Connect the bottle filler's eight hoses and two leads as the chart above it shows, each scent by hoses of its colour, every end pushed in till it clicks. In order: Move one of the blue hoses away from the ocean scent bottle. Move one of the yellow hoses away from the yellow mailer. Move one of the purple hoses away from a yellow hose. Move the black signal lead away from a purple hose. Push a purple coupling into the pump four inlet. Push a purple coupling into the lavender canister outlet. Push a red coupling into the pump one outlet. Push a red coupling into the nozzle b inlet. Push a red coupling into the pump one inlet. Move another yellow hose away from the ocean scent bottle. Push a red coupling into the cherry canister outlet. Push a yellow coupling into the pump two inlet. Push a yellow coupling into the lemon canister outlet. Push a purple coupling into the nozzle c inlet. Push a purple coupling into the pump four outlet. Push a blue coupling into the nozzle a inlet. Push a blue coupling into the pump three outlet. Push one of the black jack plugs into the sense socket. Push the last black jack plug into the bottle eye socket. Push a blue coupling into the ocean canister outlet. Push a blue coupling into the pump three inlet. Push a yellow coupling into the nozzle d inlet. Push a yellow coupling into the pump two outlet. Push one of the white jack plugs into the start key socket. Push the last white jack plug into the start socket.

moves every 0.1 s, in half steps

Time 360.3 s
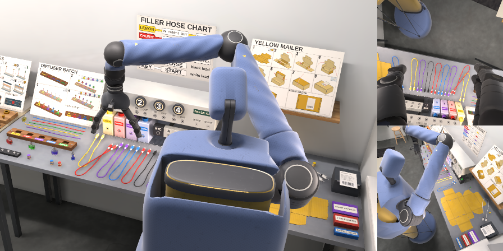C531 R441730618500600500401500515152t500408677i515590678m485590678e549639628

R500498497
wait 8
Rt500501500i500499500m500499500
Rt500509500i500491500m500491500
Rt500512500i500488500m500488500
Rt500511499i500489499m500489499
Rt500508499i500490499m500490499
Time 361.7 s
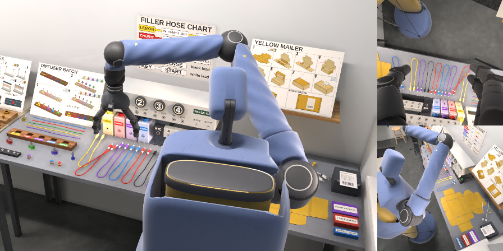C531 R441730618500600500401500515136t500420677i515578678m485578678e549639628

Rt500507500i500489500m500489500
Rt500506500i500488500m500488500
Rt500506500i500488500m500488500
Rt500507500i500488500m500488500
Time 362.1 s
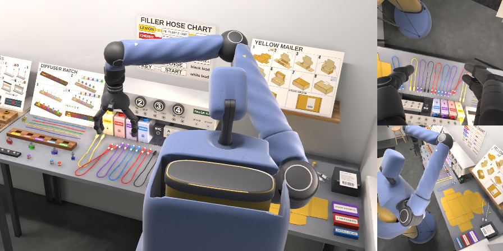C531 R441730618500600500401500515114t500428677i515564678m485564678e549639628

Rt500508500i500488500m500488500
Rt500508500i500488500m500488500
Rt500509500i500488498m500488498
Rt500509500i500488493m500488493
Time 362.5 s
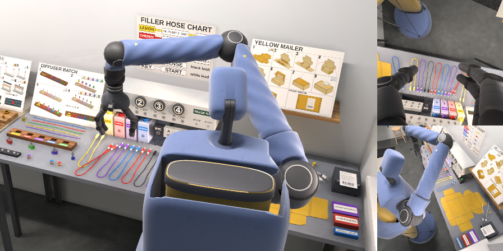C531 R441730618500600500401500515090t500438677i515550678m485550678e549639628

Rt500510500i500488488m500488488
Rt500510500i500487485m500487485
Rt500510499i500489489m500489489
Rt500512491i500490494m500490494
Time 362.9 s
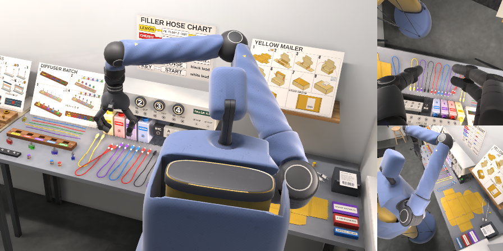C531 R441730618500600500401500515061t500450677i515533662m485533662e549639628

Rt500512486i500491498m500491498
Rt500511484i500489499m500489499
Rt500510490i500494500m500494500
Rt500508495i500495500m500495500
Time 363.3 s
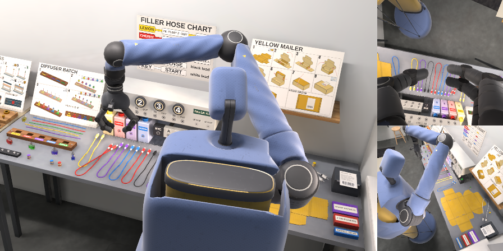C531 R441730618500600500401500515034t500465660i515522660m485522660e549639628

Rt500507499
Rt500506500
Rt500506500i500499500m500499500
Rt500507500
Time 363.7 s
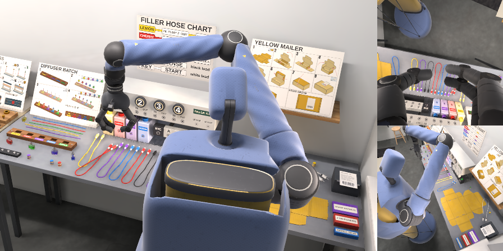C531 R441730618500600500401500515024t500473659i515520660m485520660e549639628

hold
Rt500501499i500498499m500498499
Rt500503497i500496498m500496498
Rt500501499i500499499m500499499
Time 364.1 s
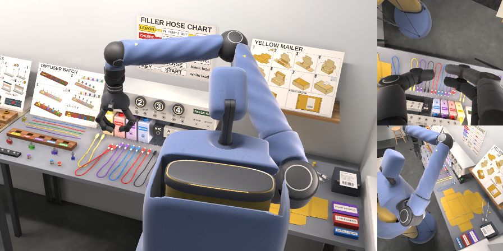C531 R441730618500600500401500515018t500478658i515518659m485518659e549639628

Rt500503499i500498499m500498499
Rt500500502i500502501m500502501
hold
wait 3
R503496498
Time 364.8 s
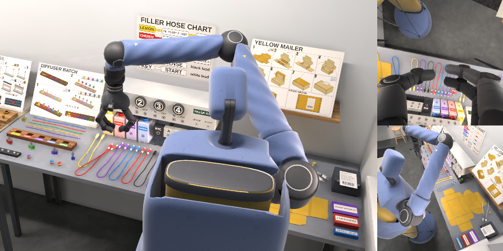C531 R441730618500600500401500515018t500479659i515519660m485519660e549639628

R503496495
hold
hold
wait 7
B500502500
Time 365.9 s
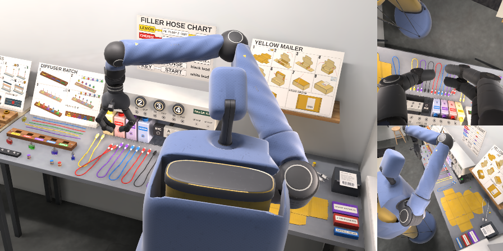C531 R442729618500600500401500515018t500479659i515519660m485519660e550638628

B498507499
B497513498
B496519498
B494525497
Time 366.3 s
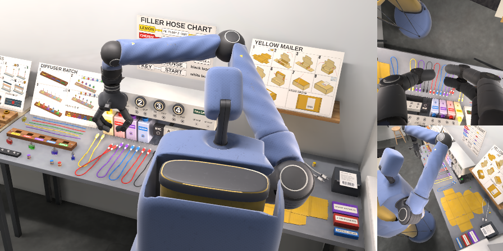C531 R437729618500600500401500516018t500479659i515519660m485519660e545638628

B492532496
B491538495
B491543494
B490548494
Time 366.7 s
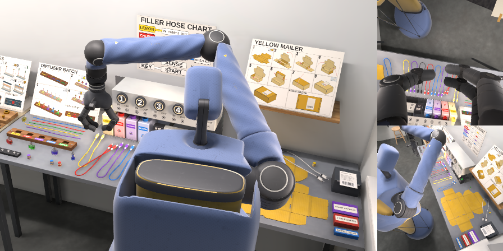C531 R424729618500600500401500517018t500479659i515519660m485519660e530638627

B488552494
B487556493
B487560492
B486562492
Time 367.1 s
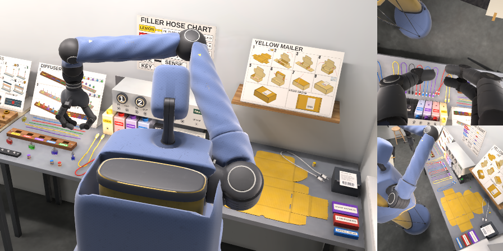C531 R399729619500600500402500520018t500479659i515519660m485519660e507638625

B485565492
B485567492
B485567491
B485568491
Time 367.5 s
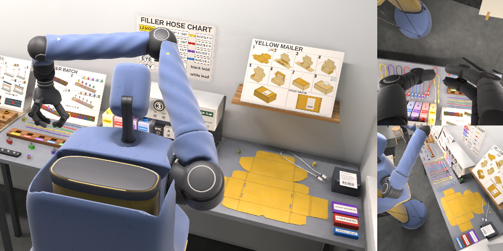C531 R372729620500600500402500522018t500479659i515519660m485519660e480638624

B485568492
B485568492
B485565492
B486563492
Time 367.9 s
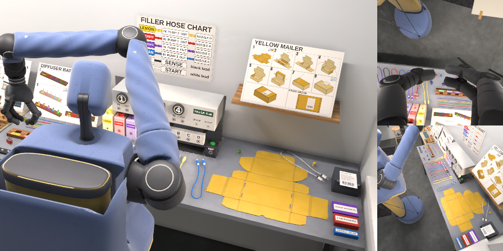C531 R347729622500600500403500524018t500479659i515519660m485519660e452638623

B487560492
B487556493
B488553493
B489549494
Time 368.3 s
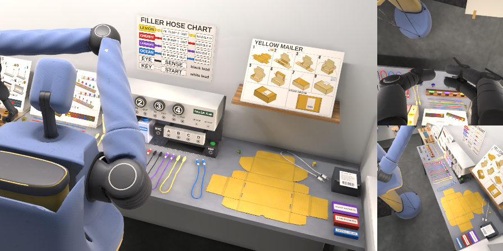C531 R321729625500600500404500527018t500479659i515519660m485519660e429638624

B490543495
B492538495
B493533495
B494526496
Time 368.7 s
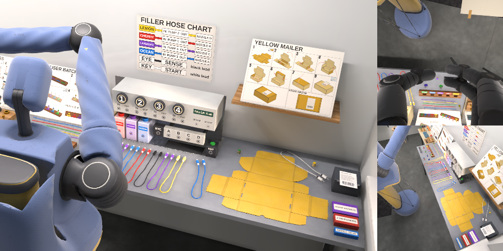C531 R305729628500600500404500528018t500479659i515519660m485519660e414638624

B495520498
B497514499
B498508499
hold
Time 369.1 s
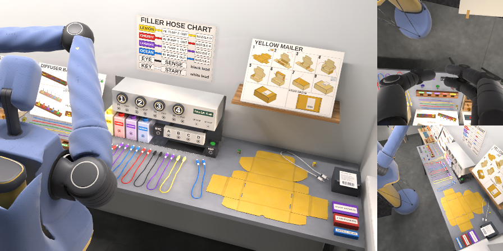C531 R299729628500600500404500529018t500479659i515519660m485519660e407638624

hold
hold
hold
hold
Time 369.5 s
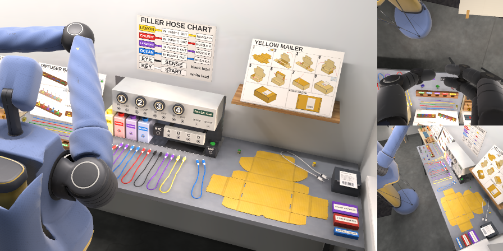C531 R299729628500600500404500529018t500479659i515519660m485519660e407638624

R500498497
R504496499
R510496503
R513498507501498502500
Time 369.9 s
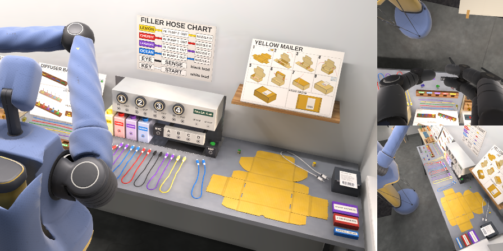C531 R300729629500600500404500529018t500479659i515519660m485519660e408638624

R519498511503496500500
R524496514502496499500e522490498
R528494516502496499500e527488499
R533496519503496500500e532490502
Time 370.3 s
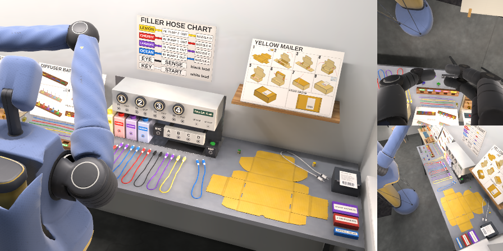C531 R305729632500600501403500526018t500479659i515519660m485519660e413637624

R539496523503494500500e538490503
R544496526503492500500e542490502
R550496527504492499500e547490501
R552496527504494499500e550488499
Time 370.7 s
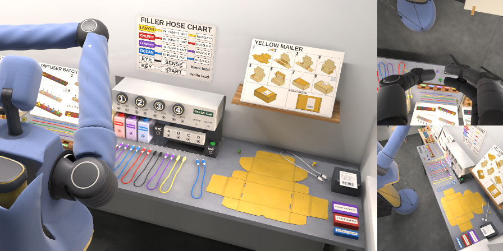C531 R313729638500600503402499521018t500479659i515519660m485519660e422634625

R556494529504492499500e554486498
R562496530503490498500e559486497
R569496532502492499500e563486496
R572498530503492500500e566486493
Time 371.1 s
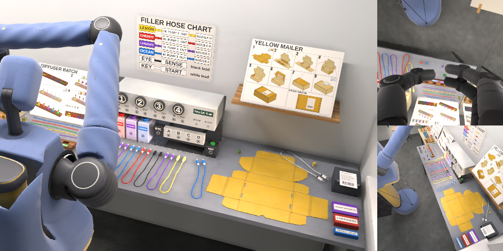C531 R328729646500600506401499514018t500479659i515519660m485519660e435631624

R576498529504490499500e569488491
R580500526503488498500e570488488
R581502525503488498500e571488487
R583502524503490498500e573488486
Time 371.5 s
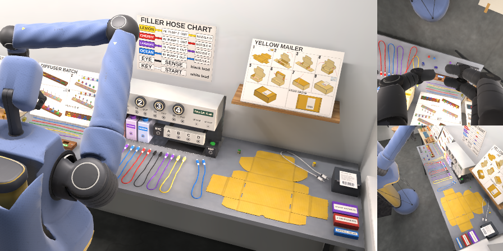C531 R343729652500600508400500507018t500479659i515519660m485519660e450628621

R587502520502490499500e576490483
R591504517502488499500e579492481
R590506513502488499500e577494477
R591508509500488497500e577496475
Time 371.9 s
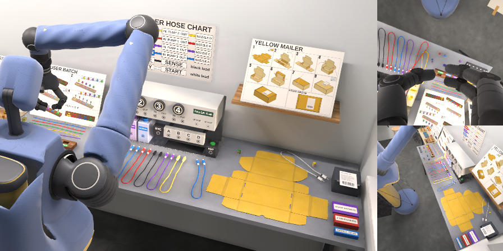C531 R366731657500600510400500497018t500479659i515519660m485519660e468625616

R589508506499488498500e578496473
R589510503499488498500e579498471
R588512499499488498500e578500469
R586514493500488500500e578502466
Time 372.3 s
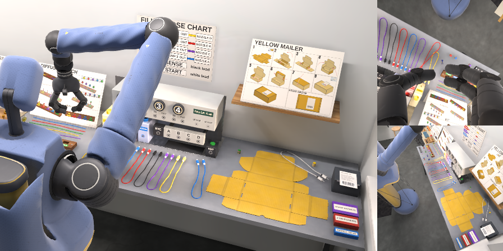C531 R384733658500600509401501488018t500479659i515519660m485519660e486625609

R584514490498488501500e577504465
R581516486498488501500e575506463
R577516485498488501500e570508462
R573516480498488501500e569510461
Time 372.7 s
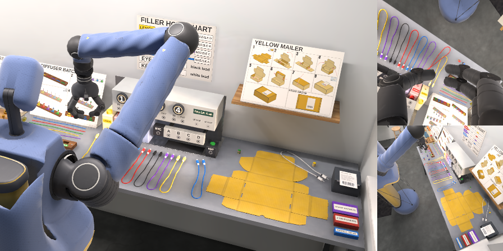C531 R405737655497600508403499478018t500479659i515519660m485519660e503625600

R571518477498490501500e566512461
R566518473497490502500e563512460
R560518473497490502500e560514463
R554518472497490502500e557516462
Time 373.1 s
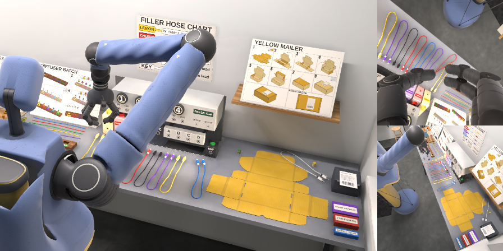C531 R421742650494600507405497470018t500479659i515519660m485519660e517627591

R552520469497490502500e556516461
R548518470500490503500e551516462
R542516469500490503500e550516463
R536516471498492504500e544518465
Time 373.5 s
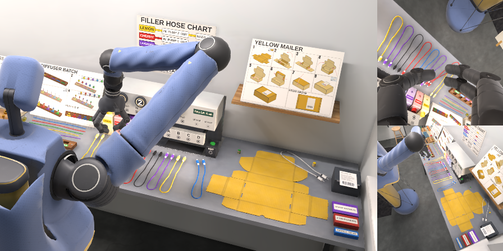C531 R432747643491599505408494462018t500479659i515519660m485519660e528630582

R532516472498492504500e541518468
R529514472498492504500e538516467
R526512474497494502500
R521510478498494501500
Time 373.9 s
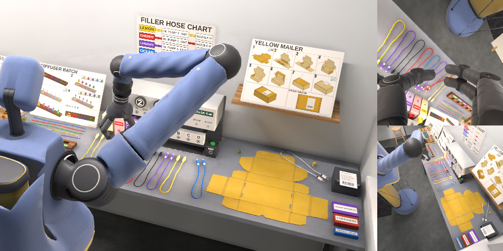C531 R439750637488599503410490457018t500479659i515519660m485519660e536633575

R517510479500494503500
R512508480500496503500e524512476
R510506484498496501500e518506481
R507504487e516508488
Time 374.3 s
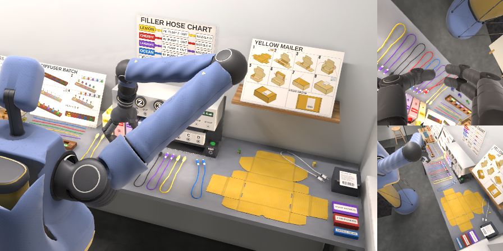C531 R443753634486599502412488454018t500479659i515519660m485519660e540635571

R504502489500498500500e514508489
R502502493e511506491
Re508506497
R497498500500500500500
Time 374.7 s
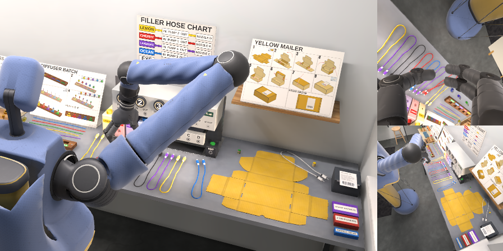C531 R444753632486599502412488453018t500479659i515519660m485519660e542636570

hold
hold
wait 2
R496496498
R493496498
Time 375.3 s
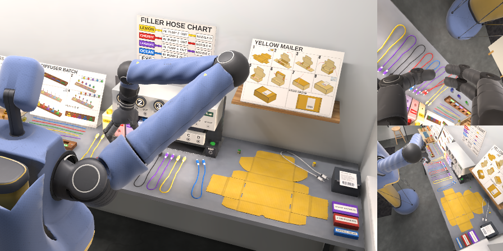C531 R444753632485599502412488453018t500479659i515519660m485519660e542636570

R492498499
hold
hold
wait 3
Re506500498
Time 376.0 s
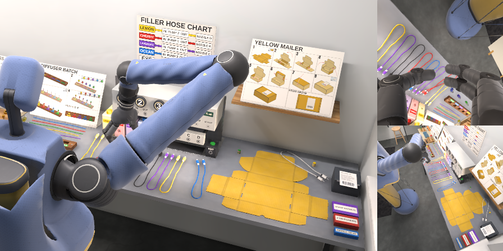C531 R443753632485599502412488453018t500479659i515519660m485519660e541636570

Re506498501
Re505498503
R499500498e507498505
Re508496507
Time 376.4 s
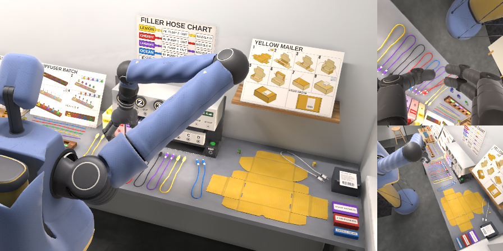C531 R443753632485599502413488453018t500479659i515519660m485519660e541635571

Re508494507
Re506494508
R496498498500500500500e506492508
Re506490511
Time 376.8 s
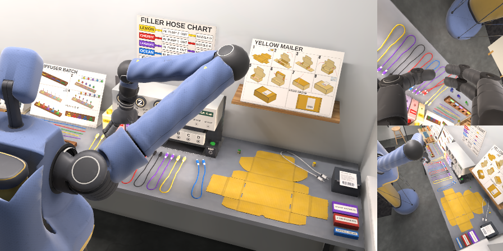C531 R443754632485599502413488453018t500479659i515519660m485519660e541632574

Re507490512
Re507490512
Re507490512
R498500497e507490512
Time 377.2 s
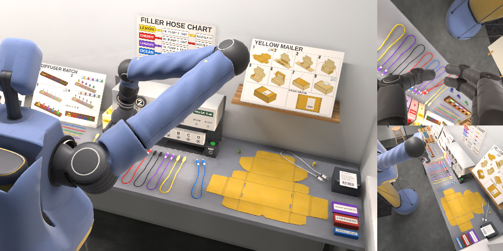C531 R443754632485599502413488453018t500479659i515519660m485519660e542629577

Re507488512
Re508490514
Re507490515
Re506488513
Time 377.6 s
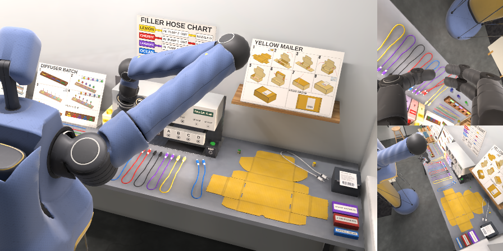C531 R443754632485599502413488453018t500479659i515519660m485519660e542625581

Re507490512
Re507490512
Re507490512
Re506490513
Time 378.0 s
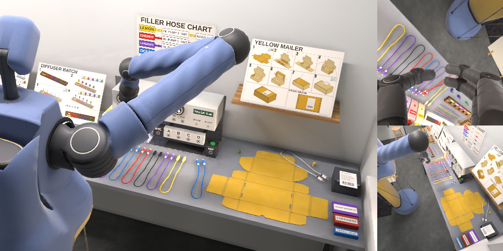C531 R443754632485599502413488453018t500479659i515519660m485519660e542622585

Re506490513
Re506490513
Re507490512
Re506490511
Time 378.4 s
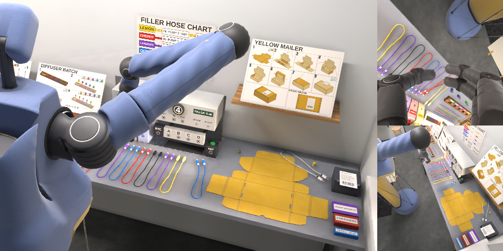C531 R443754632485599502413488453018t500479659i515519660m485519660e542619589

Re506492511
Re506492511
Re506490511
Re506490511
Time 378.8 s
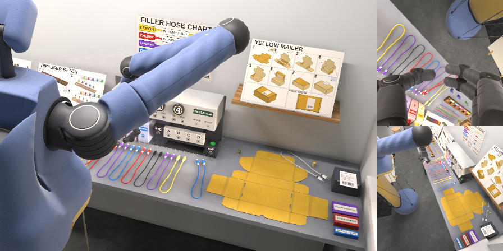C531 R443754632485599502413488453018t500479659i515519660m485519660e542616592

Re506492511
R498496497e505492509
Re506492508
Re505492509
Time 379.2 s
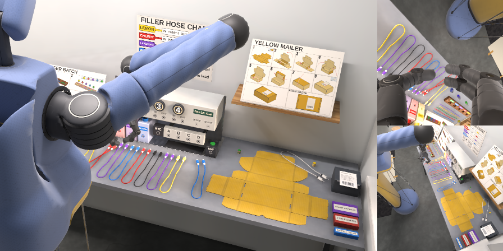C531 R443754632485599502413488453018t500479659i515519660m485519660e541613595

Re505492509
Re505492509
Re503490508
Re505492506
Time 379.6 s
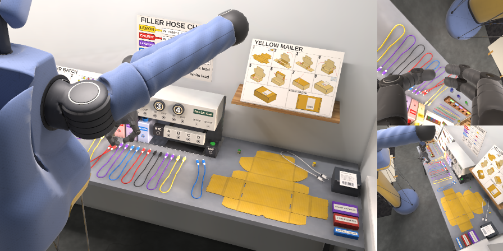C531 R443754632485599502413488453018t500479659i515519660m485519660e541610598

Re505494506
R499496498e505492506
Re504494505
Re504496502
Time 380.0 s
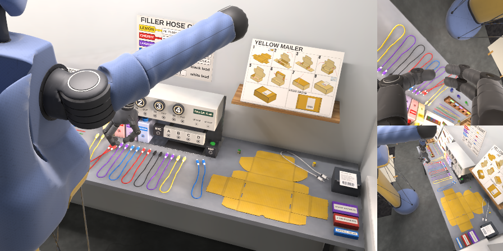C531 R443754632485599502413488453018t500479659i515519660m485519660e540608601

Re506498501
Re506496501
hold
Re504498499
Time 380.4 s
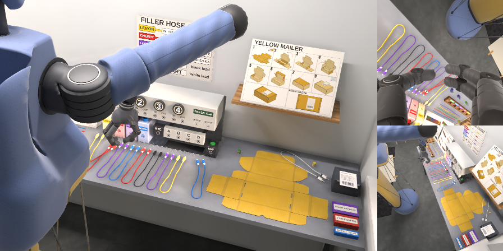C531 R443754632485599502413488453018t500479659i515519660m485519660e540607602

hold
R497494500
hold
hold
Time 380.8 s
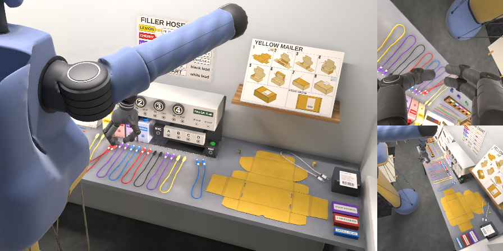C531 R443753632485599502413488453018t500479659i515519660m485519660e540607602

hold
R494518502500492500500e510536500
R492540506500482500500e514572502
R492560512500474500500e511598504
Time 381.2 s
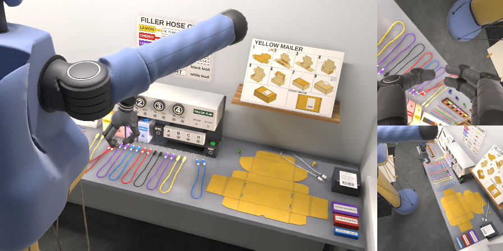C531 R442758633485599500416487447018t500479659i515519660m485519660e541614603

R491570515502470499500e499592511
R490574513502468499500e486566521
R487574513503466500500e476552527
R486572514503466500500
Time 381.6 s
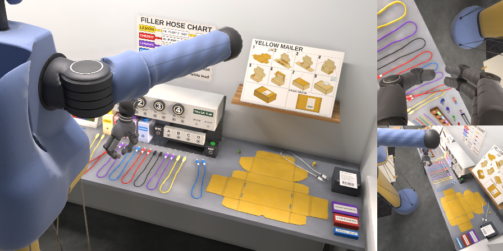C531 R441775637485599497432487428018t500479659i515519660m485519660e538630608

R489574512502468499500e487580510
R490572516502468499500e485580510
R492576512500468500500e474560518
R488572514503468500500e469554519
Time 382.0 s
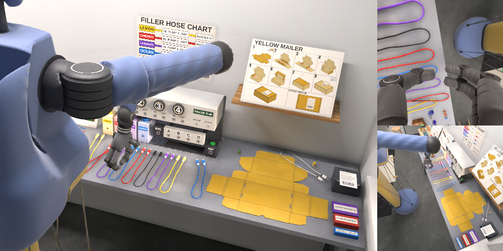C531 R439792640486599493452487413018t500479659i515519660m485519660e532644613

R488570514503468500500e478572507
R490556510502474499500e482562504
R494540505502482499500e483532508
R495518504503490500500e491512505
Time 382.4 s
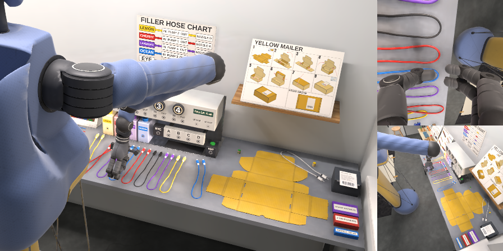C531 R437805643488599490470487405018t500479659i515519660m485519660e527656615

hold
hold
hold
R480508503
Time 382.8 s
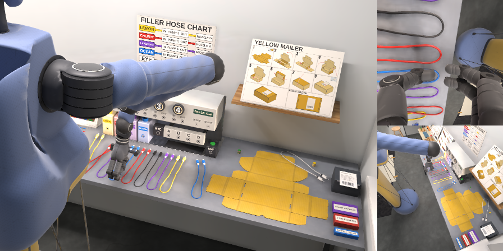C531 R437806643488599491472488405018t500479659i515519660m485519660e527656615

R463516509
R461520508
R468520508
R478520505
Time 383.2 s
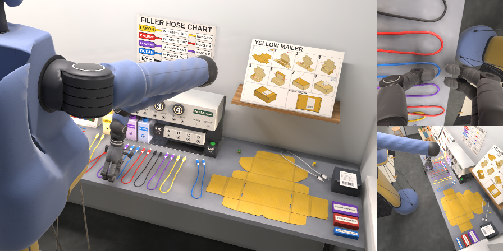C531 R430811645488599491472488405018t500479659i515519660m485519660e520661619

R490520500
R496520498
R497518500
R498514497
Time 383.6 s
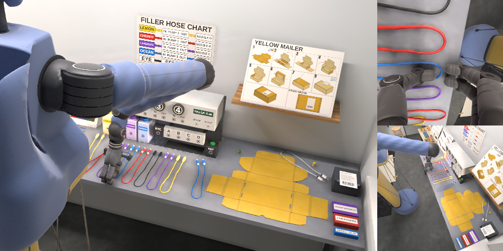C531 R429814645488599491472488405016t500480657i515519660m485519660e519664619

Rt500502503i500496501m500495501
hold
Rt500502503m500495500
Rt500501502i500496501m500494499
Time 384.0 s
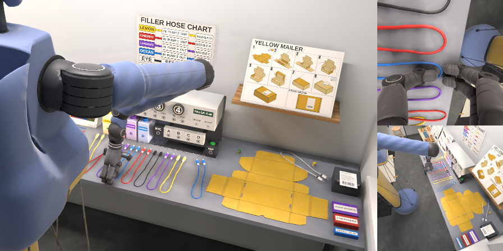C531 R429815646489599492472489405009t500484656i515516659m485515661e519664619

Rt500501503m500494500
Ri500497502m500495500
Rt500501503i500497502m500495500
Rt500501503i500497502
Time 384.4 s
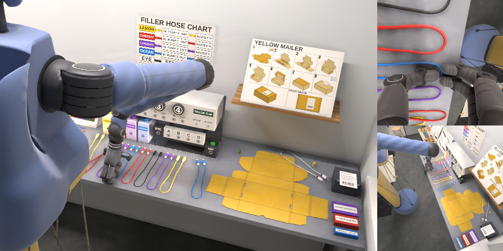C531 R429815645489599492472489405001t500487656i515512659m485509660e519664619

Rt500502503i500497502
Ri500497502
Rt500502502i500497502m500499500
Rt500502502i500497502m500496500
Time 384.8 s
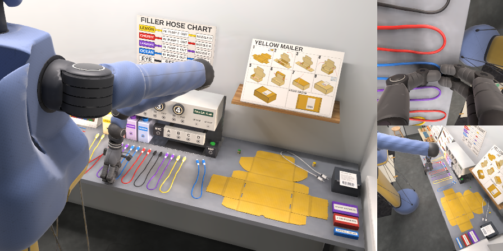C531 R429815645489599491472489405000t500490656i515509658m485507660e518664619

Rt500502502i500497502
Rt500497502i500497502
Ri500496501m500499499
hold
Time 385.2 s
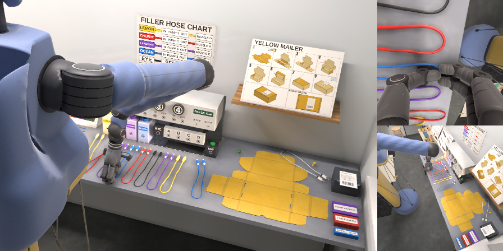C531 R429814645488599491472488405000t500489657i515507659m485505661e519664619

hold
Rt500498502i500497502
hold
hold
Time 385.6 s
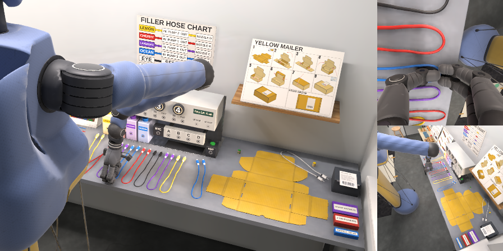C531 R428814645489599491472488405000t500489657i515505658m485506660e518664619

Rt500499501i500501501m500499499
Rt500501500i500500501m500497498
Rt500503500i500498500m500496498
hold
hold
Rt500502500
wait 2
R494504487
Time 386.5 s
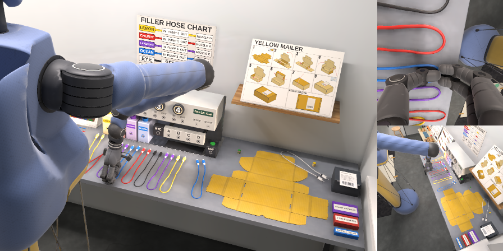C531 R429815645489599492472489405000t500489656i515506658m485506660e518664619

R489502470e503502498
R485502453
R481502441
R480502437
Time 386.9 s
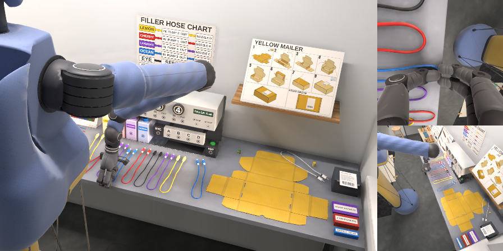C531 R426814635488599492472489405000t500489657i515505658m485505660e520665618

R480502437
R480502437t500503499m500496498
R480500439e502512493
R480500439i500498499e499512496
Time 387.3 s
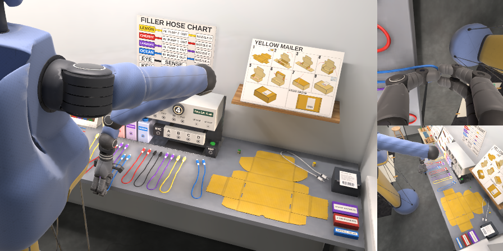C531 R422815622488599492472488405000t500489657i515505659m485505660e520668617

R480498442e501514494
R480498439e502516493
R481498441e502516493
R481500441e499520493
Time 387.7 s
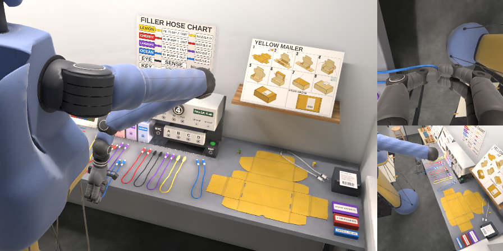C531 R418815611488599492472489405000t500489657i515505659m485505660e520671616

R481498441e498518494
R483500450e496516495
R485502458t500503499
R490502475t500500499i500502500m500500499
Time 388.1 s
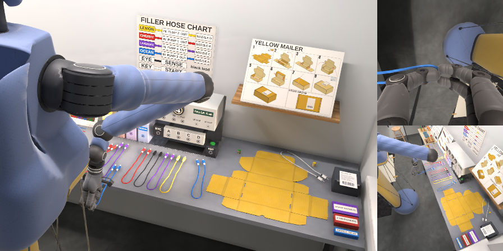C531 R414815599488599491472488405000t500489657i515505659m485505660e519675615

Rt500494501i500509501m500509500
Rt500490501i500514501m500514499
Rm500513500
Rm500508500
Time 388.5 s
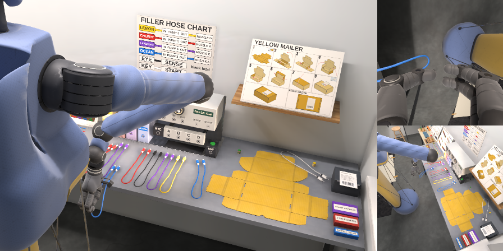C531 R414816599488599491472488405015t500480658i515518660m485517660e519676615

hold
hold
hold
hold
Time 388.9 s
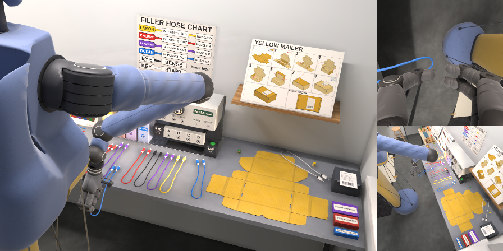C531 R414816599488599491472488405017t500479658i515519660m485519660e519676615

hold
hold
hold
hold
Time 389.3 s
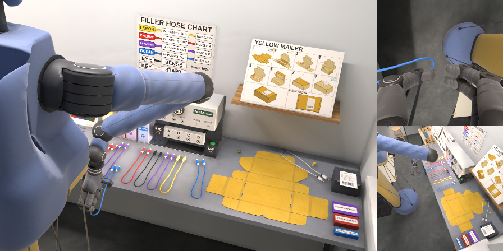C531 R414816599488599491472488405017t500479658i515519660m485519660e519676615

hold
hold
hold
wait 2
R501478502
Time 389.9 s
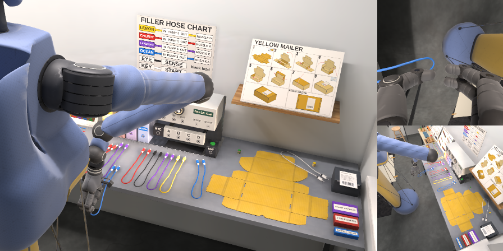C531 R415815599488599491472488405017t500479658i515519660m485519660e519676615

R511462504
R540468514
R568482525e571478451
R586486531e586488429
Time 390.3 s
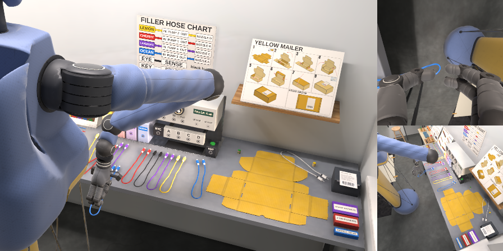C531 R426809603488599491472488405018t500479658i515519660m485519660e528670610

R593488533
R593486536
R591488535
R591492535
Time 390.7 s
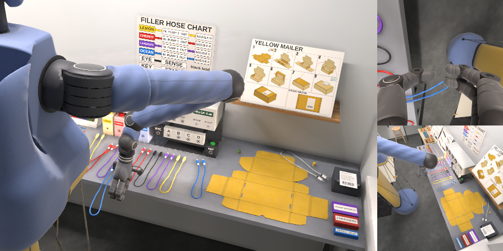C531 R447807611488599491472488405017t500479658i515519660m485519660e544663597

R593494533e550464450
R597498532499502498500e544468452
R597502532e539476453
R596506534e537484453
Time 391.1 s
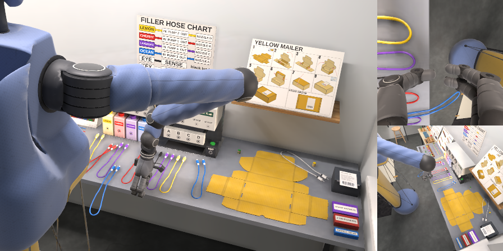C531 R469807618488599490471487405017t500479658i515519660m485519660e554657586

R591506535e536506443
R584506535502500499500e529512449
R576512529e519502467
R550514521
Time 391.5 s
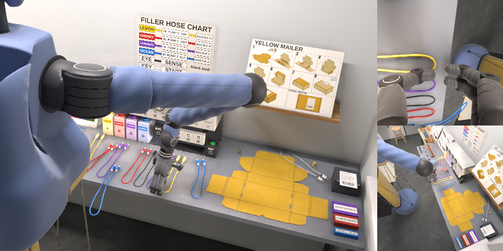C531 R487810626488599491471487405017t500479658i515519660m485519660e560657576

R523518510
R505522503
R500522500
R499512498
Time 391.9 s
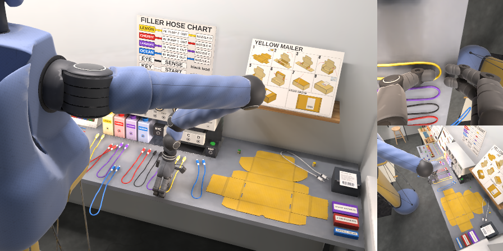C531 R489814627488599491471488405016t500480656i515519660m485519660e559659576

R498506494t500499502
Rt500504502i500495500m500495500
hold
Rm500495500
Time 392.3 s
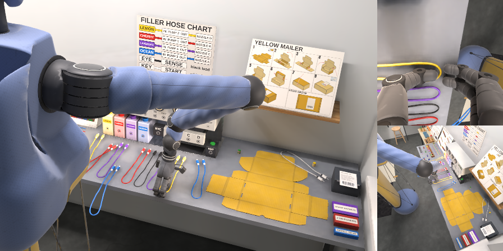C531 R489814627488599491471488405008t500484657i515515659m485515660e559659576

Rt500502502i500496501m500495500
Ri500496501m500495500
Rt500501502i500496501m500495500
Rt500502502i500496501m500495500
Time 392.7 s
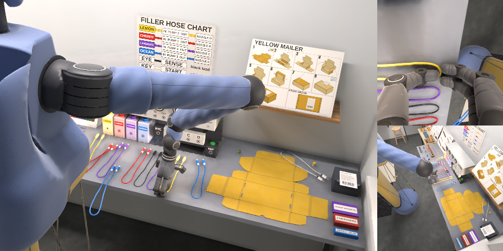C531 R489814627489599491471488405002t500486657i515512659m485510660e559659576

Rt500502502i500496501m500496500
Rt500503502i500496501
Rt500503501
Rt500503501i500496501m500495500
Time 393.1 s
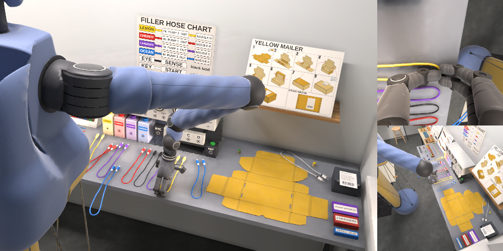C531 R489814627489599491471488405000t500491657i515507659m485507660e559659576

Rt500503501
Rt500498501i500496501m500496500
Rt500499500i500500501m500498499
Rt500502499i500499499m500497498
Rt500504498i500498499m500496497
Rt500505498i500497499m500495497
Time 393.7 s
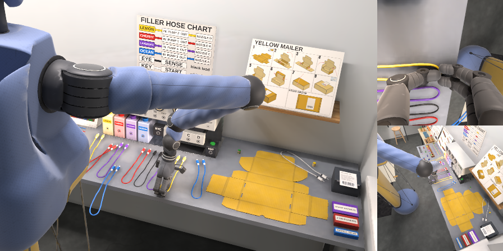C531 R489814627489599491471488405000t500490658i515506659m485506661e559659576

hold
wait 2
R498502481
R498498466
R497498448
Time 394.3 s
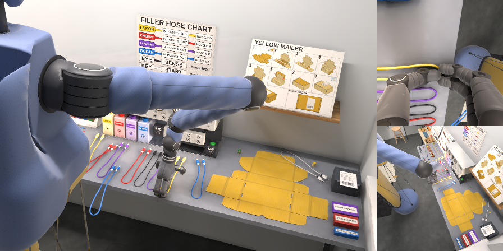C531 R490814624488599491471488405000t500490658i515506659m485506660e560659574

R496498437
R496498431e520498461
R496498431e519498462
R499498437e519500459
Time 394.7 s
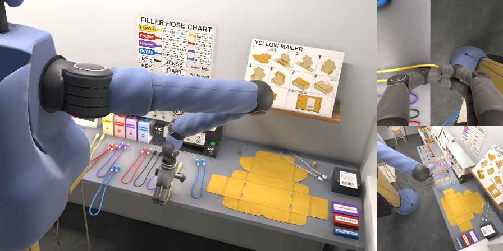C531 R489814612488599491471488405000t500490658i515506660m485506661e565659566

R497498436e520504454
R496498437e521518440
R497498436e520522435
R499498434
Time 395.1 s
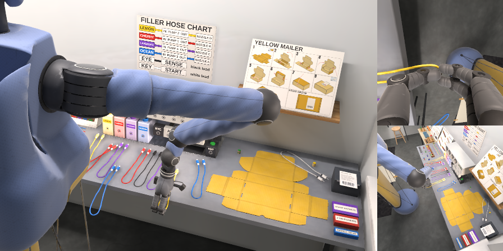C531 R489814596488599491471488405000t500490658i515506660m485506661e569662554

R497498436
R497498438
R499498437
R499500444
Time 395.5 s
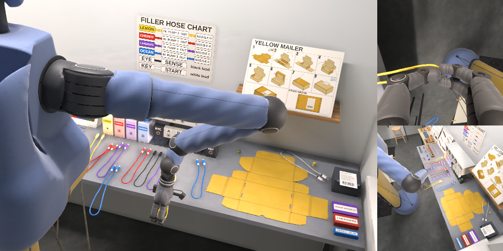C531 R489814582489599491471488405000t500490658i515506660m485506661e572662544

R498500456m500495497
R497500474t500500499i500501499m500500498
Rt500494500i500508500m500508499
Rt500489501i500513501m500513500
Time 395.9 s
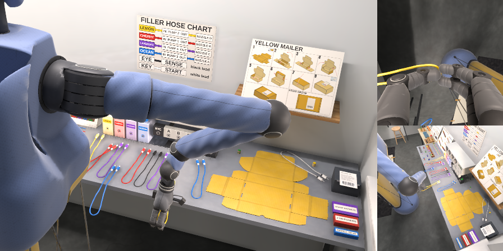C531 R490815576488599491471488405000t500489658i515508659m485507659e573662539

Ri500512501m500513501
hold
hold
Rt500499500
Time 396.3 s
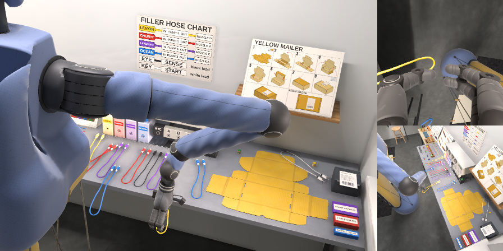C531 R490815576488599491471488405017t500480659i515519660m485519661e573662539

hold
hold
hold
hold
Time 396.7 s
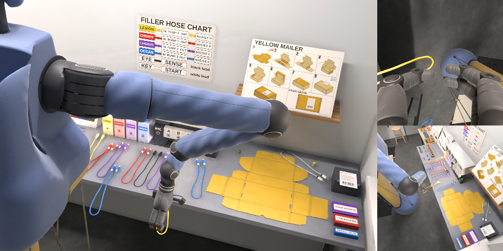C531 R490815576488599491471488405018t500479659i515520660m485520661e573662539

hold
hold
hold
hold
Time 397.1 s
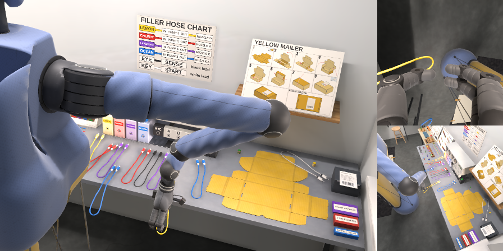C531 R489815576488599491471488405018t500479659i515520660m485520661e573662539

hold
hold
R497480502
R493464511e506478501
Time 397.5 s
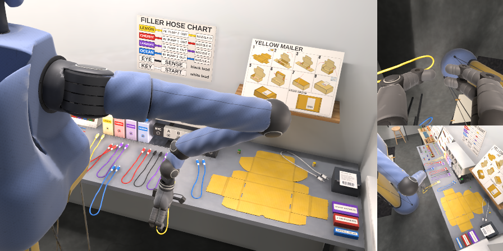C531 R489812577488599491471488405018t500479659i515520660m485520661e573662539

R486470540e495486532
R477486574e483500562
R472496594e474508580
R470498598e469508583
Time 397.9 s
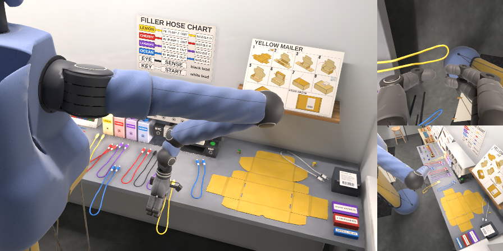C531 R486810590488599491471488405018t500479659i515520660m485520661e570661551

R470498598e468508579
R471496595e466506576
R471496595e464504574
R472496596
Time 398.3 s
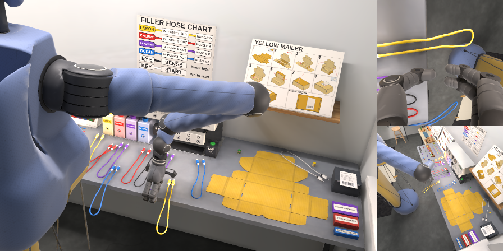C531 R480810612488599491471487405018t500479659i515520660m485520661e562662570

R472496594
R474498580
R483506552
R491514525
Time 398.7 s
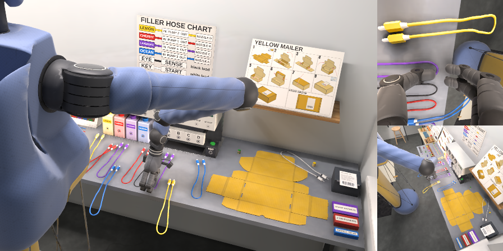C531 R475811630488599490471487405018t500479659i515520660m485520661e554664582

R497520505
R499522498
R499514498
Rt500504501i500496500m500495500
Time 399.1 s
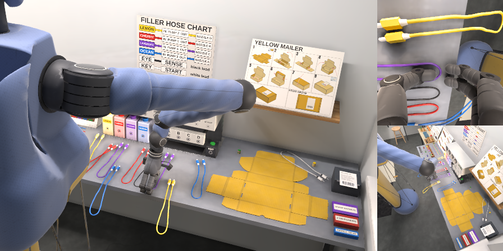C531 R475814631488599491471488405016t500481657i515520660m485520661e553666583

Ri500495500m500494500
Ri500495500
Rt500502501i500495500m500494499
Ri500495500m500494499
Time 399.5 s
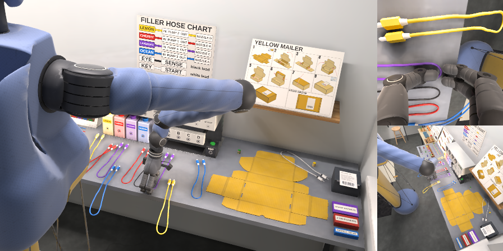C531 R474814631488599491471488405005t500485657i515514660m485513660e553666583

Rt500502502
Rt500502502i500496501m500495500
Rt500502502i500496501
Rt500503501i500496501
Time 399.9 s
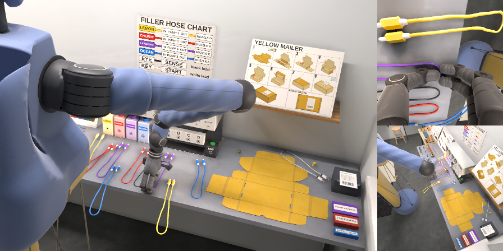C531 R474814631488599491471488405000t500488658i515509659m485507660e553666583

Rt500503501
Rt500499501i500500501
Rt500500499i500499500m500498499
Rt500502498i500497499m500496498
Rt500503499m500496498
hold
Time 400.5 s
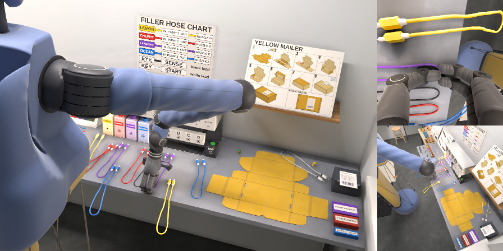C531 R474814631488599491471488405000t500490657i515507659m485506659e553666583

hold
R498502494
R495498484e503498495
R491496469e508498488
R487496454e514502479
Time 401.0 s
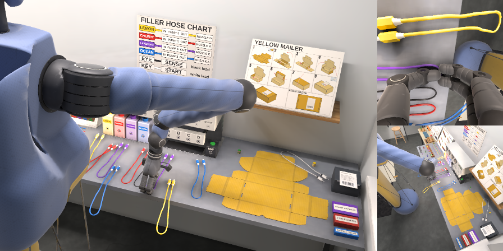C531 R474814628488599491471488405000t500490658i515506659m485506660e554666582

R485496443i500497499m500496498e516504475
R483496440e514504476
R481496441t500503498
R483498440
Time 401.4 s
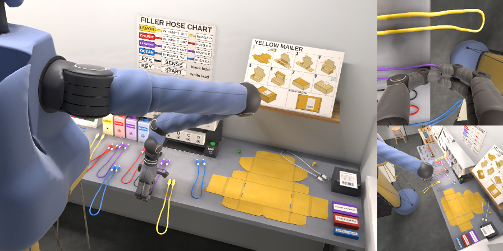C531 R470814615488599491471488405000t500490658i515506659m485506660e557667577

R483498440
R481498441
R483498440
R483498440e510506477
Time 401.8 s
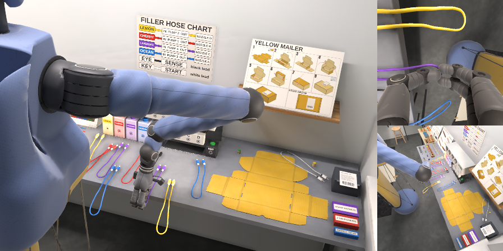C531 R467814602488599491471488405000t500490658i515506659m485506660e559669571

R483498440e511502478
R482498442
R484498441
R485500448
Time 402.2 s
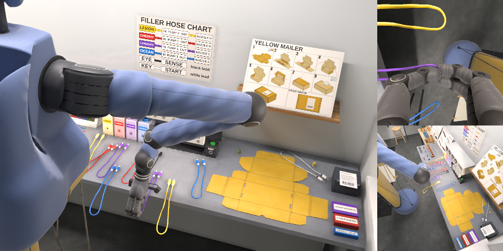C531 R464814591488599491471488405000t500490658i515506659m485506660e561671567

R488502459
R491500476t500500499i500501499m500500499
Rt500494500i500508500m500508500
Rt500489501i500513501m500513500
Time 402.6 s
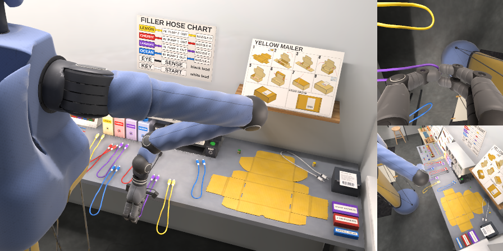C531 R462814584488599491471488405000t500489657i515508659m485507659e561673565

Ri500512501m500513501
hold
hold
hold
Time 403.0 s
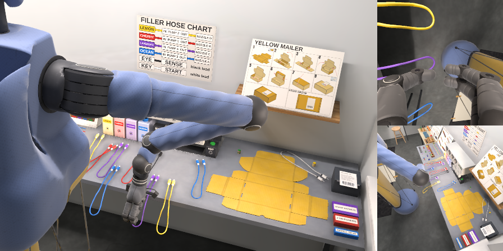C531 R462815584488599491471488405017t500479659i515519660m485519660e561673565

hold
hold
hold
hold
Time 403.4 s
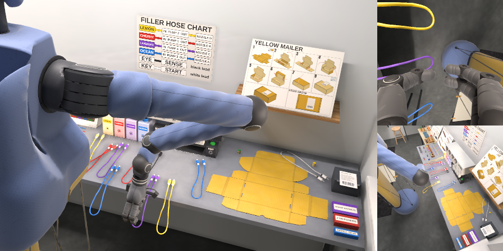C531 R462815584488599491471488405018t500479659i515520660m485520660e561673565

hold
hold
R498480501
R497466510
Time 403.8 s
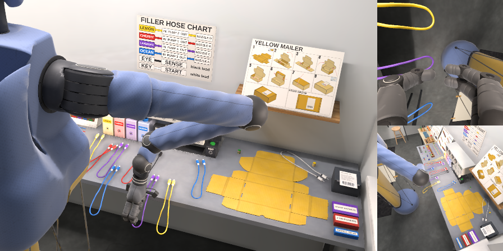C531 R462813584488599491471488405018t500479659i515520660m485520660e562672565

R494472538e496478521
R492486567e486484540
R492496586e476492550
R492498593e474492551
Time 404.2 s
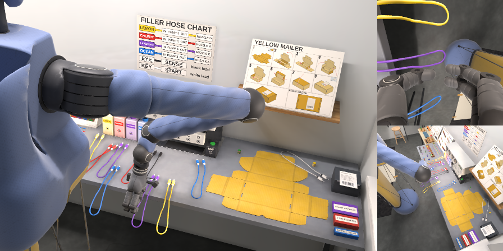C531 R461810597488599491471488405018t500479659i515520660m485520660e558669573

R492496596e473492550
R492498596e473490550
R493498595
R492496593
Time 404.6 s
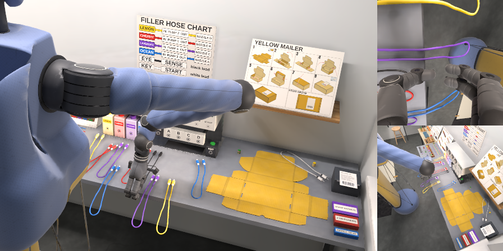C531 R460810619488599491471488405018t500479659i515520660m485520660e552667585

R490498584
R492500570
R496506547
R498514520
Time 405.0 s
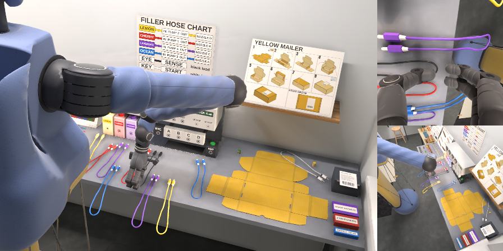C531 R459810635488599490471487405018t500479659i515520660m485520660e546667593

R498520504
R499522498
R498514497e497504502
R498506497t500504501i500496500m500495500e498502501
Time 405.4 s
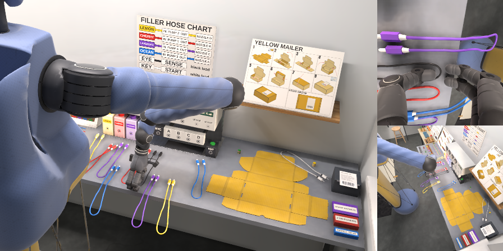C531 R459814636488599491471488405017t500480657i515520660m485520660e544669594

Rt500504502i500495500e500502500
Rm500495500
Rt500502502i500496501m500494500
Ri500496501m500495500
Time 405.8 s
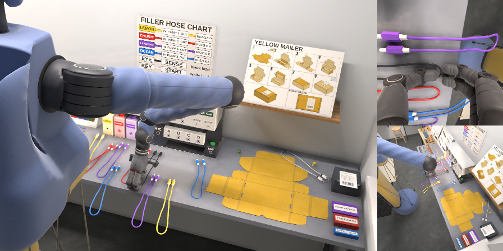C531 R459814636488599491471488405006t500485657i515515660m485514660e544669594

Rt500501502i500496501m500494500
Rt500502501i500495500m500495499
Rt500503501i500495500
Rt500503501
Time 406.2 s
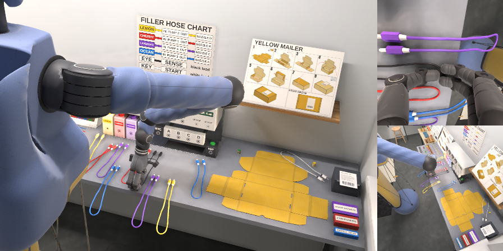C531 R459814636488599491471488405000t500488657i515509659m485508660e544669594

Rt500503501i500497501m500499500
Rt500503501i500497501m500497500
Ri500497501m500495500
Rt500503501i500497501
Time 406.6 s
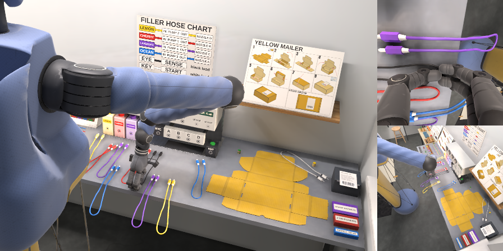C531 R459814635488599491471488405000t500491658i515506659m485505661e544669594

Rt500500501i500496501
Ri500500501m500498499
Rt500502499i500498500m500496498
Rt500504498i500497499m500495497
hold
Rt500504498i500497499
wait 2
R495500484
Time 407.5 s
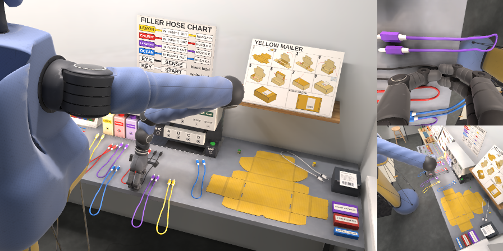C531 R459814635488599491471488405000t500492658i515506659m485505661e544669594

R491496469
R485496453
R484496441
R484498438
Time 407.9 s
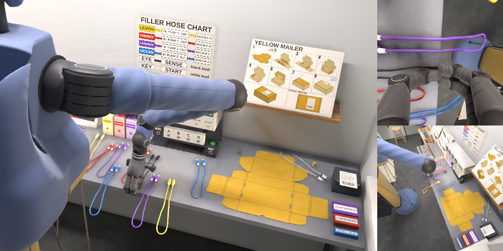C531 R457814625488599491471488405000t500492658i515506660m485505661e547670590

R483498440
R483498440
R485498440e512506480
R485498440e511506481
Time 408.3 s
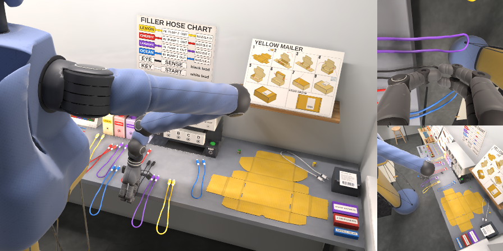C531 R454814612488599491471488405000t500492658i515506660m485505661e549672586

R484496441e512506480
R483498440
R484498441
R484498441
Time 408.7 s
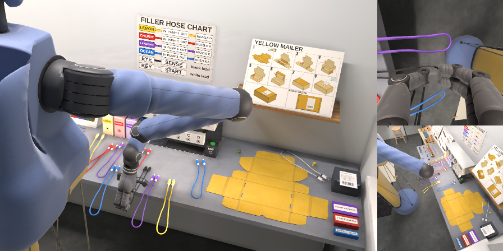C531 R450814599488599491471488405000t500492658i515506660m485505661e551674582

R484498441
R485500448
R488502459e506506488
R493500475t500500499i500501499m500500498
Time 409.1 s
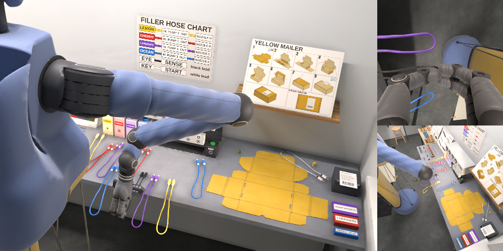C531 R448814589488599491471488405000t500492658i515506660m485505661e552677579

Rt500493500i500509500m500509499
R498498497t500488501i500513501m500514500
Ri500512501m500513500
hold
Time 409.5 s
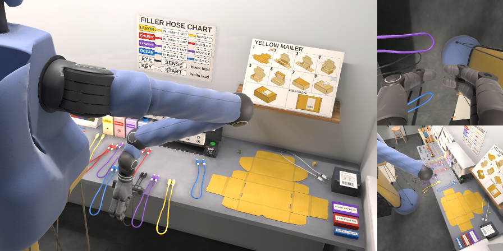C531 R448814588488599491471488405014t500481659i515517660m485517660e552677579

Rt500497500
hold
hold
hold
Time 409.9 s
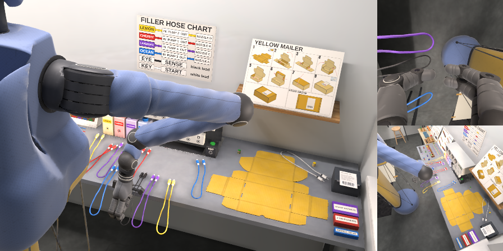C531 R448814588488599491471488405017t500479659i515519660m485519660e552677579

hold
hold
hold
hold
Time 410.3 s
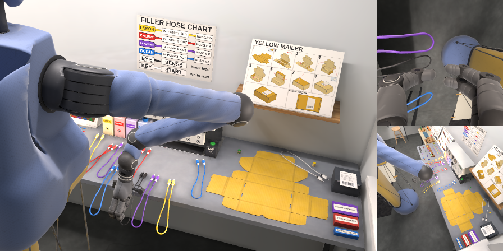C531 R448814588488599491471488405017t500479659i515519660m485519660e552677579

hold
hold
hold
hold
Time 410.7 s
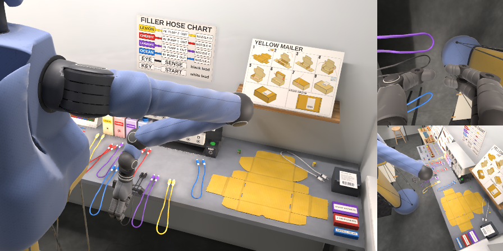C531 R448814588488599491471488405017t500479659i515519660m485519660e552677579

hold
hold
hold
hold
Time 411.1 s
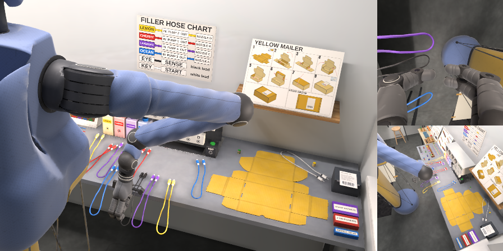C531 R448814588488599491471488405017t500479659i515519660m485519660e552677579

R497480502500502500500
R496466511500506500500
R496472537500514500500
R493486565500526500500
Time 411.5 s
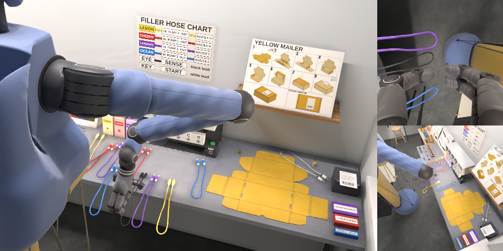C531 R447809594487599492464488408017t500479659i515519660m485519660e553675579

R491494581500532500500
R490496587501534502500e489494519
R488494588501536502500e488494520
R490494584501534502500e488498517
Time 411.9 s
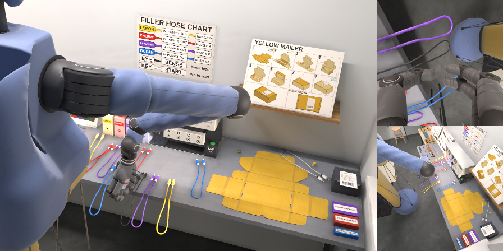C531 R446809614485599496440487421017t500479659i515519660m485519660e550674584

R490496587501534502500e487502518
R490496587501536502500e485504520
R490494587501536502500
R490494587503536500500
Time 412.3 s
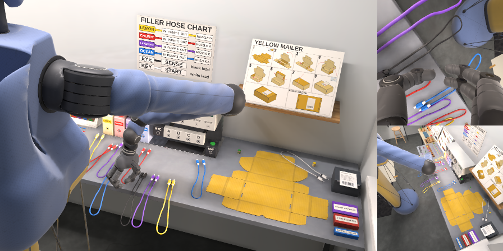C531 R444808633483599500421487440017t500479659i515519660m485519660e546674590

R490496587503536500500
R490496587503536500500
R489496586502534499500e474504528
R489494586502534499500e471504531
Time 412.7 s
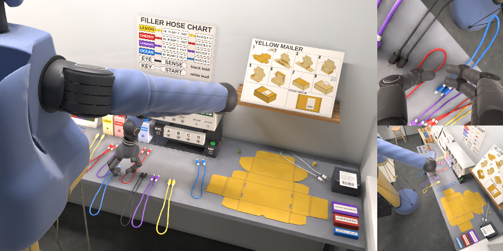C531 R442808653484599505408487463017t500479659i515519660m485519660e540676596

R490494587501534502500e471506528
R492496586501536502500
R490494587503536500500
R489494586503536500500
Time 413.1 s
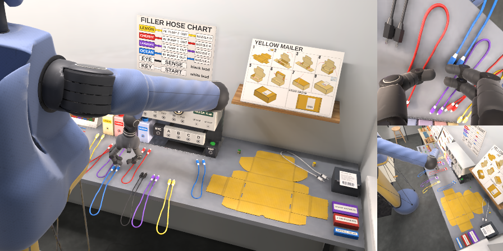C531 R441807673485598509402485490017t500479659i515519660m485519660e532678603

R489494586503534500500
R490494587503534500500e456508535
R490494587503536500500
R487494587503536500500
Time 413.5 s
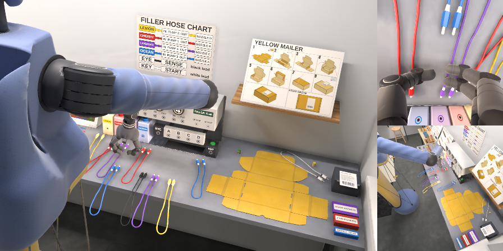C531 R439807693487598514403485517017t500479659i515519660m485519660e523680610

R489494586502534499500
R489494583502532499500
R491496566503528500500e454508529
R493496549503522500500e465504523
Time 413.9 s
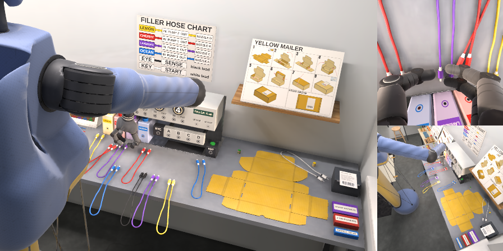C531 R437807710490598516409484539018t500479659i515519660m485519660e512682617

R496494527
R497496505502502499500
hold
R498498497502500499500
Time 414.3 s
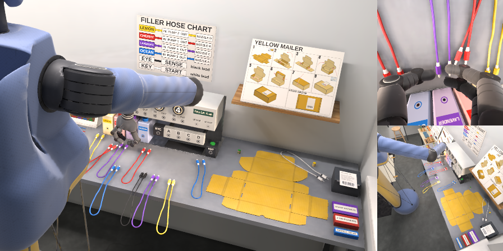C531 R437806712491598517410484541018t500479659i515519660m485519660e510682619

hold
hold
R498512494t500498500i500502500m500502501
R497526490
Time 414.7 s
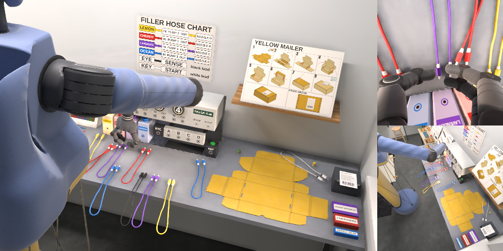C531 R437809711491598517410484541019t500478659i515520660m485520660e509683619

R495526491m500502500
R495520497m500501500
R497518500
R498516501
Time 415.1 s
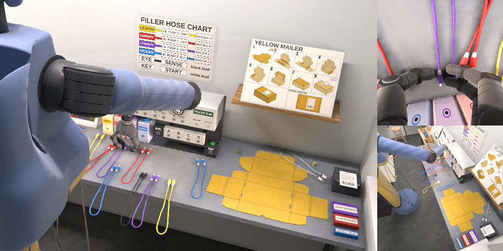C531 R437813711491598517410484541021t500477658i515520659m485521660e508686618

R500508500
R499506498
hold
Ri500502502m500501501
hold
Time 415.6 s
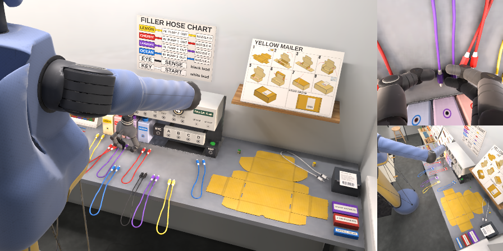C531 R437814711491598518410484541020t500478658i515520659m485521660e508687618

hold
Rm500502501
Rt500503501i500498501m500497500
Rt500504501i500496501m500496500
Rt500504501
Rt500503501i500496501m500496501
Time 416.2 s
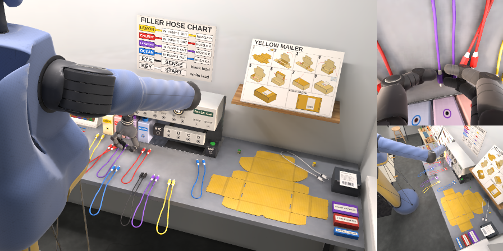C531 R437814711491598518410484541014t500481658i515517659m485518659e508687618

Rt500503501i500496501m500496501
Ri500496501m500496501
Rt500498501i500496501m500501500
Rt500497500i500495500
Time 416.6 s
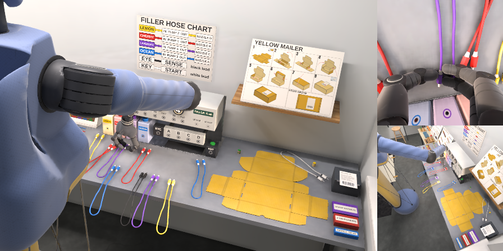C531 R437814711491598518410484541007t500484658i515513660m485515661e508687618

Ri500495500
R498502497i500495500
Ri500495500
Ri500495500
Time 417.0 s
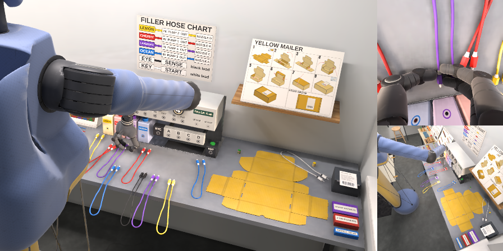C531 R437814711491598518410484541007t500482657i515507660m485516660e508687618

Rt500500501i500499500
Rt500503500i500499499m500497499
Ri500499499
hold
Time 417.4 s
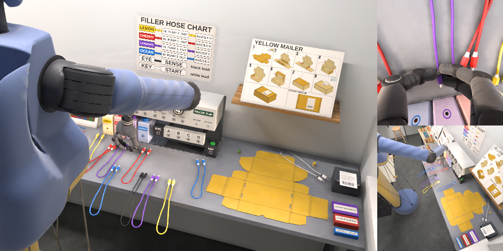C531 R437814711491598517410484541006t500483658i515507660m485516660e507687618

Rt500503499i500497499m500496499
hold
Rt500504499i500496498m500496498
R498498497
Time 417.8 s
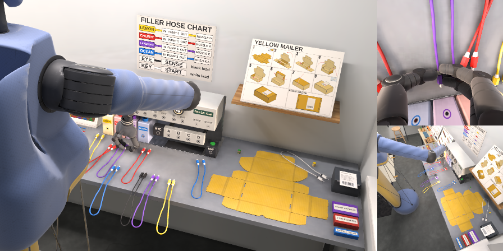C531 R437814711491598517410484541005t500483658i515507660m485516660e507687618

R498478497t500506498i500495498m500495497
R498452497m500494497
R496424498501500502500t500506497i500494497e521462504
R492406499501498504500t500507497i500494497m500494498e524454504
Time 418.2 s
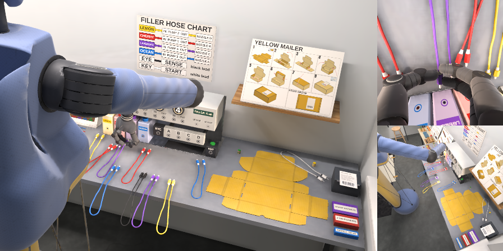C531 R436805711491598518410484541003t500485658i515506660m485515660e511682618

R492394499499498506500i500493496m500494497e525452503
R490392500499496506500t500508496m500493497e524452504
R490390500499496506500t500508496i500492496e524448504
R490388500499496506500t500509495m500492496
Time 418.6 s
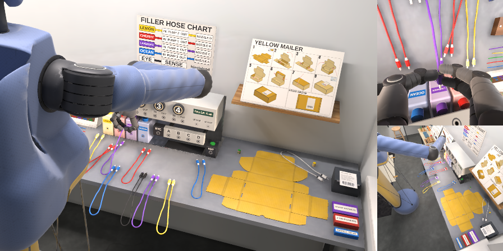C531 R435781711486597519410480539003t500485658i515506660m485514660e518671618

R490390500499498506500i500491495
R490390500499498506500t500510495m500491496
R490388500498496504500i500490494
R492390499498496504500t500511494m500490495e511446504
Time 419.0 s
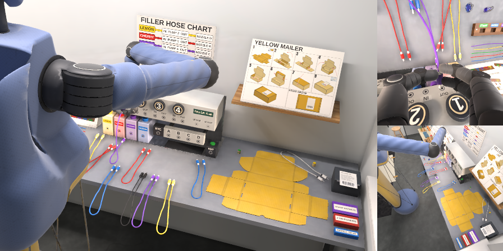C531 R433758711482596519410476537002t500485658i515506661m485514660e522660618

R490388500499496506500e512444503
R490388500499496506500t500512493i500489493m500489494e509440505
R492388499499496506500e509418505
R490388500499496506500t500513492i500488493m500489494e507414505
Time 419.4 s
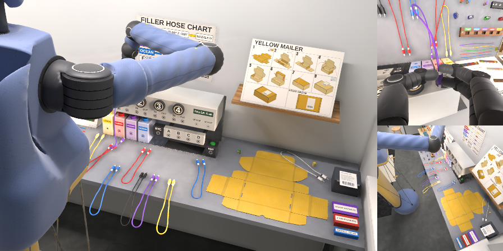C531 R432734711478596519410472534002t500485658i515506661m485513660e526645618

R493388501498498504500e502430503
R496390501498498504500
R501390507t500515492i500487492m500488494
R506392511499500498500
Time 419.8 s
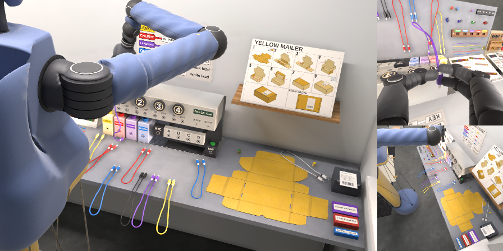C531 R432710712475595519411470533001t500485659i515506661m485513660e527631618

R513392513498504494500t500516490i500486491m500487493
R518392516498504491500e477424510
R521394519498504491500t500517489i500484490m500486492
R522398518498506491500t500515490i500485491m500487493e473424508
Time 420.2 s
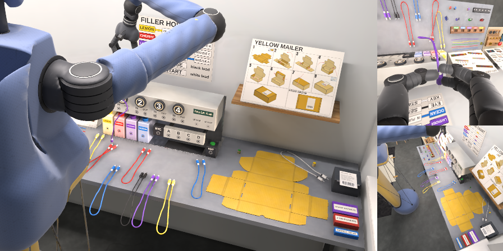C531 R436687716480596519410474536001t500486659i515506661m485513660e523615619

R526414513498506491500t500512492i500488493m500489494e478406497
R529436508498504491500t500513492e483402488
R527470496499502493500e495432484
R528500488e508458481
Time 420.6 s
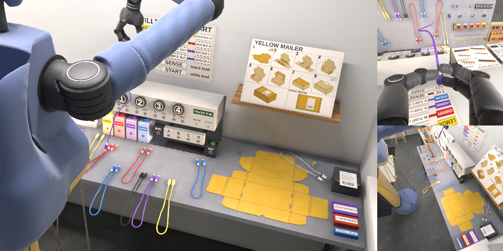C531 R443673717486597519410480539001t500486659i515506661m485513660e521596616

R531538478499500498500e522470473
R532564469i500487492m500488494e529478469
R531582462500498503500t500515490i500486491m500487493e540510470
R529590459501498504500t500517489i500485490m500486492e550544473
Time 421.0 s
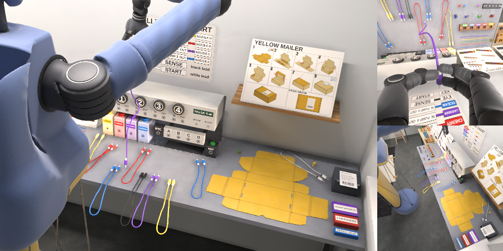C531 R450687712486597518410480539001t500486659i515506661m485513660e527592610

R529594459i500484490m500485492e553564476
R530594461501498504500e550564476
R531594462i500485491m500486493e549560471
R534592465501498504500i500485490m500486492e544564472
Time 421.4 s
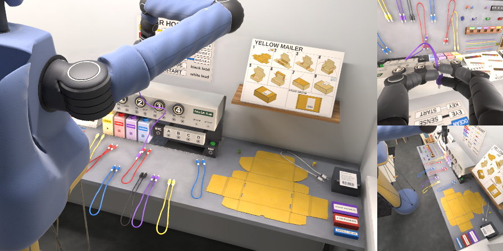C531 R458708704483597518410477538001t500486659i515505661m485513661e538604604

R538592470501496504500t500518488i500484489m500485491e543566471
R545588480501496507500e540566470
R548588487502496509500e539564469
R555588492502496509500e537558466
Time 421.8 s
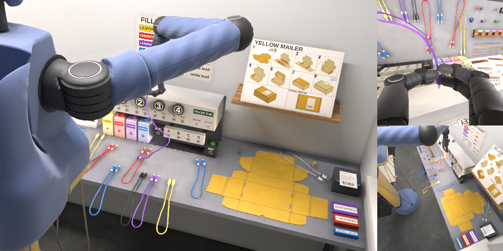C531 R467729699478596518410473535001t500486659i515505661m485513661e547617598

R557588495502496509500e532558469
R557586498502494509500
R560584501505494509500
R560590498505494509500
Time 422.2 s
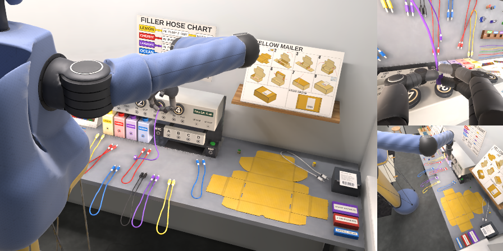C531 R480749699471594518411466531001t500486659i515505661m485513661e552630592

R561584500503496510500e513554482
R557580501502496509500
R542564508502496506500
R525540516
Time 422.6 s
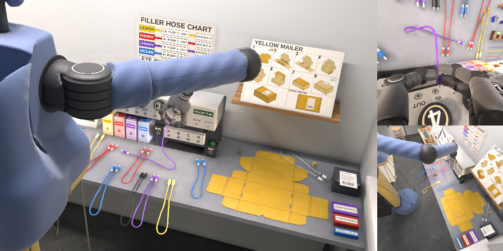C531 R493767700464591518413460527001t500486659i515505661m485513661e554640589

R510518510t500517489i500485490m500486492
Rt500515490i500486491m500487493
R498496497t500514491i500488492m500489494
Rt500513492
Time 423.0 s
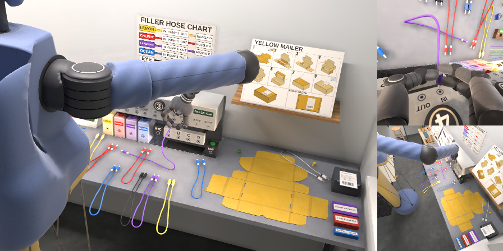C531 R494769701464591518413460527001t500486659i515505662m485513661e553642590

hold
R497498500
hold
hold
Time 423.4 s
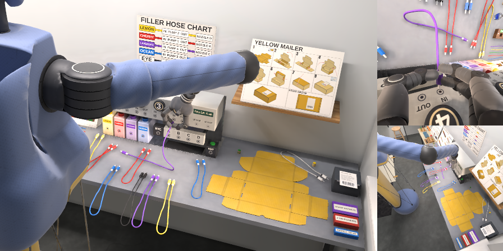C531 R494770701464591518413460527001t500486660i515505662m485513661e553642590

hold
hold
R498496504497498502500
R497496510494498502500
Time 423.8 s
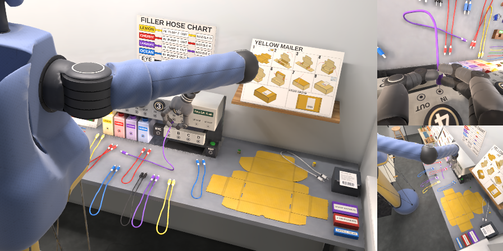C531 R494769702462591517413459527001t500486660i515505662m485513661e552642591

R497498512491498502500
R497498512491498502500
R497496512493500501500
R499496511496500501500
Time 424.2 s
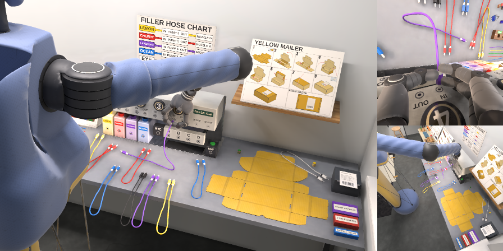C531 R494770705461591511413459529001t500486660i515505662m485513661e548642596

R499496511
R502496512
R503494513502500499500
R502494516503502498500t500515490i500487491m500488493
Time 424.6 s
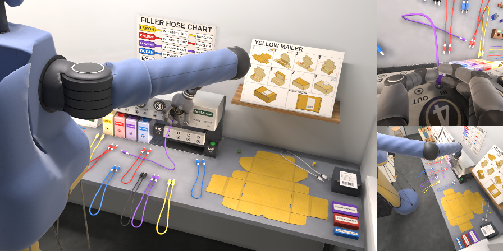C531 R495770707461591511413459529001t500486660i515505661m485513661e546642598

R502494512t500517489i500485490m500486492
Rt500518488i500484490m500485491
R499494508
hold
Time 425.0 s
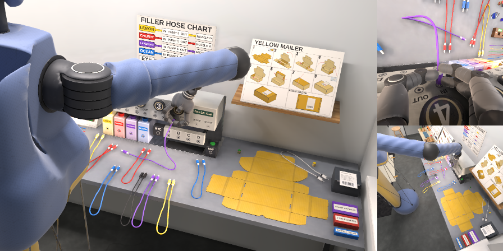C531 R495770707461591512413459529001t500486660i515505662m485513661e546643598

hold
hold
hold
hold
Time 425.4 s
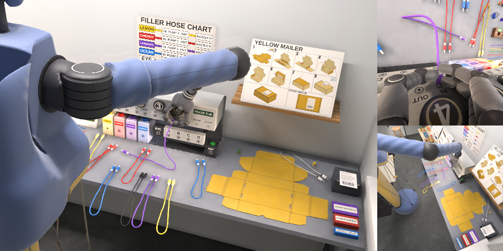C531 R495770707461591512413459529001t500486660i515505662m485513661e546643598

hold
hold
hold
hold
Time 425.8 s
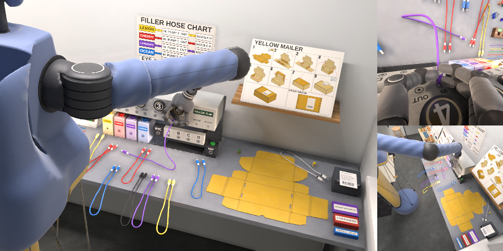C531 R495770707461591512413459529001t500486660i515505662m485513661e546643598

R500496503t500517489i500486491m500486492
R500496497t500509494i500496495m500494495
R499496496t500498498i500510498m500503498
R498496497500500500500t500493500i500515499m500507499
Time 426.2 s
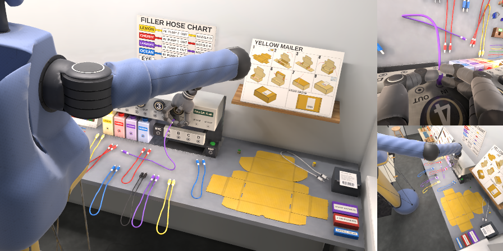C531 R495770707461591512413459529004t500485658i515510660m485514660e547642598

Rt500492501i500513499m500507500
Rt500494500i500508500m500507500
Rt500498500i500502500
Rt500500499
Rm500503500
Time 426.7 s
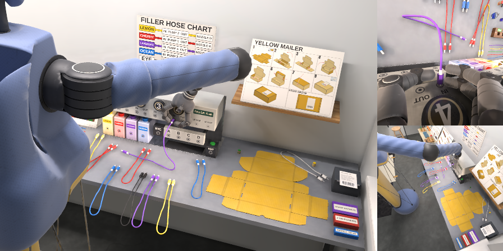C531 R495769707461591512414459529019t500478659i515520660m485520660e547643597

R496498501502502499500
R494500499504502499500
R494500499507502499500m500501501
R494500499507502499500e505504491
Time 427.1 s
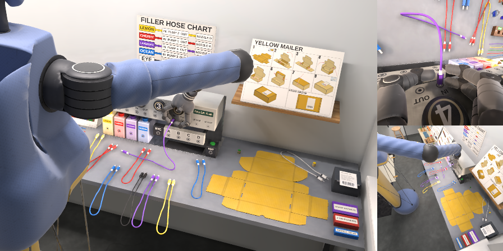C531 R495770707461590516414457528019t500479658i515520660m485522660e549644595

R496500498507502499500
R497500500508502497500m500499500
R496502498509504498500
R496502498507504499500m500498500
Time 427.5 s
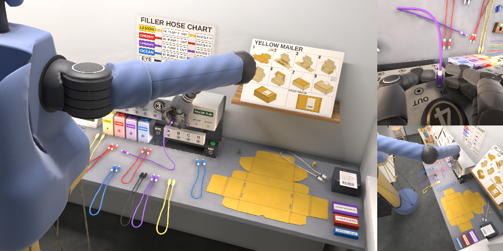C531 R495771708462590522414457527019t500479658i515520660m485521660e551644592

R496502498507502499500
R497500500507502499500
R496500498508502501500
R496500498508502501500
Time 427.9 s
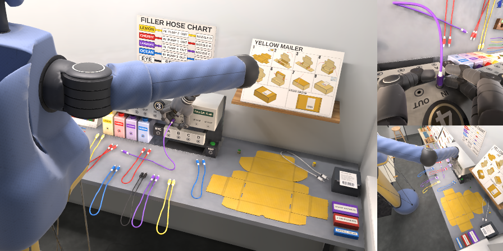C531 R495772708462588528415455526018t500479658i515520660m485520660e554646588

hold
hold
hold
Rt500505500i500495500m500495500
hold
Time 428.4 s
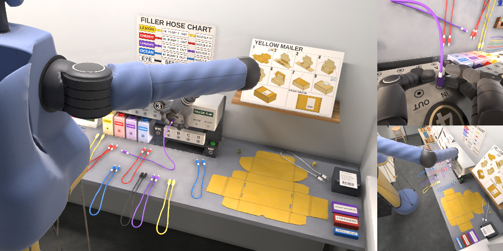C531 R495772708462588530415454526017t500479658i515519660m485519660e554647587

Ri500495500m500495500
Rt500499500i500495500m500500499
Ri500495500
Ri500495500
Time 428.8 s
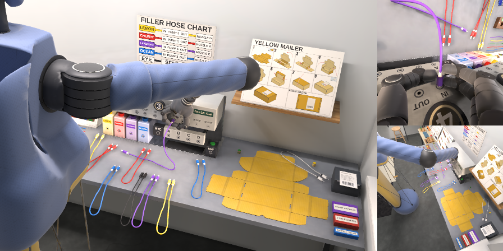C531 R495772708462588530415454526011t500481658i515512660m485518660e554647587

Ri500495500
Ri500495500
Ri500494500
Ri500494499
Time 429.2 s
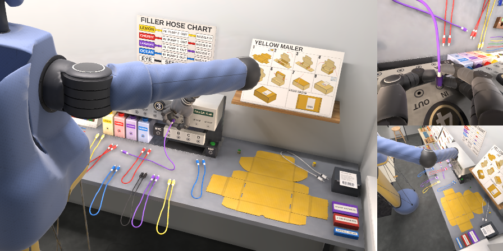C531 R495772708462588530415454526010t500480659i515508661m485517660e554647587

Rt500502500i500499499
Rt500507497i500495496m500495498
Rt500513494i500490494m500491496
Rt500517490i500486491m500487494
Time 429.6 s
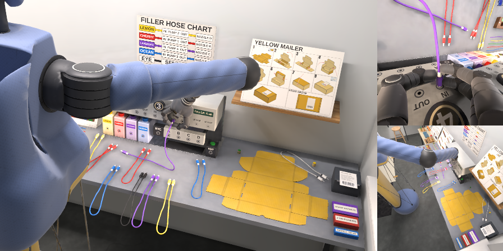C531 R495772708462588530415454526006t500483658i515508660m485516659e554647587

Ri500486492
Rt500516491i500486492m500488494
hold
hold
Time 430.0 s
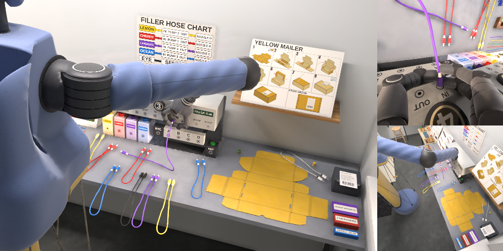C531 R495772708462588530415454526004t500484657i515507660m485515659e554647587

Rm500487494
R497496502
R498494504
R499494508
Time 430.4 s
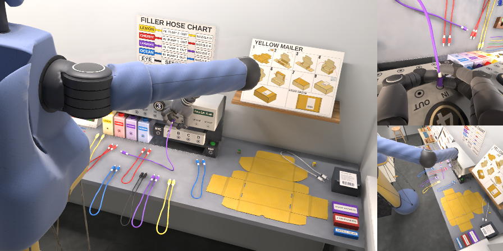C531 R495772708462588530415454526004t500485657i515507660m485515660e554647587

R501496514
R502496519
R503494523
R504494525
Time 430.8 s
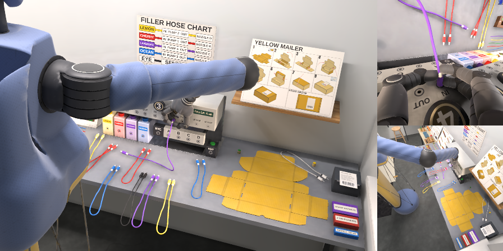C531 R495772709462588530415454526003t500485656i515507660m485515660e553647589

hold
hold
hold
R501496507t500512494i500488493m500489494
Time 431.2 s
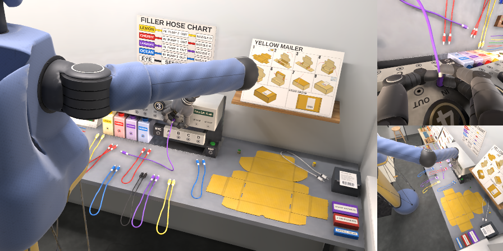C531 R495772710462588530415454526003t500485656i515507660m485515660e553647589

R499496498t500505498i500497497m500495497
R499496498t500497501i500508499m500502499
R498494497t500494502i500512500m500504500
R495480491t500493503i500511500m500504500
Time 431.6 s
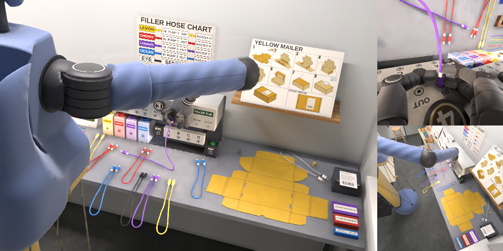C531 R495772709462588530415454526010t500483657i515514659m485517660e554647588

R489464483500496500500i500508501
R480462478500484497500t500498501i500503500e499470506
R470470475501474492500i500500501e491468520
R463470479501468492500t500501500i500499500e486470524
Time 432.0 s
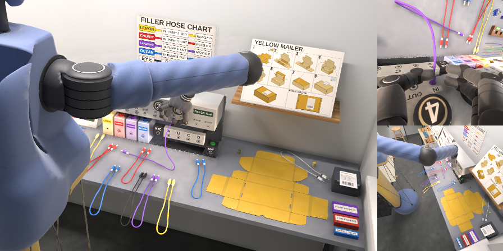C531 R492765706462588527411457516020t500478659i515521660m485520660e555641587

R461476477500464490500
R459482481500462490500
R453494479501462492500
R446504484501464492500
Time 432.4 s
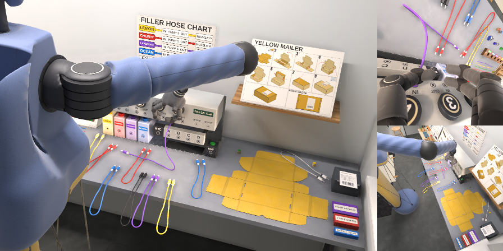C531 R483762701462591517408463490018t500479659i515520660m485520660e551635593

R444518484501464489500
R438530486501464489500e452498556
R433538489501464492500e446504561
R433546492503462490500e441512564
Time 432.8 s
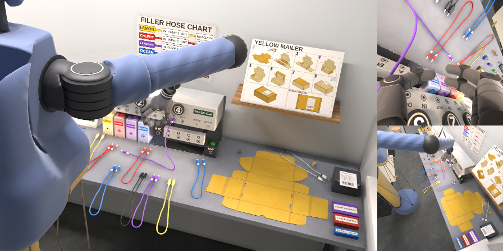C531 R470769698465593508412470464018t500479659i515520660m485520660e542634604

R435554493503462490500e436516564
R438560496503464490500
R442562498503466490500
R442570498501464489500
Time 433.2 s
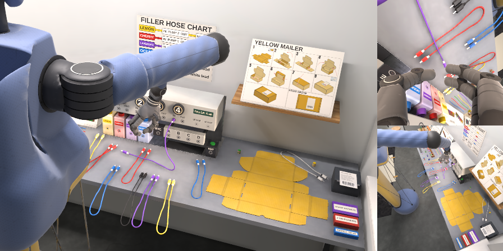C531 R456783697470595500424476440018t500479659i515520660m485520660e527638617

R442574500501464489500
R441576503504464489500e421560548
R446574502504466489500e423566541
R454562500504470492500
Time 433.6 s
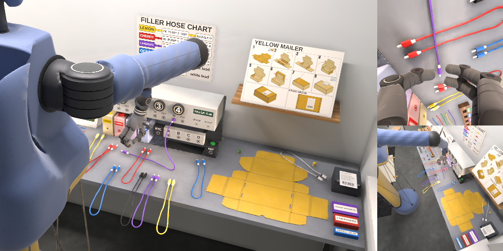C531 R444800697478597494442482421018t500479659i515520660m485520660e510649628

R466542502502478493500m500499500e445540524
R482522499502490496500
hold
hold
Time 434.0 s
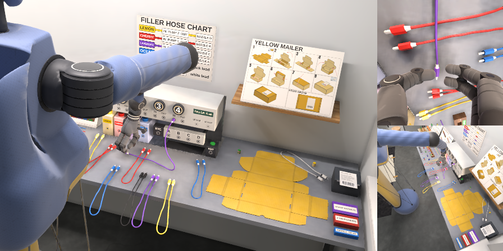C531 R440807698481598493450484415018t500479659i515520660m485519660e503653631

hold
R497498500
hold
R497500500
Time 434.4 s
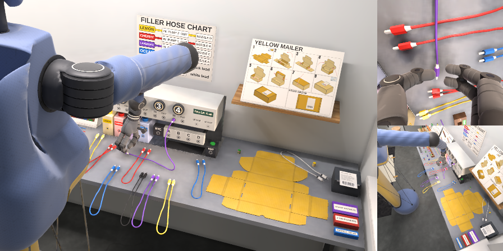C531 R440807698481598493450484415018t500479659i515520660m485519660e503653631

R501512502
R502524503
R501526502
R497520500
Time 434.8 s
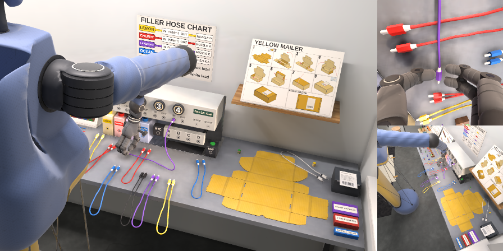C531 R440811699481598493450484415018t500479659i515520660m485519660e501657631

R497516500
R496516498
R496510498
Rt500499501
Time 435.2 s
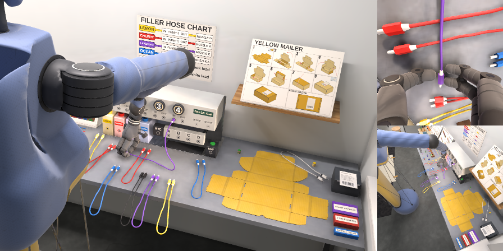C531 R440814699482598493450485415017t500480657i515520660m485519660e500659632

hold
Rt500498502
hold
Rt500497503
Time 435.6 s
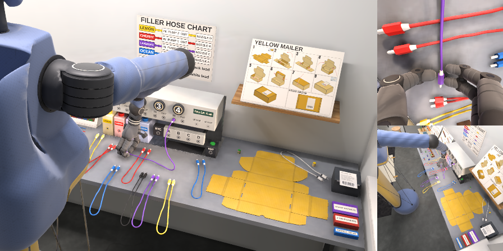C531 R440814699482598493449485415017t500480657i515520660m485519660e500659632

Rt500501503i500496500m500496500
Rt500503502i500495500m500495500
Ri500495500m500495500
R496504495t500503501i500495500m500495500
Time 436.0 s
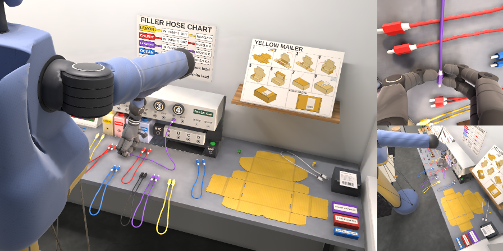C531 R440814699482598493450485415009t500483657i515516660m485515660e500659632

Ri500495500m500499500
Rt500497501i500495500m500501500
Ri500495500
Ri500495500
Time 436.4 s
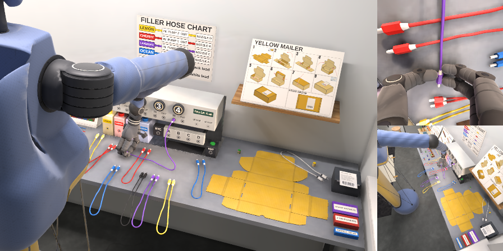C531 R440814699482598493450485415007t500483657i515512660m485515660e500659632

Ri500495501
Ri500495501
hold
Ri500495500
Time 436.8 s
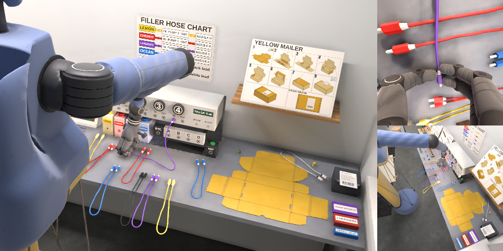C531 R440814699482598493449485415007t500482657i515508660m485515660e500659632

Rt500503500i500498499m500497499
hold
Rm500496498
Rt500503500
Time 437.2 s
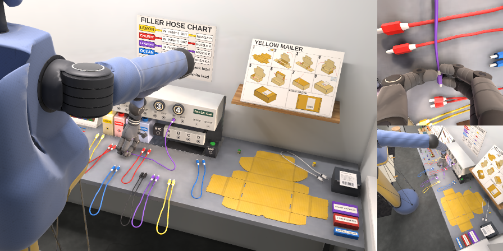C531 R440814699482598493449485415006t500483657i515508659m485515660e500659632

hold
Rt500504499i500496499m500495498
hold
R498500497
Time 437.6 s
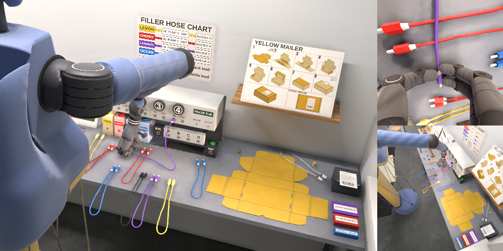C531 R440814699482598493450485415005t500483657i515508660m485515660e500659632

R498484497t500505498i500495498m500494497
R499466498500504500500
R497466505499516498500t500507497i500494497m500493497
R495480509500526497500t500507497i500493496
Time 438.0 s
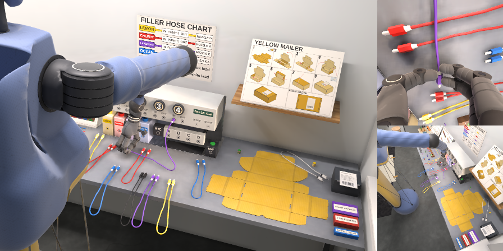C531 R440809700482598494445485418003t500484657i515507660m485514660e502657631

R496488514500534497500m500493497
R497490515500536497500t500508496i500492496
R494492515500536497500m500492496e496512501
R494492515499538496500t500509496i500492496
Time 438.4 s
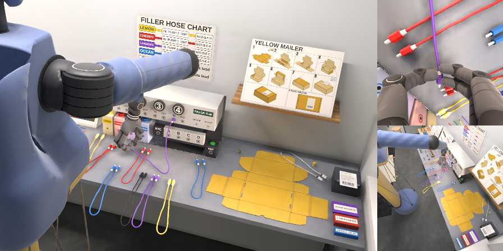C531 R440808703483599499425486436003t500484658i515506660m485513660e504659630

R494490515499538496500t500510495i500491495m500491495
R496490514500538497500
R495490517500536497500t500511494i500490494m500490495
R497492515499536496500
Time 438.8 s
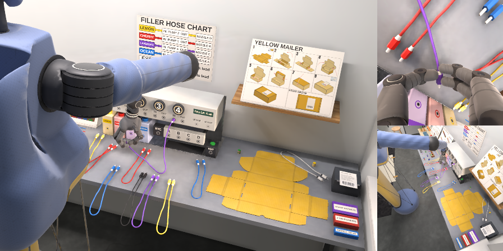C531 R439806707486599502409488460002t500485658i515506660m485513660e504661629

R494492515501536494500
R494490515502538496500t500512493i500489494m500489494
R494490515500538497500
R495488517500536497500t500513493i500488493m500488494e484512505
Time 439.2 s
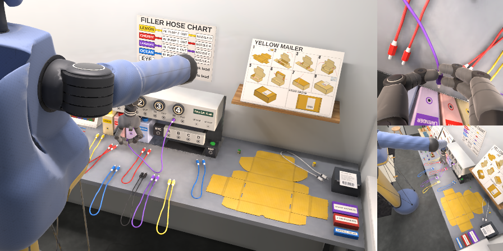C531 R439805710489599506402490485001t500485658i515506661m485513660e503664629

R494490515499536496500e479508506
R495490517501536494500t500514491i500488492m500487493e478510507
R497492515499536496500e476512509
R497494515500536497500t500515491i500487492m500486493
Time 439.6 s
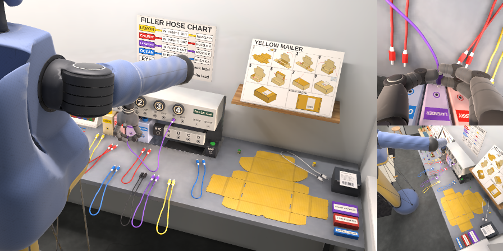C531 R438803715495600507402493516001t500485659i515506661m485513660e499665631

R498500520500526497500
R501504520500514497500t500516490i500486491m500485492
R501502514m500486492
Rt500513493i500489494m500488494
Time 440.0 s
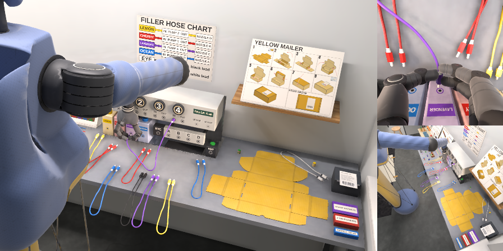C531 R439804719497600508405495529001t500486659i515505661m485513661e495668632

hold
Ri500489493
Rt500513492
hold
R498498501
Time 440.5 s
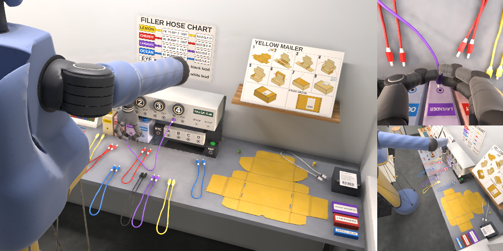C531 R439804719497600508404495529001t500486659i515505662m485513661e495668632

R496500508
R495500517502498499500
R498498517
R501496514502500499500
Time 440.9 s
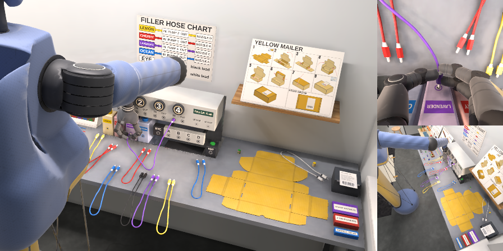C531 R438804722497600509404495528001t500486659i515505662m485513661e493668633

R504496515
R506496521504500499500t500515491i500487492m500487493
R507494525t500516490i500486491m500485492
R508492529t500518488i500485490m500484491
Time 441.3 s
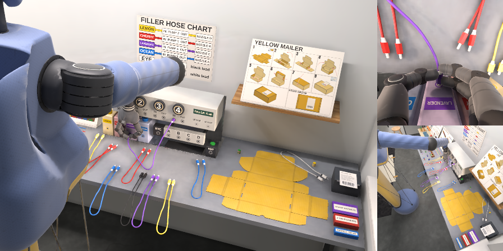C531 R439804724498599510404495528001t500486660i515505661m485512661e491669633

hold
R505496519
hold
hold
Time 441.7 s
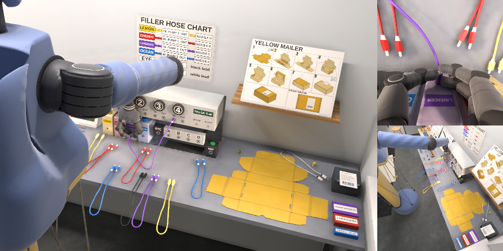C531 R440804725498600510404495528001t500485660i515505661m485512661e490669634

R502496509t500516489i500487491m500486491
R500496500500500500500t500507494i500498495m500494495
R499498498t500497498i500510499m500504498
R499494498t500493499i500512499m500507499
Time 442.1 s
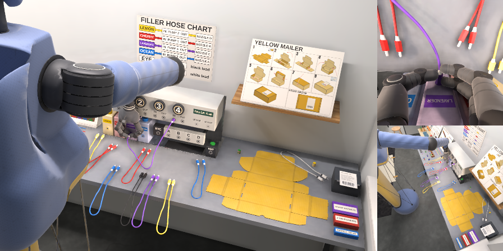C531 R440804725497600510404495528005t500484658i515510659m485514660e491669633

R499478493t500493501i500513500m500508500
R499464480500502500500t500495501i500508501m500507501
R513464459502504503500m500504500e555478482
R531476439505506506500t500500499i500501500m500501500
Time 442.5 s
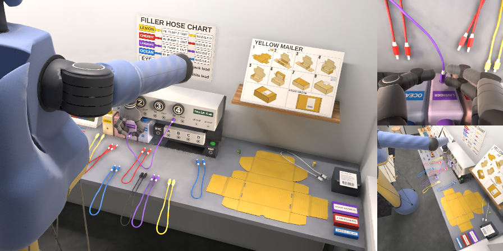C531 R442798719497599512405493530020t500478659i515520660m485521660e499664631

R557498440505508509500t500501500i500499500m500499500
R577518446505508509500
R586530447505506509500
R579530448503506508500m500499500e579518435
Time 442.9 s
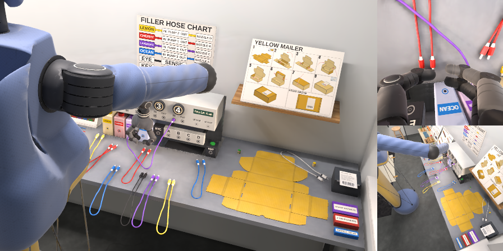C531 R459803707491598516407486535018t500479659i515519660m485520660e521667617

R562522456502504506500e557508452
R543518464e537510466
R521510478
hold
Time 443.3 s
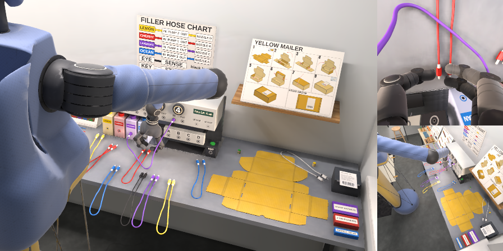C531 R467806701490598517408484536017t500479659i515519660m485520660e530668609

hold
hold
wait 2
R499496498
R499496498
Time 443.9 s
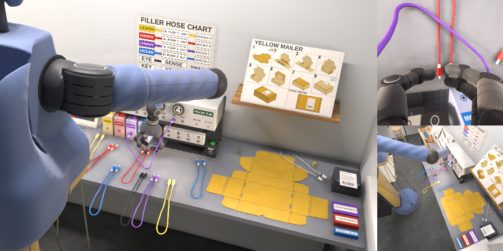C531 R467806701490598517408484536017t500479659i515519660m485520660e530668609

hold
hold
R496512498503500500500
R496526498506500501500
R496526498
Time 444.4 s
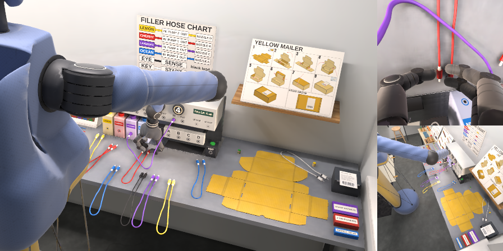C531 R467810701489598519408483535017t500479659i515519660m485520660e530670608

R497520500
R498518501
R500516500
hold
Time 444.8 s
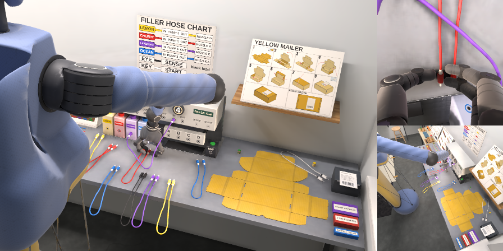C531 R467814702489598519408483535017t500480658i515519660m485519660e529673608

Rt500499501
Rt500504501i500495500m500495500
hold
R497502500i500495500m500495500
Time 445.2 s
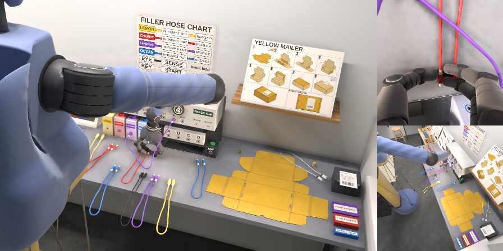C531 R467814702489598519408483535009t500484658i515515660m485516660e529673608

Rt500503501i500495500m500495500
Rt500497501i500495500m500500499
Ri500495500m500501500
Ri500494500
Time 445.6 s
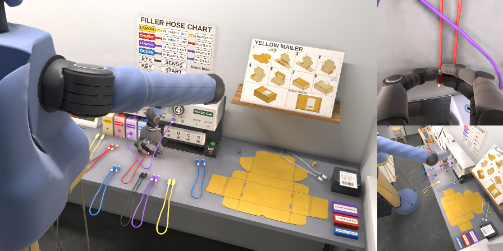C531 R467814702489598519408483535007t500483657i515511660m485515660e529673608

Ri500495500
Ri500495500
Rt500500501i500499500
Rt500503499i500498498m500497498
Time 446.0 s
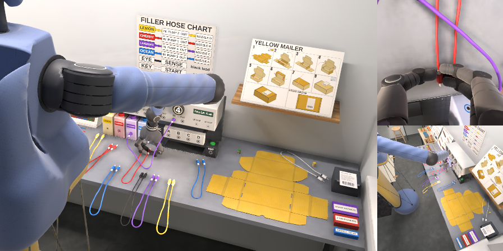C531 R467814702489598519408483535007t500482658i515508660m485516660e528673608

hold
Rm500497499
Ri500497499
hold
hold
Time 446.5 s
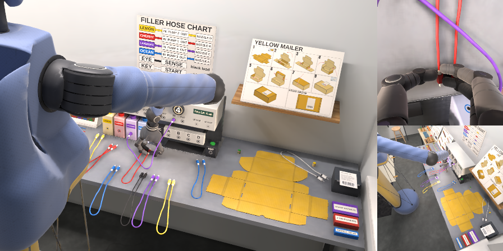C531 R467814702489598519408483535006t500483657i515508660m485515660e529673608

R499488496
R498476497
R494468499t500503500m500497499e501482507
R490466503499500498500t500503499i500497499
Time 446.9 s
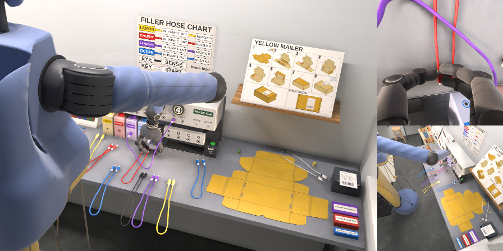C531 R467810702489598519408483535004t500484658i515507660m485514660e530671608

R479462509498500494500t500504499m500497499
R467458513495498491500t500505498i500496498m500496499
R463456514494498489500i500495498
R461456516494498489500t500506497m500495498
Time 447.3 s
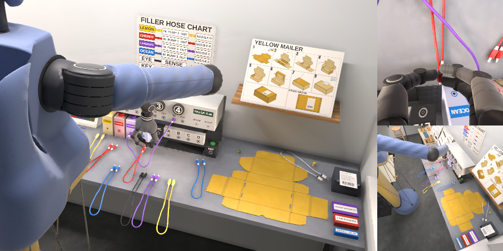C531 R461802705494598517407489535003t500484659i515507660m485514660e525666614

R463458514494498489500i500494497
R464456516494498489500t500507496i500494497m500494497
R463458514494498489500t500508496e450476540
R464458516494498489500i500493497m500493497e445470544
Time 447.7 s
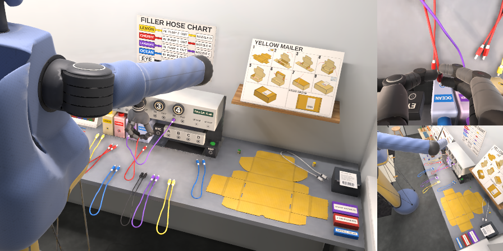C531 R454793708501599513406497534003t500484659i515506660m485513660e516660622

R464458516494498489500t500509495i500493496e446476538
R463458514494498489500e443478538
R463456514494498489500t500511494i500492495m500492496
R464458513496498488500
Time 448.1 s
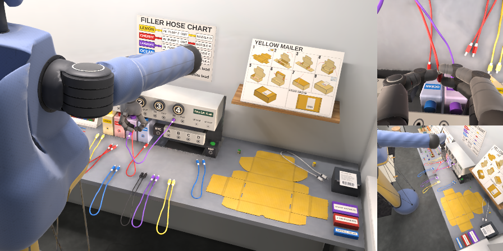C531 R448785711508599509405504532003t500484659i515506660m485513660e505654630

R464456516496498488500i500491495m500491496
R463458514494500489500t500512493
R463458514494500489500m500490495
R463458514494498489500t500513492i500490494e428464532
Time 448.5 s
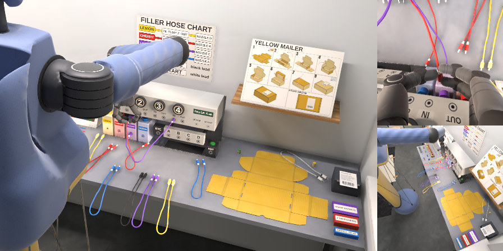C531 R439775715516599505406514531002t500484660i515505660m485513660e492649637

R466460515495498491500t500514492m500489495e424448533
R470462516495498491500t500514491e422454531
R481480518497498492500e437470520
R495498517e459492512
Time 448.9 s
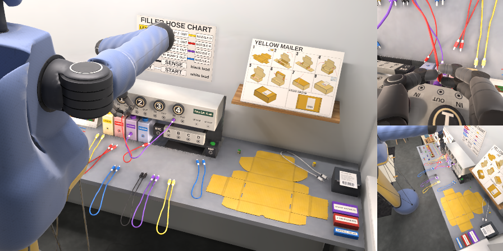C531 R433769719522598502406521529002t500484660i515505660m485513660e478638643

R502500512e478502507
Ri500490494e488508504
hold
hold
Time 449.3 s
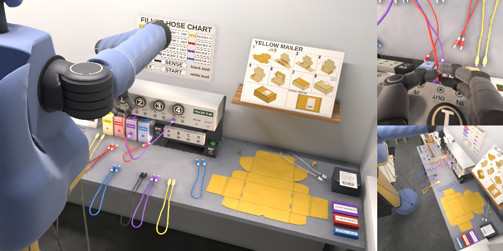C531 R434769721522597502406521529002t500484660i515505660m485513660e476637643

hold
hold
R497498500506502498500
R497498500512504496500
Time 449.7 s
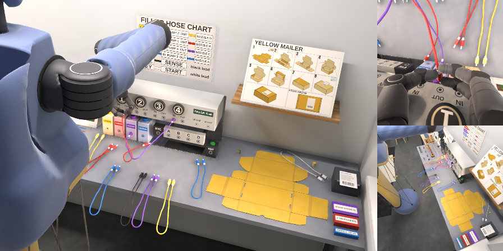C531 R434770721523597504407521529002t500484660i515505660m485513660e477637643

R496498498515506496500
R496498498515506496500
R494498499516504495500
R493498501516504495500
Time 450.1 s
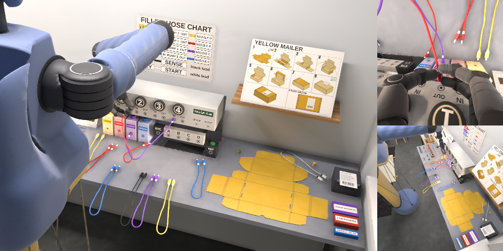C531 R434770721527595514409520536002t500484660i515505660m485513660e479637642

R494498499515504496500
R494498499515504496500
R494498499515506496500
R494498499513504497500
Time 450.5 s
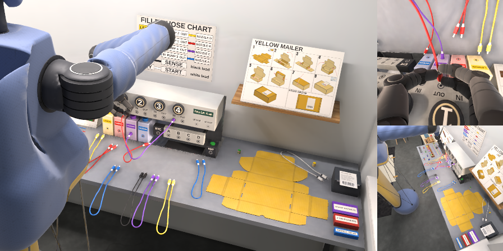C531 R433770722531592523411519541002t500484660i515505660m485513660e480637642

hold
hold
R498496497502500499500
hold
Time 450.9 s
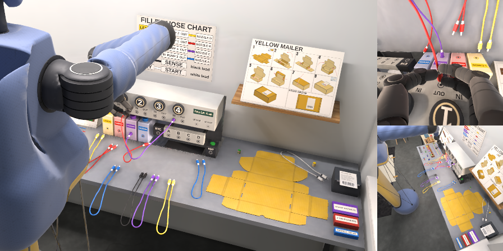C531 R433770722531591526411518542002t500484660i515505660m485513660e480637642

hold
hold
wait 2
R498500497
hold
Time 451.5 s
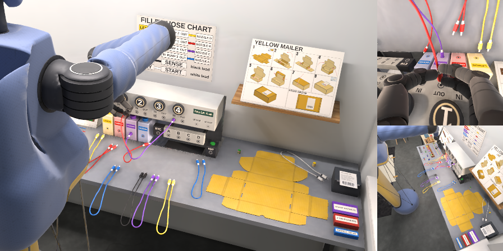C531 R433770722531591526411518542002t500484660i515505660m485513660e480637642

hold
R497496500
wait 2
R499496506500502500500
R501494514
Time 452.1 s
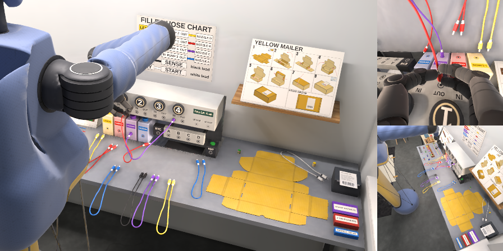C531 R433770722532591526412518543002t500484660i515505660m485513660e480637642

R501496514
R501496514e485502504
R502496516502500499500t500515490i500489493m500488494
R505496519t500517489i500488493m500487494
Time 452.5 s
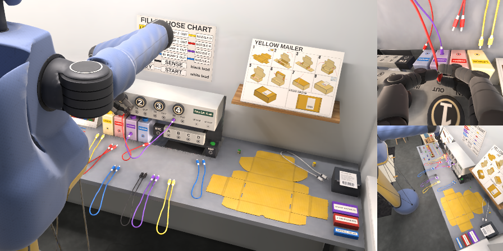C531 R434769726532591526412518543001t500484660i515504660m485512660e478637643

R506496523t500519488i500487492m500486493
R508494527t500519487i500486491
R506496521m500486492
Rt500520486
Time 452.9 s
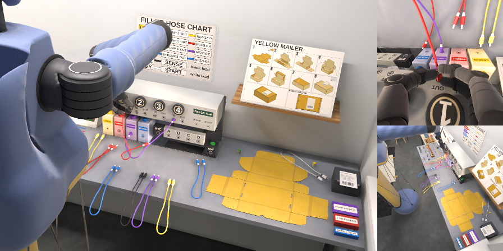C531 R434769727532591527411519542001t500484661i515504660m485511660e477637643

hold
hold
hold
hold
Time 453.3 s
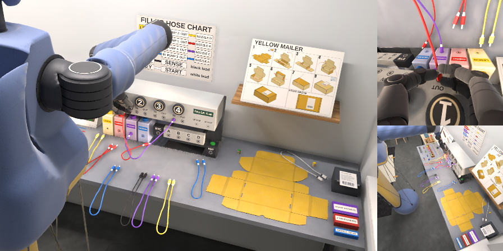C531 R434769727532591527411519542001t500484661i515504660m485511659e477638643

R505496509500502500500t500518488i500489492m500488494
R501496502t500509493i500500496m500496497
R502498499t500499498i500511499m500505500
R500494497t500495499i500512499m500508500
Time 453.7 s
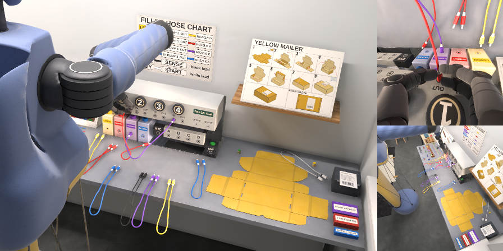C531 R434770727532591527411518542004t500484659i515509659m485512658e478637643

R498480491t500494500i500515501m500509502
R499466480500502503500t500495499i500509501m500509502
R514464456503508510500t500498499m500506502
R533472435505516516500t500500499i500501500m500501500
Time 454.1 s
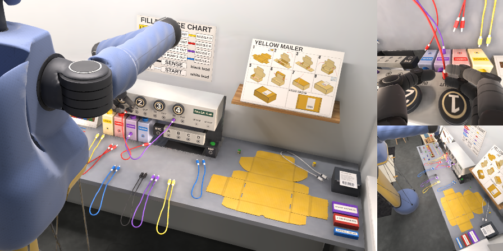C531 R437764720528592528412513546020t500478658i515520660m485522661e486634640

R549488433506520523500m500499500e616498453
R554506442507520528500e622510444
R555528454507520528500e612532439
R551544465507520528500m500499500e601546438
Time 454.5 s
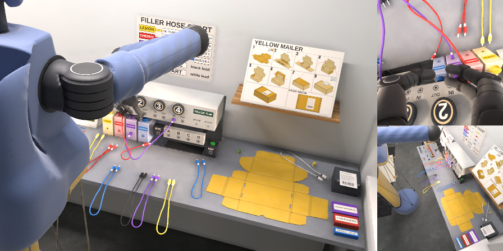C531 R448767709514594530420493559019t500479658i515520660m485520660e511635629

R544556478507518525500
R533564487506516521500
R521572501505512516500
R510584513504508512500e506568485
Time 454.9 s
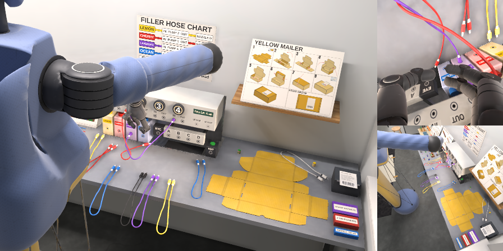C531 R455783708505594533429480567018t500479658i515520660m485520660e524647619

R503592520503506508500e489568496
R497592525503504508500e478568502
R494590525505504506500e477570500
R496580524504504505500e473560504
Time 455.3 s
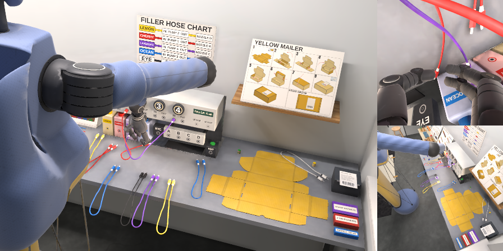C531 R455803714501594534433476570018t500479658i515520660m485520660e520661619

R497560512502502503500
R497540505
R497530500
R499524498
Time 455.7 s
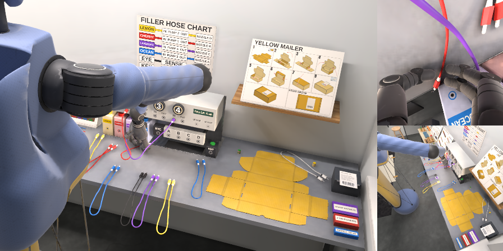C531 R455813715500594534433475570018t500479658i515520660m485520660e516669619

R499514498
Rt500503501i500496500m500496500
Rt500504501i500495500m500495500
Rt500504501m500495500
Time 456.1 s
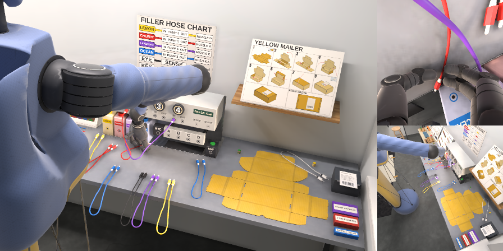C531 R455813715501594534433476570012t500482658i515516660m485516660e516670620

Rt500504501i500495500m500495500
Rt500503501i500495500m500495500
Rt500503500i500495500m500495499
R496504498t500504500i500495500m500495500
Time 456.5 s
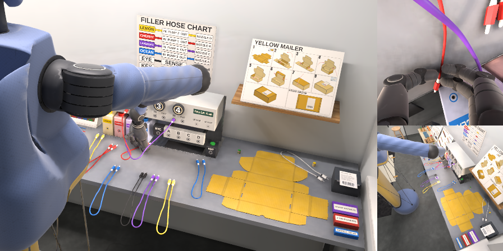C531 R455813715501594534433476570004t500485658i515512660m485511660e515670620

Rt500504500i500495500m500495500
Rt500504500i500495500m500495500
Rt500504501i500495500m500495500
Rt500504501i500500501m500495500
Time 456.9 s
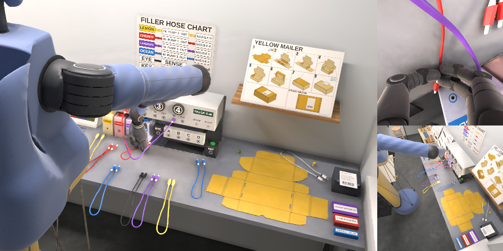C531 R454813716501594534433475570000t500490659i515508660m485505660e516670620

Rt500504500i500501500m500497500
Rt500505500
Rt500505500
Rt500501499i500498500m500498499
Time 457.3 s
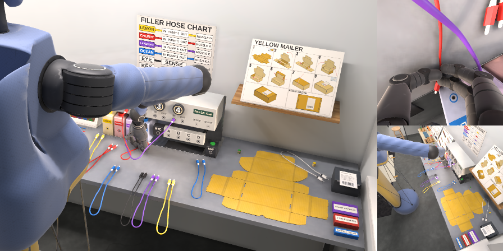C531 R455813715500594534433475570000t500493660i515510660m485505661e516670619

Rt500502498i500496499m500496498
R498502497t500504497i500494498m500494497
R501496489500498500500t500505497
R505490478500494500500
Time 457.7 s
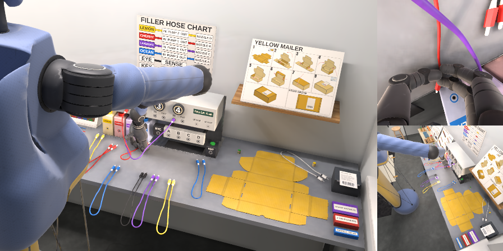C531 R455813714500594534432475569000t500492659i515508660m485503660e517670619

R510490458500490500500e532490479
R515494442500486500500t500503498i500497498m500497498e542488472
R519496434500484500500t500502499i500498499e548486467
R517498438501484502500e545490467
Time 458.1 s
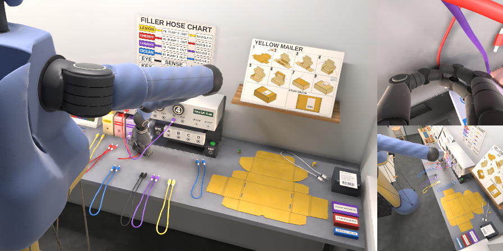C531 R459812702496594535425474561000t500492659i515507660m485503660e526666613

R513502452500488500500e533496474
R509506467500492500500m500498499e519502482
R503506482t500498499i500502499m500502499
R499500493t500492500i500508500m500510500
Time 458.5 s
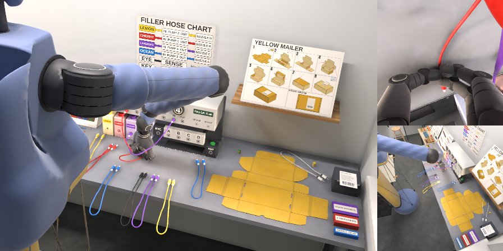C531 R461813696494594535422474557000t500491658i515508660m485505660e531665608

Rt500488500i500511500m500515500
Rt500487501
Rt500489501i500506500m500508500
Rt500491502
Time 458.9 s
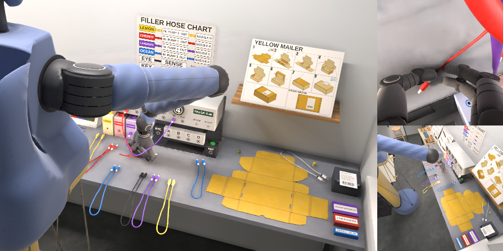C531 R461813696494594534422474557014t500481657i515518660m485518660e531665609

Rt500493502
Rm500501500
hold
Rt500496503
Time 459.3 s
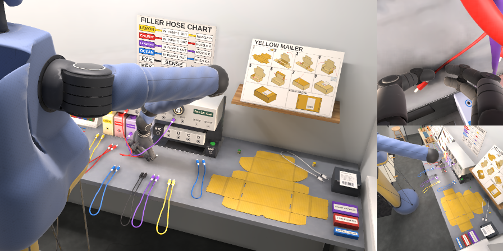C531 R460813696495594534422475558019t500478657i515520660m485519660e531665609

hold
hold
hold
R500488497t500497503
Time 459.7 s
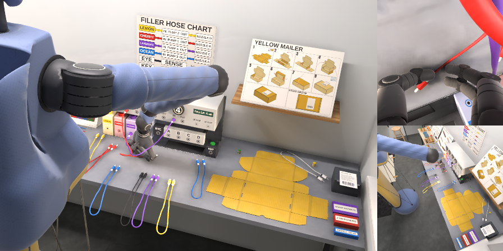C531 R460813696495594534422475558019t500478658i515520660m485520660e531665609

R500474497500504503500t500495503i500502500m500502500
R500476500498512501500t500497501
R503490500498518501500t500501499
R503496500497522502500t500503498
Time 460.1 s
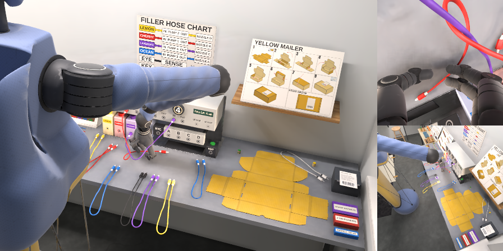C531 R462809696496594534427474564025t500474660i515521660m485521660e532664608

R504498499496522501500e491504507
R504498499497522500500t500502499
R506496501497522500500
R504498499496522501500
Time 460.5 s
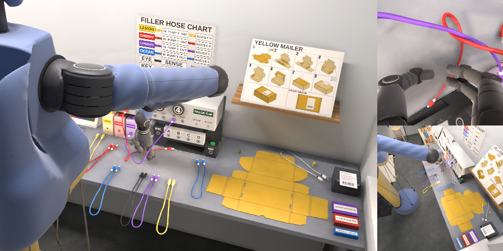C531 R464809696502595531441476577022t500477659i515521660m485521660e531666609

R504496499497522502500
R504498499496522501500
R506498501497522500500
R504498499497522500500
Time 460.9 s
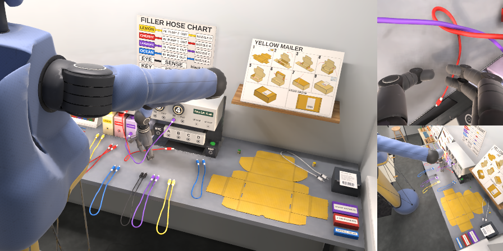C531 R465810696505596528456477587022t500477659i515521660m485521660e530668609

R506498498496522501500e489508506
R504496499496522501500
R503496500497522500500
R504498499497522500500
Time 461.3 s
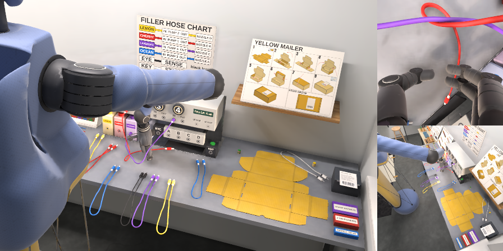C531 R467810696509597524471479594022t500477659i515521660m485521660e528670610

R506498501497522502500
R504498499497522502500
R504498499497522500500e484504512
R504496499497520500500
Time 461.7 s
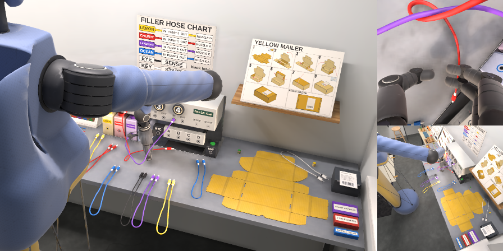C531 R468810696511597520488481597022t500477659i515521660m485521660e526671611

R506496501496520501500
R506498498496522501500
R504500499497520500500
R503506500497514500500
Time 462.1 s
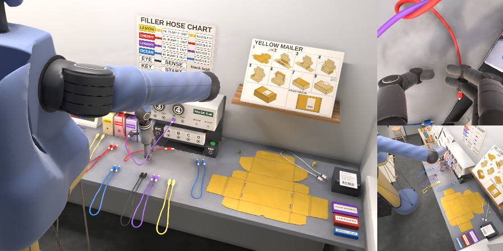C531 R470810695513598515503484599022t500477659i515521660m485521660e524673612

R500510500
R500516500500502500500
R502518499
R500512497
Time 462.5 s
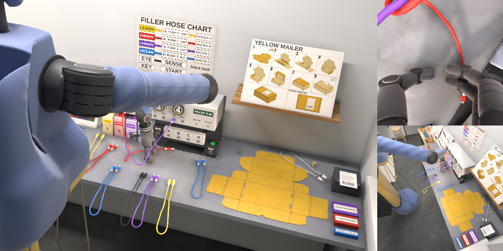C531 R470814696513598514505485599021t500478658i515521660m485521660e523675612

Rt500503501i500496500m500495500
Rt500503501i500495500
Ri500495500m500495500
Rt500502502i500495500m500494500
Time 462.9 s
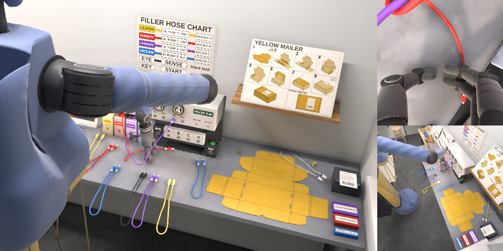C531 R470814695513598514505485599013t500481657i515517660m485517660e523676612

Ri500495500m500495500
Rt500502502i500495500m500495500
Rt500502501i500495500m500494500
Rt500503501i500495500m500494500
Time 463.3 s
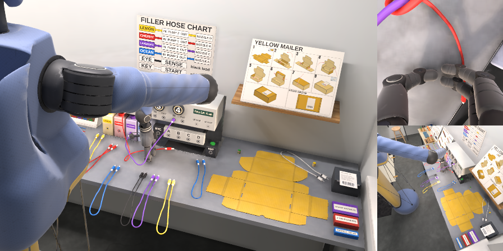C531 R470814696513598514505485599003t500485658i515511660m485510661e523676612

Rt500503501i500495500
Rt500503501
Rt500503501
Rt500504501
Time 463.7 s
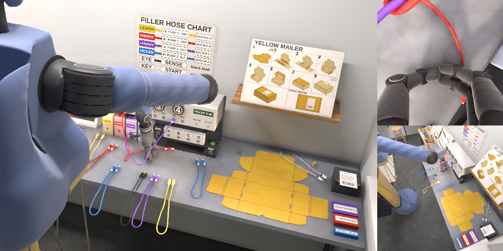C531 R470814696513598515505485599000t500489658i515507659m485507660e523676612

Rt500499501i500500501
Rt500504497i500495498m500495497
Rt500509493i500490495m500490494
Rt500514491i500487493m500487492
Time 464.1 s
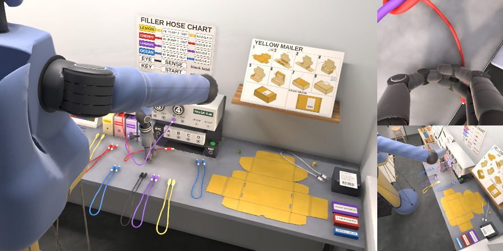C531 R471814696513598515505485599000t500493656i515503658m485503658e523676612

Rm500490493
Rt500510494i500492496m500492495
Rt500508495i500494497m500494496
Rt500508496
hold
Rt500507496i500495497m500495497
Rt500503498i500498499m500498499
Rt500501499i500501500m500500499
Rt500498500i500502501m500502500
Rt500497502i500503502m500503501
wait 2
Rt500501499i500500501m500498499
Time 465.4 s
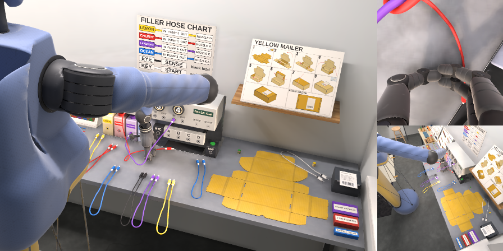C531 R471814696513598515505485599000t500491657i515505658m485506659e523676612

Rt500507495i500495497m500493496
Rt500513491i500490494m500488493
hold
Rt500511493
Rt500511494m500491495
Rt500510494i500492496
Rt500509495m500492496
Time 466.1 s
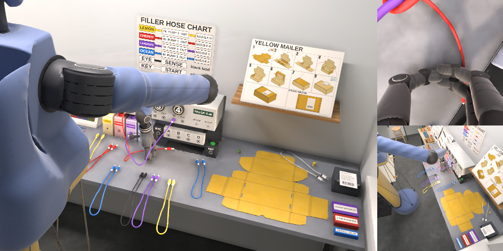C531 R471815696513598515505485599000t500494655i515503657m485503658e523676612

Rt500506497i500495498m500495497
Rt500502498i500498499m500498498
Rt500499500i500500501m500500499
Rt500497501i500502501m500502501
Rt500496502i500504502m500503502
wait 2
Rt500501499i500500501m500498499
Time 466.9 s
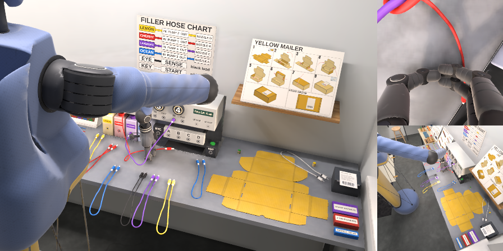C531 R471814696513598515505485599000t500490657i515505658m485506660e523676612

Rt500508496i500495498m500493496
Rt500513492i500490495m500488493
Rt500513492i500490494
hold
Rt500508495i500493496m500493496
hold
Rt500508495
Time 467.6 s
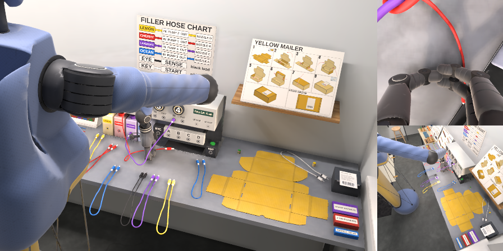C531 R471814696513598515505485599000t500494655i515503657m485503658e523676612

hold
Rt500506496i500495497m500494496
Rt500503498i500497499m500497498
Rt500500499i500499500m500499499
Rt500498501i500502501m500502500
R497496500t500497502i500504502m500503501
R498482501t500495502i500506502m500506501
R497466502500498500500t500490502i500512502m500511502
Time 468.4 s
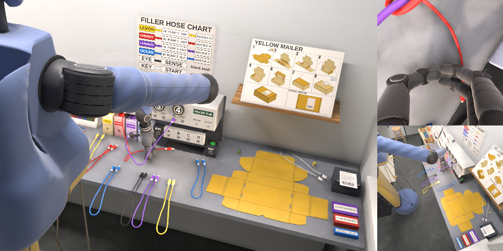C531 R471812696513598515505484599000t500489657i515508659m485508659e523675612

R495470507500486500500t500488501i500514501m500514501
R494486512497476500500e495484509
R494494518497470500500e488484514
R490494523498466501500e490486513
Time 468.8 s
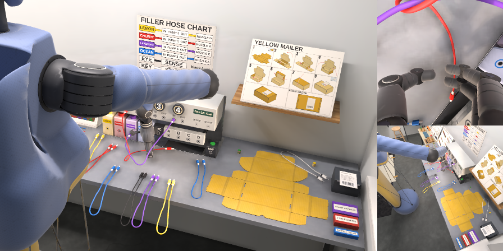C531 R470809700510598516486486598018t500479658i515520660m485520660e523671614

R493498521498466501500
R493496521498466501500t500500501i500499500m500499500
R493494521498466501500i500499500m500499500
R493496521498466501500
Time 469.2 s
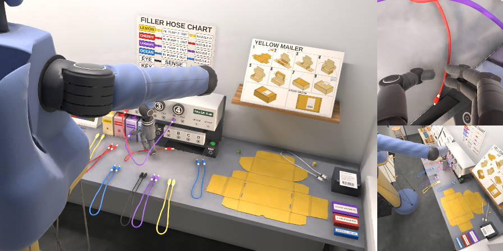C531 R468809705504599516460487591018t500478659i515519660m485519660e521668616

R492498519498468501500
R491498517498472501500
R496504511498482501500
R498512504500492500500e485506510
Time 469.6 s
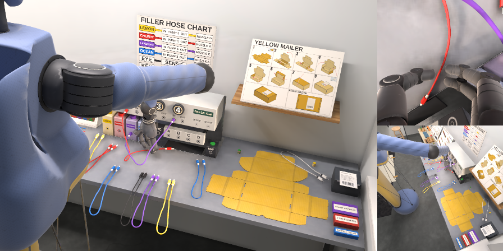C531 R467811708501599515445488583018t500478659i515519660m485519660e519667618

R497520500500498500500
R497522500
R498514497
R498504497t500500501
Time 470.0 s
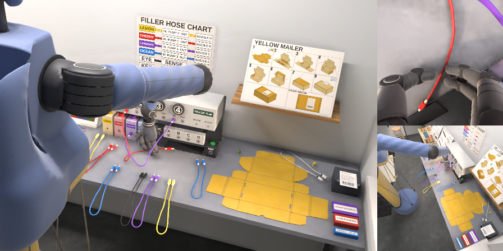C531 R467814708500599515445488582017t500479658i515519660m485519660e517669619

Rt500504501i500495500m500495500
hold
Rm500495500
Rt500503501i500496501m500495500
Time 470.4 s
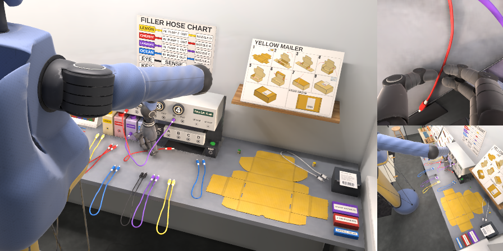C531 R467814708500599515445488582008t500484658i515515659m485514660e517669619

Ri500496501m500495500
Rt500503501i500496501m500495500
Rt500503501i500501501m500495500
Rt500503501m500495500
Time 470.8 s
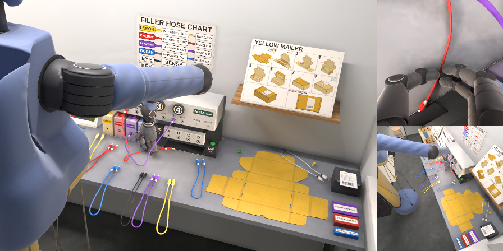C531 R467814708500599515445488583001t500488658i515513659m485509660e517669619

Rt500504501m500495500
Rm500495500
Rt500504501
Rt500501500
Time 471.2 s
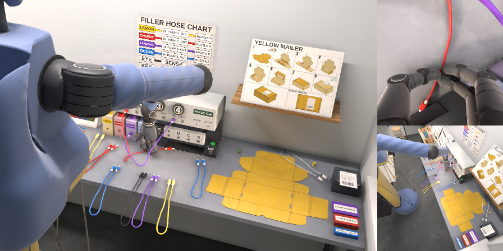C531 R467814708500599515445488582000t500490659i515515660m485506661e517669619

Rt500501499i500498500m500497498
Rt500502498i500497499m500496497
Rt500503498
hold
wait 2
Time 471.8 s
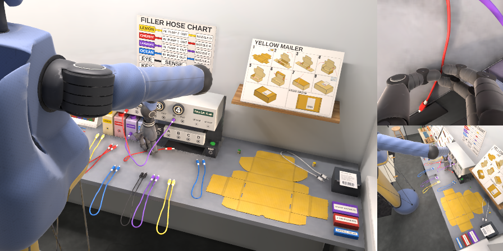C531 R467814708500599515445488582000t500490658i515513659m485506661e517669619

R499496493500508500500
R499492486500518500500
R499486483502522499500
R499482483502524499500
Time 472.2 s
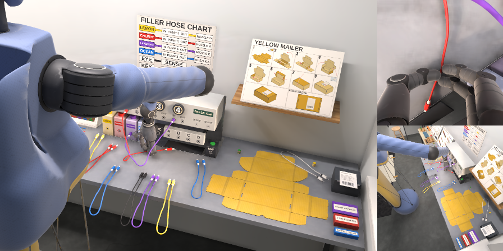C531 R467813706502599515454488588000t500490658i515513659m485506661e519670617

R502484483500526500500
R500488484500526500500e502504499
R503492485499524498500
R503494485499524498500
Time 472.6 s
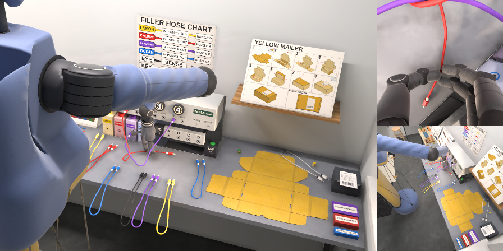C531 R469811702505599514472488595000t500490658i515513659m485506661e521670616

R503496485500524500500
R505498483500524500500
R506498485500526500500
R506498485500526500500
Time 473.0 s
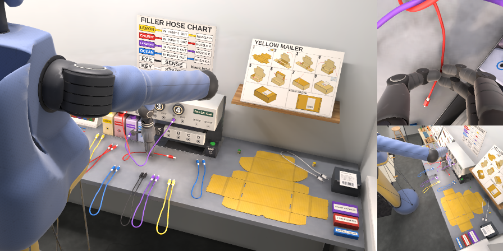C531 R470811699508599513491488599000t500490658i515513659m485506661e523673614

R506498485500524500500
R504498486499524498500e498508497
R503498485499524498500e496504501
R503496485500524500500
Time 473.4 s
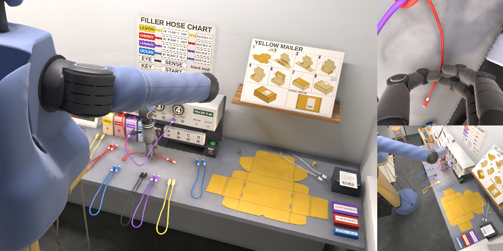C531 R472811696510599511510488599000t500490658i515513659m485506661e523674612

R508498484500526500500
R512500486500526500500
R514504486500524500500
R516504485499524498500
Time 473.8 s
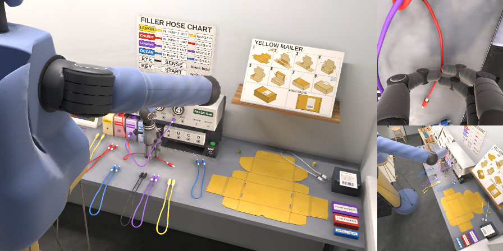C531 R475812693512599509529488595000t500490658i515512659m485506661e525677610

R513510487499520498500
R507516492502512499500
R503510495502506499500t500499499i500501500m500501499
R502500499500502500500t500494500i500504500m500508499
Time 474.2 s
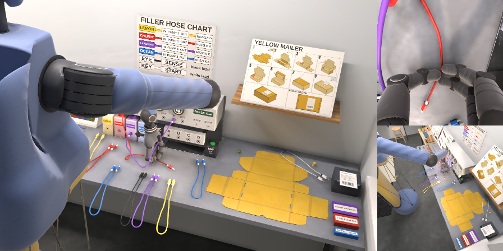C531 R477814691513599508539488591000t500490658i515512659m485506660e525679609

Rt500490501i500507501m500513500
Rt500489501m500512500
Rt500490502
Rt500492502
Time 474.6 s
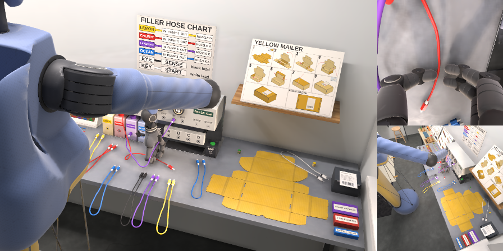C531 R477814692513599507539488591013t500482657i515518660m485517660e525679609

Rt500494502
Rt500495503
hold
hold
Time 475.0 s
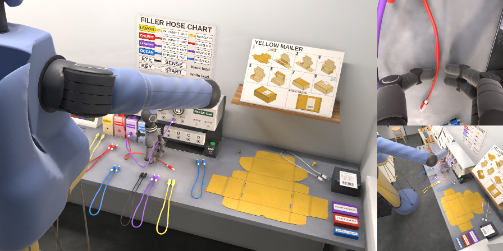C531 R477814692513599507539488591019t500478658i515519660m485519660e525679609

hold
R494478499t500497503
R496458498502502499500e508478504
R516454482500512497500t500501500e521478491
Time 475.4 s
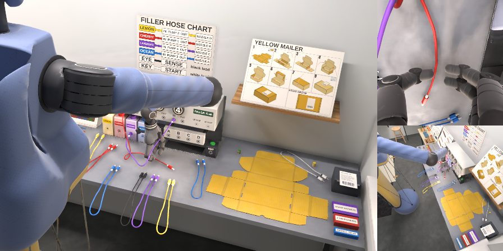C531 R478809691514599508540487591021t500475660i515519660m485519660e526676609

R537462460500524497500t500503499e534486475
R556470445502530496500e545486464
R565472438501530494500t500503499
R556476442499526496500
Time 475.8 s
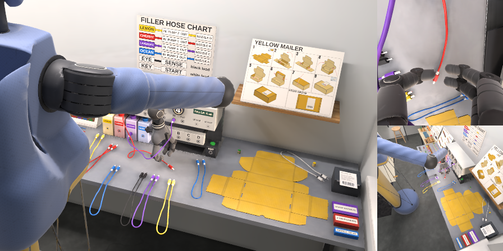C531 R491802680518598505559485580018t500479659i515519660m485519660e537673601

R539482456500520497500t500501499
R520492471502512499500
hold
R502502483
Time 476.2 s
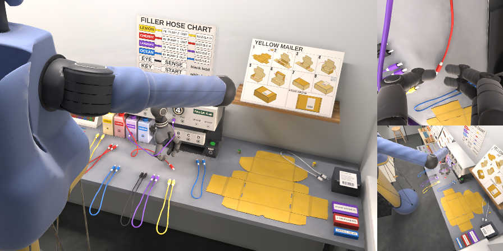C531 R494800677520598499564488576016t500480658i515519660m485519660e538671600

Rm500501501
Rt500498500
R502504486514500502500
hold
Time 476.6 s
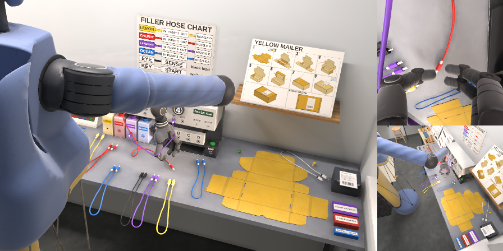C531 R494800676521598497564488576017t500480658i515519660m485520661e537671601

Rt500497501
hold
hold
hold
Rm500500499
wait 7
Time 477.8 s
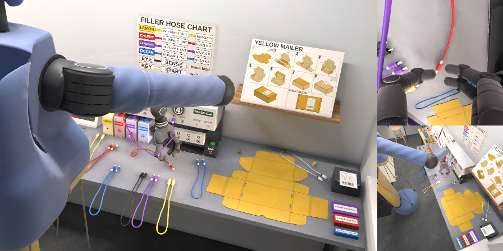C531 R494800676521598497564488576018t500478659i515519660m485520661e537671601

hold
hold
Rm500500501
hold
Rt500497501
Rt500497500
hold
Rt500498500
hold
Rm500500499
hold
Rt500499500
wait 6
Rt500499501m500500501
hold
hold
Rt500499500
hold
hold
hold
Rt500499500
hold
Rm500500499
hold
hold
hold
hold
Rt500499499
hold
hold
Rt500499500
R502510486515504503500m500501501
R504518489515512503500t500499501
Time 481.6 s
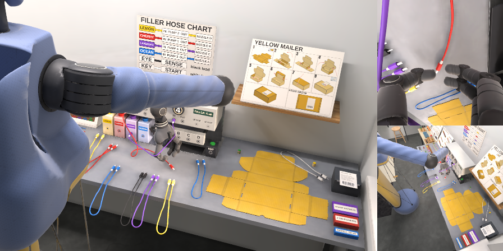C531 R495801676522598497565488575017t500479658i515519660m485520660e537672601

R505526493517518505500
R505532496517522505500e517540464
R504534499515524503500e511574450
R504534499515522503500e504604438
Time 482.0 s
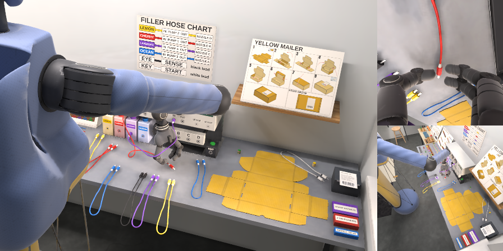C531 R496807677521598495576487563018t500479659i515519660m485520660e534680599

R506532498512518503500t500499500e500596442
R505528496511512501500e502558460
R502526496
R499526493m500500499
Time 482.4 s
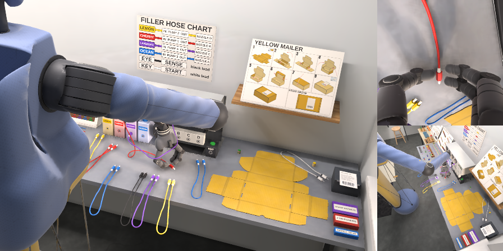C531 R497812677521598496580485557019t500478659i515519660m485520660e532693594

R499520493
R499512493
Rt500500501
hold
Rt500500501
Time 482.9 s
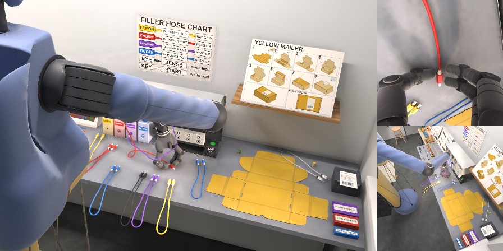C531 R497813677521598497580484558018t500479658i515519660m485520660e532694594

Rt500500501
Ri500499500m500500501
Rt500504501i500495500m500496501
Rt500504500
Rt500504500i500495500m500495500
Rt500503500i500495500m500494500
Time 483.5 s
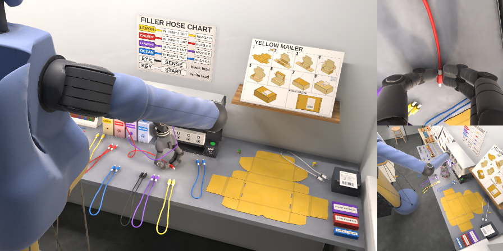C531 R497814677521598497580484557010t500483658i515515660m485516661e532694593

Rt500503501i500495500m500494500
Rt500498501i500495500m500500499
Ri500495500
Ri500494499
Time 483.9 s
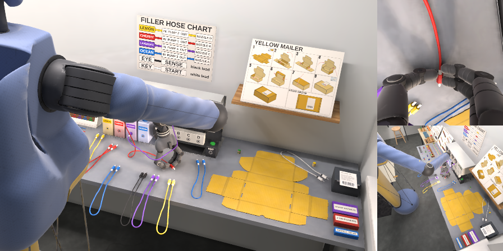C531 R497813677521598497580484557006t500483659i515510661m485515660e532694593

Rt500498500i500494499
Rt500503499i500497498m500497499
hold
Rt500504499
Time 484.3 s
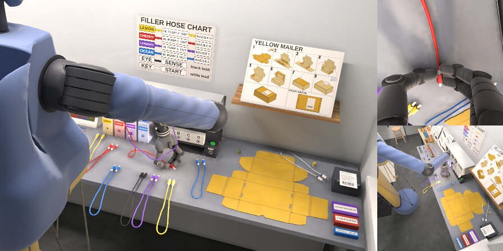C531 R497814677521598497580484557005t500483658i515508660m485515660e532694593

hold
hold
hold
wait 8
R498504494
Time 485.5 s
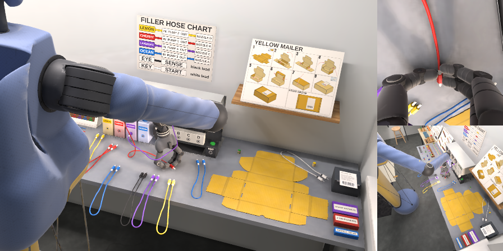C531 R497814677521598497580484557005t500484658i515508660m485515660e532694593

R494496502505494503500
R487486510507486505500
R481480515507480505500t500503499i500497499
R477480519505478503500m500497499
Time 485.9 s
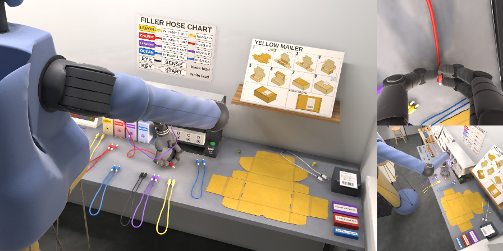C531 R495811680520598501575484564004t500484658i515508660m485514660e534693593

R466484522502472503500t500504498i500496498
R457488526500466503500t500505498m500496499
R454490526501464502500t500505497i500495497m500496498
R454492526501462502500t500506497m500495498
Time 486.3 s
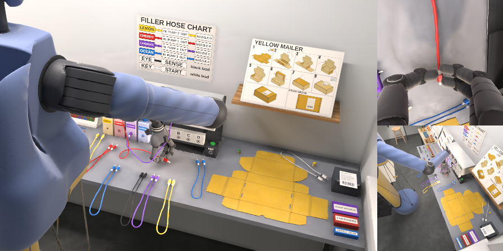C531 R487809685517598506558485580003t500485659i515507660m485514660e531691596

R453492525500462503500i500494497
R455490523498462501500t500507496m500494497e481488525
R457490524500462500500i500494497
R456490528501462502500t500508496i500493497m500493497
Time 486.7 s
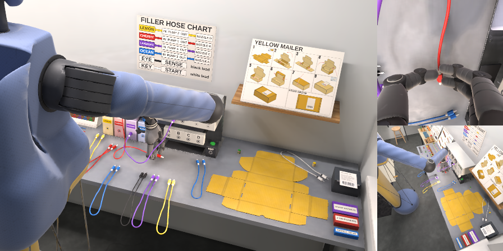C531 R477808691514598510532486594003t500485659i515507660m485514660e528689601

R455492523500462500500t500509495i500493496
R459484522500464500500
R470464516500464500500t500510494i500492495m500492496
R482442512500464500500m500491496
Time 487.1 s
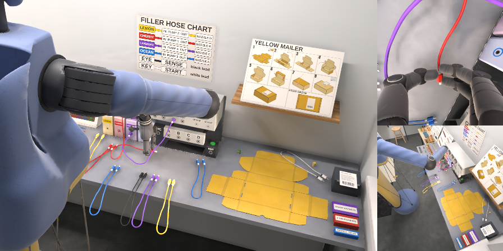C531 R469804697510599514504486599003t500485659i515507660m485514660e525686605

R491420505500462500500t500511494e524452504
R497406500500462500500t500512493i500491495e531442501
R503400498500464500500m500490495e533442497
R502402499498464501500t500513492i500490494e529444498
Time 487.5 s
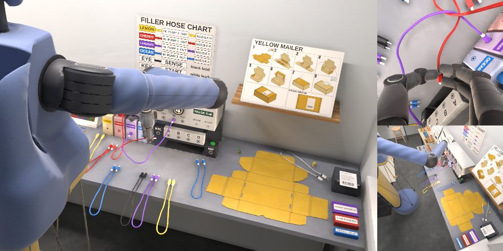C531 R468785697506598517475485596002t500485659i515506660m485514660e532674605

R502400499498462501500m500489495
R502404499499464498500i500489494
R500420500499470498500t500514491m500488494e515438506
R500438500499478498500t500515491i500489493e512432508
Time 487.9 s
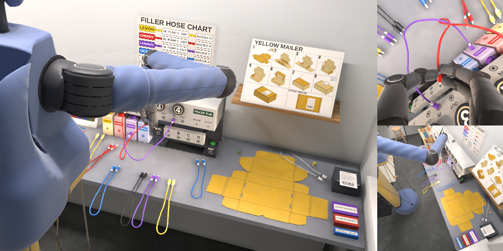C531 R469765698502598518451485586002t500485660i515506661m485513660e538661604

R499466498498488501500e505458506
R499488498e501488502
Rt500514491i500490494e498504501
hold
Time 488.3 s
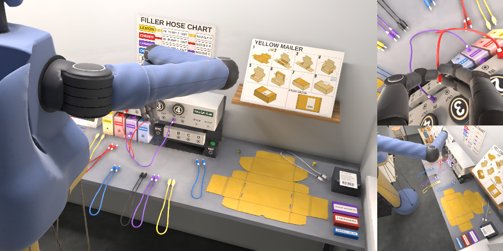C531 R469761698501598518446486583002t500485660i515506661m485513660e539655604

hold
hold
hold
hold
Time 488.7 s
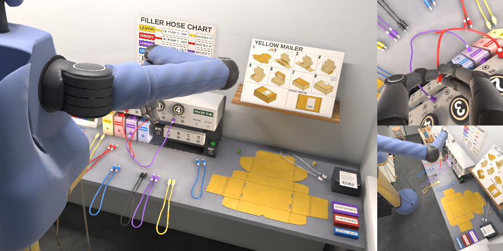C531 R469761698501598517446486583002t500485660i515506661m485513660e539655604

R496496498
hold
hold
hold
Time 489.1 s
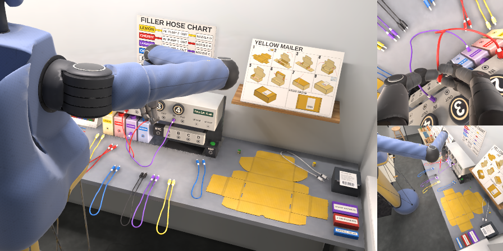C531 R469761698500598518446485583002t500485660i515506661m485513660e539655604

hold
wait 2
R521482491501492502500e523472481
R546468481505484506500e551454455
R568458474507480509500t500516490i500488493m500487494e570464427
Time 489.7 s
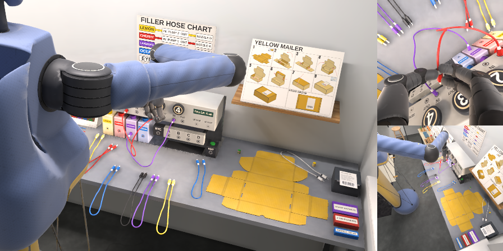C531 R476757695496598520441482578002t500485660i515506661m485513660e544650599

R578462469507476512500t500517489i500487492m500486493e571490413
R577480477508472514500t500519487i500486491m500485492e563514412
R570512485507472512500i500486491m500484492e547526424
R566544496507474512500
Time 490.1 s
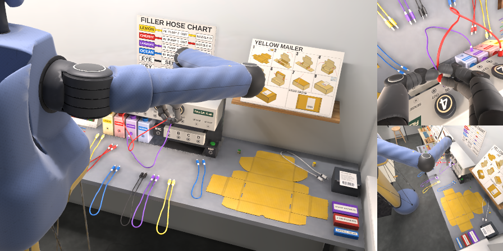C531 R492756691483596523428472563001t500485660i515505661m485513660e558650582

R561568503507474512500t500518488i500487492m500485493
R558580505508474514500t500519487i500486491m500485492
R558582505508474514500m500484492
R548580505510474513500t500520486e497538492
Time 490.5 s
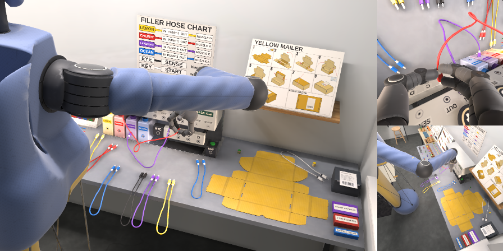C531 R505774693469592523420461546001t500485661i515505661m485513661e560659574

R533580509510474513500e486538508
R498574517509474511500e473544524
R466570522509476511500e463546540
R463550527508484507500
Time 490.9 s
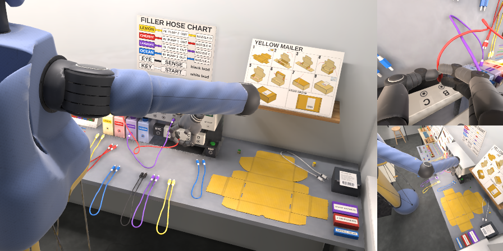C531 R503791697456587521417451528001t500485661i515505661m485513661e556667579

R479532525504490502500
R490514513
Rt500517489i500488493m500486493
Rt500515490i500489493m500488494
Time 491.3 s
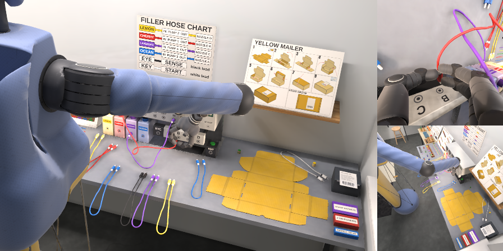C531 R502794700455587521417451525001t500485661i515505661m485513661e552670583

hold
hold
hold
hold
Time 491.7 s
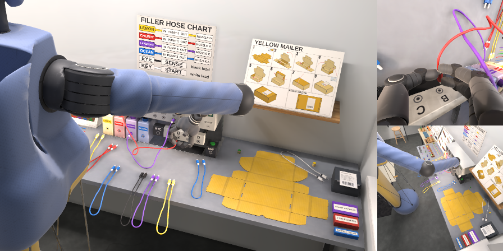C531 R501794700455587521417451525001t500485661i515505661m485513661e552670583

hold
hold
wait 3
R497498500504506499500
R496498501507512499500
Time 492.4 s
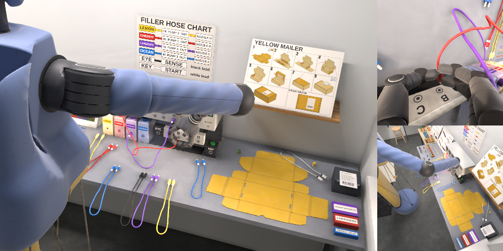C531 R501794700456587523417451526001t500485661i515505661m485513661e552670582

R497496500509514498500t500516489m500487493
R498494501509514498500t500515490m500488494
R496496501509514498500
R496498501510514497500
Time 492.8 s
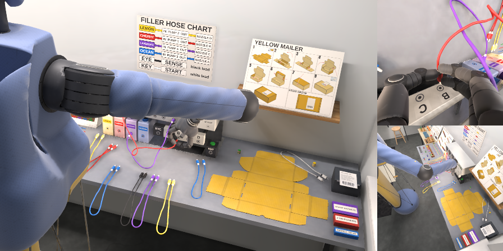C531 R501794701459586531419450531001t500485661i515505661m485513661e556673576

R496496501510514497500t500516489m500487493
R496496501509514498500t500515490m500488494
R497498500509514498500
R497496500508512497500
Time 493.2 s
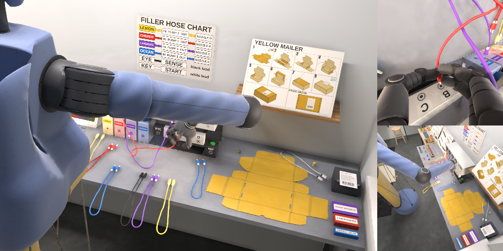C531 R501794702465584542422450537001t500485661i515505661m485513661e558675570

R497496500504506499500
hold
hold
R496496498
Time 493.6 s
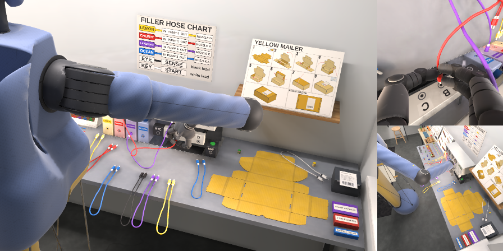C531 R501794702467583544423449539001t500485661i515505661m485513661e558676569

hold
hold
R499496506
R501496514
R502496516
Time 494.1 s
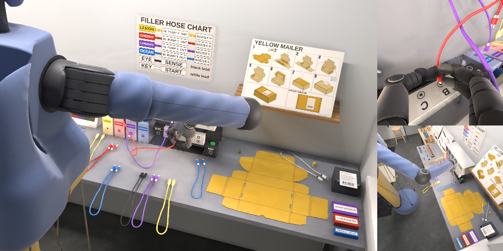C531 R501794703467583544423449538001t500485661i515505661m485513661e558676570

R503496513
R502496516t500516490m500487494
R505496522t500518488i500487492m500486493
R504494525t500519487i500486491m500485492
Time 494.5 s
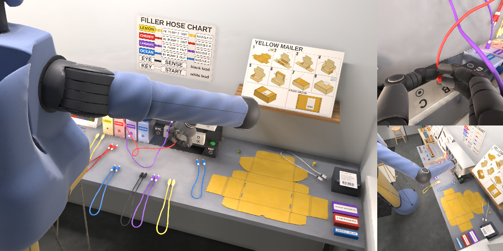C531 R502794706467583544423449538001t500485661i515504661m485513660e556676572

R507494528t500520486m500484492
R504494525
Ri500486491
hold
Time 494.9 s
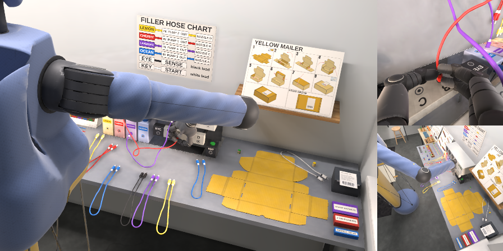C531 R503794707466583544423449538001t500485661i515504661m485512660e556677573

hold
R502496509t500518487i500489492m500487493e497494510
R500496500t500509493i500499496m500495496
R499496498499500498500t500498498i500511499m500504499
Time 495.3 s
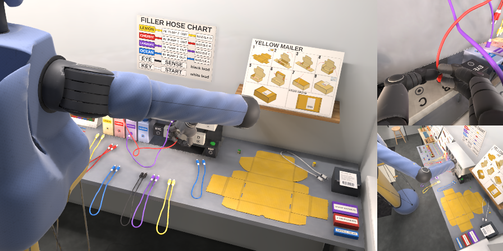C531 R503794707467583544423449538001t500485660i515505660m485513660e556676573

R500492497t500494499i500512499m500507500
R505478493t500493500i500515501m500508501
R510462487t500495499i500509501m500508501
R514446473499496498500m500507502
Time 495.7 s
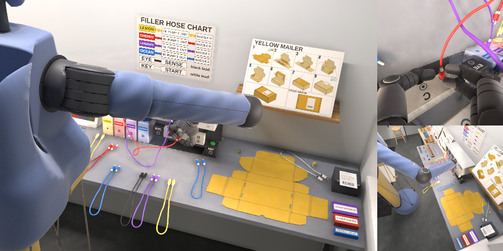C531 R506791704467584543422450538016t500479659i515520660m485515659e558674570

R513434462496492498500t500500499i500501500m500508502
R507428454492490496500m500509502
R501430453489486493500m500501500
R487430467487480493500m500498499e505448516
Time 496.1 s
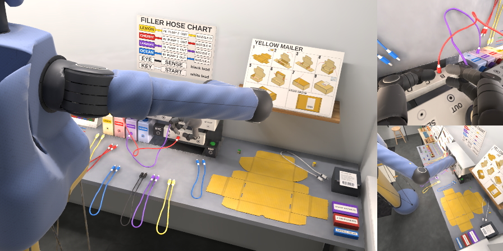C531 R507775695467587536418454534020t500479658i515520660m485523661e564665565

R469436486485478494500m500496499e491450543
R457444514488482494500
R452456536491486495500
R456468548
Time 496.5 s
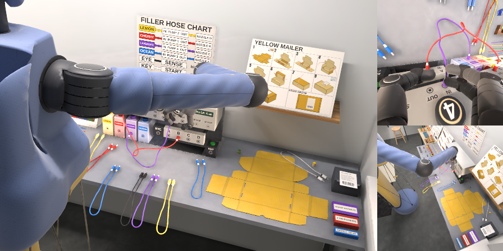C531 R499766698466590527413459527018t500479658i515520660m485520660e560656575

R465482549
R479498535
R491512520
R501520514
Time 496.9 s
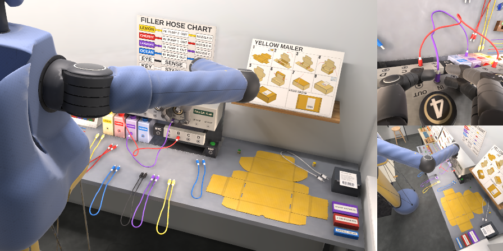C531 R495766707466591525412460527018t500479658i515520660m485520660e555657584

R502520512500500500500
R501510507
hold
hold
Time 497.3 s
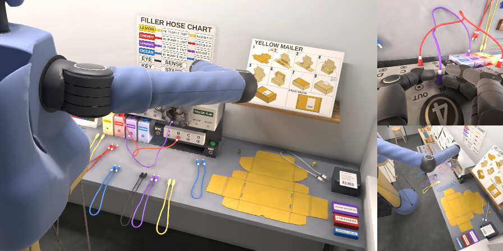C531 R496769708466591525412460527018t500479658i515520660m485520660e553658586

hold
hold
hold
R496506501
R492514503t500504500i500496500m500496500
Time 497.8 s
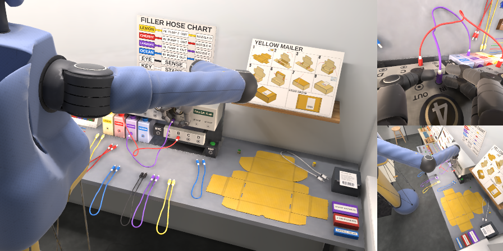C531 R495769708466591525412460527018t500479658i515520660m485519660e553659586

R494510502i500495500m500495500
Rt500504500i500495500m500495500
Rt500504500i500495500m500499500
Ri500495500m500501500
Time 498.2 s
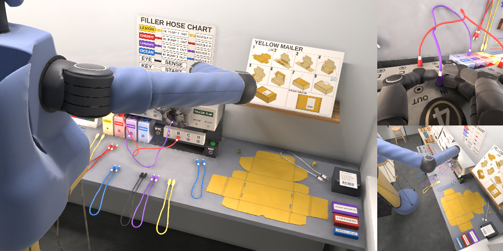C531 R495771709466590526413459526010t500483659i515515660m485516660e553660586

Rt500498500i500495500
Ri500495500
Ri500494500
Ri500494500
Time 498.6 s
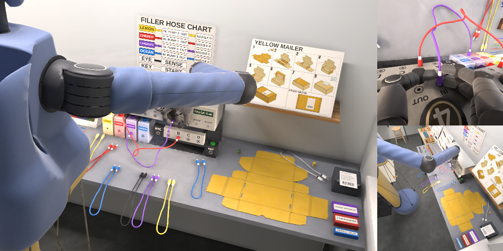C531 R495771709466590526413459526010t500481659i515510661m485517660e553660586

Rt500502500i500499499m500499500
Rt500508496i500495496m500495497
Rt500514493i500490493m500490495
Rt500517490i500486491m500487493
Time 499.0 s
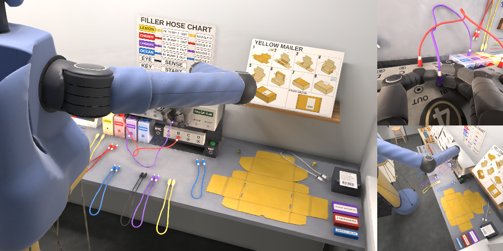C531 R495771709466590526413459526005t500484658i515509660m485515659e553660586

hold
Rm500488494
Rt500515491i500487493
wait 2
R497496502
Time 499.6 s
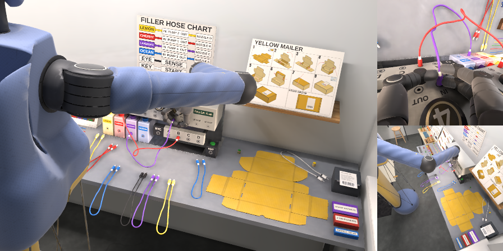C531 R495771709465590526413459526004t500485658i515508660m485514659e553660586

R497496505
R500496510
R501496514
hold
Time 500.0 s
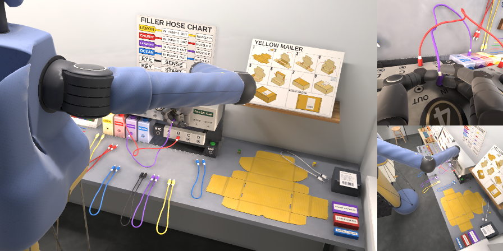C531 R496771709465590526412459525004t500485657i515508660m485514659e552660586

R500496513
hold
hold
R498496504499502498500m500487494
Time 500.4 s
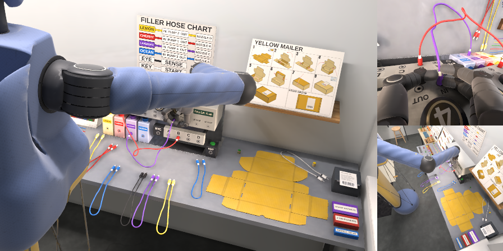C531 R496771709465590527412459525004t500485657i515509660m485514659e552660586

R499496498t500510494i500492495m500491496
R499496498499500498500t500501499i500503499m500499499e496492511
R496494498t500495501i500510500m500504500
R493480491t500494501i500511500m500505500
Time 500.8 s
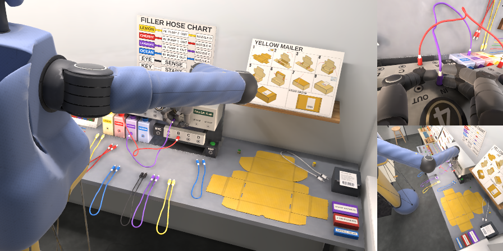C531 R495771709466590527412459524010t500482658i515514659m485516660e553659585

R485466481t500494501i500510500m500505500
R465458469i500504501
R441462458497502500500t500499500m500501500
R424474453496504498500t500501500i500499500
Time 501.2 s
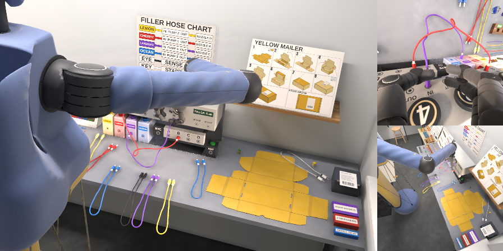C531 R487763702467590527412460526020t500478658i515521660m485520660e556657582

R414488453498506497500i500499500
R408504458496510495500e487508518
R405518461492514493500
R403522462494516492500
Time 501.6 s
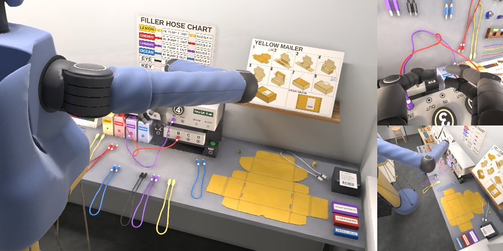C531 R469764694472592527413464534018t500479658i515520660m485520660e554658585

R402524460494516492500
R409526465494514492500
R413532474495512494500e453526550
R416540488495512494500e444530555
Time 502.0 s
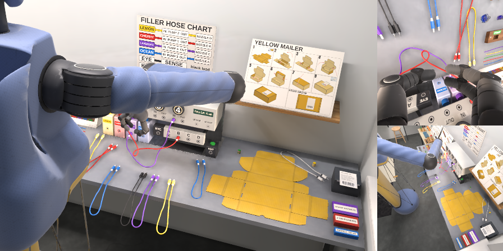C531 R447772687481595525416471546018t500479658i515520660m485520660e545664595

R420548499495512494500e438532557
R423558510496510495500
R429564520498508494500
R432566526499508496500
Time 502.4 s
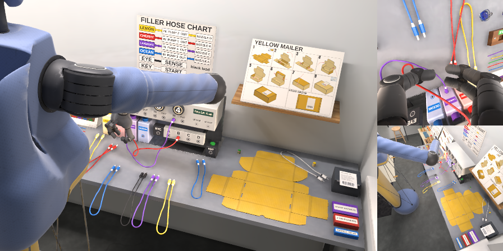C531 R431786690486596524419476553018t500479658i515520660m485520660e530673608

R434568529499508496500
R435570531499508496500e418542545
R437566530499508496500
R446554525499506496500
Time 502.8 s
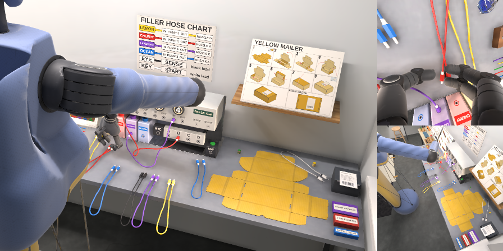C531 R418802697491597522421479558018t500479658i515520660m485520660e512682618

R461540518500504497500
R481520508
R496504501
hold
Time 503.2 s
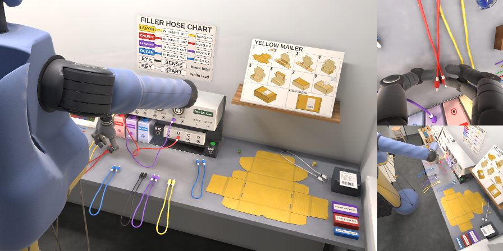C531 R414806699492597522422480559018t500479658i515520660m485520660e505686620

hold
hold
R513508520
R528518539
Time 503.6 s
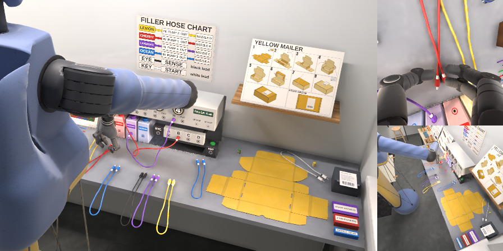C531 R415807701492597522422480559018t500479658i515520660m485520660e504686620

R531522539
R524520530e491504502
R512518516e493504501
R504516505e494508499
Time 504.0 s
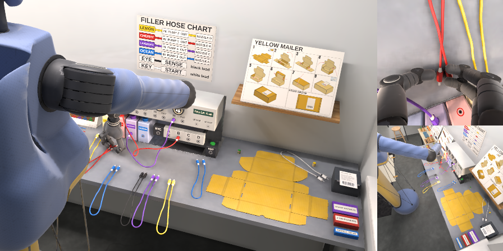C531 R421813708491597522422480559018t500479658i515519659m485520659e503687621

R499510498
Rm500500501
R499506496500500500500i500501502
hold
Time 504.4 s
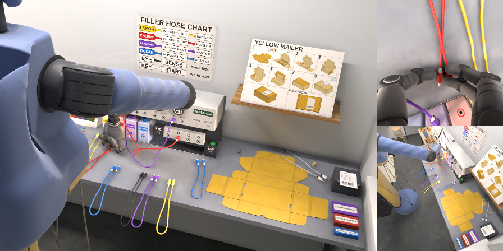C531 R421813708491597522422479559017t500479659i515519659m485519659e503687620

R502506496
R503506495i500502503m500500502
R505506491
R507504489
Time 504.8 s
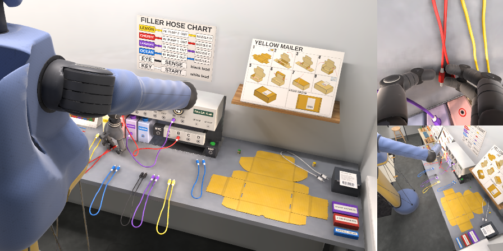C531 R422813707490597523422479559018t500479659i515520660m485519661e504688619

R507506492i500501503
R503504495
R499504498
R494502502
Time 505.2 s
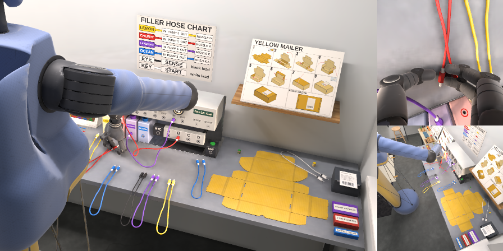C531 R423813706491597522422479559017t500479658i515519661m485519661e505688619

R493502501t500504500i500494500m500494499
R494502499i500493499
Rt500504501i500493499m500494499
Rt500503501i500494499m500495500
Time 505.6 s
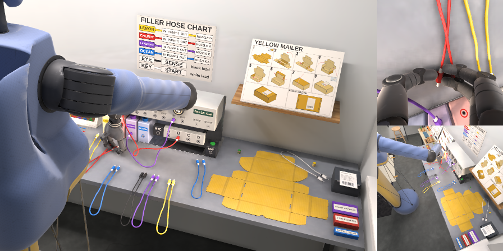C531 R423813707491597522422480559007t500483658i515513661m485513660e504688620

Rt500503501i500494500m500495500
Rt500499500i500494500m500499500
Rt500503498i500497498m500497498
Rt500504498i500497497m500496498
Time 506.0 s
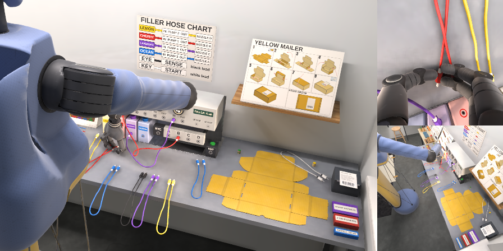C531 R422813707491597522422479559005t500483658i515510661m485512660e504688620

hold
hold
hold
R498488497
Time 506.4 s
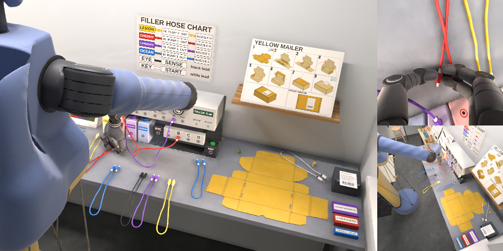C531 R422813707491597522422479559004t500484658i515511660m485512661e504688619

R496476495
R495468497
R496464495499498498500
R493456491499494498500t500505498i500496499m500495498e505474509
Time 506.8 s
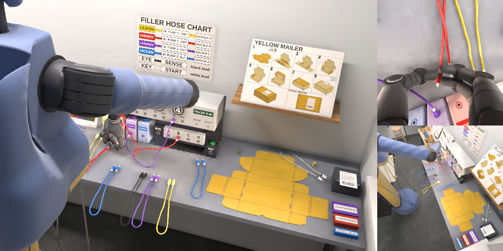C531 R422807706491597522421480558004t500484659i515510660m485512661e506685620

R492450486499492498500e507468509
R489448483496490498500t500506497i500495498m500494497
R489448483496490498500
R489448486496490498500t500507496i500494497m500493496
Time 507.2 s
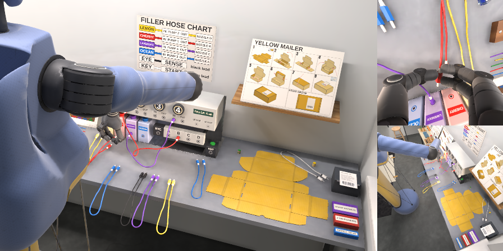C531 R420797703491597520417481553004t500484659i515510660m485512661e508678621

R491448489496490498500
R492448496496490498500
R493450501495488497500t500509495i500493496m500492496
R496452508495488497500
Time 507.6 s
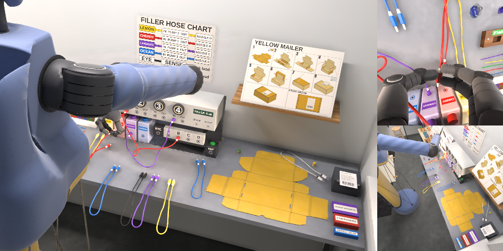C531 R419784702491598517412484546004t500484659i515510661m485512661e509672623

R498452517498488497500e488462520
R501454520495486497500t500510494i500492495m500491495
R503452526495486497500
R504454530496486498500
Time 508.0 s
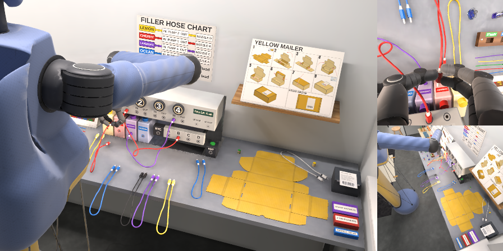C531 R420775707491599513408487537003t500485659i515510660m485512661e506663627

R503456533498486497500t500511494i500491495m500490495
R502466534496488495500
R503472539498492497500t500512493i500490494m500489494
R502484544499496498500
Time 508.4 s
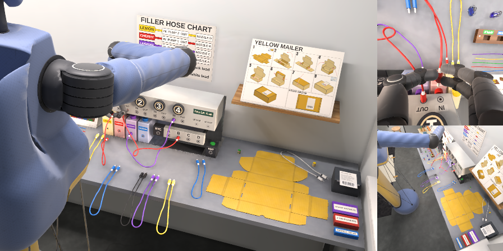C531 R421768716492599510405489530003t500485659i515510661m485512661e501657631

R505492547t500513492i500489494m500488493
R504500537
R504504525502498499500t500514491i500488493m500487492
R502504512
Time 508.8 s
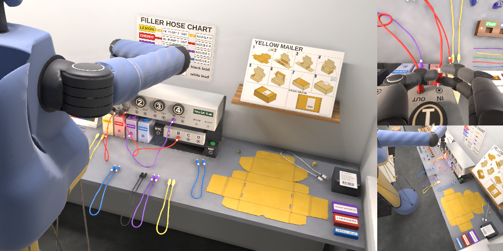C531 R423769724492599509405490528003t500485659i515510661m485512661e496657634

hold
Rt500515491i500487492m500486492
R499496498
Rt500516490i500486492m500485492
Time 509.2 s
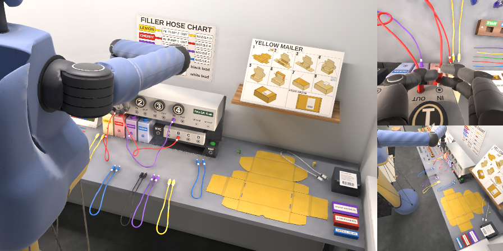C531 R423769724492599510405490528003t500485659i515510661m485512661e496657634

hold
Rt500517489i500485491m500484491
hold
hold
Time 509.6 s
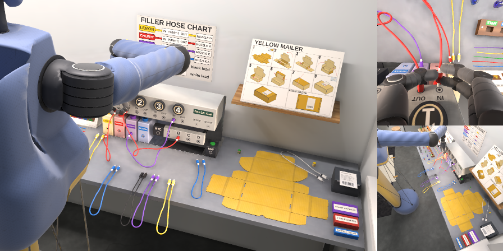C531 R423769724492599510405490528003t500485659i515509661m485512661e496657634

hold
hold
hold
hold
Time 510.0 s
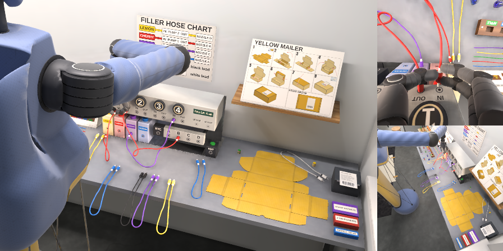C531 R423769724492599510405490528003t500485659i515509661m485512661e496657634

hold
R497498502496498501500
R496498508494496502500
R497498510494496502500
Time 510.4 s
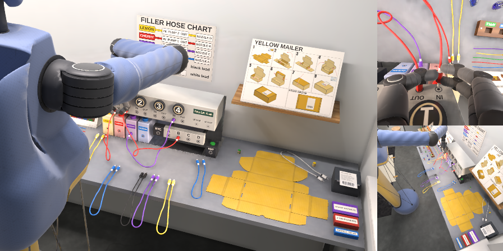C531 R422769725491599507404489527003t500485659i515509661m485512661e494657635

R500498510493496501500
R500498510493498501500
R499498511496498501500
R500500510500498500500
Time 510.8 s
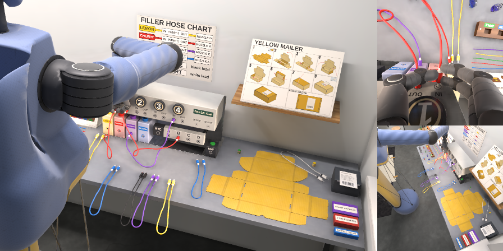C531 R423769727490599502404490525003t500485659i515510661m485512661e489656637

R503498508
R502498503504500499500
R501498504507500499500
R501498504509500498500
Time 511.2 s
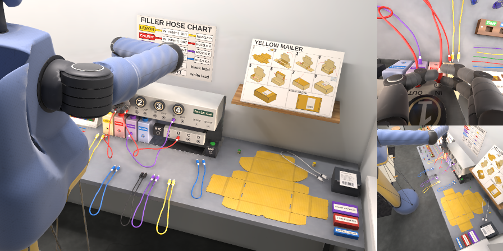C531 R423769728491599506404490526003t500485659i515510661m485512662e489656637

R501496504507500499500
R501494504507500499500e509492498
R501494504507500499500e507492499
R501492507507500499500t500518488m500483489e506500498
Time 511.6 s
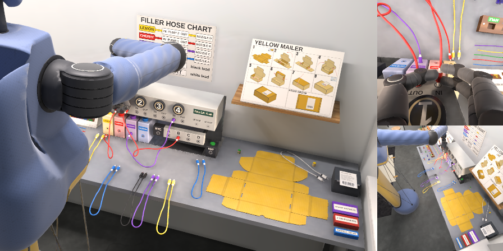C531 R423769728493599510404490526003t500485659i515509661m485511662e492655636

R501492507507500499500
hold
R502492509506498501500
R503494513
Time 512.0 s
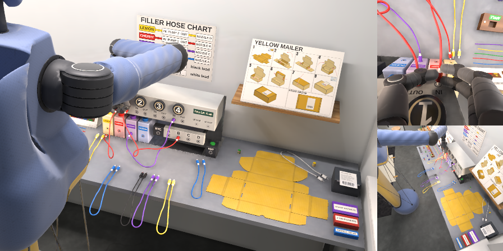C531 R423769728493599513404490526003t500485660i515509661m485511662e493655635

R506494521
R508496529
R510496535503498500500t500519487i500484491m500483489
R508498527
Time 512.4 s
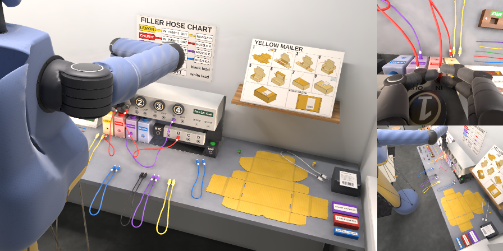C531 R424769731494599512404491526002t500485660i515509661m485511662e490655637

hold
hold
hold
hold
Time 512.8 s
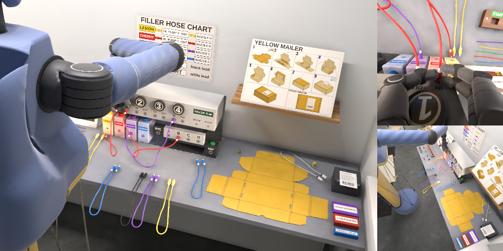C531 R424769731494599513404491525002t500485660i515509661m485511662e490655637

R502498509501500502500t500518489i500486492m500485490
R497496502500502500500t500509493i500496496m500494494
R496496501t500498498i500507499m500505497
R496494498t500494499i500510499m500509498
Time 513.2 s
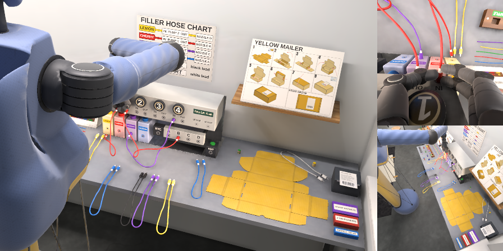C531 R424769731495599512404492526005t500484659i515512659m485513661e490655637

R494482492500500503500t500493500i500511500m500509498
R492470483500496503500t500493500m500509499
R487478467500486500500t500497499i500503500
R484492454500476500500t500500499m500501500
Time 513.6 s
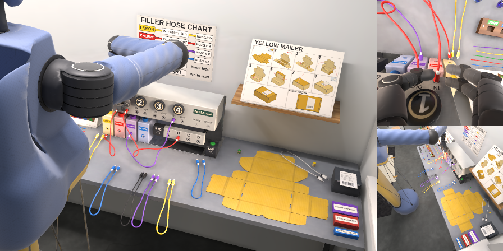C531 R422766726494599512402492518021t500478659i515521660m485522659e494653636

R482502448498468501500i500499500m500498501
R482506445498466501500
R482508445498464501500
R480508447498464501500e513498494
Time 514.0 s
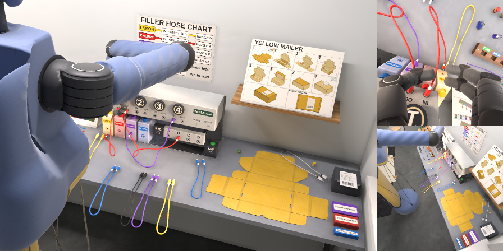C531 R418767714490599510401491491019t500478658i515520660m485520660e500653633

R480506447497464500500e509496495
R480506447497464500500e509498495
R479512445498464501500e509504495
R478514446498464501500e506504498
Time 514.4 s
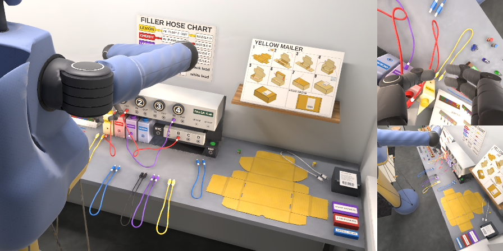C531 R414769704489599507406491468018t500478658i515520660m485520660e503652631

R474522444497464500500
R469532445497464500500
R465540449498464501500
R463548447498464501500
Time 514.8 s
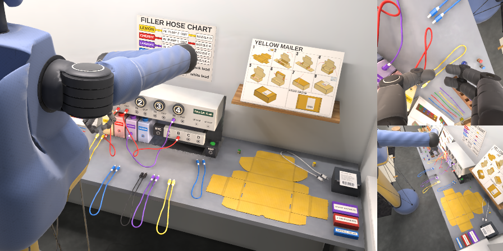C531 R407778691487599502421490440018t500478658i515520660m485520660e502654632

R463552447498464501500
R462554449498464501500
R462556449497464500500e471524508
R460554450500464500500
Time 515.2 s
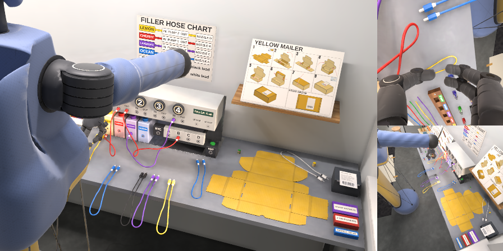C531 R399791680487599496441489420018t500478658i515520660m485520660e497660633

R461554451500464500500
R467550455498464501500
R471546464498464501500
R475544469500466500500
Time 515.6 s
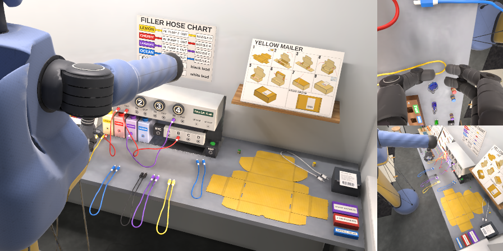C531 R392802671488599492465488407018t500478658i515520660m485520660e489666635

R476542473500466500500
R480538478500470500500
R486530486500480500500
R494526492500490500500
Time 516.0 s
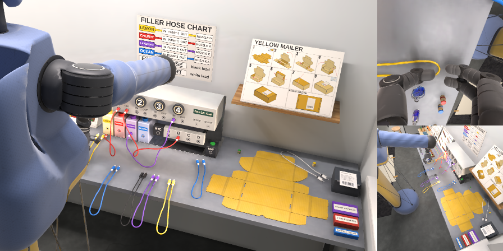C531 R389810667489599490483488402018t500479658i515520660m485520660e483669636

R496524498e481514502
R498524497
R498514497
Rt500500501
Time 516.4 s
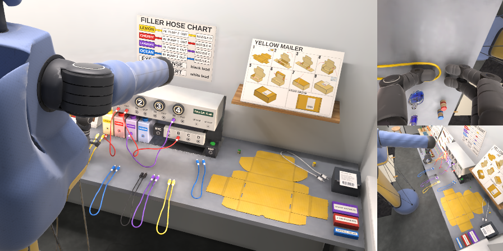C531 R389814667489599490484488402017t500480657i515520660m485520660e481671636

Rt500503501i500495500m500495500
hold
Rt500503502m500495500
Rt500502502i500495500m500495500
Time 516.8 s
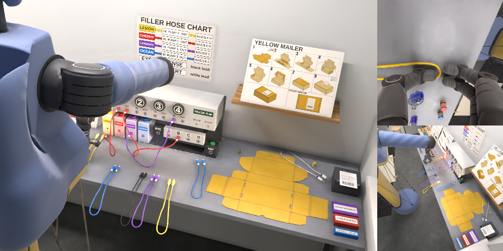C531 R389814667489599490484488402009t500483657i515515660m485515660e481671636

Rt500502502m500495500
Rt500502502i500496501m500495500
Rt500503501i500496500m500495500
Rt500503501i500496500m500496500
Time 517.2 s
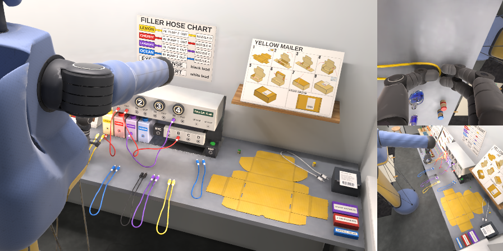C531 R389814667489599490484488402000t500487658i515510659m485509660e481671636

Rt500503501i500496500
R499504498t500503501i500497501
Rt500503501i500497501m500497500
Rt500503501i500496501m500495500
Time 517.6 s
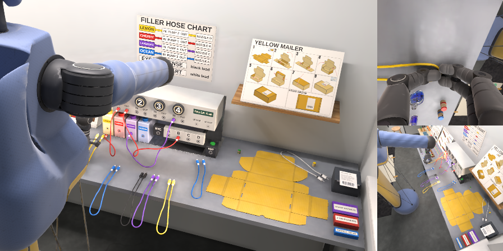C531 R389814667489599490484488402000t500490658i515507659m485507660e481671636

Rt500503501
Rt500499500i500500501m500499499
Rt500502499i500499499m500497498
Rt500504498i500497499m500496497
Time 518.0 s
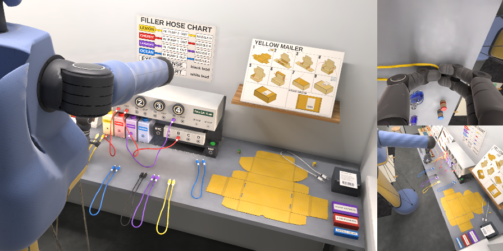C531 R389814667489599490484488402000t500490658i515506659m485506661e481671636

Rt500505498i500496499m500495497
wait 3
R496500482
R493496465
R489496447
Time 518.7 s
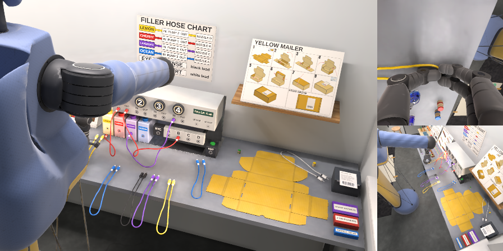C531 R388814664489599490484488402000t500490658i515506660m485506661e482672636

R486498437
R485498433
R486498434
R485498436e505508496
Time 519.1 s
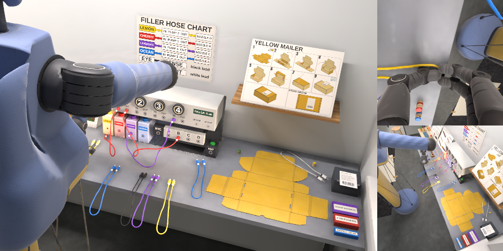C531 R386814651489599490484489402000t500491658i515506660m485506661e485674634

R485500436e500508497
R483498434
R487498436
R487502442
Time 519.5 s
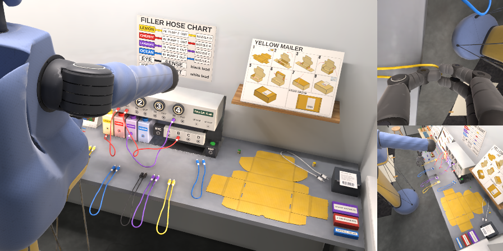C531 R382814636489599490484489402000t500491658i515506660m485506661e486676633

R488502453i500497498
R493500472t500501498i500501499m500500498
Rt500494500i500508500m500508499
Rt500489500i500513500m500513499
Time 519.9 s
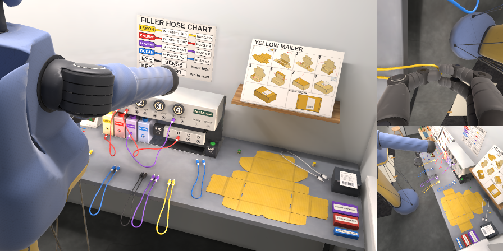C531 R381814629489599490484489402000t500491658i515507660m485506660e486678632

R497500500t500489501i500512501m500513501
hold
hold
Rm500501500
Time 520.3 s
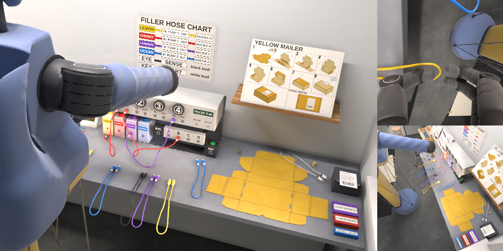C531 R381814629489599490484488402018t500479658i515519660m485519660e486679632

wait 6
R499500498
hold
hold
hold
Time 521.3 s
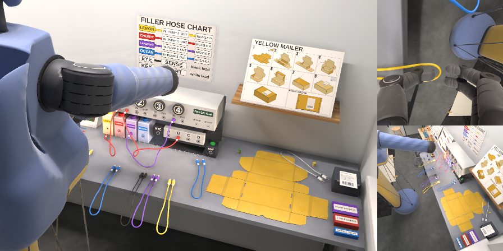C531 R381815629489599490484488402018t500479658i515520660m485519660e486679632

R498478504499502498500
R496458514499506498500
R493454546502516499500e503468510
R491460579503528498500e496472511
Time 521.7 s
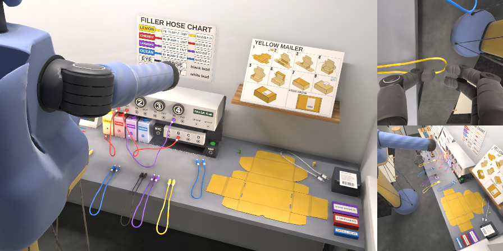C531 R381807637489599491475489404018t500479658i515520660m485519660e486674633

R489462593502534499500e490478510
R487462600502536499500
R490462600503538498500
R490462600505538496500
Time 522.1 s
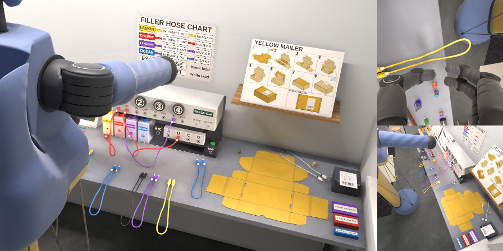C531 R379799659489599496449490415018t500479658i515520660m485519660e484670636

R489462598503536498500
R489462596503536498500e473480514
R492464599505538496500
R495468596505538496500
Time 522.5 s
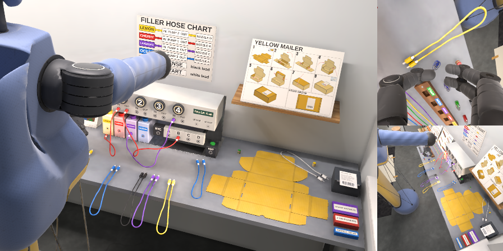C531 R378791681490600500426493433018t500479658i515520660m485519660e478666639

R498474591503536498500
R504478589505538496500
R516490584505538496500
R527504578505536496500e475504504
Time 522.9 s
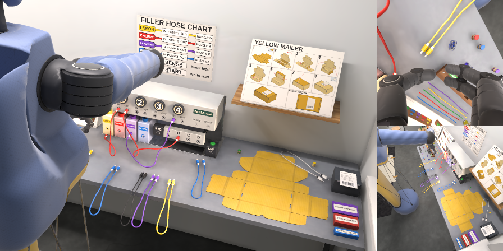C531 R380788701493600504410495457018t500479658i515520660m485519660e471665641

R543518576505538496500e484510500
R553528573506538498500
R560536570506538498500
R564538567505536496500
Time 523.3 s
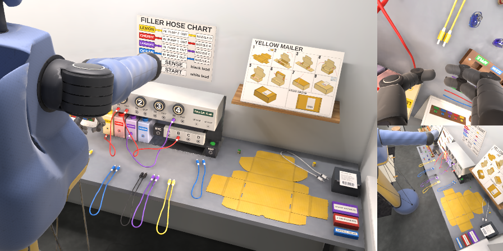C531 R393795717496600507401498484018t500479658i515520660m485519660e468669640

R564540567505536496500
R561538567505536496500
R552530556505532496500
R537522540505522496500
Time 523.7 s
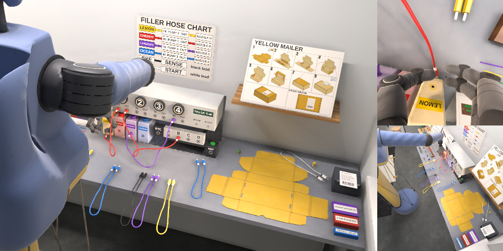C531 R405803731500600509400499510018t500479658i515520660m485519660e462675640

R519510521506512498500
hold
R499498496502500499500
hold
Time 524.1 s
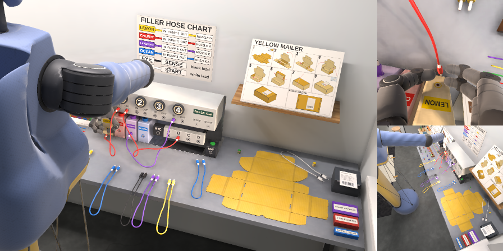C531 R407804732501599510401500513018t500479658i515520660m485519660e461676640

hold
R497498500
hold
R498498497500498500500
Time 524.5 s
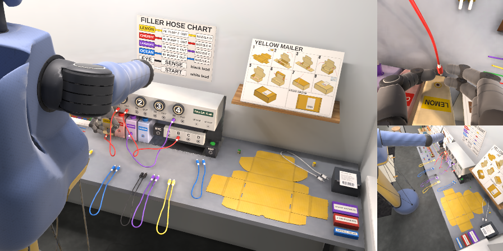C531 R407805733501599510401500513018t500479658i515520660m485519660e461676640

R498506497497494500500
R499514498497488500500
R497518500496486501500
R500518500494486499500
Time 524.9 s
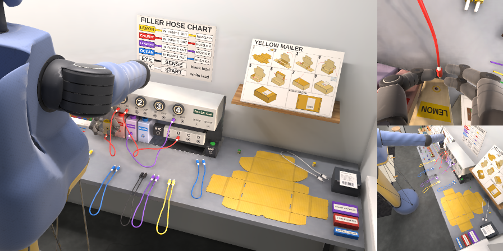C531 R407808733500600508400500505018t500479658i515520660m485519660e457677640

R499516498496490498500
R498514497
R499516498500498500500
R500516497
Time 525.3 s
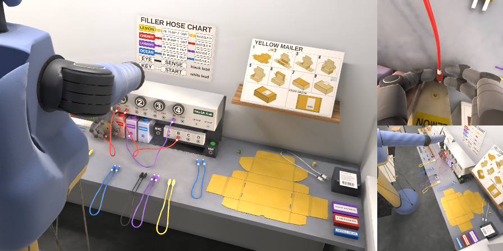C531 R407813733500600506400500500018t500479658i515520660m485519660e452680640

hold
R499500498
hold
Rt500505500i500495500m500496500
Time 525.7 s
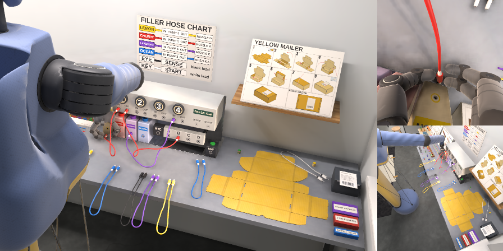C531 R407813733500600506400500500018t500479658i515520660m485519660e451680639

Rm500495500
Rt500505500i500495500m500495500
Rt500504500i500494500m500498500
Rt500498500i500495500m500500499
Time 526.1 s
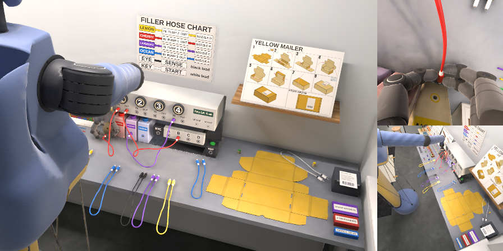C531 R407813733500600506400500500008t500484659i515513661m485516661e451680639

Ri500494500
Rt500503498i500497498m500496498
Rt500511494i500494495m500491496
Rt500517491i500490493m500487494
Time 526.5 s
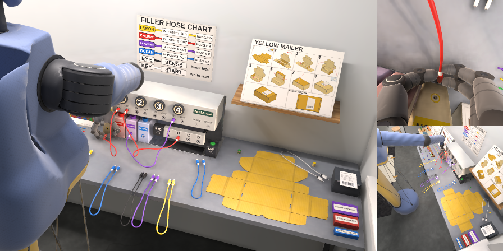C531 R407813733500600506400500500005t500485657i515511659m485515660e451680639

Rt500516491i500488493m500486493
hold
hold
Rt500514492m500486493
hold
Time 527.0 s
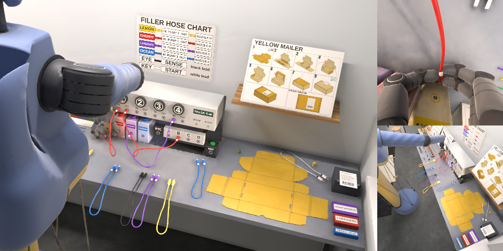C531 R407813733500600506400500500004t500486657i515511659m485515660e451680639

hold
R494486487502500499500
R494474477503502498500e529482505
R504476476507504492500e528484503
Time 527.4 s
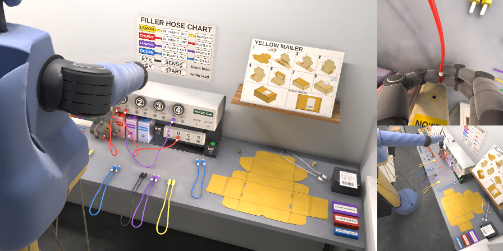C531 R407811730501600507400501501004t500486657i515511660m485515660e457678640

R511482481510504484500
R516488482514506479500
R519488482516508475500
R521490481517510474500
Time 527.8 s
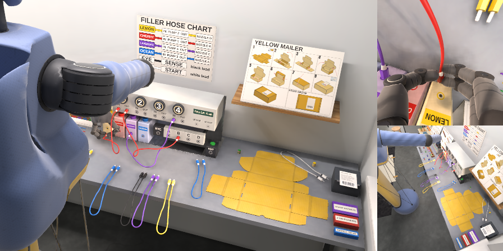C531 R410808727514598515401513505004t500486657i515511660m485515660e461676640

R522488483517510474500
R522488483517510474500
R522488483516508472500
R520490484516508472500
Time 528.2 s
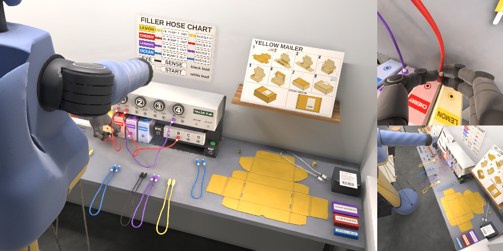C531 R416806724533591526406530515004t500486657i515511660m485515660e459675640

R520490489516508475500
R520496499510506484500
R520500509
R515500509
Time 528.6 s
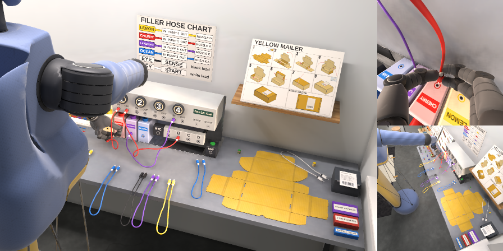C531 R422805724547582532412542522004t500486657i515511660m485515660e455676640

hold
R498496497502500499500
hold
hold
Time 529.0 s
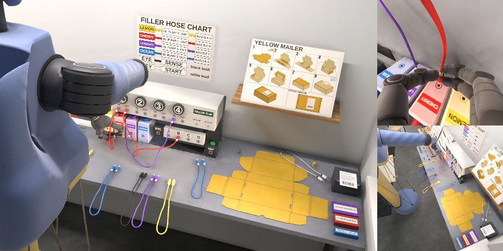C531 R423805724548582533412542523004t500486657i515511660m485515660e455677640

hold
hold
hold
hold
hold
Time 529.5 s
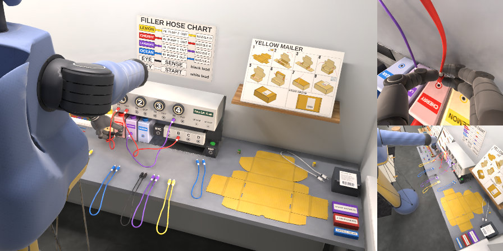C531 R423805724548582533412542523004t500486657i515511660m485515660e455677640

hold
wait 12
R502498509500498500500e490498503
R506500521502496499500
R506498521
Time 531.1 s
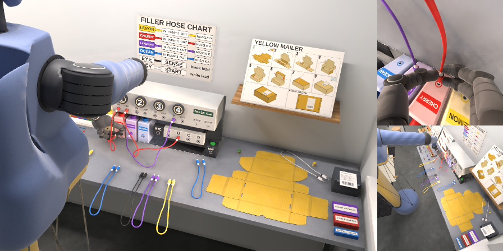C531 R424806727548581534412543521004t500486657i515511660m485515660e454676641

R504496515
R502496516
R505496519
R507494525
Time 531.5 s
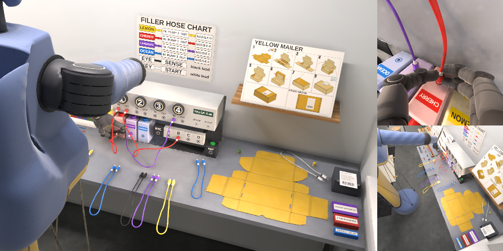C531 R425806730547581534412542521004t500486657i515511660m485515660e453676641

R506494526
R506496523
hold
hold
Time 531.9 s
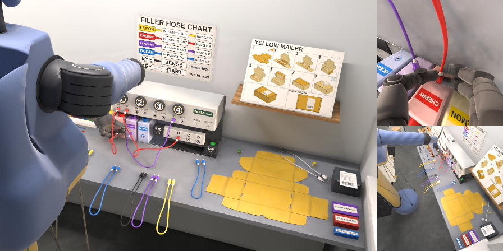C531 R425806731547581534412543521004t500486657i515510659m485514660e452676640

R505494509
R504492502
R505492503
R507492509
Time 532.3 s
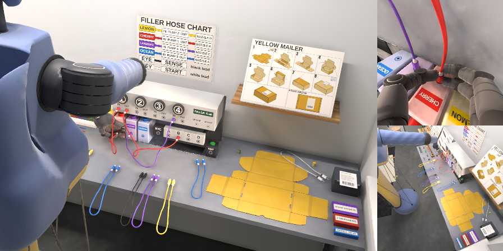C531 R425805731547581534412542521004t500486657i515510659m485514660e453676641

R510492515
R510494523
R511494524
hold
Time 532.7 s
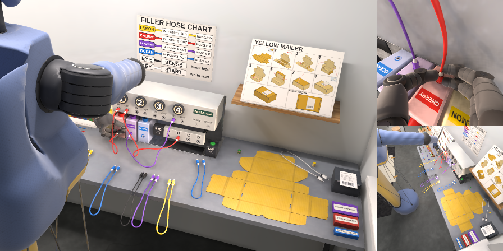C531 R425806731547581534412543520004t500486657i515510659m485515659e453676640

hold
R505494509t500513493i500490494m500487494
R499496498500500500500t500505497i500497497m500494497
R498496497t500496501i500506500m500502500
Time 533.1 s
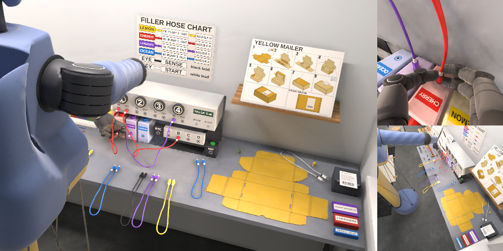C531 R425806731547581535412543520005t500485657i515511659m485514659e454676641

R498494497500502500500t500493502i500509501m500505501
R489480496t500493502i500509501m500506501
R477468493t500495502i500505501m500506501
R455468485498500504500t500499500m500502500e478488507
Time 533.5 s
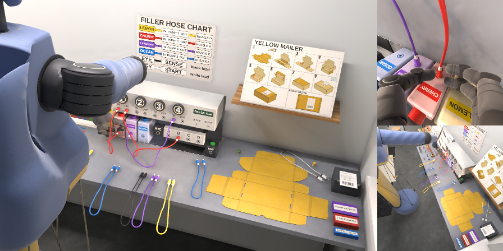C531 R422801730547581535412542520019t500478659i515520660m485520660e454674641

R433478480496500508500e474490506
R420482474496500511500m500499500e474498503
R415486468494500515500e483500501
R427492453492500519500
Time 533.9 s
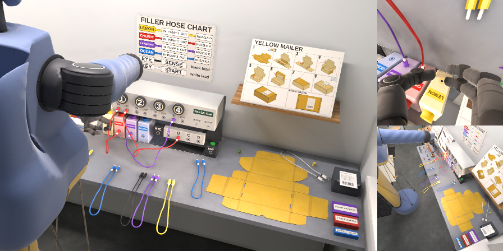C531 R404798724538587532408534519018t500479658i515520660m485520660e450672642

R445500437491502525500
R461510421490502529500
R472516410489500532500
R475520405489500534500e602528470
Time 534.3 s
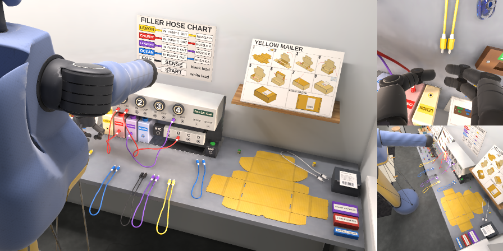C531 R395801706519595526403514518018t500479658i515520660m485520660e465675639

R478520408487500536500
R488520428487500536500
R500520452488500533500
R511516478490498529500
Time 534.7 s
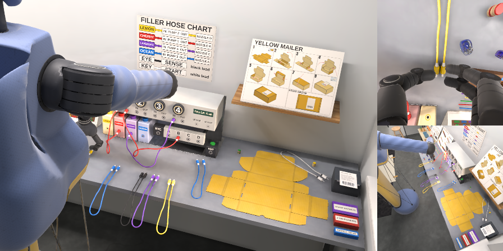C531 R393805693498598519402494518018t500479658i515520660m485520660e485682631

R516512498492498522500
R514506504496500514500
hold
hold
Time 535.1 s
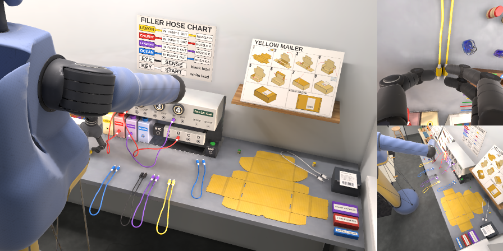C531 R395807693487598515403484518018t500479658i515520660m485520660e493685627

hold
hold
R502514499
R504528499
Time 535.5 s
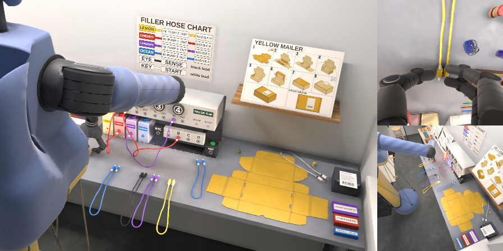C531 R395809693487598515403484518018t500479658i515520660m485520660e493685626

R502528499
R500518500
R499514498
R499512498
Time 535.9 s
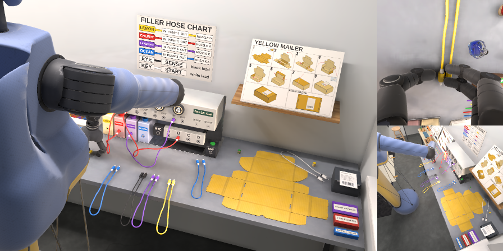C531 R395813693486598515403484518017t500479658i515519660m485519659e492688625

R500512497
Ri500500501
hold
Rm500502503
R502512496
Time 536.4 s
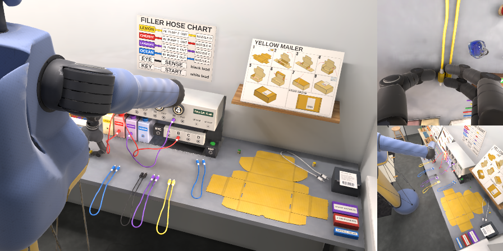C531 R395813693486598516403483517017t500479658i515519659m485519658e492688625

R506514495i500501502m500502504
R509514495
R511514494m500503505
R513514494e498500501
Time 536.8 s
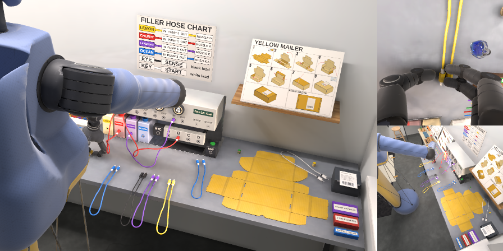C531 R397813693486598516403483518017t500479658i515520660m485519660e494689624

R512512496i500500502
R503508498t500499501m500503503
R495508497t500503501i500495500m500496500
R493508498t500504501i500494499m500494499
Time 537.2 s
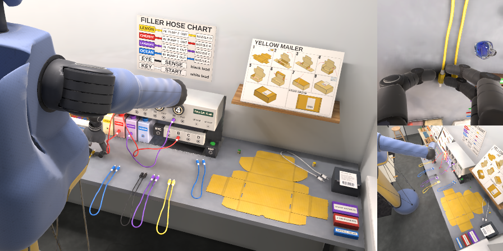C531 R398814693486598516403483518016t500480658i515519661m485518661e494688624

Ri500494499m500494499
Rt500503501i500495500m500494500
Rt500502501i500495500m500495500
Rt500497501i500495500m500501500
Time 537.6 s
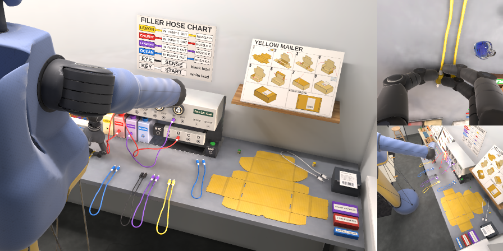C531 R398814693486598515403484518006t500484658i515514660m485513661e494688625

Ri500494500
hold
Ri500495500
Ri500495500
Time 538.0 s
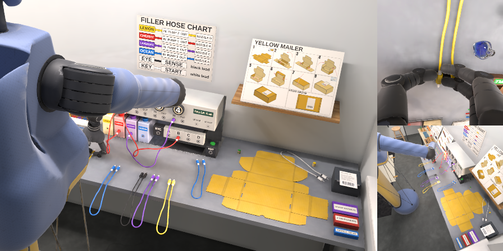C531 R397814693486598515403484518006t500483657i515510660m485513660e493688625

Ri500495500
Ri500495500
Rt500503500i500498499m500498499
Ri500498499m500497499
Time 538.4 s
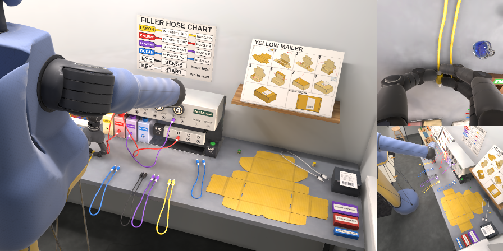C531 R397814693486598515403484518006t500482658i515508660m485514660e493688625

hold
Rt500503499i500497498
Rt500503499i500496498m500496498
hold
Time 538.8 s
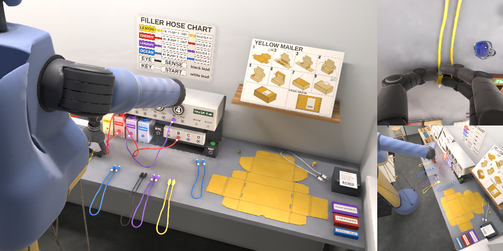C531 R398814693487598515403484518005t500484657i515509660m485514660e493688625

Rt500504499i500495498m500495498
hold
Rt500505498
hold
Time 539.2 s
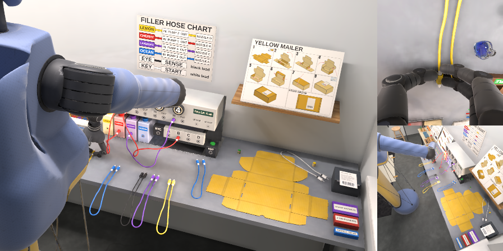C531 R398814693486598515403484518005t500484657i515509660m485514660e493688625

Rt500506498i500494497m500494497
hold
hold
Rt500507497i500492497m500493497
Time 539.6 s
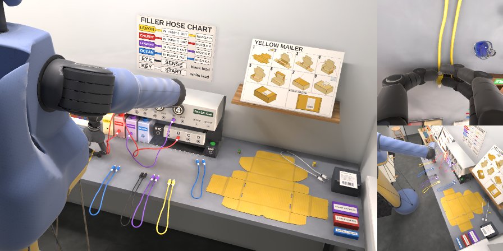C531 R398814693486598515403484518004t500484657i515509660m485514660e493688625

hold
Rt500508496i500491496m500492496
hold
hold
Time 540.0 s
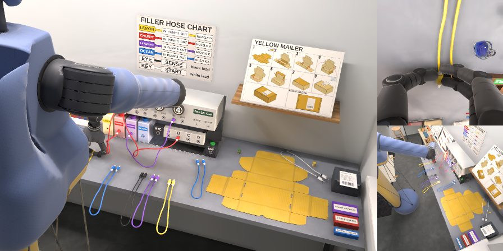C531 R398814693486598515403484518003t500485657i515508660m485513660e493688625

R499490496t500506498i500493497m500494497
R499470496
R497448492t500507497i500493496m500493496
R493430488500502500500i500492495m500492496
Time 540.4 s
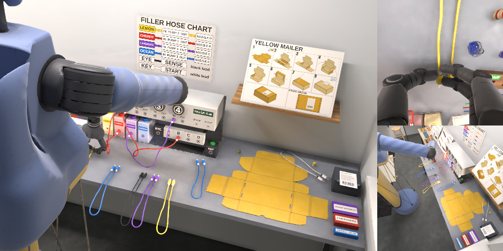C531 R397806692487598516403484518003t500485658i515508660m485513660e495685625

R500422484501502504500t500508496e531464501
R512424483499502508500i500491495m500491496e545464492
R532428485499504511500t500509496
R548436487499504511500t500510495i500490495m500491495
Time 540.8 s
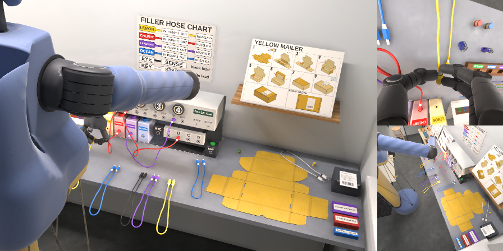C531 R402790689481597517405478520003t500485658i515508661m485513661e506678622

R561440487498504514500m500490495
R563440489500504516500t500511494i500489494
R563446493500504516500m500489494
R561448500500504513500e569478452
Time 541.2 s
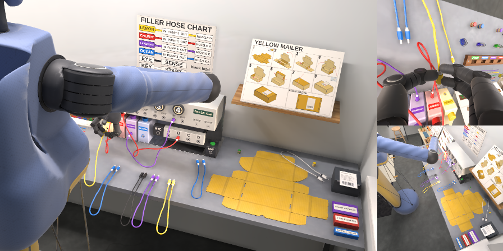C531 R417778687471594518408467523002t500485658i515507661m485513661e525673611

R560456511499504511500t500512493i500488493m500488494e556476461
R557462521499504511500e545480467
R557472534499502508500t500512494m500489494
R555478546501502504500
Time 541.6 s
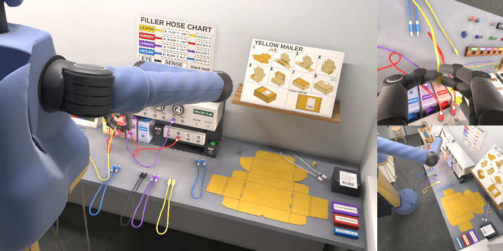C531 R430770693465592518411461526002t500485658i515507661m485513661e535668604

R552484556500502503500
R551490564500500503500
R549492568
R548494567t500513493m500488494e483486521
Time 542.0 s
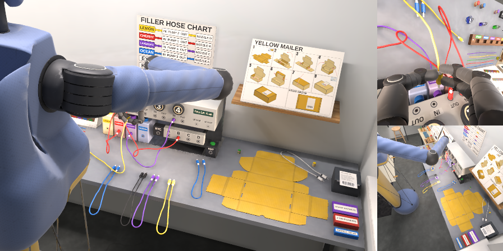C531 R442769708463591518412459526002t500485659i515506661m485512661e535666605

R536498555502502499500t500513492i500488493e484490518
R524504543t500512493i500489494e482498517
R510506523
R502500509
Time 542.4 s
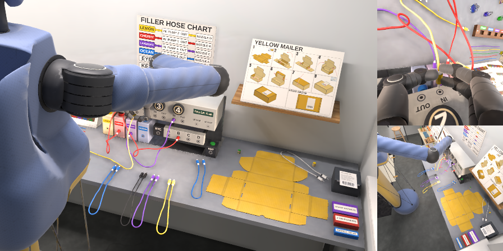C531 R447770716463591519413459526001t500485659i515506661m485512661e532664609

Rt500513492i500489493
R498496497
hold
hold
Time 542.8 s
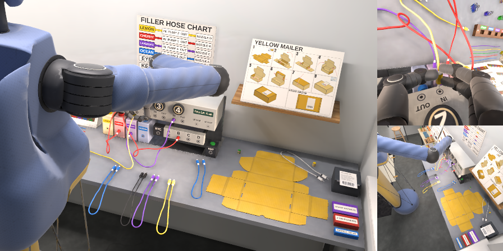C531 R447770716464591519412460527001t500485659i515506661m485512661e532664609

hold
R496498508498498501500
R498498517
R499496518497498500500
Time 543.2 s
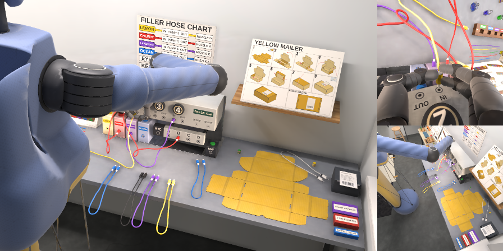C531 R446770718463591518412459526001t500485659i515506661m485512661e530664610

R500496516
R501496514
R502496512
R504494515t500513492i500489493m500487493
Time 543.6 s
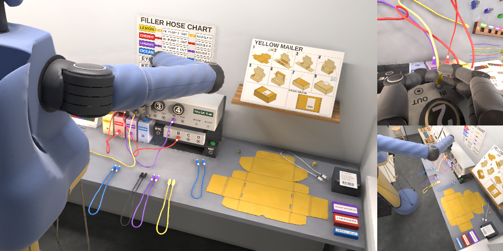C531 R447770721463591516412460526001t500485659i515506661m485512661e527664613

R505496519t500515491i500487492m500486492
R505496522t500517489i500486491m500485491
R507494525m500484491
R507494525
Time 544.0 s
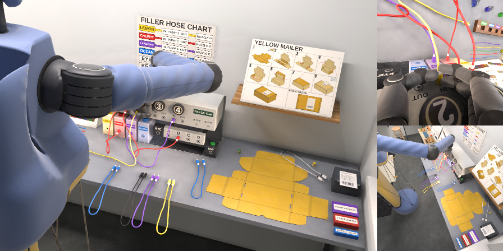C531 R448770723462591517412459525001t500485659i515506661m485512662e526664614

Rt500518488i500485490
hold
hold
hold
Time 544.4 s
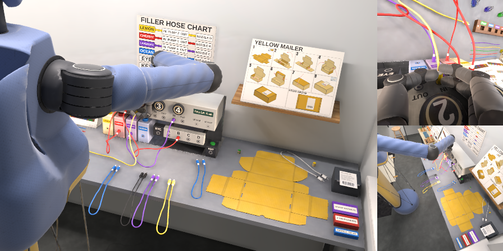C531 R448770723462591517412459525001t500485659i515505661m485512662e525664614

hold
hold
hold
R501496507t500518489i500485491
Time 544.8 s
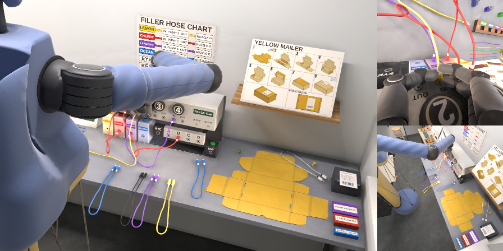C531 R448770723462591517412459525001t500485659i515505661m485512662e525664614

R498496497502500499500t500512492i500492494m500489493
R496496495t500502497i500504497m500499496
R498494494t500494500i500511499m500507498
R494480489t500493501i500513500m500508499
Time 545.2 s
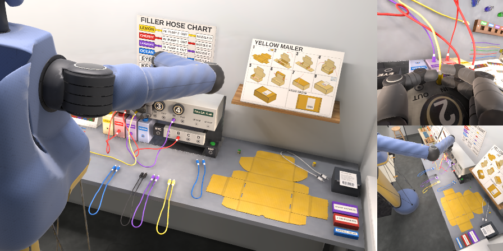C531 R448770723462591517412459525005t500485658i515510659m485514660e527664613

R486466483499496498500t500493501i500512501m500507500
R474464477500486497500t500497499i500506500
R461472477502476496500t500500499m500501500e487474518
R450478479503470495500i500499500
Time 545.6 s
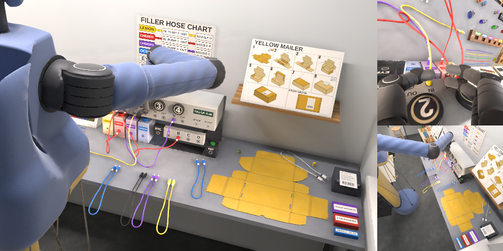C531 R442763718462591514409460513019t500479658i515520660m485520660e528660614

R440482479504468492500m500499500
R431488478504466492500
R423492474503464495500
R422496475503466495500
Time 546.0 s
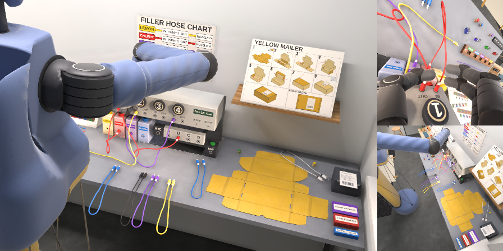C531 R427761713464593507407465487018t500479658i515519660m485520660e521656620

R420496477503466495500
R421498478505466493500e444484539
R423500477505466493500
R427510476504464492500
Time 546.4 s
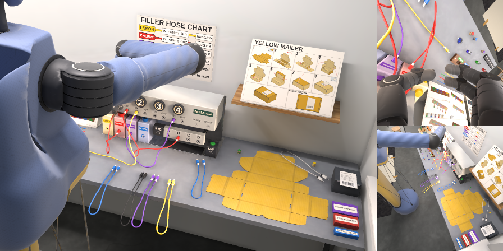C531 R410762708467594502413470462018t500479658i515519660m485520660e510652628

R434520478504464492500
R444534481503466495500
R454550483503468495500
R464566483505466493500
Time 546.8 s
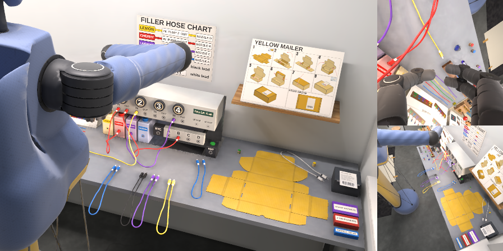C531 R400770705471596496423475442018t500479658i515519660m485520660e497653634

R469576484505466493500
R474586483505466493500e440532517
R478590485505466493500e438530516
R479590486506466495500e437536514
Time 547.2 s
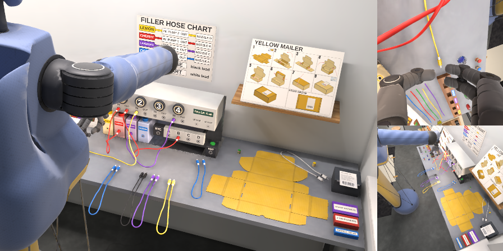C531 R393791701478597492443480420018t500479658i515519660m485520660e484659638

R479586486508468494500e437540511
R483570488505474493500e445532508
R487552490505480496500
R493524495503490498500
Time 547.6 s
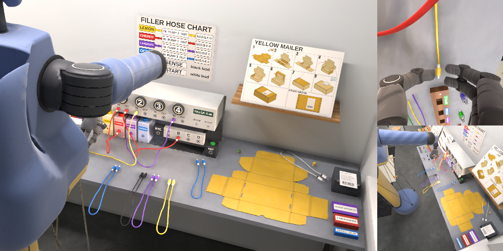C531 R390806699482598491458484411018t500479658i515519660m485520660e474666640

R498504497
R499498498
hold
hold
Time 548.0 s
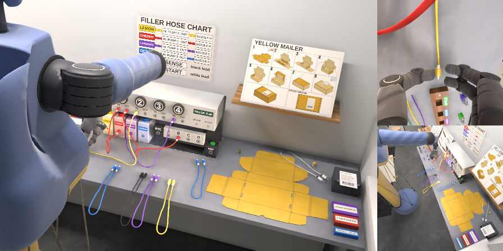C531 R390806699482598491458485410018t500479658i515519660m485520660e473667640

R499512498500498500500
R499526498500496500500
R496528498
R496520501
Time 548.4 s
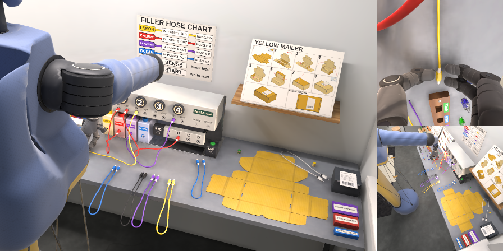C531 R390812699482598491460484410018t500479658i515519660m485520660e471670640

R497518500
R496516498
R496508498
R498504497
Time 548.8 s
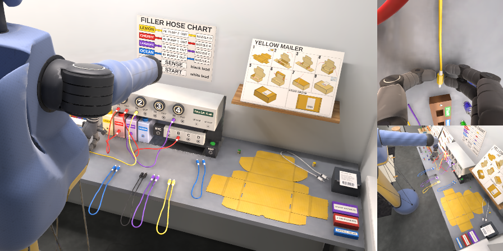C531 R390814699482598491460485410017t500480657i515519660m485520660e469672639

Rt500502502i500496500m500496500
Rt500503502i500495500m500495500
Ri500495500m500495500
Rt500502502i500495500m500495500
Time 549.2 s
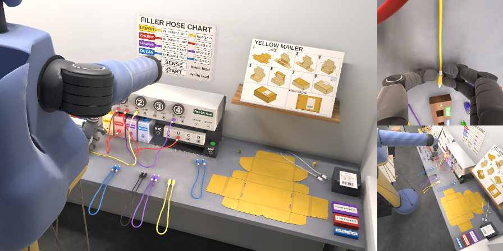C531 R390814699483598491460485410009t500484657i515515660m485516660e469672639

Rt500502501i500495500m500495500
Rt500497501i500495500m500500499
Ri500495500m500501499
Ri500495500
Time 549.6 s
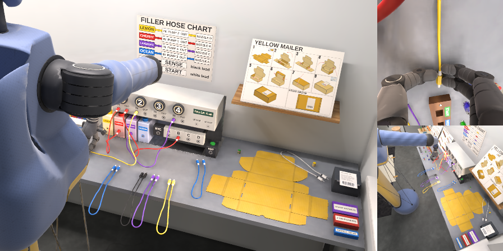C531 R390814699483598491460485410007t500483657i515510660m485515660e469672639

Ri500495500
Ri500495500
hold
Ri500496500
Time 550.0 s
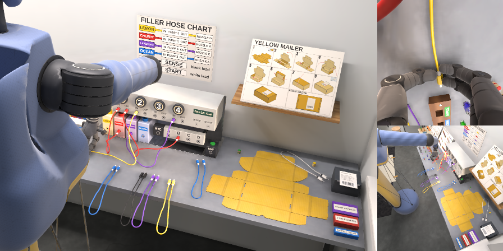C531 R390814699483598491460485410006t500482657i515506659m485515660e469672639

Rt500503500i500499499m500497499
Rt500504500i500498499
Rt500504499m500496498
Rt500504499i500497499
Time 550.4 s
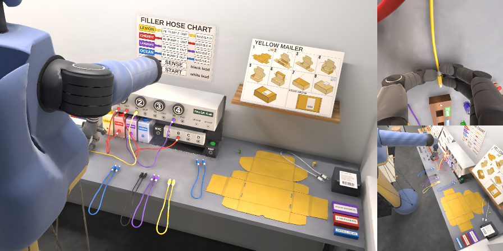C531 R390814699483598491460485410004t500484657i515507659m485515660e469672639

hold
R498498497t500505499i500496499m500495498
R499482498
R499464498500504500500t500506498i500495498m500494498
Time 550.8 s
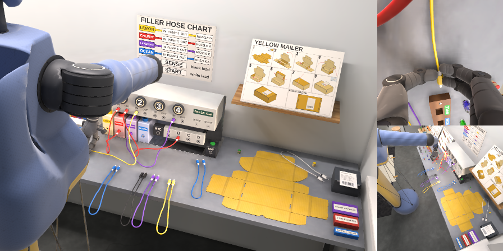C531 R390812699483598491459485410004t500484658i515507660m485515660e470671639

R500456503502516499500t500506497i500494497m500493497
R501458507500526497500t500507496i500493496m500492496
R503462510500532497500
R502464512499536498500t500508496i500492496m500491496
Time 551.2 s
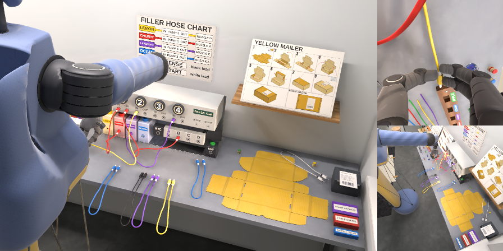C531 R391803701483598495441486420003t500485658i515506660m485515661e475668639

R502466512499536498500e508492501
R503468513499536496500t500509496e503492500
R502474516499536496500i500491495m500490495
R502482516500536497500t500510495
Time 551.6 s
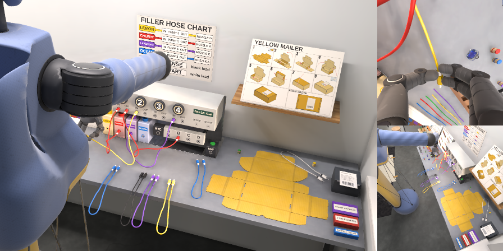C531 R392797705484599499421487440001t500485658i515505660m485514661e478666639

R504488518500536497500t500511494i500491494m500489494
R506494521500536497500
R506498523500536497500
R506502523499536496500t500512493i500490494m500488494
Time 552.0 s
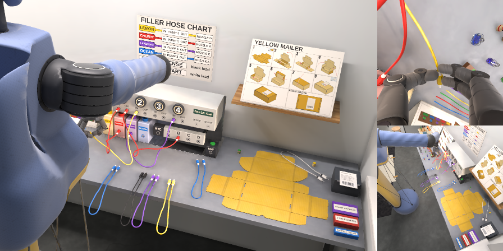C531 R394796710487599503407489465001t500485658i515504660m485514661e478669638

R507504522499536496500
R511504524502536496500t500513492i500489493m500487493
R517506528502536496500t500514492
R518506529502536496500t500513493i500490494e478514502
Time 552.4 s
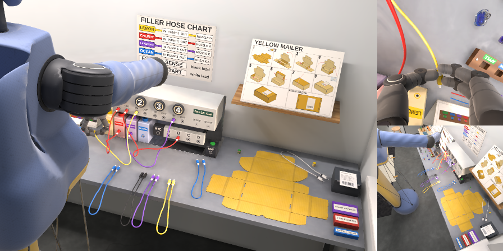C531 R397798716491599506401491492001t500486658i515504660m485514661e475672638

R521508529502538496500t500514491i500489493m500486492e478512502
R524510530500536497500t500512493i500490494m500488494e477516500
R524512530500536497500e473516501
R522510531502534496500
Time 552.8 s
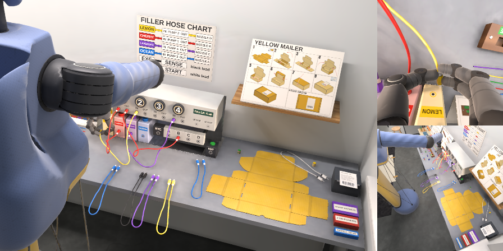C531 R403801723495600508402494520001t500486659i515504660m485514661e471675638

R519510531502524496500t500514492i500489493m500487493
R514512527502514499500t500513492
R504506515502506499500t500512493i500490494m500488494
R500500503
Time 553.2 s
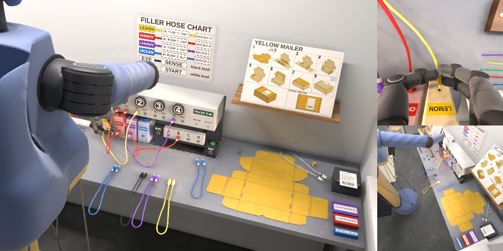C531 R406804728497600508405495529001t500486659i515504660m485514661e466677638

hold
hold
hold
R497498500502502499500
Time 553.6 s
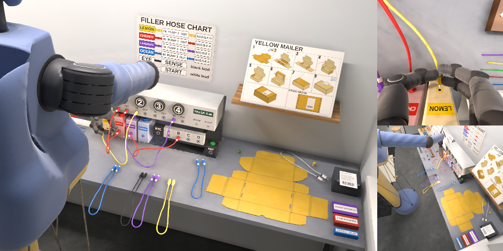C531 R406804728497600509405495529001t500486659i515504660m485514661e466677638

R497500502504506499500
R497500502506508498500
R498500501506506498500
R497500502506506498500
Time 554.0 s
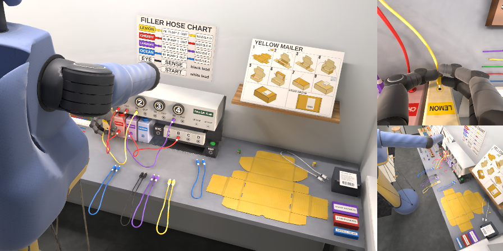C531 R406804729499599513406495534001t500486659i515504660m485514661e467678638

R497500502506506498500
R497498502504506499500
R499498506
R500498510502502499500
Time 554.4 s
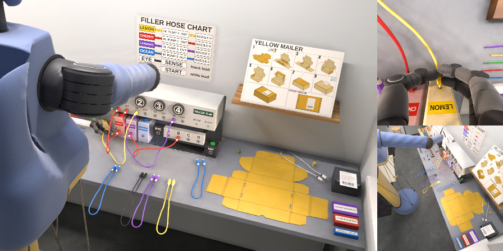C531 R406805731500599515407494537001t500486659i515504660m485514661e467678637

R502496512
R504494515
R505494519t500513492i500489493m500487493
R507494525t500515491i500488492m500486492
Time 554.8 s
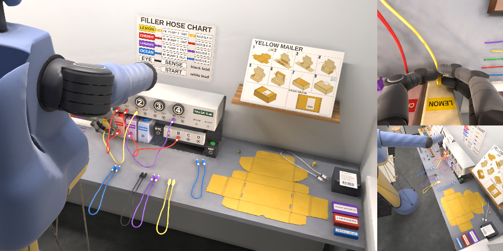C531 R406805733500599515407495537000t500486659i515504660m485513661e464678638

R507494525t500516490i500487492m500485491
R506494521t500517489i500486491m500484491
R505494516
hold
hold
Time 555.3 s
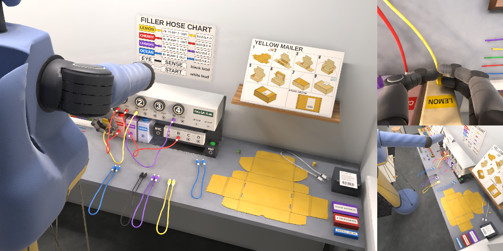C531 R407805735500599515407495537000t500485659i515504660m485513661e462678638

R502496506t500515490i500489492m500486491
R499496498t500507495i500500497m500494495
R498496497t500497499i500512499m500503497
R498494497t500493501i500515500m500506499
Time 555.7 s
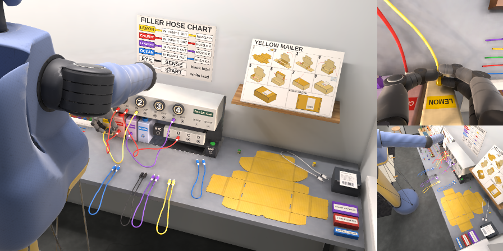C531 R407805734501599515407495537003t500485658i515507659m485514660e464678638

R494478492t500492501i500515500m500507499
R486460483i500508501m500505501
R469448468t500498500i500503501m500502501
R454444455t500501499e512476506
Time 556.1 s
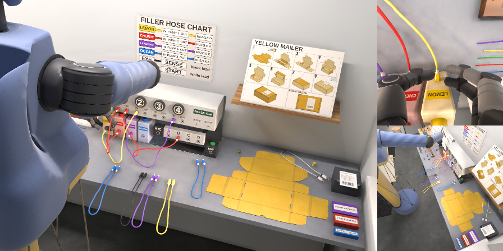C531 R405799732501599516407495537020t500478659i515520660m485520660e468675638

R445442447t500501500i500499500m500499500e508474507
R447440440498500501500
R463446435500502503500
R485452430498506504500
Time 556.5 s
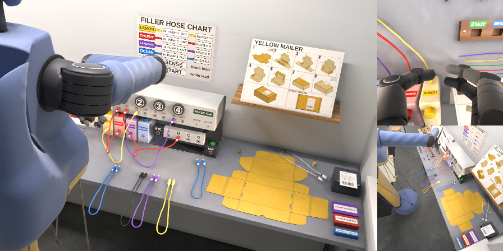C531 R394785719500599517408493538018t500479659i515520660m485520660e475670638

R511458424499508506500
R532464418501508507500
R547470414501508507500e598498463
R551474413501510507500
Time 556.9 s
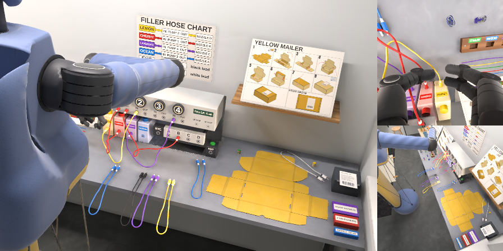C531 R398777704497598519410489543018t500479659i515520660m485520660e494670632

R558482418501510507500
R561492423501508507500
R568504431499504506500
R571516436498504504500e581510441
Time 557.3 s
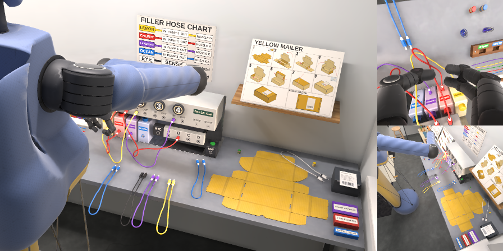C531 R414775685493597522414483548018t500479659i515520660m485520660e515672619

R576526445
R580534449
R581540451
R581540451e569514430
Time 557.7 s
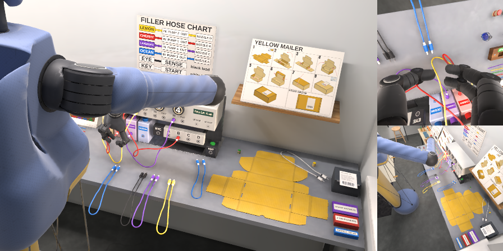C531 R429781674492597521415482549018t500479659i515520660m485520660e531675605

R583538450e568508428
R582538452e563512425
R582538452e560510421
R582540452e557506421
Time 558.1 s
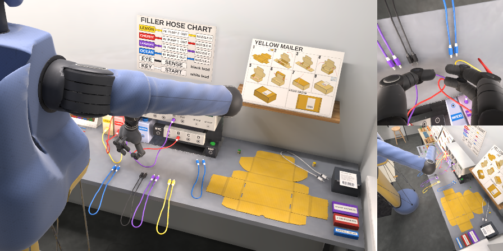C531 R451791663492597521415483549018t500479659i515520660m485520660e545677589

R582540452e556504420
R582538452e551504419
R579538452e548502419
R578538453e543500422
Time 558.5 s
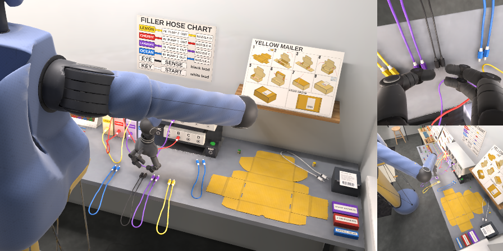C531 R469801652492598521415483549018t500479659i515520660m485520660e556677572

R564530462e533498438
R546522471
R524510486
hold
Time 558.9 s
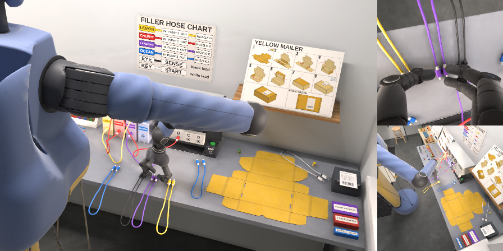C531 R480806646492597521415483549018t500479659i515520660m485519660e561677562

hold
hold
hold
hold
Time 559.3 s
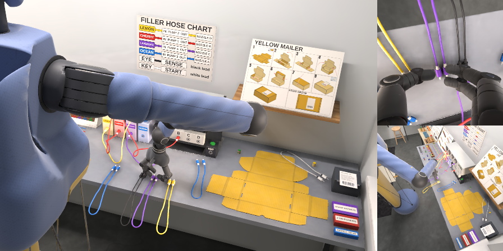C531 R480806646492597521415483549018t500479659i515520660m485519660e561677562

R503512500
R505528503
R502528503
R501520502
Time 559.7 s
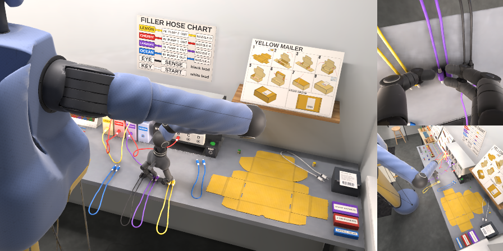C531 R482812647492598521415483549018t500479659i515520660m485519660e560679562

R500514500
R499512498
R498512497
Ri500501502m500501501
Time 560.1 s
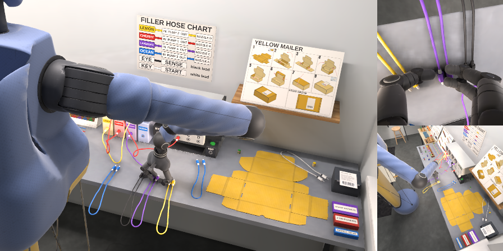C531 R481813647492597521415482549017t500479659i515519658m485518659e560680562

Ri500501503
Rm500502502
R502510496i500502504
R505510493
R509510493i500502505m500502503
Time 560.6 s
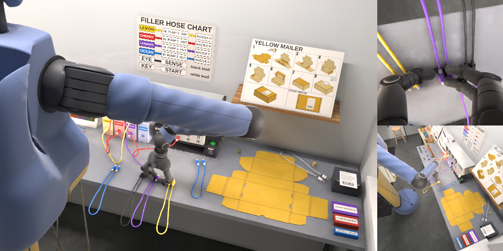C531 R482813647491597521415481549018t500479659i515520658m485520659e560680561

R511510494
R512512493
R506508495
R499506498i500502503
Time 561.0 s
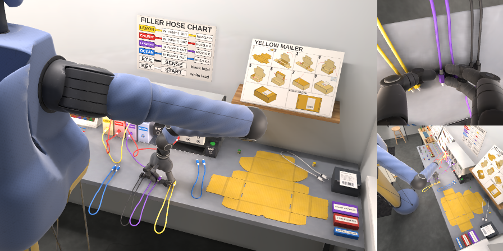C531 R484814646491597521415482549017t500480658i515519661m485521661e561680559

R492504499t500503501i500496501m500495499
Ri500494500m500493499
Rt500504501i500494499
Rt500503501i500494500m500494500
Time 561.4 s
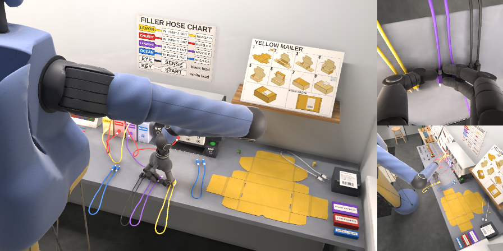C531 R484814646492597521415482549008t500483658i515513660m485515661e561680560

Rt500498501i500495500m500500499
Ri500495500m500500499
R496504498i500494499
Rt500499501i500499500m500499500
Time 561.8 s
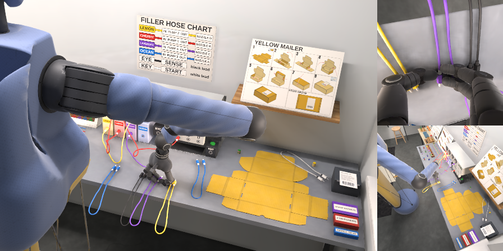C531 R484814647492597521415483549006t500483658i515509660m485515660e560680560

Rt500503500i500498499m500497499
hold
hold
R496482495
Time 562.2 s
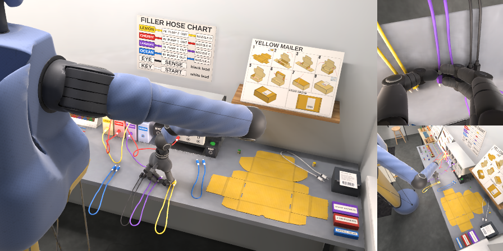C531 R484814647492597521415483549006t500483658i515509660m485515660e560680560

R496456495e510476497
R492428493t500503499i500497499m500497499e516460498
R488410489500498500500i500497498m500496498
R487398487t500504498i500496498
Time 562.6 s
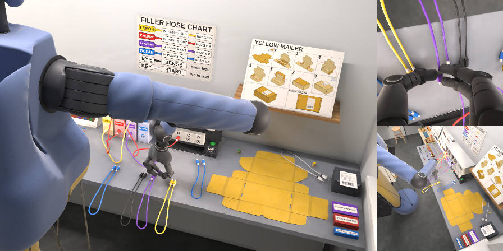C531 R483800645492597521414482548004t500484658i515508660m485514660e564673559

R487394487497498500500m500495498
R484392487497496500500t500505497i500496498e512448503
R486394486t500506497i500496498e512442503
R487394487497498500500i500495498m500494498e511446501
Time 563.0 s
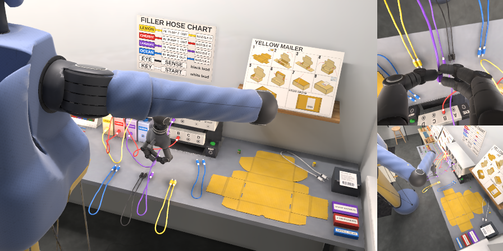C531 R480777642492597521413483547004t500484659i515507660m485513660e567662558

R486392486496498498500t500507496i500495497
R486392486496496498500i500494497m500493497
R484392487t500508496
R486392486497498500500e505444503
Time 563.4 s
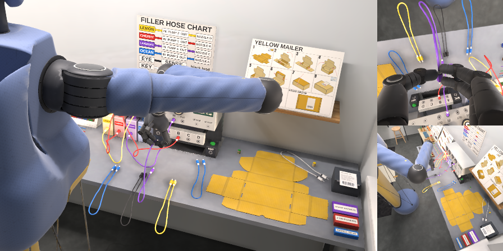C531 R478754639492598520412483545003t500484659i515507660m485513660e569651559

R486392486497498500500t500509495i500493496m500492496
R486392486497496500500
R484394487t500510494i500492495m500491495
R485394491496498498500e501446507
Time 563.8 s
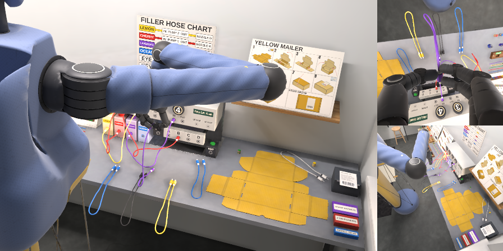C531 R476734637492598520412484544003t500484659i515507660m485513660e570639559

R485394497496498498500t500511493i500491495m500490495e497438512
R482396507
R481398515497496500500t500512493m500489495e492442516
R481402528e486426521
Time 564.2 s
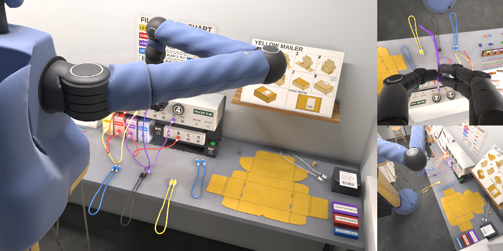C531 R473709637492598519411485542003t500484659i515507660m485513660e568626564

R480404539497498500500t500514492i500490494m500488494e480416526
R478408546497498500500e474422531
R478406553499496498500t500513492e471422531
R480410555m500488494e468422528
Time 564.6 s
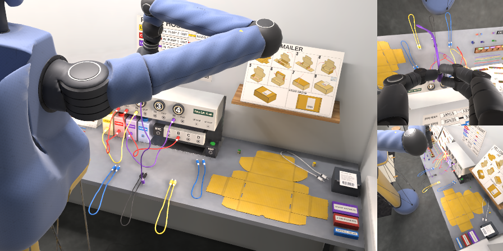C531 R469689648492598517410486541002t500485659i515507661m485513661e562607571

R480414552499498498500e469428525
R483428549e468424518
R489452547500498500500e469426509
R497482541500498500500e477444503
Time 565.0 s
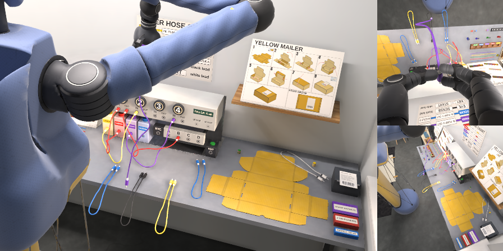C531 R466675658492598516409486540002t500484659i515506661m485513661e554589576

R505510535500498500500t500514491i500489493e484464502
R514544530500498500500t500516490i500488493m500486493e489470499
R521568527502498499500t500517489i500487492m500485492e496486498
R526584523502498499500t500518488i500486491m500484491e507522505
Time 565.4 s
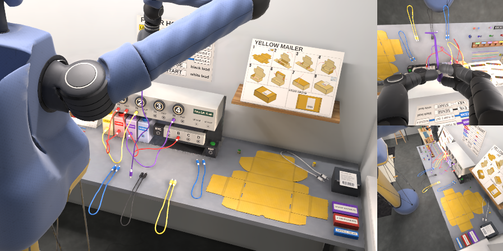C531 R469680666492599515408487538002t500485660i515506661m485513661e550581578

R526592520e514552512
R528598519500498500500e516558513
R526598517502496499500
R526596520502496499500
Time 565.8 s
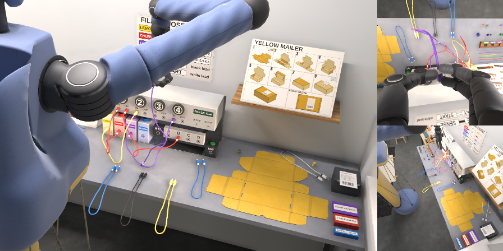C531 R476704672492599514408487536002t500485660i515506661m485513661e552592581

R526594517
R526590517502498499500
R528584516
R531586516502498499500
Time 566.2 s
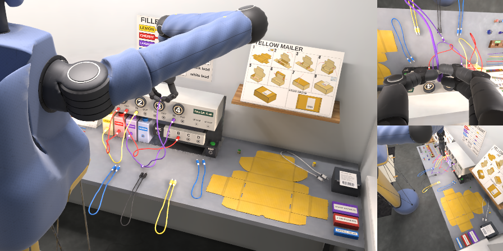C531 R483724677492599514407488534002t500485660i515506661m485513661e553605585

R535590518
R538592519502498499500
R541592519e500558513
R541592519500498500500e499552511
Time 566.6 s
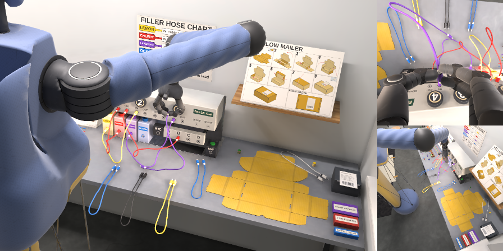C531 R492745681492599513406489533002t500485660i515506661m485513661e554617588

R538592519e496554514
R539594517502498499500e492560516
R541588519e493556513
R527562512502498499500
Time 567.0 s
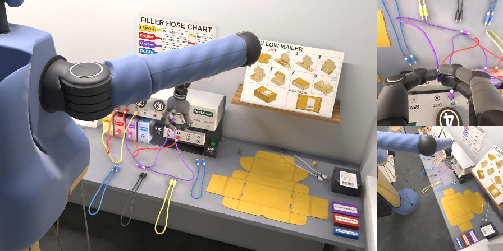C531 R501766686492599512406489531002t500485660i515506661m485513661e552628591

R508524501
Rm500484492
Rt500515490i500489493m500487493
Rt500514491i500490494m500488494
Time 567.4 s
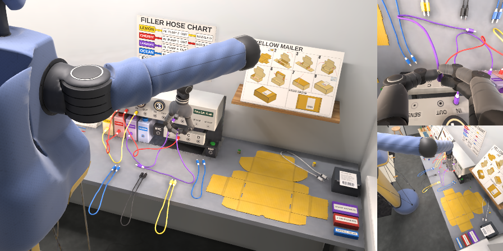C531 R502770686492599513405489531002t500485660i515506661m485513661e552630591

hold
R502510503e496504508
R520544512
R533578519499498498500i500489493m500487494
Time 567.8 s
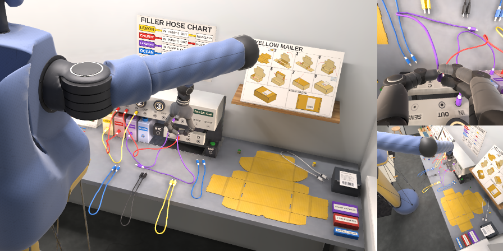C531 R505774688492599513406489531002t500484660i515506661m485513661e551631593

R539594517t500516490i500488493m500486493
R538582519502498499500t500518489i500487492m500485492e481554521
R529562520t500519487i500486490m500484491
R516534520
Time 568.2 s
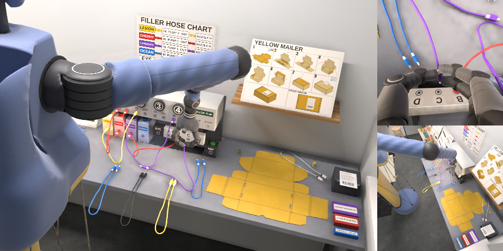C531 R513793693492599511405489529002t500485660i515506661m485513661e547642598

R506512511
Rt500519487i500486491
Rt500516490i500489493m500487493
Rt500515491m500487494
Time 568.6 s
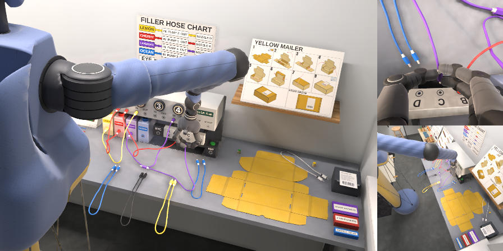C531 R514794694493599512405489529002t500485660i515506661m485513661e546644599

hold
hold
R497496500503502498500
R497496502506504498500
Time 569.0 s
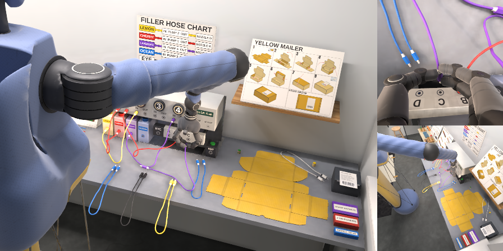C531 R514795695493599513405490530002t500485661i515506661m485513661e546644599

R497496502507504499500
R497496502509504498500
R497496502508504497500
R498496501506506498500
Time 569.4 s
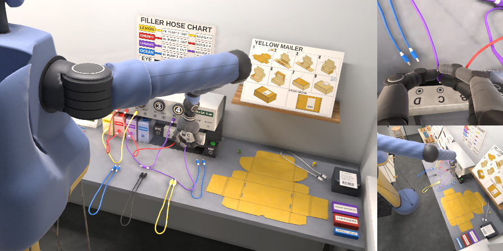C531 R514794696495598518406490532002t500485661i515506661m485512661e548645597

R497496502506506498500
R497496502509504498500
R495496504509504498500
R497496502506506498500
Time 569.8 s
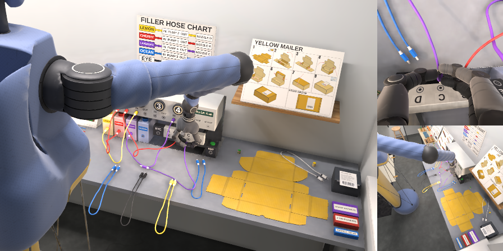C531 R514794697497597523407489535002t500485661i515506661m485512661e549646594

R497496502506506498500
R497496502509504498500
R498496504509504498500
R498494504508504497500
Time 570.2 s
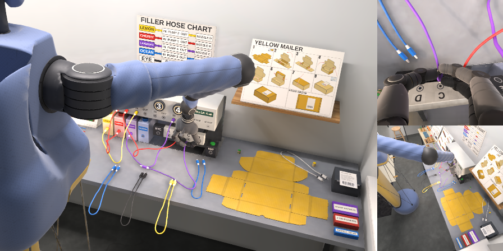C531 R514794698500596529408488538002t500485661i515506661m485512661e551647593

R498496504506504498500
R497496505506504498500e498502501
R499496508
R500496513
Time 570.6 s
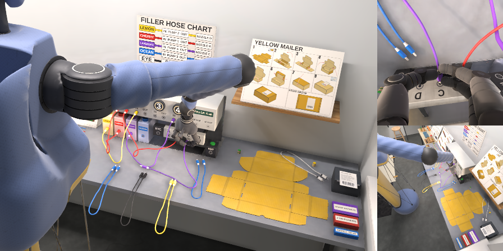C531 R514794700502595532409488540002t500485661i515506661m485512661e550646593

R502496516
R505494519t500516490m500487493
R506494523t500517488i500487491m500485492
R506494526t500519487i500486491m500484491
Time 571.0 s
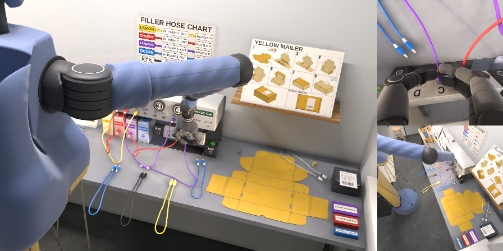C531 R515794702502595532409488540002t500485661i515506661m485512661e549647594

R506494523i500486490
Rm500484491
hold
hold
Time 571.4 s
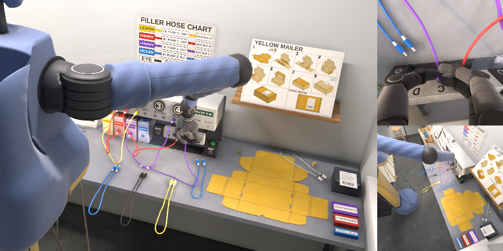C531 R515794703502595532409488540002t500484661i515505661m485512661e549647595

R502496509t500518488i500488492m500486492
R498496501t500509494i500498496m500494496
Rt500498497i500510499m500504499
R497494500t500494498i500512499m500507499
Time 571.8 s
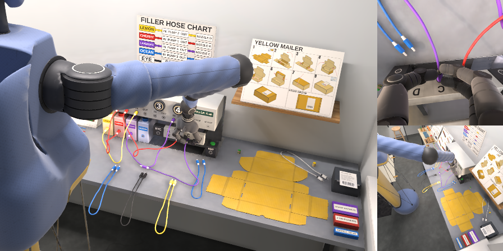C531 R515794703502594533409488540005t500484659i515509659m485513659e549647594

R498480497499500498500i500514500m500508500
R498464491499496498500t500495500i500508501m500509501e506478495
R506464482497484500500t500499500m500507501e509474493
R517476476494474499500m500502500e513482484
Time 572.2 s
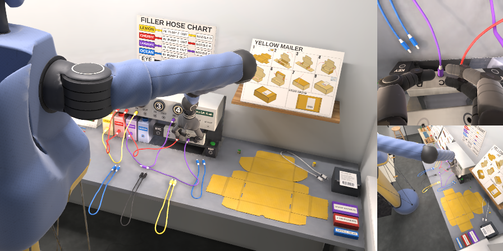C531 R516788701500595532406489532020t500479658i515520660m485522660e551643592

R519484472494468499500m500499500e519502475
R517484474495464497500e517504476
R509488470495464497500m500498500e512496483
R498492468494464499500
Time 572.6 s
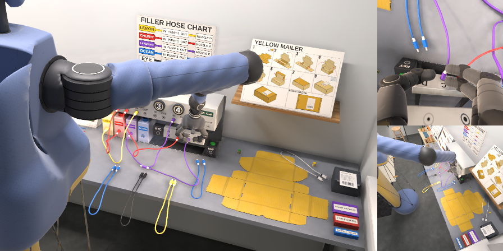C531 R519786695494596527401492506018t500479659i515520660m485520660e555641587

R487498462493464498500
R478502459493462498500
R472504458493462498500
R468506456493464498500e498504501
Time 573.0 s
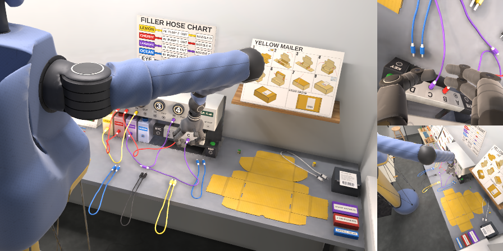C531 R515787686488597520403493477018t500479659i515520660m485520660e556638586

R466508458493464498500e500518497
R465510459494464499500
R465512462496464498500
R461514467495464497500
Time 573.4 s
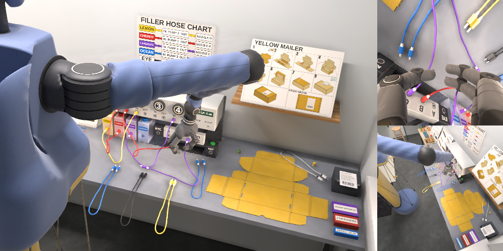C531 R507791677485598513413493451018t500479659i515520660m485520660e556640585

R455520469493464498500e485524520
R454522475493464498500e482530522
R454528475493464498500e473524534
R451528480495464497500
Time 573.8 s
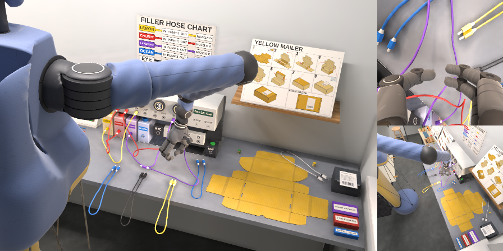C531 R497797671485599504430492429018t500479659i515520660m485520660e552643591

R449530477495464497500
R447528478494464499500
R448530480494462499500e468536533
R451530480495464497500e466540532
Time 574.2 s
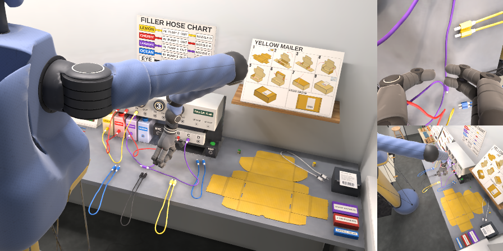C531 R488803667485599497449490414018t500479659i515520660m485520660e545647599

R458524482495472497500
R469514486496478498500
R483506491
R493500498500498500500
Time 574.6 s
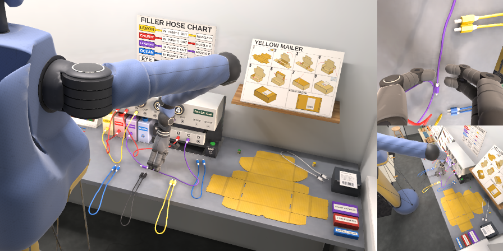C531 R481807664488599492464488407018t500479659i515520660m485520660e540650604

hold
hold
hold
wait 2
R497494500
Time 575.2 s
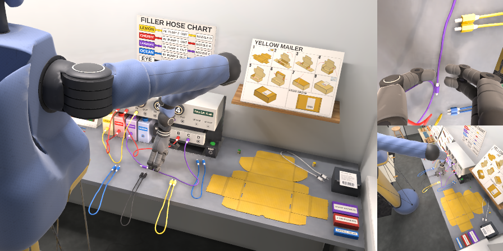C531 R481807664488599492464488407018t500479659i515520660m485520660e540651604

hold
R499496498
hold
hold
R492508503
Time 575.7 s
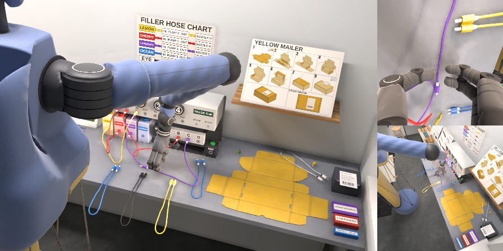C531 R481807665488599492464488407018t500479659i515520660m485520660e540650604

R488516507
R489520506
R496520501
R498520497
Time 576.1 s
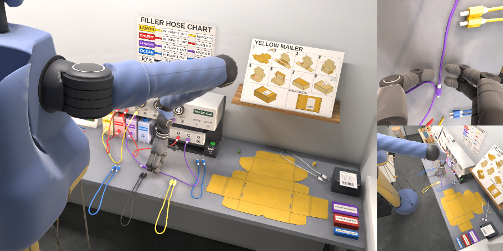C531 R479811666488599491464487407018t500479659i515520660m485520660e537654606

R498516497
R499508498
hold
R498502497
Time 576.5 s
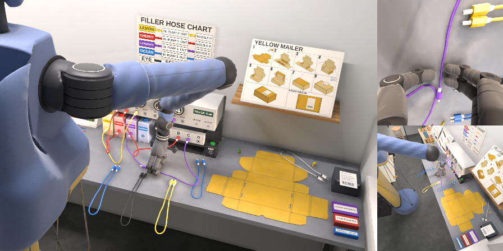C531 R480814666488599492464488407017t500480657i515520660m485520660e537656606

Rt500502501i500496500m500496500
Rt500503501i500495500m500495500
Ri500495500m500495500
Rt500503501i500495500m500495500
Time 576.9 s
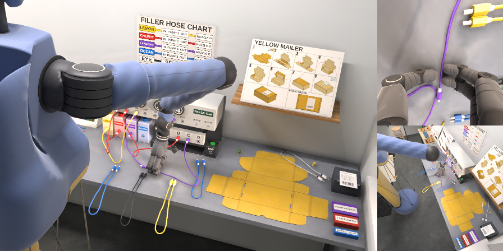C531 R480814666488599492464488407009t500483657i515515660m485515660e537656606

Ri500495500m500495500
Rt500502501i500495500m500495500
Rt500503501i500495500m500495500
Rt500503501i500495500m500495500
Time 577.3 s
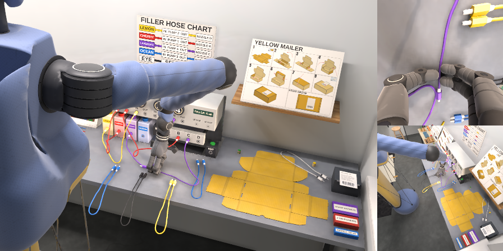C531 R480814666488599492464488407000t500487658i515509660m485509660e537656606

Rt500503501i500495500m500495500
Rt500503501i500495501m500495500
Rt500504500i500495500m500494499
Rt500501500i500499500m500498499
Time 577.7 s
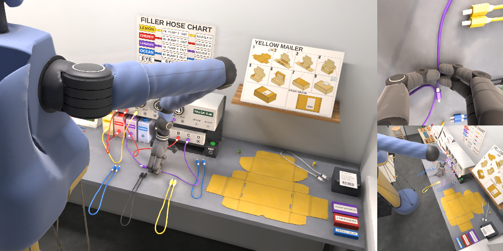C531 R480814666488599492464488407000t500488659i515506661m485507662e537656606

Rt500503498i500497498m500496497
Rt500505497i500496497m500495496
Ri500495498m500494497
Rm500494497
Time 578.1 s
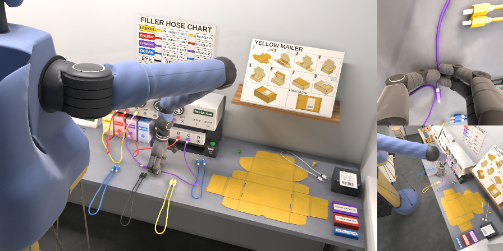C531 R480814666488599492464488407000t500488658i515506660m485506661e537656606

Rt500505498
hold
hold
R502496496500498500500
R509490493
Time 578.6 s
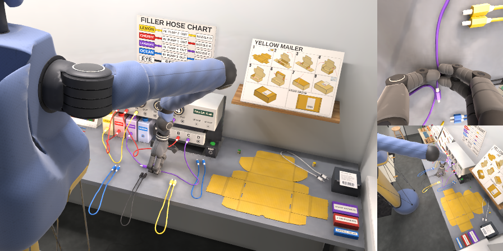C531 R480814666488599492465488407000t500488659i515506660m485506661e537655606

R524490486500496500500
R538492477500494500500
R546496474500494500500e528504470
R544498475500494500500e530516464
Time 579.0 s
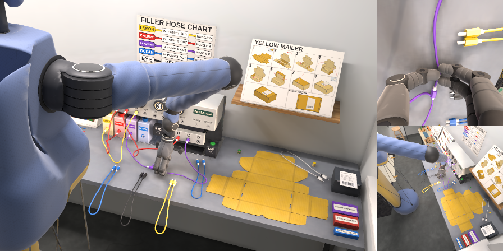C531 R486813662488599491468488406000t500488659i515506660m485506661e542654601

R533502481500496500500e520516474
R521504488500496500500e510510484
R508502494t500502498i500500498m500500498
Rt500495499i500508499m500508499
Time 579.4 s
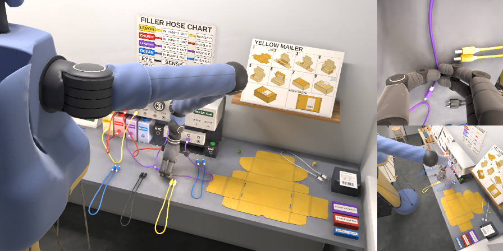C531 R493814659488599491471488405000t500489659i515506660m485506661e546656597

R499498498t500491500i500513500m500513499
Rt500490501i500513501m500513500
Rt500494501i500508501
hold
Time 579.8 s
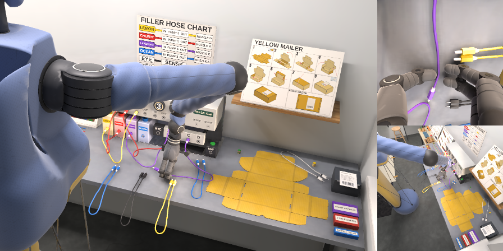C531 R494814659488599491471488405016t500480658i515519660m485519660e546656596

Rt500498501m500501500
Rt500498501
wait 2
R496482501500502500500
R491468505500506500500
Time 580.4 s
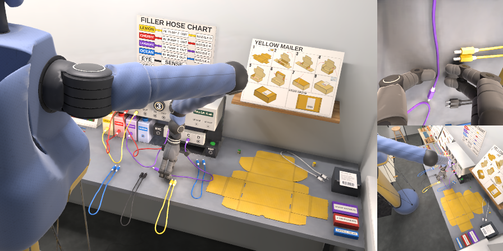C531 R493813659488599491470488405019t500478659i515520660m485520660e546655596

R482474509500512503500
R476490514498518504500t500501500
R474498518497522505500
R471498518497522505500
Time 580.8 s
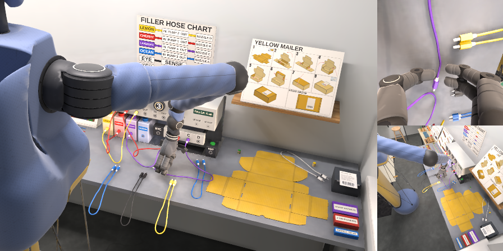C531 R489810662484598492459486410018t500479659i515520660m485520660e546656596

R471496518499522506500
R472498517499522506500
R479504512500514503500
R487512506500508503500
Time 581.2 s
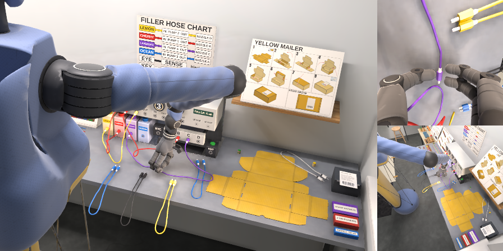C531 R484810666480598493447483417018t500479659i515520660m485520660e545660597

R491518505
R494520502e487514510
R497510500
R498504497
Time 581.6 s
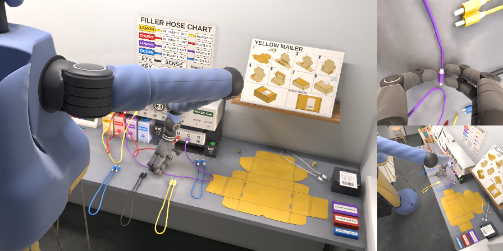C531 R483814667479598493445483418016t500481657i515520660m485520660e543662598

Rt500503501i500495500m500495500
hold
Ri500495499m500495500
Rt500502502i500495500m500495500
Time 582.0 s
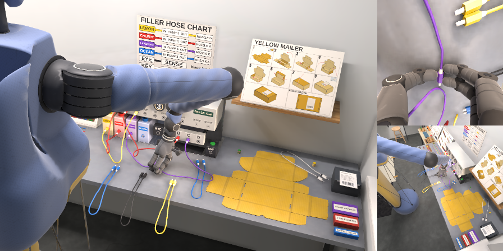C531 R483814667479598494445483418009t500484657i515515660m485515660e543662598

Rt500502502i500495500m500495500
Rt500497501i500495500m500501500
Rt500501500i500497499m500497499
Rt500502499i500497498
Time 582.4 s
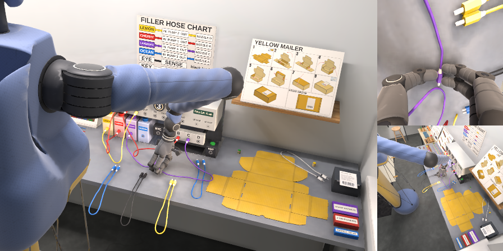C531 R483814667479598494445483418007t500484657i515512660m485514660e543662598

Rm500496499
hold
hold
hold
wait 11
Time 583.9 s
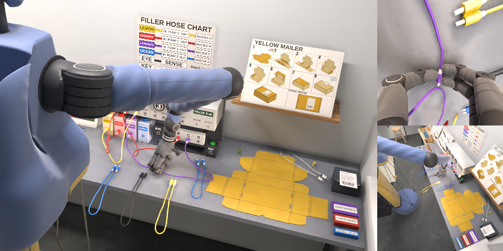C531 R483814667479598494445483418006t500484657i515512660m485513660e543662598

hold
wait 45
R499480496
R501458494500504497500
R504444492502516496500
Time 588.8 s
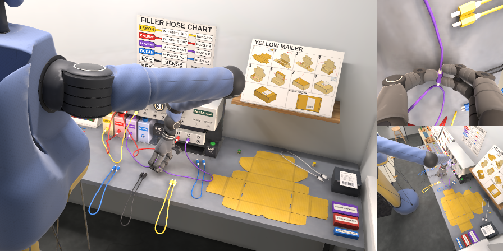C531 R483810667480598494444483419005t500484658i515512660m485512660e545659596

R506440488501526494500t500504499i500497499m500497498
R510436487499532493500m500496498
R512436496502534493500t500505498i500496498e526468474
R518436506502536493500i500495498m500495498e519470482
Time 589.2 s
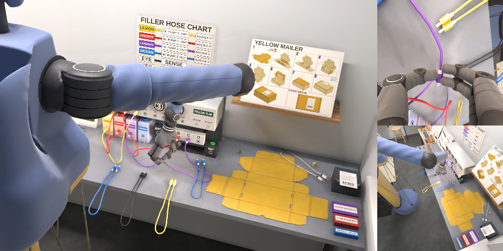C531 R486796665484599500426488434005t500484658i515512660m485512660e552653590

R521440517501536492500t500506497
R525440528501536492500m500494497
R527442534501534492500t500507497i500494497
R530442538501534492500m500493497
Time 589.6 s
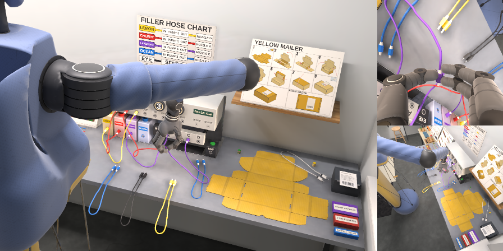C531 R492784671490599505410494457004t500485658i515511660m485512660e554647588

R528442539501534492500t500508496m500492496
R527446540503536490500
R524452540503536490500t500509495i500493496e488478520
R520462541501536492500
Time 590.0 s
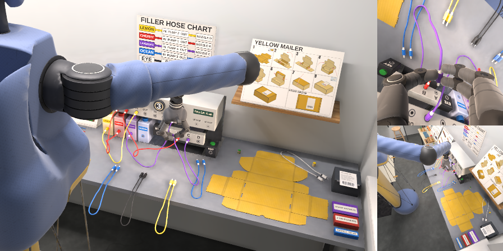C531 R499772680498600508402500483004t500485659i515511660m485512661e553642590

R515472542503536490500t500510494i500492496m500491495
R514482543503536490500
R509488544503534490500
R506492543503534490500t500511493i500491495m500489494
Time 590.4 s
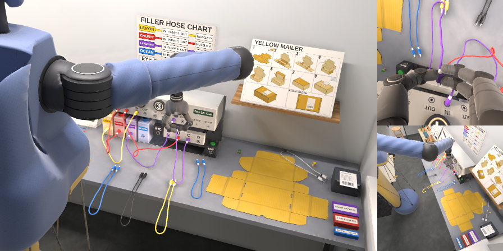C531 R502769688506599509400505507003t500485659i515510660m485512661e548641596

R506496543503534490500
R507502538501524492500e464508539
R504506530501512494500t500513493i500490495m500488494e469506532
R502504516500506497500t500513492i500490494
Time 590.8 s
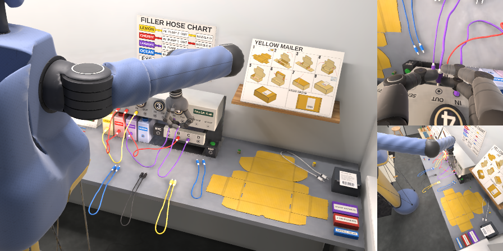C531 R505769698513599507405511528003t500485659i515510660m485512661e541642604

Rt500512493i500491495m500489494
hold
Rm500488494
hold
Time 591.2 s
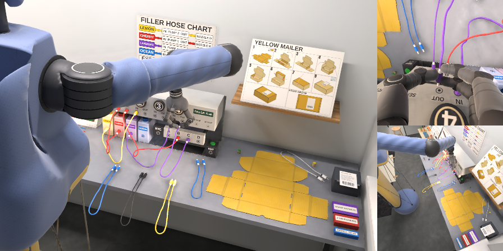C531 R505770699514599507405511529003t500485659i515510660m485512661e540642605

hold
hold
hold
hold
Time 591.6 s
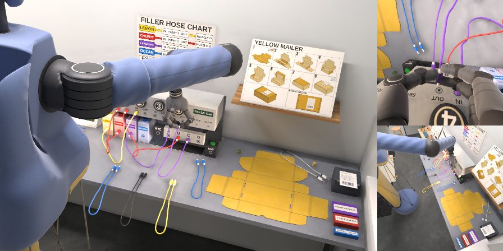C531 R505770699514599507405511529003t500485659i515510660m485512661e540642605

hold
R498496504500496500500
R499496511500492500500
R500498513498492501500
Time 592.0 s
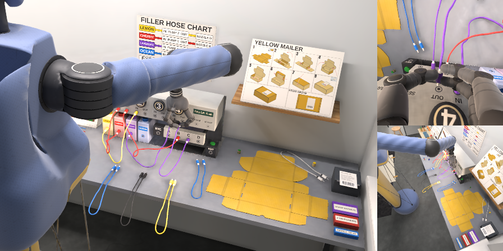C531 R505770700513599508404511526003t500485659i515510660m485512661e540642605

R499498511497492500500
R501498514t500514491i500489494m500487493
R501498517t500516490i500488493m500486492
R498498514502500499500t500518489i500487493m500485491
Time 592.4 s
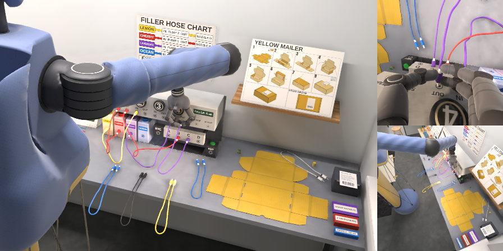C531 R507769702512599508403510523003t500485659i515509660m485511661e539642606

R495498509503500498500
R495496509506500498500i500487492
R495494509506500498500t500518488
R496492511506500498500
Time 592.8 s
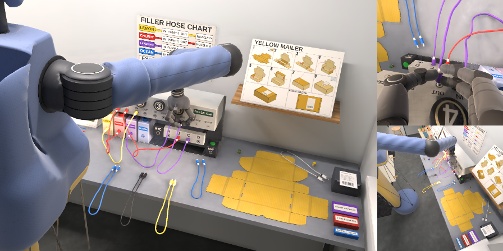C531 R507769703513599511403510523002t500485659i515509660m485511661e540642605

R496492514506500498500
R498494520
R500494526
R502496534
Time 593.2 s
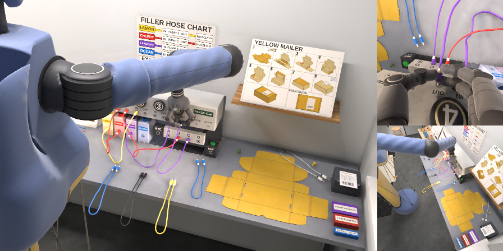C531 R507769703513598513403510523003t500485660i515509660m485511661e541643604

R504496540
R503494536
R501492533
hold
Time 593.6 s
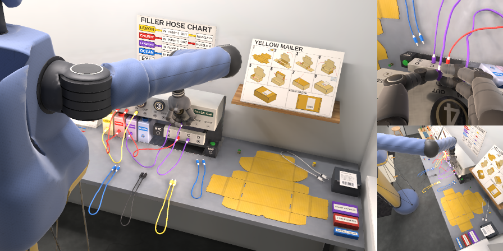C531 R507770704513598513403510522003t500485659i515510661m485511661e540644605

hold
hold
R501492530
R498490520
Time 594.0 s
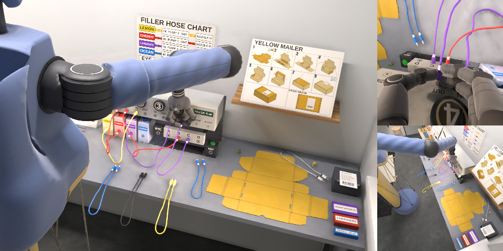C531 R507770704513598513403509522003t500485660i515510661m485511661e540644605

R496490511
R497488510
R500486513
R502486522500500497500
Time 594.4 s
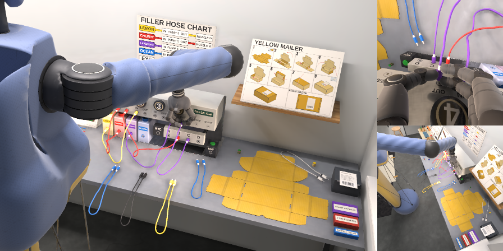C531 R507770704513598513403510523003t500485660i515510661m485511661e541643604

R502488529
hold
hold
R504488527
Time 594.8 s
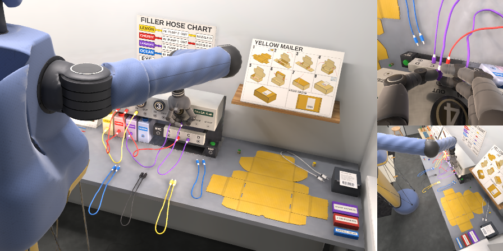C531 R507770704513598513403510522003t500485659i515510661m485511661e540643605

hold
hold
hold
R499492511e495492507
R495496497500502500500
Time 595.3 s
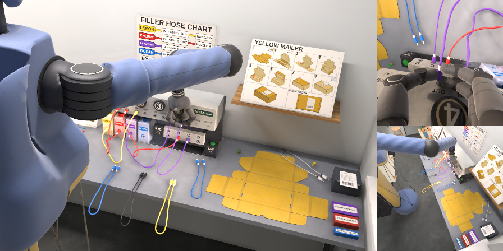C531 R507770704513598513403510523003t500485660i515510661m485511661e540643605

R492496483
R487496474499500498500
R487496477
hold
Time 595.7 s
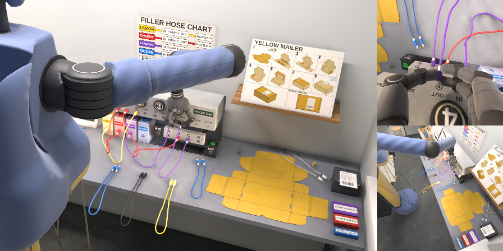C531 R506770701513598513403510523003t500485659i515510661m485511661e543642603

Rt500517489i500487492
R497496500t500514492i500489494m500488493
hold
hold
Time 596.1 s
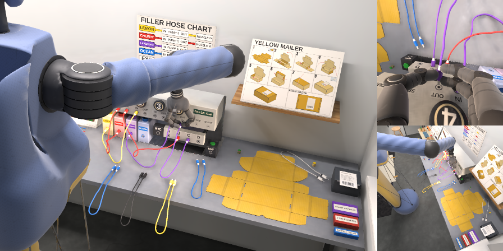C531 R506770701513598513403510523003t500485659i515510661m485511661e542642603

hold
hold
hold
hold
hold
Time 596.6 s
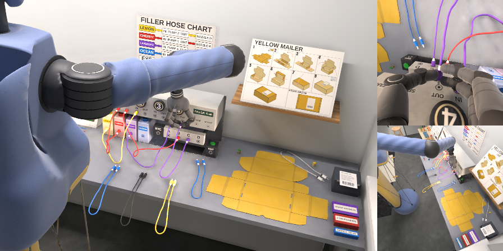C531 R506770701513598513403510523003t500485660i515510661m485511661e542642603

hold
hold
hold
hold
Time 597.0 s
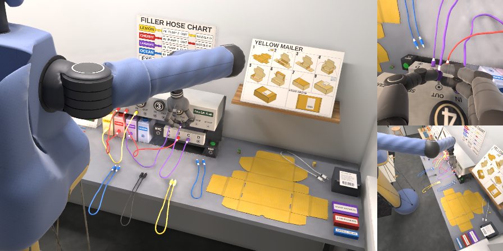C531 R506770701513598513403510523003t500485660i515510661m485511661e542642603

hold
hold
R497498505498502501500
R497500512496504501500
R497500515496504501500t500515491i500489493m500487493
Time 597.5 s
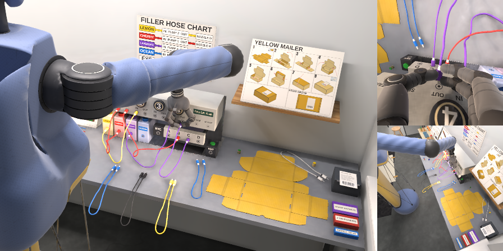C531 R506770702513599511403510524003t500485660i515510661m485511661e541642604

R498500517t500517490i500487492m500486492
R498502514t500518488i500486491m500485491
R497502512t500519488
R496502508m500485490
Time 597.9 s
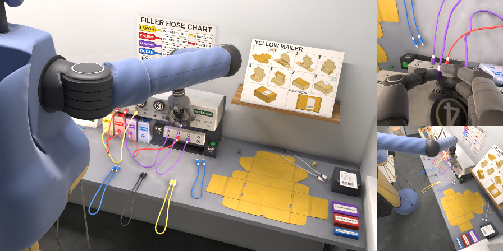C531 R507770704512599510404509525003t500485660i515509661m485511661e540643606

hold
hold
hold
hold
R496498511
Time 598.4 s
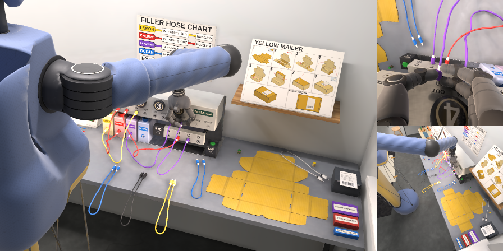C531 R507770704511599510403509525003t500485660i515509661m485510661e540643606

R497494515
R498490520500502497500
R497488522502502496500
hold
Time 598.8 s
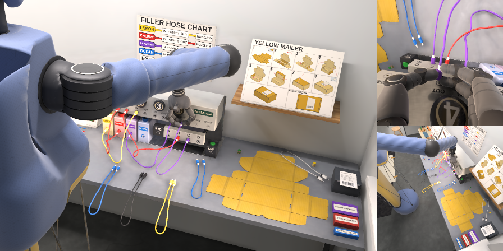C531 R507770704512599510404509525003t500485660i515510661m485510661e539643606

hold
R499488521502500499500
hold
hold
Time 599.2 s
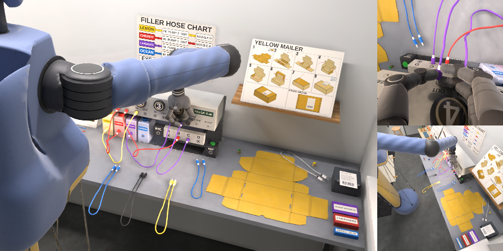C531 R507769705512599510404509525002t500485660i515509661m485510661e539643606

hold
hold
hold
R498490520
R499492511
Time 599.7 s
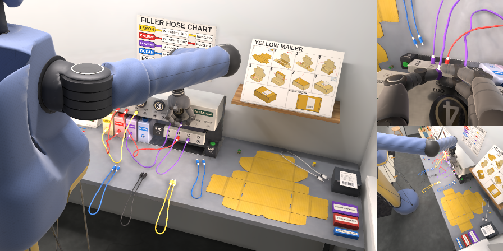C531 R507769705512599510404509525002t500485660i515509661m485510661e539643606

R497496500500500500500
R494496492
R492496486499500498500
R492496486
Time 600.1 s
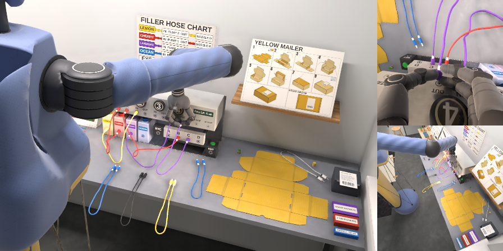C531 R506769704512599510404509526002t500485660i515509661m485510661e541643605

hold
hold
hold
hold
hold
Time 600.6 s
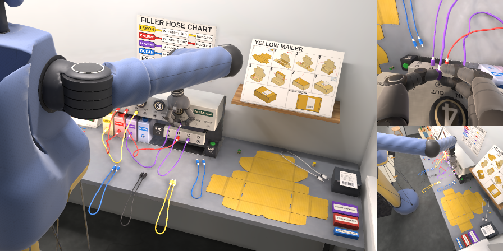C531 R506769703512599510404509526002t500485660i515509661m485511661e541643605

hold
hold
hold
hold
R497502502
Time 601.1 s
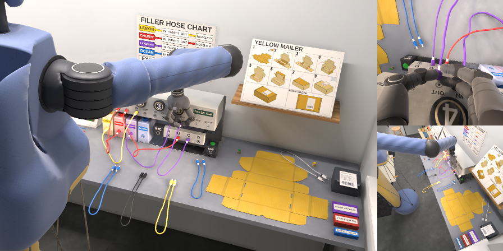C531 R506769703512599510404509526002t500485660i515509661m485511661e541643604

R496506508500498500500
R497504512
R498502514e486502514
Re486502514
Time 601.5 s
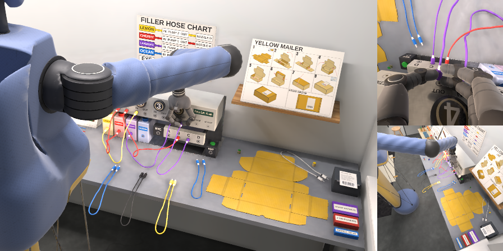C531 R507770704511599511403508525002t500485660i515509661m485511661e540643605

R495502507
hold
hold
R495498509500500497500
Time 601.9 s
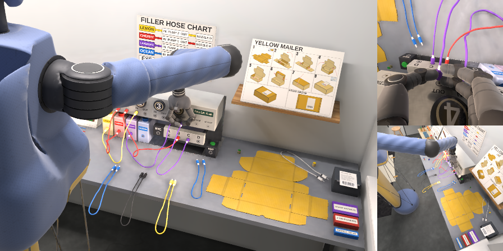C531 R507770704511599511403508525002t500485660i515509661m485510661e540643605

R496494514
R498490517502500496500
R498488520
hold
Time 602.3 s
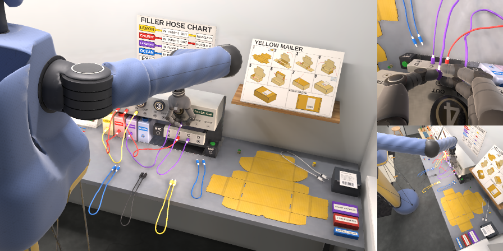C531 R507770704511599511403508524002t500485660i515510661m485511662e540643605

hold
R496480501
R492474483502498499500
R493474472501486502500
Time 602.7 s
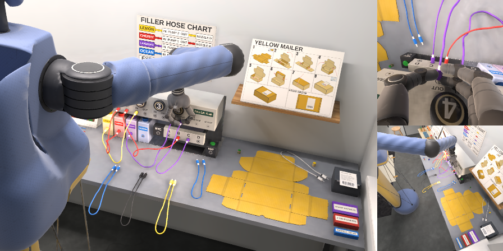C531 R506767703511599512403508522003t500485660i515510661m485511662e542642604

R494476469498476504500t500516489i500487492m500486492
R494472474498470507500t500515490i500488492m500487492e521482478
R494474479497466510500t500517489i500487492m500485492
R495476481496464511500t500518488i500485491m500484491
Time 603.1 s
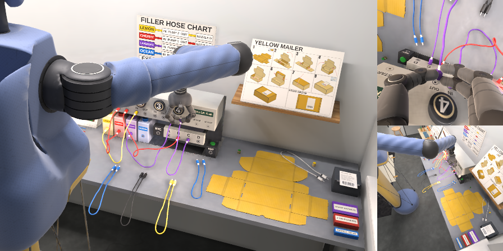C531 R505762698502599513400503498003t500485660i515510661m485511662e548637597

R495476484497464510500t500519487m500483490
R493476482497464510500i500485490
R495476481497464510500
R494478479497464510500
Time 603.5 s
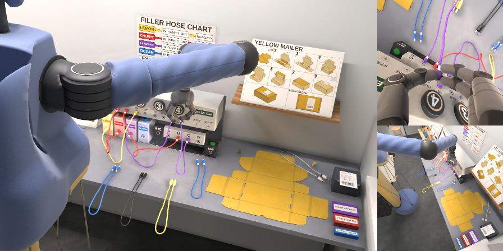C531 R504757694492599510404495471003t500485660i515510661m485511662e552635592

R493480478497464510500
R487490474497464510500e506490495
R479502471496464511500
R471516467496464511500
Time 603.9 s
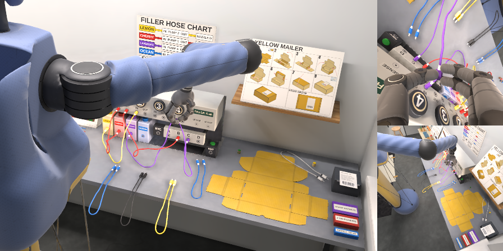C531 R501757688482598504417487446002t500485660i515510661m485511662e554632590

R465530459497464510500
R461538454497466510500
R460546453497468510500
R461558457498472507500t500516490i500487492m500486492
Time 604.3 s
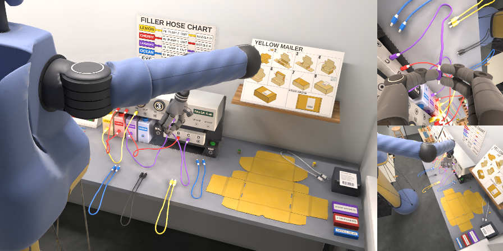C531 R493767678475597497435481427002t500485660i515510661m485511662e554637589

R463566463499478506500t500514491i500489493m500487493
R468576469498484504500e486542514
R474586474500490503500t500515490i500488492m500487492e484548515
R477594477t500517489i500487492m500485491e483558514
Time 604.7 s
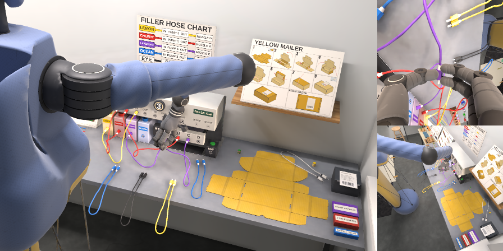C531 R486786672473596493444478420003t500485660i515510661m485511662e551646592

R479596481t500518488i500485491m500484491e482562512
R481590482t500519487i500485490m500483490e482560509
R486576486e483552508
R490556490
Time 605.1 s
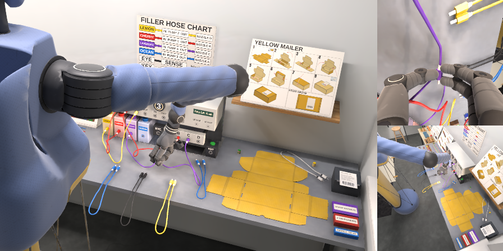C531 R483805669473596493444478420002t500485660i515510661m485511662e547657595

R495538497
R498532497
R499528498t500517489i500486492m500485491
R500516500t500512491i500492493m500490493
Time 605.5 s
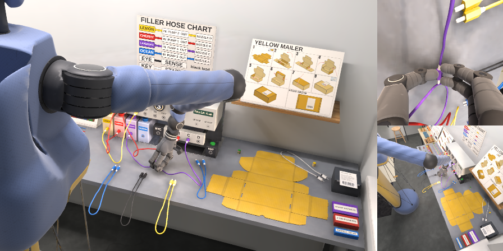C531 R483812669473596493444478420003t500485660i515510661m485511662e545663596

Rt500502497i500502497m500500497
Rt500494499i500509498m500508498
Rt500493500i500510499m500508499
Rt500493501i500509501m500508500
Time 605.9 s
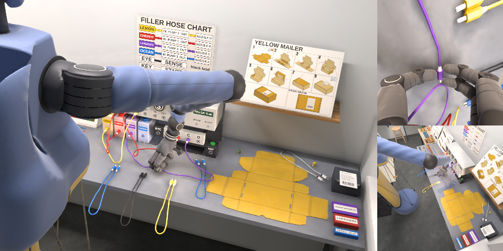C531 R483812669473596494444479420015t500480659i515518659m485518660e545663596

Rt500497500i500504501m500504501
Rt500500499m500501500
Ri500499500
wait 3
R498500497500496500500
R500502497500492500500
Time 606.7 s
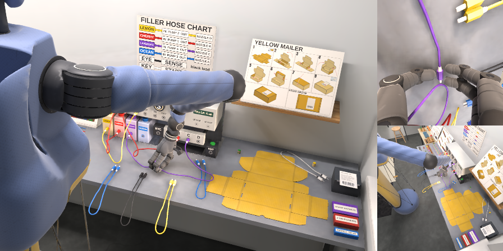C531 R483812669473596494444479420018t500479658i515520660m485520660e545663596

R502502496500490500500
R502502496498490501500
R502502496498490501500
R502504496500492500500
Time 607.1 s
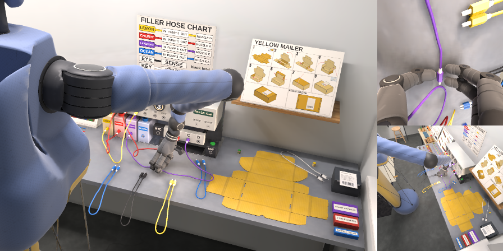C531 R483813668472596491451478416017t500480658i515520660m485520660e543663597

Rt500499501
R499504496497498500500
Rt500498502
Rt500504501i500495500m500495500
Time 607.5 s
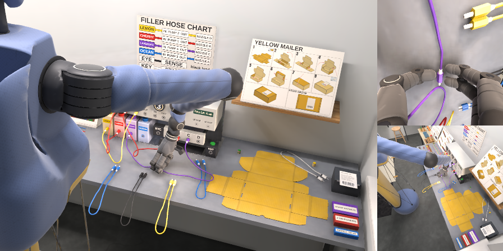C531 R484813668473596490453478414017t500480658i515520660m485520660e543663598

hold
Ri500495500m500495500
Rt500503501i500495500m500495500
Rt500503501i500495500m500495500
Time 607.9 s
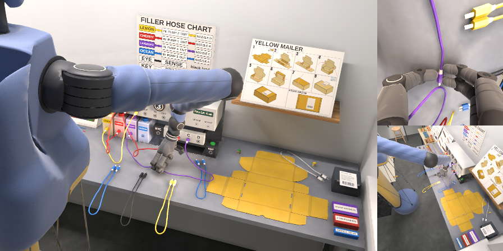C531 R484813669473596491453479414008t500484658i515514660m485515660e543663598

Rt500503501i500495500m500495500
Rt500498501i500495500m500500499
Rt500498500i500494499m500500499
Ri500494499
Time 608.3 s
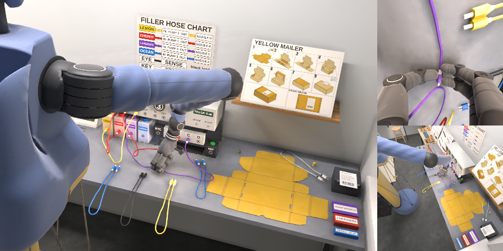C531 R484813668473596490453478415005t500484658i515510661m485514660e543663598

Ri500494499
Rt500502500i500498499m500498499
Rt500504499i500498498m500497499
hold
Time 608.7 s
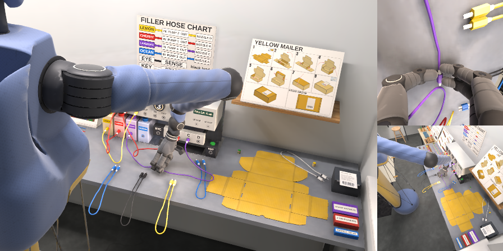C531 R484813668473596490453478415005t500484658i515508660m485514660e543663598

hold
R498482497500502500500
R498462494500504500500
R501448492502514499500i500497499
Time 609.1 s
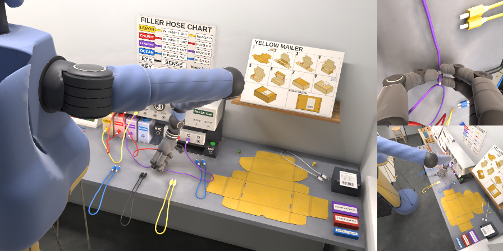C531 R484810668473596490452478415004t500485658i515509660m485514660e545661597

R504444486502524499500t500504498i500496498m500496498
R509444485502530496500e534478463
R508444488502532496500t500505498i500496498m500495498e533478461
R508444494500534497500i500495498e530480464
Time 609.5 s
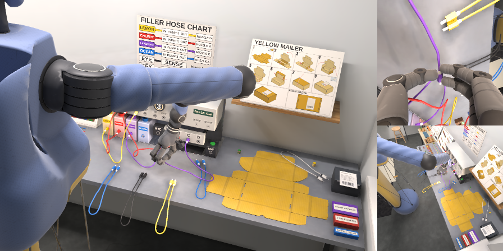C531 R486799666474597497437481425004t500485658i515508660m485514660e553655587

R511446501500536497500t500506497m500494497e527482466
R517448512502534496500t500507497i500494497e520484474
R519452518502534496500t500507496m500493497e515484480
R520452522502534496500t500508496
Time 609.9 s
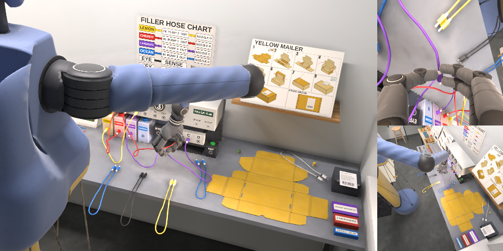C531 R490787668478597506416484447003t500485659i515508660m485514660e558650581

R520452525502534496500i500493496m500492496
R520452528502534496500t500509495
R522454528503534495500
R521454527503534495500
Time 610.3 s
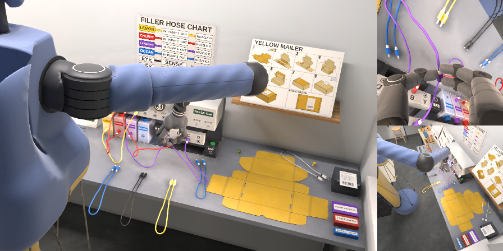C531 R496777674483598513405488471003t500485659i515508660m485514661e560647578

R520454528502534496500
R518460532502534496500
R517466538503536495500e491488517
R514478543503534495500
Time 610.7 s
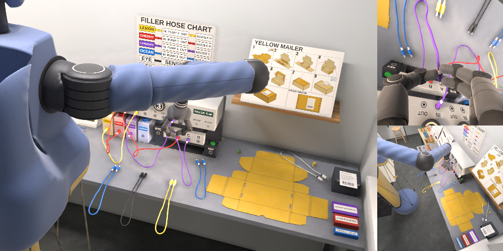C531 R500769681489598518401490494003t500485659i515507660m485513660e560644579

R510486548502534496500
R510494551501534494500
R508498552502532493500
R506504543502522496500
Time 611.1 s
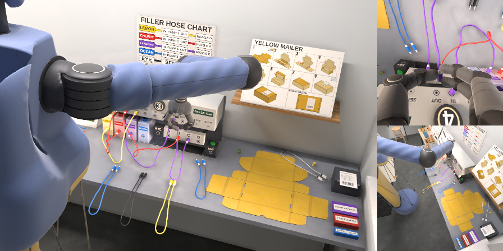C531 R504768694499598521403494523003t500485659i515507660m485513660e555645587

R506506533503512498500
R504502518502506499500
R498498504t500507496i500495497m500494497
R496496498502500499500
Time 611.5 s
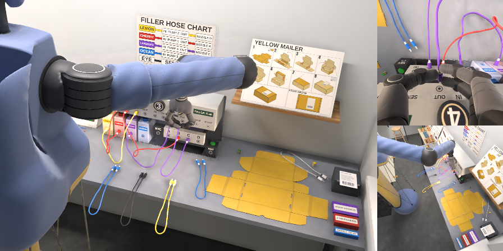C531 R505769698501598521404494529003t500485659i515507660m485513660e552647590

hold
hold
hold
hold
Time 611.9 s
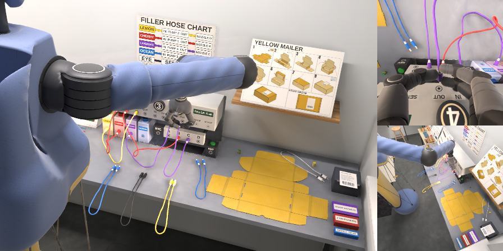C531 R505769698501598522404495529003t500485659i515507660m485513660e552647590

Rt500510494i500492496m500491496
Rt500513493i500490495m500489495
Rt500513492i500490494
hold
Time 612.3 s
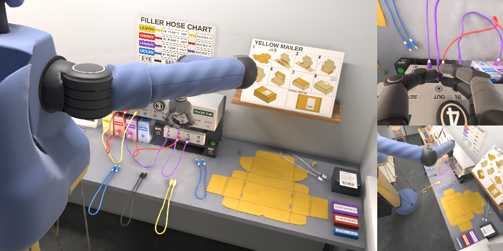C531 R505769698501598522404495529002t500485660i515506661m485513660e552647590

Ri500490494m500488495
hold
hold
hold
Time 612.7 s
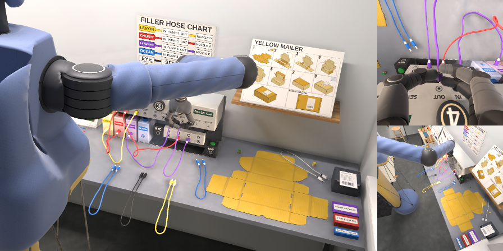C531 R505769698501598522404495529002t500485660i515506661m485513661e552647590

hold
hold
hold
hold
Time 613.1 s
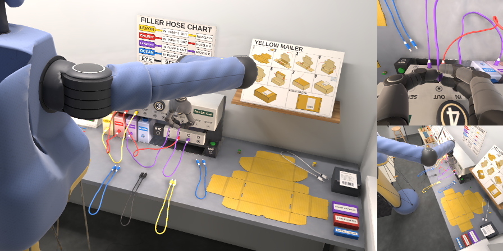C531 R505769698501598522404495529002t500485660i515506661m485513661e552647590

hold
hold
hold
R497496500502502496500
R497496502503504495500
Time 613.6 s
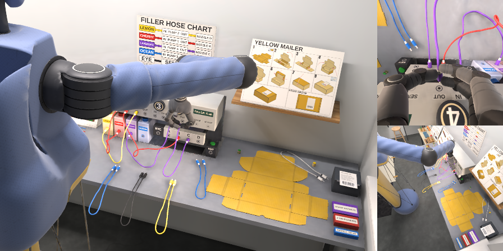C531 R505769699503597523405496530002t500485660i515506661m485513661e552647590

R497498502505504493500
R497498502505504493500e495498507
R498496504505506493500
R498496504505506493500
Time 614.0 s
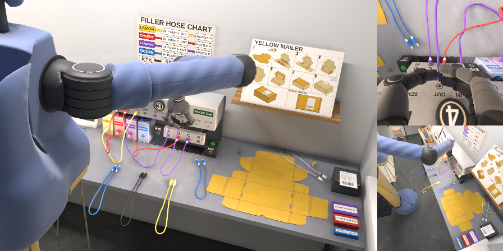C531 R505769700508596526406499533002t500485660i515506661m485513661e551646592

R496498501505504493500
R497496502505504493500
R497496502505506493500
R497498502505506493500
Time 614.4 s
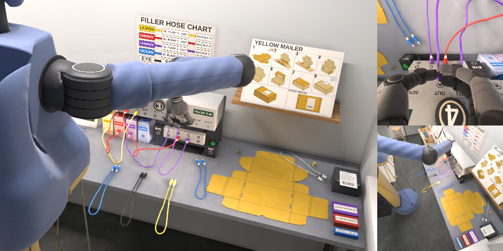C531 R505769701514595529407502537002t500485660i515506661m485513661e551646593

R497498502505504493500
R498496504505504493500
R501496507
R502496512
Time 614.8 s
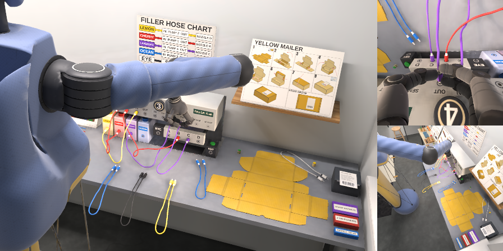C531 R506769702517593531408504539002t500485660i515506661m485513661e549647594

R502496516
R503496520
R504494525t500516490i500489493m500487493
R506494526502500499500t500517489i500487492m500486493
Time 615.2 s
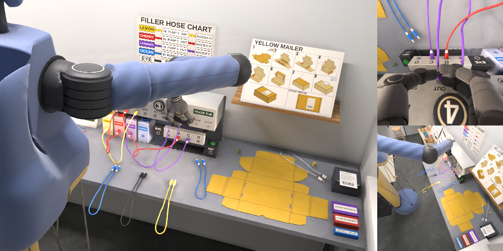C531 R506769705518594531408504539002t500485660i515506661m485513661e548647596

R506494523t500519487i500486491m500484491
hold
hold
hold
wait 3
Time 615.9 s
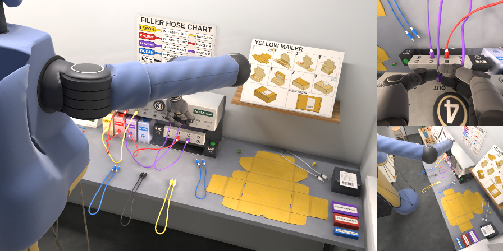C531 R507769706518593531408505539002t500485660i515506660m485513661e547648596

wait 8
R499496508500500500500t500517489i500489493m500486493
R494496499t500508494i500499496m500494496
R496496498t500498499i500510499m500504499
R495494497t500494500i500512500m500507500
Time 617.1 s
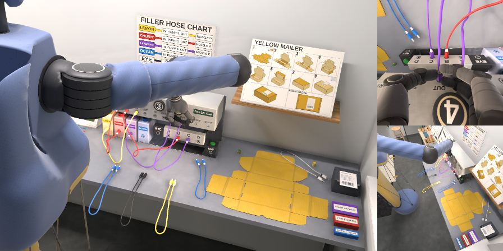C531 R507769706518593531408505539003t500485659i515508659m485513660e548648596

R494478489500498500500t500493500i500514501m500508500e506486495
R494462479498496501500t500495500i500513502m500507501
R508458458495490504500t500499499m500503500
R527468440493484508500i500501500m500499500
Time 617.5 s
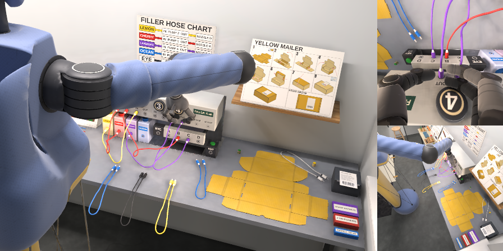C531 R506764703516594531407504537020t500478659i515521660m485521660e552643591

R543492432492478509500i500498500m500499500
R549520430490472510500i500497500m500499500
R551548442490472513500e535514439
R551564455492474512500
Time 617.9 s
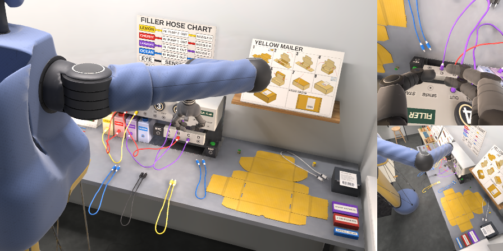C531 R517767687503596526401498517018t500479658i515520660m485520660e562643576

R548574464490474510500
R546578471492476509500
R550580470493478511500
R551580467493478511500e498534494
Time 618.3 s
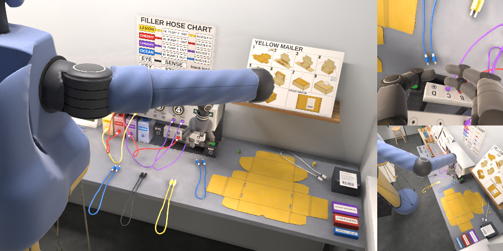C531 R528785680491598519400491498018t500479658i515520660m485520660e564650571

R550578470493478508500e491532507
R546576474495478507500e485536517
R537562479495482507500
R528544483497488505500
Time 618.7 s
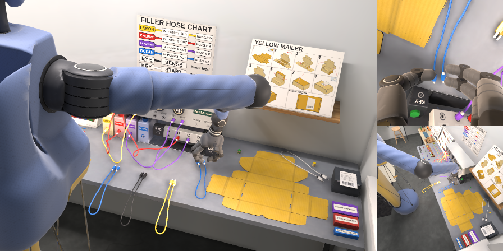C531 R538803674482598512403484483018t500479658i515520660m485520660e562657573

R514522492498494501500
R503504495
hold
hold
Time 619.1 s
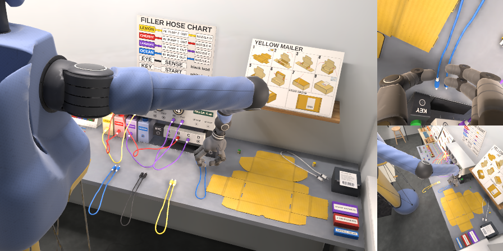C531 R541806673480598510403483481018t500479658i515520660m485520660e561658573

hold
hold
R494504518502502503500
R490510539505502506500
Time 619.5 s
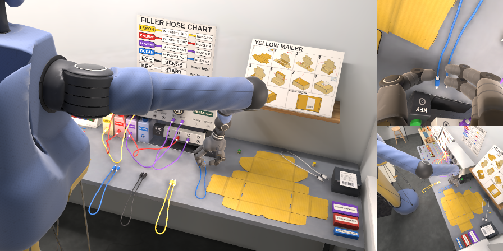C531 R540807676479597512404481481018t500479658i515520660m485520660e560659574

R489512547505504506500
R488512543505504506500
R491514527504502505500
R494514512
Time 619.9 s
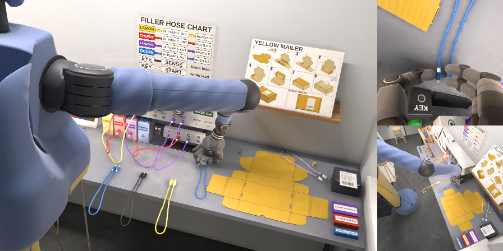C531 R538811684475596514404477483018t500479658i515520660m485520660e556664580

R497516502
R497516500
R497508500
hold
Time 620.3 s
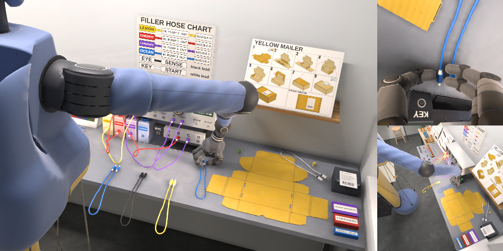C531 R538813684475596515404478483017t500480658i515520660m485520660e555666581

Rt500499501
Rt500503501i500496500m500496500
Rt500504501i500495500m500495500
Ri500495500m500495500
Rt500503501i500495500m500495500
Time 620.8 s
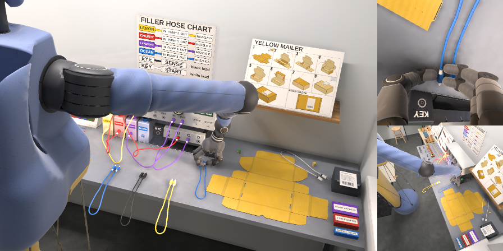C531 R539813684476596515404478483010t500483658i515515660m485516660e554666581

Rt500503500i500495500m500495500
Rt500503500i500495500m500495500
Rt500499500i500495500m500500499
Ri500495500m500500499
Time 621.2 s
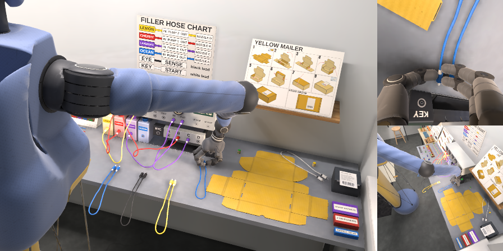C531 R538813684475596515404478483005t500484659i515511661m485514661e555667581

Ri500494499
Ri500494499
Ri500494499
Rt500503499i500498498m500497499
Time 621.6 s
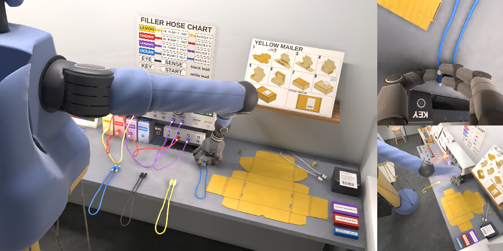C531 R538813684475596515404478483005t500483658i515507661m485514660e554667581

Rt500504499i500498498
hold
hold
R496478495
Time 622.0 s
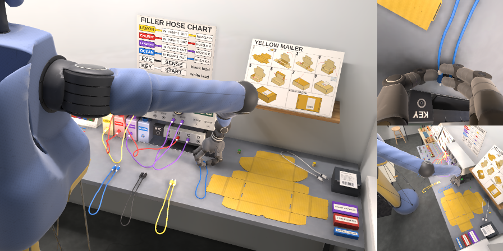C531 R538813684475596515404478483004t500484658i515508660m485514660e554667581

R495454491
R493434478499504496500t500504498i500496498m500497498e526460474
R492424458498506491500m500496498e534450463
R489416447498506488500t500505498
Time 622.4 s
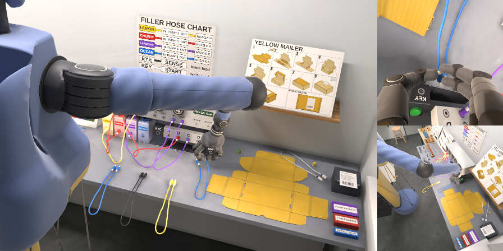C531 R538801679479597515403481485003t500484659i515507660m485514660e561658573

R486410444498508488500i500496498m500495498
R480414449496508488500t500506497i500495498
R474416454496508488500
R466418463496508488500t500507496i500494497m500494497e512460483
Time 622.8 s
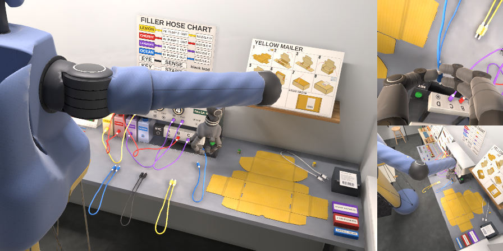C531 R535784670488598516401490490003t500484659i515507660m485513660e568647562

R456418471496508488500t500508496m500493497e506456495
R444420478496506488500e499462511
R435422483496506488500t500509495i500493496e491466525
R429424490496508488500
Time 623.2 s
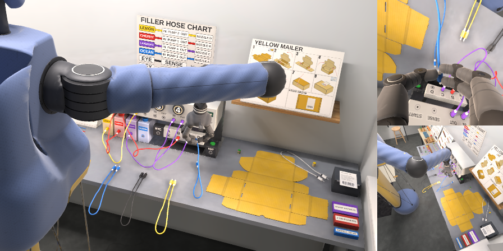C531 R524765663500599515400500497002t500485659i515507660m485513660e569638562

R425428499496508485500t500510494i500492495m500491496
R423440510496508485500
R422450521496508488500
R424466533496508488500t500511493i500491495m500490495e443468599
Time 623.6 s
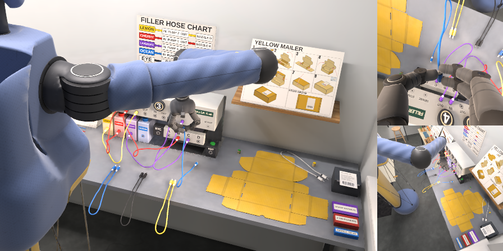C531 R508752665510599513401510503002t500485659i515506660m485513660e563632575

R425480544496508485500e426450615
R426492559496508485500t500512493e415468618
R429504564497508487500t500513492i500490494m500489494e412498611
R428514570499508486500e408512603
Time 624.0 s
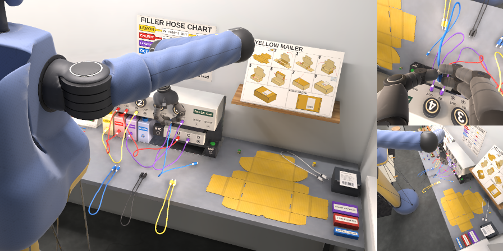C531 R493751677521597510402520509002t500485660i515506660m485513660e545625600

R430516573499506486500e400512600
R436518571499506486500t500515491i500489493m500488494
R441524567499508486500
R454538557500508487500t500515490i500488493m500487493e396510578
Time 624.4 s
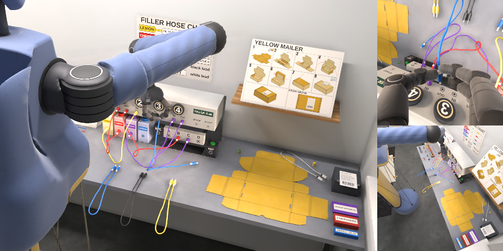C531 R481755692530595507405529513002t500485660i515506660m485513660e523629621

R468556546500508487500t500516489m500486493e391498572
R483570536502506486500i500487492e399514560
R497586528502506486500t500517489e413550548
R510588523500506487500t500518488i500486491m500485492e429568533
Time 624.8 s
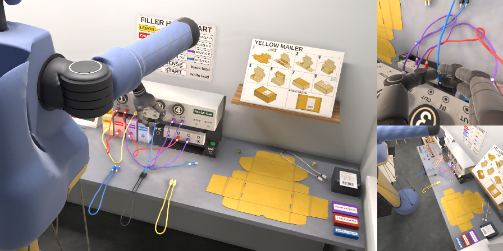C531 R475771703541591504410539519002t500485660i515505661m485513660e501632634

R520590512500506487500
R539574497502508486500
R555564482500506487500
R548542493501504492500e501550494
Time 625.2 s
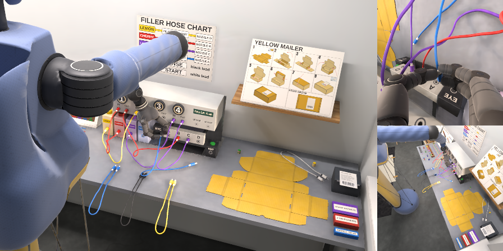C531 R482788704549587500415547523001t500485660i515505660m485513660e493646637

R531528501501502494500t500518488i500487492e499544496
R515514503
Rt500519487i500486491m500484492
hold
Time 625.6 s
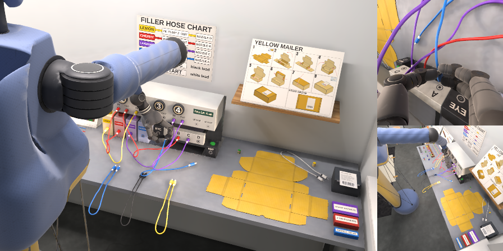C531 R487793704552585499417551524001t500485660i515504660m485512660e492651637

hold
hold
hold
hold
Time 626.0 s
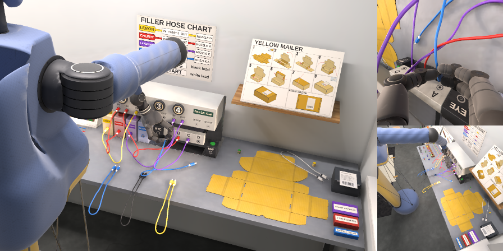C531 R488793704552585499418551525001t500484661i515504660m485512660e492651637

hold
hold
hold
hold
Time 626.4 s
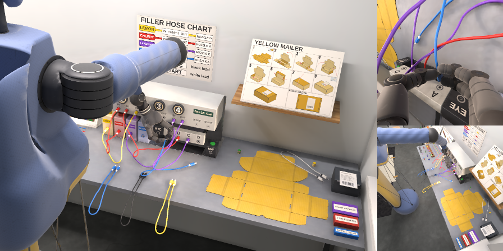C531 R488793704553585499418551525001t500484661i515504660m485512660e492651637

hold
hold
hold
R500502497506500501500
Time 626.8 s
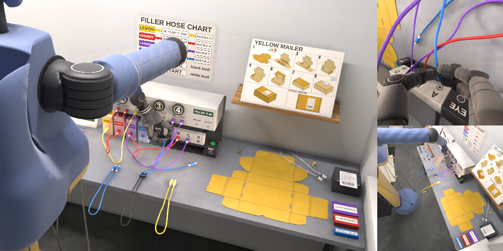C531 R488793704552585499418551525001t500484661i515504660m485512660e492651637

R500502500513502500500
R500504500514502499500
R502504499516502498500
R500504500516502498500
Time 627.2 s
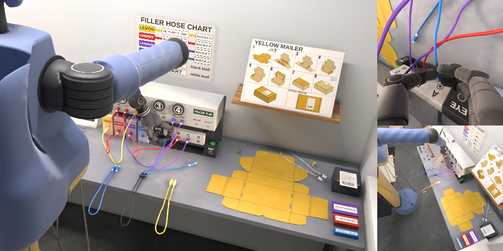C531 R488794705554584506419550530001t500484661i515504660m485512660e494651636

R500502500516502498500
R500502500515502496500t500519487i500488492m500485492
R497502500515500496500i500487492
R498502501515500496500t500516490i500490494m500487494
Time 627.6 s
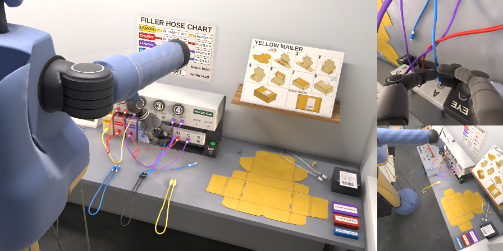C531 R488795706558580516421549538001t500484661i515504660m485512660e495652635

R498500501513502497500t500515490m500488494
hold
R497498500503500500500t500516490
hold
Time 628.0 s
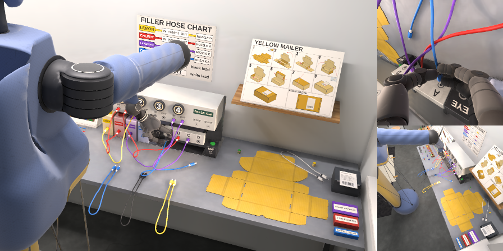C531 R488795706559578520422548541001t500484661i515503660m485512660e496653635

R499496498
hold
hold
hold
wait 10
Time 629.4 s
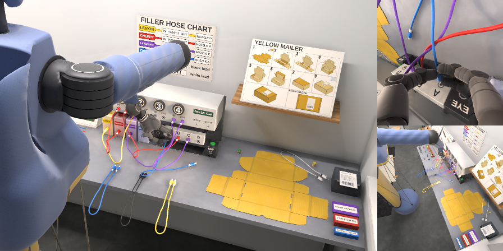C531 R488795706559578520422548541001t500485661i515503660m485512660e496653635

hold
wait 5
R497496502503500500500
R498494507504500499500
R500494510
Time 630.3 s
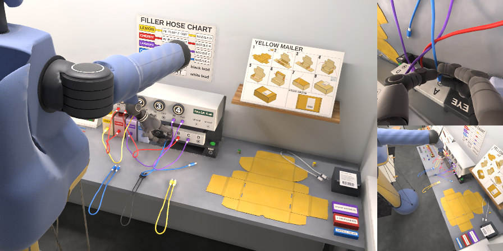C531 R488795707559578522422547542001t500485661i515504660m485512660e496653635

R501496514t500517488i500489493m500487493e488502504
R504496518t500519487i500488492m500485493
R506494521t500520486i500487491m500484492
R506494523i500487491
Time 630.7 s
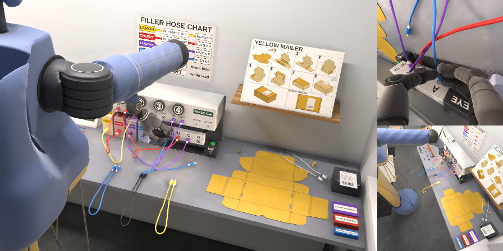C531 R489795710559578522422547542000t500484661i515503660m485512660e494653636

R508494529
hold
hold
hold
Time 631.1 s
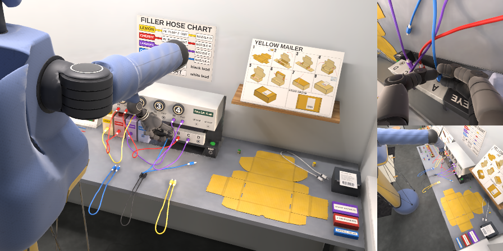C531 R489795711559578522422547541000t500484661i515502660m485511660e494653635

hold
R502496509m500485493
R496496498500500500500t500515490i500495495m500491495
R495496497t500504495i500507498m500501498
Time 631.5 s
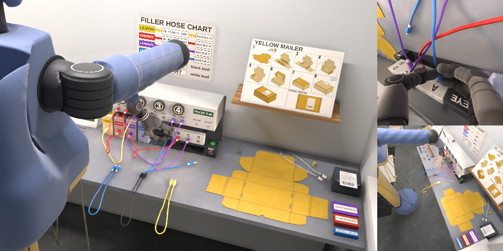C531 R489795711559578523422547541000t500484661i515503660m485511660e495652635

R493494498t500495499i500512499m500508500
R485478497t500494499i500513500m500509501
R472460494501502502500t500494500i500514502m500510502
R462444484502506506500t500496498i500508501m500505501e508466501
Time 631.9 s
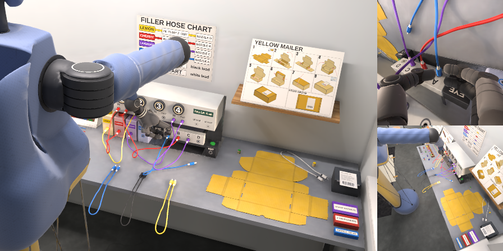C531 R485789710558578523422545543018t500479660i515518660m485520660e495650636

R457434475503512513500i500504501m500501500e516460498
R459424471505516516500t500500499m500499500e533454489
R465420466508518519500t500501500e546454481
R490424462506518521500e565454469
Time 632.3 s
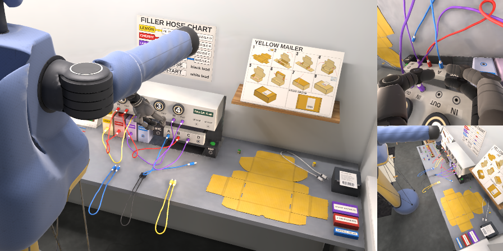C531 R477773703549584522422532554019t500478658i515520660m485520660e503638633

R519426462506518521500t500501500i500499500
R546434461506520521500
R567442459506520521500
R580454459507518522500e612474416
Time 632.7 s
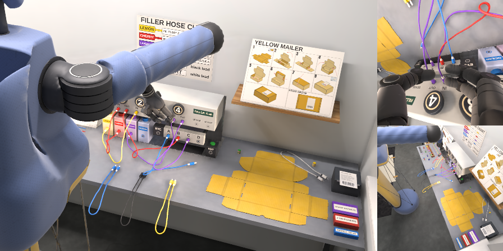C531 R489760695539590521427517566018t500479658i515519660m485520660e524629620

R587464459507518522500
R591478461506518521500
R591494461509518521500
R581510467509518521500e582516404
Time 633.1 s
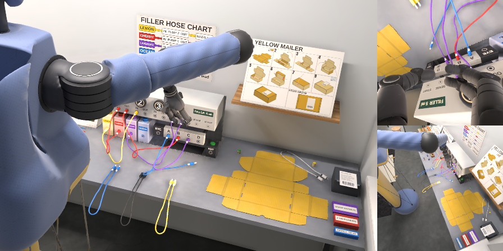C531 R509757686527594522435501576018t500479658i515519660m485520660e547627598

R569526471508518519500
R548546480508518519500
R530568484509518521500
R517584489509518521500e529562454
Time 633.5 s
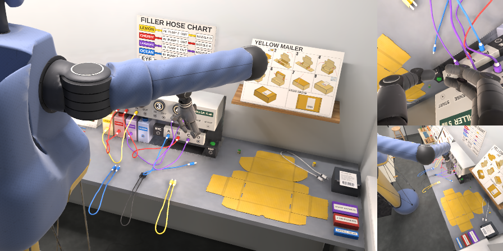C531 R519770683516596524448488584018t500479658i515519660m485520660e558635583

R507592492511516520500e517566466
R501580494510514515500e510556477
R501560494507510512500
R498530497503506508500
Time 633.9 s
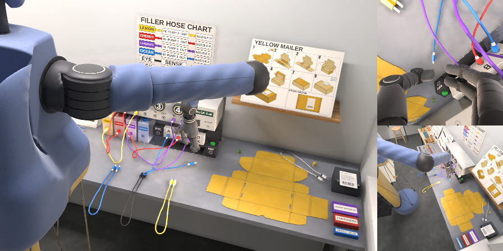C531 R520785682509596527457479588018t500479658i515519660m485520660e560646578

R498506497502502503500
hold
hold
hold
hold
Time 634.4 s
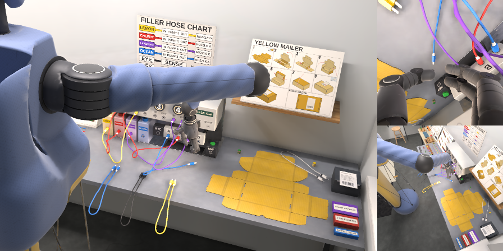C531 R520787682508596528458477588018t500479658i515519660m485520660e561647577

R507518492
R519540485
R527556479
R528560480502502499500e498532494
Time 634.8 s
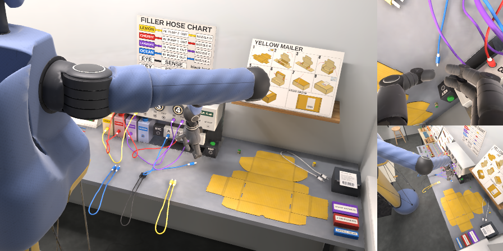C531 R523795679508596528458478588018t500479658i515519660m485520660e561652575

R511556488
R488546502
R470538514
R462532520
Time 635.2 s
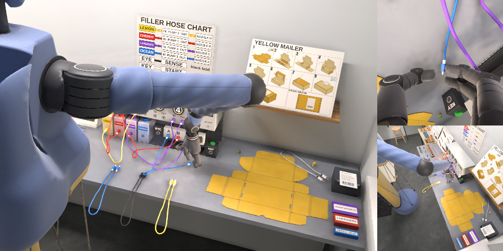C531 R523807680508596528459477588018t500479658i515519660m485520660e558658578

R473524514
R487520506e485516517
R498518501e490512510
R499516498500500500500
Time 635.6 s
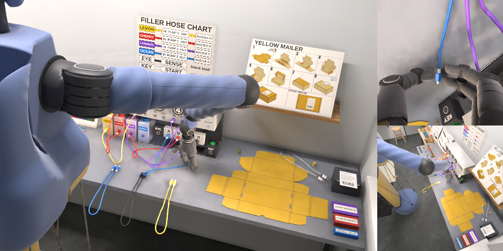C531 R520812682508596528459477588018t500479658i515519660m485520660e555662582

R499510498i500501500
hold
Rt500500501
Ri500500499
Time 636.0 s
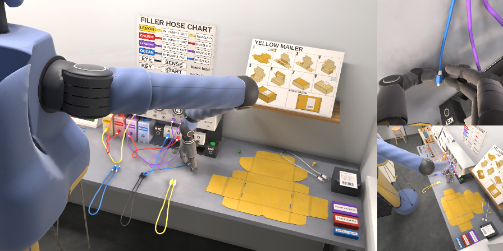C531 R520813682508596528459478589018t500479658i515520660m485520660e555662582

hold
R498504501
R500506500503502500500
hold
Rt500500502i500500501
hold
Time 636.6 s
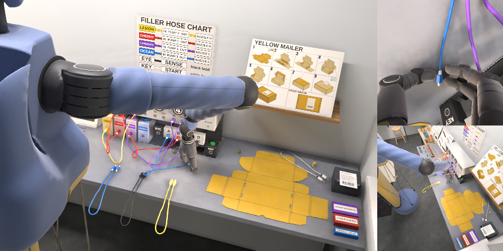C531 R520813682509596528460478589017t500479658i515519659m485520660e554663583

hold
Rt500504501i500495500m500495500
hold
Rt500504501i500495500m500495500
Rt500504500i500495500m500495500
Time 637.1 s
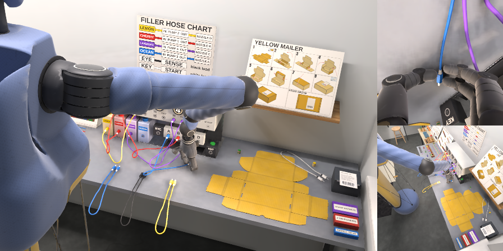C531 R520813682509596528460478589010t500483658i515515660m485515660e554663583

Ri500495500m500495500
Rt500499500i500495500m500499500
Ri500495499m500500499
Ri500494499
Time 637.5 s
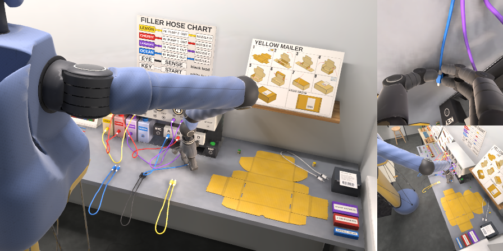C531 R520813682509596528460477589006t500484658i515511660m485514660e555663582

hold
Ri500498500
R498504497t500503499i500498498m500497499
Rt500504499i500497498
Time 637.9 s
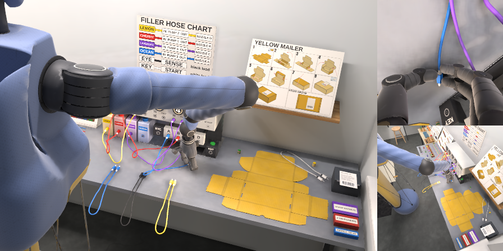C531 R520813682508596528460477589005t500484658i515509660m485514660e555663582

Rm500496499
Rt500505498
Ri500496498m500495498
Rt500506498i500495498
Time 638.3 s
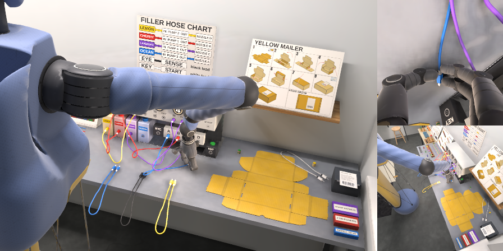C531 R520813682508596528460477589005t500484658i515509660m485514660e555663582

Ri500495497
hold
R498492497500500500500t500507497i500494497m500493497
R499472496
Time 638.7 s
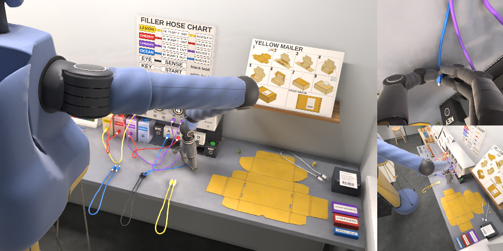C531 R520812682508596528460477589004t500485658i515509660m485513660e555663582

R513448487499496498500t500508496i500493496m500493497
R531434468496488495500t500509495i500492496e529454469
R533428451493484495500m500492496e531446465
R511426440492482493500t500510495e528448465
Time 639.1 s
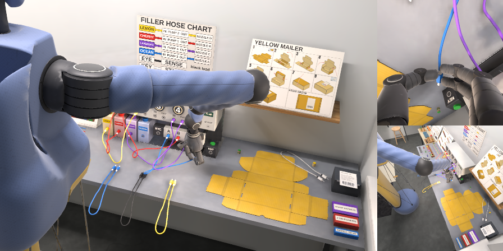C531 R525798674509596526451481585003t500485659i515508660m485513660e561653575

R487426436491480492500t500510494i500491495e524454469
R469426432489480493500t500511494m500491496e519454475
R456426435489480493500m500490495e512452486
R448426441489482493500t500512493i500490495
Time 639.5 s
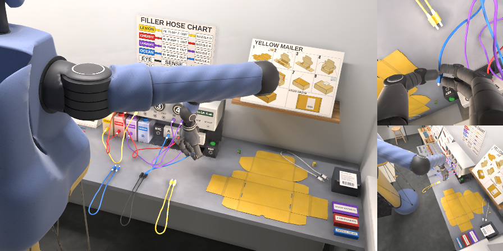C531 R518783660510597522438489577003t500485659i515508660m485513661e566642568

R443428451489482493500t500512493i500489494m500489494
R436432464489480493500
R425434480490480490500t500513492m500488494
R415438493490480490500t500514492i500488493e465464569
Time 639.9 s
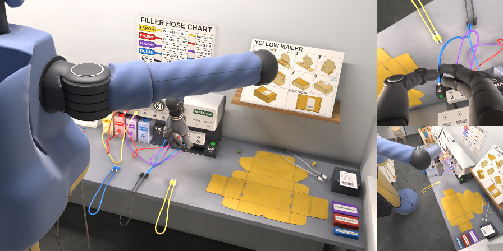C531 R507770653513597519428496569002t500486659i515508661m485513661e564634572

R413446510489480493500t500514491m500487493e455464579
R419456526489480493500t500514491i500488492m500486492e446470586
R434470542488480492500t500515491i500487492m500485492
R448480560491482492500i500488492
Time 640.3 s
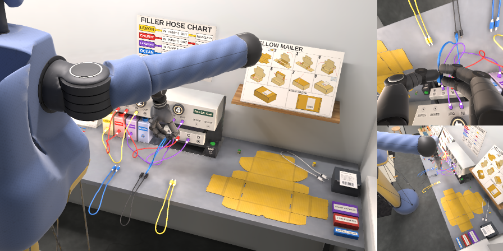C531 R489760661516598514417506556001t500486659i515506660m485514661e553627590

R457494575491482492500t500514491i500489493
R470506590491480492500t500513492i500490494m500487493e431504580
R477514600492480493500m500486493e429506574
R478516604494480492500e428510570
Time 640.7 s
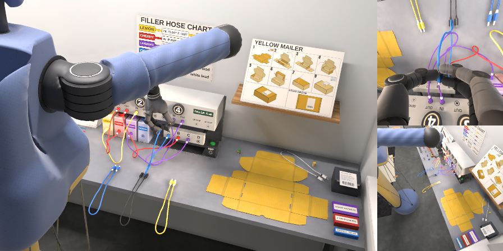C531 R483763681520598509410514542001t500486659i515506661m485514662e538626608

R480516603494480492500t500515490i500488492m500485491e425516567
R483512603494480492500t500517489i500487492m500484491e420514566
R486518588497484492500t500518488i500486491m500483490
R494514566499490496500
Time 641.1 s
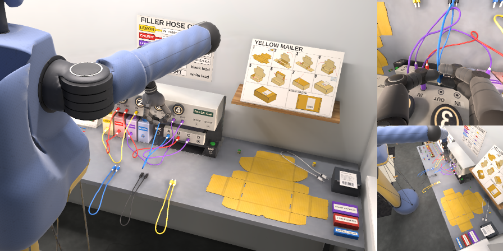C531 R480767702523597507407520529001t500486659i515505660m485514662e521630622

R500512538500494497500
R501502514
hold
Rt500516489i500488492m500484491
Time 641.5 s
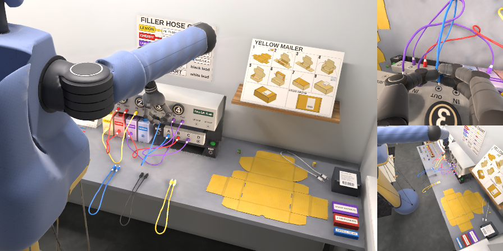C531 R480768706524597507406521528000t500486659i515505660m485514662e517631625

Rt500518488i500487491m500482490
hold
hold
R498498501504500499500
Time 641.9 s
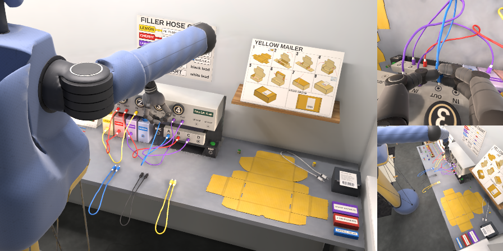C531 R480768706524597508406521528000t500487659i515505660m485514662e517631625

R501498504508498497500
R502500506509498498500
R499500506509500498500
R501498507506500498500
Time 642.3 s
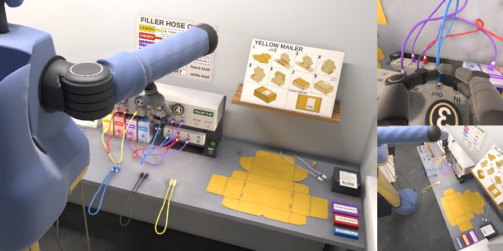C531 R481769708525596514406521529000t500487659i515505660m485514662e519632624

R499498508506498498500
R500498510
R503496513e492504506
R502494516e487500510
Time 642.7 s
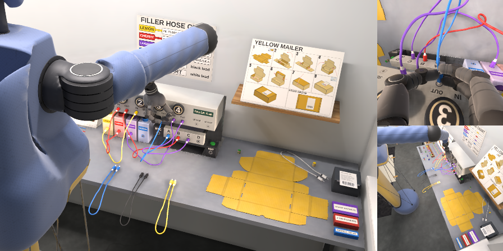C531 R482769710526595516406521528000t500487660i515505660m485514662e518632624

R503494520
R505494522
R506494526
R505496522
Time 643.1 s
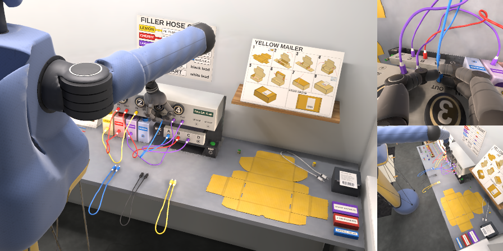C531 R483769712526595515406521528001t500486660i515505660m485514662e517632625

hold
hold
R499496508t500516489i500488492m500484490
R496496498t500507494i500499496m500493494
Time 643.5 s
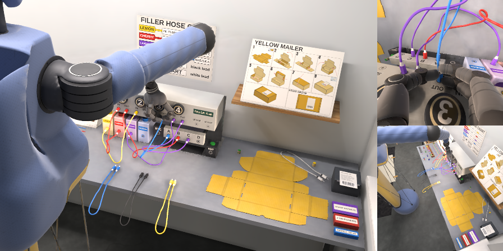C531 R483769712526595516406521528001t500486660i515506660m485514662e517632625

R495496497500498500500t500497498i500510499m500502497
R493494495t500493499i500512499m500506498
R493478488t500492500i500512500m500507499
R489466473500500503500i500508501
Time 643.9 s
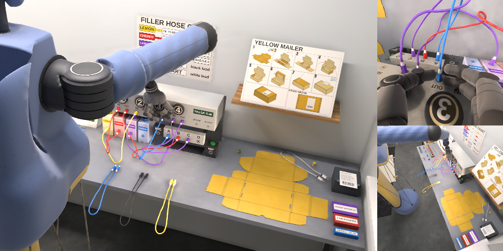C531 R482766711526595516406521528017t500479659i515518659m485519660e518630624

R483474450499502508500t500498500i500503501m500502500
R477490426500502516500
R473500412499500518500t500501500e564502449
R471504406499502521500e565504446
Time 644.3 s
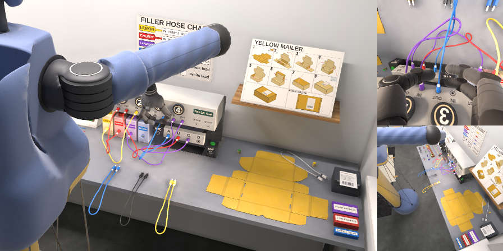C531 R477764695515597517405510528019t500479658i515520660m485520660e530629615

R468508402498502520500
R470518401498500517500
R474526406498500514500
R477534406499502511500e544528455
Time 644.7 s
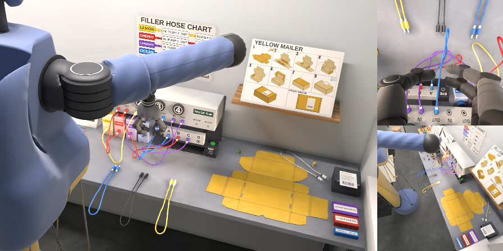C531 R471768676505599516404500529018t500479658i515520660m485520660e542633603

R478542408499502508500
R480544411499500506500
R482546412499500506500e527542463
R482550412499500506500e529542462
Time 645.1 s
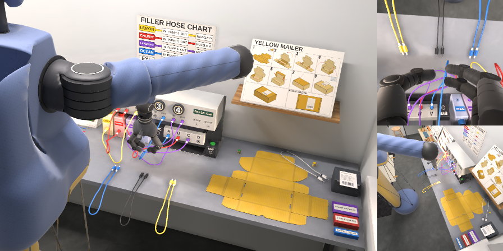C531 R467778657501599516405496530018t500479658i515520660m485520660e549640596

R483556421499500506500e525544464
R488566433501500507500e523548464
R491578453500500510500
R495584468500500513500
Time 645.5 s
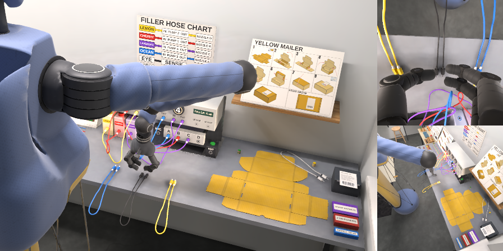C531 R464796642494598516405489530018t500479658i515520660m485520660e552651589

R498572481500500510500
R498554488501500507500e509540475
R496528495e507516487
hold
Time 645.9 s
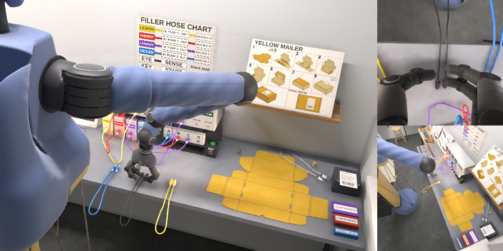C531 R464806640490598516406485530018t500479658i515520660m485520660e554660585

R497498500501500502500
hold
hold
hold
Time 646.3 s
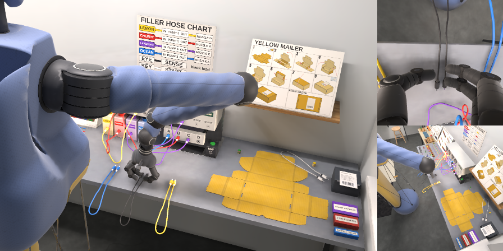C531 R464806640489598517406484530018t500479658i515520660m485520660e554660584

R505504516
R512512534
R514516543500502500500
R512518541e487508516
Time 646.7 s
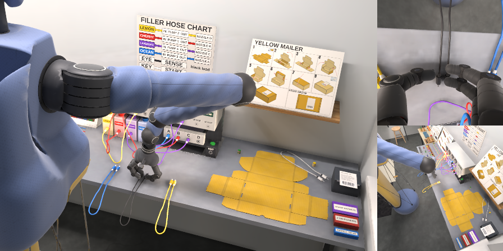C531 R467809646489598516406484531018t500479658i515520660m485520660e553661586

R510516528
R504512515
R501512504
R498512501
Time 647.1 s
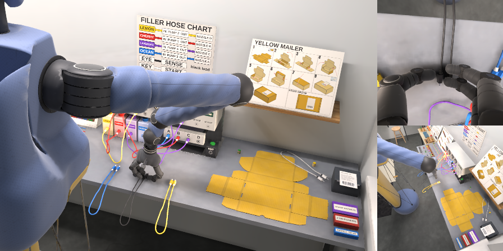C531 R468813651489598517406484531018t500479658i515520660m485519659e551663588

R499508498
Rm500501502
Rm500501503
hold
R503508498m500502503
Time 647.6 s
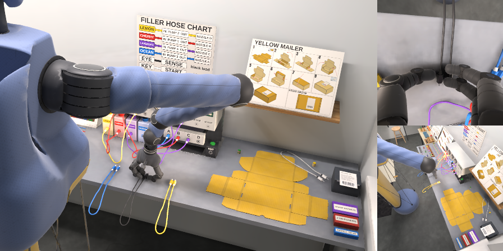C531 R468813651488598517406483531017t500479659i515519659m485519658e551663587

R506510495m500502504
R509510495
R511510494i500501502
R506506495m500503504
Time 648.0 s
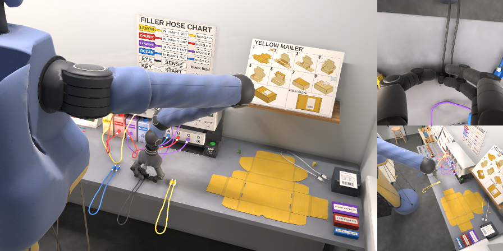C531 R470813650488598517406483531017t500479658i515519659m485518660e552663586

R503506495m500503503
R498506497t500499501
R494506499t500503501i500496500m500496501
R493506501t500504501i500494500m500494500
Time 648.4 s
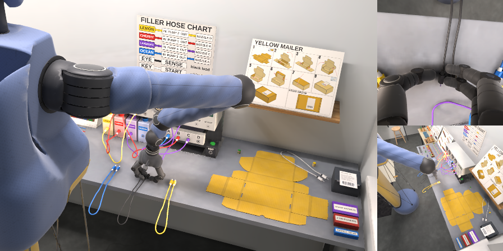C531 R470814650488598517406483531016t500480658i515519660m485518661e552663586

R494506499m500494499
Rt500504500i500495500m500494499
Ri500495500m500495500
Rt500498500i500495500m500501500
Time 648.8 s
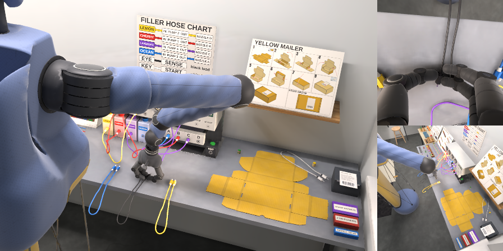C531 R470814650488598517406483531006t500484658i515514660m485512660e552663586

Ri500495500m500501500
Ri500495500
Ri500495500
Ri500495500
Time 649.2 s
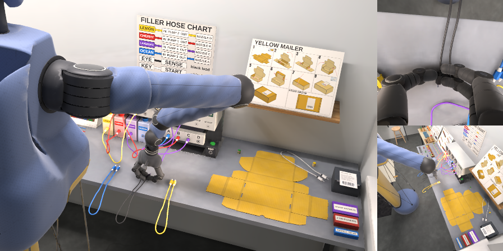C531 R470814650488598517406484531006t500483657i515510660m485513660e552663586

Ri500495500
Ri500495500
Rt500500501i500498500
Rt500504499i500498498m500497499
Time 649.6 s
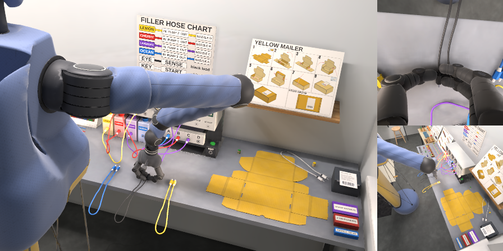C531 R470814650488598517406484531005t500482658i515507660m485513660e552663587

hold
hold
Ri500497499
hold
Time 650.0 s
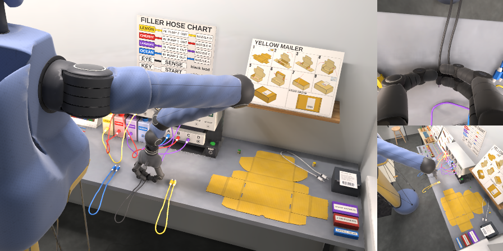C531 R470814650488598517406484531004t500484657i515508660m485513660e552663586

Rt500504499i500496498m500496498
hold
Rt500505498i500495498m500495498
hold
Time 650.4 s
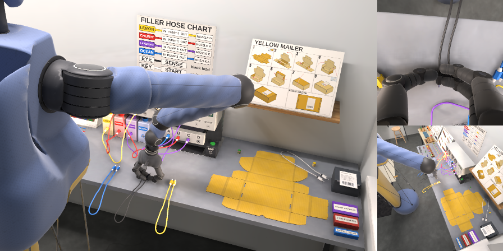C531 R470814650488598517406484531004t500484657i515508660m485513660e552663586

hold
Rt500506497i500494497m500494497
hold
hold
Rt500507497i500493496m500493496
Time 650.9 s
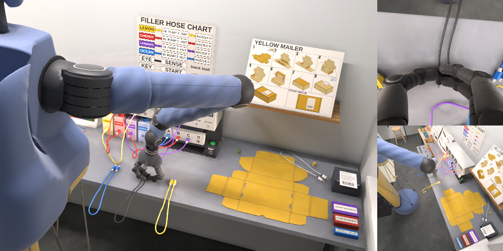C531 R470814650488598517406484531003t500485657i515507660m485513660e552663586

hold
R499488496
R499466496t500508496i500492496m500491496e507476499
R500438490t500509496i500491496e515458493
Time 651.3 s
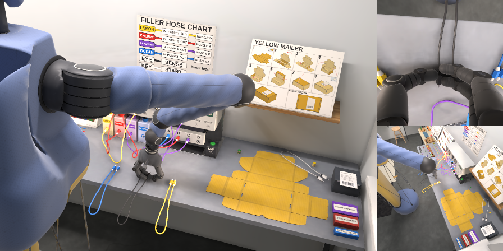C531 R470811650489598517406484531002t500485657i515507660m485513660e552661586

R501416479t500510495i500491495e525448480
R502402470499498498500i500490495m500490495
R502398468t500511494
R502396468497500500500t500512494i500490494m500489494e526440469
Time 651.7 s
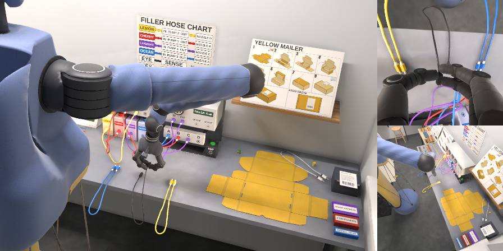C531 R471791645489598517406484530001t500485658i515506660m485512660e559649580

R502396468i500489494m500488494e524440469
R504396469497500500500t500513493e522438467
R504398466i500488493m500487493e520440464
R512400470496498498500t500514492
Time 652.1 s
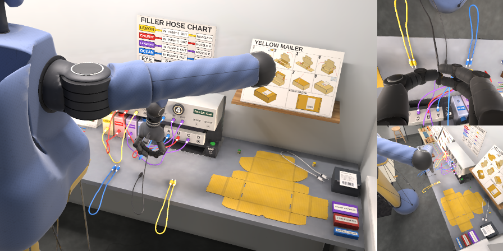C531 R473768638489598517406484530001t500485658i515505661m485512661e564635573

R523410474t500515491i500488492m500486493
R539418482
R557428485t500516490i500487492m500485492e530458428
R572440491497500500500
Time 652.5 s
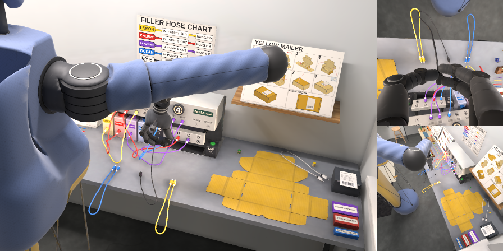C531 R482750633490598516406485530001t500485659i515505661m485512661e570625559

R584448497t500517489i500486491m500484491
R591454499
R595456501t500515491i500487492m500485492e521484420
R597458500498498497500t500517489i500486491m500484491
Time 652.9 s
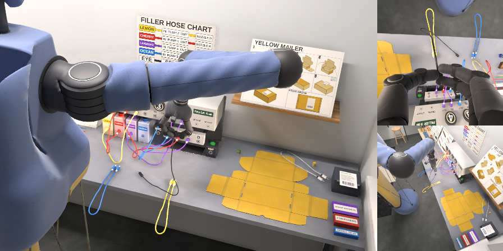C531 R502740632489598515406485530000t500486659i515505661m485512661e575621541

R595456501t500516490i500487492m500485492
R595454501t500514492i500488493m500486493
R595456501t500516490i500487492m500485492e508490445
R595456501498500497500t500515491i500488492m500486492
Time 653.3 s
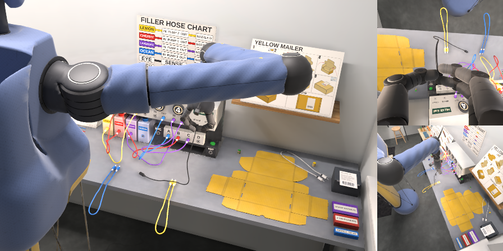C531 R521732632490598514405486529000t500485659i515505661m485512661e578619527

R595458501t500514492i500489493m500487493
R586466508
R575476520t500513492
R556494535498500497500
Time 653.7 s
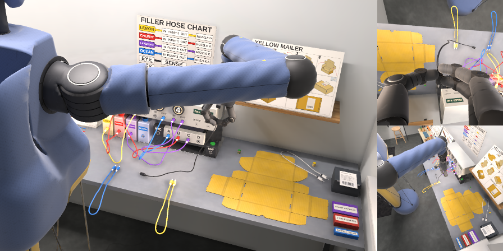C531 R544724635490599513405486529000t500485659i515505661m485512661e579618521

R537510547e493492549
R517526563t500514492e490492564
R501538576
R491550581500498497500t500516490i500487492m500486492
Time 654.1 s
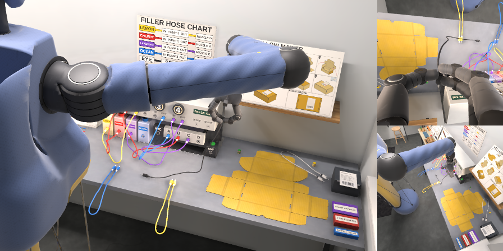C531 R550730648490599511405487529000t500485659i515505661m485512661e576617536

R485554584t500517489i500486491m500484491
R478556581500500497500t500518488i500485490
R470556578m500483490e469520596
R459556574e467522590
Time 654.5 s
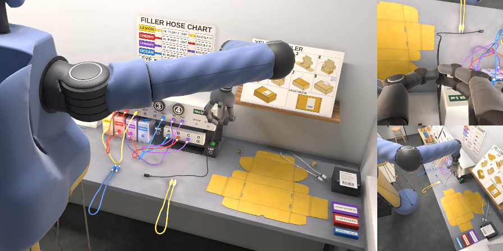C531 R546743667491599510405488529000t500486659i515504661m485512661e570620557

R450556568e464530587
R440560560502500499500e464534583
R432558556
R427560553502500499500
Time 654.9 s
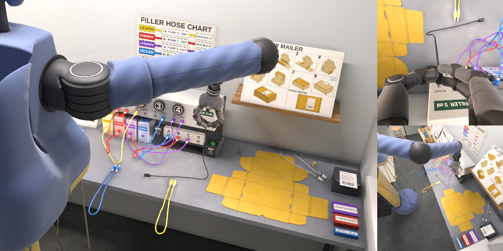C531 R534756681491599509405489529000t500486659i515504661m485512661e562626575

R426560551
R442550546502500499500
R466536537
R484520525
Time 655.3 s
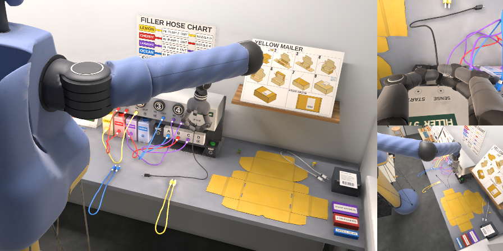C531 R523768692492599509405489529000t500486659i515504661m485512661e554633589

Rt500516489i500487491m500485491
Rt500513492i500490493m500487493
hold
hold
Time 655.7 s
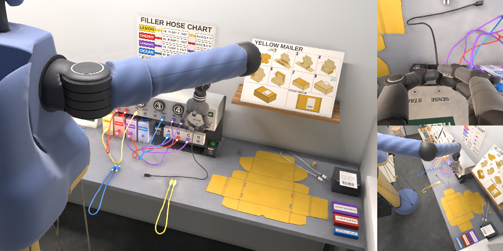C531 R522769693492599510405489529000t500485659i515504661m485512661e553634590

hold
hold
hold
R499498508503496498500
R499500518506494498500
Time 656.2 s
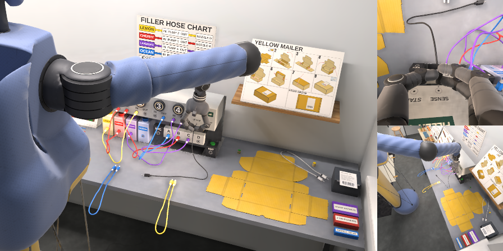C531 R522769694492599511404490527000t500485659i515504661m485512661e553635590

R501500520e488502520
R502498516e488502520
R504494518
R503494520t500515490i500488492m500486492
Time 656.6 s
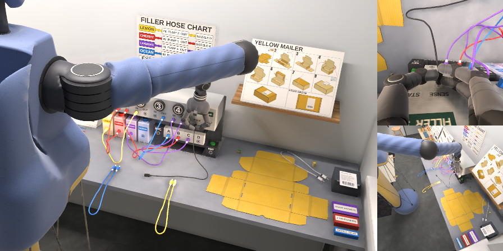C531 R523770698492599512404489526000t500485659i515504661m485512661e551634593

R505494522t500517489i500487491m500485491
R506492526t500518488i500486490m500483490
R504494525
hold
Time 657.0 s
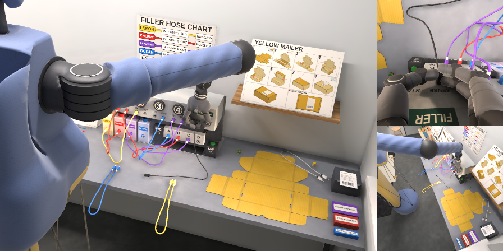C531 R524770700492599511404489526000t500485659i515504661m485512661e549635595

hold
R499496508t500516489i500488492m500485491
R497496500500498500500t500507495i500499496m500494495
R496496498t500497498i500511499m500504498
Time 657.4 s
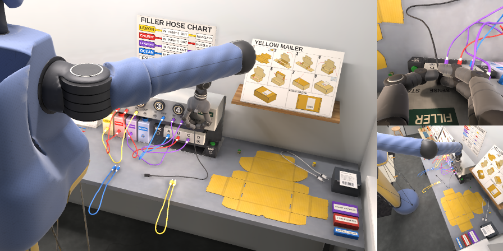C531 R524770700492599512404489526000t500485659i515504661m485512661e550635595

R495494497t500494500i500515500m500508499
R493480491t500493501i500514500m500509500
R488466482500496500500t500494501i500508501m500509501
R486468470500486500500t500498500i500502500m500507500
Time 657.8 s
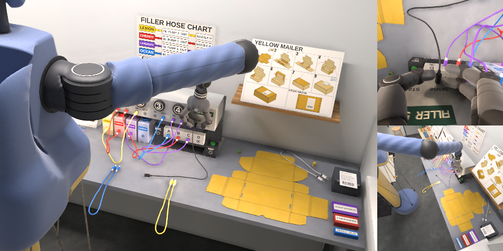C531 R523768699492599512404489524016t500479659i515519660m485518660e552633592

R485484458498474501500m500502500
R485494456498468501500t500501500m500499500e512490486
R484496454500464503500m500498500e509484485
R483496452500464503500m500498500e512486483
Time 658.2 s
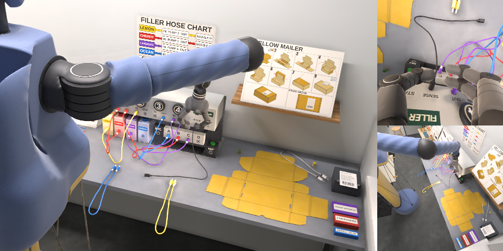C531 R520765689489599509401488500019t500479659i515520660m485521660e555629587

R483496452500464503500
R480498452498462501500
R480502455498462501500
R478512456500464503500
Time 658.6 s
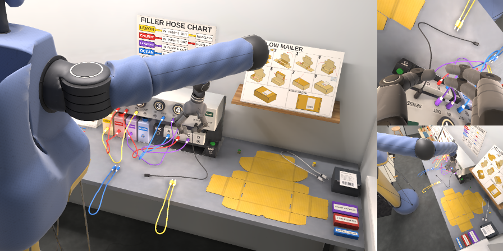C531 R516765679485599505405487472018t500479659i515520660m485520660e558626583

R478518456500464503500
R476526457498464501500
R473532460498462501500
R472536461500462503500
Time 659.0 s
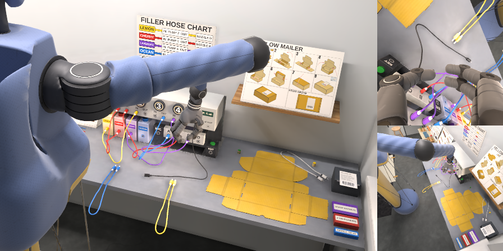C531 R511772670483599500417486446018t500479659i515520660m485520660e558628583

R472538461500464503500
R472540461498464501500
R471540464498464501500
R468540469500464503500
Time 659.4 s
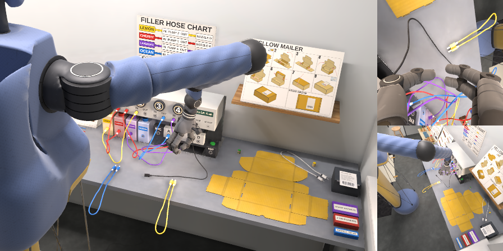C531 R505781662482598495435484425018t500479659i515520660m485520660e556631586

R468542472500464503500e495556507
R467542478501464502500e495564504
R468544479501464502500e483546524
R464542487501462502500e471528538
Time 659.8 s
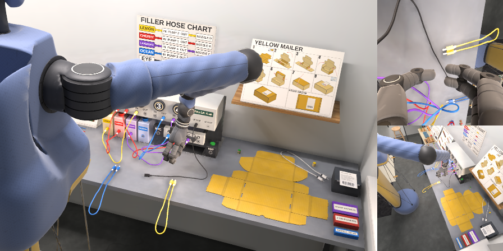C531 R498791657482598490459483410018t500479659i515520660m485520660e554640588

R462548487498462501500
R464544490500464500500
R464544490501466502500e471536531
R468536489501472502500e481546515
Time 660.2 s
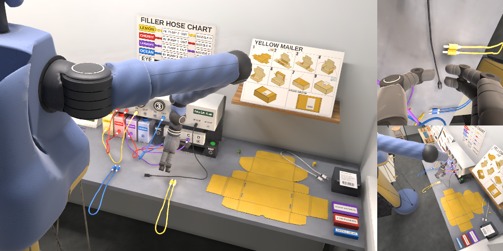C531 R491802654484598485486483402018t500479659i515520660m485520660e547646597

R478526492501478502500e484538512
R488512494500488500500e489520509
hold
hold
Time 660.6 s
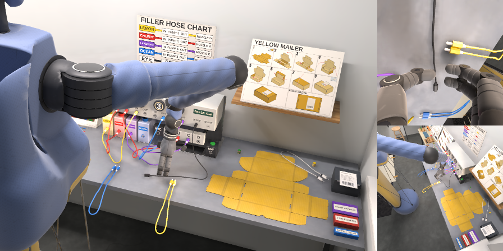C531 R488806653486598483497482402018t500479659i515520660m485520660e545651598

hold
R474504500500498500500
R448512503500496500500
R436516503500496500500
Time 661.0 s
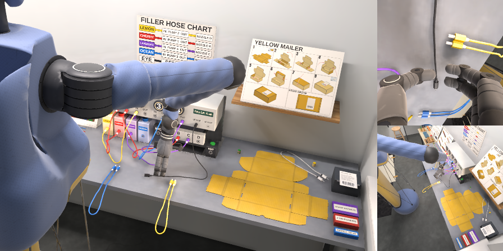C531 R482808654486597483498482402018t500479659i515520660m485520660e543653601

R437516501502496499500
R454514500
R476516499500498500500
R490520497
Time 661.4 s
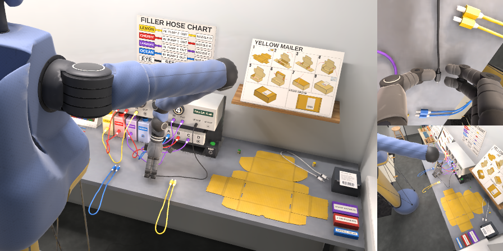C531 R473812654487598483500483402018t500479659i515520660m485520660e538657605

R494520499e491514505
R497510500e494506505
Rt500502502i500495500m500495500
Rt500502502
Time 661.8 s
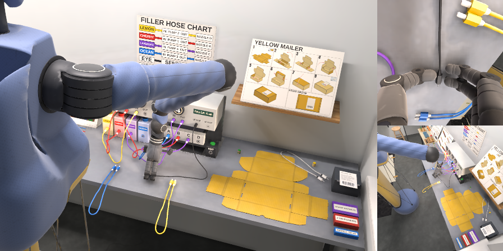C531 R472814655486598484500483401015t500481657i515519660m485519660e537658606

Rt500502502i500495500m500495500
Rt500502502i500495500m500495500
Rt500502502i500495500m500495500
Rt500497502i500495500m500501500
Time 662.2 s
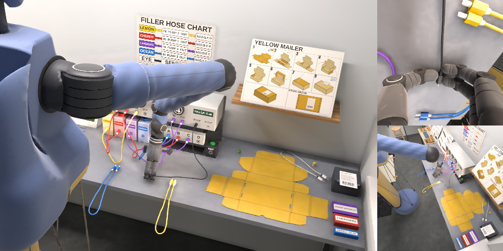C531 R472814655486598484501483401007t500484657i515514660m485514660e537658606

Ri500495500m500501500
Rt500497501i500495500
Ri500495500
Ri500495501
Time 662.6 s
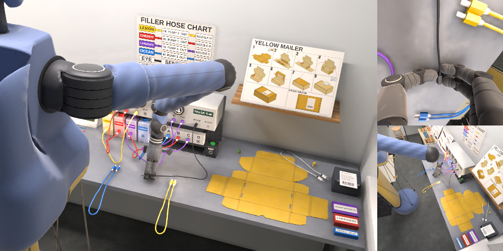C531 R472814654486598483500483401006t500483657i515509660m485515660e537658606

hold
Rt500502500i500498499m500497498
Rt500503500
hold
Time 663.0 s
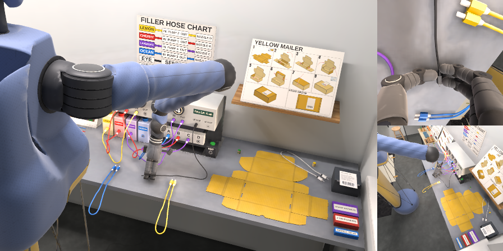C531 R472814654487598483500483401005t500483657i515508660m485514660e537658606

Ri500498499m500497499
Rt500503500i500497499m500496499
hold
R500492497
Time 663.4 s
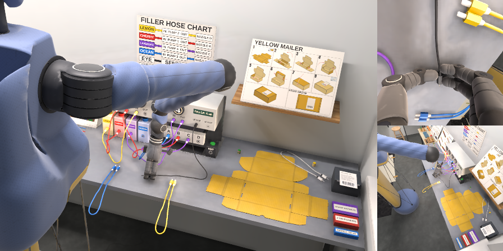C531 R472814655486598483500483401005t500484657i515509659m485514660e537658606

R499472496500502500500
R502452493502508499500t500504499i500496499m500495498
R507438487503518495500i500495498
R508430484505526491500t500505498m500495497
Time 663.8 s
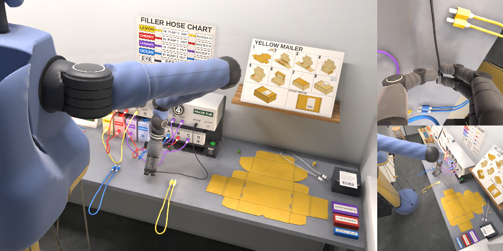C531 R474805653487598485493485401004t500484658i515508660m485513660e542653602

R508428481507530489500t500506497i500494497m500494497e535464467
R503430485507532489500e529464472
R496432495507534489500t500507497i500494497m500493497e519468482
R488438504506534488500i500493497e504472499
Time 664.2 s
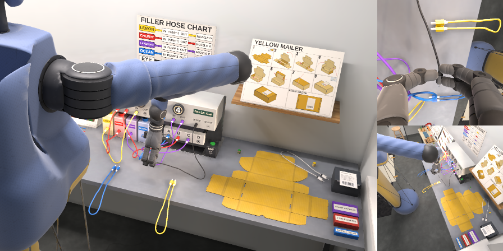C531 R475790651493600494468492406003t500485658i515507660m485513660e548644596

R479440512506532488500t500508496m500492496e495476509
R468442521506532488500t500509496i500492496e481474525
R460444530507532489500t500509495m500491495
R458448534507532489500
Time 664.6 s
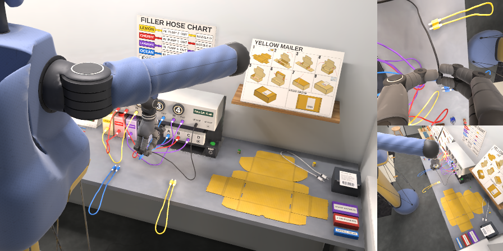C531 R470779655500600500448500415002t500485659i515507660m485513661e545639600

R459452538507532487500t500510494i500491495m500490495
R462460543507532487500
R468468546506532488500t500511494m500489495
R477476554508532488500t500512493i500490494m500489494
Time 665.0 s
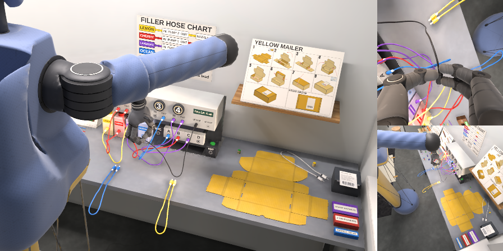C531 R462769665510599505426511433002t500485659i515507660m485512661e535635611

R483488559508532488500e443498548
R488496566508534488500t500513493i500489494m500488494e437502550
R494502569508532488500t500513492i500489493m500488493e431484555
R496510569508532488500t500514492i500488493m500487493e426484554
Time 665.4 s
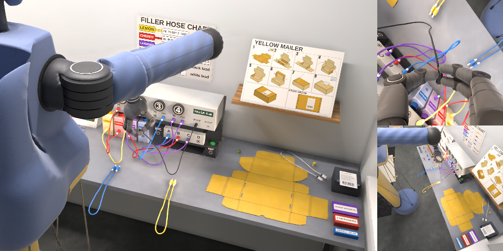C531 R460769680520598506413521454001t500485659i515506660m485512661e521633622

R499508572510532487500t500515491e431500548
R501516566508532488500m500486493
R505528557508532488500i500487492m500486492
R508536552510532487500t500516490m500485492
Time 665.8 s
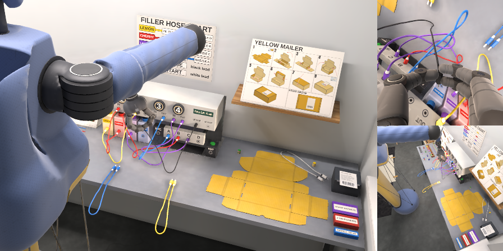C531 R461772693529596506407529476001t500485659i515506661m485512661e507636631

R510546548510532487500
R515552542510532487500t500517489i500486491m500485491
R520554538510532487500e436556523
R528550526510532487500e442552518
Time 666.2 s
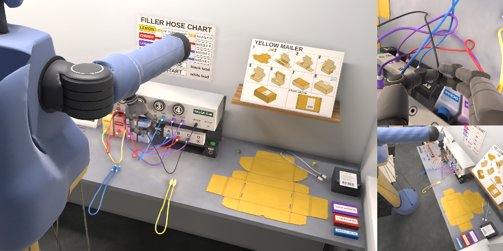C531 R465784705539592502408539505001t500485659i515506660m485512661e494647637

R537546509510532487500
R540540502507524489500
R532530505505514493500
R518518506505508496500
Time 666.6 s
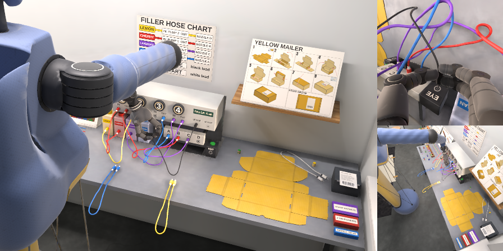C531 R473793707546589498414546524001t500485659i515506660m485512661e487656638

R507508502
hold
hold
hold
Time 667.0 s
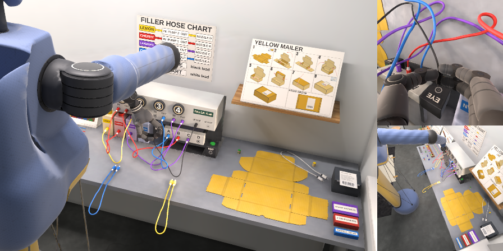C531 R474794708547588498415546526001t500485659i515506660m485512661e486657638

Ri500487492m500485492
Rt500513492i500490494m500488494
hold
hold
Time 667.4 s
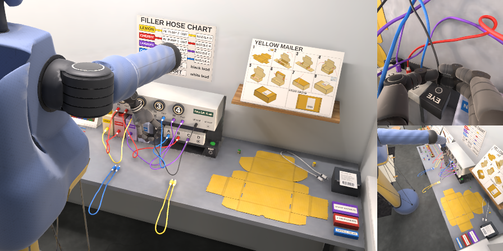C531 R474795708547588498415546525001t500485659i515506660m485512661e487657638

hold
hold
hold
hold
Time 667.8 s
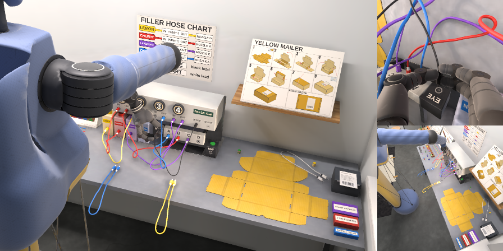C531 R474795708547588498415546525001t500485659i515506661m485512661e487657638

hold
hold
hold
hold
hold
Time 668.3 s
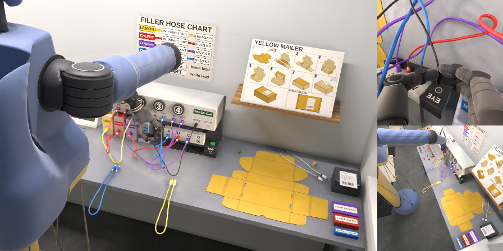C531 R474795708547588498415546525001t500485659i515506661m485512661e487657638

R499498508497498502500
R502500516494498502500
R502500516496498501500
R502498512
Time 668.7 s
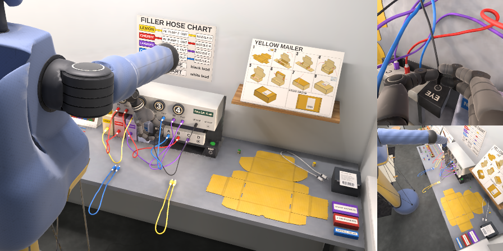C531 R475795711546589496414545523001t500485659i515506661m485512661e484658638

R502496509502498499500
R500496510504498499500t500514491i500489493m500488493
R502494512504498499500t500516490i500487492m500486492
R502494512504498499500t500517489i500486491m500485491
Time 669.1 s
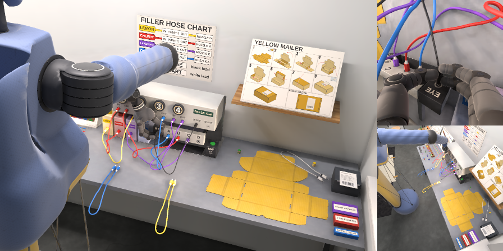C531 R476795713546589498414545523001t500485659i515506661m485512661e484658638

R500494510t500518488m500484491
hold
hold
hold
R496496501
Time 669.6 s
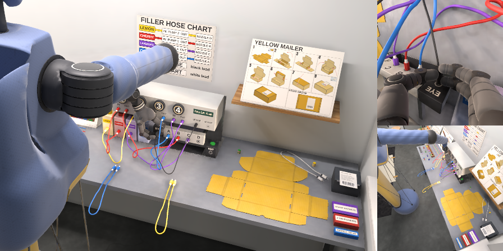C531 R476795713546589499414545523001t500485660i515506660m485512661e484658638

R495498497500498500500t500512492i500493494m500490493
R493498495t500501498i500506498m500501497
Rt500494500i500512499m500507498
Rt500493500i500513500m500509499
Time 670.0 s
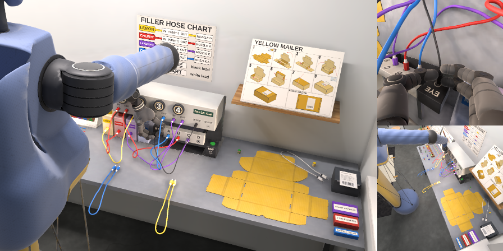C531 R475795713546589500414545522005t500484659i515511659m485513659e485658638

Rt500493500i500510501
Rt500497500i500505501m500503501
Rt500500499i500501500
hold
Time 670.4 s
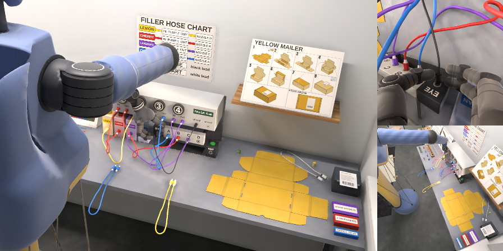C531 R475795713546589500413545522019t500478658i515520660m485520660e485658638

hold
hold
R500496497
hold
hold
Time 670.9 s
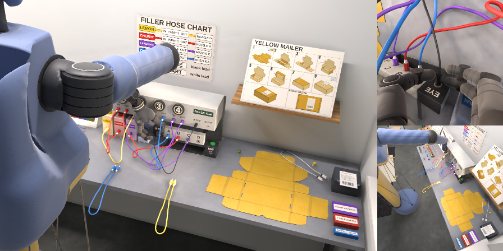C531 R475795713546589500414545522018t500479658i515520660m485520660e485657638

hold
R498498497503500500500t500500501
R499500498507500502500
R500502497507500502500
R502500496507500502500
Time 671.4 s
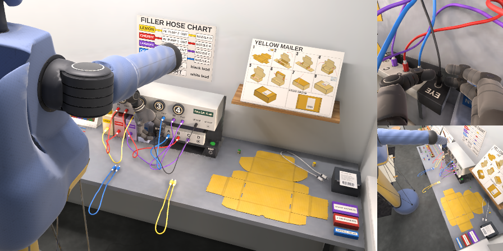C531 R476796713545589503413544524018t500479659i515520660m485520660e488657637

R499500498508498501500
R499500498508498501500
R500502497506500501500
R500500497506500501500
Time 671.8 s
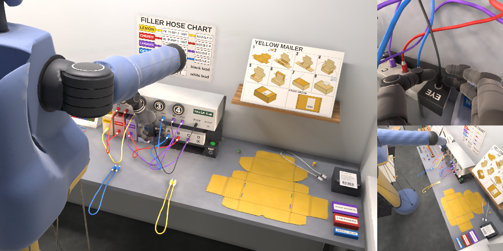C531 R476797713545589508413541526018t500479659i515520660m485520660e492657636

R499498498
hold
hold
Rt500505500i500495500m500495500
hold
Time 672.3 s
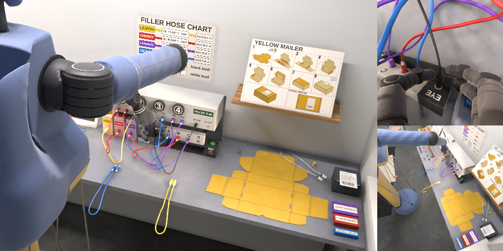C531 R476797713544589509413541526017t500480659i515519660m485519660e493657635

Rt500505500i500495500m500495500
Rt500499499i500495500m500498500
Ri500495500m500500499
Ri500495500
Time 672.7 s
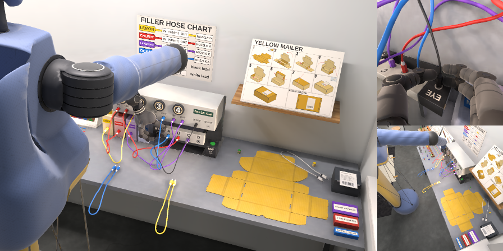C531 R476797713544589509413541526010t500481659i515513660m485516661e493657635

Ri500495500
Rt500501500i500500499
Rt500507497i500496497m500494498
Rt500513494i500492495m500490496
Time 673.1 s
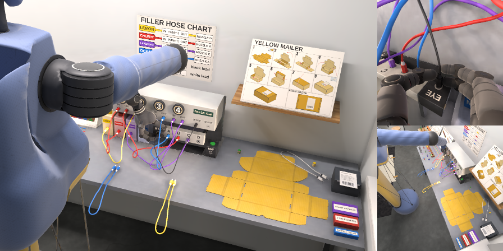C531 R477797713544589509413541526008t500482658i515510659m485516660e493657635

Rt500510494i500493496m500491496
Rt500508496i500495498
Rt500508496i500495498
Rt500509496m500491496
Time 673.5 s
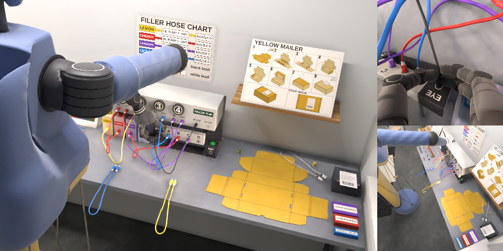C531 R477797713544589509413541526004t500485658i515507658m485515660e493657635

Ri500494497
Rm500490496
Rt500510495
hold
Ri500494497
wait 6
R500496503
R501496507
R503496513t500511494i500493497m500489495
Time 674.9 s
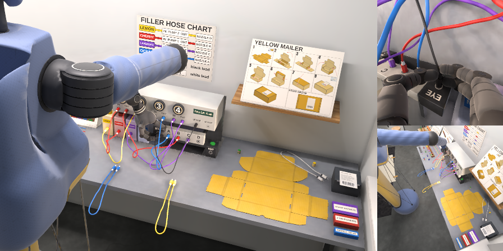C531 R477797713544589509412541526003t500485658i515506658m485515660e493657635

R505496519t500512493i500492496m500488494
R506496523t500514492i500491495m500486493
R505498522t500515491i500490494m500485492
R505496522m500485493
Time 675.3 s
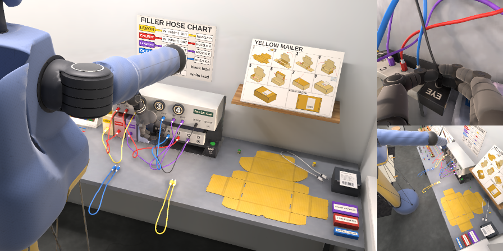C531 R477797714544589509412541526002t500485657i515505658m485515659e492658636

hold
Ri500491495
hold
R502494519
R500496510500500500500t500510495i500497498m500490496e491496505
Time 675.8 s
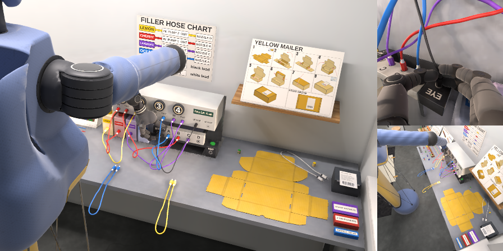C531 R477797714544589510412541526002t500485657i515505657m485515659e492658635

R498498501t500501499i500507501m500498499
R499498498t500495501i500513502m500504500
R497494500t500494501i500514502m500505500
R488480497t500495502m500505501
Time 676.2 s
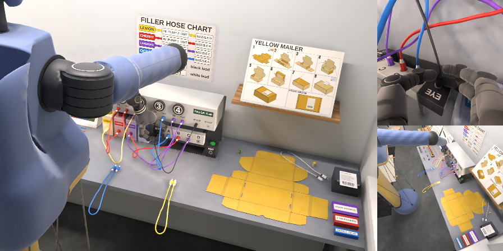C531 R477797714544589511412541525013t500481658i515516659m485518659e493656636

R474462490500500503500t500496501i500504501
R457452475502500506500t500499500m500501500
R446446458502500512500
R448432447501500514500
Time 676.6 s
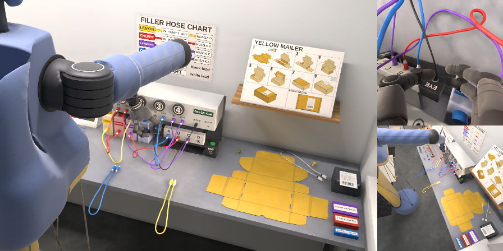C531 R469788709540591512410536525019t500479658i515520660m485520660e498650634

R458420444502500516500e558452477
R464422439504502518500t500501500e568448469
R466432438502502519500
R461454429502500519500
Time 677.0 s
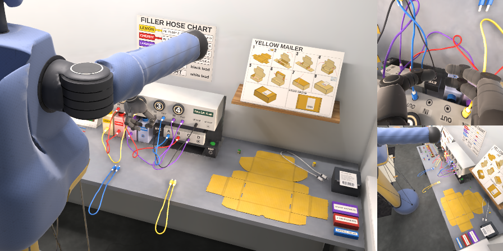C531 R460772697528595515406523526018t500479658i515520660m485520660e513639627

R453476422502500519500
R447498414501500517500
R443510410501500517500e542522469
R443520410502500519500e541528468
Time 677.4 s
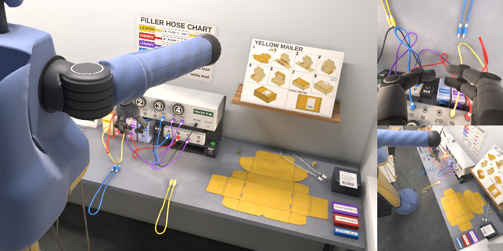C531 R449770679515597518404510527018t500479658i515520660m485520660e523640620

R446530416502500519500e538538467
R452542423502500519500e535554464
R456554428502500519500e536562461
R460568437504500518500e536570459
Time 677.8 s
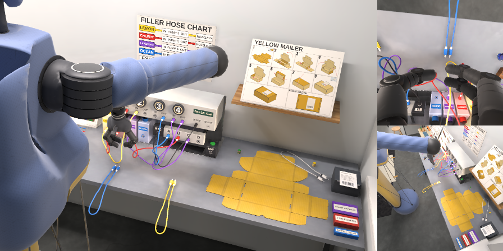C531 R439779662502598520404496527018t500479658i515520660m485520660e530650614

R462580443505500519500e534578453
R466588448505500519500e535582447
R471588451505498519500e531582442
R476574460504498515500e530568448
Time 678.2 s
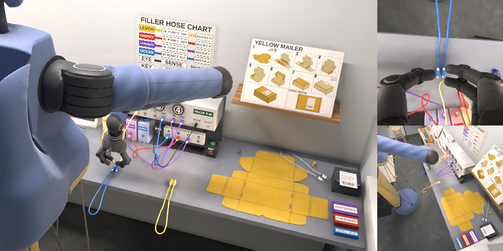C531 R431796652491597523405485526018t500479658i515520660m485520660e535667604

R482556471504500512500e520552458
R489530483
hold
R499500498500500503500
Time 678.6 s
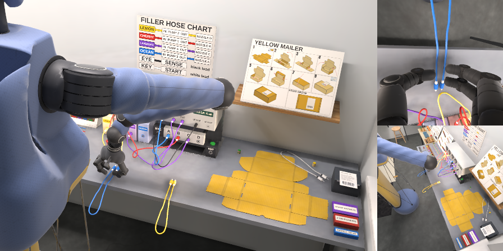C531 R428805647484596525406478526018t500479658i515520660m485520660e537674600

hold
R499500498500500500500
hold
R500500503
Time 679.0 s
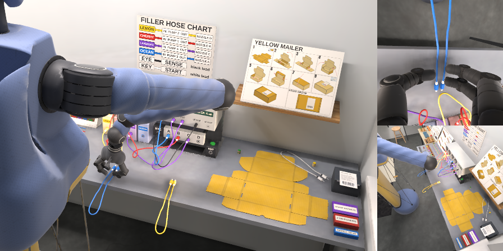C531 R428806647484596525406477526018t500479658i515520660m485520660e537674599

R506504521
R513512538
R517516550500498500500
R518518555e493498508
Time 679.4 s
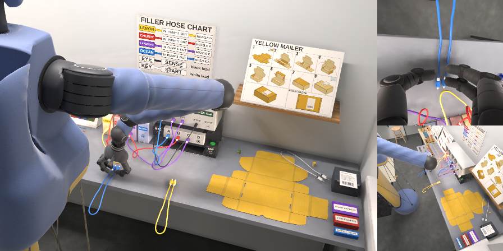C531 R431809654484596524406477525018t500479658i515520660m485520660e537675600

R515516544
R510514528
R504514512
R502514503
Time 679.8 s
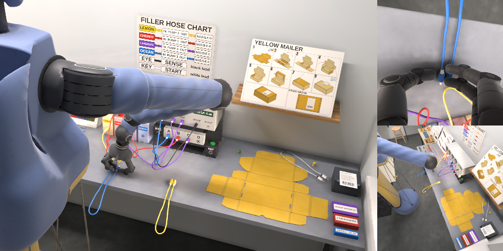C531 R434812661483596524406477525018t500479658i515520660m485520660e535675601

R499508498
Rt500498501
hold
Rt500497502
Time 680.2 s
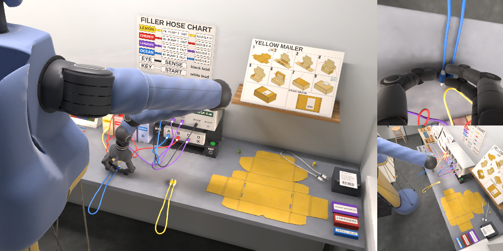C531 R434813661484596524406478525017t500481657i515520660m485520659e534676602

R500506497m500500501
R503506498t500497503
R508506497
R509506495t500495503m500499500
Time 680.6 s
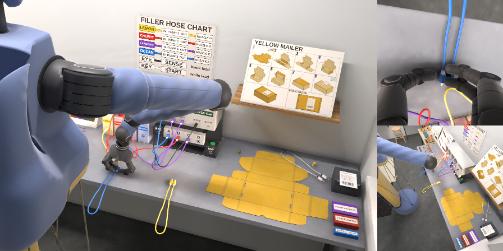C531 R435813661485596524406478525016t500482657i515520660m485520660e535676601

R511504494
R511504494t500494504
R502506496t500494503
R496506498t500501502i500496500m500496500
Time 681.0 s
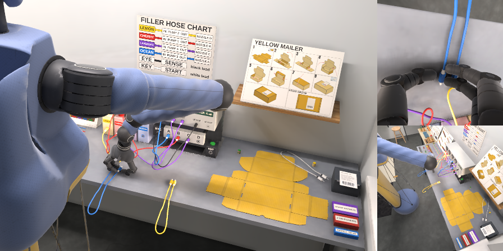C531 R437813661484596524406478525016t500481658i515520660m485519660e536675600

R493506498t500504501i500495500m500495500
Ri500495500m500495500
Rt500504501i500495500m500495500
Rt500503501i500495500m500495500
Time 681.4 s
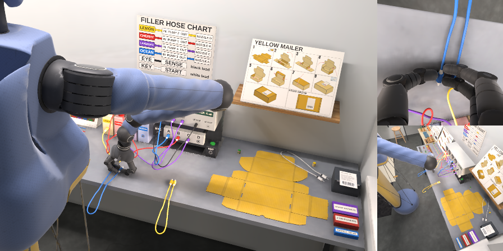C531 R437813661485596524406479525007t500484658i515514660m485514660e536676600

Rt500503501i500495500m500495500
Rt500498500i500495499m500500499
Ri500494499
Ri500494499
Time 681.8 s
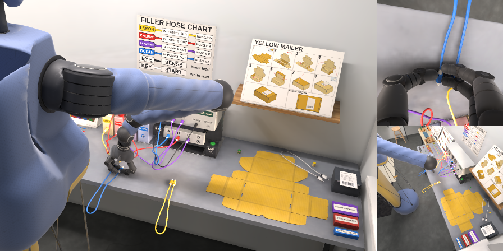C531 R436813661484596524406478525006t500484658i515511660m485514660e536676600

Rt500499501i500494500
Rt500501500i500499499m500499499
Rt500503500i500498499m500497499
hold
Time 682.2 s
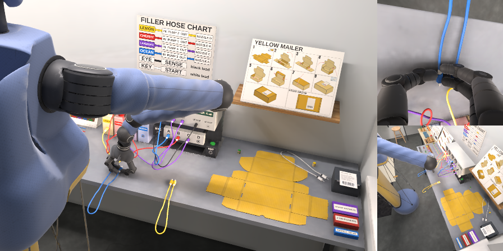C531 R436813661484596524406478525005t500483657i515508660m485514660e536676600

Rt500503500i500498499
hold
hold
R499482496e508490497
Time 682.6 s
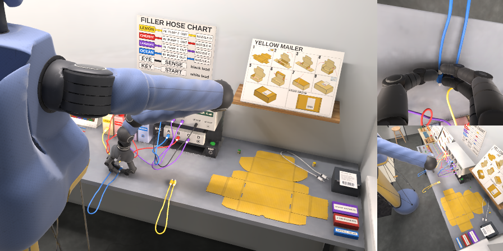C531 R436813661484596524406478525005t500484657i515509660m485514660e536676600

R502458493e518474493
R517436486t500503499i500497499m500497499e532460482
R533424474t500504498i500496498m500496498e545450470
R544416468e551442462
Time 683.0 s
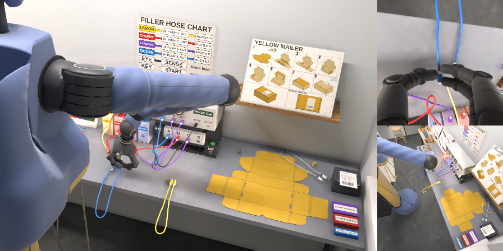C531 R441801658484595525406477525004t500484658i515508660m485513660e543667596

R547414465t500505498i500496498m500495498
R547412465497500500500
R548412467496500498500t500506497i500495497
R549416469t500507496m500494497e545436451
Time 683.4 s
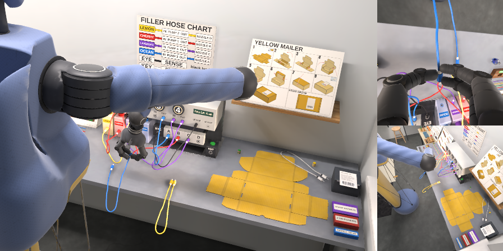C531 R452782651484596524406478525004t500484659i515508660m485513660e554655586

R552416469i500494497m500493497e545436444
R558422474t500508496e543442438
R567428478e545448428
R574434484t500509495i500493496m500492496e541454424
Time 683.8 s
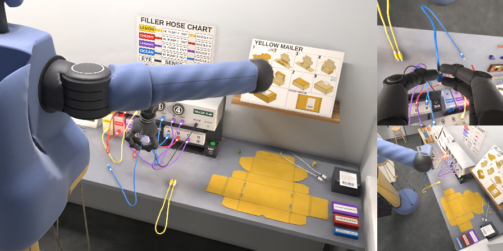C531 R465765645484596524406478525003t500485659i515508661m485513661e564641572

R580440488496500498500e539464423
R586444493t500510494i500492495m500491495e535470421
R589448496e535470419
R590448495e529470421
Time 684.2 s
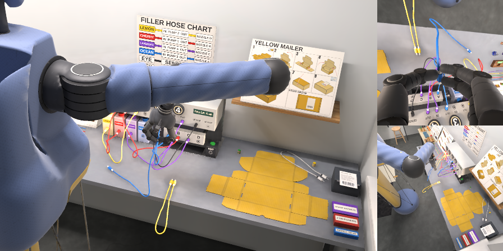C531 R484753643484596523406479526003t500485659i515508661m485513661e572634554

R590448495t500511494i500491495m500490495e525474422
R589450496t500512493i500490494e520478428
R590450497498500497500m500489494
R581454499t500513493i500489494m500488494
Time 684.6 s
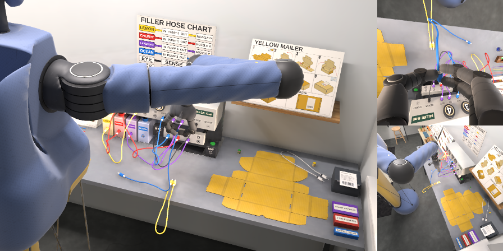C531 R505742642485596522406479526003t500485659i515508661m485513661e577628538

R565460505t500513492i500489493
R545468518499502498500
R518480529t500513492i500489493
R487494541
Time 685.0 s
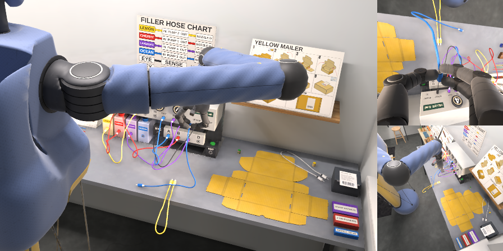C531 R516736645485596522406480526003t500485659i515508661m485513661e577626535

R464506551e482496568
R443514560498500497500e475496591
R430518566e470506598
R424522568t500514492e466512596
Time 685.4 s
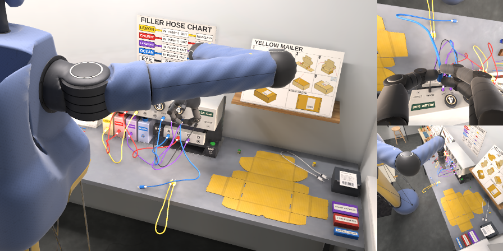C531 R505739659486597520406481527003t500485659i515508661m485513661e572625554

R424524565t500515490i500487492m500486492e462510594
R423520567502500499500t500517489i500486491m500485492
R425522567t500518488m500484491
R425526567
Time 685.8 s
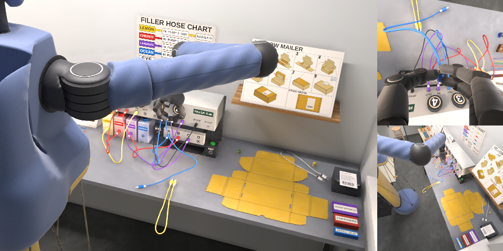C531 R489745674487597520405482527003t500485659i515507661m485513661e562628576

R425520570502502499500i500485490e446516586
R425524567e442514587
R427526566
R436534561502500499500
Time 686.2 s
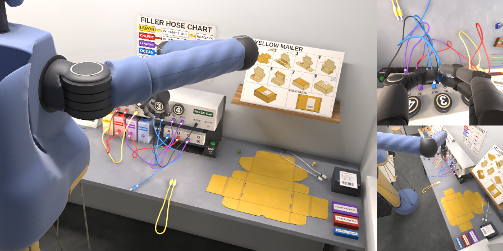C531 R473751690487597520406482528002t500485659i515507661m485513661e549631595

R447552552
R462562548502500499500
R476574540e457548542
R483586534500500500500e459552535
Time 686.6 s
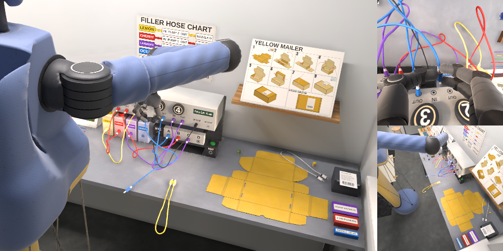C531 R464766701488597519405483528002t500485659i515507661m485513661e538640608

R487592528e459558532
R483594526502502499500
R479594525
R469590522502500499500
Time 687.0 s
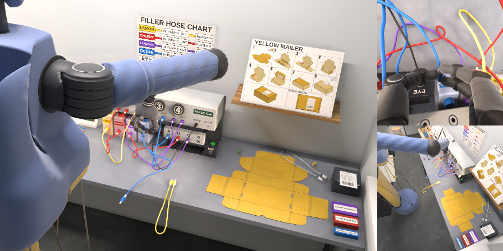C531 R460787708488598518406483528002t500485659i515507661m485513661e528653615

R464588519e446564528
R474566518e452546526
R488542520
R497520512
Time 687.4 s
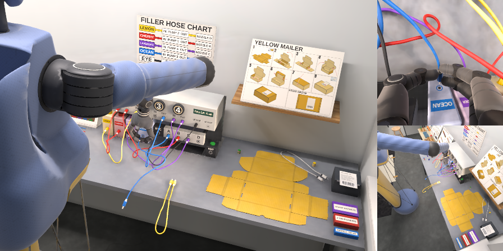C531 R455802713488598517405484528002t500485659i515507661m485513661e518662620

R500504503502500499500t500517490i500487492m500485492
Rt500513492i500489494m500487494
hold
Ri500489493
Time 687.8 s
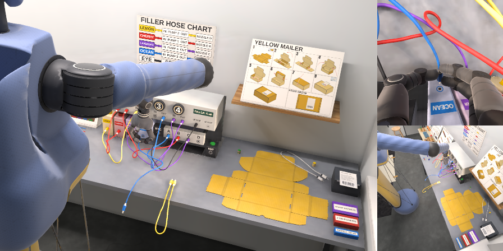C531 R455803714489598518405484528002t500485660i515507661m485513661e518663620

Rt500514491
hold
hold
hold
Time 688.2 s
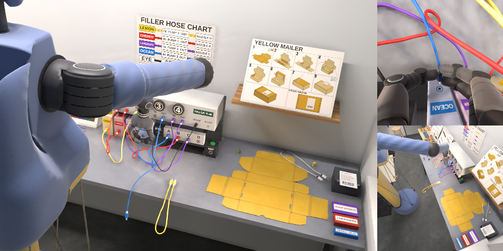C531 R455803714489598518405484528002t500485660i515507661m485513661e518663620

hold
hold
hold
hold
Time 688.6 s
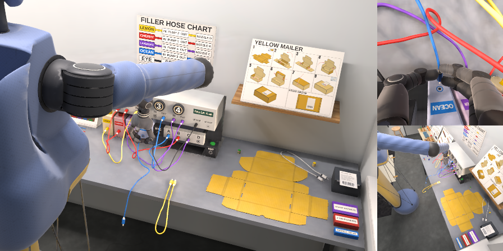C531 R455803714489598518405484528002t500485660i515507661m485513661e518663620

hold
hold
hold
hold
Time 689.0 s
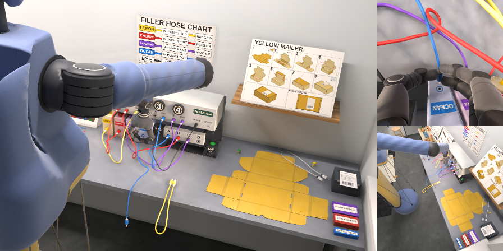C531 R455803714489598518405484528002t500485660i515507661m485513661e518663620

hold
hold
hold
hold
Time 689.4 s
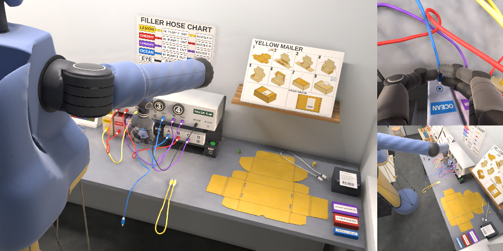C531 R455803714489598518405484528002t500485660i515507661m485513661e518663620

hold
hold
hold
R497496500504504499500
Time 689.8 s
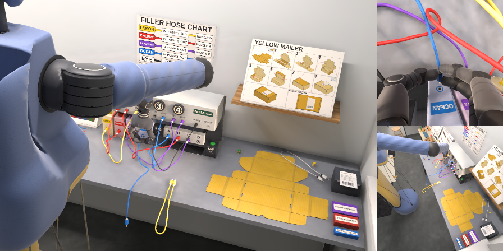C531 R455803714489598518405484528002t500485660i515507661m485513661e518663620

R497496502506506498500
R497498502506506498500
R497498502509506498500
R498498501509506498500
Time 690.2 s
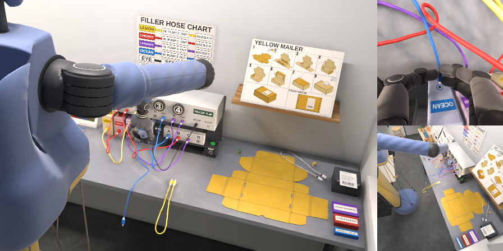C531 R455803715491597524407484532002t500485660i515507661m485513661e519664619

R498498501506506498500
R498498504506506498500
R497498502508506497500
R498498501508504497500
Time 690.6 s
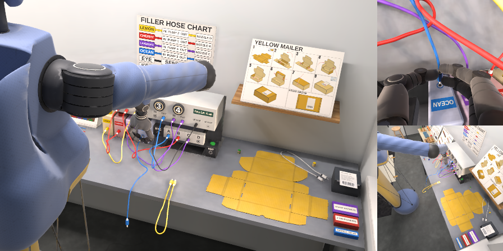C531 R455803716494596529408484535002t500485660i515507661m485513661e520665618

R498498504506504498500
R500496510504504499500
R503496513
R502496516
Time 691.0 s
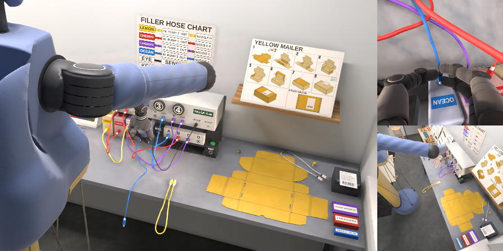C531 R455803718495595532408483537002t500485660i515507661m485513661e520666618

R503496520
R506494526t500515490i500488492m500486492
R506494526t500517489i500486491m500484491
R506494523t500519488m500483491
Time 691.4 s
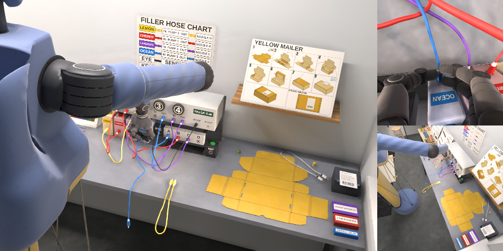C531 R456803721495595531408484536002t500485660i515506661m485513661e518666619

Ri500486491
hold
hold
hold
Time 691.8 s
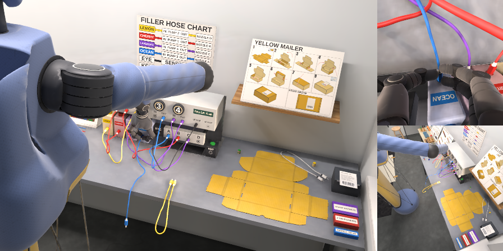C531 R456803721495595532408483536002t500485660i515507661m485513661e518666619

hold
hold
hold
hold
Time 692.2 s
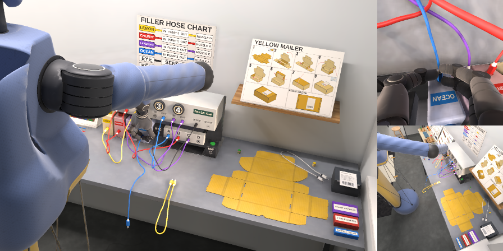C531 R456803721495595532408483536002t500485660i515507661m485513661e518666619

hold
hold
hold
hold
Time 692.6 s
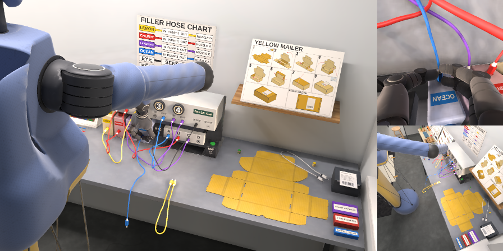C531 R456803721495595532408483536002t500485660i515507661m485513661e518666619

hold
hold
hold
hold
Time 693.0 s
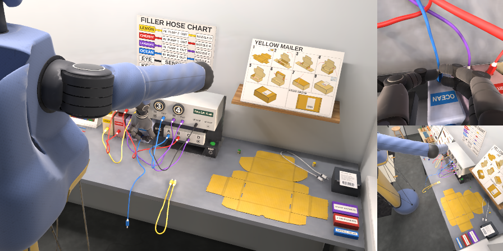C531 R456803721495595532408483536002t500485660i515507661m485513661e518666619

hold
hold
hold
hold
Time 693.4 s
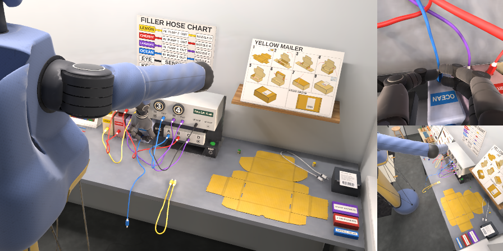C531 R456803721495595532408483536002t500485660i515507661m485513661e518666619

hold
hold
hold
hold
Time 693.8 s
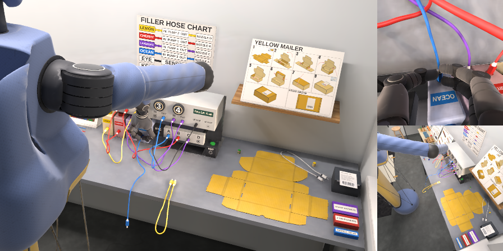C531 R456803721495595532408483536002t500485660i515507661m485513661e518666619

hold
hold
hold
hold
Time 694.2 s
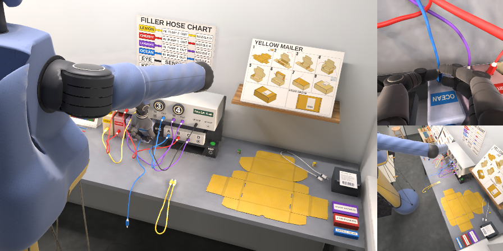C531 R456803721495595532408483536002t500485660i515507661m485513661e518666619

hold
hold
hold
hold
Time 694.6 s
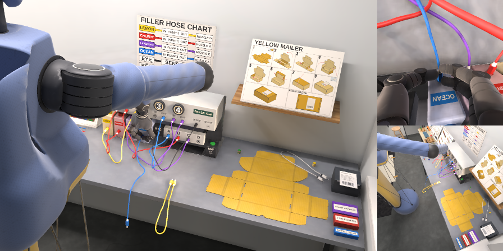C531 R456803721495595532408483536002t500485660i515507661m485513661e518666619

hold
hold
hold
hold
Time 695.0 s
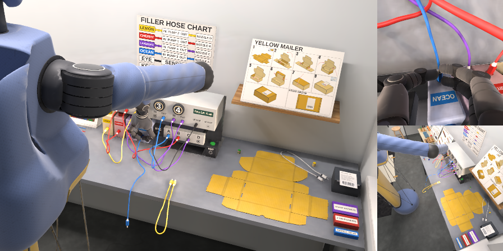C531 R456803721495595532408483536002t500485660i515507661m485513661e518666619

hold
hold
hold
hold
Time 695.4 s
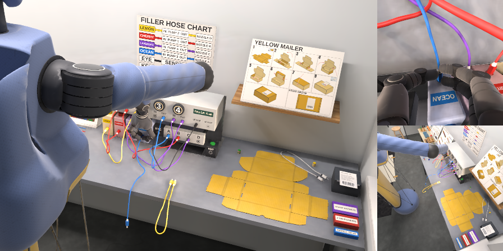C531 R456803721495595532408483536002t500485660i515507661m485513661e518666619

hold
hold
hold
hold
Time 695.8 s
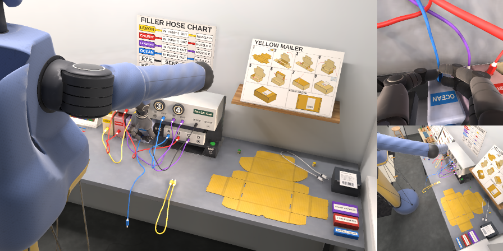C531 R456803721495595532408483536002t500485660i515507661m485513661e518666619

hold
hold
hold
hold
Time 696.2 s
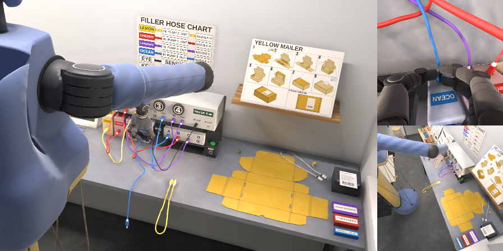C531 R456803721495595532408483536002t500485660i515507661m485513661e518666619

hold
hold
hold
hold
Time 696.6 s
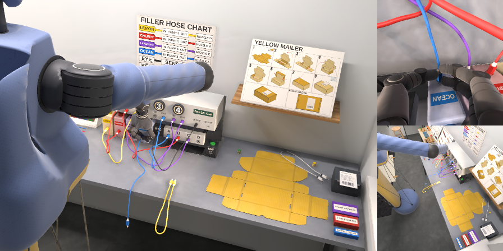C531 R456803721495595532408483536002t500485660i515507661m485513661e518666619

hold
hold
hold
hold
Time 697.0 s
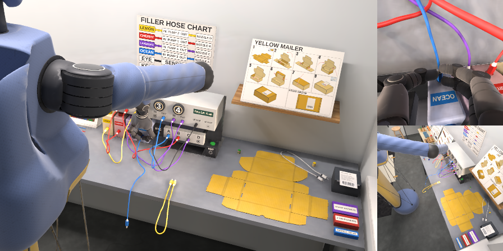C531 R456803721495595532408483536002t500485660i515507661m485513661e518666619

hold
hold
hold
hold
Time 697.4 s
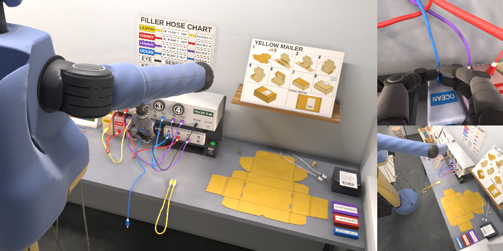C531 R456803721495595532408483536002t500485660i515507661m485513661e518666619

hold
hold
hold
hold
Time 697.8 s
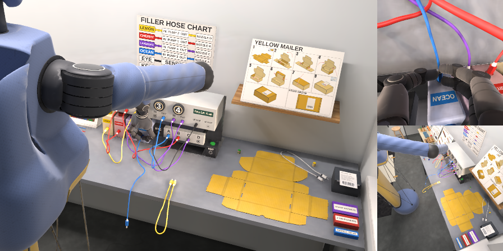C531 R456803721495595532408483536002t500485660i515507661m485513661e518666619

hold
hold
hold
hold
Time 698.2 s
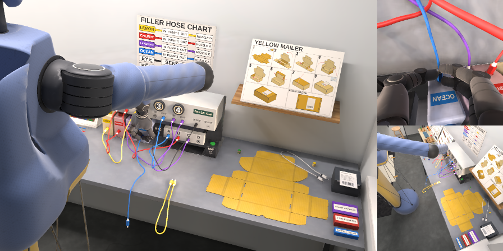C531 R456803721495595532408483536002t500485660i515507661m485513661e518666619

hold
hold
hold
hold
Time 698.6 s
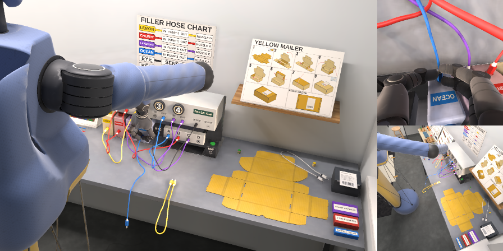C531 R456803721495595532408483536002t500485660i515507661m485513661e518666619

R501496507500500500500t500518488m500484491e493494508
R497496500t500512492i500493494m500490494e498494504
R499496498t500501497i500505497m500500497
R498494497t500494500i500512499m500506499
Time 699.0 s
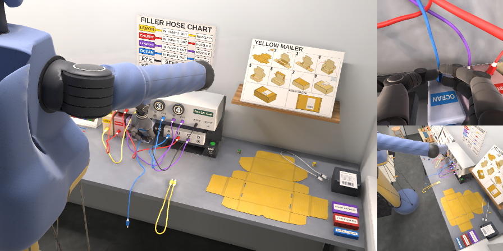C531 R456803721495595532408483536003t500485659i515508661m485513661e519665619

R497478492500498500500t500493500i500513499m500507499
R499458483t500493500i500510501m500508501
R510442464500494500500t500495499i500504500m500504500
R519434447499488498500t500499499m500501500
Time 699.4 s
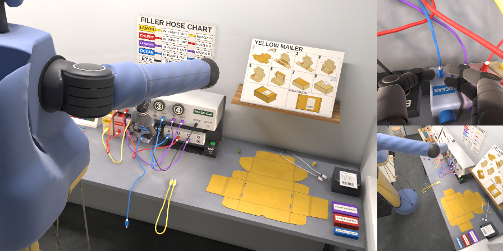C531 R457796717494594532407483533020t500478659i515520660m485521660e525660616

R521428443499480498500t500501500m500499500e554446468
R515426445499474498500e551442467
R507422451498470497500e542444472
R500424459499466496500e534446475
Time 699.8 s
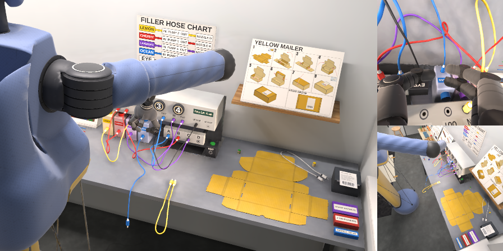C531 R461780705491595531402485516018t500479659i515520660m485520660e536648608

R497426464499462496500e528442480
R497436461498462497500t500497500i500503500m500503500
R498454458498462497500
R499468460499464496500
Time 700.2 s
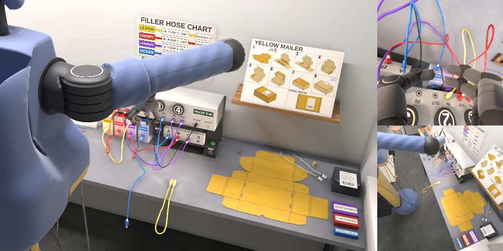C531 R461766697485595528401488488022t500477659i515522660m485521660e543636603

R496490460499464496500
R496502460499462496500
R496508457499462496500e509488493
R496508457499464496500e506488495
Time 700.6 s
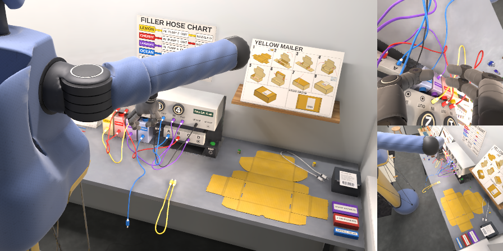C531 R461766687481595523409492460024t500476659i515523660m485523660e545633600

R495508458499464496500
R496508457499464496500
R496508457499464496500
R496508457499464496500
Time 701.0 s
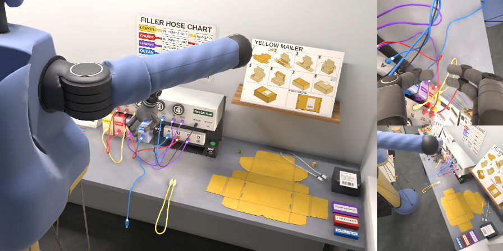C531 R461768679479596518421494439024t500476659i515523660m485523660e547631598

R496508457499462496500
R496508457499464496500
R495508458500464497500e500488500
R495508458499464496500e501488502
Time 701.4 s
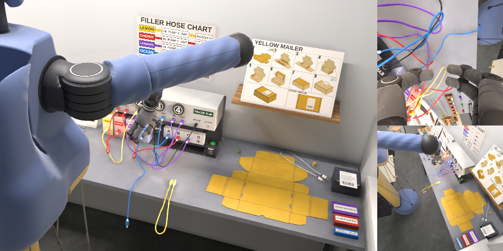C531 R460771669477597511444496417024t500476659i515523660m485523660e548629597

R496508457499464496500e505502496
R496510457499462496500e511526488
R496510460499464496500e509522493
R496510460499464496500
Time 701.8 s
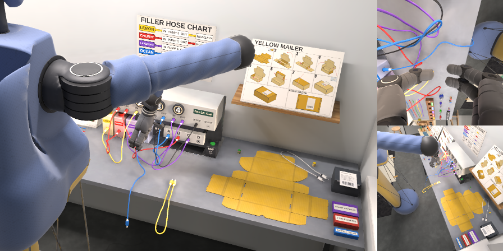C531 R460774659478597505469498405024t500476659i515523660m485523660e549632596

R496512463499464496500
R493520465499464496500
R494526467499464496500
R496532470499464496500
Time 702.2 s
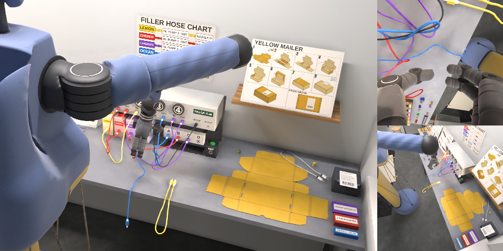C531 R459779651481598499497498400024t500476659i515523660m485523660e547632599

R497536474501464494500
R497538477501464494500
R495538478500464497500e504570492
R496540475500464497500e507578487
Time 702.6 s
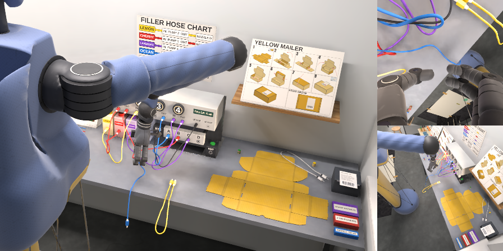C531 R459787647484599494525498403024t500476659i515523660m485523660e544639601

R499542473501464494500e487542510
R495538478501464494500e479526519
R493540478501464494500e488544507
R494540477501464494500e491548502
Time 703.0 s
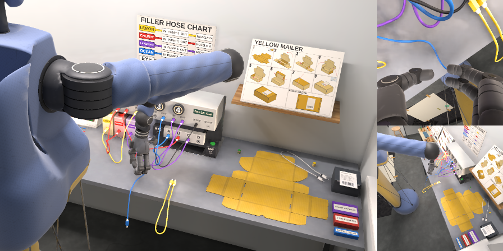C531 R459797641490599490551497414024t500476659i515523660m485523660e542648603

R497534480502470496500e488530507
R499522486500478497500
R498510491500488497500
hold
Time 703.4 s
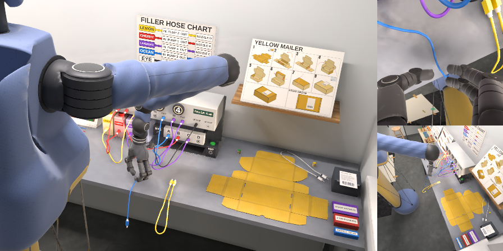C531 R459803638493599489565496424024t500476659i515523660m485523660e539652605

hold
hold
R496502495500492500500
R495506491500480497500
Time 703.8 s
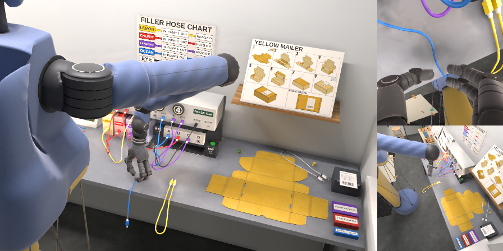C531 R458803638494599489567496426024t500476659i515523660m485523660e539652605

R494508489500472497500e491520505
R493508488500468497500e496528498
R493512485500466497500e489520506
R494510487501466494500e482506517
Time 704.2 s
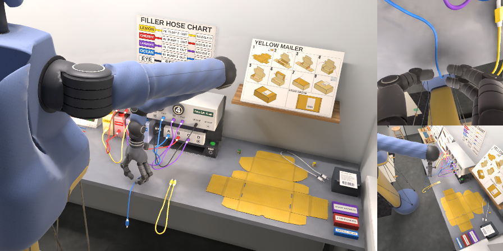C531 R458806635499599488583494444024t500476659i515523660m485523660e536656607

R494510487501468494500
R493510488502470496500
R495512491500480497500
R496518495499488498500
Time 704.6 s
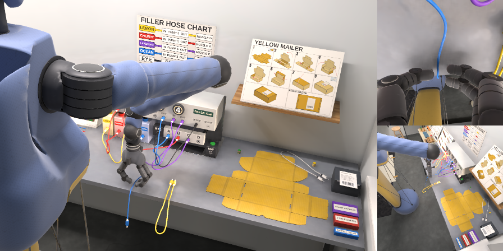C531 R457809633504599489592492463024t500476659i515523660m485523660e532656610

R498524497
R498526497
R499514498
R497502500502500499500
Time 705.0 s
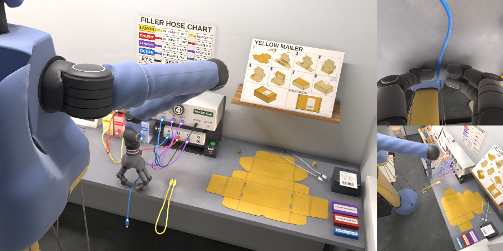C531 R457814633504599489593492465024t500476658i515523660m485523660e531660611

Rt500505500i500496500m500496500
Rt500506500i500495500m500495500
Rm500495500
R499498498t500503501i500495500m500495500
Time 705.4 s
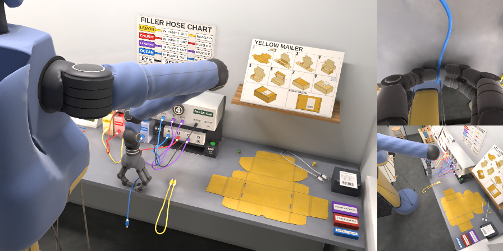C531 R457814633505599489593492465014t500482658i515519660m485518660e531660611

Rt500502501i500495500m500495500
Rt500502501i500495500m500495500
Rt500503500i500495500m500495500
Rt500503500i500495500m500495500
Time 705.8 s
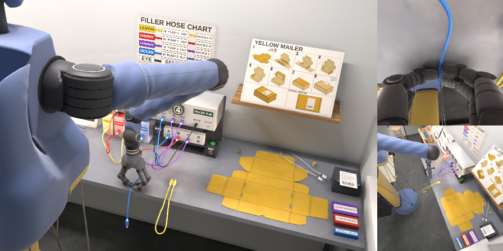C531 R457814633505599489593492465006t500484659i515513660m485513660e531660611

Rt500504500i500495500m500495500
Rt500504500i500495500m500495500
Rt500504500i500495500m500495500
Rt500501500i500495500m500494500
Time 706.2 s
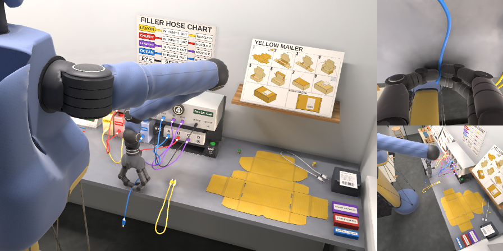C531 R457814633505599489593492465000t500487659i515509660m485509661e531660611

Rt500499500i500494500m500494499
Rt500501499i500499499m500498498
Rt500505498i500498498m500497497
Rt500507497i500497498m500496497
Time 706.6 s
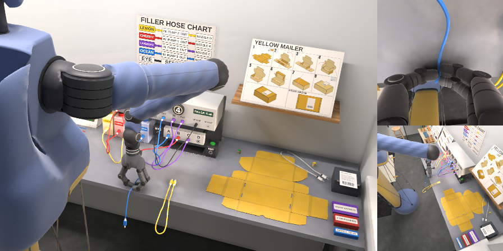C531 R457814633505599489593492465000t500486659i515507661m485507661e531660611

Rt500507497i500496498m500495497
hold
hold
hold
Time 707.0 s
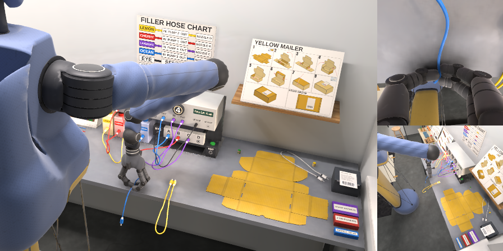C531 R457814633505599489593492465000t500488659i515507660m485507660e531660611

hold
hold
hold
hold
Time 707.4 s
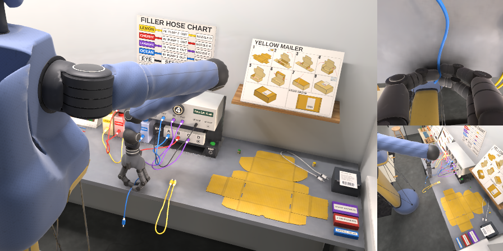C531 R457814633505599489593492465000t500488659i515507660m485507660e531660611

hold
hold
hold
hold
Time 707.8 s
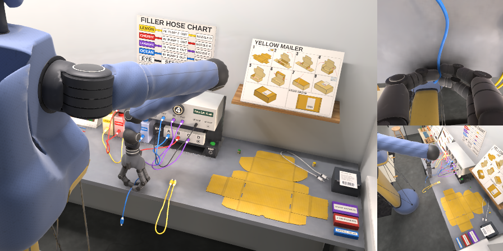C531 R457814633505599489593492465000t500488659i515507660m485507660e531660611

hold
hold
hold
hold
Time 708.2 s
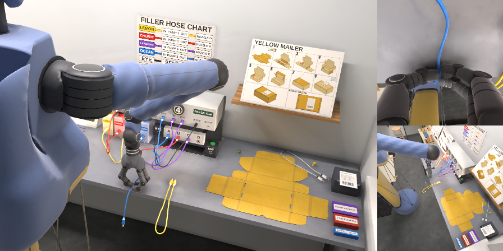C531 R457814633505599489593492465000t500488659i515507660m485507660e531660611

hold
hold
hold
hold
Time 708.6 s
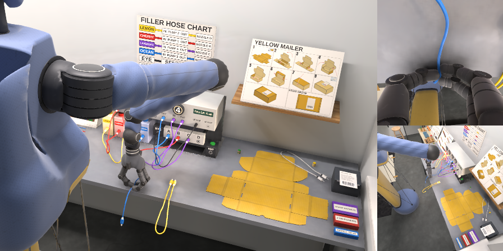C531 R457814633505599489593492465000t500488659i515507660m485507660e531660611

hold
hold
hold
hold
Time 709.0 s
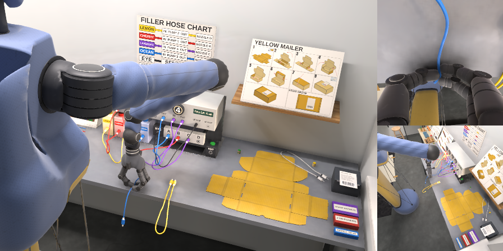C531 R457814633505599489593492465000t500488659i515507660m485507660e531660611

hold
R497470502500504500500
R496440508500506500500
R497420512500508500500
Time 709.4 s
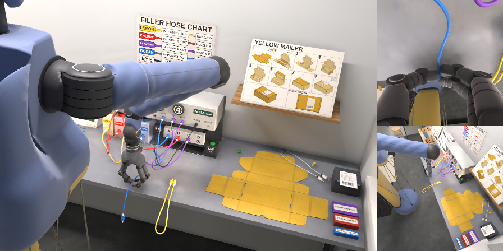C531 R457808634504599490592492463000t500488659i515507660m485507660e532656611

R496416511500510500500e515448496
R494412512498510501500e515442496
R494414512497510500500
R491422515499514498500
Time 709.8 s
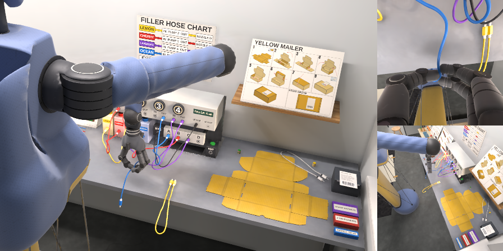C531 R456789637503599489589492456000t500488659i515507660m485507660e535644610

R488434517499516498500
R481450518497520500500
R475462520498524501500
R472472522500528500500
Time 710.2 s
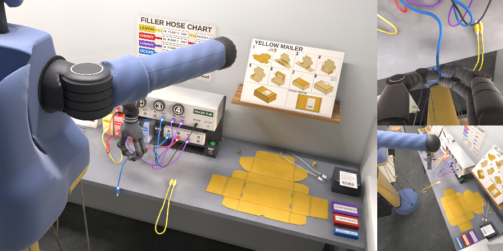C531 R453778641501599488581492442000t500488659i515507660m485507660e535638610

R467478523500530500500
R466482522500530500500e482498517
R466482522500530500500e484500512
R466484522500530500500e487510510
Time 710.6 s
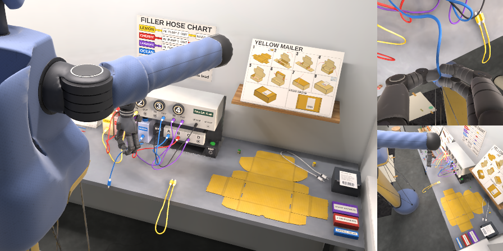C531 R446774646499599488566492425000t500488659i515507660m485507660e532638613

R466488522500532500500e487510510
R466498515500530500500e486516511
R466502515500526500500
R464512513500526500500
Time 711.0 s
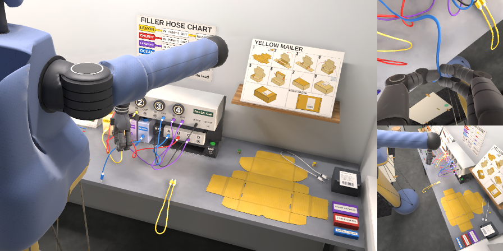C531 R439773650496599488547491412000t500488659i515507660m485507660e528640617

R465518510501526502500
R465522507501524502500
R468524508500524500500
R477530506500522500500
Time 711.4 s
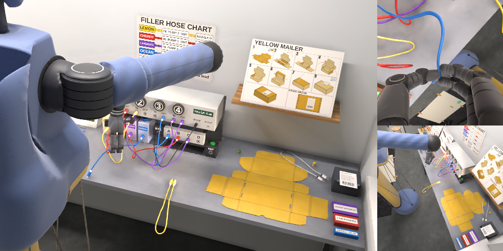C531 R432778653494599489529491405000t500488659i515507660m485507660e524647619

R487536506503518500500
R497544502503514500500
R506548501500510500500e502530493
R513552497500508500500
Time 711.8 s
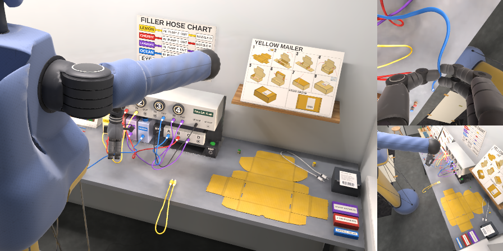C531 R431788654493599490518491402000t500488659i515507660m485507660e523654619

R519556498502506499500
R523556497503504500500
R525552496501504502500
R526544494
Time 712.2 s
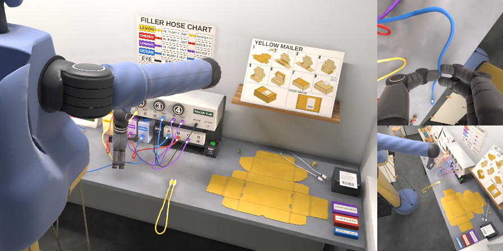C531 R436801654492599490514491401000t500488659i515507660m485507660e525662615

R527540496502502499500
R527534496
R529532495
R529530495
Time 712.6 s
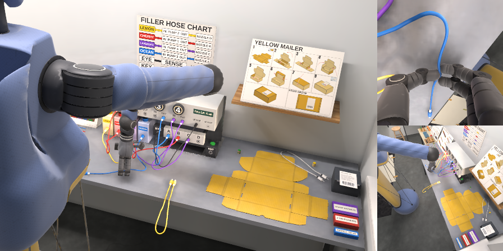C531 R443810653492599490513492401000t500488659i515507660m485507660e527667612

R527526496e511506488
R518514496e505504493
hold
hold
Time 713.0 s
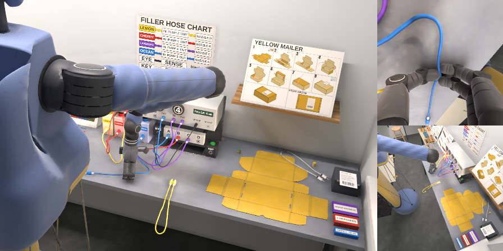C531 R447814652492599491513492401000t500488659i515507660m485507660e529667610

R496498498
hold
hold
hold
R504498499500508500500
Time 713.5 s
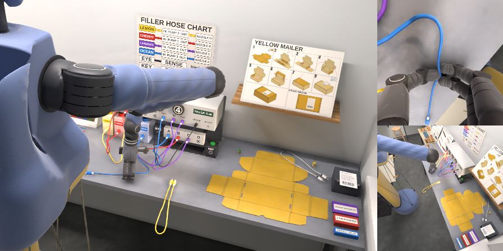C531 R447814652492599491513492401000t500488659i515507660m485507660e529668610

R508498501500514500500
R511498501500516500500
R514496502500518500500
R515496503500518500500
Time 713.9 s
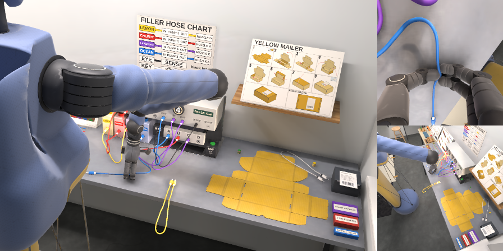C531 R450814653491599492501492400000t500488659i515507660m485507660e531669608

R512498503500518500500
R511498501500518500500
R511498501500514500500
R506498501500508500500t500501498i500500498m500500498
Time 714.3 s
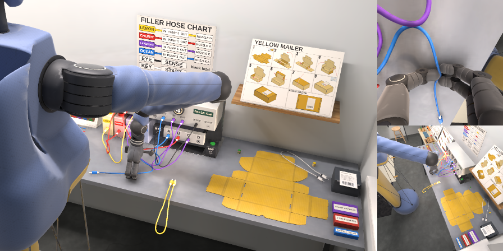C531 R453814654490599493488491401000t500488659i515507660m485507660e534669605

Rt500495499i500507499m500507499
Rt500491500i500512500m500512500
R497496500t500491501i500512501m500512501
Ri500507501
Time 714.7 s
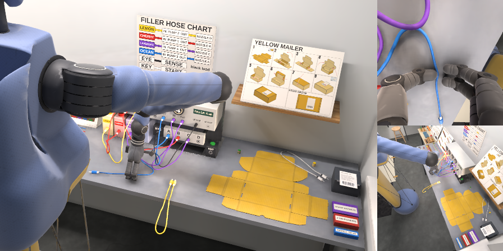C531 R453814654490599493487491401013t500481658i515517660m485516660e534670604

Rt500498500m500503500
hold
hold
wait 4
R496478498
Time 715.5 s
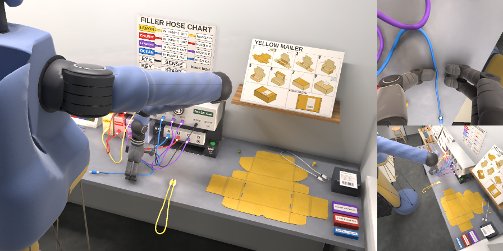C531 R453813654490599493487491401018t500479658i515519660m485519660e534670604

R488458497
R463450491497496502500e494476515
R439452485494494505500e480480526
R422454488492494503500
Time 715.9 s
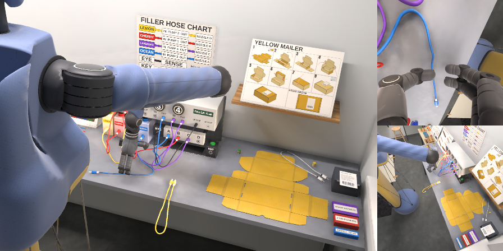C531 R444803652488599490490489401018t500479658i515519660m485519660e533665607

R414456494492494503500
R406464498492494506500
R406470503494494505500
R412488508494494505500
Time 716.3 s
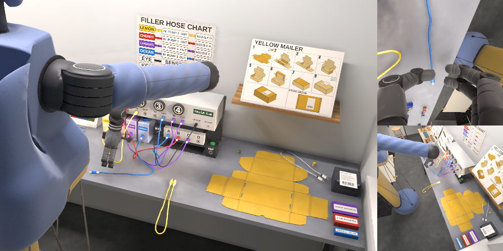C531 R424796652485598485495484401018t500479658i515519660m485519660e523664616

R414502514492492506500e436516541
R432516514491492507500e442520533
R452522513492494506500
R477514506
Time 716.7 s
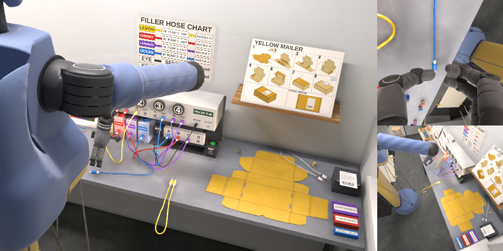C531 R411800655481596478501477403018t500479658i515519660m485519660e510669624

R493502501
R499498498
hold
hold
hold
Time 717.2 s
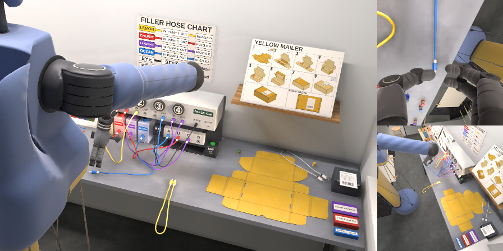C531 R411800655481596478501478402018t500479658i515519660m485519660e509669624

hold
R497498500
hold
hold
R500518500
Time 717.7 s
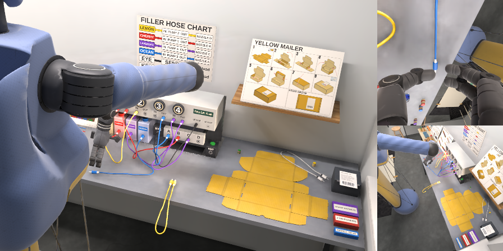C531 R411800655481596478501478402018t500479658i515519660m485519660e509669624

R500538503500498500500
R500542503
R501536504
R500528500
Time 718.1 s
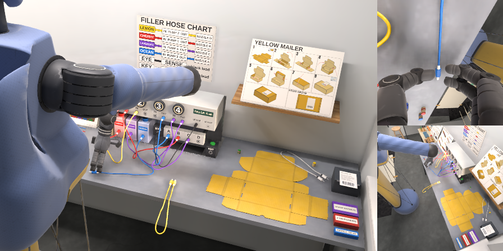C531 R411809656481596477502477403018t500479658i515519660m485519660e507674624

R498522497
R496516498
R496516498
hold
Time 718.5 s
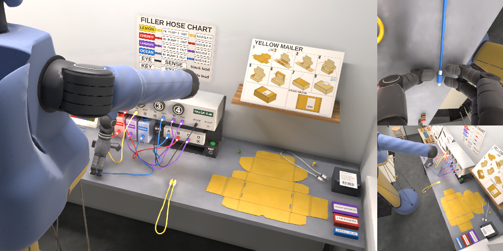C531 R411813656481596478502478403017t500480657i515519660m485519660e505677623

R498504497
Rt500505501i500495500m500495500
hold
Ri500495500m500495500
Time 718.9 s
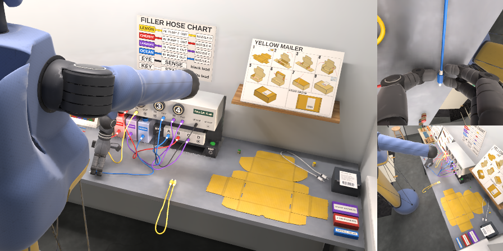C531 R411813657481596479502479402011t500483658i515516660m485516660e506677623

Rt500503501i500495500m500495500
Rt500503501i500495500m500495500
Rt500498501i500495500m500499500
Ri500495500
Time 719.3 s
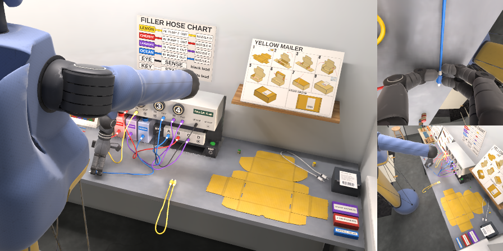C531 R411813657481596479502478402005t500484658i515511660m485514661e506677623

Ri500494499m500500499
Ri500494500
Ri500495500
Rt500501500i500499499m500499499
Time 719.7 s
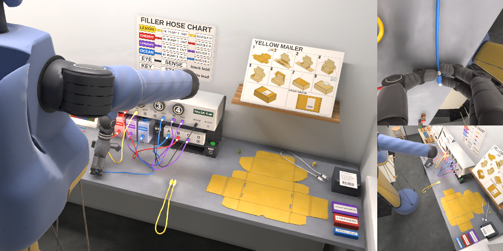C531 R411813656481596478502478402004t500483658i515506660m485514660e505677623

Rt500503499i500498499m500497499
hold
Rt500504499i500498499m500496499
hold
Ri500497498m500495498
Rt500505498i500496498
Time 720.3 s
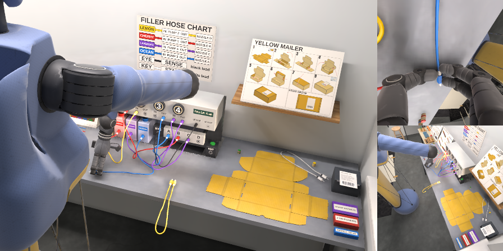C531 R411813656481596478502478402004t500484658i515507660m485514660e505677623

R499492498m500494498
R500472497t500506498
R502452496503508498500t500506497i500495497m500494497
R506438495505520493500t500507497i500494497m500493497e531466494
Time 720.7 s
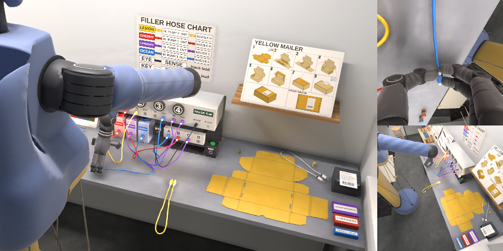C531 R411808656481596479499479402003t500484658i515506660m485514660e508674623

R511432494505526491500t500508496
R512432493507530489500i500494497m500492497
R516432495507534489500t500509495i500494497m500492496
R517432499507534489500t500510495i500494497m500491496
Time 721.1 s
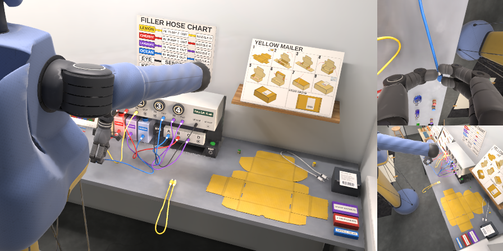C531 R414795655484598488479485404002t500484659i515505659m485513660e516667620

R521436504506532488500t500511494i500493497m500491496
R523440510506532488500t500511493i500493496m500490495e517462499
R528446516507532489500t500512492i500493496e514462499
R534450524507532489500t500513492i500492496m500489495
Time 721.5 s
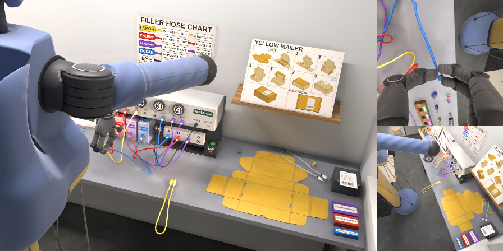C531 R421780658491600498451494413001t500484660i515503659m485513660e521658619

R538454529506532488500
R541456532507534487500t500514491i500492495m500488495e502462506
R539458533508534488500e497436512
R540456534508532488500t500515490i500491494m500487494e494424515
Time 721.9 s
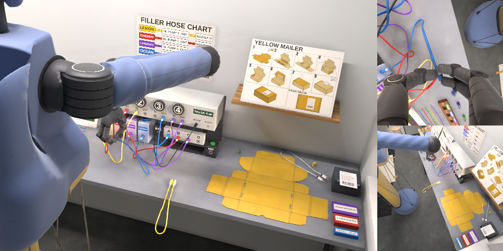C531 R431771665500600505430503429001t500484660i515503660m485512660e522648620

R541456536508532488500e485420517
R540458534506532488500t500516489i500490494e486436514
R541458536506532488500e486442514
R543464535508534488500t500517489m500486493e480436513
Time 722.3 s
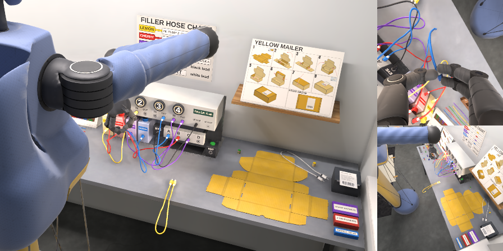C531 R440762673510599509415513448000t500484660i515502659m485512660e520633623

R541470539508534488500t500518488i500490493m500485493e476450514
R538478541507532487500e478480515
R539492543507532487500m500486493e471484518
R539502549508532488500t500519487i500489493m500484492e456470525
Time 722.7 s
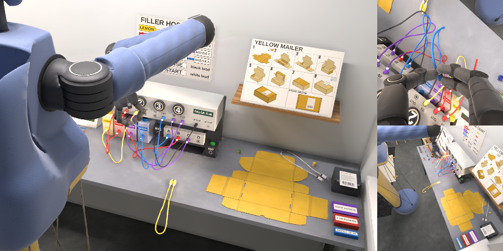C531 R450758683521597511407523473000t500484661i515502659m485512661e514624626

R536512548508534488500t500520486i500488492e456492525
R537512553510534487500
R538520551508532488500
R537522550508532488500
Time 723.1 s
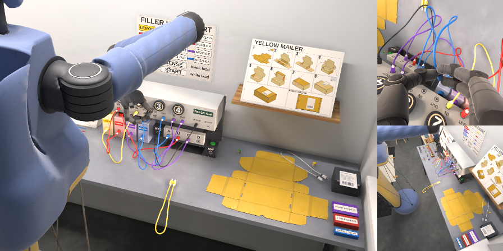C531 R460762694532594509405532499000t500485661i515502659m485512661e506625631

R537522550510532487500
R535522551510532487500
R529520546507526489500e455532523
R520518538505514493500
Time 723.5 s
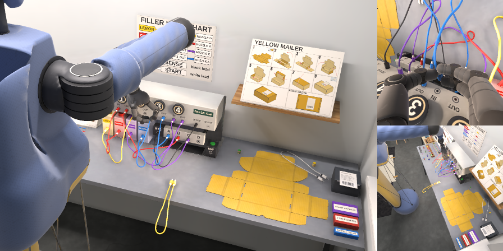C531 R468768705541591505411539523000t500485661i515502659m485512661e497632636

R511510527505506496500
R503506508t500519487i500489493
R499498498502500499500t500517488i500490494m500486493
Rt500516490i500492495m500487494
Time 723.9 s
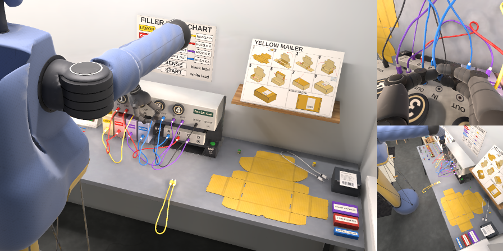C531 R470769709543590506412540526000t500484661i515502659m485512661e495634637

hold
hold
hold
R497498500508502497500
R497498500513502494500
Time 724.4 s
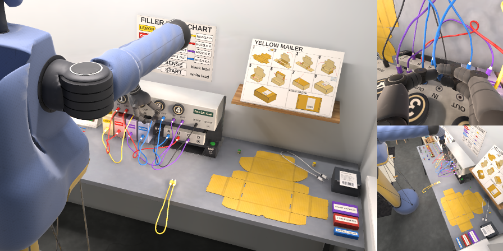C531 R470769709544590508413540528000t500485661i515502660m485512661e495634637

R498498497516502495500
R498498497516504495500
R496500498516504495500
R494500499516504495500
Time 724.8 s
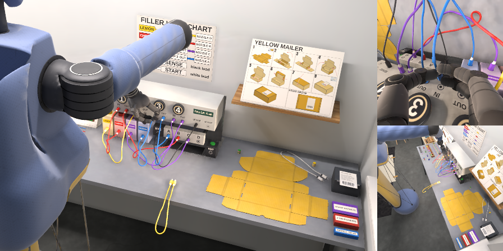C531 R470770710548586517415540535000t500485661i515502660m485512661e496634637

R494498499516504495500
R496498501518502496500
R497498500518502496500
R498498497516504495500e491504507
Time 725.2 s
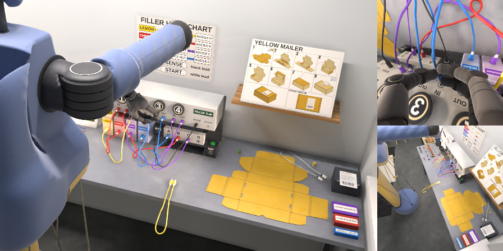C531 R470770710551582527417537542000t500485662i515502659m485512661e496634636

R496498498516504495500
R493496501515502496500t500517488i500491494
R497498500
Rm500486493
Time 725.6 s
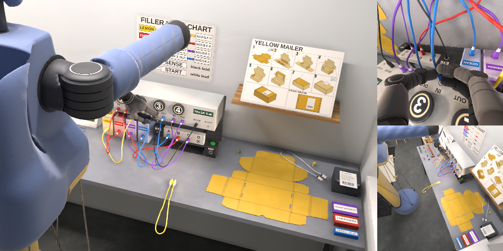C531 R469770711553578533419535547000t500485662i515502659m485512661e494635637

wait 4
R498496497
hold
R498496497
hold
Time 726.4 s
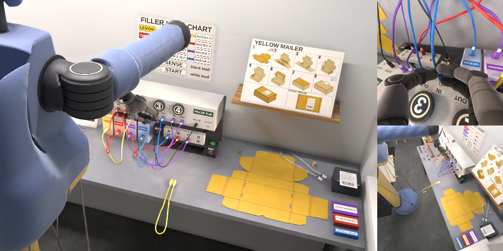C531 R469770711554578533419536547000t500485662i515502659m485512661e494634637

hold
R499496506502500499500
R500496513503500498500
R500498513
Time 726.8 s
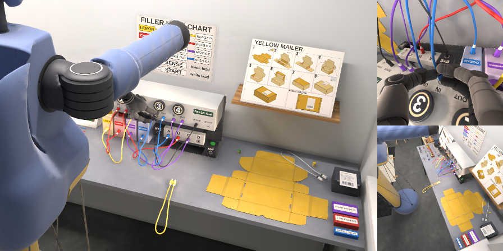C531 R470770712554577534420536547000t500485662i515502659m485512661e494635637

R500498510
hold
R498496501t500518487i500490493m500485492
Rt500520486i500489493m500484492
Rt500521485i500488492m500483491
R498496501
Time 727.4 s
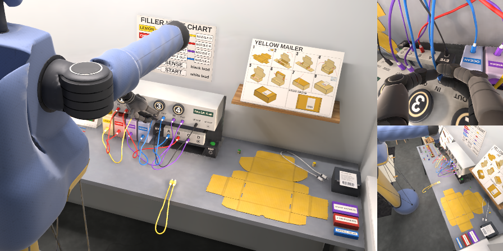C531 R470770713554577534420536547000t500485662i515502659m485512661e493635637

R500496510
R504494518
R505494522
R506494526
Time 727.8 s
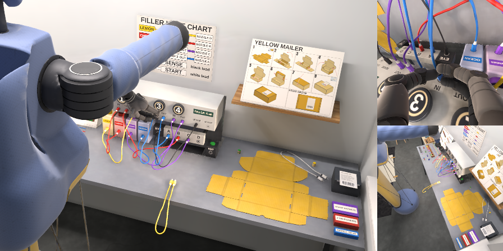C531 R471769715554577534420536547000t500485662i515501659m485512660e493635638

R505494522
hold
hold
hold
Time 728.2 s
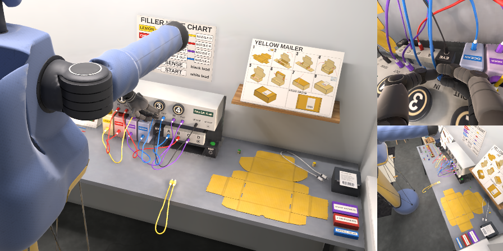C531 R471769716554577534419536547000t500484662i515501659m485511660e493636638

R501496507t500518487i500491494m500486493
R499498498t500509493i500502498m500495496
R498498497t500498498i500512500m500504499
R498494497t500494497i500512500m500508500
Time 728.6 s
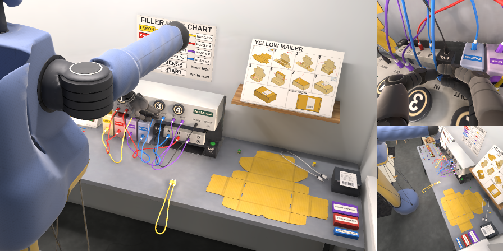C531 R471770716554577534420536547002t500484661i515505658m485512660e493636638

R494480489t500494498i500517502m500509501
R492466473i500511501m500509501
R493464447498500501500i500506501m500504500e522472493
R493470421m500500499
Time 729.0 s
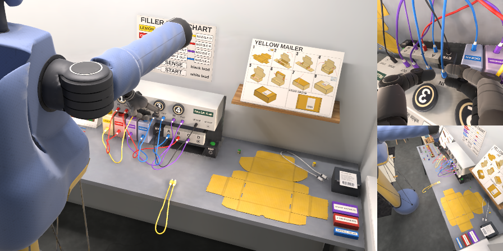C531 R470764710554577535419535547019t500479658i515520660m485521660e497631636

R498478407498500501500m500498500e524468489
R503486401498498504500t500501500e533468484
R513500400496496508500e558480470
R522514406494496512500
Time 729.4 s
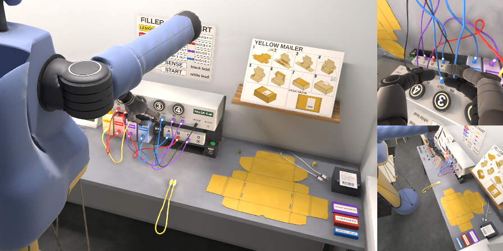C531 R471761689550579536417532545018t500479658i515520660m485520660e506623631

R532530405494494518500
R539536408492490522500
R542542408490488523500e627522406
R540544409491488525500e626520395
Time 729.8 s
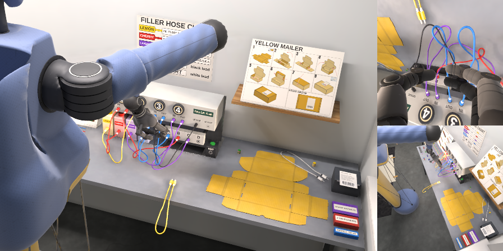C531 R480770669536587534410522538018t500479658i515520660m485519660e530626615

R536546413493488526500
R537548415493488526500
R536554417493488526500
R535560419493488526500e597542364
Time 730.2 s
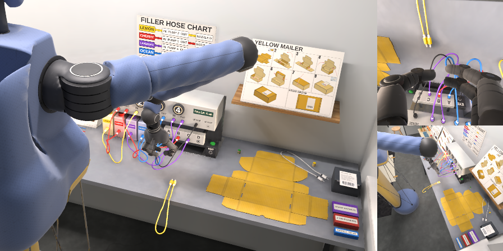C531 R487781651517594531405507529018t500479658i515520660m485519660e553633590

R535564421494486528500e584538364
R533566425492486529500e572536372
R534568427492486529500e559538379
R532566428494486528500
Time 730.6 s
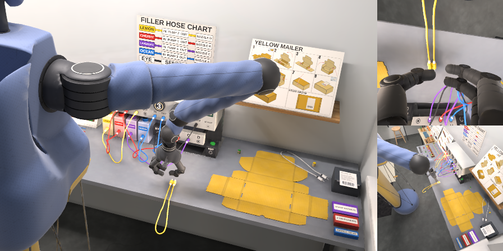C531 R494796634495596526402489519018t500479658i515520660m485519660e568641565

R528556439496488524500e536548397
R521540455497492518500e526552410
R512522473e515534445
hold
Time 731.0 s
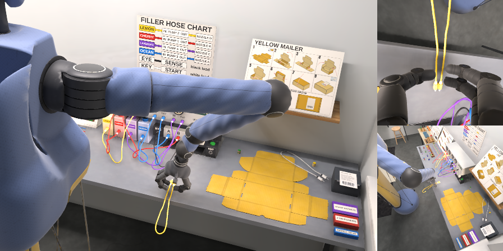C531 R499806624481596522404478514018t500479658i515520660m485519660e573650548

hold
hold
hold
hold
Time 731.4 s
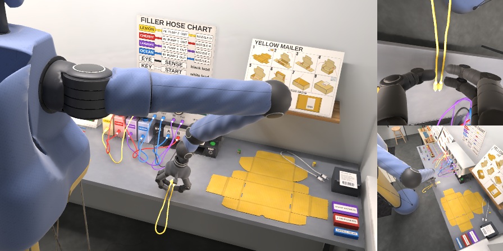C531 R499806624481596522404477514018t500479658i515520660m485519660e573650547

R503506520e497518502
R509514544e493532508
R514518556e489526524
R516518559e486516534
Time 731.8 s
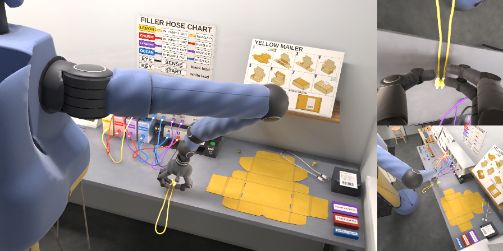C531 R501809632481596522404477514018t500479658i515520660m485519660e571654551

R512514547e486514531
R507514528e490510523
R503514513
R501512504
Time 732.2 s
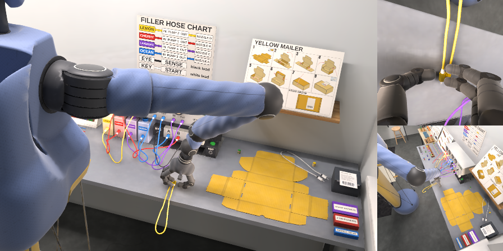C531 R504812640481596522404477514018t500479658i515520660m485519660e569656556

R499508498
R498506497500502500500m500501501
Rt500499501
hold
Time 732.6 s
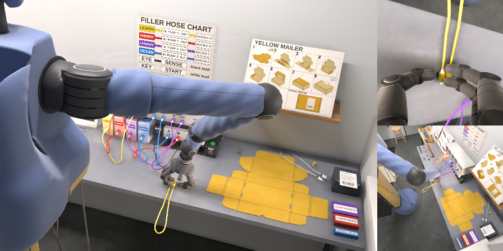C531 R504813640481596522404477515017t500480658i515520660m485519659e569657556

R500506497
R503506498t500498501m500502502
R508506497
R509506495i500499501
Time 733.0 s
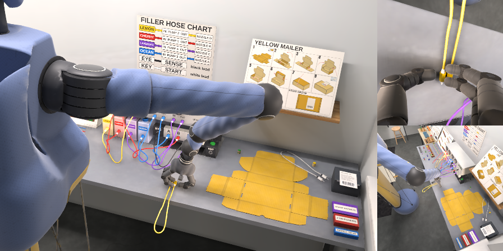C531 R505813640481596523404477515017t500480658i515520660m485520660e569657556

R513506494
R513506494t500497502i500499500
R505504496t500496502
R495504497t500502502i500495500m500495500
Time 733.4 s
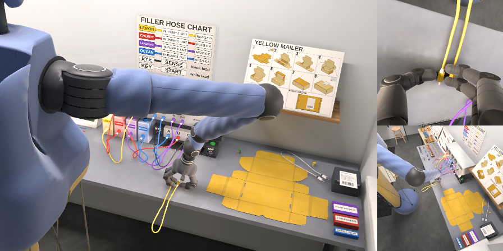C531 R507813640482596522404478515016t500481658i515519660m485521661e570656555

R493504498t500504501i500494499m500494499
Rt500504501m500494499
Rt500504500i500494499m500494499
Rt500503501i500495500m500495500
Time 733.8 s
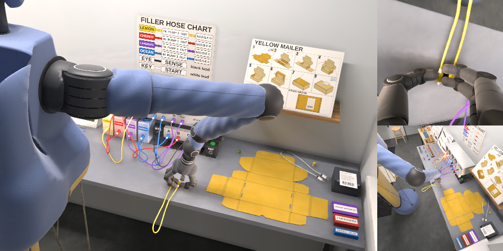C531 R507813640482596522404478515006t500484658i515513660m485514660e570656555

Rt500499500i500495500m500498500
Ri500499500
Rt500503499i500497498m500496498
hold
hold
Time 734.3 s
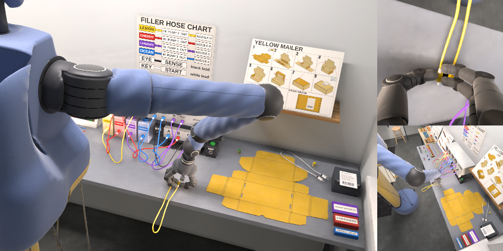C531 R507813640481596522404478515006t500484658i515511660m485513661e570657555

Rt500504499
hold
R495490497t500505498i500497498m500495497
R496468495i500496498
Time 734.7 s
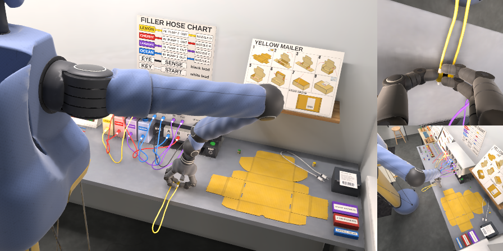C531 R506812639481596522404478515005t500484658i515511660m485513661e570656555

R501440494502500503500t500506498m500494497e514468473
R507416487501500504500t500506497i500495498
R511400481501502507500t500507497m500493497
R511394478501502507500t500507496i500494497
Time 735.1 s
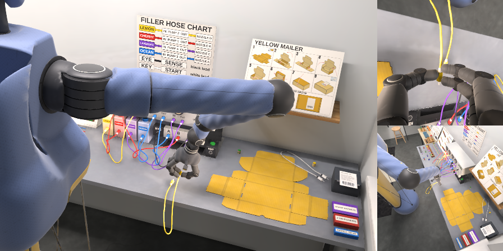C531 R509793636478594524405474516004t500485659i515511660m485513661e574647544

R513394482501502507500t500508496m500492496e520454433
R516396485499502508500i500494496e517454435
R522400493499502508500e514458438
R531408504499502508500t500509495i500493496m500491496e510468448
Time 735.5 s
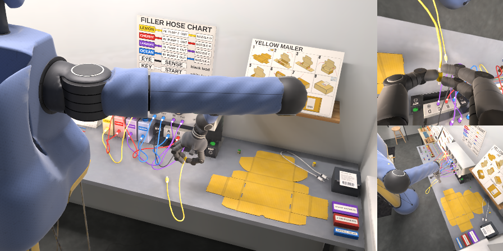C531 R513771634473593525407468517004t500485659i515511660m485513661e578638529

R541414516499502508500e504474456
R551420529501502507500t500510494i500492495m500490495e505478471
R560428540501502507500e503476488
R566438547501502507500e502484499
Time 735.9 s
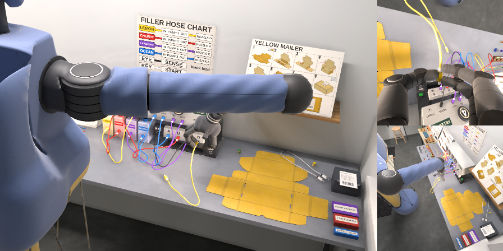C531 R526755641468591527409463518004t500485659i515510660m485513661e579632522

R568440553501502507500t500512493i500491495m500489494e499488508
R562452553501502507500e498490520
R551474554501504507500e496492534
R538498554501504507500
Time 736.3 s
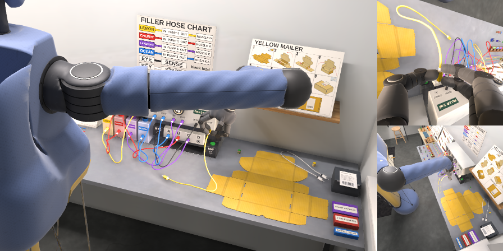C531 R539747653463588528412457520004t500485659i515510660m485513661e579629526

R526524556502502506500t500513492i500490494m500488493
R515550557502502506500t500512493m500488494
R503568559502504506500t500514491m500487493
R495580558502504506500i500489493
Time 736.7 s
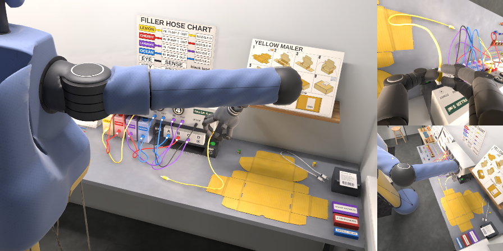C531 R542760667458586529415451521004t500485659i515510660m485513661e576634540

R494586556504504505500t500515490i500488493m500486492e479548576
R492586555504504505500e474552574
R484582554505504506500t500516489i500487492m500485491e473560572
R471578554505504506500
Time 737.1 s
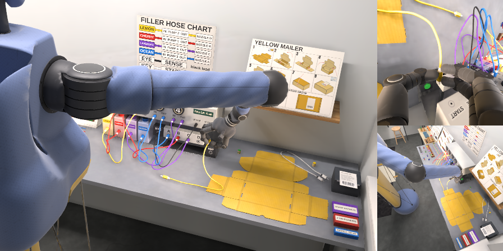C531 R540779679454583531419446522004t500485659i515510661m485513661e571645556

R453570550504504505500
R434562545504504505500
R437550540504502505500
R459536535502502503500
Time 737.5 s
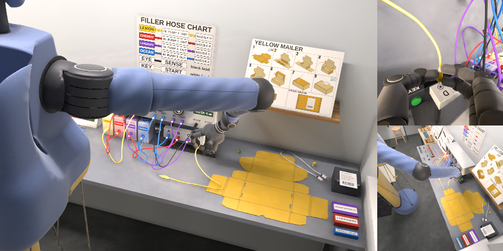C531 R528792690450581532421442523004t500485659i515510660m485513661e564656568

R479522525
Rt500516490m500485492
R496496501t500514491i500489493m500486493
Rt500513492i500490494m500488493
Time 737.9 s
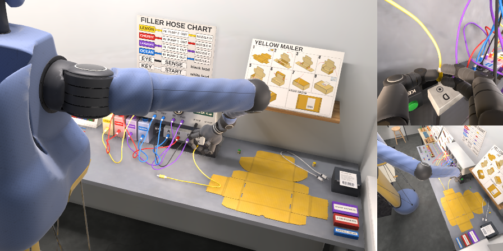C531 R527794692450580533422442523004t500485659i515510661m485513661e562659571

hold
hold
hold
hold
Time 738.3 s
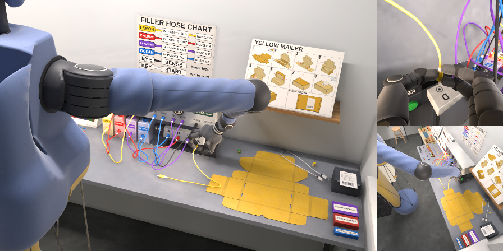C531 R527794692451580533422442523004t500485659i515510661m485513661e562659571

R498496501501500504500
R500496503501500507500
R501496504499500508500
R501496504500498510500
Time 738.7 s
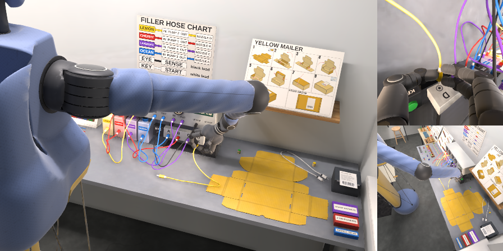C531 R527794693446577533425438523004t500485659i515510661m485513661e561661571

R501496504502498509500
R501494504501498507500
R501494504499500508500
R499496506499500508500
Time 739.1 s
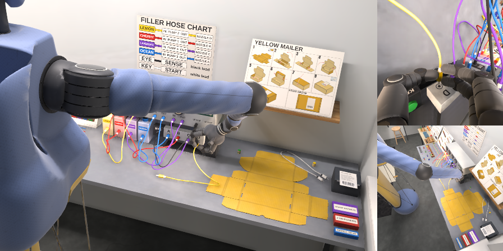C531 R527794695441574532429433522004t500485659i515510661m485513661e560663573

R499496506501498507500
R499496506501498507500
R501496507501500504500
R500494510501502502500
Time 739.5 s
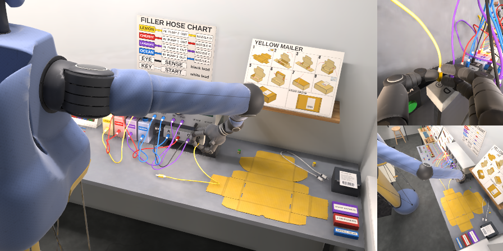C531 R528794697437571532432430521004t500485659i515510661m485513661e558666575

R501492507503504498500
R500492503503504498500
R500490503504504499500t500514492i500489494m500487493
R498490504504504499500t500515490i500488493m500486492
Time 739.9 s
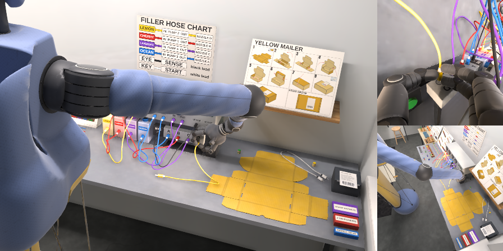C531 R528793697439571535432430522004t500485659i515510661m485512661e559666573

R499494511t500517489i500487492m500485492
R501496517t500518488i500486491m500484491
R502496522
R503496523
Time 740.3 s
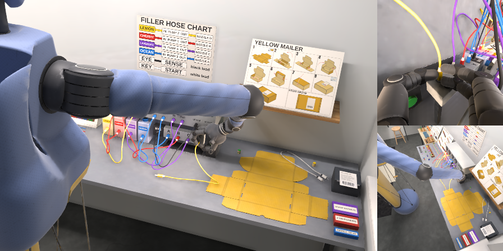C531 R529793699439571536432430522004t500485659i515510661m485512661e558667574

R503496523
hold
hold
R502494516502502499500
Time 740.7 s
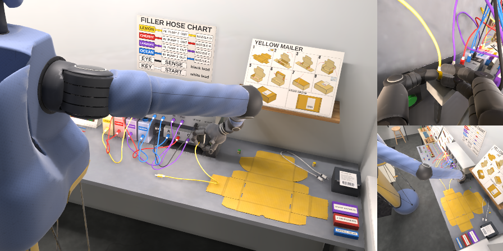C531 R529793700439570537432430521004t500485659i515510661m485512661e557667575

R501494514
R500492510500500500500
R499490506
R499488508
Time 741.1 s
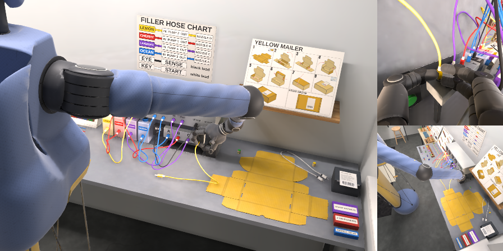C531 R529793700439570537432430521004t500485659i515510661m485512661e558667574

R500488513
R502488519
R504490525
R504490525
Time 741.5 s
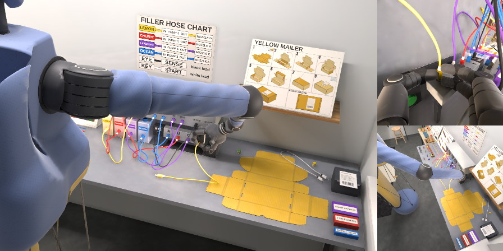C531 R529793700439570537432430521004t500485660i515510661m485512661e558667575

hold
hold
R502494512500500500500t500510495i500493496m500492496e491498515
R498498501t500499500i500499500m500499500e496500508
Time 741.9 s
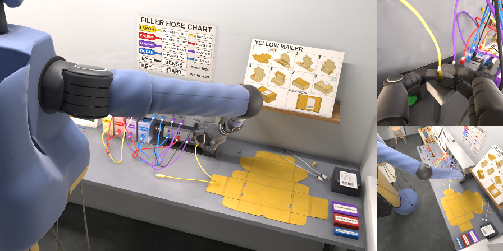C531 R529793700439570537432430520004t500485660i515510661m485512661e558667575

R497500500t500498500i500502500m500501500e496504508
R498498501498500501500t500497500i500503500m500503500
Rt500496500i500505500m500505501
R497496502t500494500i500509500m500508501
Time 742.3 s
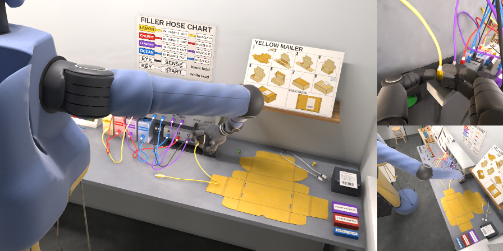C531 R529794700439570537432430520010t500481660i515514661m485514660e558667575

Rt500496499i500507499m500509500
Rt500498499
Rt500500499m500508501
Rt500501500m500508502
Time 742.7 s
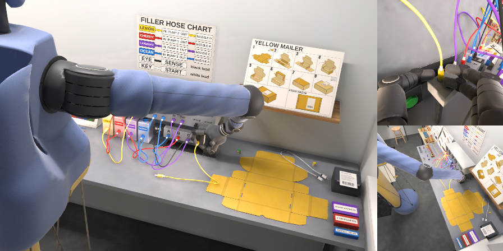C531 R529794700439570537432430521018t500478658i515520660m485518659e558667575

hold
R493496501502502496500
R489498499502504493500m500507503
R488500497504504492500m500507503
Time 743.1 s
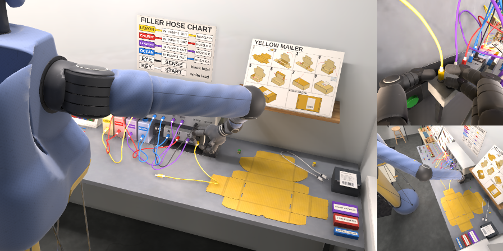C531 R529795700441571539431431521018t500479659i515520660m485520660e559667573

R486500498504504492500
R486500496503504490500m500504501
R488500494503504490500
R491500495503504490500m500501500
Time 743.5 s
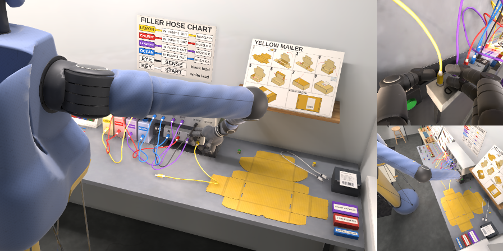C531 R527796699446573542428434522020t500479659i515520660m485524661e561667570

R491500495504504492500m500499500
hold
Rm500497499
R499498498i500499500
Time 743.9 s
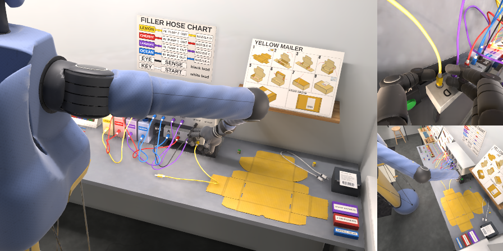C531 R527796699449574544426436522020t500479659i515520660m485523661e562666568

Rt500505500i500495500m500494499
Rm500494499
Ri500495500m500494500
Rt500503500i500495500m500495500
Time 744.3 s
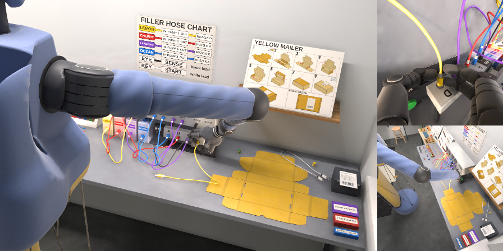C531 R527797699449574544426436522010t500483659i515515660m485517661e562666568

Rt500498500i500495500m500500499
Ri500495500m500501499
Rt500498499i500495500
Ri500495500
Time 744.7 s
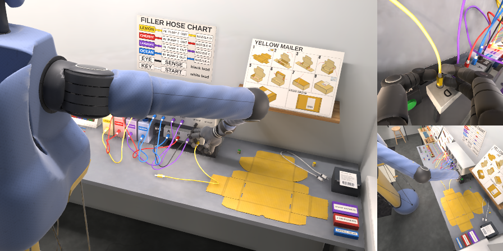C531 R527796699449574544426436522009t500481659i515509661m485517660e562666568

Ri500494500
Ri500494499
Rt500504498i500497498m500498499
Rt500509496i500494496m500494497
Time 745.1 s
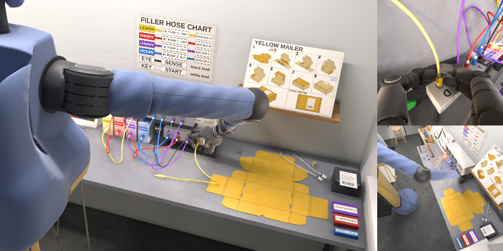C531 R527796699449574544426436522007t500482658i515507661m485517660e562666568

Rt500514493i500491493m500490495
Rt500516491i500487492m500488494
Rt500516491i500487492
hold
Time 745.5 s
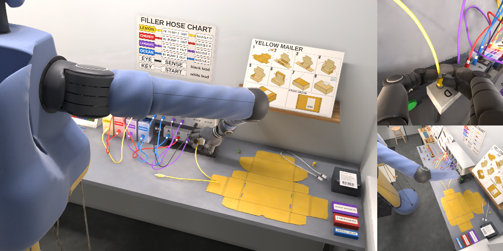C531 R527797699449574544426436522003t500485658i515506659m485515658e562666568

Ri500487493m500488495
hold
hold
Ri500486492
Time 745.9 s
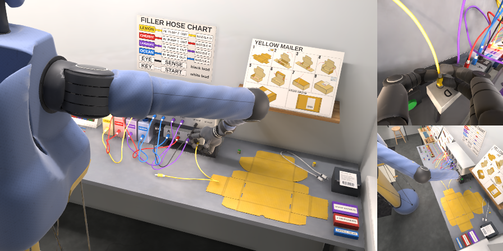C531 R527797699449574544426436522003t500485658i515506660m485515659e562666568

hold
R497496502
hold
hold
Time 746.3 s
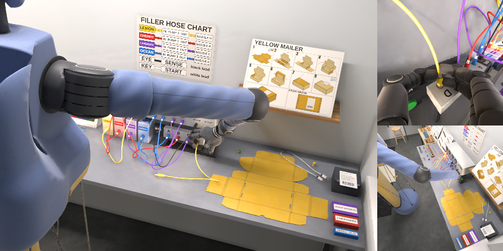C531 R527797699449574544426436522003t500485658i515506659m485515659e562667568

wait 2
R497494502
R497492505
R499492511
R500492516
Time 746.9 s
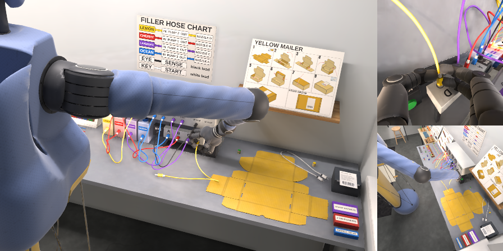C531 R527797699449574544426436522003t500485658i515506659m485515659e561667568

R502492522
R503494526
hold
hold
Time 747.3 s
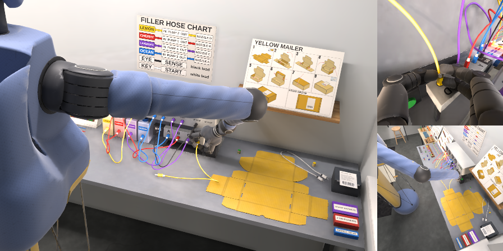C531 R527797700449574544426436522002t500485657i515506659m485515659e561667570

hold
hold
R499496508t500513493i500489494m500489495
R498500504t500506497i500498497m500495498
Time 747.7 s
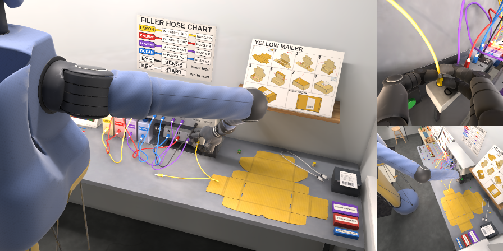C531 R527797700450574545426436522002t500485657i515506659m485515659e561667570

R497500502501498502500t500497500i500509500m500502500
R498496501t500494502i500512501m500505501
R508484497t500493502i500512501
R514470486499496498500t500494502m500504502
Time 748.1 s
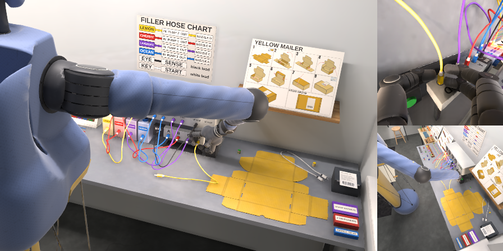C531 R528795700449573545426436521017t500479658i515519660m485519660e561667569

R517466474500488497500t500498500i500503500m500503501
R515470465502478493500
R516470459503470490500t500501500i500499500m500504501
R514474453503466490500m500501500e501462520
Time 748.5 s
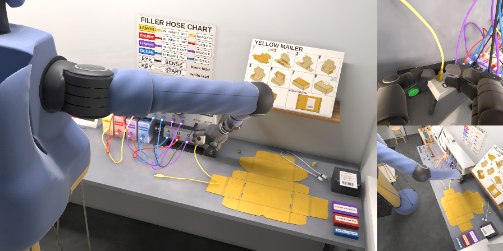C531 R532790692446576537420440506019t500478658i515520660m485521661e564660567

R514478453503464490500m500499500e498460520
R517478454503464490500e496460521
R515480455501464489500
R511480456503464488500
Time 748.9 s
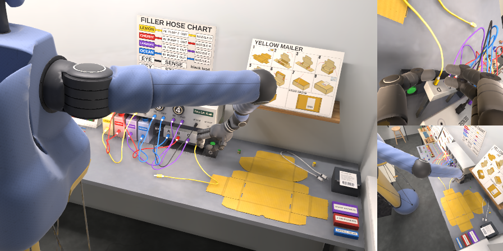C531 R536786682444579525417447482018t500479659i515520660m485520660e565649568

R504486456503464488500
R495492458501462489500e487486526
R483502462501462489500e484500525
R475510466503464490500e484506525
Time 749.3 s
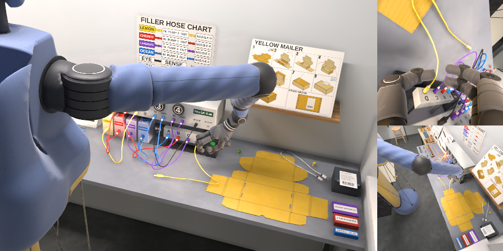C531 R534786673446583512421455458018t500479659i515520660m485520660e565644571

R468516469504464489500e484506531
R462522471503464488500e481512533
R458522472503464488500e479508537
R458522472501464489500e477514536
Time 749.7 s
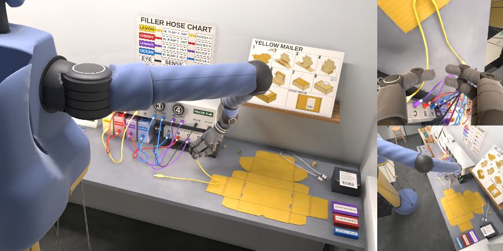C531 R527790667450587502431462439018t500479659i515520660m485520660e562645575

R459520474503464488500e481518533
R456524471504464489500
R458524472504464489500e479514532
R460522473503466488500e479514532
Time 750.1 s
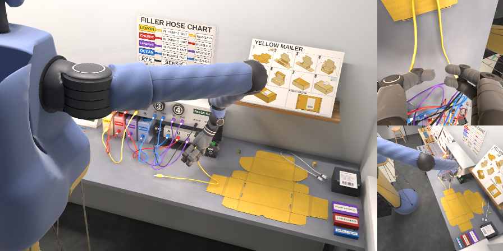C531 R518797661460591491450470419018t500479659i515520660m485520660e559647580

R458522472503466488500e479514532
R456524471504464489500e481520525
R458524472504466489500e481520525
R459520474503466490500e476508531
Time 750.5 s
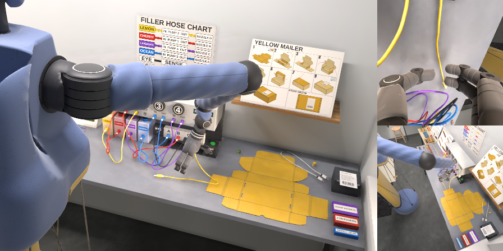C531 R509803655470594485471476407018t500479659i515520660m485520660e556649585

R466516476503472490500e480506529
R475512484502480493500e487516516
R484504490502488496500e494514505
hold
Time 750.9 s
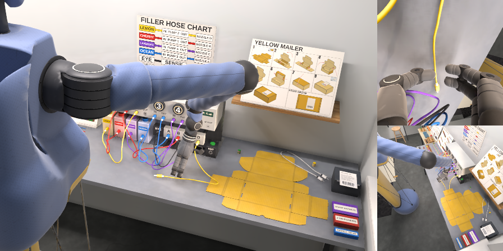C531 R505805652477596483483479404018t500479659i515520660m485520660e553651588

R499498498
hold
hold
hold
R481504505499492498500
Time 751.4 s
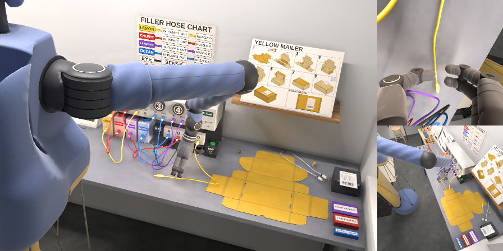C531 R505806652477596483483478404018t500479659i515520660m485520660e553651588

R462510510497486500500
R449512513497484500500
R443510512499486498500
R442506508
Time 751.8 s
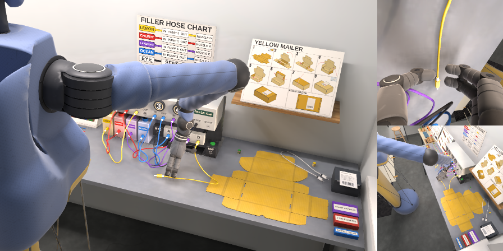C531 R495809654479595479493477403018t500479659i515520660m485520660e546653597

R450502501
R466506499
R482512499
R492516499
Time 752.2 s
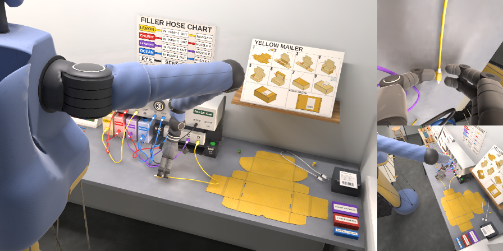C531 R488811655480596478493477403018t500479659i515520660m485520660e543656600

R494516499500498500500
R496510498
hold
Rt500504501i500495500m500494500
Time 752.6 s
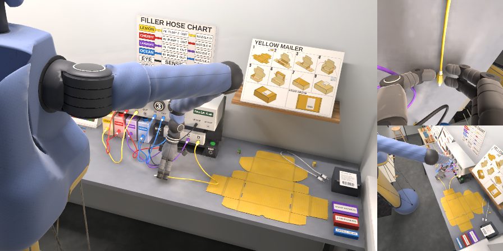C531 R488813655480596479494477403018t500480658i515520660m485520660e542657600

R498500497500500500500
Rt500504500i500495500
Rt500504500i500495500m500494500
Ri500495500m500494500
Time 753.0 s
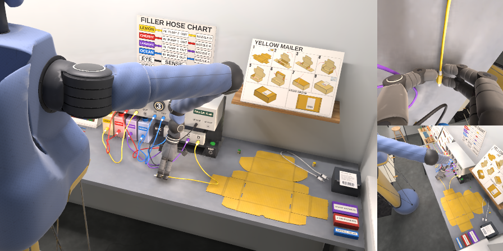C531 R488813655479596479494478403007t500484659i515514660m485514661e543657600

Rt500504500i500495500m500494500
Rt500499500i500495500m500499499
R499500498i500495500
Ri500494499
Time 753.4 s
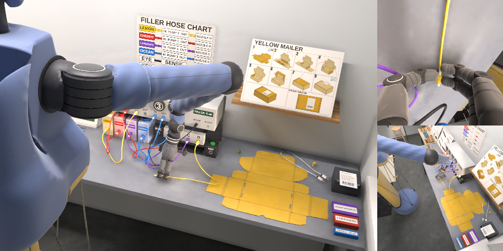C531 R488813655479596479494477403004t500484659i515509661m485513661e542657600

Ri500494500
Rt500502499i500499499m500498499
Rt500505498i500497498m500495498
Rt500509496i500495496m500492496
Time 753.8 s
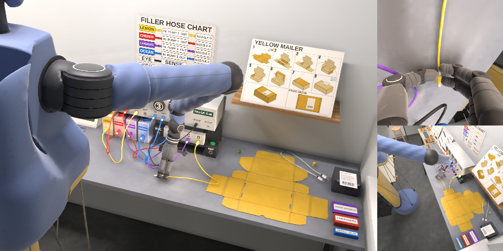C531 R488813655479596479494477403003t500484659i515506661m485513661e542657600

Rt500510495i500494496m500491496
Ri500494496
hold
hold
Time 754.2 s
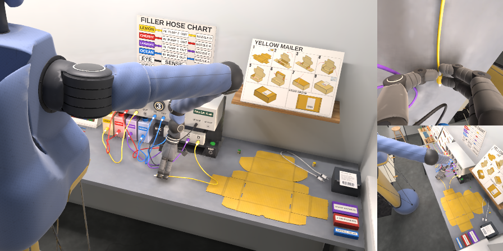C531 R488813655479596479494477403002t500485659i515506660m485513661e542657600

R511480488t500514492i500490494m500487493
R525460477500502500500t500517489i500488492m500484491
R534440463502508499500t500516490i500489493m500485492e545456457
R538430452502514499500t500513493i500492496m500487494
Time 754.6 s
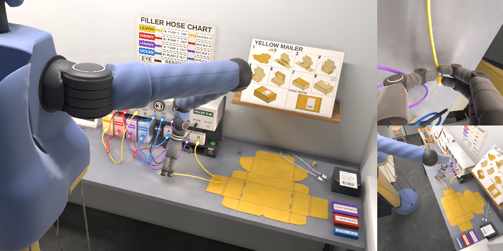C531 R494804649479596481490478403001t500485659i515504659m485513661e549651594

R538422452502520499500t500510494i500495497m500490495
R532422457500522497500t500511493i500493496m500488494
R519418472500526497500t500513492i500492495m500487493
R505416491502530499500t500515490i500490494m500485492
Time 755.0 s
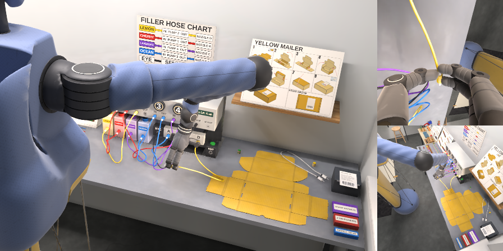C531 R500789642478597486474480405001t500485660i515504659m485513661e561642577

R494416505502534499500t500517489i500489493m500484491e525464457
R489416512500536497500t500518488i500488493m500483491
R486414514502536496500
R486414514503536498500t500519487i500489493m500483491
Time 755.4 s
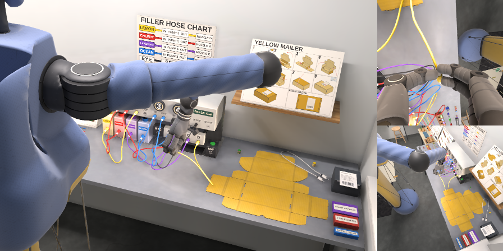C531 R499771644478597494449483415000t500485660i515502659m485512661e567634568

R487414516503536498500m500483491
R484416515503536498500i500489493e508470478
R481422521503536498500e504470489
R474432526502536496500
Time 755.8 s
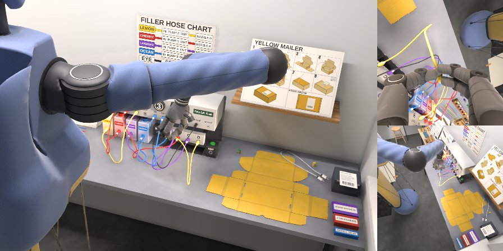C531 R496751649480598504425488435000t500485661i515502659m485512661e569628562

R467444536502536496500
R461460541503536498500
R455468553503536498500
R449480558503534498500e469494561
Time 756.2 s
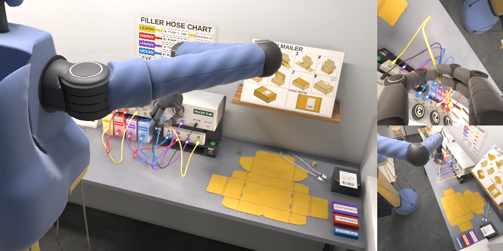C531 R487743660484598511410490458000t500485661i515502659m485512661e566625569

R441490564505536496500
R438498567506536495500
R438502567505536496500
R440500569505536496500e444506580
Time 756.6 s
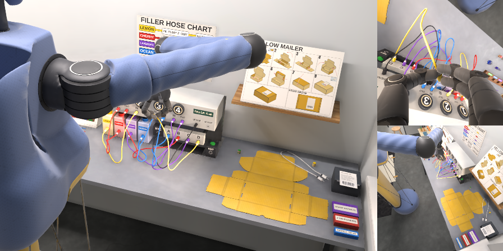C531 R475743676491598517401494485000t500485661i515502659m485512661e556625586

R442504569505534496500
R442508569505534496500
R448520567505532496500
R457536568505528496500
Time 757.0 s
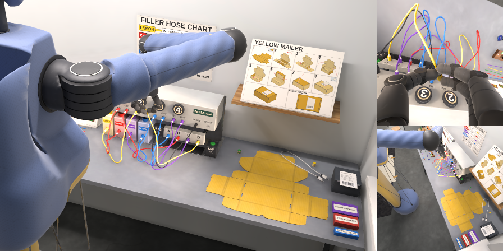C531 R463747692499598521401496510000t500485661i515502659m485512661e542628603

R467552565505524496500e442536562
R473564562505520496500
R476572560503518498500
R482572561503516498500
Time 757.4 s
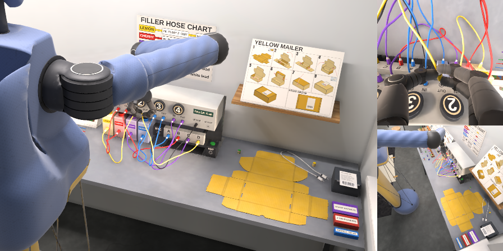C531 R458762706504598522403498526000t500485661i515502659m485511660e529637616

R489558550503510498500
R496540537503506498500e468530521
R502518519e485514510
Re495504504
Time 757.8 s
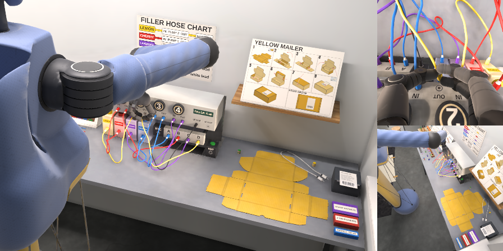C531 R457770713506597522405499530000t500485661i515502659m485511660e521643622

R500498497
hold
hold
hold
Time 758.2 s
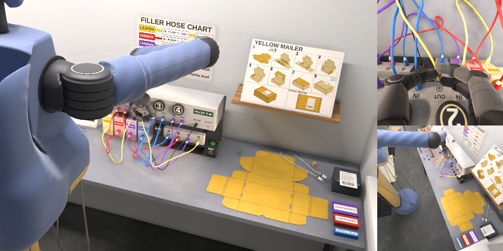C531 R457770713506597523404499529000t500484661i515501659m485511660e521643622

hold
hold
hold
hold
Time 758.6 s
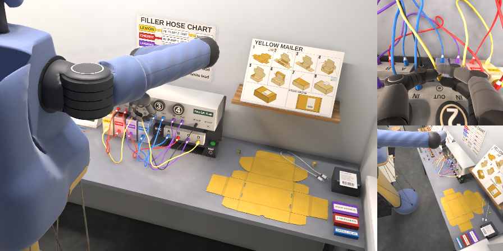C531 R457770713506597523404499529000t500484662i515501659m485511660e521643622

hold
hold
hold
hold
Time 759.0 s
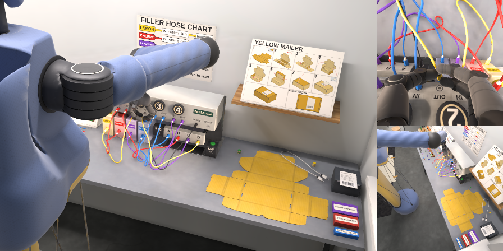C531 R457770713506597523404499529000t500484662i515501659m485510659e521643622

hold
Rt500521485m500484493
hold
R496496498504504499500
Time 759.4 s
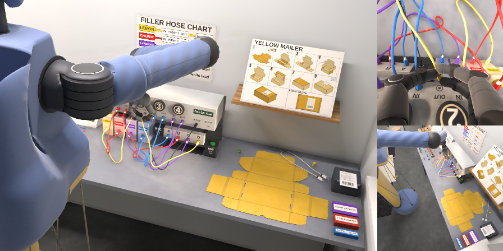C531 R457770713506597523404499529000t500484662i515501659m485510659e521643622

R496496498510508497500
R494498499513510494500
R494498499515510493500
R494498499515510493500
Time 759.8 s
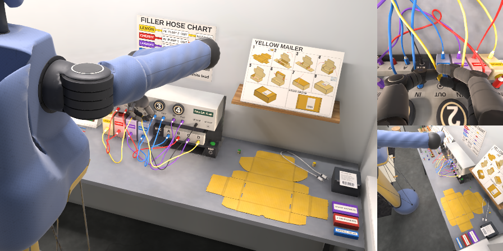C531 R457770714511594531407499536000t500484662i515501659m485510659e522644621

R494498499515510493500
R494496499513512494500
R494496499512512493500
R496498501512510493500
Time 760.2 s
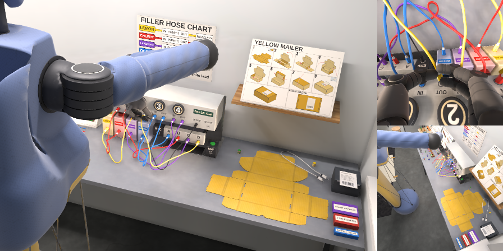C531 R457769715519590540410499544000t500484662i515501659m485510659e520645622

R496498501513508494500
R497496500509506495500
R496496498
hold
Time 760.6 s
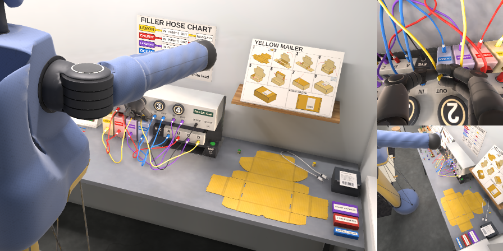C531 R457769715523587544412499548000t500484662i515501659m485510659e519646623

hold
R497496500497502500500
R498496501494502502500
R498494504494502502500
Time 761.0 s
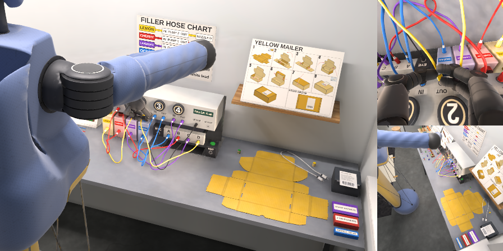C531 R457769715523588542412499548000t500484662i515501659m485510659e518646623

R501494507496502501500
R500496510
R500498510
R499498506
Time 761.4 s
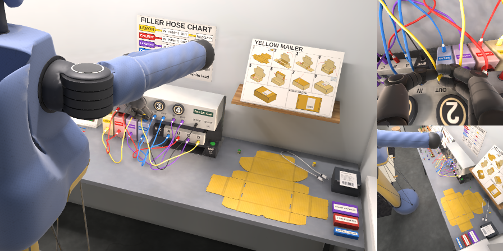C531 R457769717522589540413500549000t500484662i515501659m485510659e517646624

R500496503
Re497494502
hold
hold
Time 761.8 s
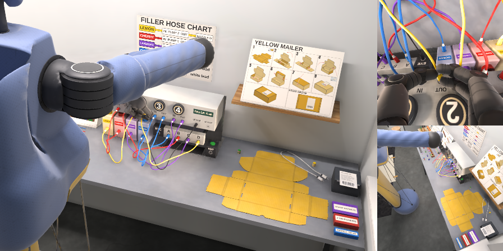C531 R457769717522589540413500549000t500484662i515501659m485510659e517645624

R502496509
R505494519
R506494523
R506494526
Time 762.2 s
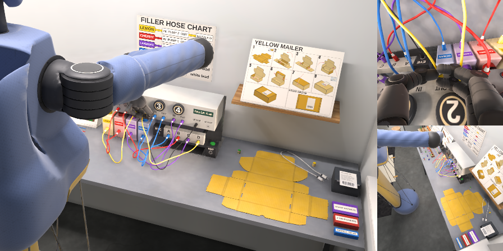C531 R458769720522589539413500549000t500486661i515502659m485500655e516645625

R503494523t500520486i500488493m500492497
Rt500520486
hold
hold
R500496510t500518487i500490494m500497498
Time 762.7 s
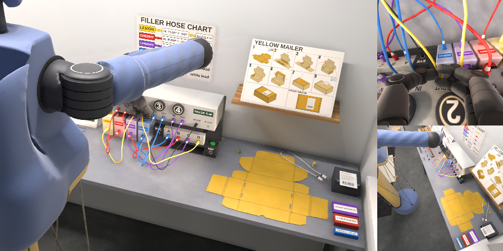C531 R458769720523589540413501549000t500486661i515502658m485499655e516646625

R500498503500502500500t500509493i500501499m500507502
R500498503t500497498i500512501m500517504
R498496501498500501500t500492500i500516502m500517504
R495478494t500491500i500517503m500517505
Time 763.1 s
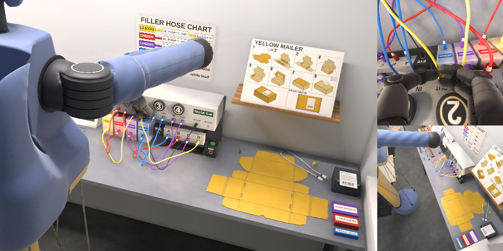C531 R459769720523589539413501549002t500484659i515507657m485509657e516646625

R492462481498502501500t500494499i500518504m500516504
R495450458498508504500t500499499m500512503
R500440439498512507500i500502501m500507501e538470477
R503436423496514508500i500497500m500501500e543464474
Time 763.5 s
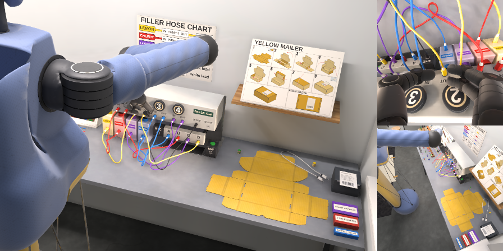C531 R458760712522590537415499553023t500478659i515524660m485526661e521640622

R508436417495516509500m500495499e544470468
R515448416495516509500m500494499e544454468
R526458418495516509500m500495499e544442465
R538470419492516509500i500499500e552462453
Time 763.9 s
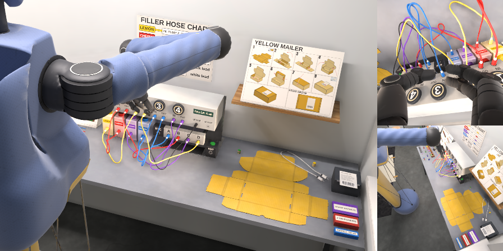C531 R462748694519592533422494562019t500479659i515520660m485521661e531629614

R549480417492516509500e565488438
R559490417493516511500e574500426
R565498415493516511500e575506420
R566498416495516509500e572506414
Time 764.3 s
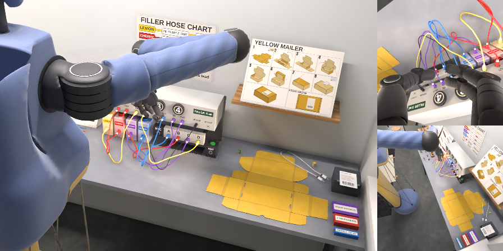C531 R475746676516595528431491572018t500479659i515520660m485520660e547627598

R564502416495516509500e568510412
R563498419495516509500e566508406
R563498419495516509500e562506405
R563500419495516509500e559506397
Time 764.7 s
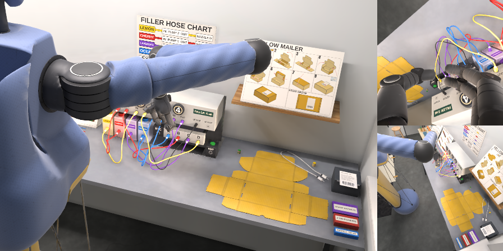C531 R490746658512597523441488580018t500479659i515520660m485520660e561628578

R565500418495516509500e557506388
R565498418495516509500
R565494421495514509500
R565498421495514509500
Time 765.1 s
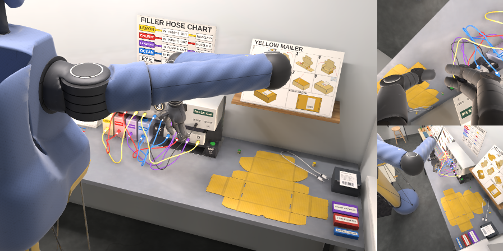C531 R505747640507598519451487586018t500479659i515520660m485520660e572630553

R561498423495516509500
R551498436496514508500e524502402
R535498451497510505500
R519498475
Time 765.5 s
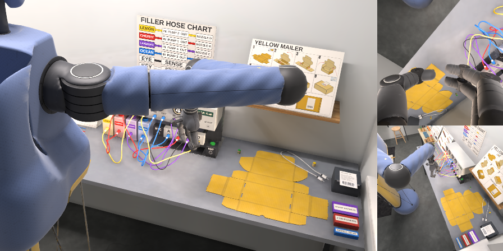C531 R517747625503599516461486591018t500479659i515520660m485520660e578630532

hold
R497498500
R496496498500500500500
R498496497
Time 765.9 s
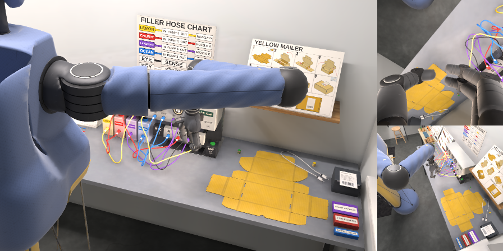C531 R517747625503599516462487591018t500479659i515520660m485520660e578631530

B502497499
B507490496
B512483493
B516477491
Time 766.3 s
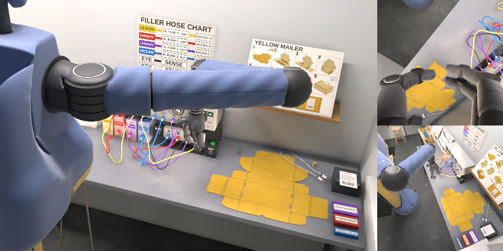C531 R523746624503599516463487592018t500479659i515520660m485520660e583631529

B520471489
B523467487
B526463485
B527460484
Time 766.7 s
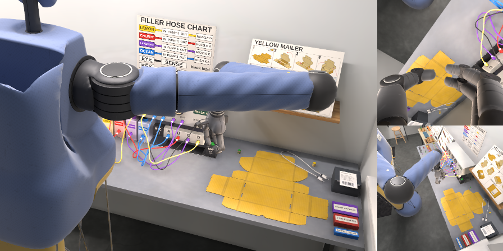C531 R545747624503599516466487593018t500479659i515520660m485520660e600631526

B528458483
B528459484
B528460484
B526462485
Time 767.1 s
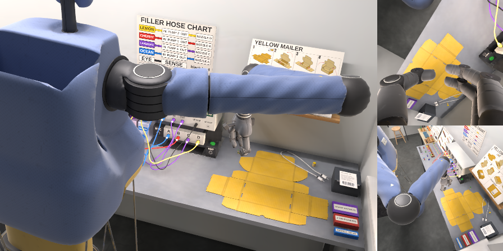C531 R572747622504599515471486595018t500479659i515520660m485520660e622631522

B523466487
B520472489
B516478491
B511483493
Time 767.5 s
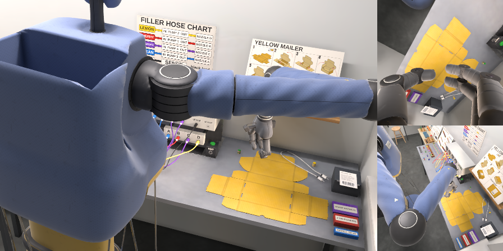C531 R591747620505599515474486596018t500479659i515520660m485520660e637631518

B506490496
hold
hold
hold
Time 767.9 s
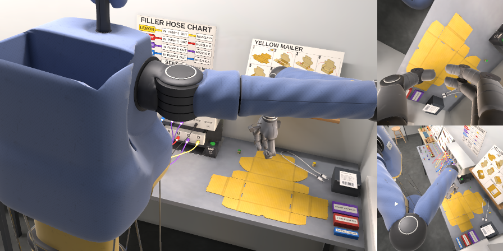C531 R594747619505599515475486596018t500479659i515520660m485520660e640631517

hold
hold
hold
hold
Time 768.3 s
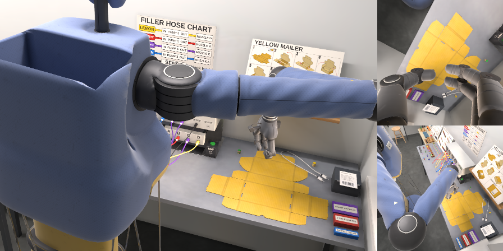C531 R594747619505599515475487596018t500479659i515520660m485520660e640631517

hold
R517510509502508499500
R540524522502518499500
R558536531503526500500
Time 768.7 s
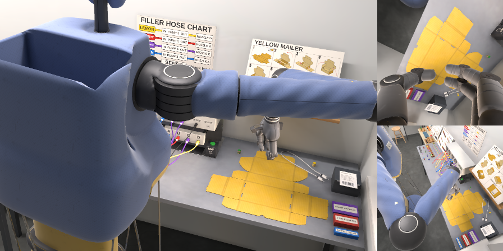C531 R599750621506599515482486597018t500479659i515520660m485520660e640632518

R569544535504532499500
R574546536504534499500
R573544537504534499500e501514517
R573544537506532498500e497516522
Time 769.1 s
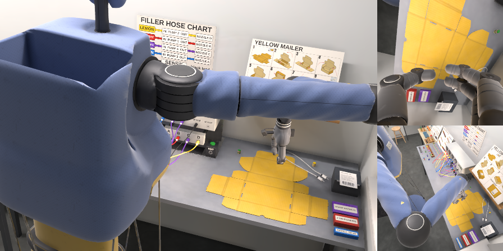C531 R615761630509598515506484599018t500479659i515520660m485520660e640636522

R574544538506534498500e497518528
R574544538506534498500
R574544538506532498500
R573546537505532496500
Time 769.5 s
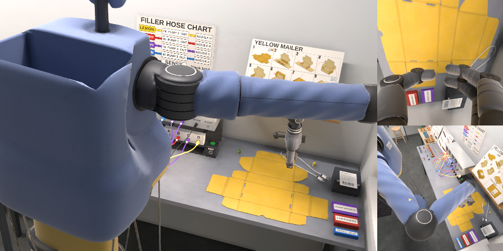C531 R630770637513598515528482594018t500479659i515520660m485520660e639640529

R572544540505534496500
R574544538506534498500
R574544538506534498500e489530550
R574542538506534498500e487530554
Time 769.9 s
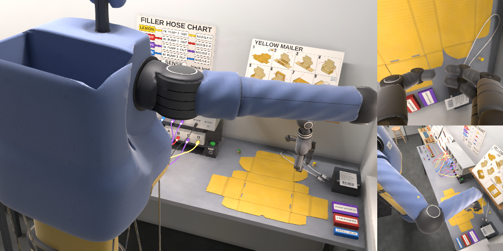C531 R649782647517598513554479582018t500479659i515520660m485520660e637646539

R572542540506532498500e484538556
R568544538505528496500e481540556
R560540534503524498500e479538560
R549536533503518498500e478538553
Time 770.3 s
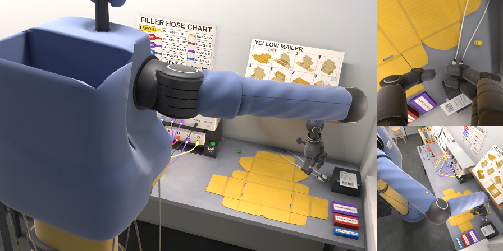C531 R665793655520597511570478567018t500479659i515520660m485520660e634653552

R542534530503512498500e477538551
R535530528503508498500e477534551
R526526523503506498500
R513512513
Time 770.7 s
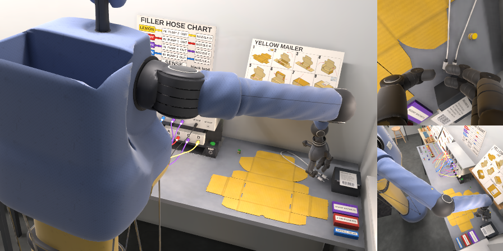C531 R673801661521597511575477561018t500479659i515520660m485520660e630659561

R501500504
hold
hold
hold
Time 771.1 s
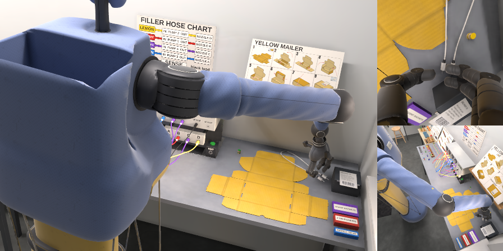C531 R674801662522597512575476561018t500479659i515520660m485520660e629660561

hold
hold
hold
R500496497
hold
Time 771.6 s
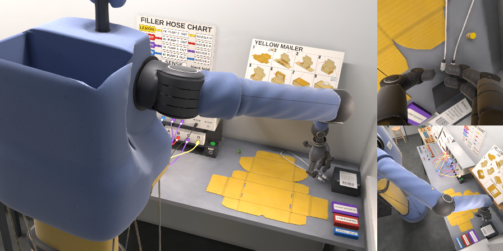C531 R674801662522597512575476561018t500479659i515520660m485520660e629660561

hold
hold
R503510510499502498500
R509526521
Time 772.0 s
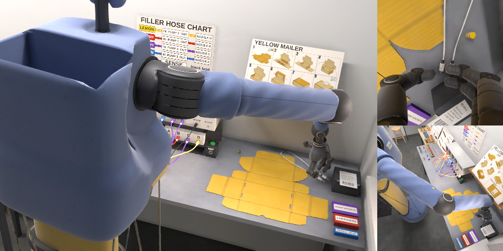C531 R675802663522597511575476561018t500479659i515520660m485520660e629661563

R510532525500502500500
R512528521
R506524511
R502518499
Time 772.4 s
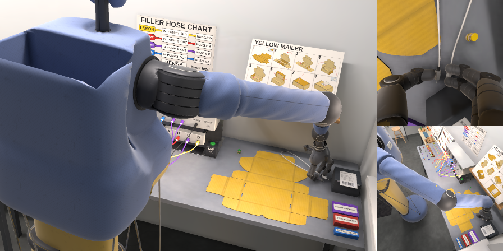C531 R678811667522597511576476560018t500479659i515520660m485520660e624667571

R498514497
R499512496
R499508498
R497500500
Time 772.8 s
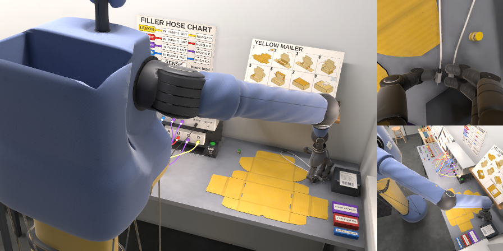C531 R678813667522597511576476560018t500479659i515520660m485520660e623670572

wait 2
R497500500
Rt500503500i500496500m500496500
Rt500504500i500495500m500495500
Rt500504500i500495500m500495500
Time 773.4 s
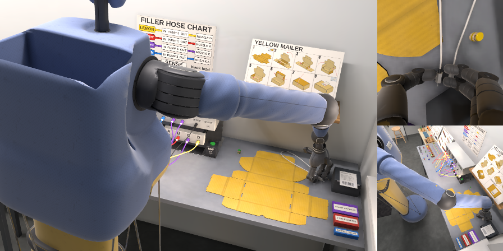C531 R678813667521597511576477560012t500482658i515516660m485516660e622670572

Rt500504500i500495500m500495500
Rt500503500i500495500m500495500
Rt500504500i500495500m500495500
Rt500499500i500495500m500499500
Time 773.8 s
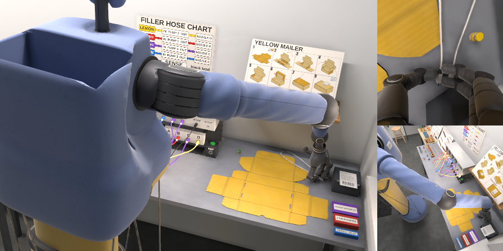C531 R678813667522597511576476560005t500484659i515511660m485513661e622670572

Rt500502499i500498499m500497498
Rt500508495i500494496m500492495
Rt500515492i500489493m500487493
Rt500517490i500487492m500485492
hold
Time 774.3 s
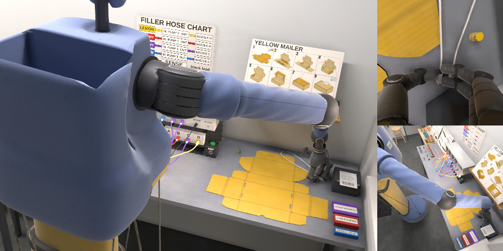C531 R678814667522597511576476560004t500485658i515510661m485513661e622670572

Rm500484491
Ri500486491
hold
R496496495
R490478490
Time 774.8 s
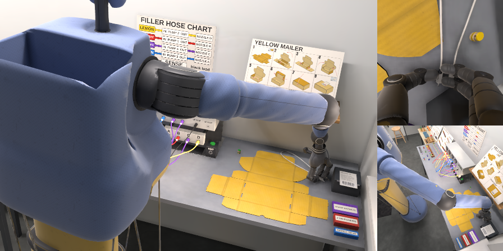C531 R678813667522597511576476560004t500485658i515510661m485514661e623670572

R479460481500498500500e518474478
R464452467500490500500e529460459
R447452453500480500500
R434454440500472500500
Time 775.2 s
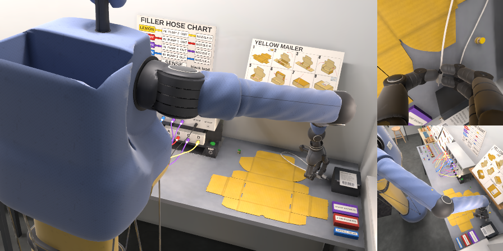C531 R669803658522597514569475568004t500485658i515510661m485514661e630661559

R426454436498468501500
R421456440497466502500e524466427
R419458447498464501500e520464438
R414464456498464501500
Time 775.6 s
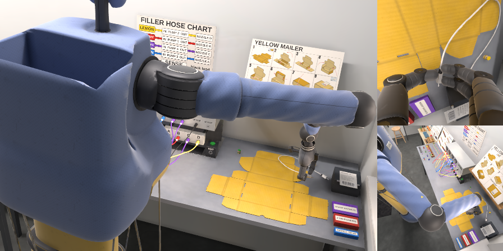C531 R654795647519597518551475582004t500485658i515510661m485514661e637651541

R411468466498464501500
R409472478498462501500
R403476488497462502500
R401478492497462502500e502488499
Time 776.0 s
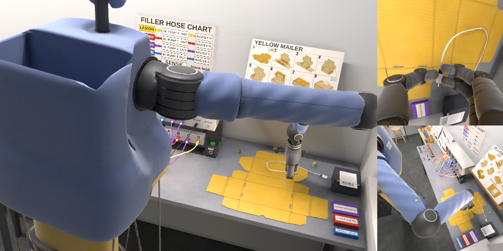C531 R631789642512597522523476594004t500485658i515510661m485514661e638648532

R403478493498462501500e502488499
R400478493498462501500e499492506
R401478492497462500500
R403478493500462500500
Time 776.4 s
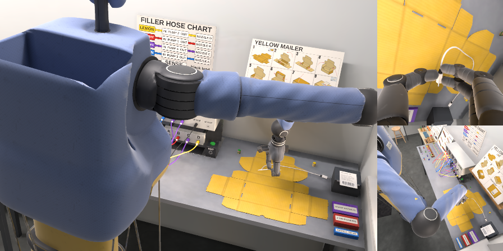C531 R610785640507597524494477597004t500485658i515510661m485514661e639645533

R403480493498462501500
R408484499498462501500e496496527
R408488507498462501500e495496535
R412494514500464500500e492500542
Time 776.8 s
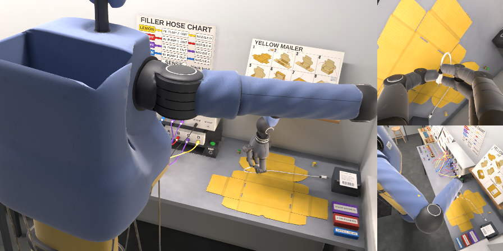C531 R590782641500597524467477592004t500485658i515510661m485514661e638644538

R415500522500464500500
R421506529498462501500
R423512535497462500500
R427518543500462500500e477514574
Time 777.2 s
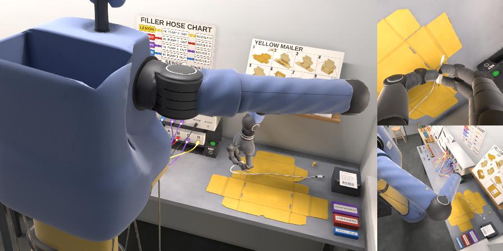C531 R572785649493597522442478578004t500485658i515510661m485514661e635646552

R430522550500462500500e472514581
R431522552500464500500e469514580
R430522553500464500500
R431524552500462500500
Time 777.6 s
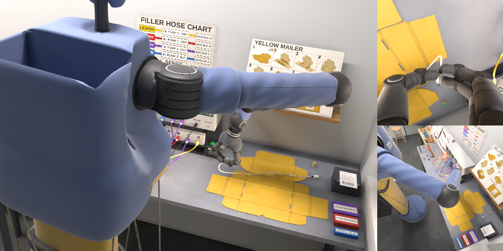C531 R557791661487597519422479559004t500485658i515510661m485514661e628649570

R433526554500462500500
R438528557500466500500e452518584
R449532564502470499500
R463540573502474499500
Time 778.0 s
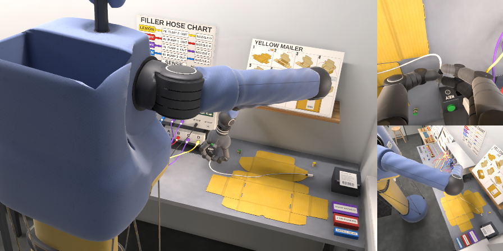C531 R545798674483598514409479537004t500485658i515510661m485514661e617653589

R477546577500480500500
R488538568500486500500
R496528549502492499500e462518543
R499512524e482506519
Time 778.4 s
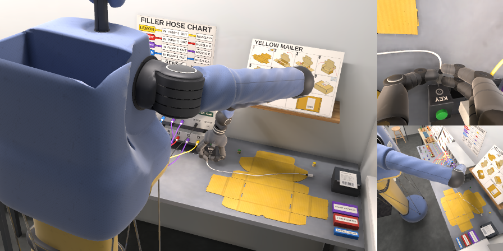C531 R543807688482598512406479528004t500485658i515510661m485514661e607658602

Re495506504
hold
R499496498
hold
hold
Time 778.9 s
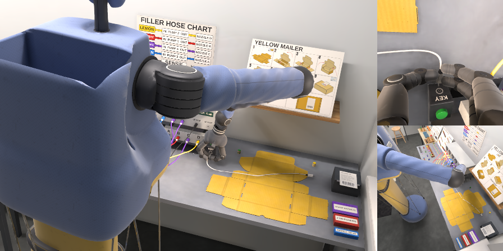C531 R543807688482598513406479528004t500485658i515510661m485514661e606659602

hold
R499496506500496497500
R502496512500494497500
R501496514500494497500
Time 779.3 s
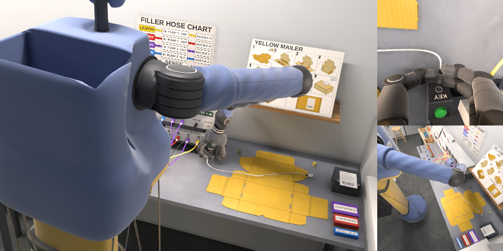C531 R543807689483598513406480526004t500485658i515510661m485514661e605658604

R500498513499494498500
R500498513499496498500
R501496514
R502494516
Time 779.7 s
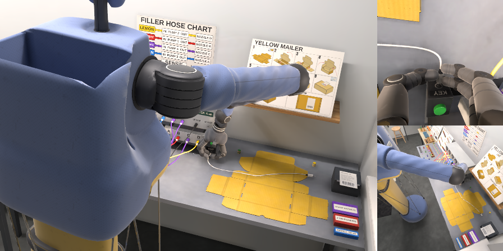C531 R544807692483598511405481523004t500486658i515510661m485514662e603658606

R503494520
R506496523
R507494528
R504494525
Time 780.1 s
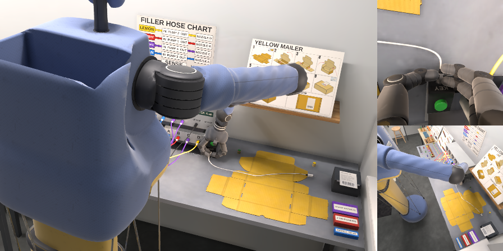C531 R545807695483598511405481523004t500486658i515510661m485514662e602659608

hold
hold
R501496507t500514491i500488491m500485491
R499496498500500500500t500506496i500496495m500493495
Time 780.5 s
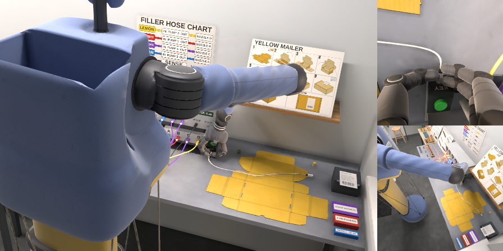C531 R545807695483598511405481523004t500486658i515510661m485514662e602659607

R498496497t500497500i500506498m500502498
R498492497t500493501i500509499m500506498
R497478492t500492502i500510500m500506499e504486499
R498462481500502500500t500495501i500506501m500506500e514474492
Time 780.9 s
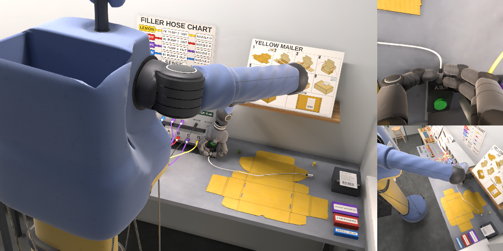C531 R545805694483598511405481523015t500480659i515518660m485518660e603657607

R502454455500506500500i500502500m500503500
R509452434500512500500m500501500
R520454425500518500500m500499500
R527460428498520501500
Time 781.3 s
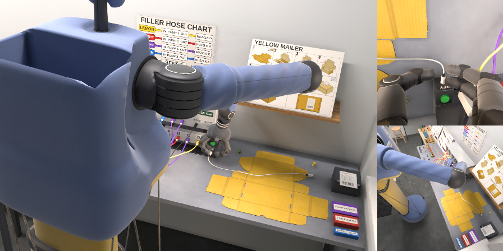C531 R548795682485598513407481531019t500478659i515520660m485521660e613651596

R540472445498524501500e544488437
R554482459500528500500e538490442
R566492471500532500500e534500443
R575498479500534500500e529506446
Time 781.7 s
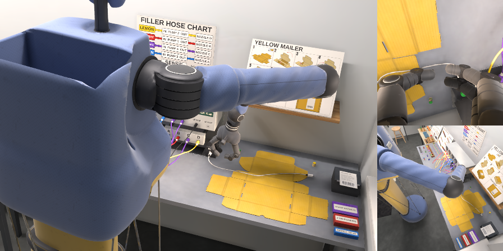C531 R560791672487598516416481550019t500478659i515520660m485520660e622648582

R579500481500536500500e526506449
R579498481500536500500e526504446
R576500480500534500500e521506453
R576500480502536499500e520504454
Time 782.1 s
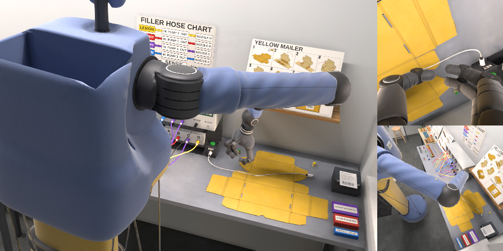C531 R578792668492598519432481571019t500478659i515520660m485520660e628649570

R578500482502536499500
R576500483502534499500
R576500483502536499500
R578500482502536499500e511504468
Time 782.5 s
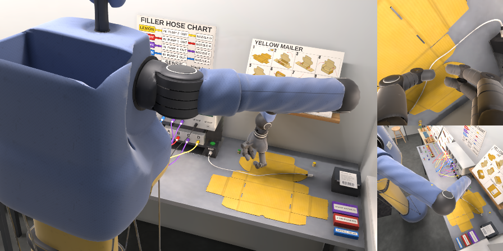C531 R596792664498598521455480587019t500478659i515520660m485520660e632650560

R579498481502536499500
R578498482502536499500
R579500483499536498500
R577500487499534498500e503506485
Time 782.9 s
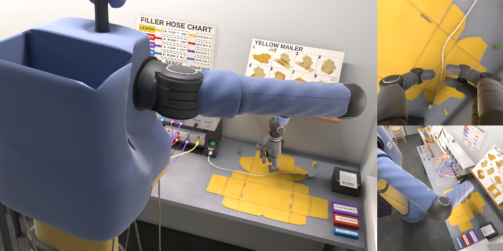C531 R614793660504598521480480596019t500478659i515520660m485520660e634650552

R576506496502532499500e501506494
R577512507502530499500
R579516519500528497500
R580520531500524497500
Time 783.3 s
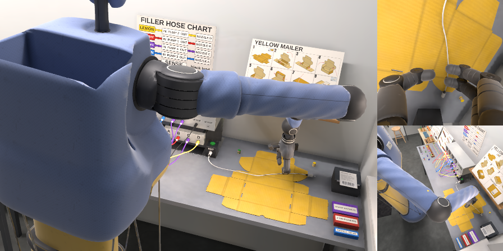C531 R632796662509598520503480598019t500478659i515520660m485520660e634653553

R581524541502522499500
R578526543502522499500e476530557
R562520540500518497500
R544512529500512497500
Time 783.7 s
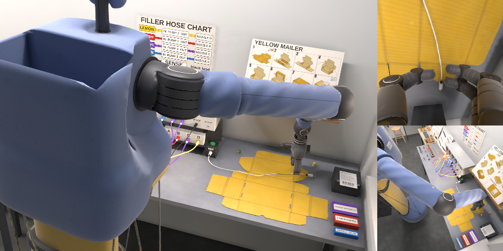C531 R650803671512598518519480596019t500478659i515520660m485520660e629658563

R523504513
hold
hold
hold
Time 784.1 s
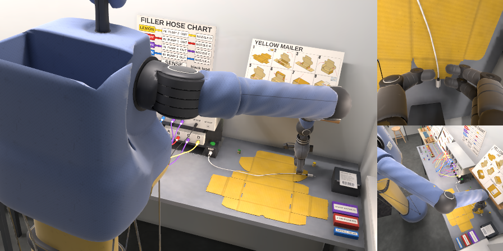C531 R653803672513598518521480596019t500478659i515520660m485520660e628659565

R497496500502500499500
hold
R500498500
R519506498
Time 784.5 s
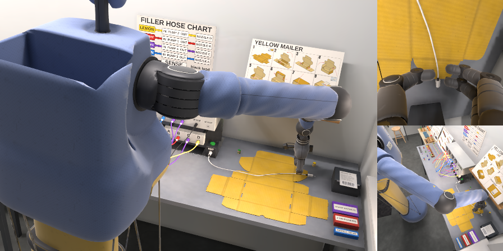C531 R653804672513597518521479595019t500478659i515520660m485520660e628659565

R536514494500498500500
R546520494
R546522494500498500500
R531520494e485520522
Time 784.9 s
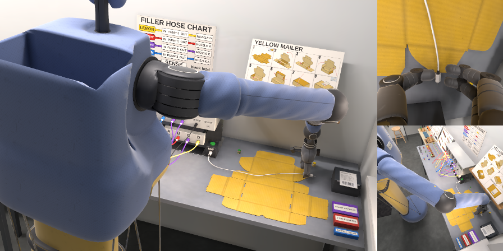C531 R663809671512598518520480596019t500478659i515520660m485520660e626663567

R512516496500498497500
R502514499
R500516497
R499508498
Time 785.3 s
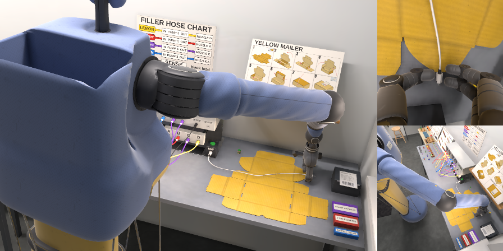C531 R665813671513598518519480596018t500479658i515520660m485520660e625665569

Rt500500501
Rt500503501i500496500m500496500
Rt500503501i500495500
Rt500503501i500495500m500495500
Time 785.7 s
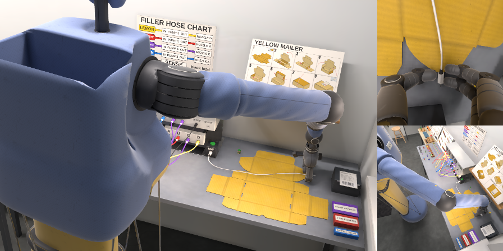C531 R665813671513598518519480596014t500481657i515518660m485518660e625666569

R497500500t500502501i500495500m500495500
Rt500502501i500495500m500495500
Rt500502501i500495500m500495500
Rt500497501i500495500m500501500
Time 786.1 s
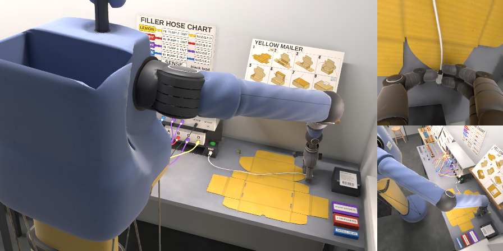C531 R665813671513597518519479596006t500484658i515512660m485514660e625666569

Ri500495500m500501500
Ri500494500
Ri500495500
Ri500495500
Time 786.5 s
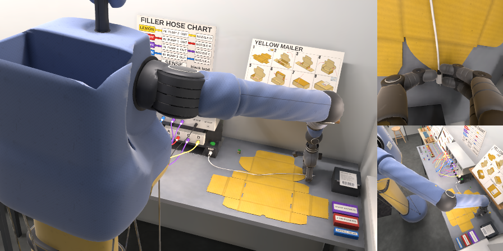C531 R665813671513597518519479596005t500482657i515507660m485514660e625666570

Rt500503500i500498499m500497499
Ri500498498m500496498
Rt500504499
Rt500504499i500497498m500496498
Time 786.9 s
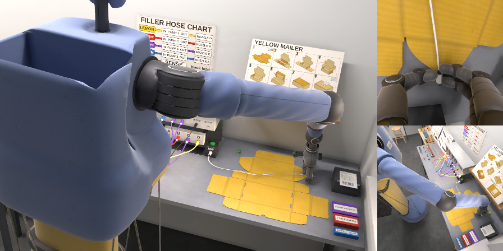C531 R665813671513597518519479596004t500483657i515507660m485514660e625666569

hold
Rt500505499i500496498m500495498
R496496498
R490480490t500506498i500495497m500494497
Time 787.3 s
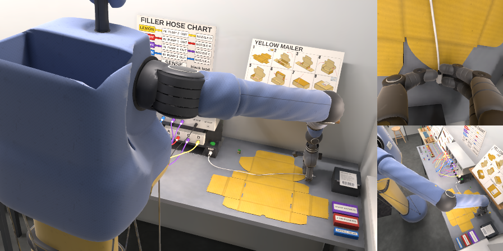C531 R665813671513597518519480596003t500484658i515507660m485513660e625666569

R481462482500498500500t500507497i500494497m500493497
R466450471500492500500i500493496
R452446462500486500500t500508496m500493497
R438444455498480501500i500492496m500492497e525458452
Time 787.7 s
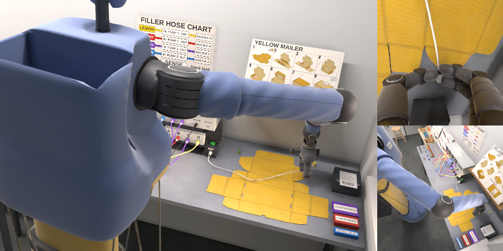C531 R657803664512597519512479597003t500484659i515506660m485513660e631658559

R429442452497476500500t500509495e523454449
R423444454496474501500t500510494i500492495m500491496e518462452
R418448458496472501500t500511494i500491495e514468460
R412452470496470501500m500490495e510470474
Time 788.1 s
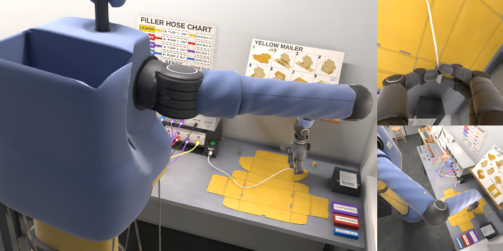C531 R640791655509598520491481598003t500484659i515506661m485513661e636648546

R408454474496468501500t500512493i500490494
R404456479494468502500
R403456480496468501500
R404458479496468501500t500513492i500489493m500489494e502480499
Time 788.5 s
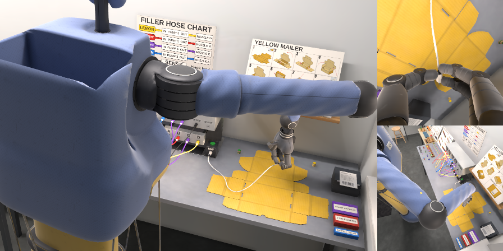C531 R622783651505598519471483594002t500484659i515506661m485513661e637643542

R403456480496468501500e501478502
R404458485496468501500t500514492i500488493m500488494e499482511
R403460490496468501500e498484517
R402464496496468501500t500515491i500488492m500487493e496486527
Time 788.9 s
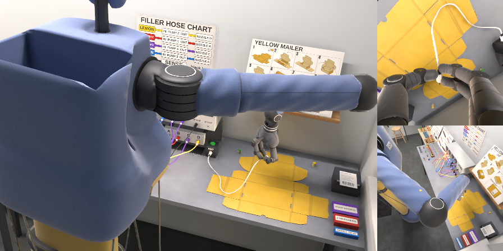C531 R599773647501598518446485583002t500484660i515505661m485512661e637638543

R405468506496470501500e493486539
R407472515496470501500t500517490i500487492m500486493e487488554
R406476523496470501500t500516490e485492561
R405478532496470501500m500487493e476492576
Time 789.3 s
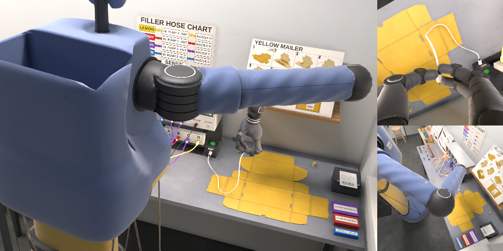C531 R578768651497599515428487569002t500484660i515505661m485512661e634635555

R407482541497472500500t500514491i500489493m500488494e471496582
R406486546497472500500e469500583
R408488548497470500500e464496587
R410486551497472500500e459492589
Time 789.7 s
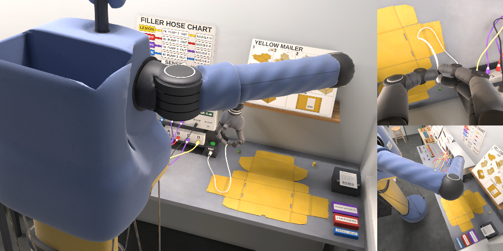C531 R561765660494599513416488553002t500484660i515505661m485512661e627633574

R410488551497472500500e456498586
R415494557497474500500
R426502564498478501500
R442510574500482500500e447508581
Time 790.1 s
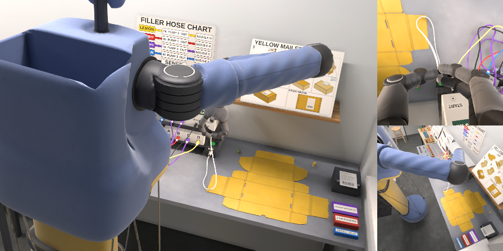C531 R541765675492599509407489535002t500484660i515505661m485512661e616634594

R458516579500486500500
R474518570500490500500t500515490i500488492m500487493
R489516550t500517489i500487491m500486492
R497506525503498500500t500518488i500486490m500484491
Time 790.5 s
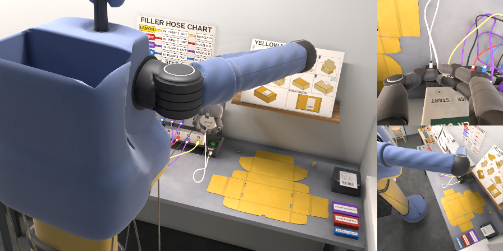C531 R537769689491599507405489529002t500484660i515505661m485512661e606636607

Rt500518489i500486491m500485492
Rt500516490i500487492m500486493
Rt500514491i500489493m500488494
Rm500487494
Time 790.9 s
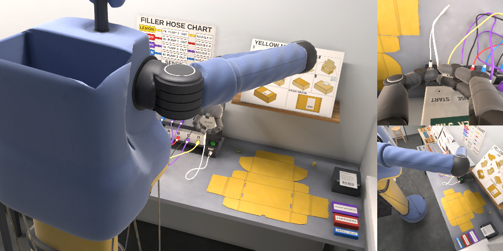C531 R537769689491599508405489528002t500484660i515505661m485512661e606636607

hold
hold
hold
hold
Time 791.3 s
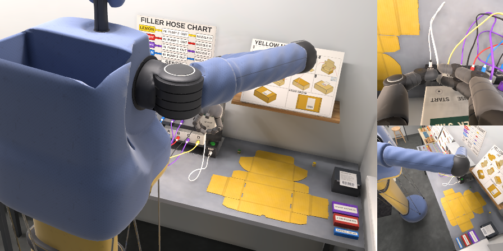C531 R537770689491599508405489529002t500484660i515505661m485512661e606636607

R499498498
hold
hold
hold
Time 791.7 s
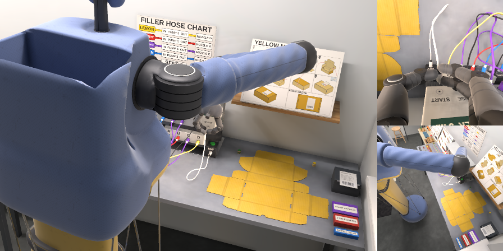C531 R537770689491599508405489529002t500484660i515505661m485512661e606636607

hold
hold
hold
hold
hold
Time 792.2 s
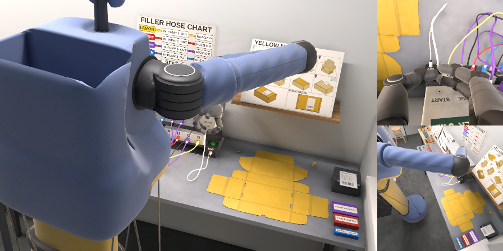C531 R537770689491599508405489529002t500484660i515505661m485512661e606636607

R497496500503502498500
R497496500506504498500
R496496501508504497500
R496498501508504497500
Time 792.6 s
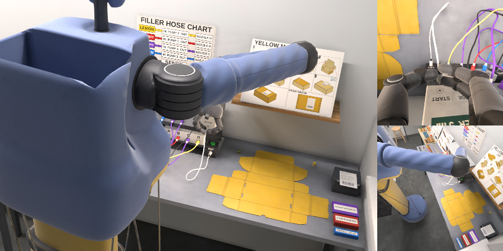C531 R537769690493599512405490530002t500484660i515505661m485512661e607637606

R497498502506504498500
R497496502507504499500
R496496501509504498500
R496496501508504497500
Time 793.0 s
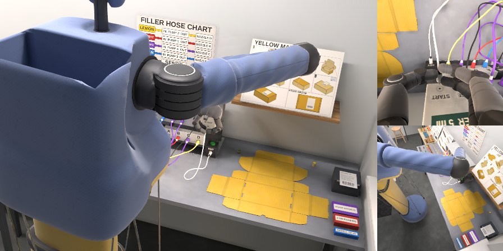C531 R537769691494598517406489532002t500484660i515505661m485512661e608637604

R497496502508504497500
R497496502509504498500
R497498502509504498500
R497496502508504497500
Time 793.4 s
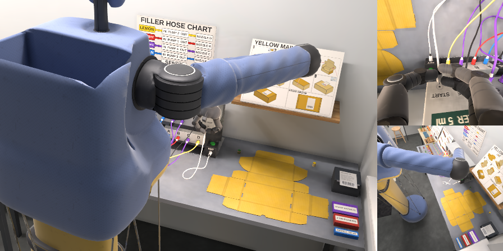C531 R537769692497597524407489535002t500484660i515505661m485512661e609638603

R497496502506504498500
R498498504504504499500e502500499
R501498507
R500496513502500499500
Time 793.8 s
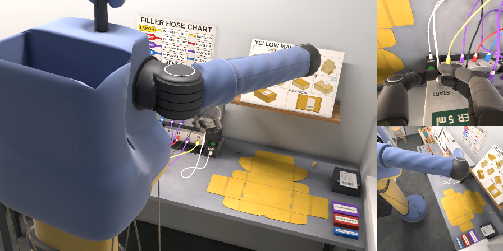C531 R537769693499596527408489537002t500484660i515505661m485512661e609638603

R501494517
R505496522t500515490i500488492m500487493
R504496525t500517489i500487491m500485492
R506494526t500519488i500485490m500484491
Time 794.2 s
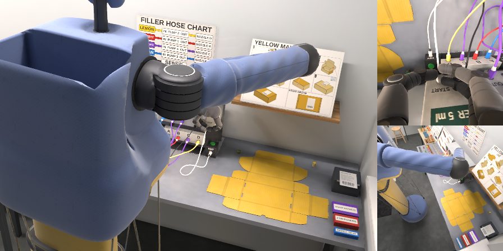C531 R538769696499596527408489537001t500484660i515505661m485512661e608638604

R505496522t500519487
hold
hold
hold
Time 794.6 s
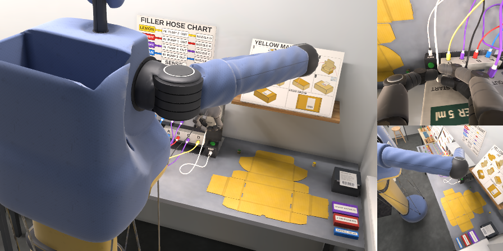C531 R538769696499596526408489537001t500484660i515505661m485512661e607638605

R501496507t500517489i500488491m500486492
R499496498500500500500t500509494i500498495m500494495
R499496496t500499497i500511499m500504498
R498494494t500495499i500515499m500507499
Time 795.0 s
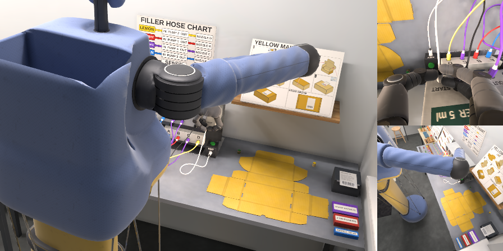C531 R538769696499596526408489536003t500485659i515507660m485514660e608638604

R494478487t500493500i500515500m500507500
R492462473i500509501m500507501e511474488
R496456450498498497500t500498500i500503500m500503500
R503454426495496497500m500501500
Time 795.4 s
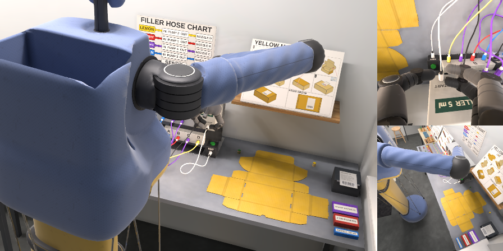C531 R538761688500597526407490536020t500478659i515521660m485521660e611633601

R503452413493496498500i500499500m500499500
R504452405490496497500e529464459
R504450402490496497500e526460459
R504450405492496496500e526466456
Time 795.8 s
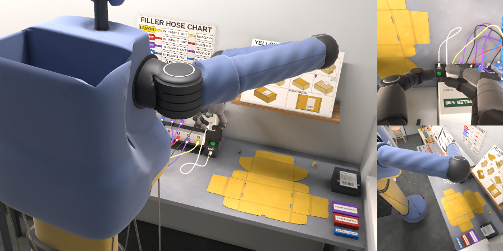C531 R540751667501598522406494533019t500479659i515520660m485520660e617624591

R504450402492496496500e527468450
R504446405490496497500e522460454
R502450403489496496500
R503450408492496496500
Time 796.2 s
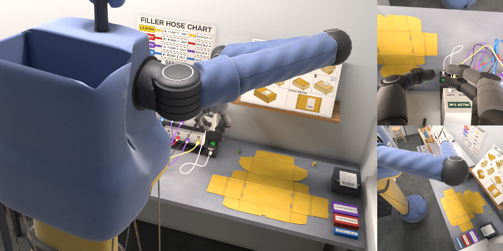C531 R541740646503598517405498530019t500479659i515520660m485520660e623616581

R503460421492496496500
R501468440
R498482468494500499500
R497494490
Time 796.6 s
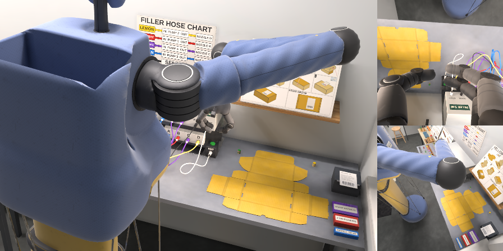C531 R542735635504599514404499529019t500479659i515520660m485520660e626612574

hold
hold
hold
hold
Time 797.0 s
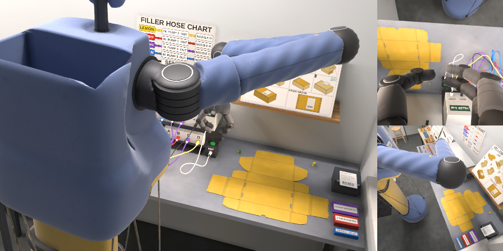C531 R542735636504599513404500529019t500479659i515520660m485520660e625612574

hold
R494496499
hold
R496498498
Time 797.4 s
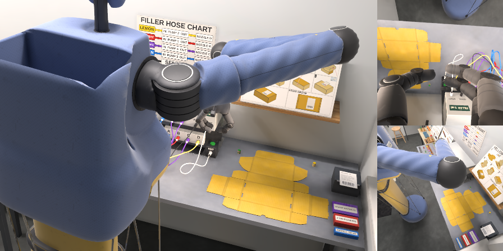C531 R542734636504599513404500529019t500479659i515520660m485520660e625612575

hold
hold
hold
hold
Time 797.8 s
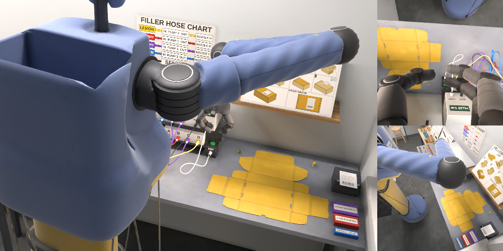C531 R542735636504599513404500529019t500479659i515520660m485520660e625612574

hold
hold
hold
hold
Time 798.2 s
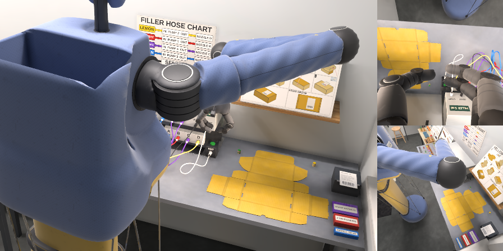C531 R542735636504599513404500529019t500479659i515520660m485520660e625612574

done
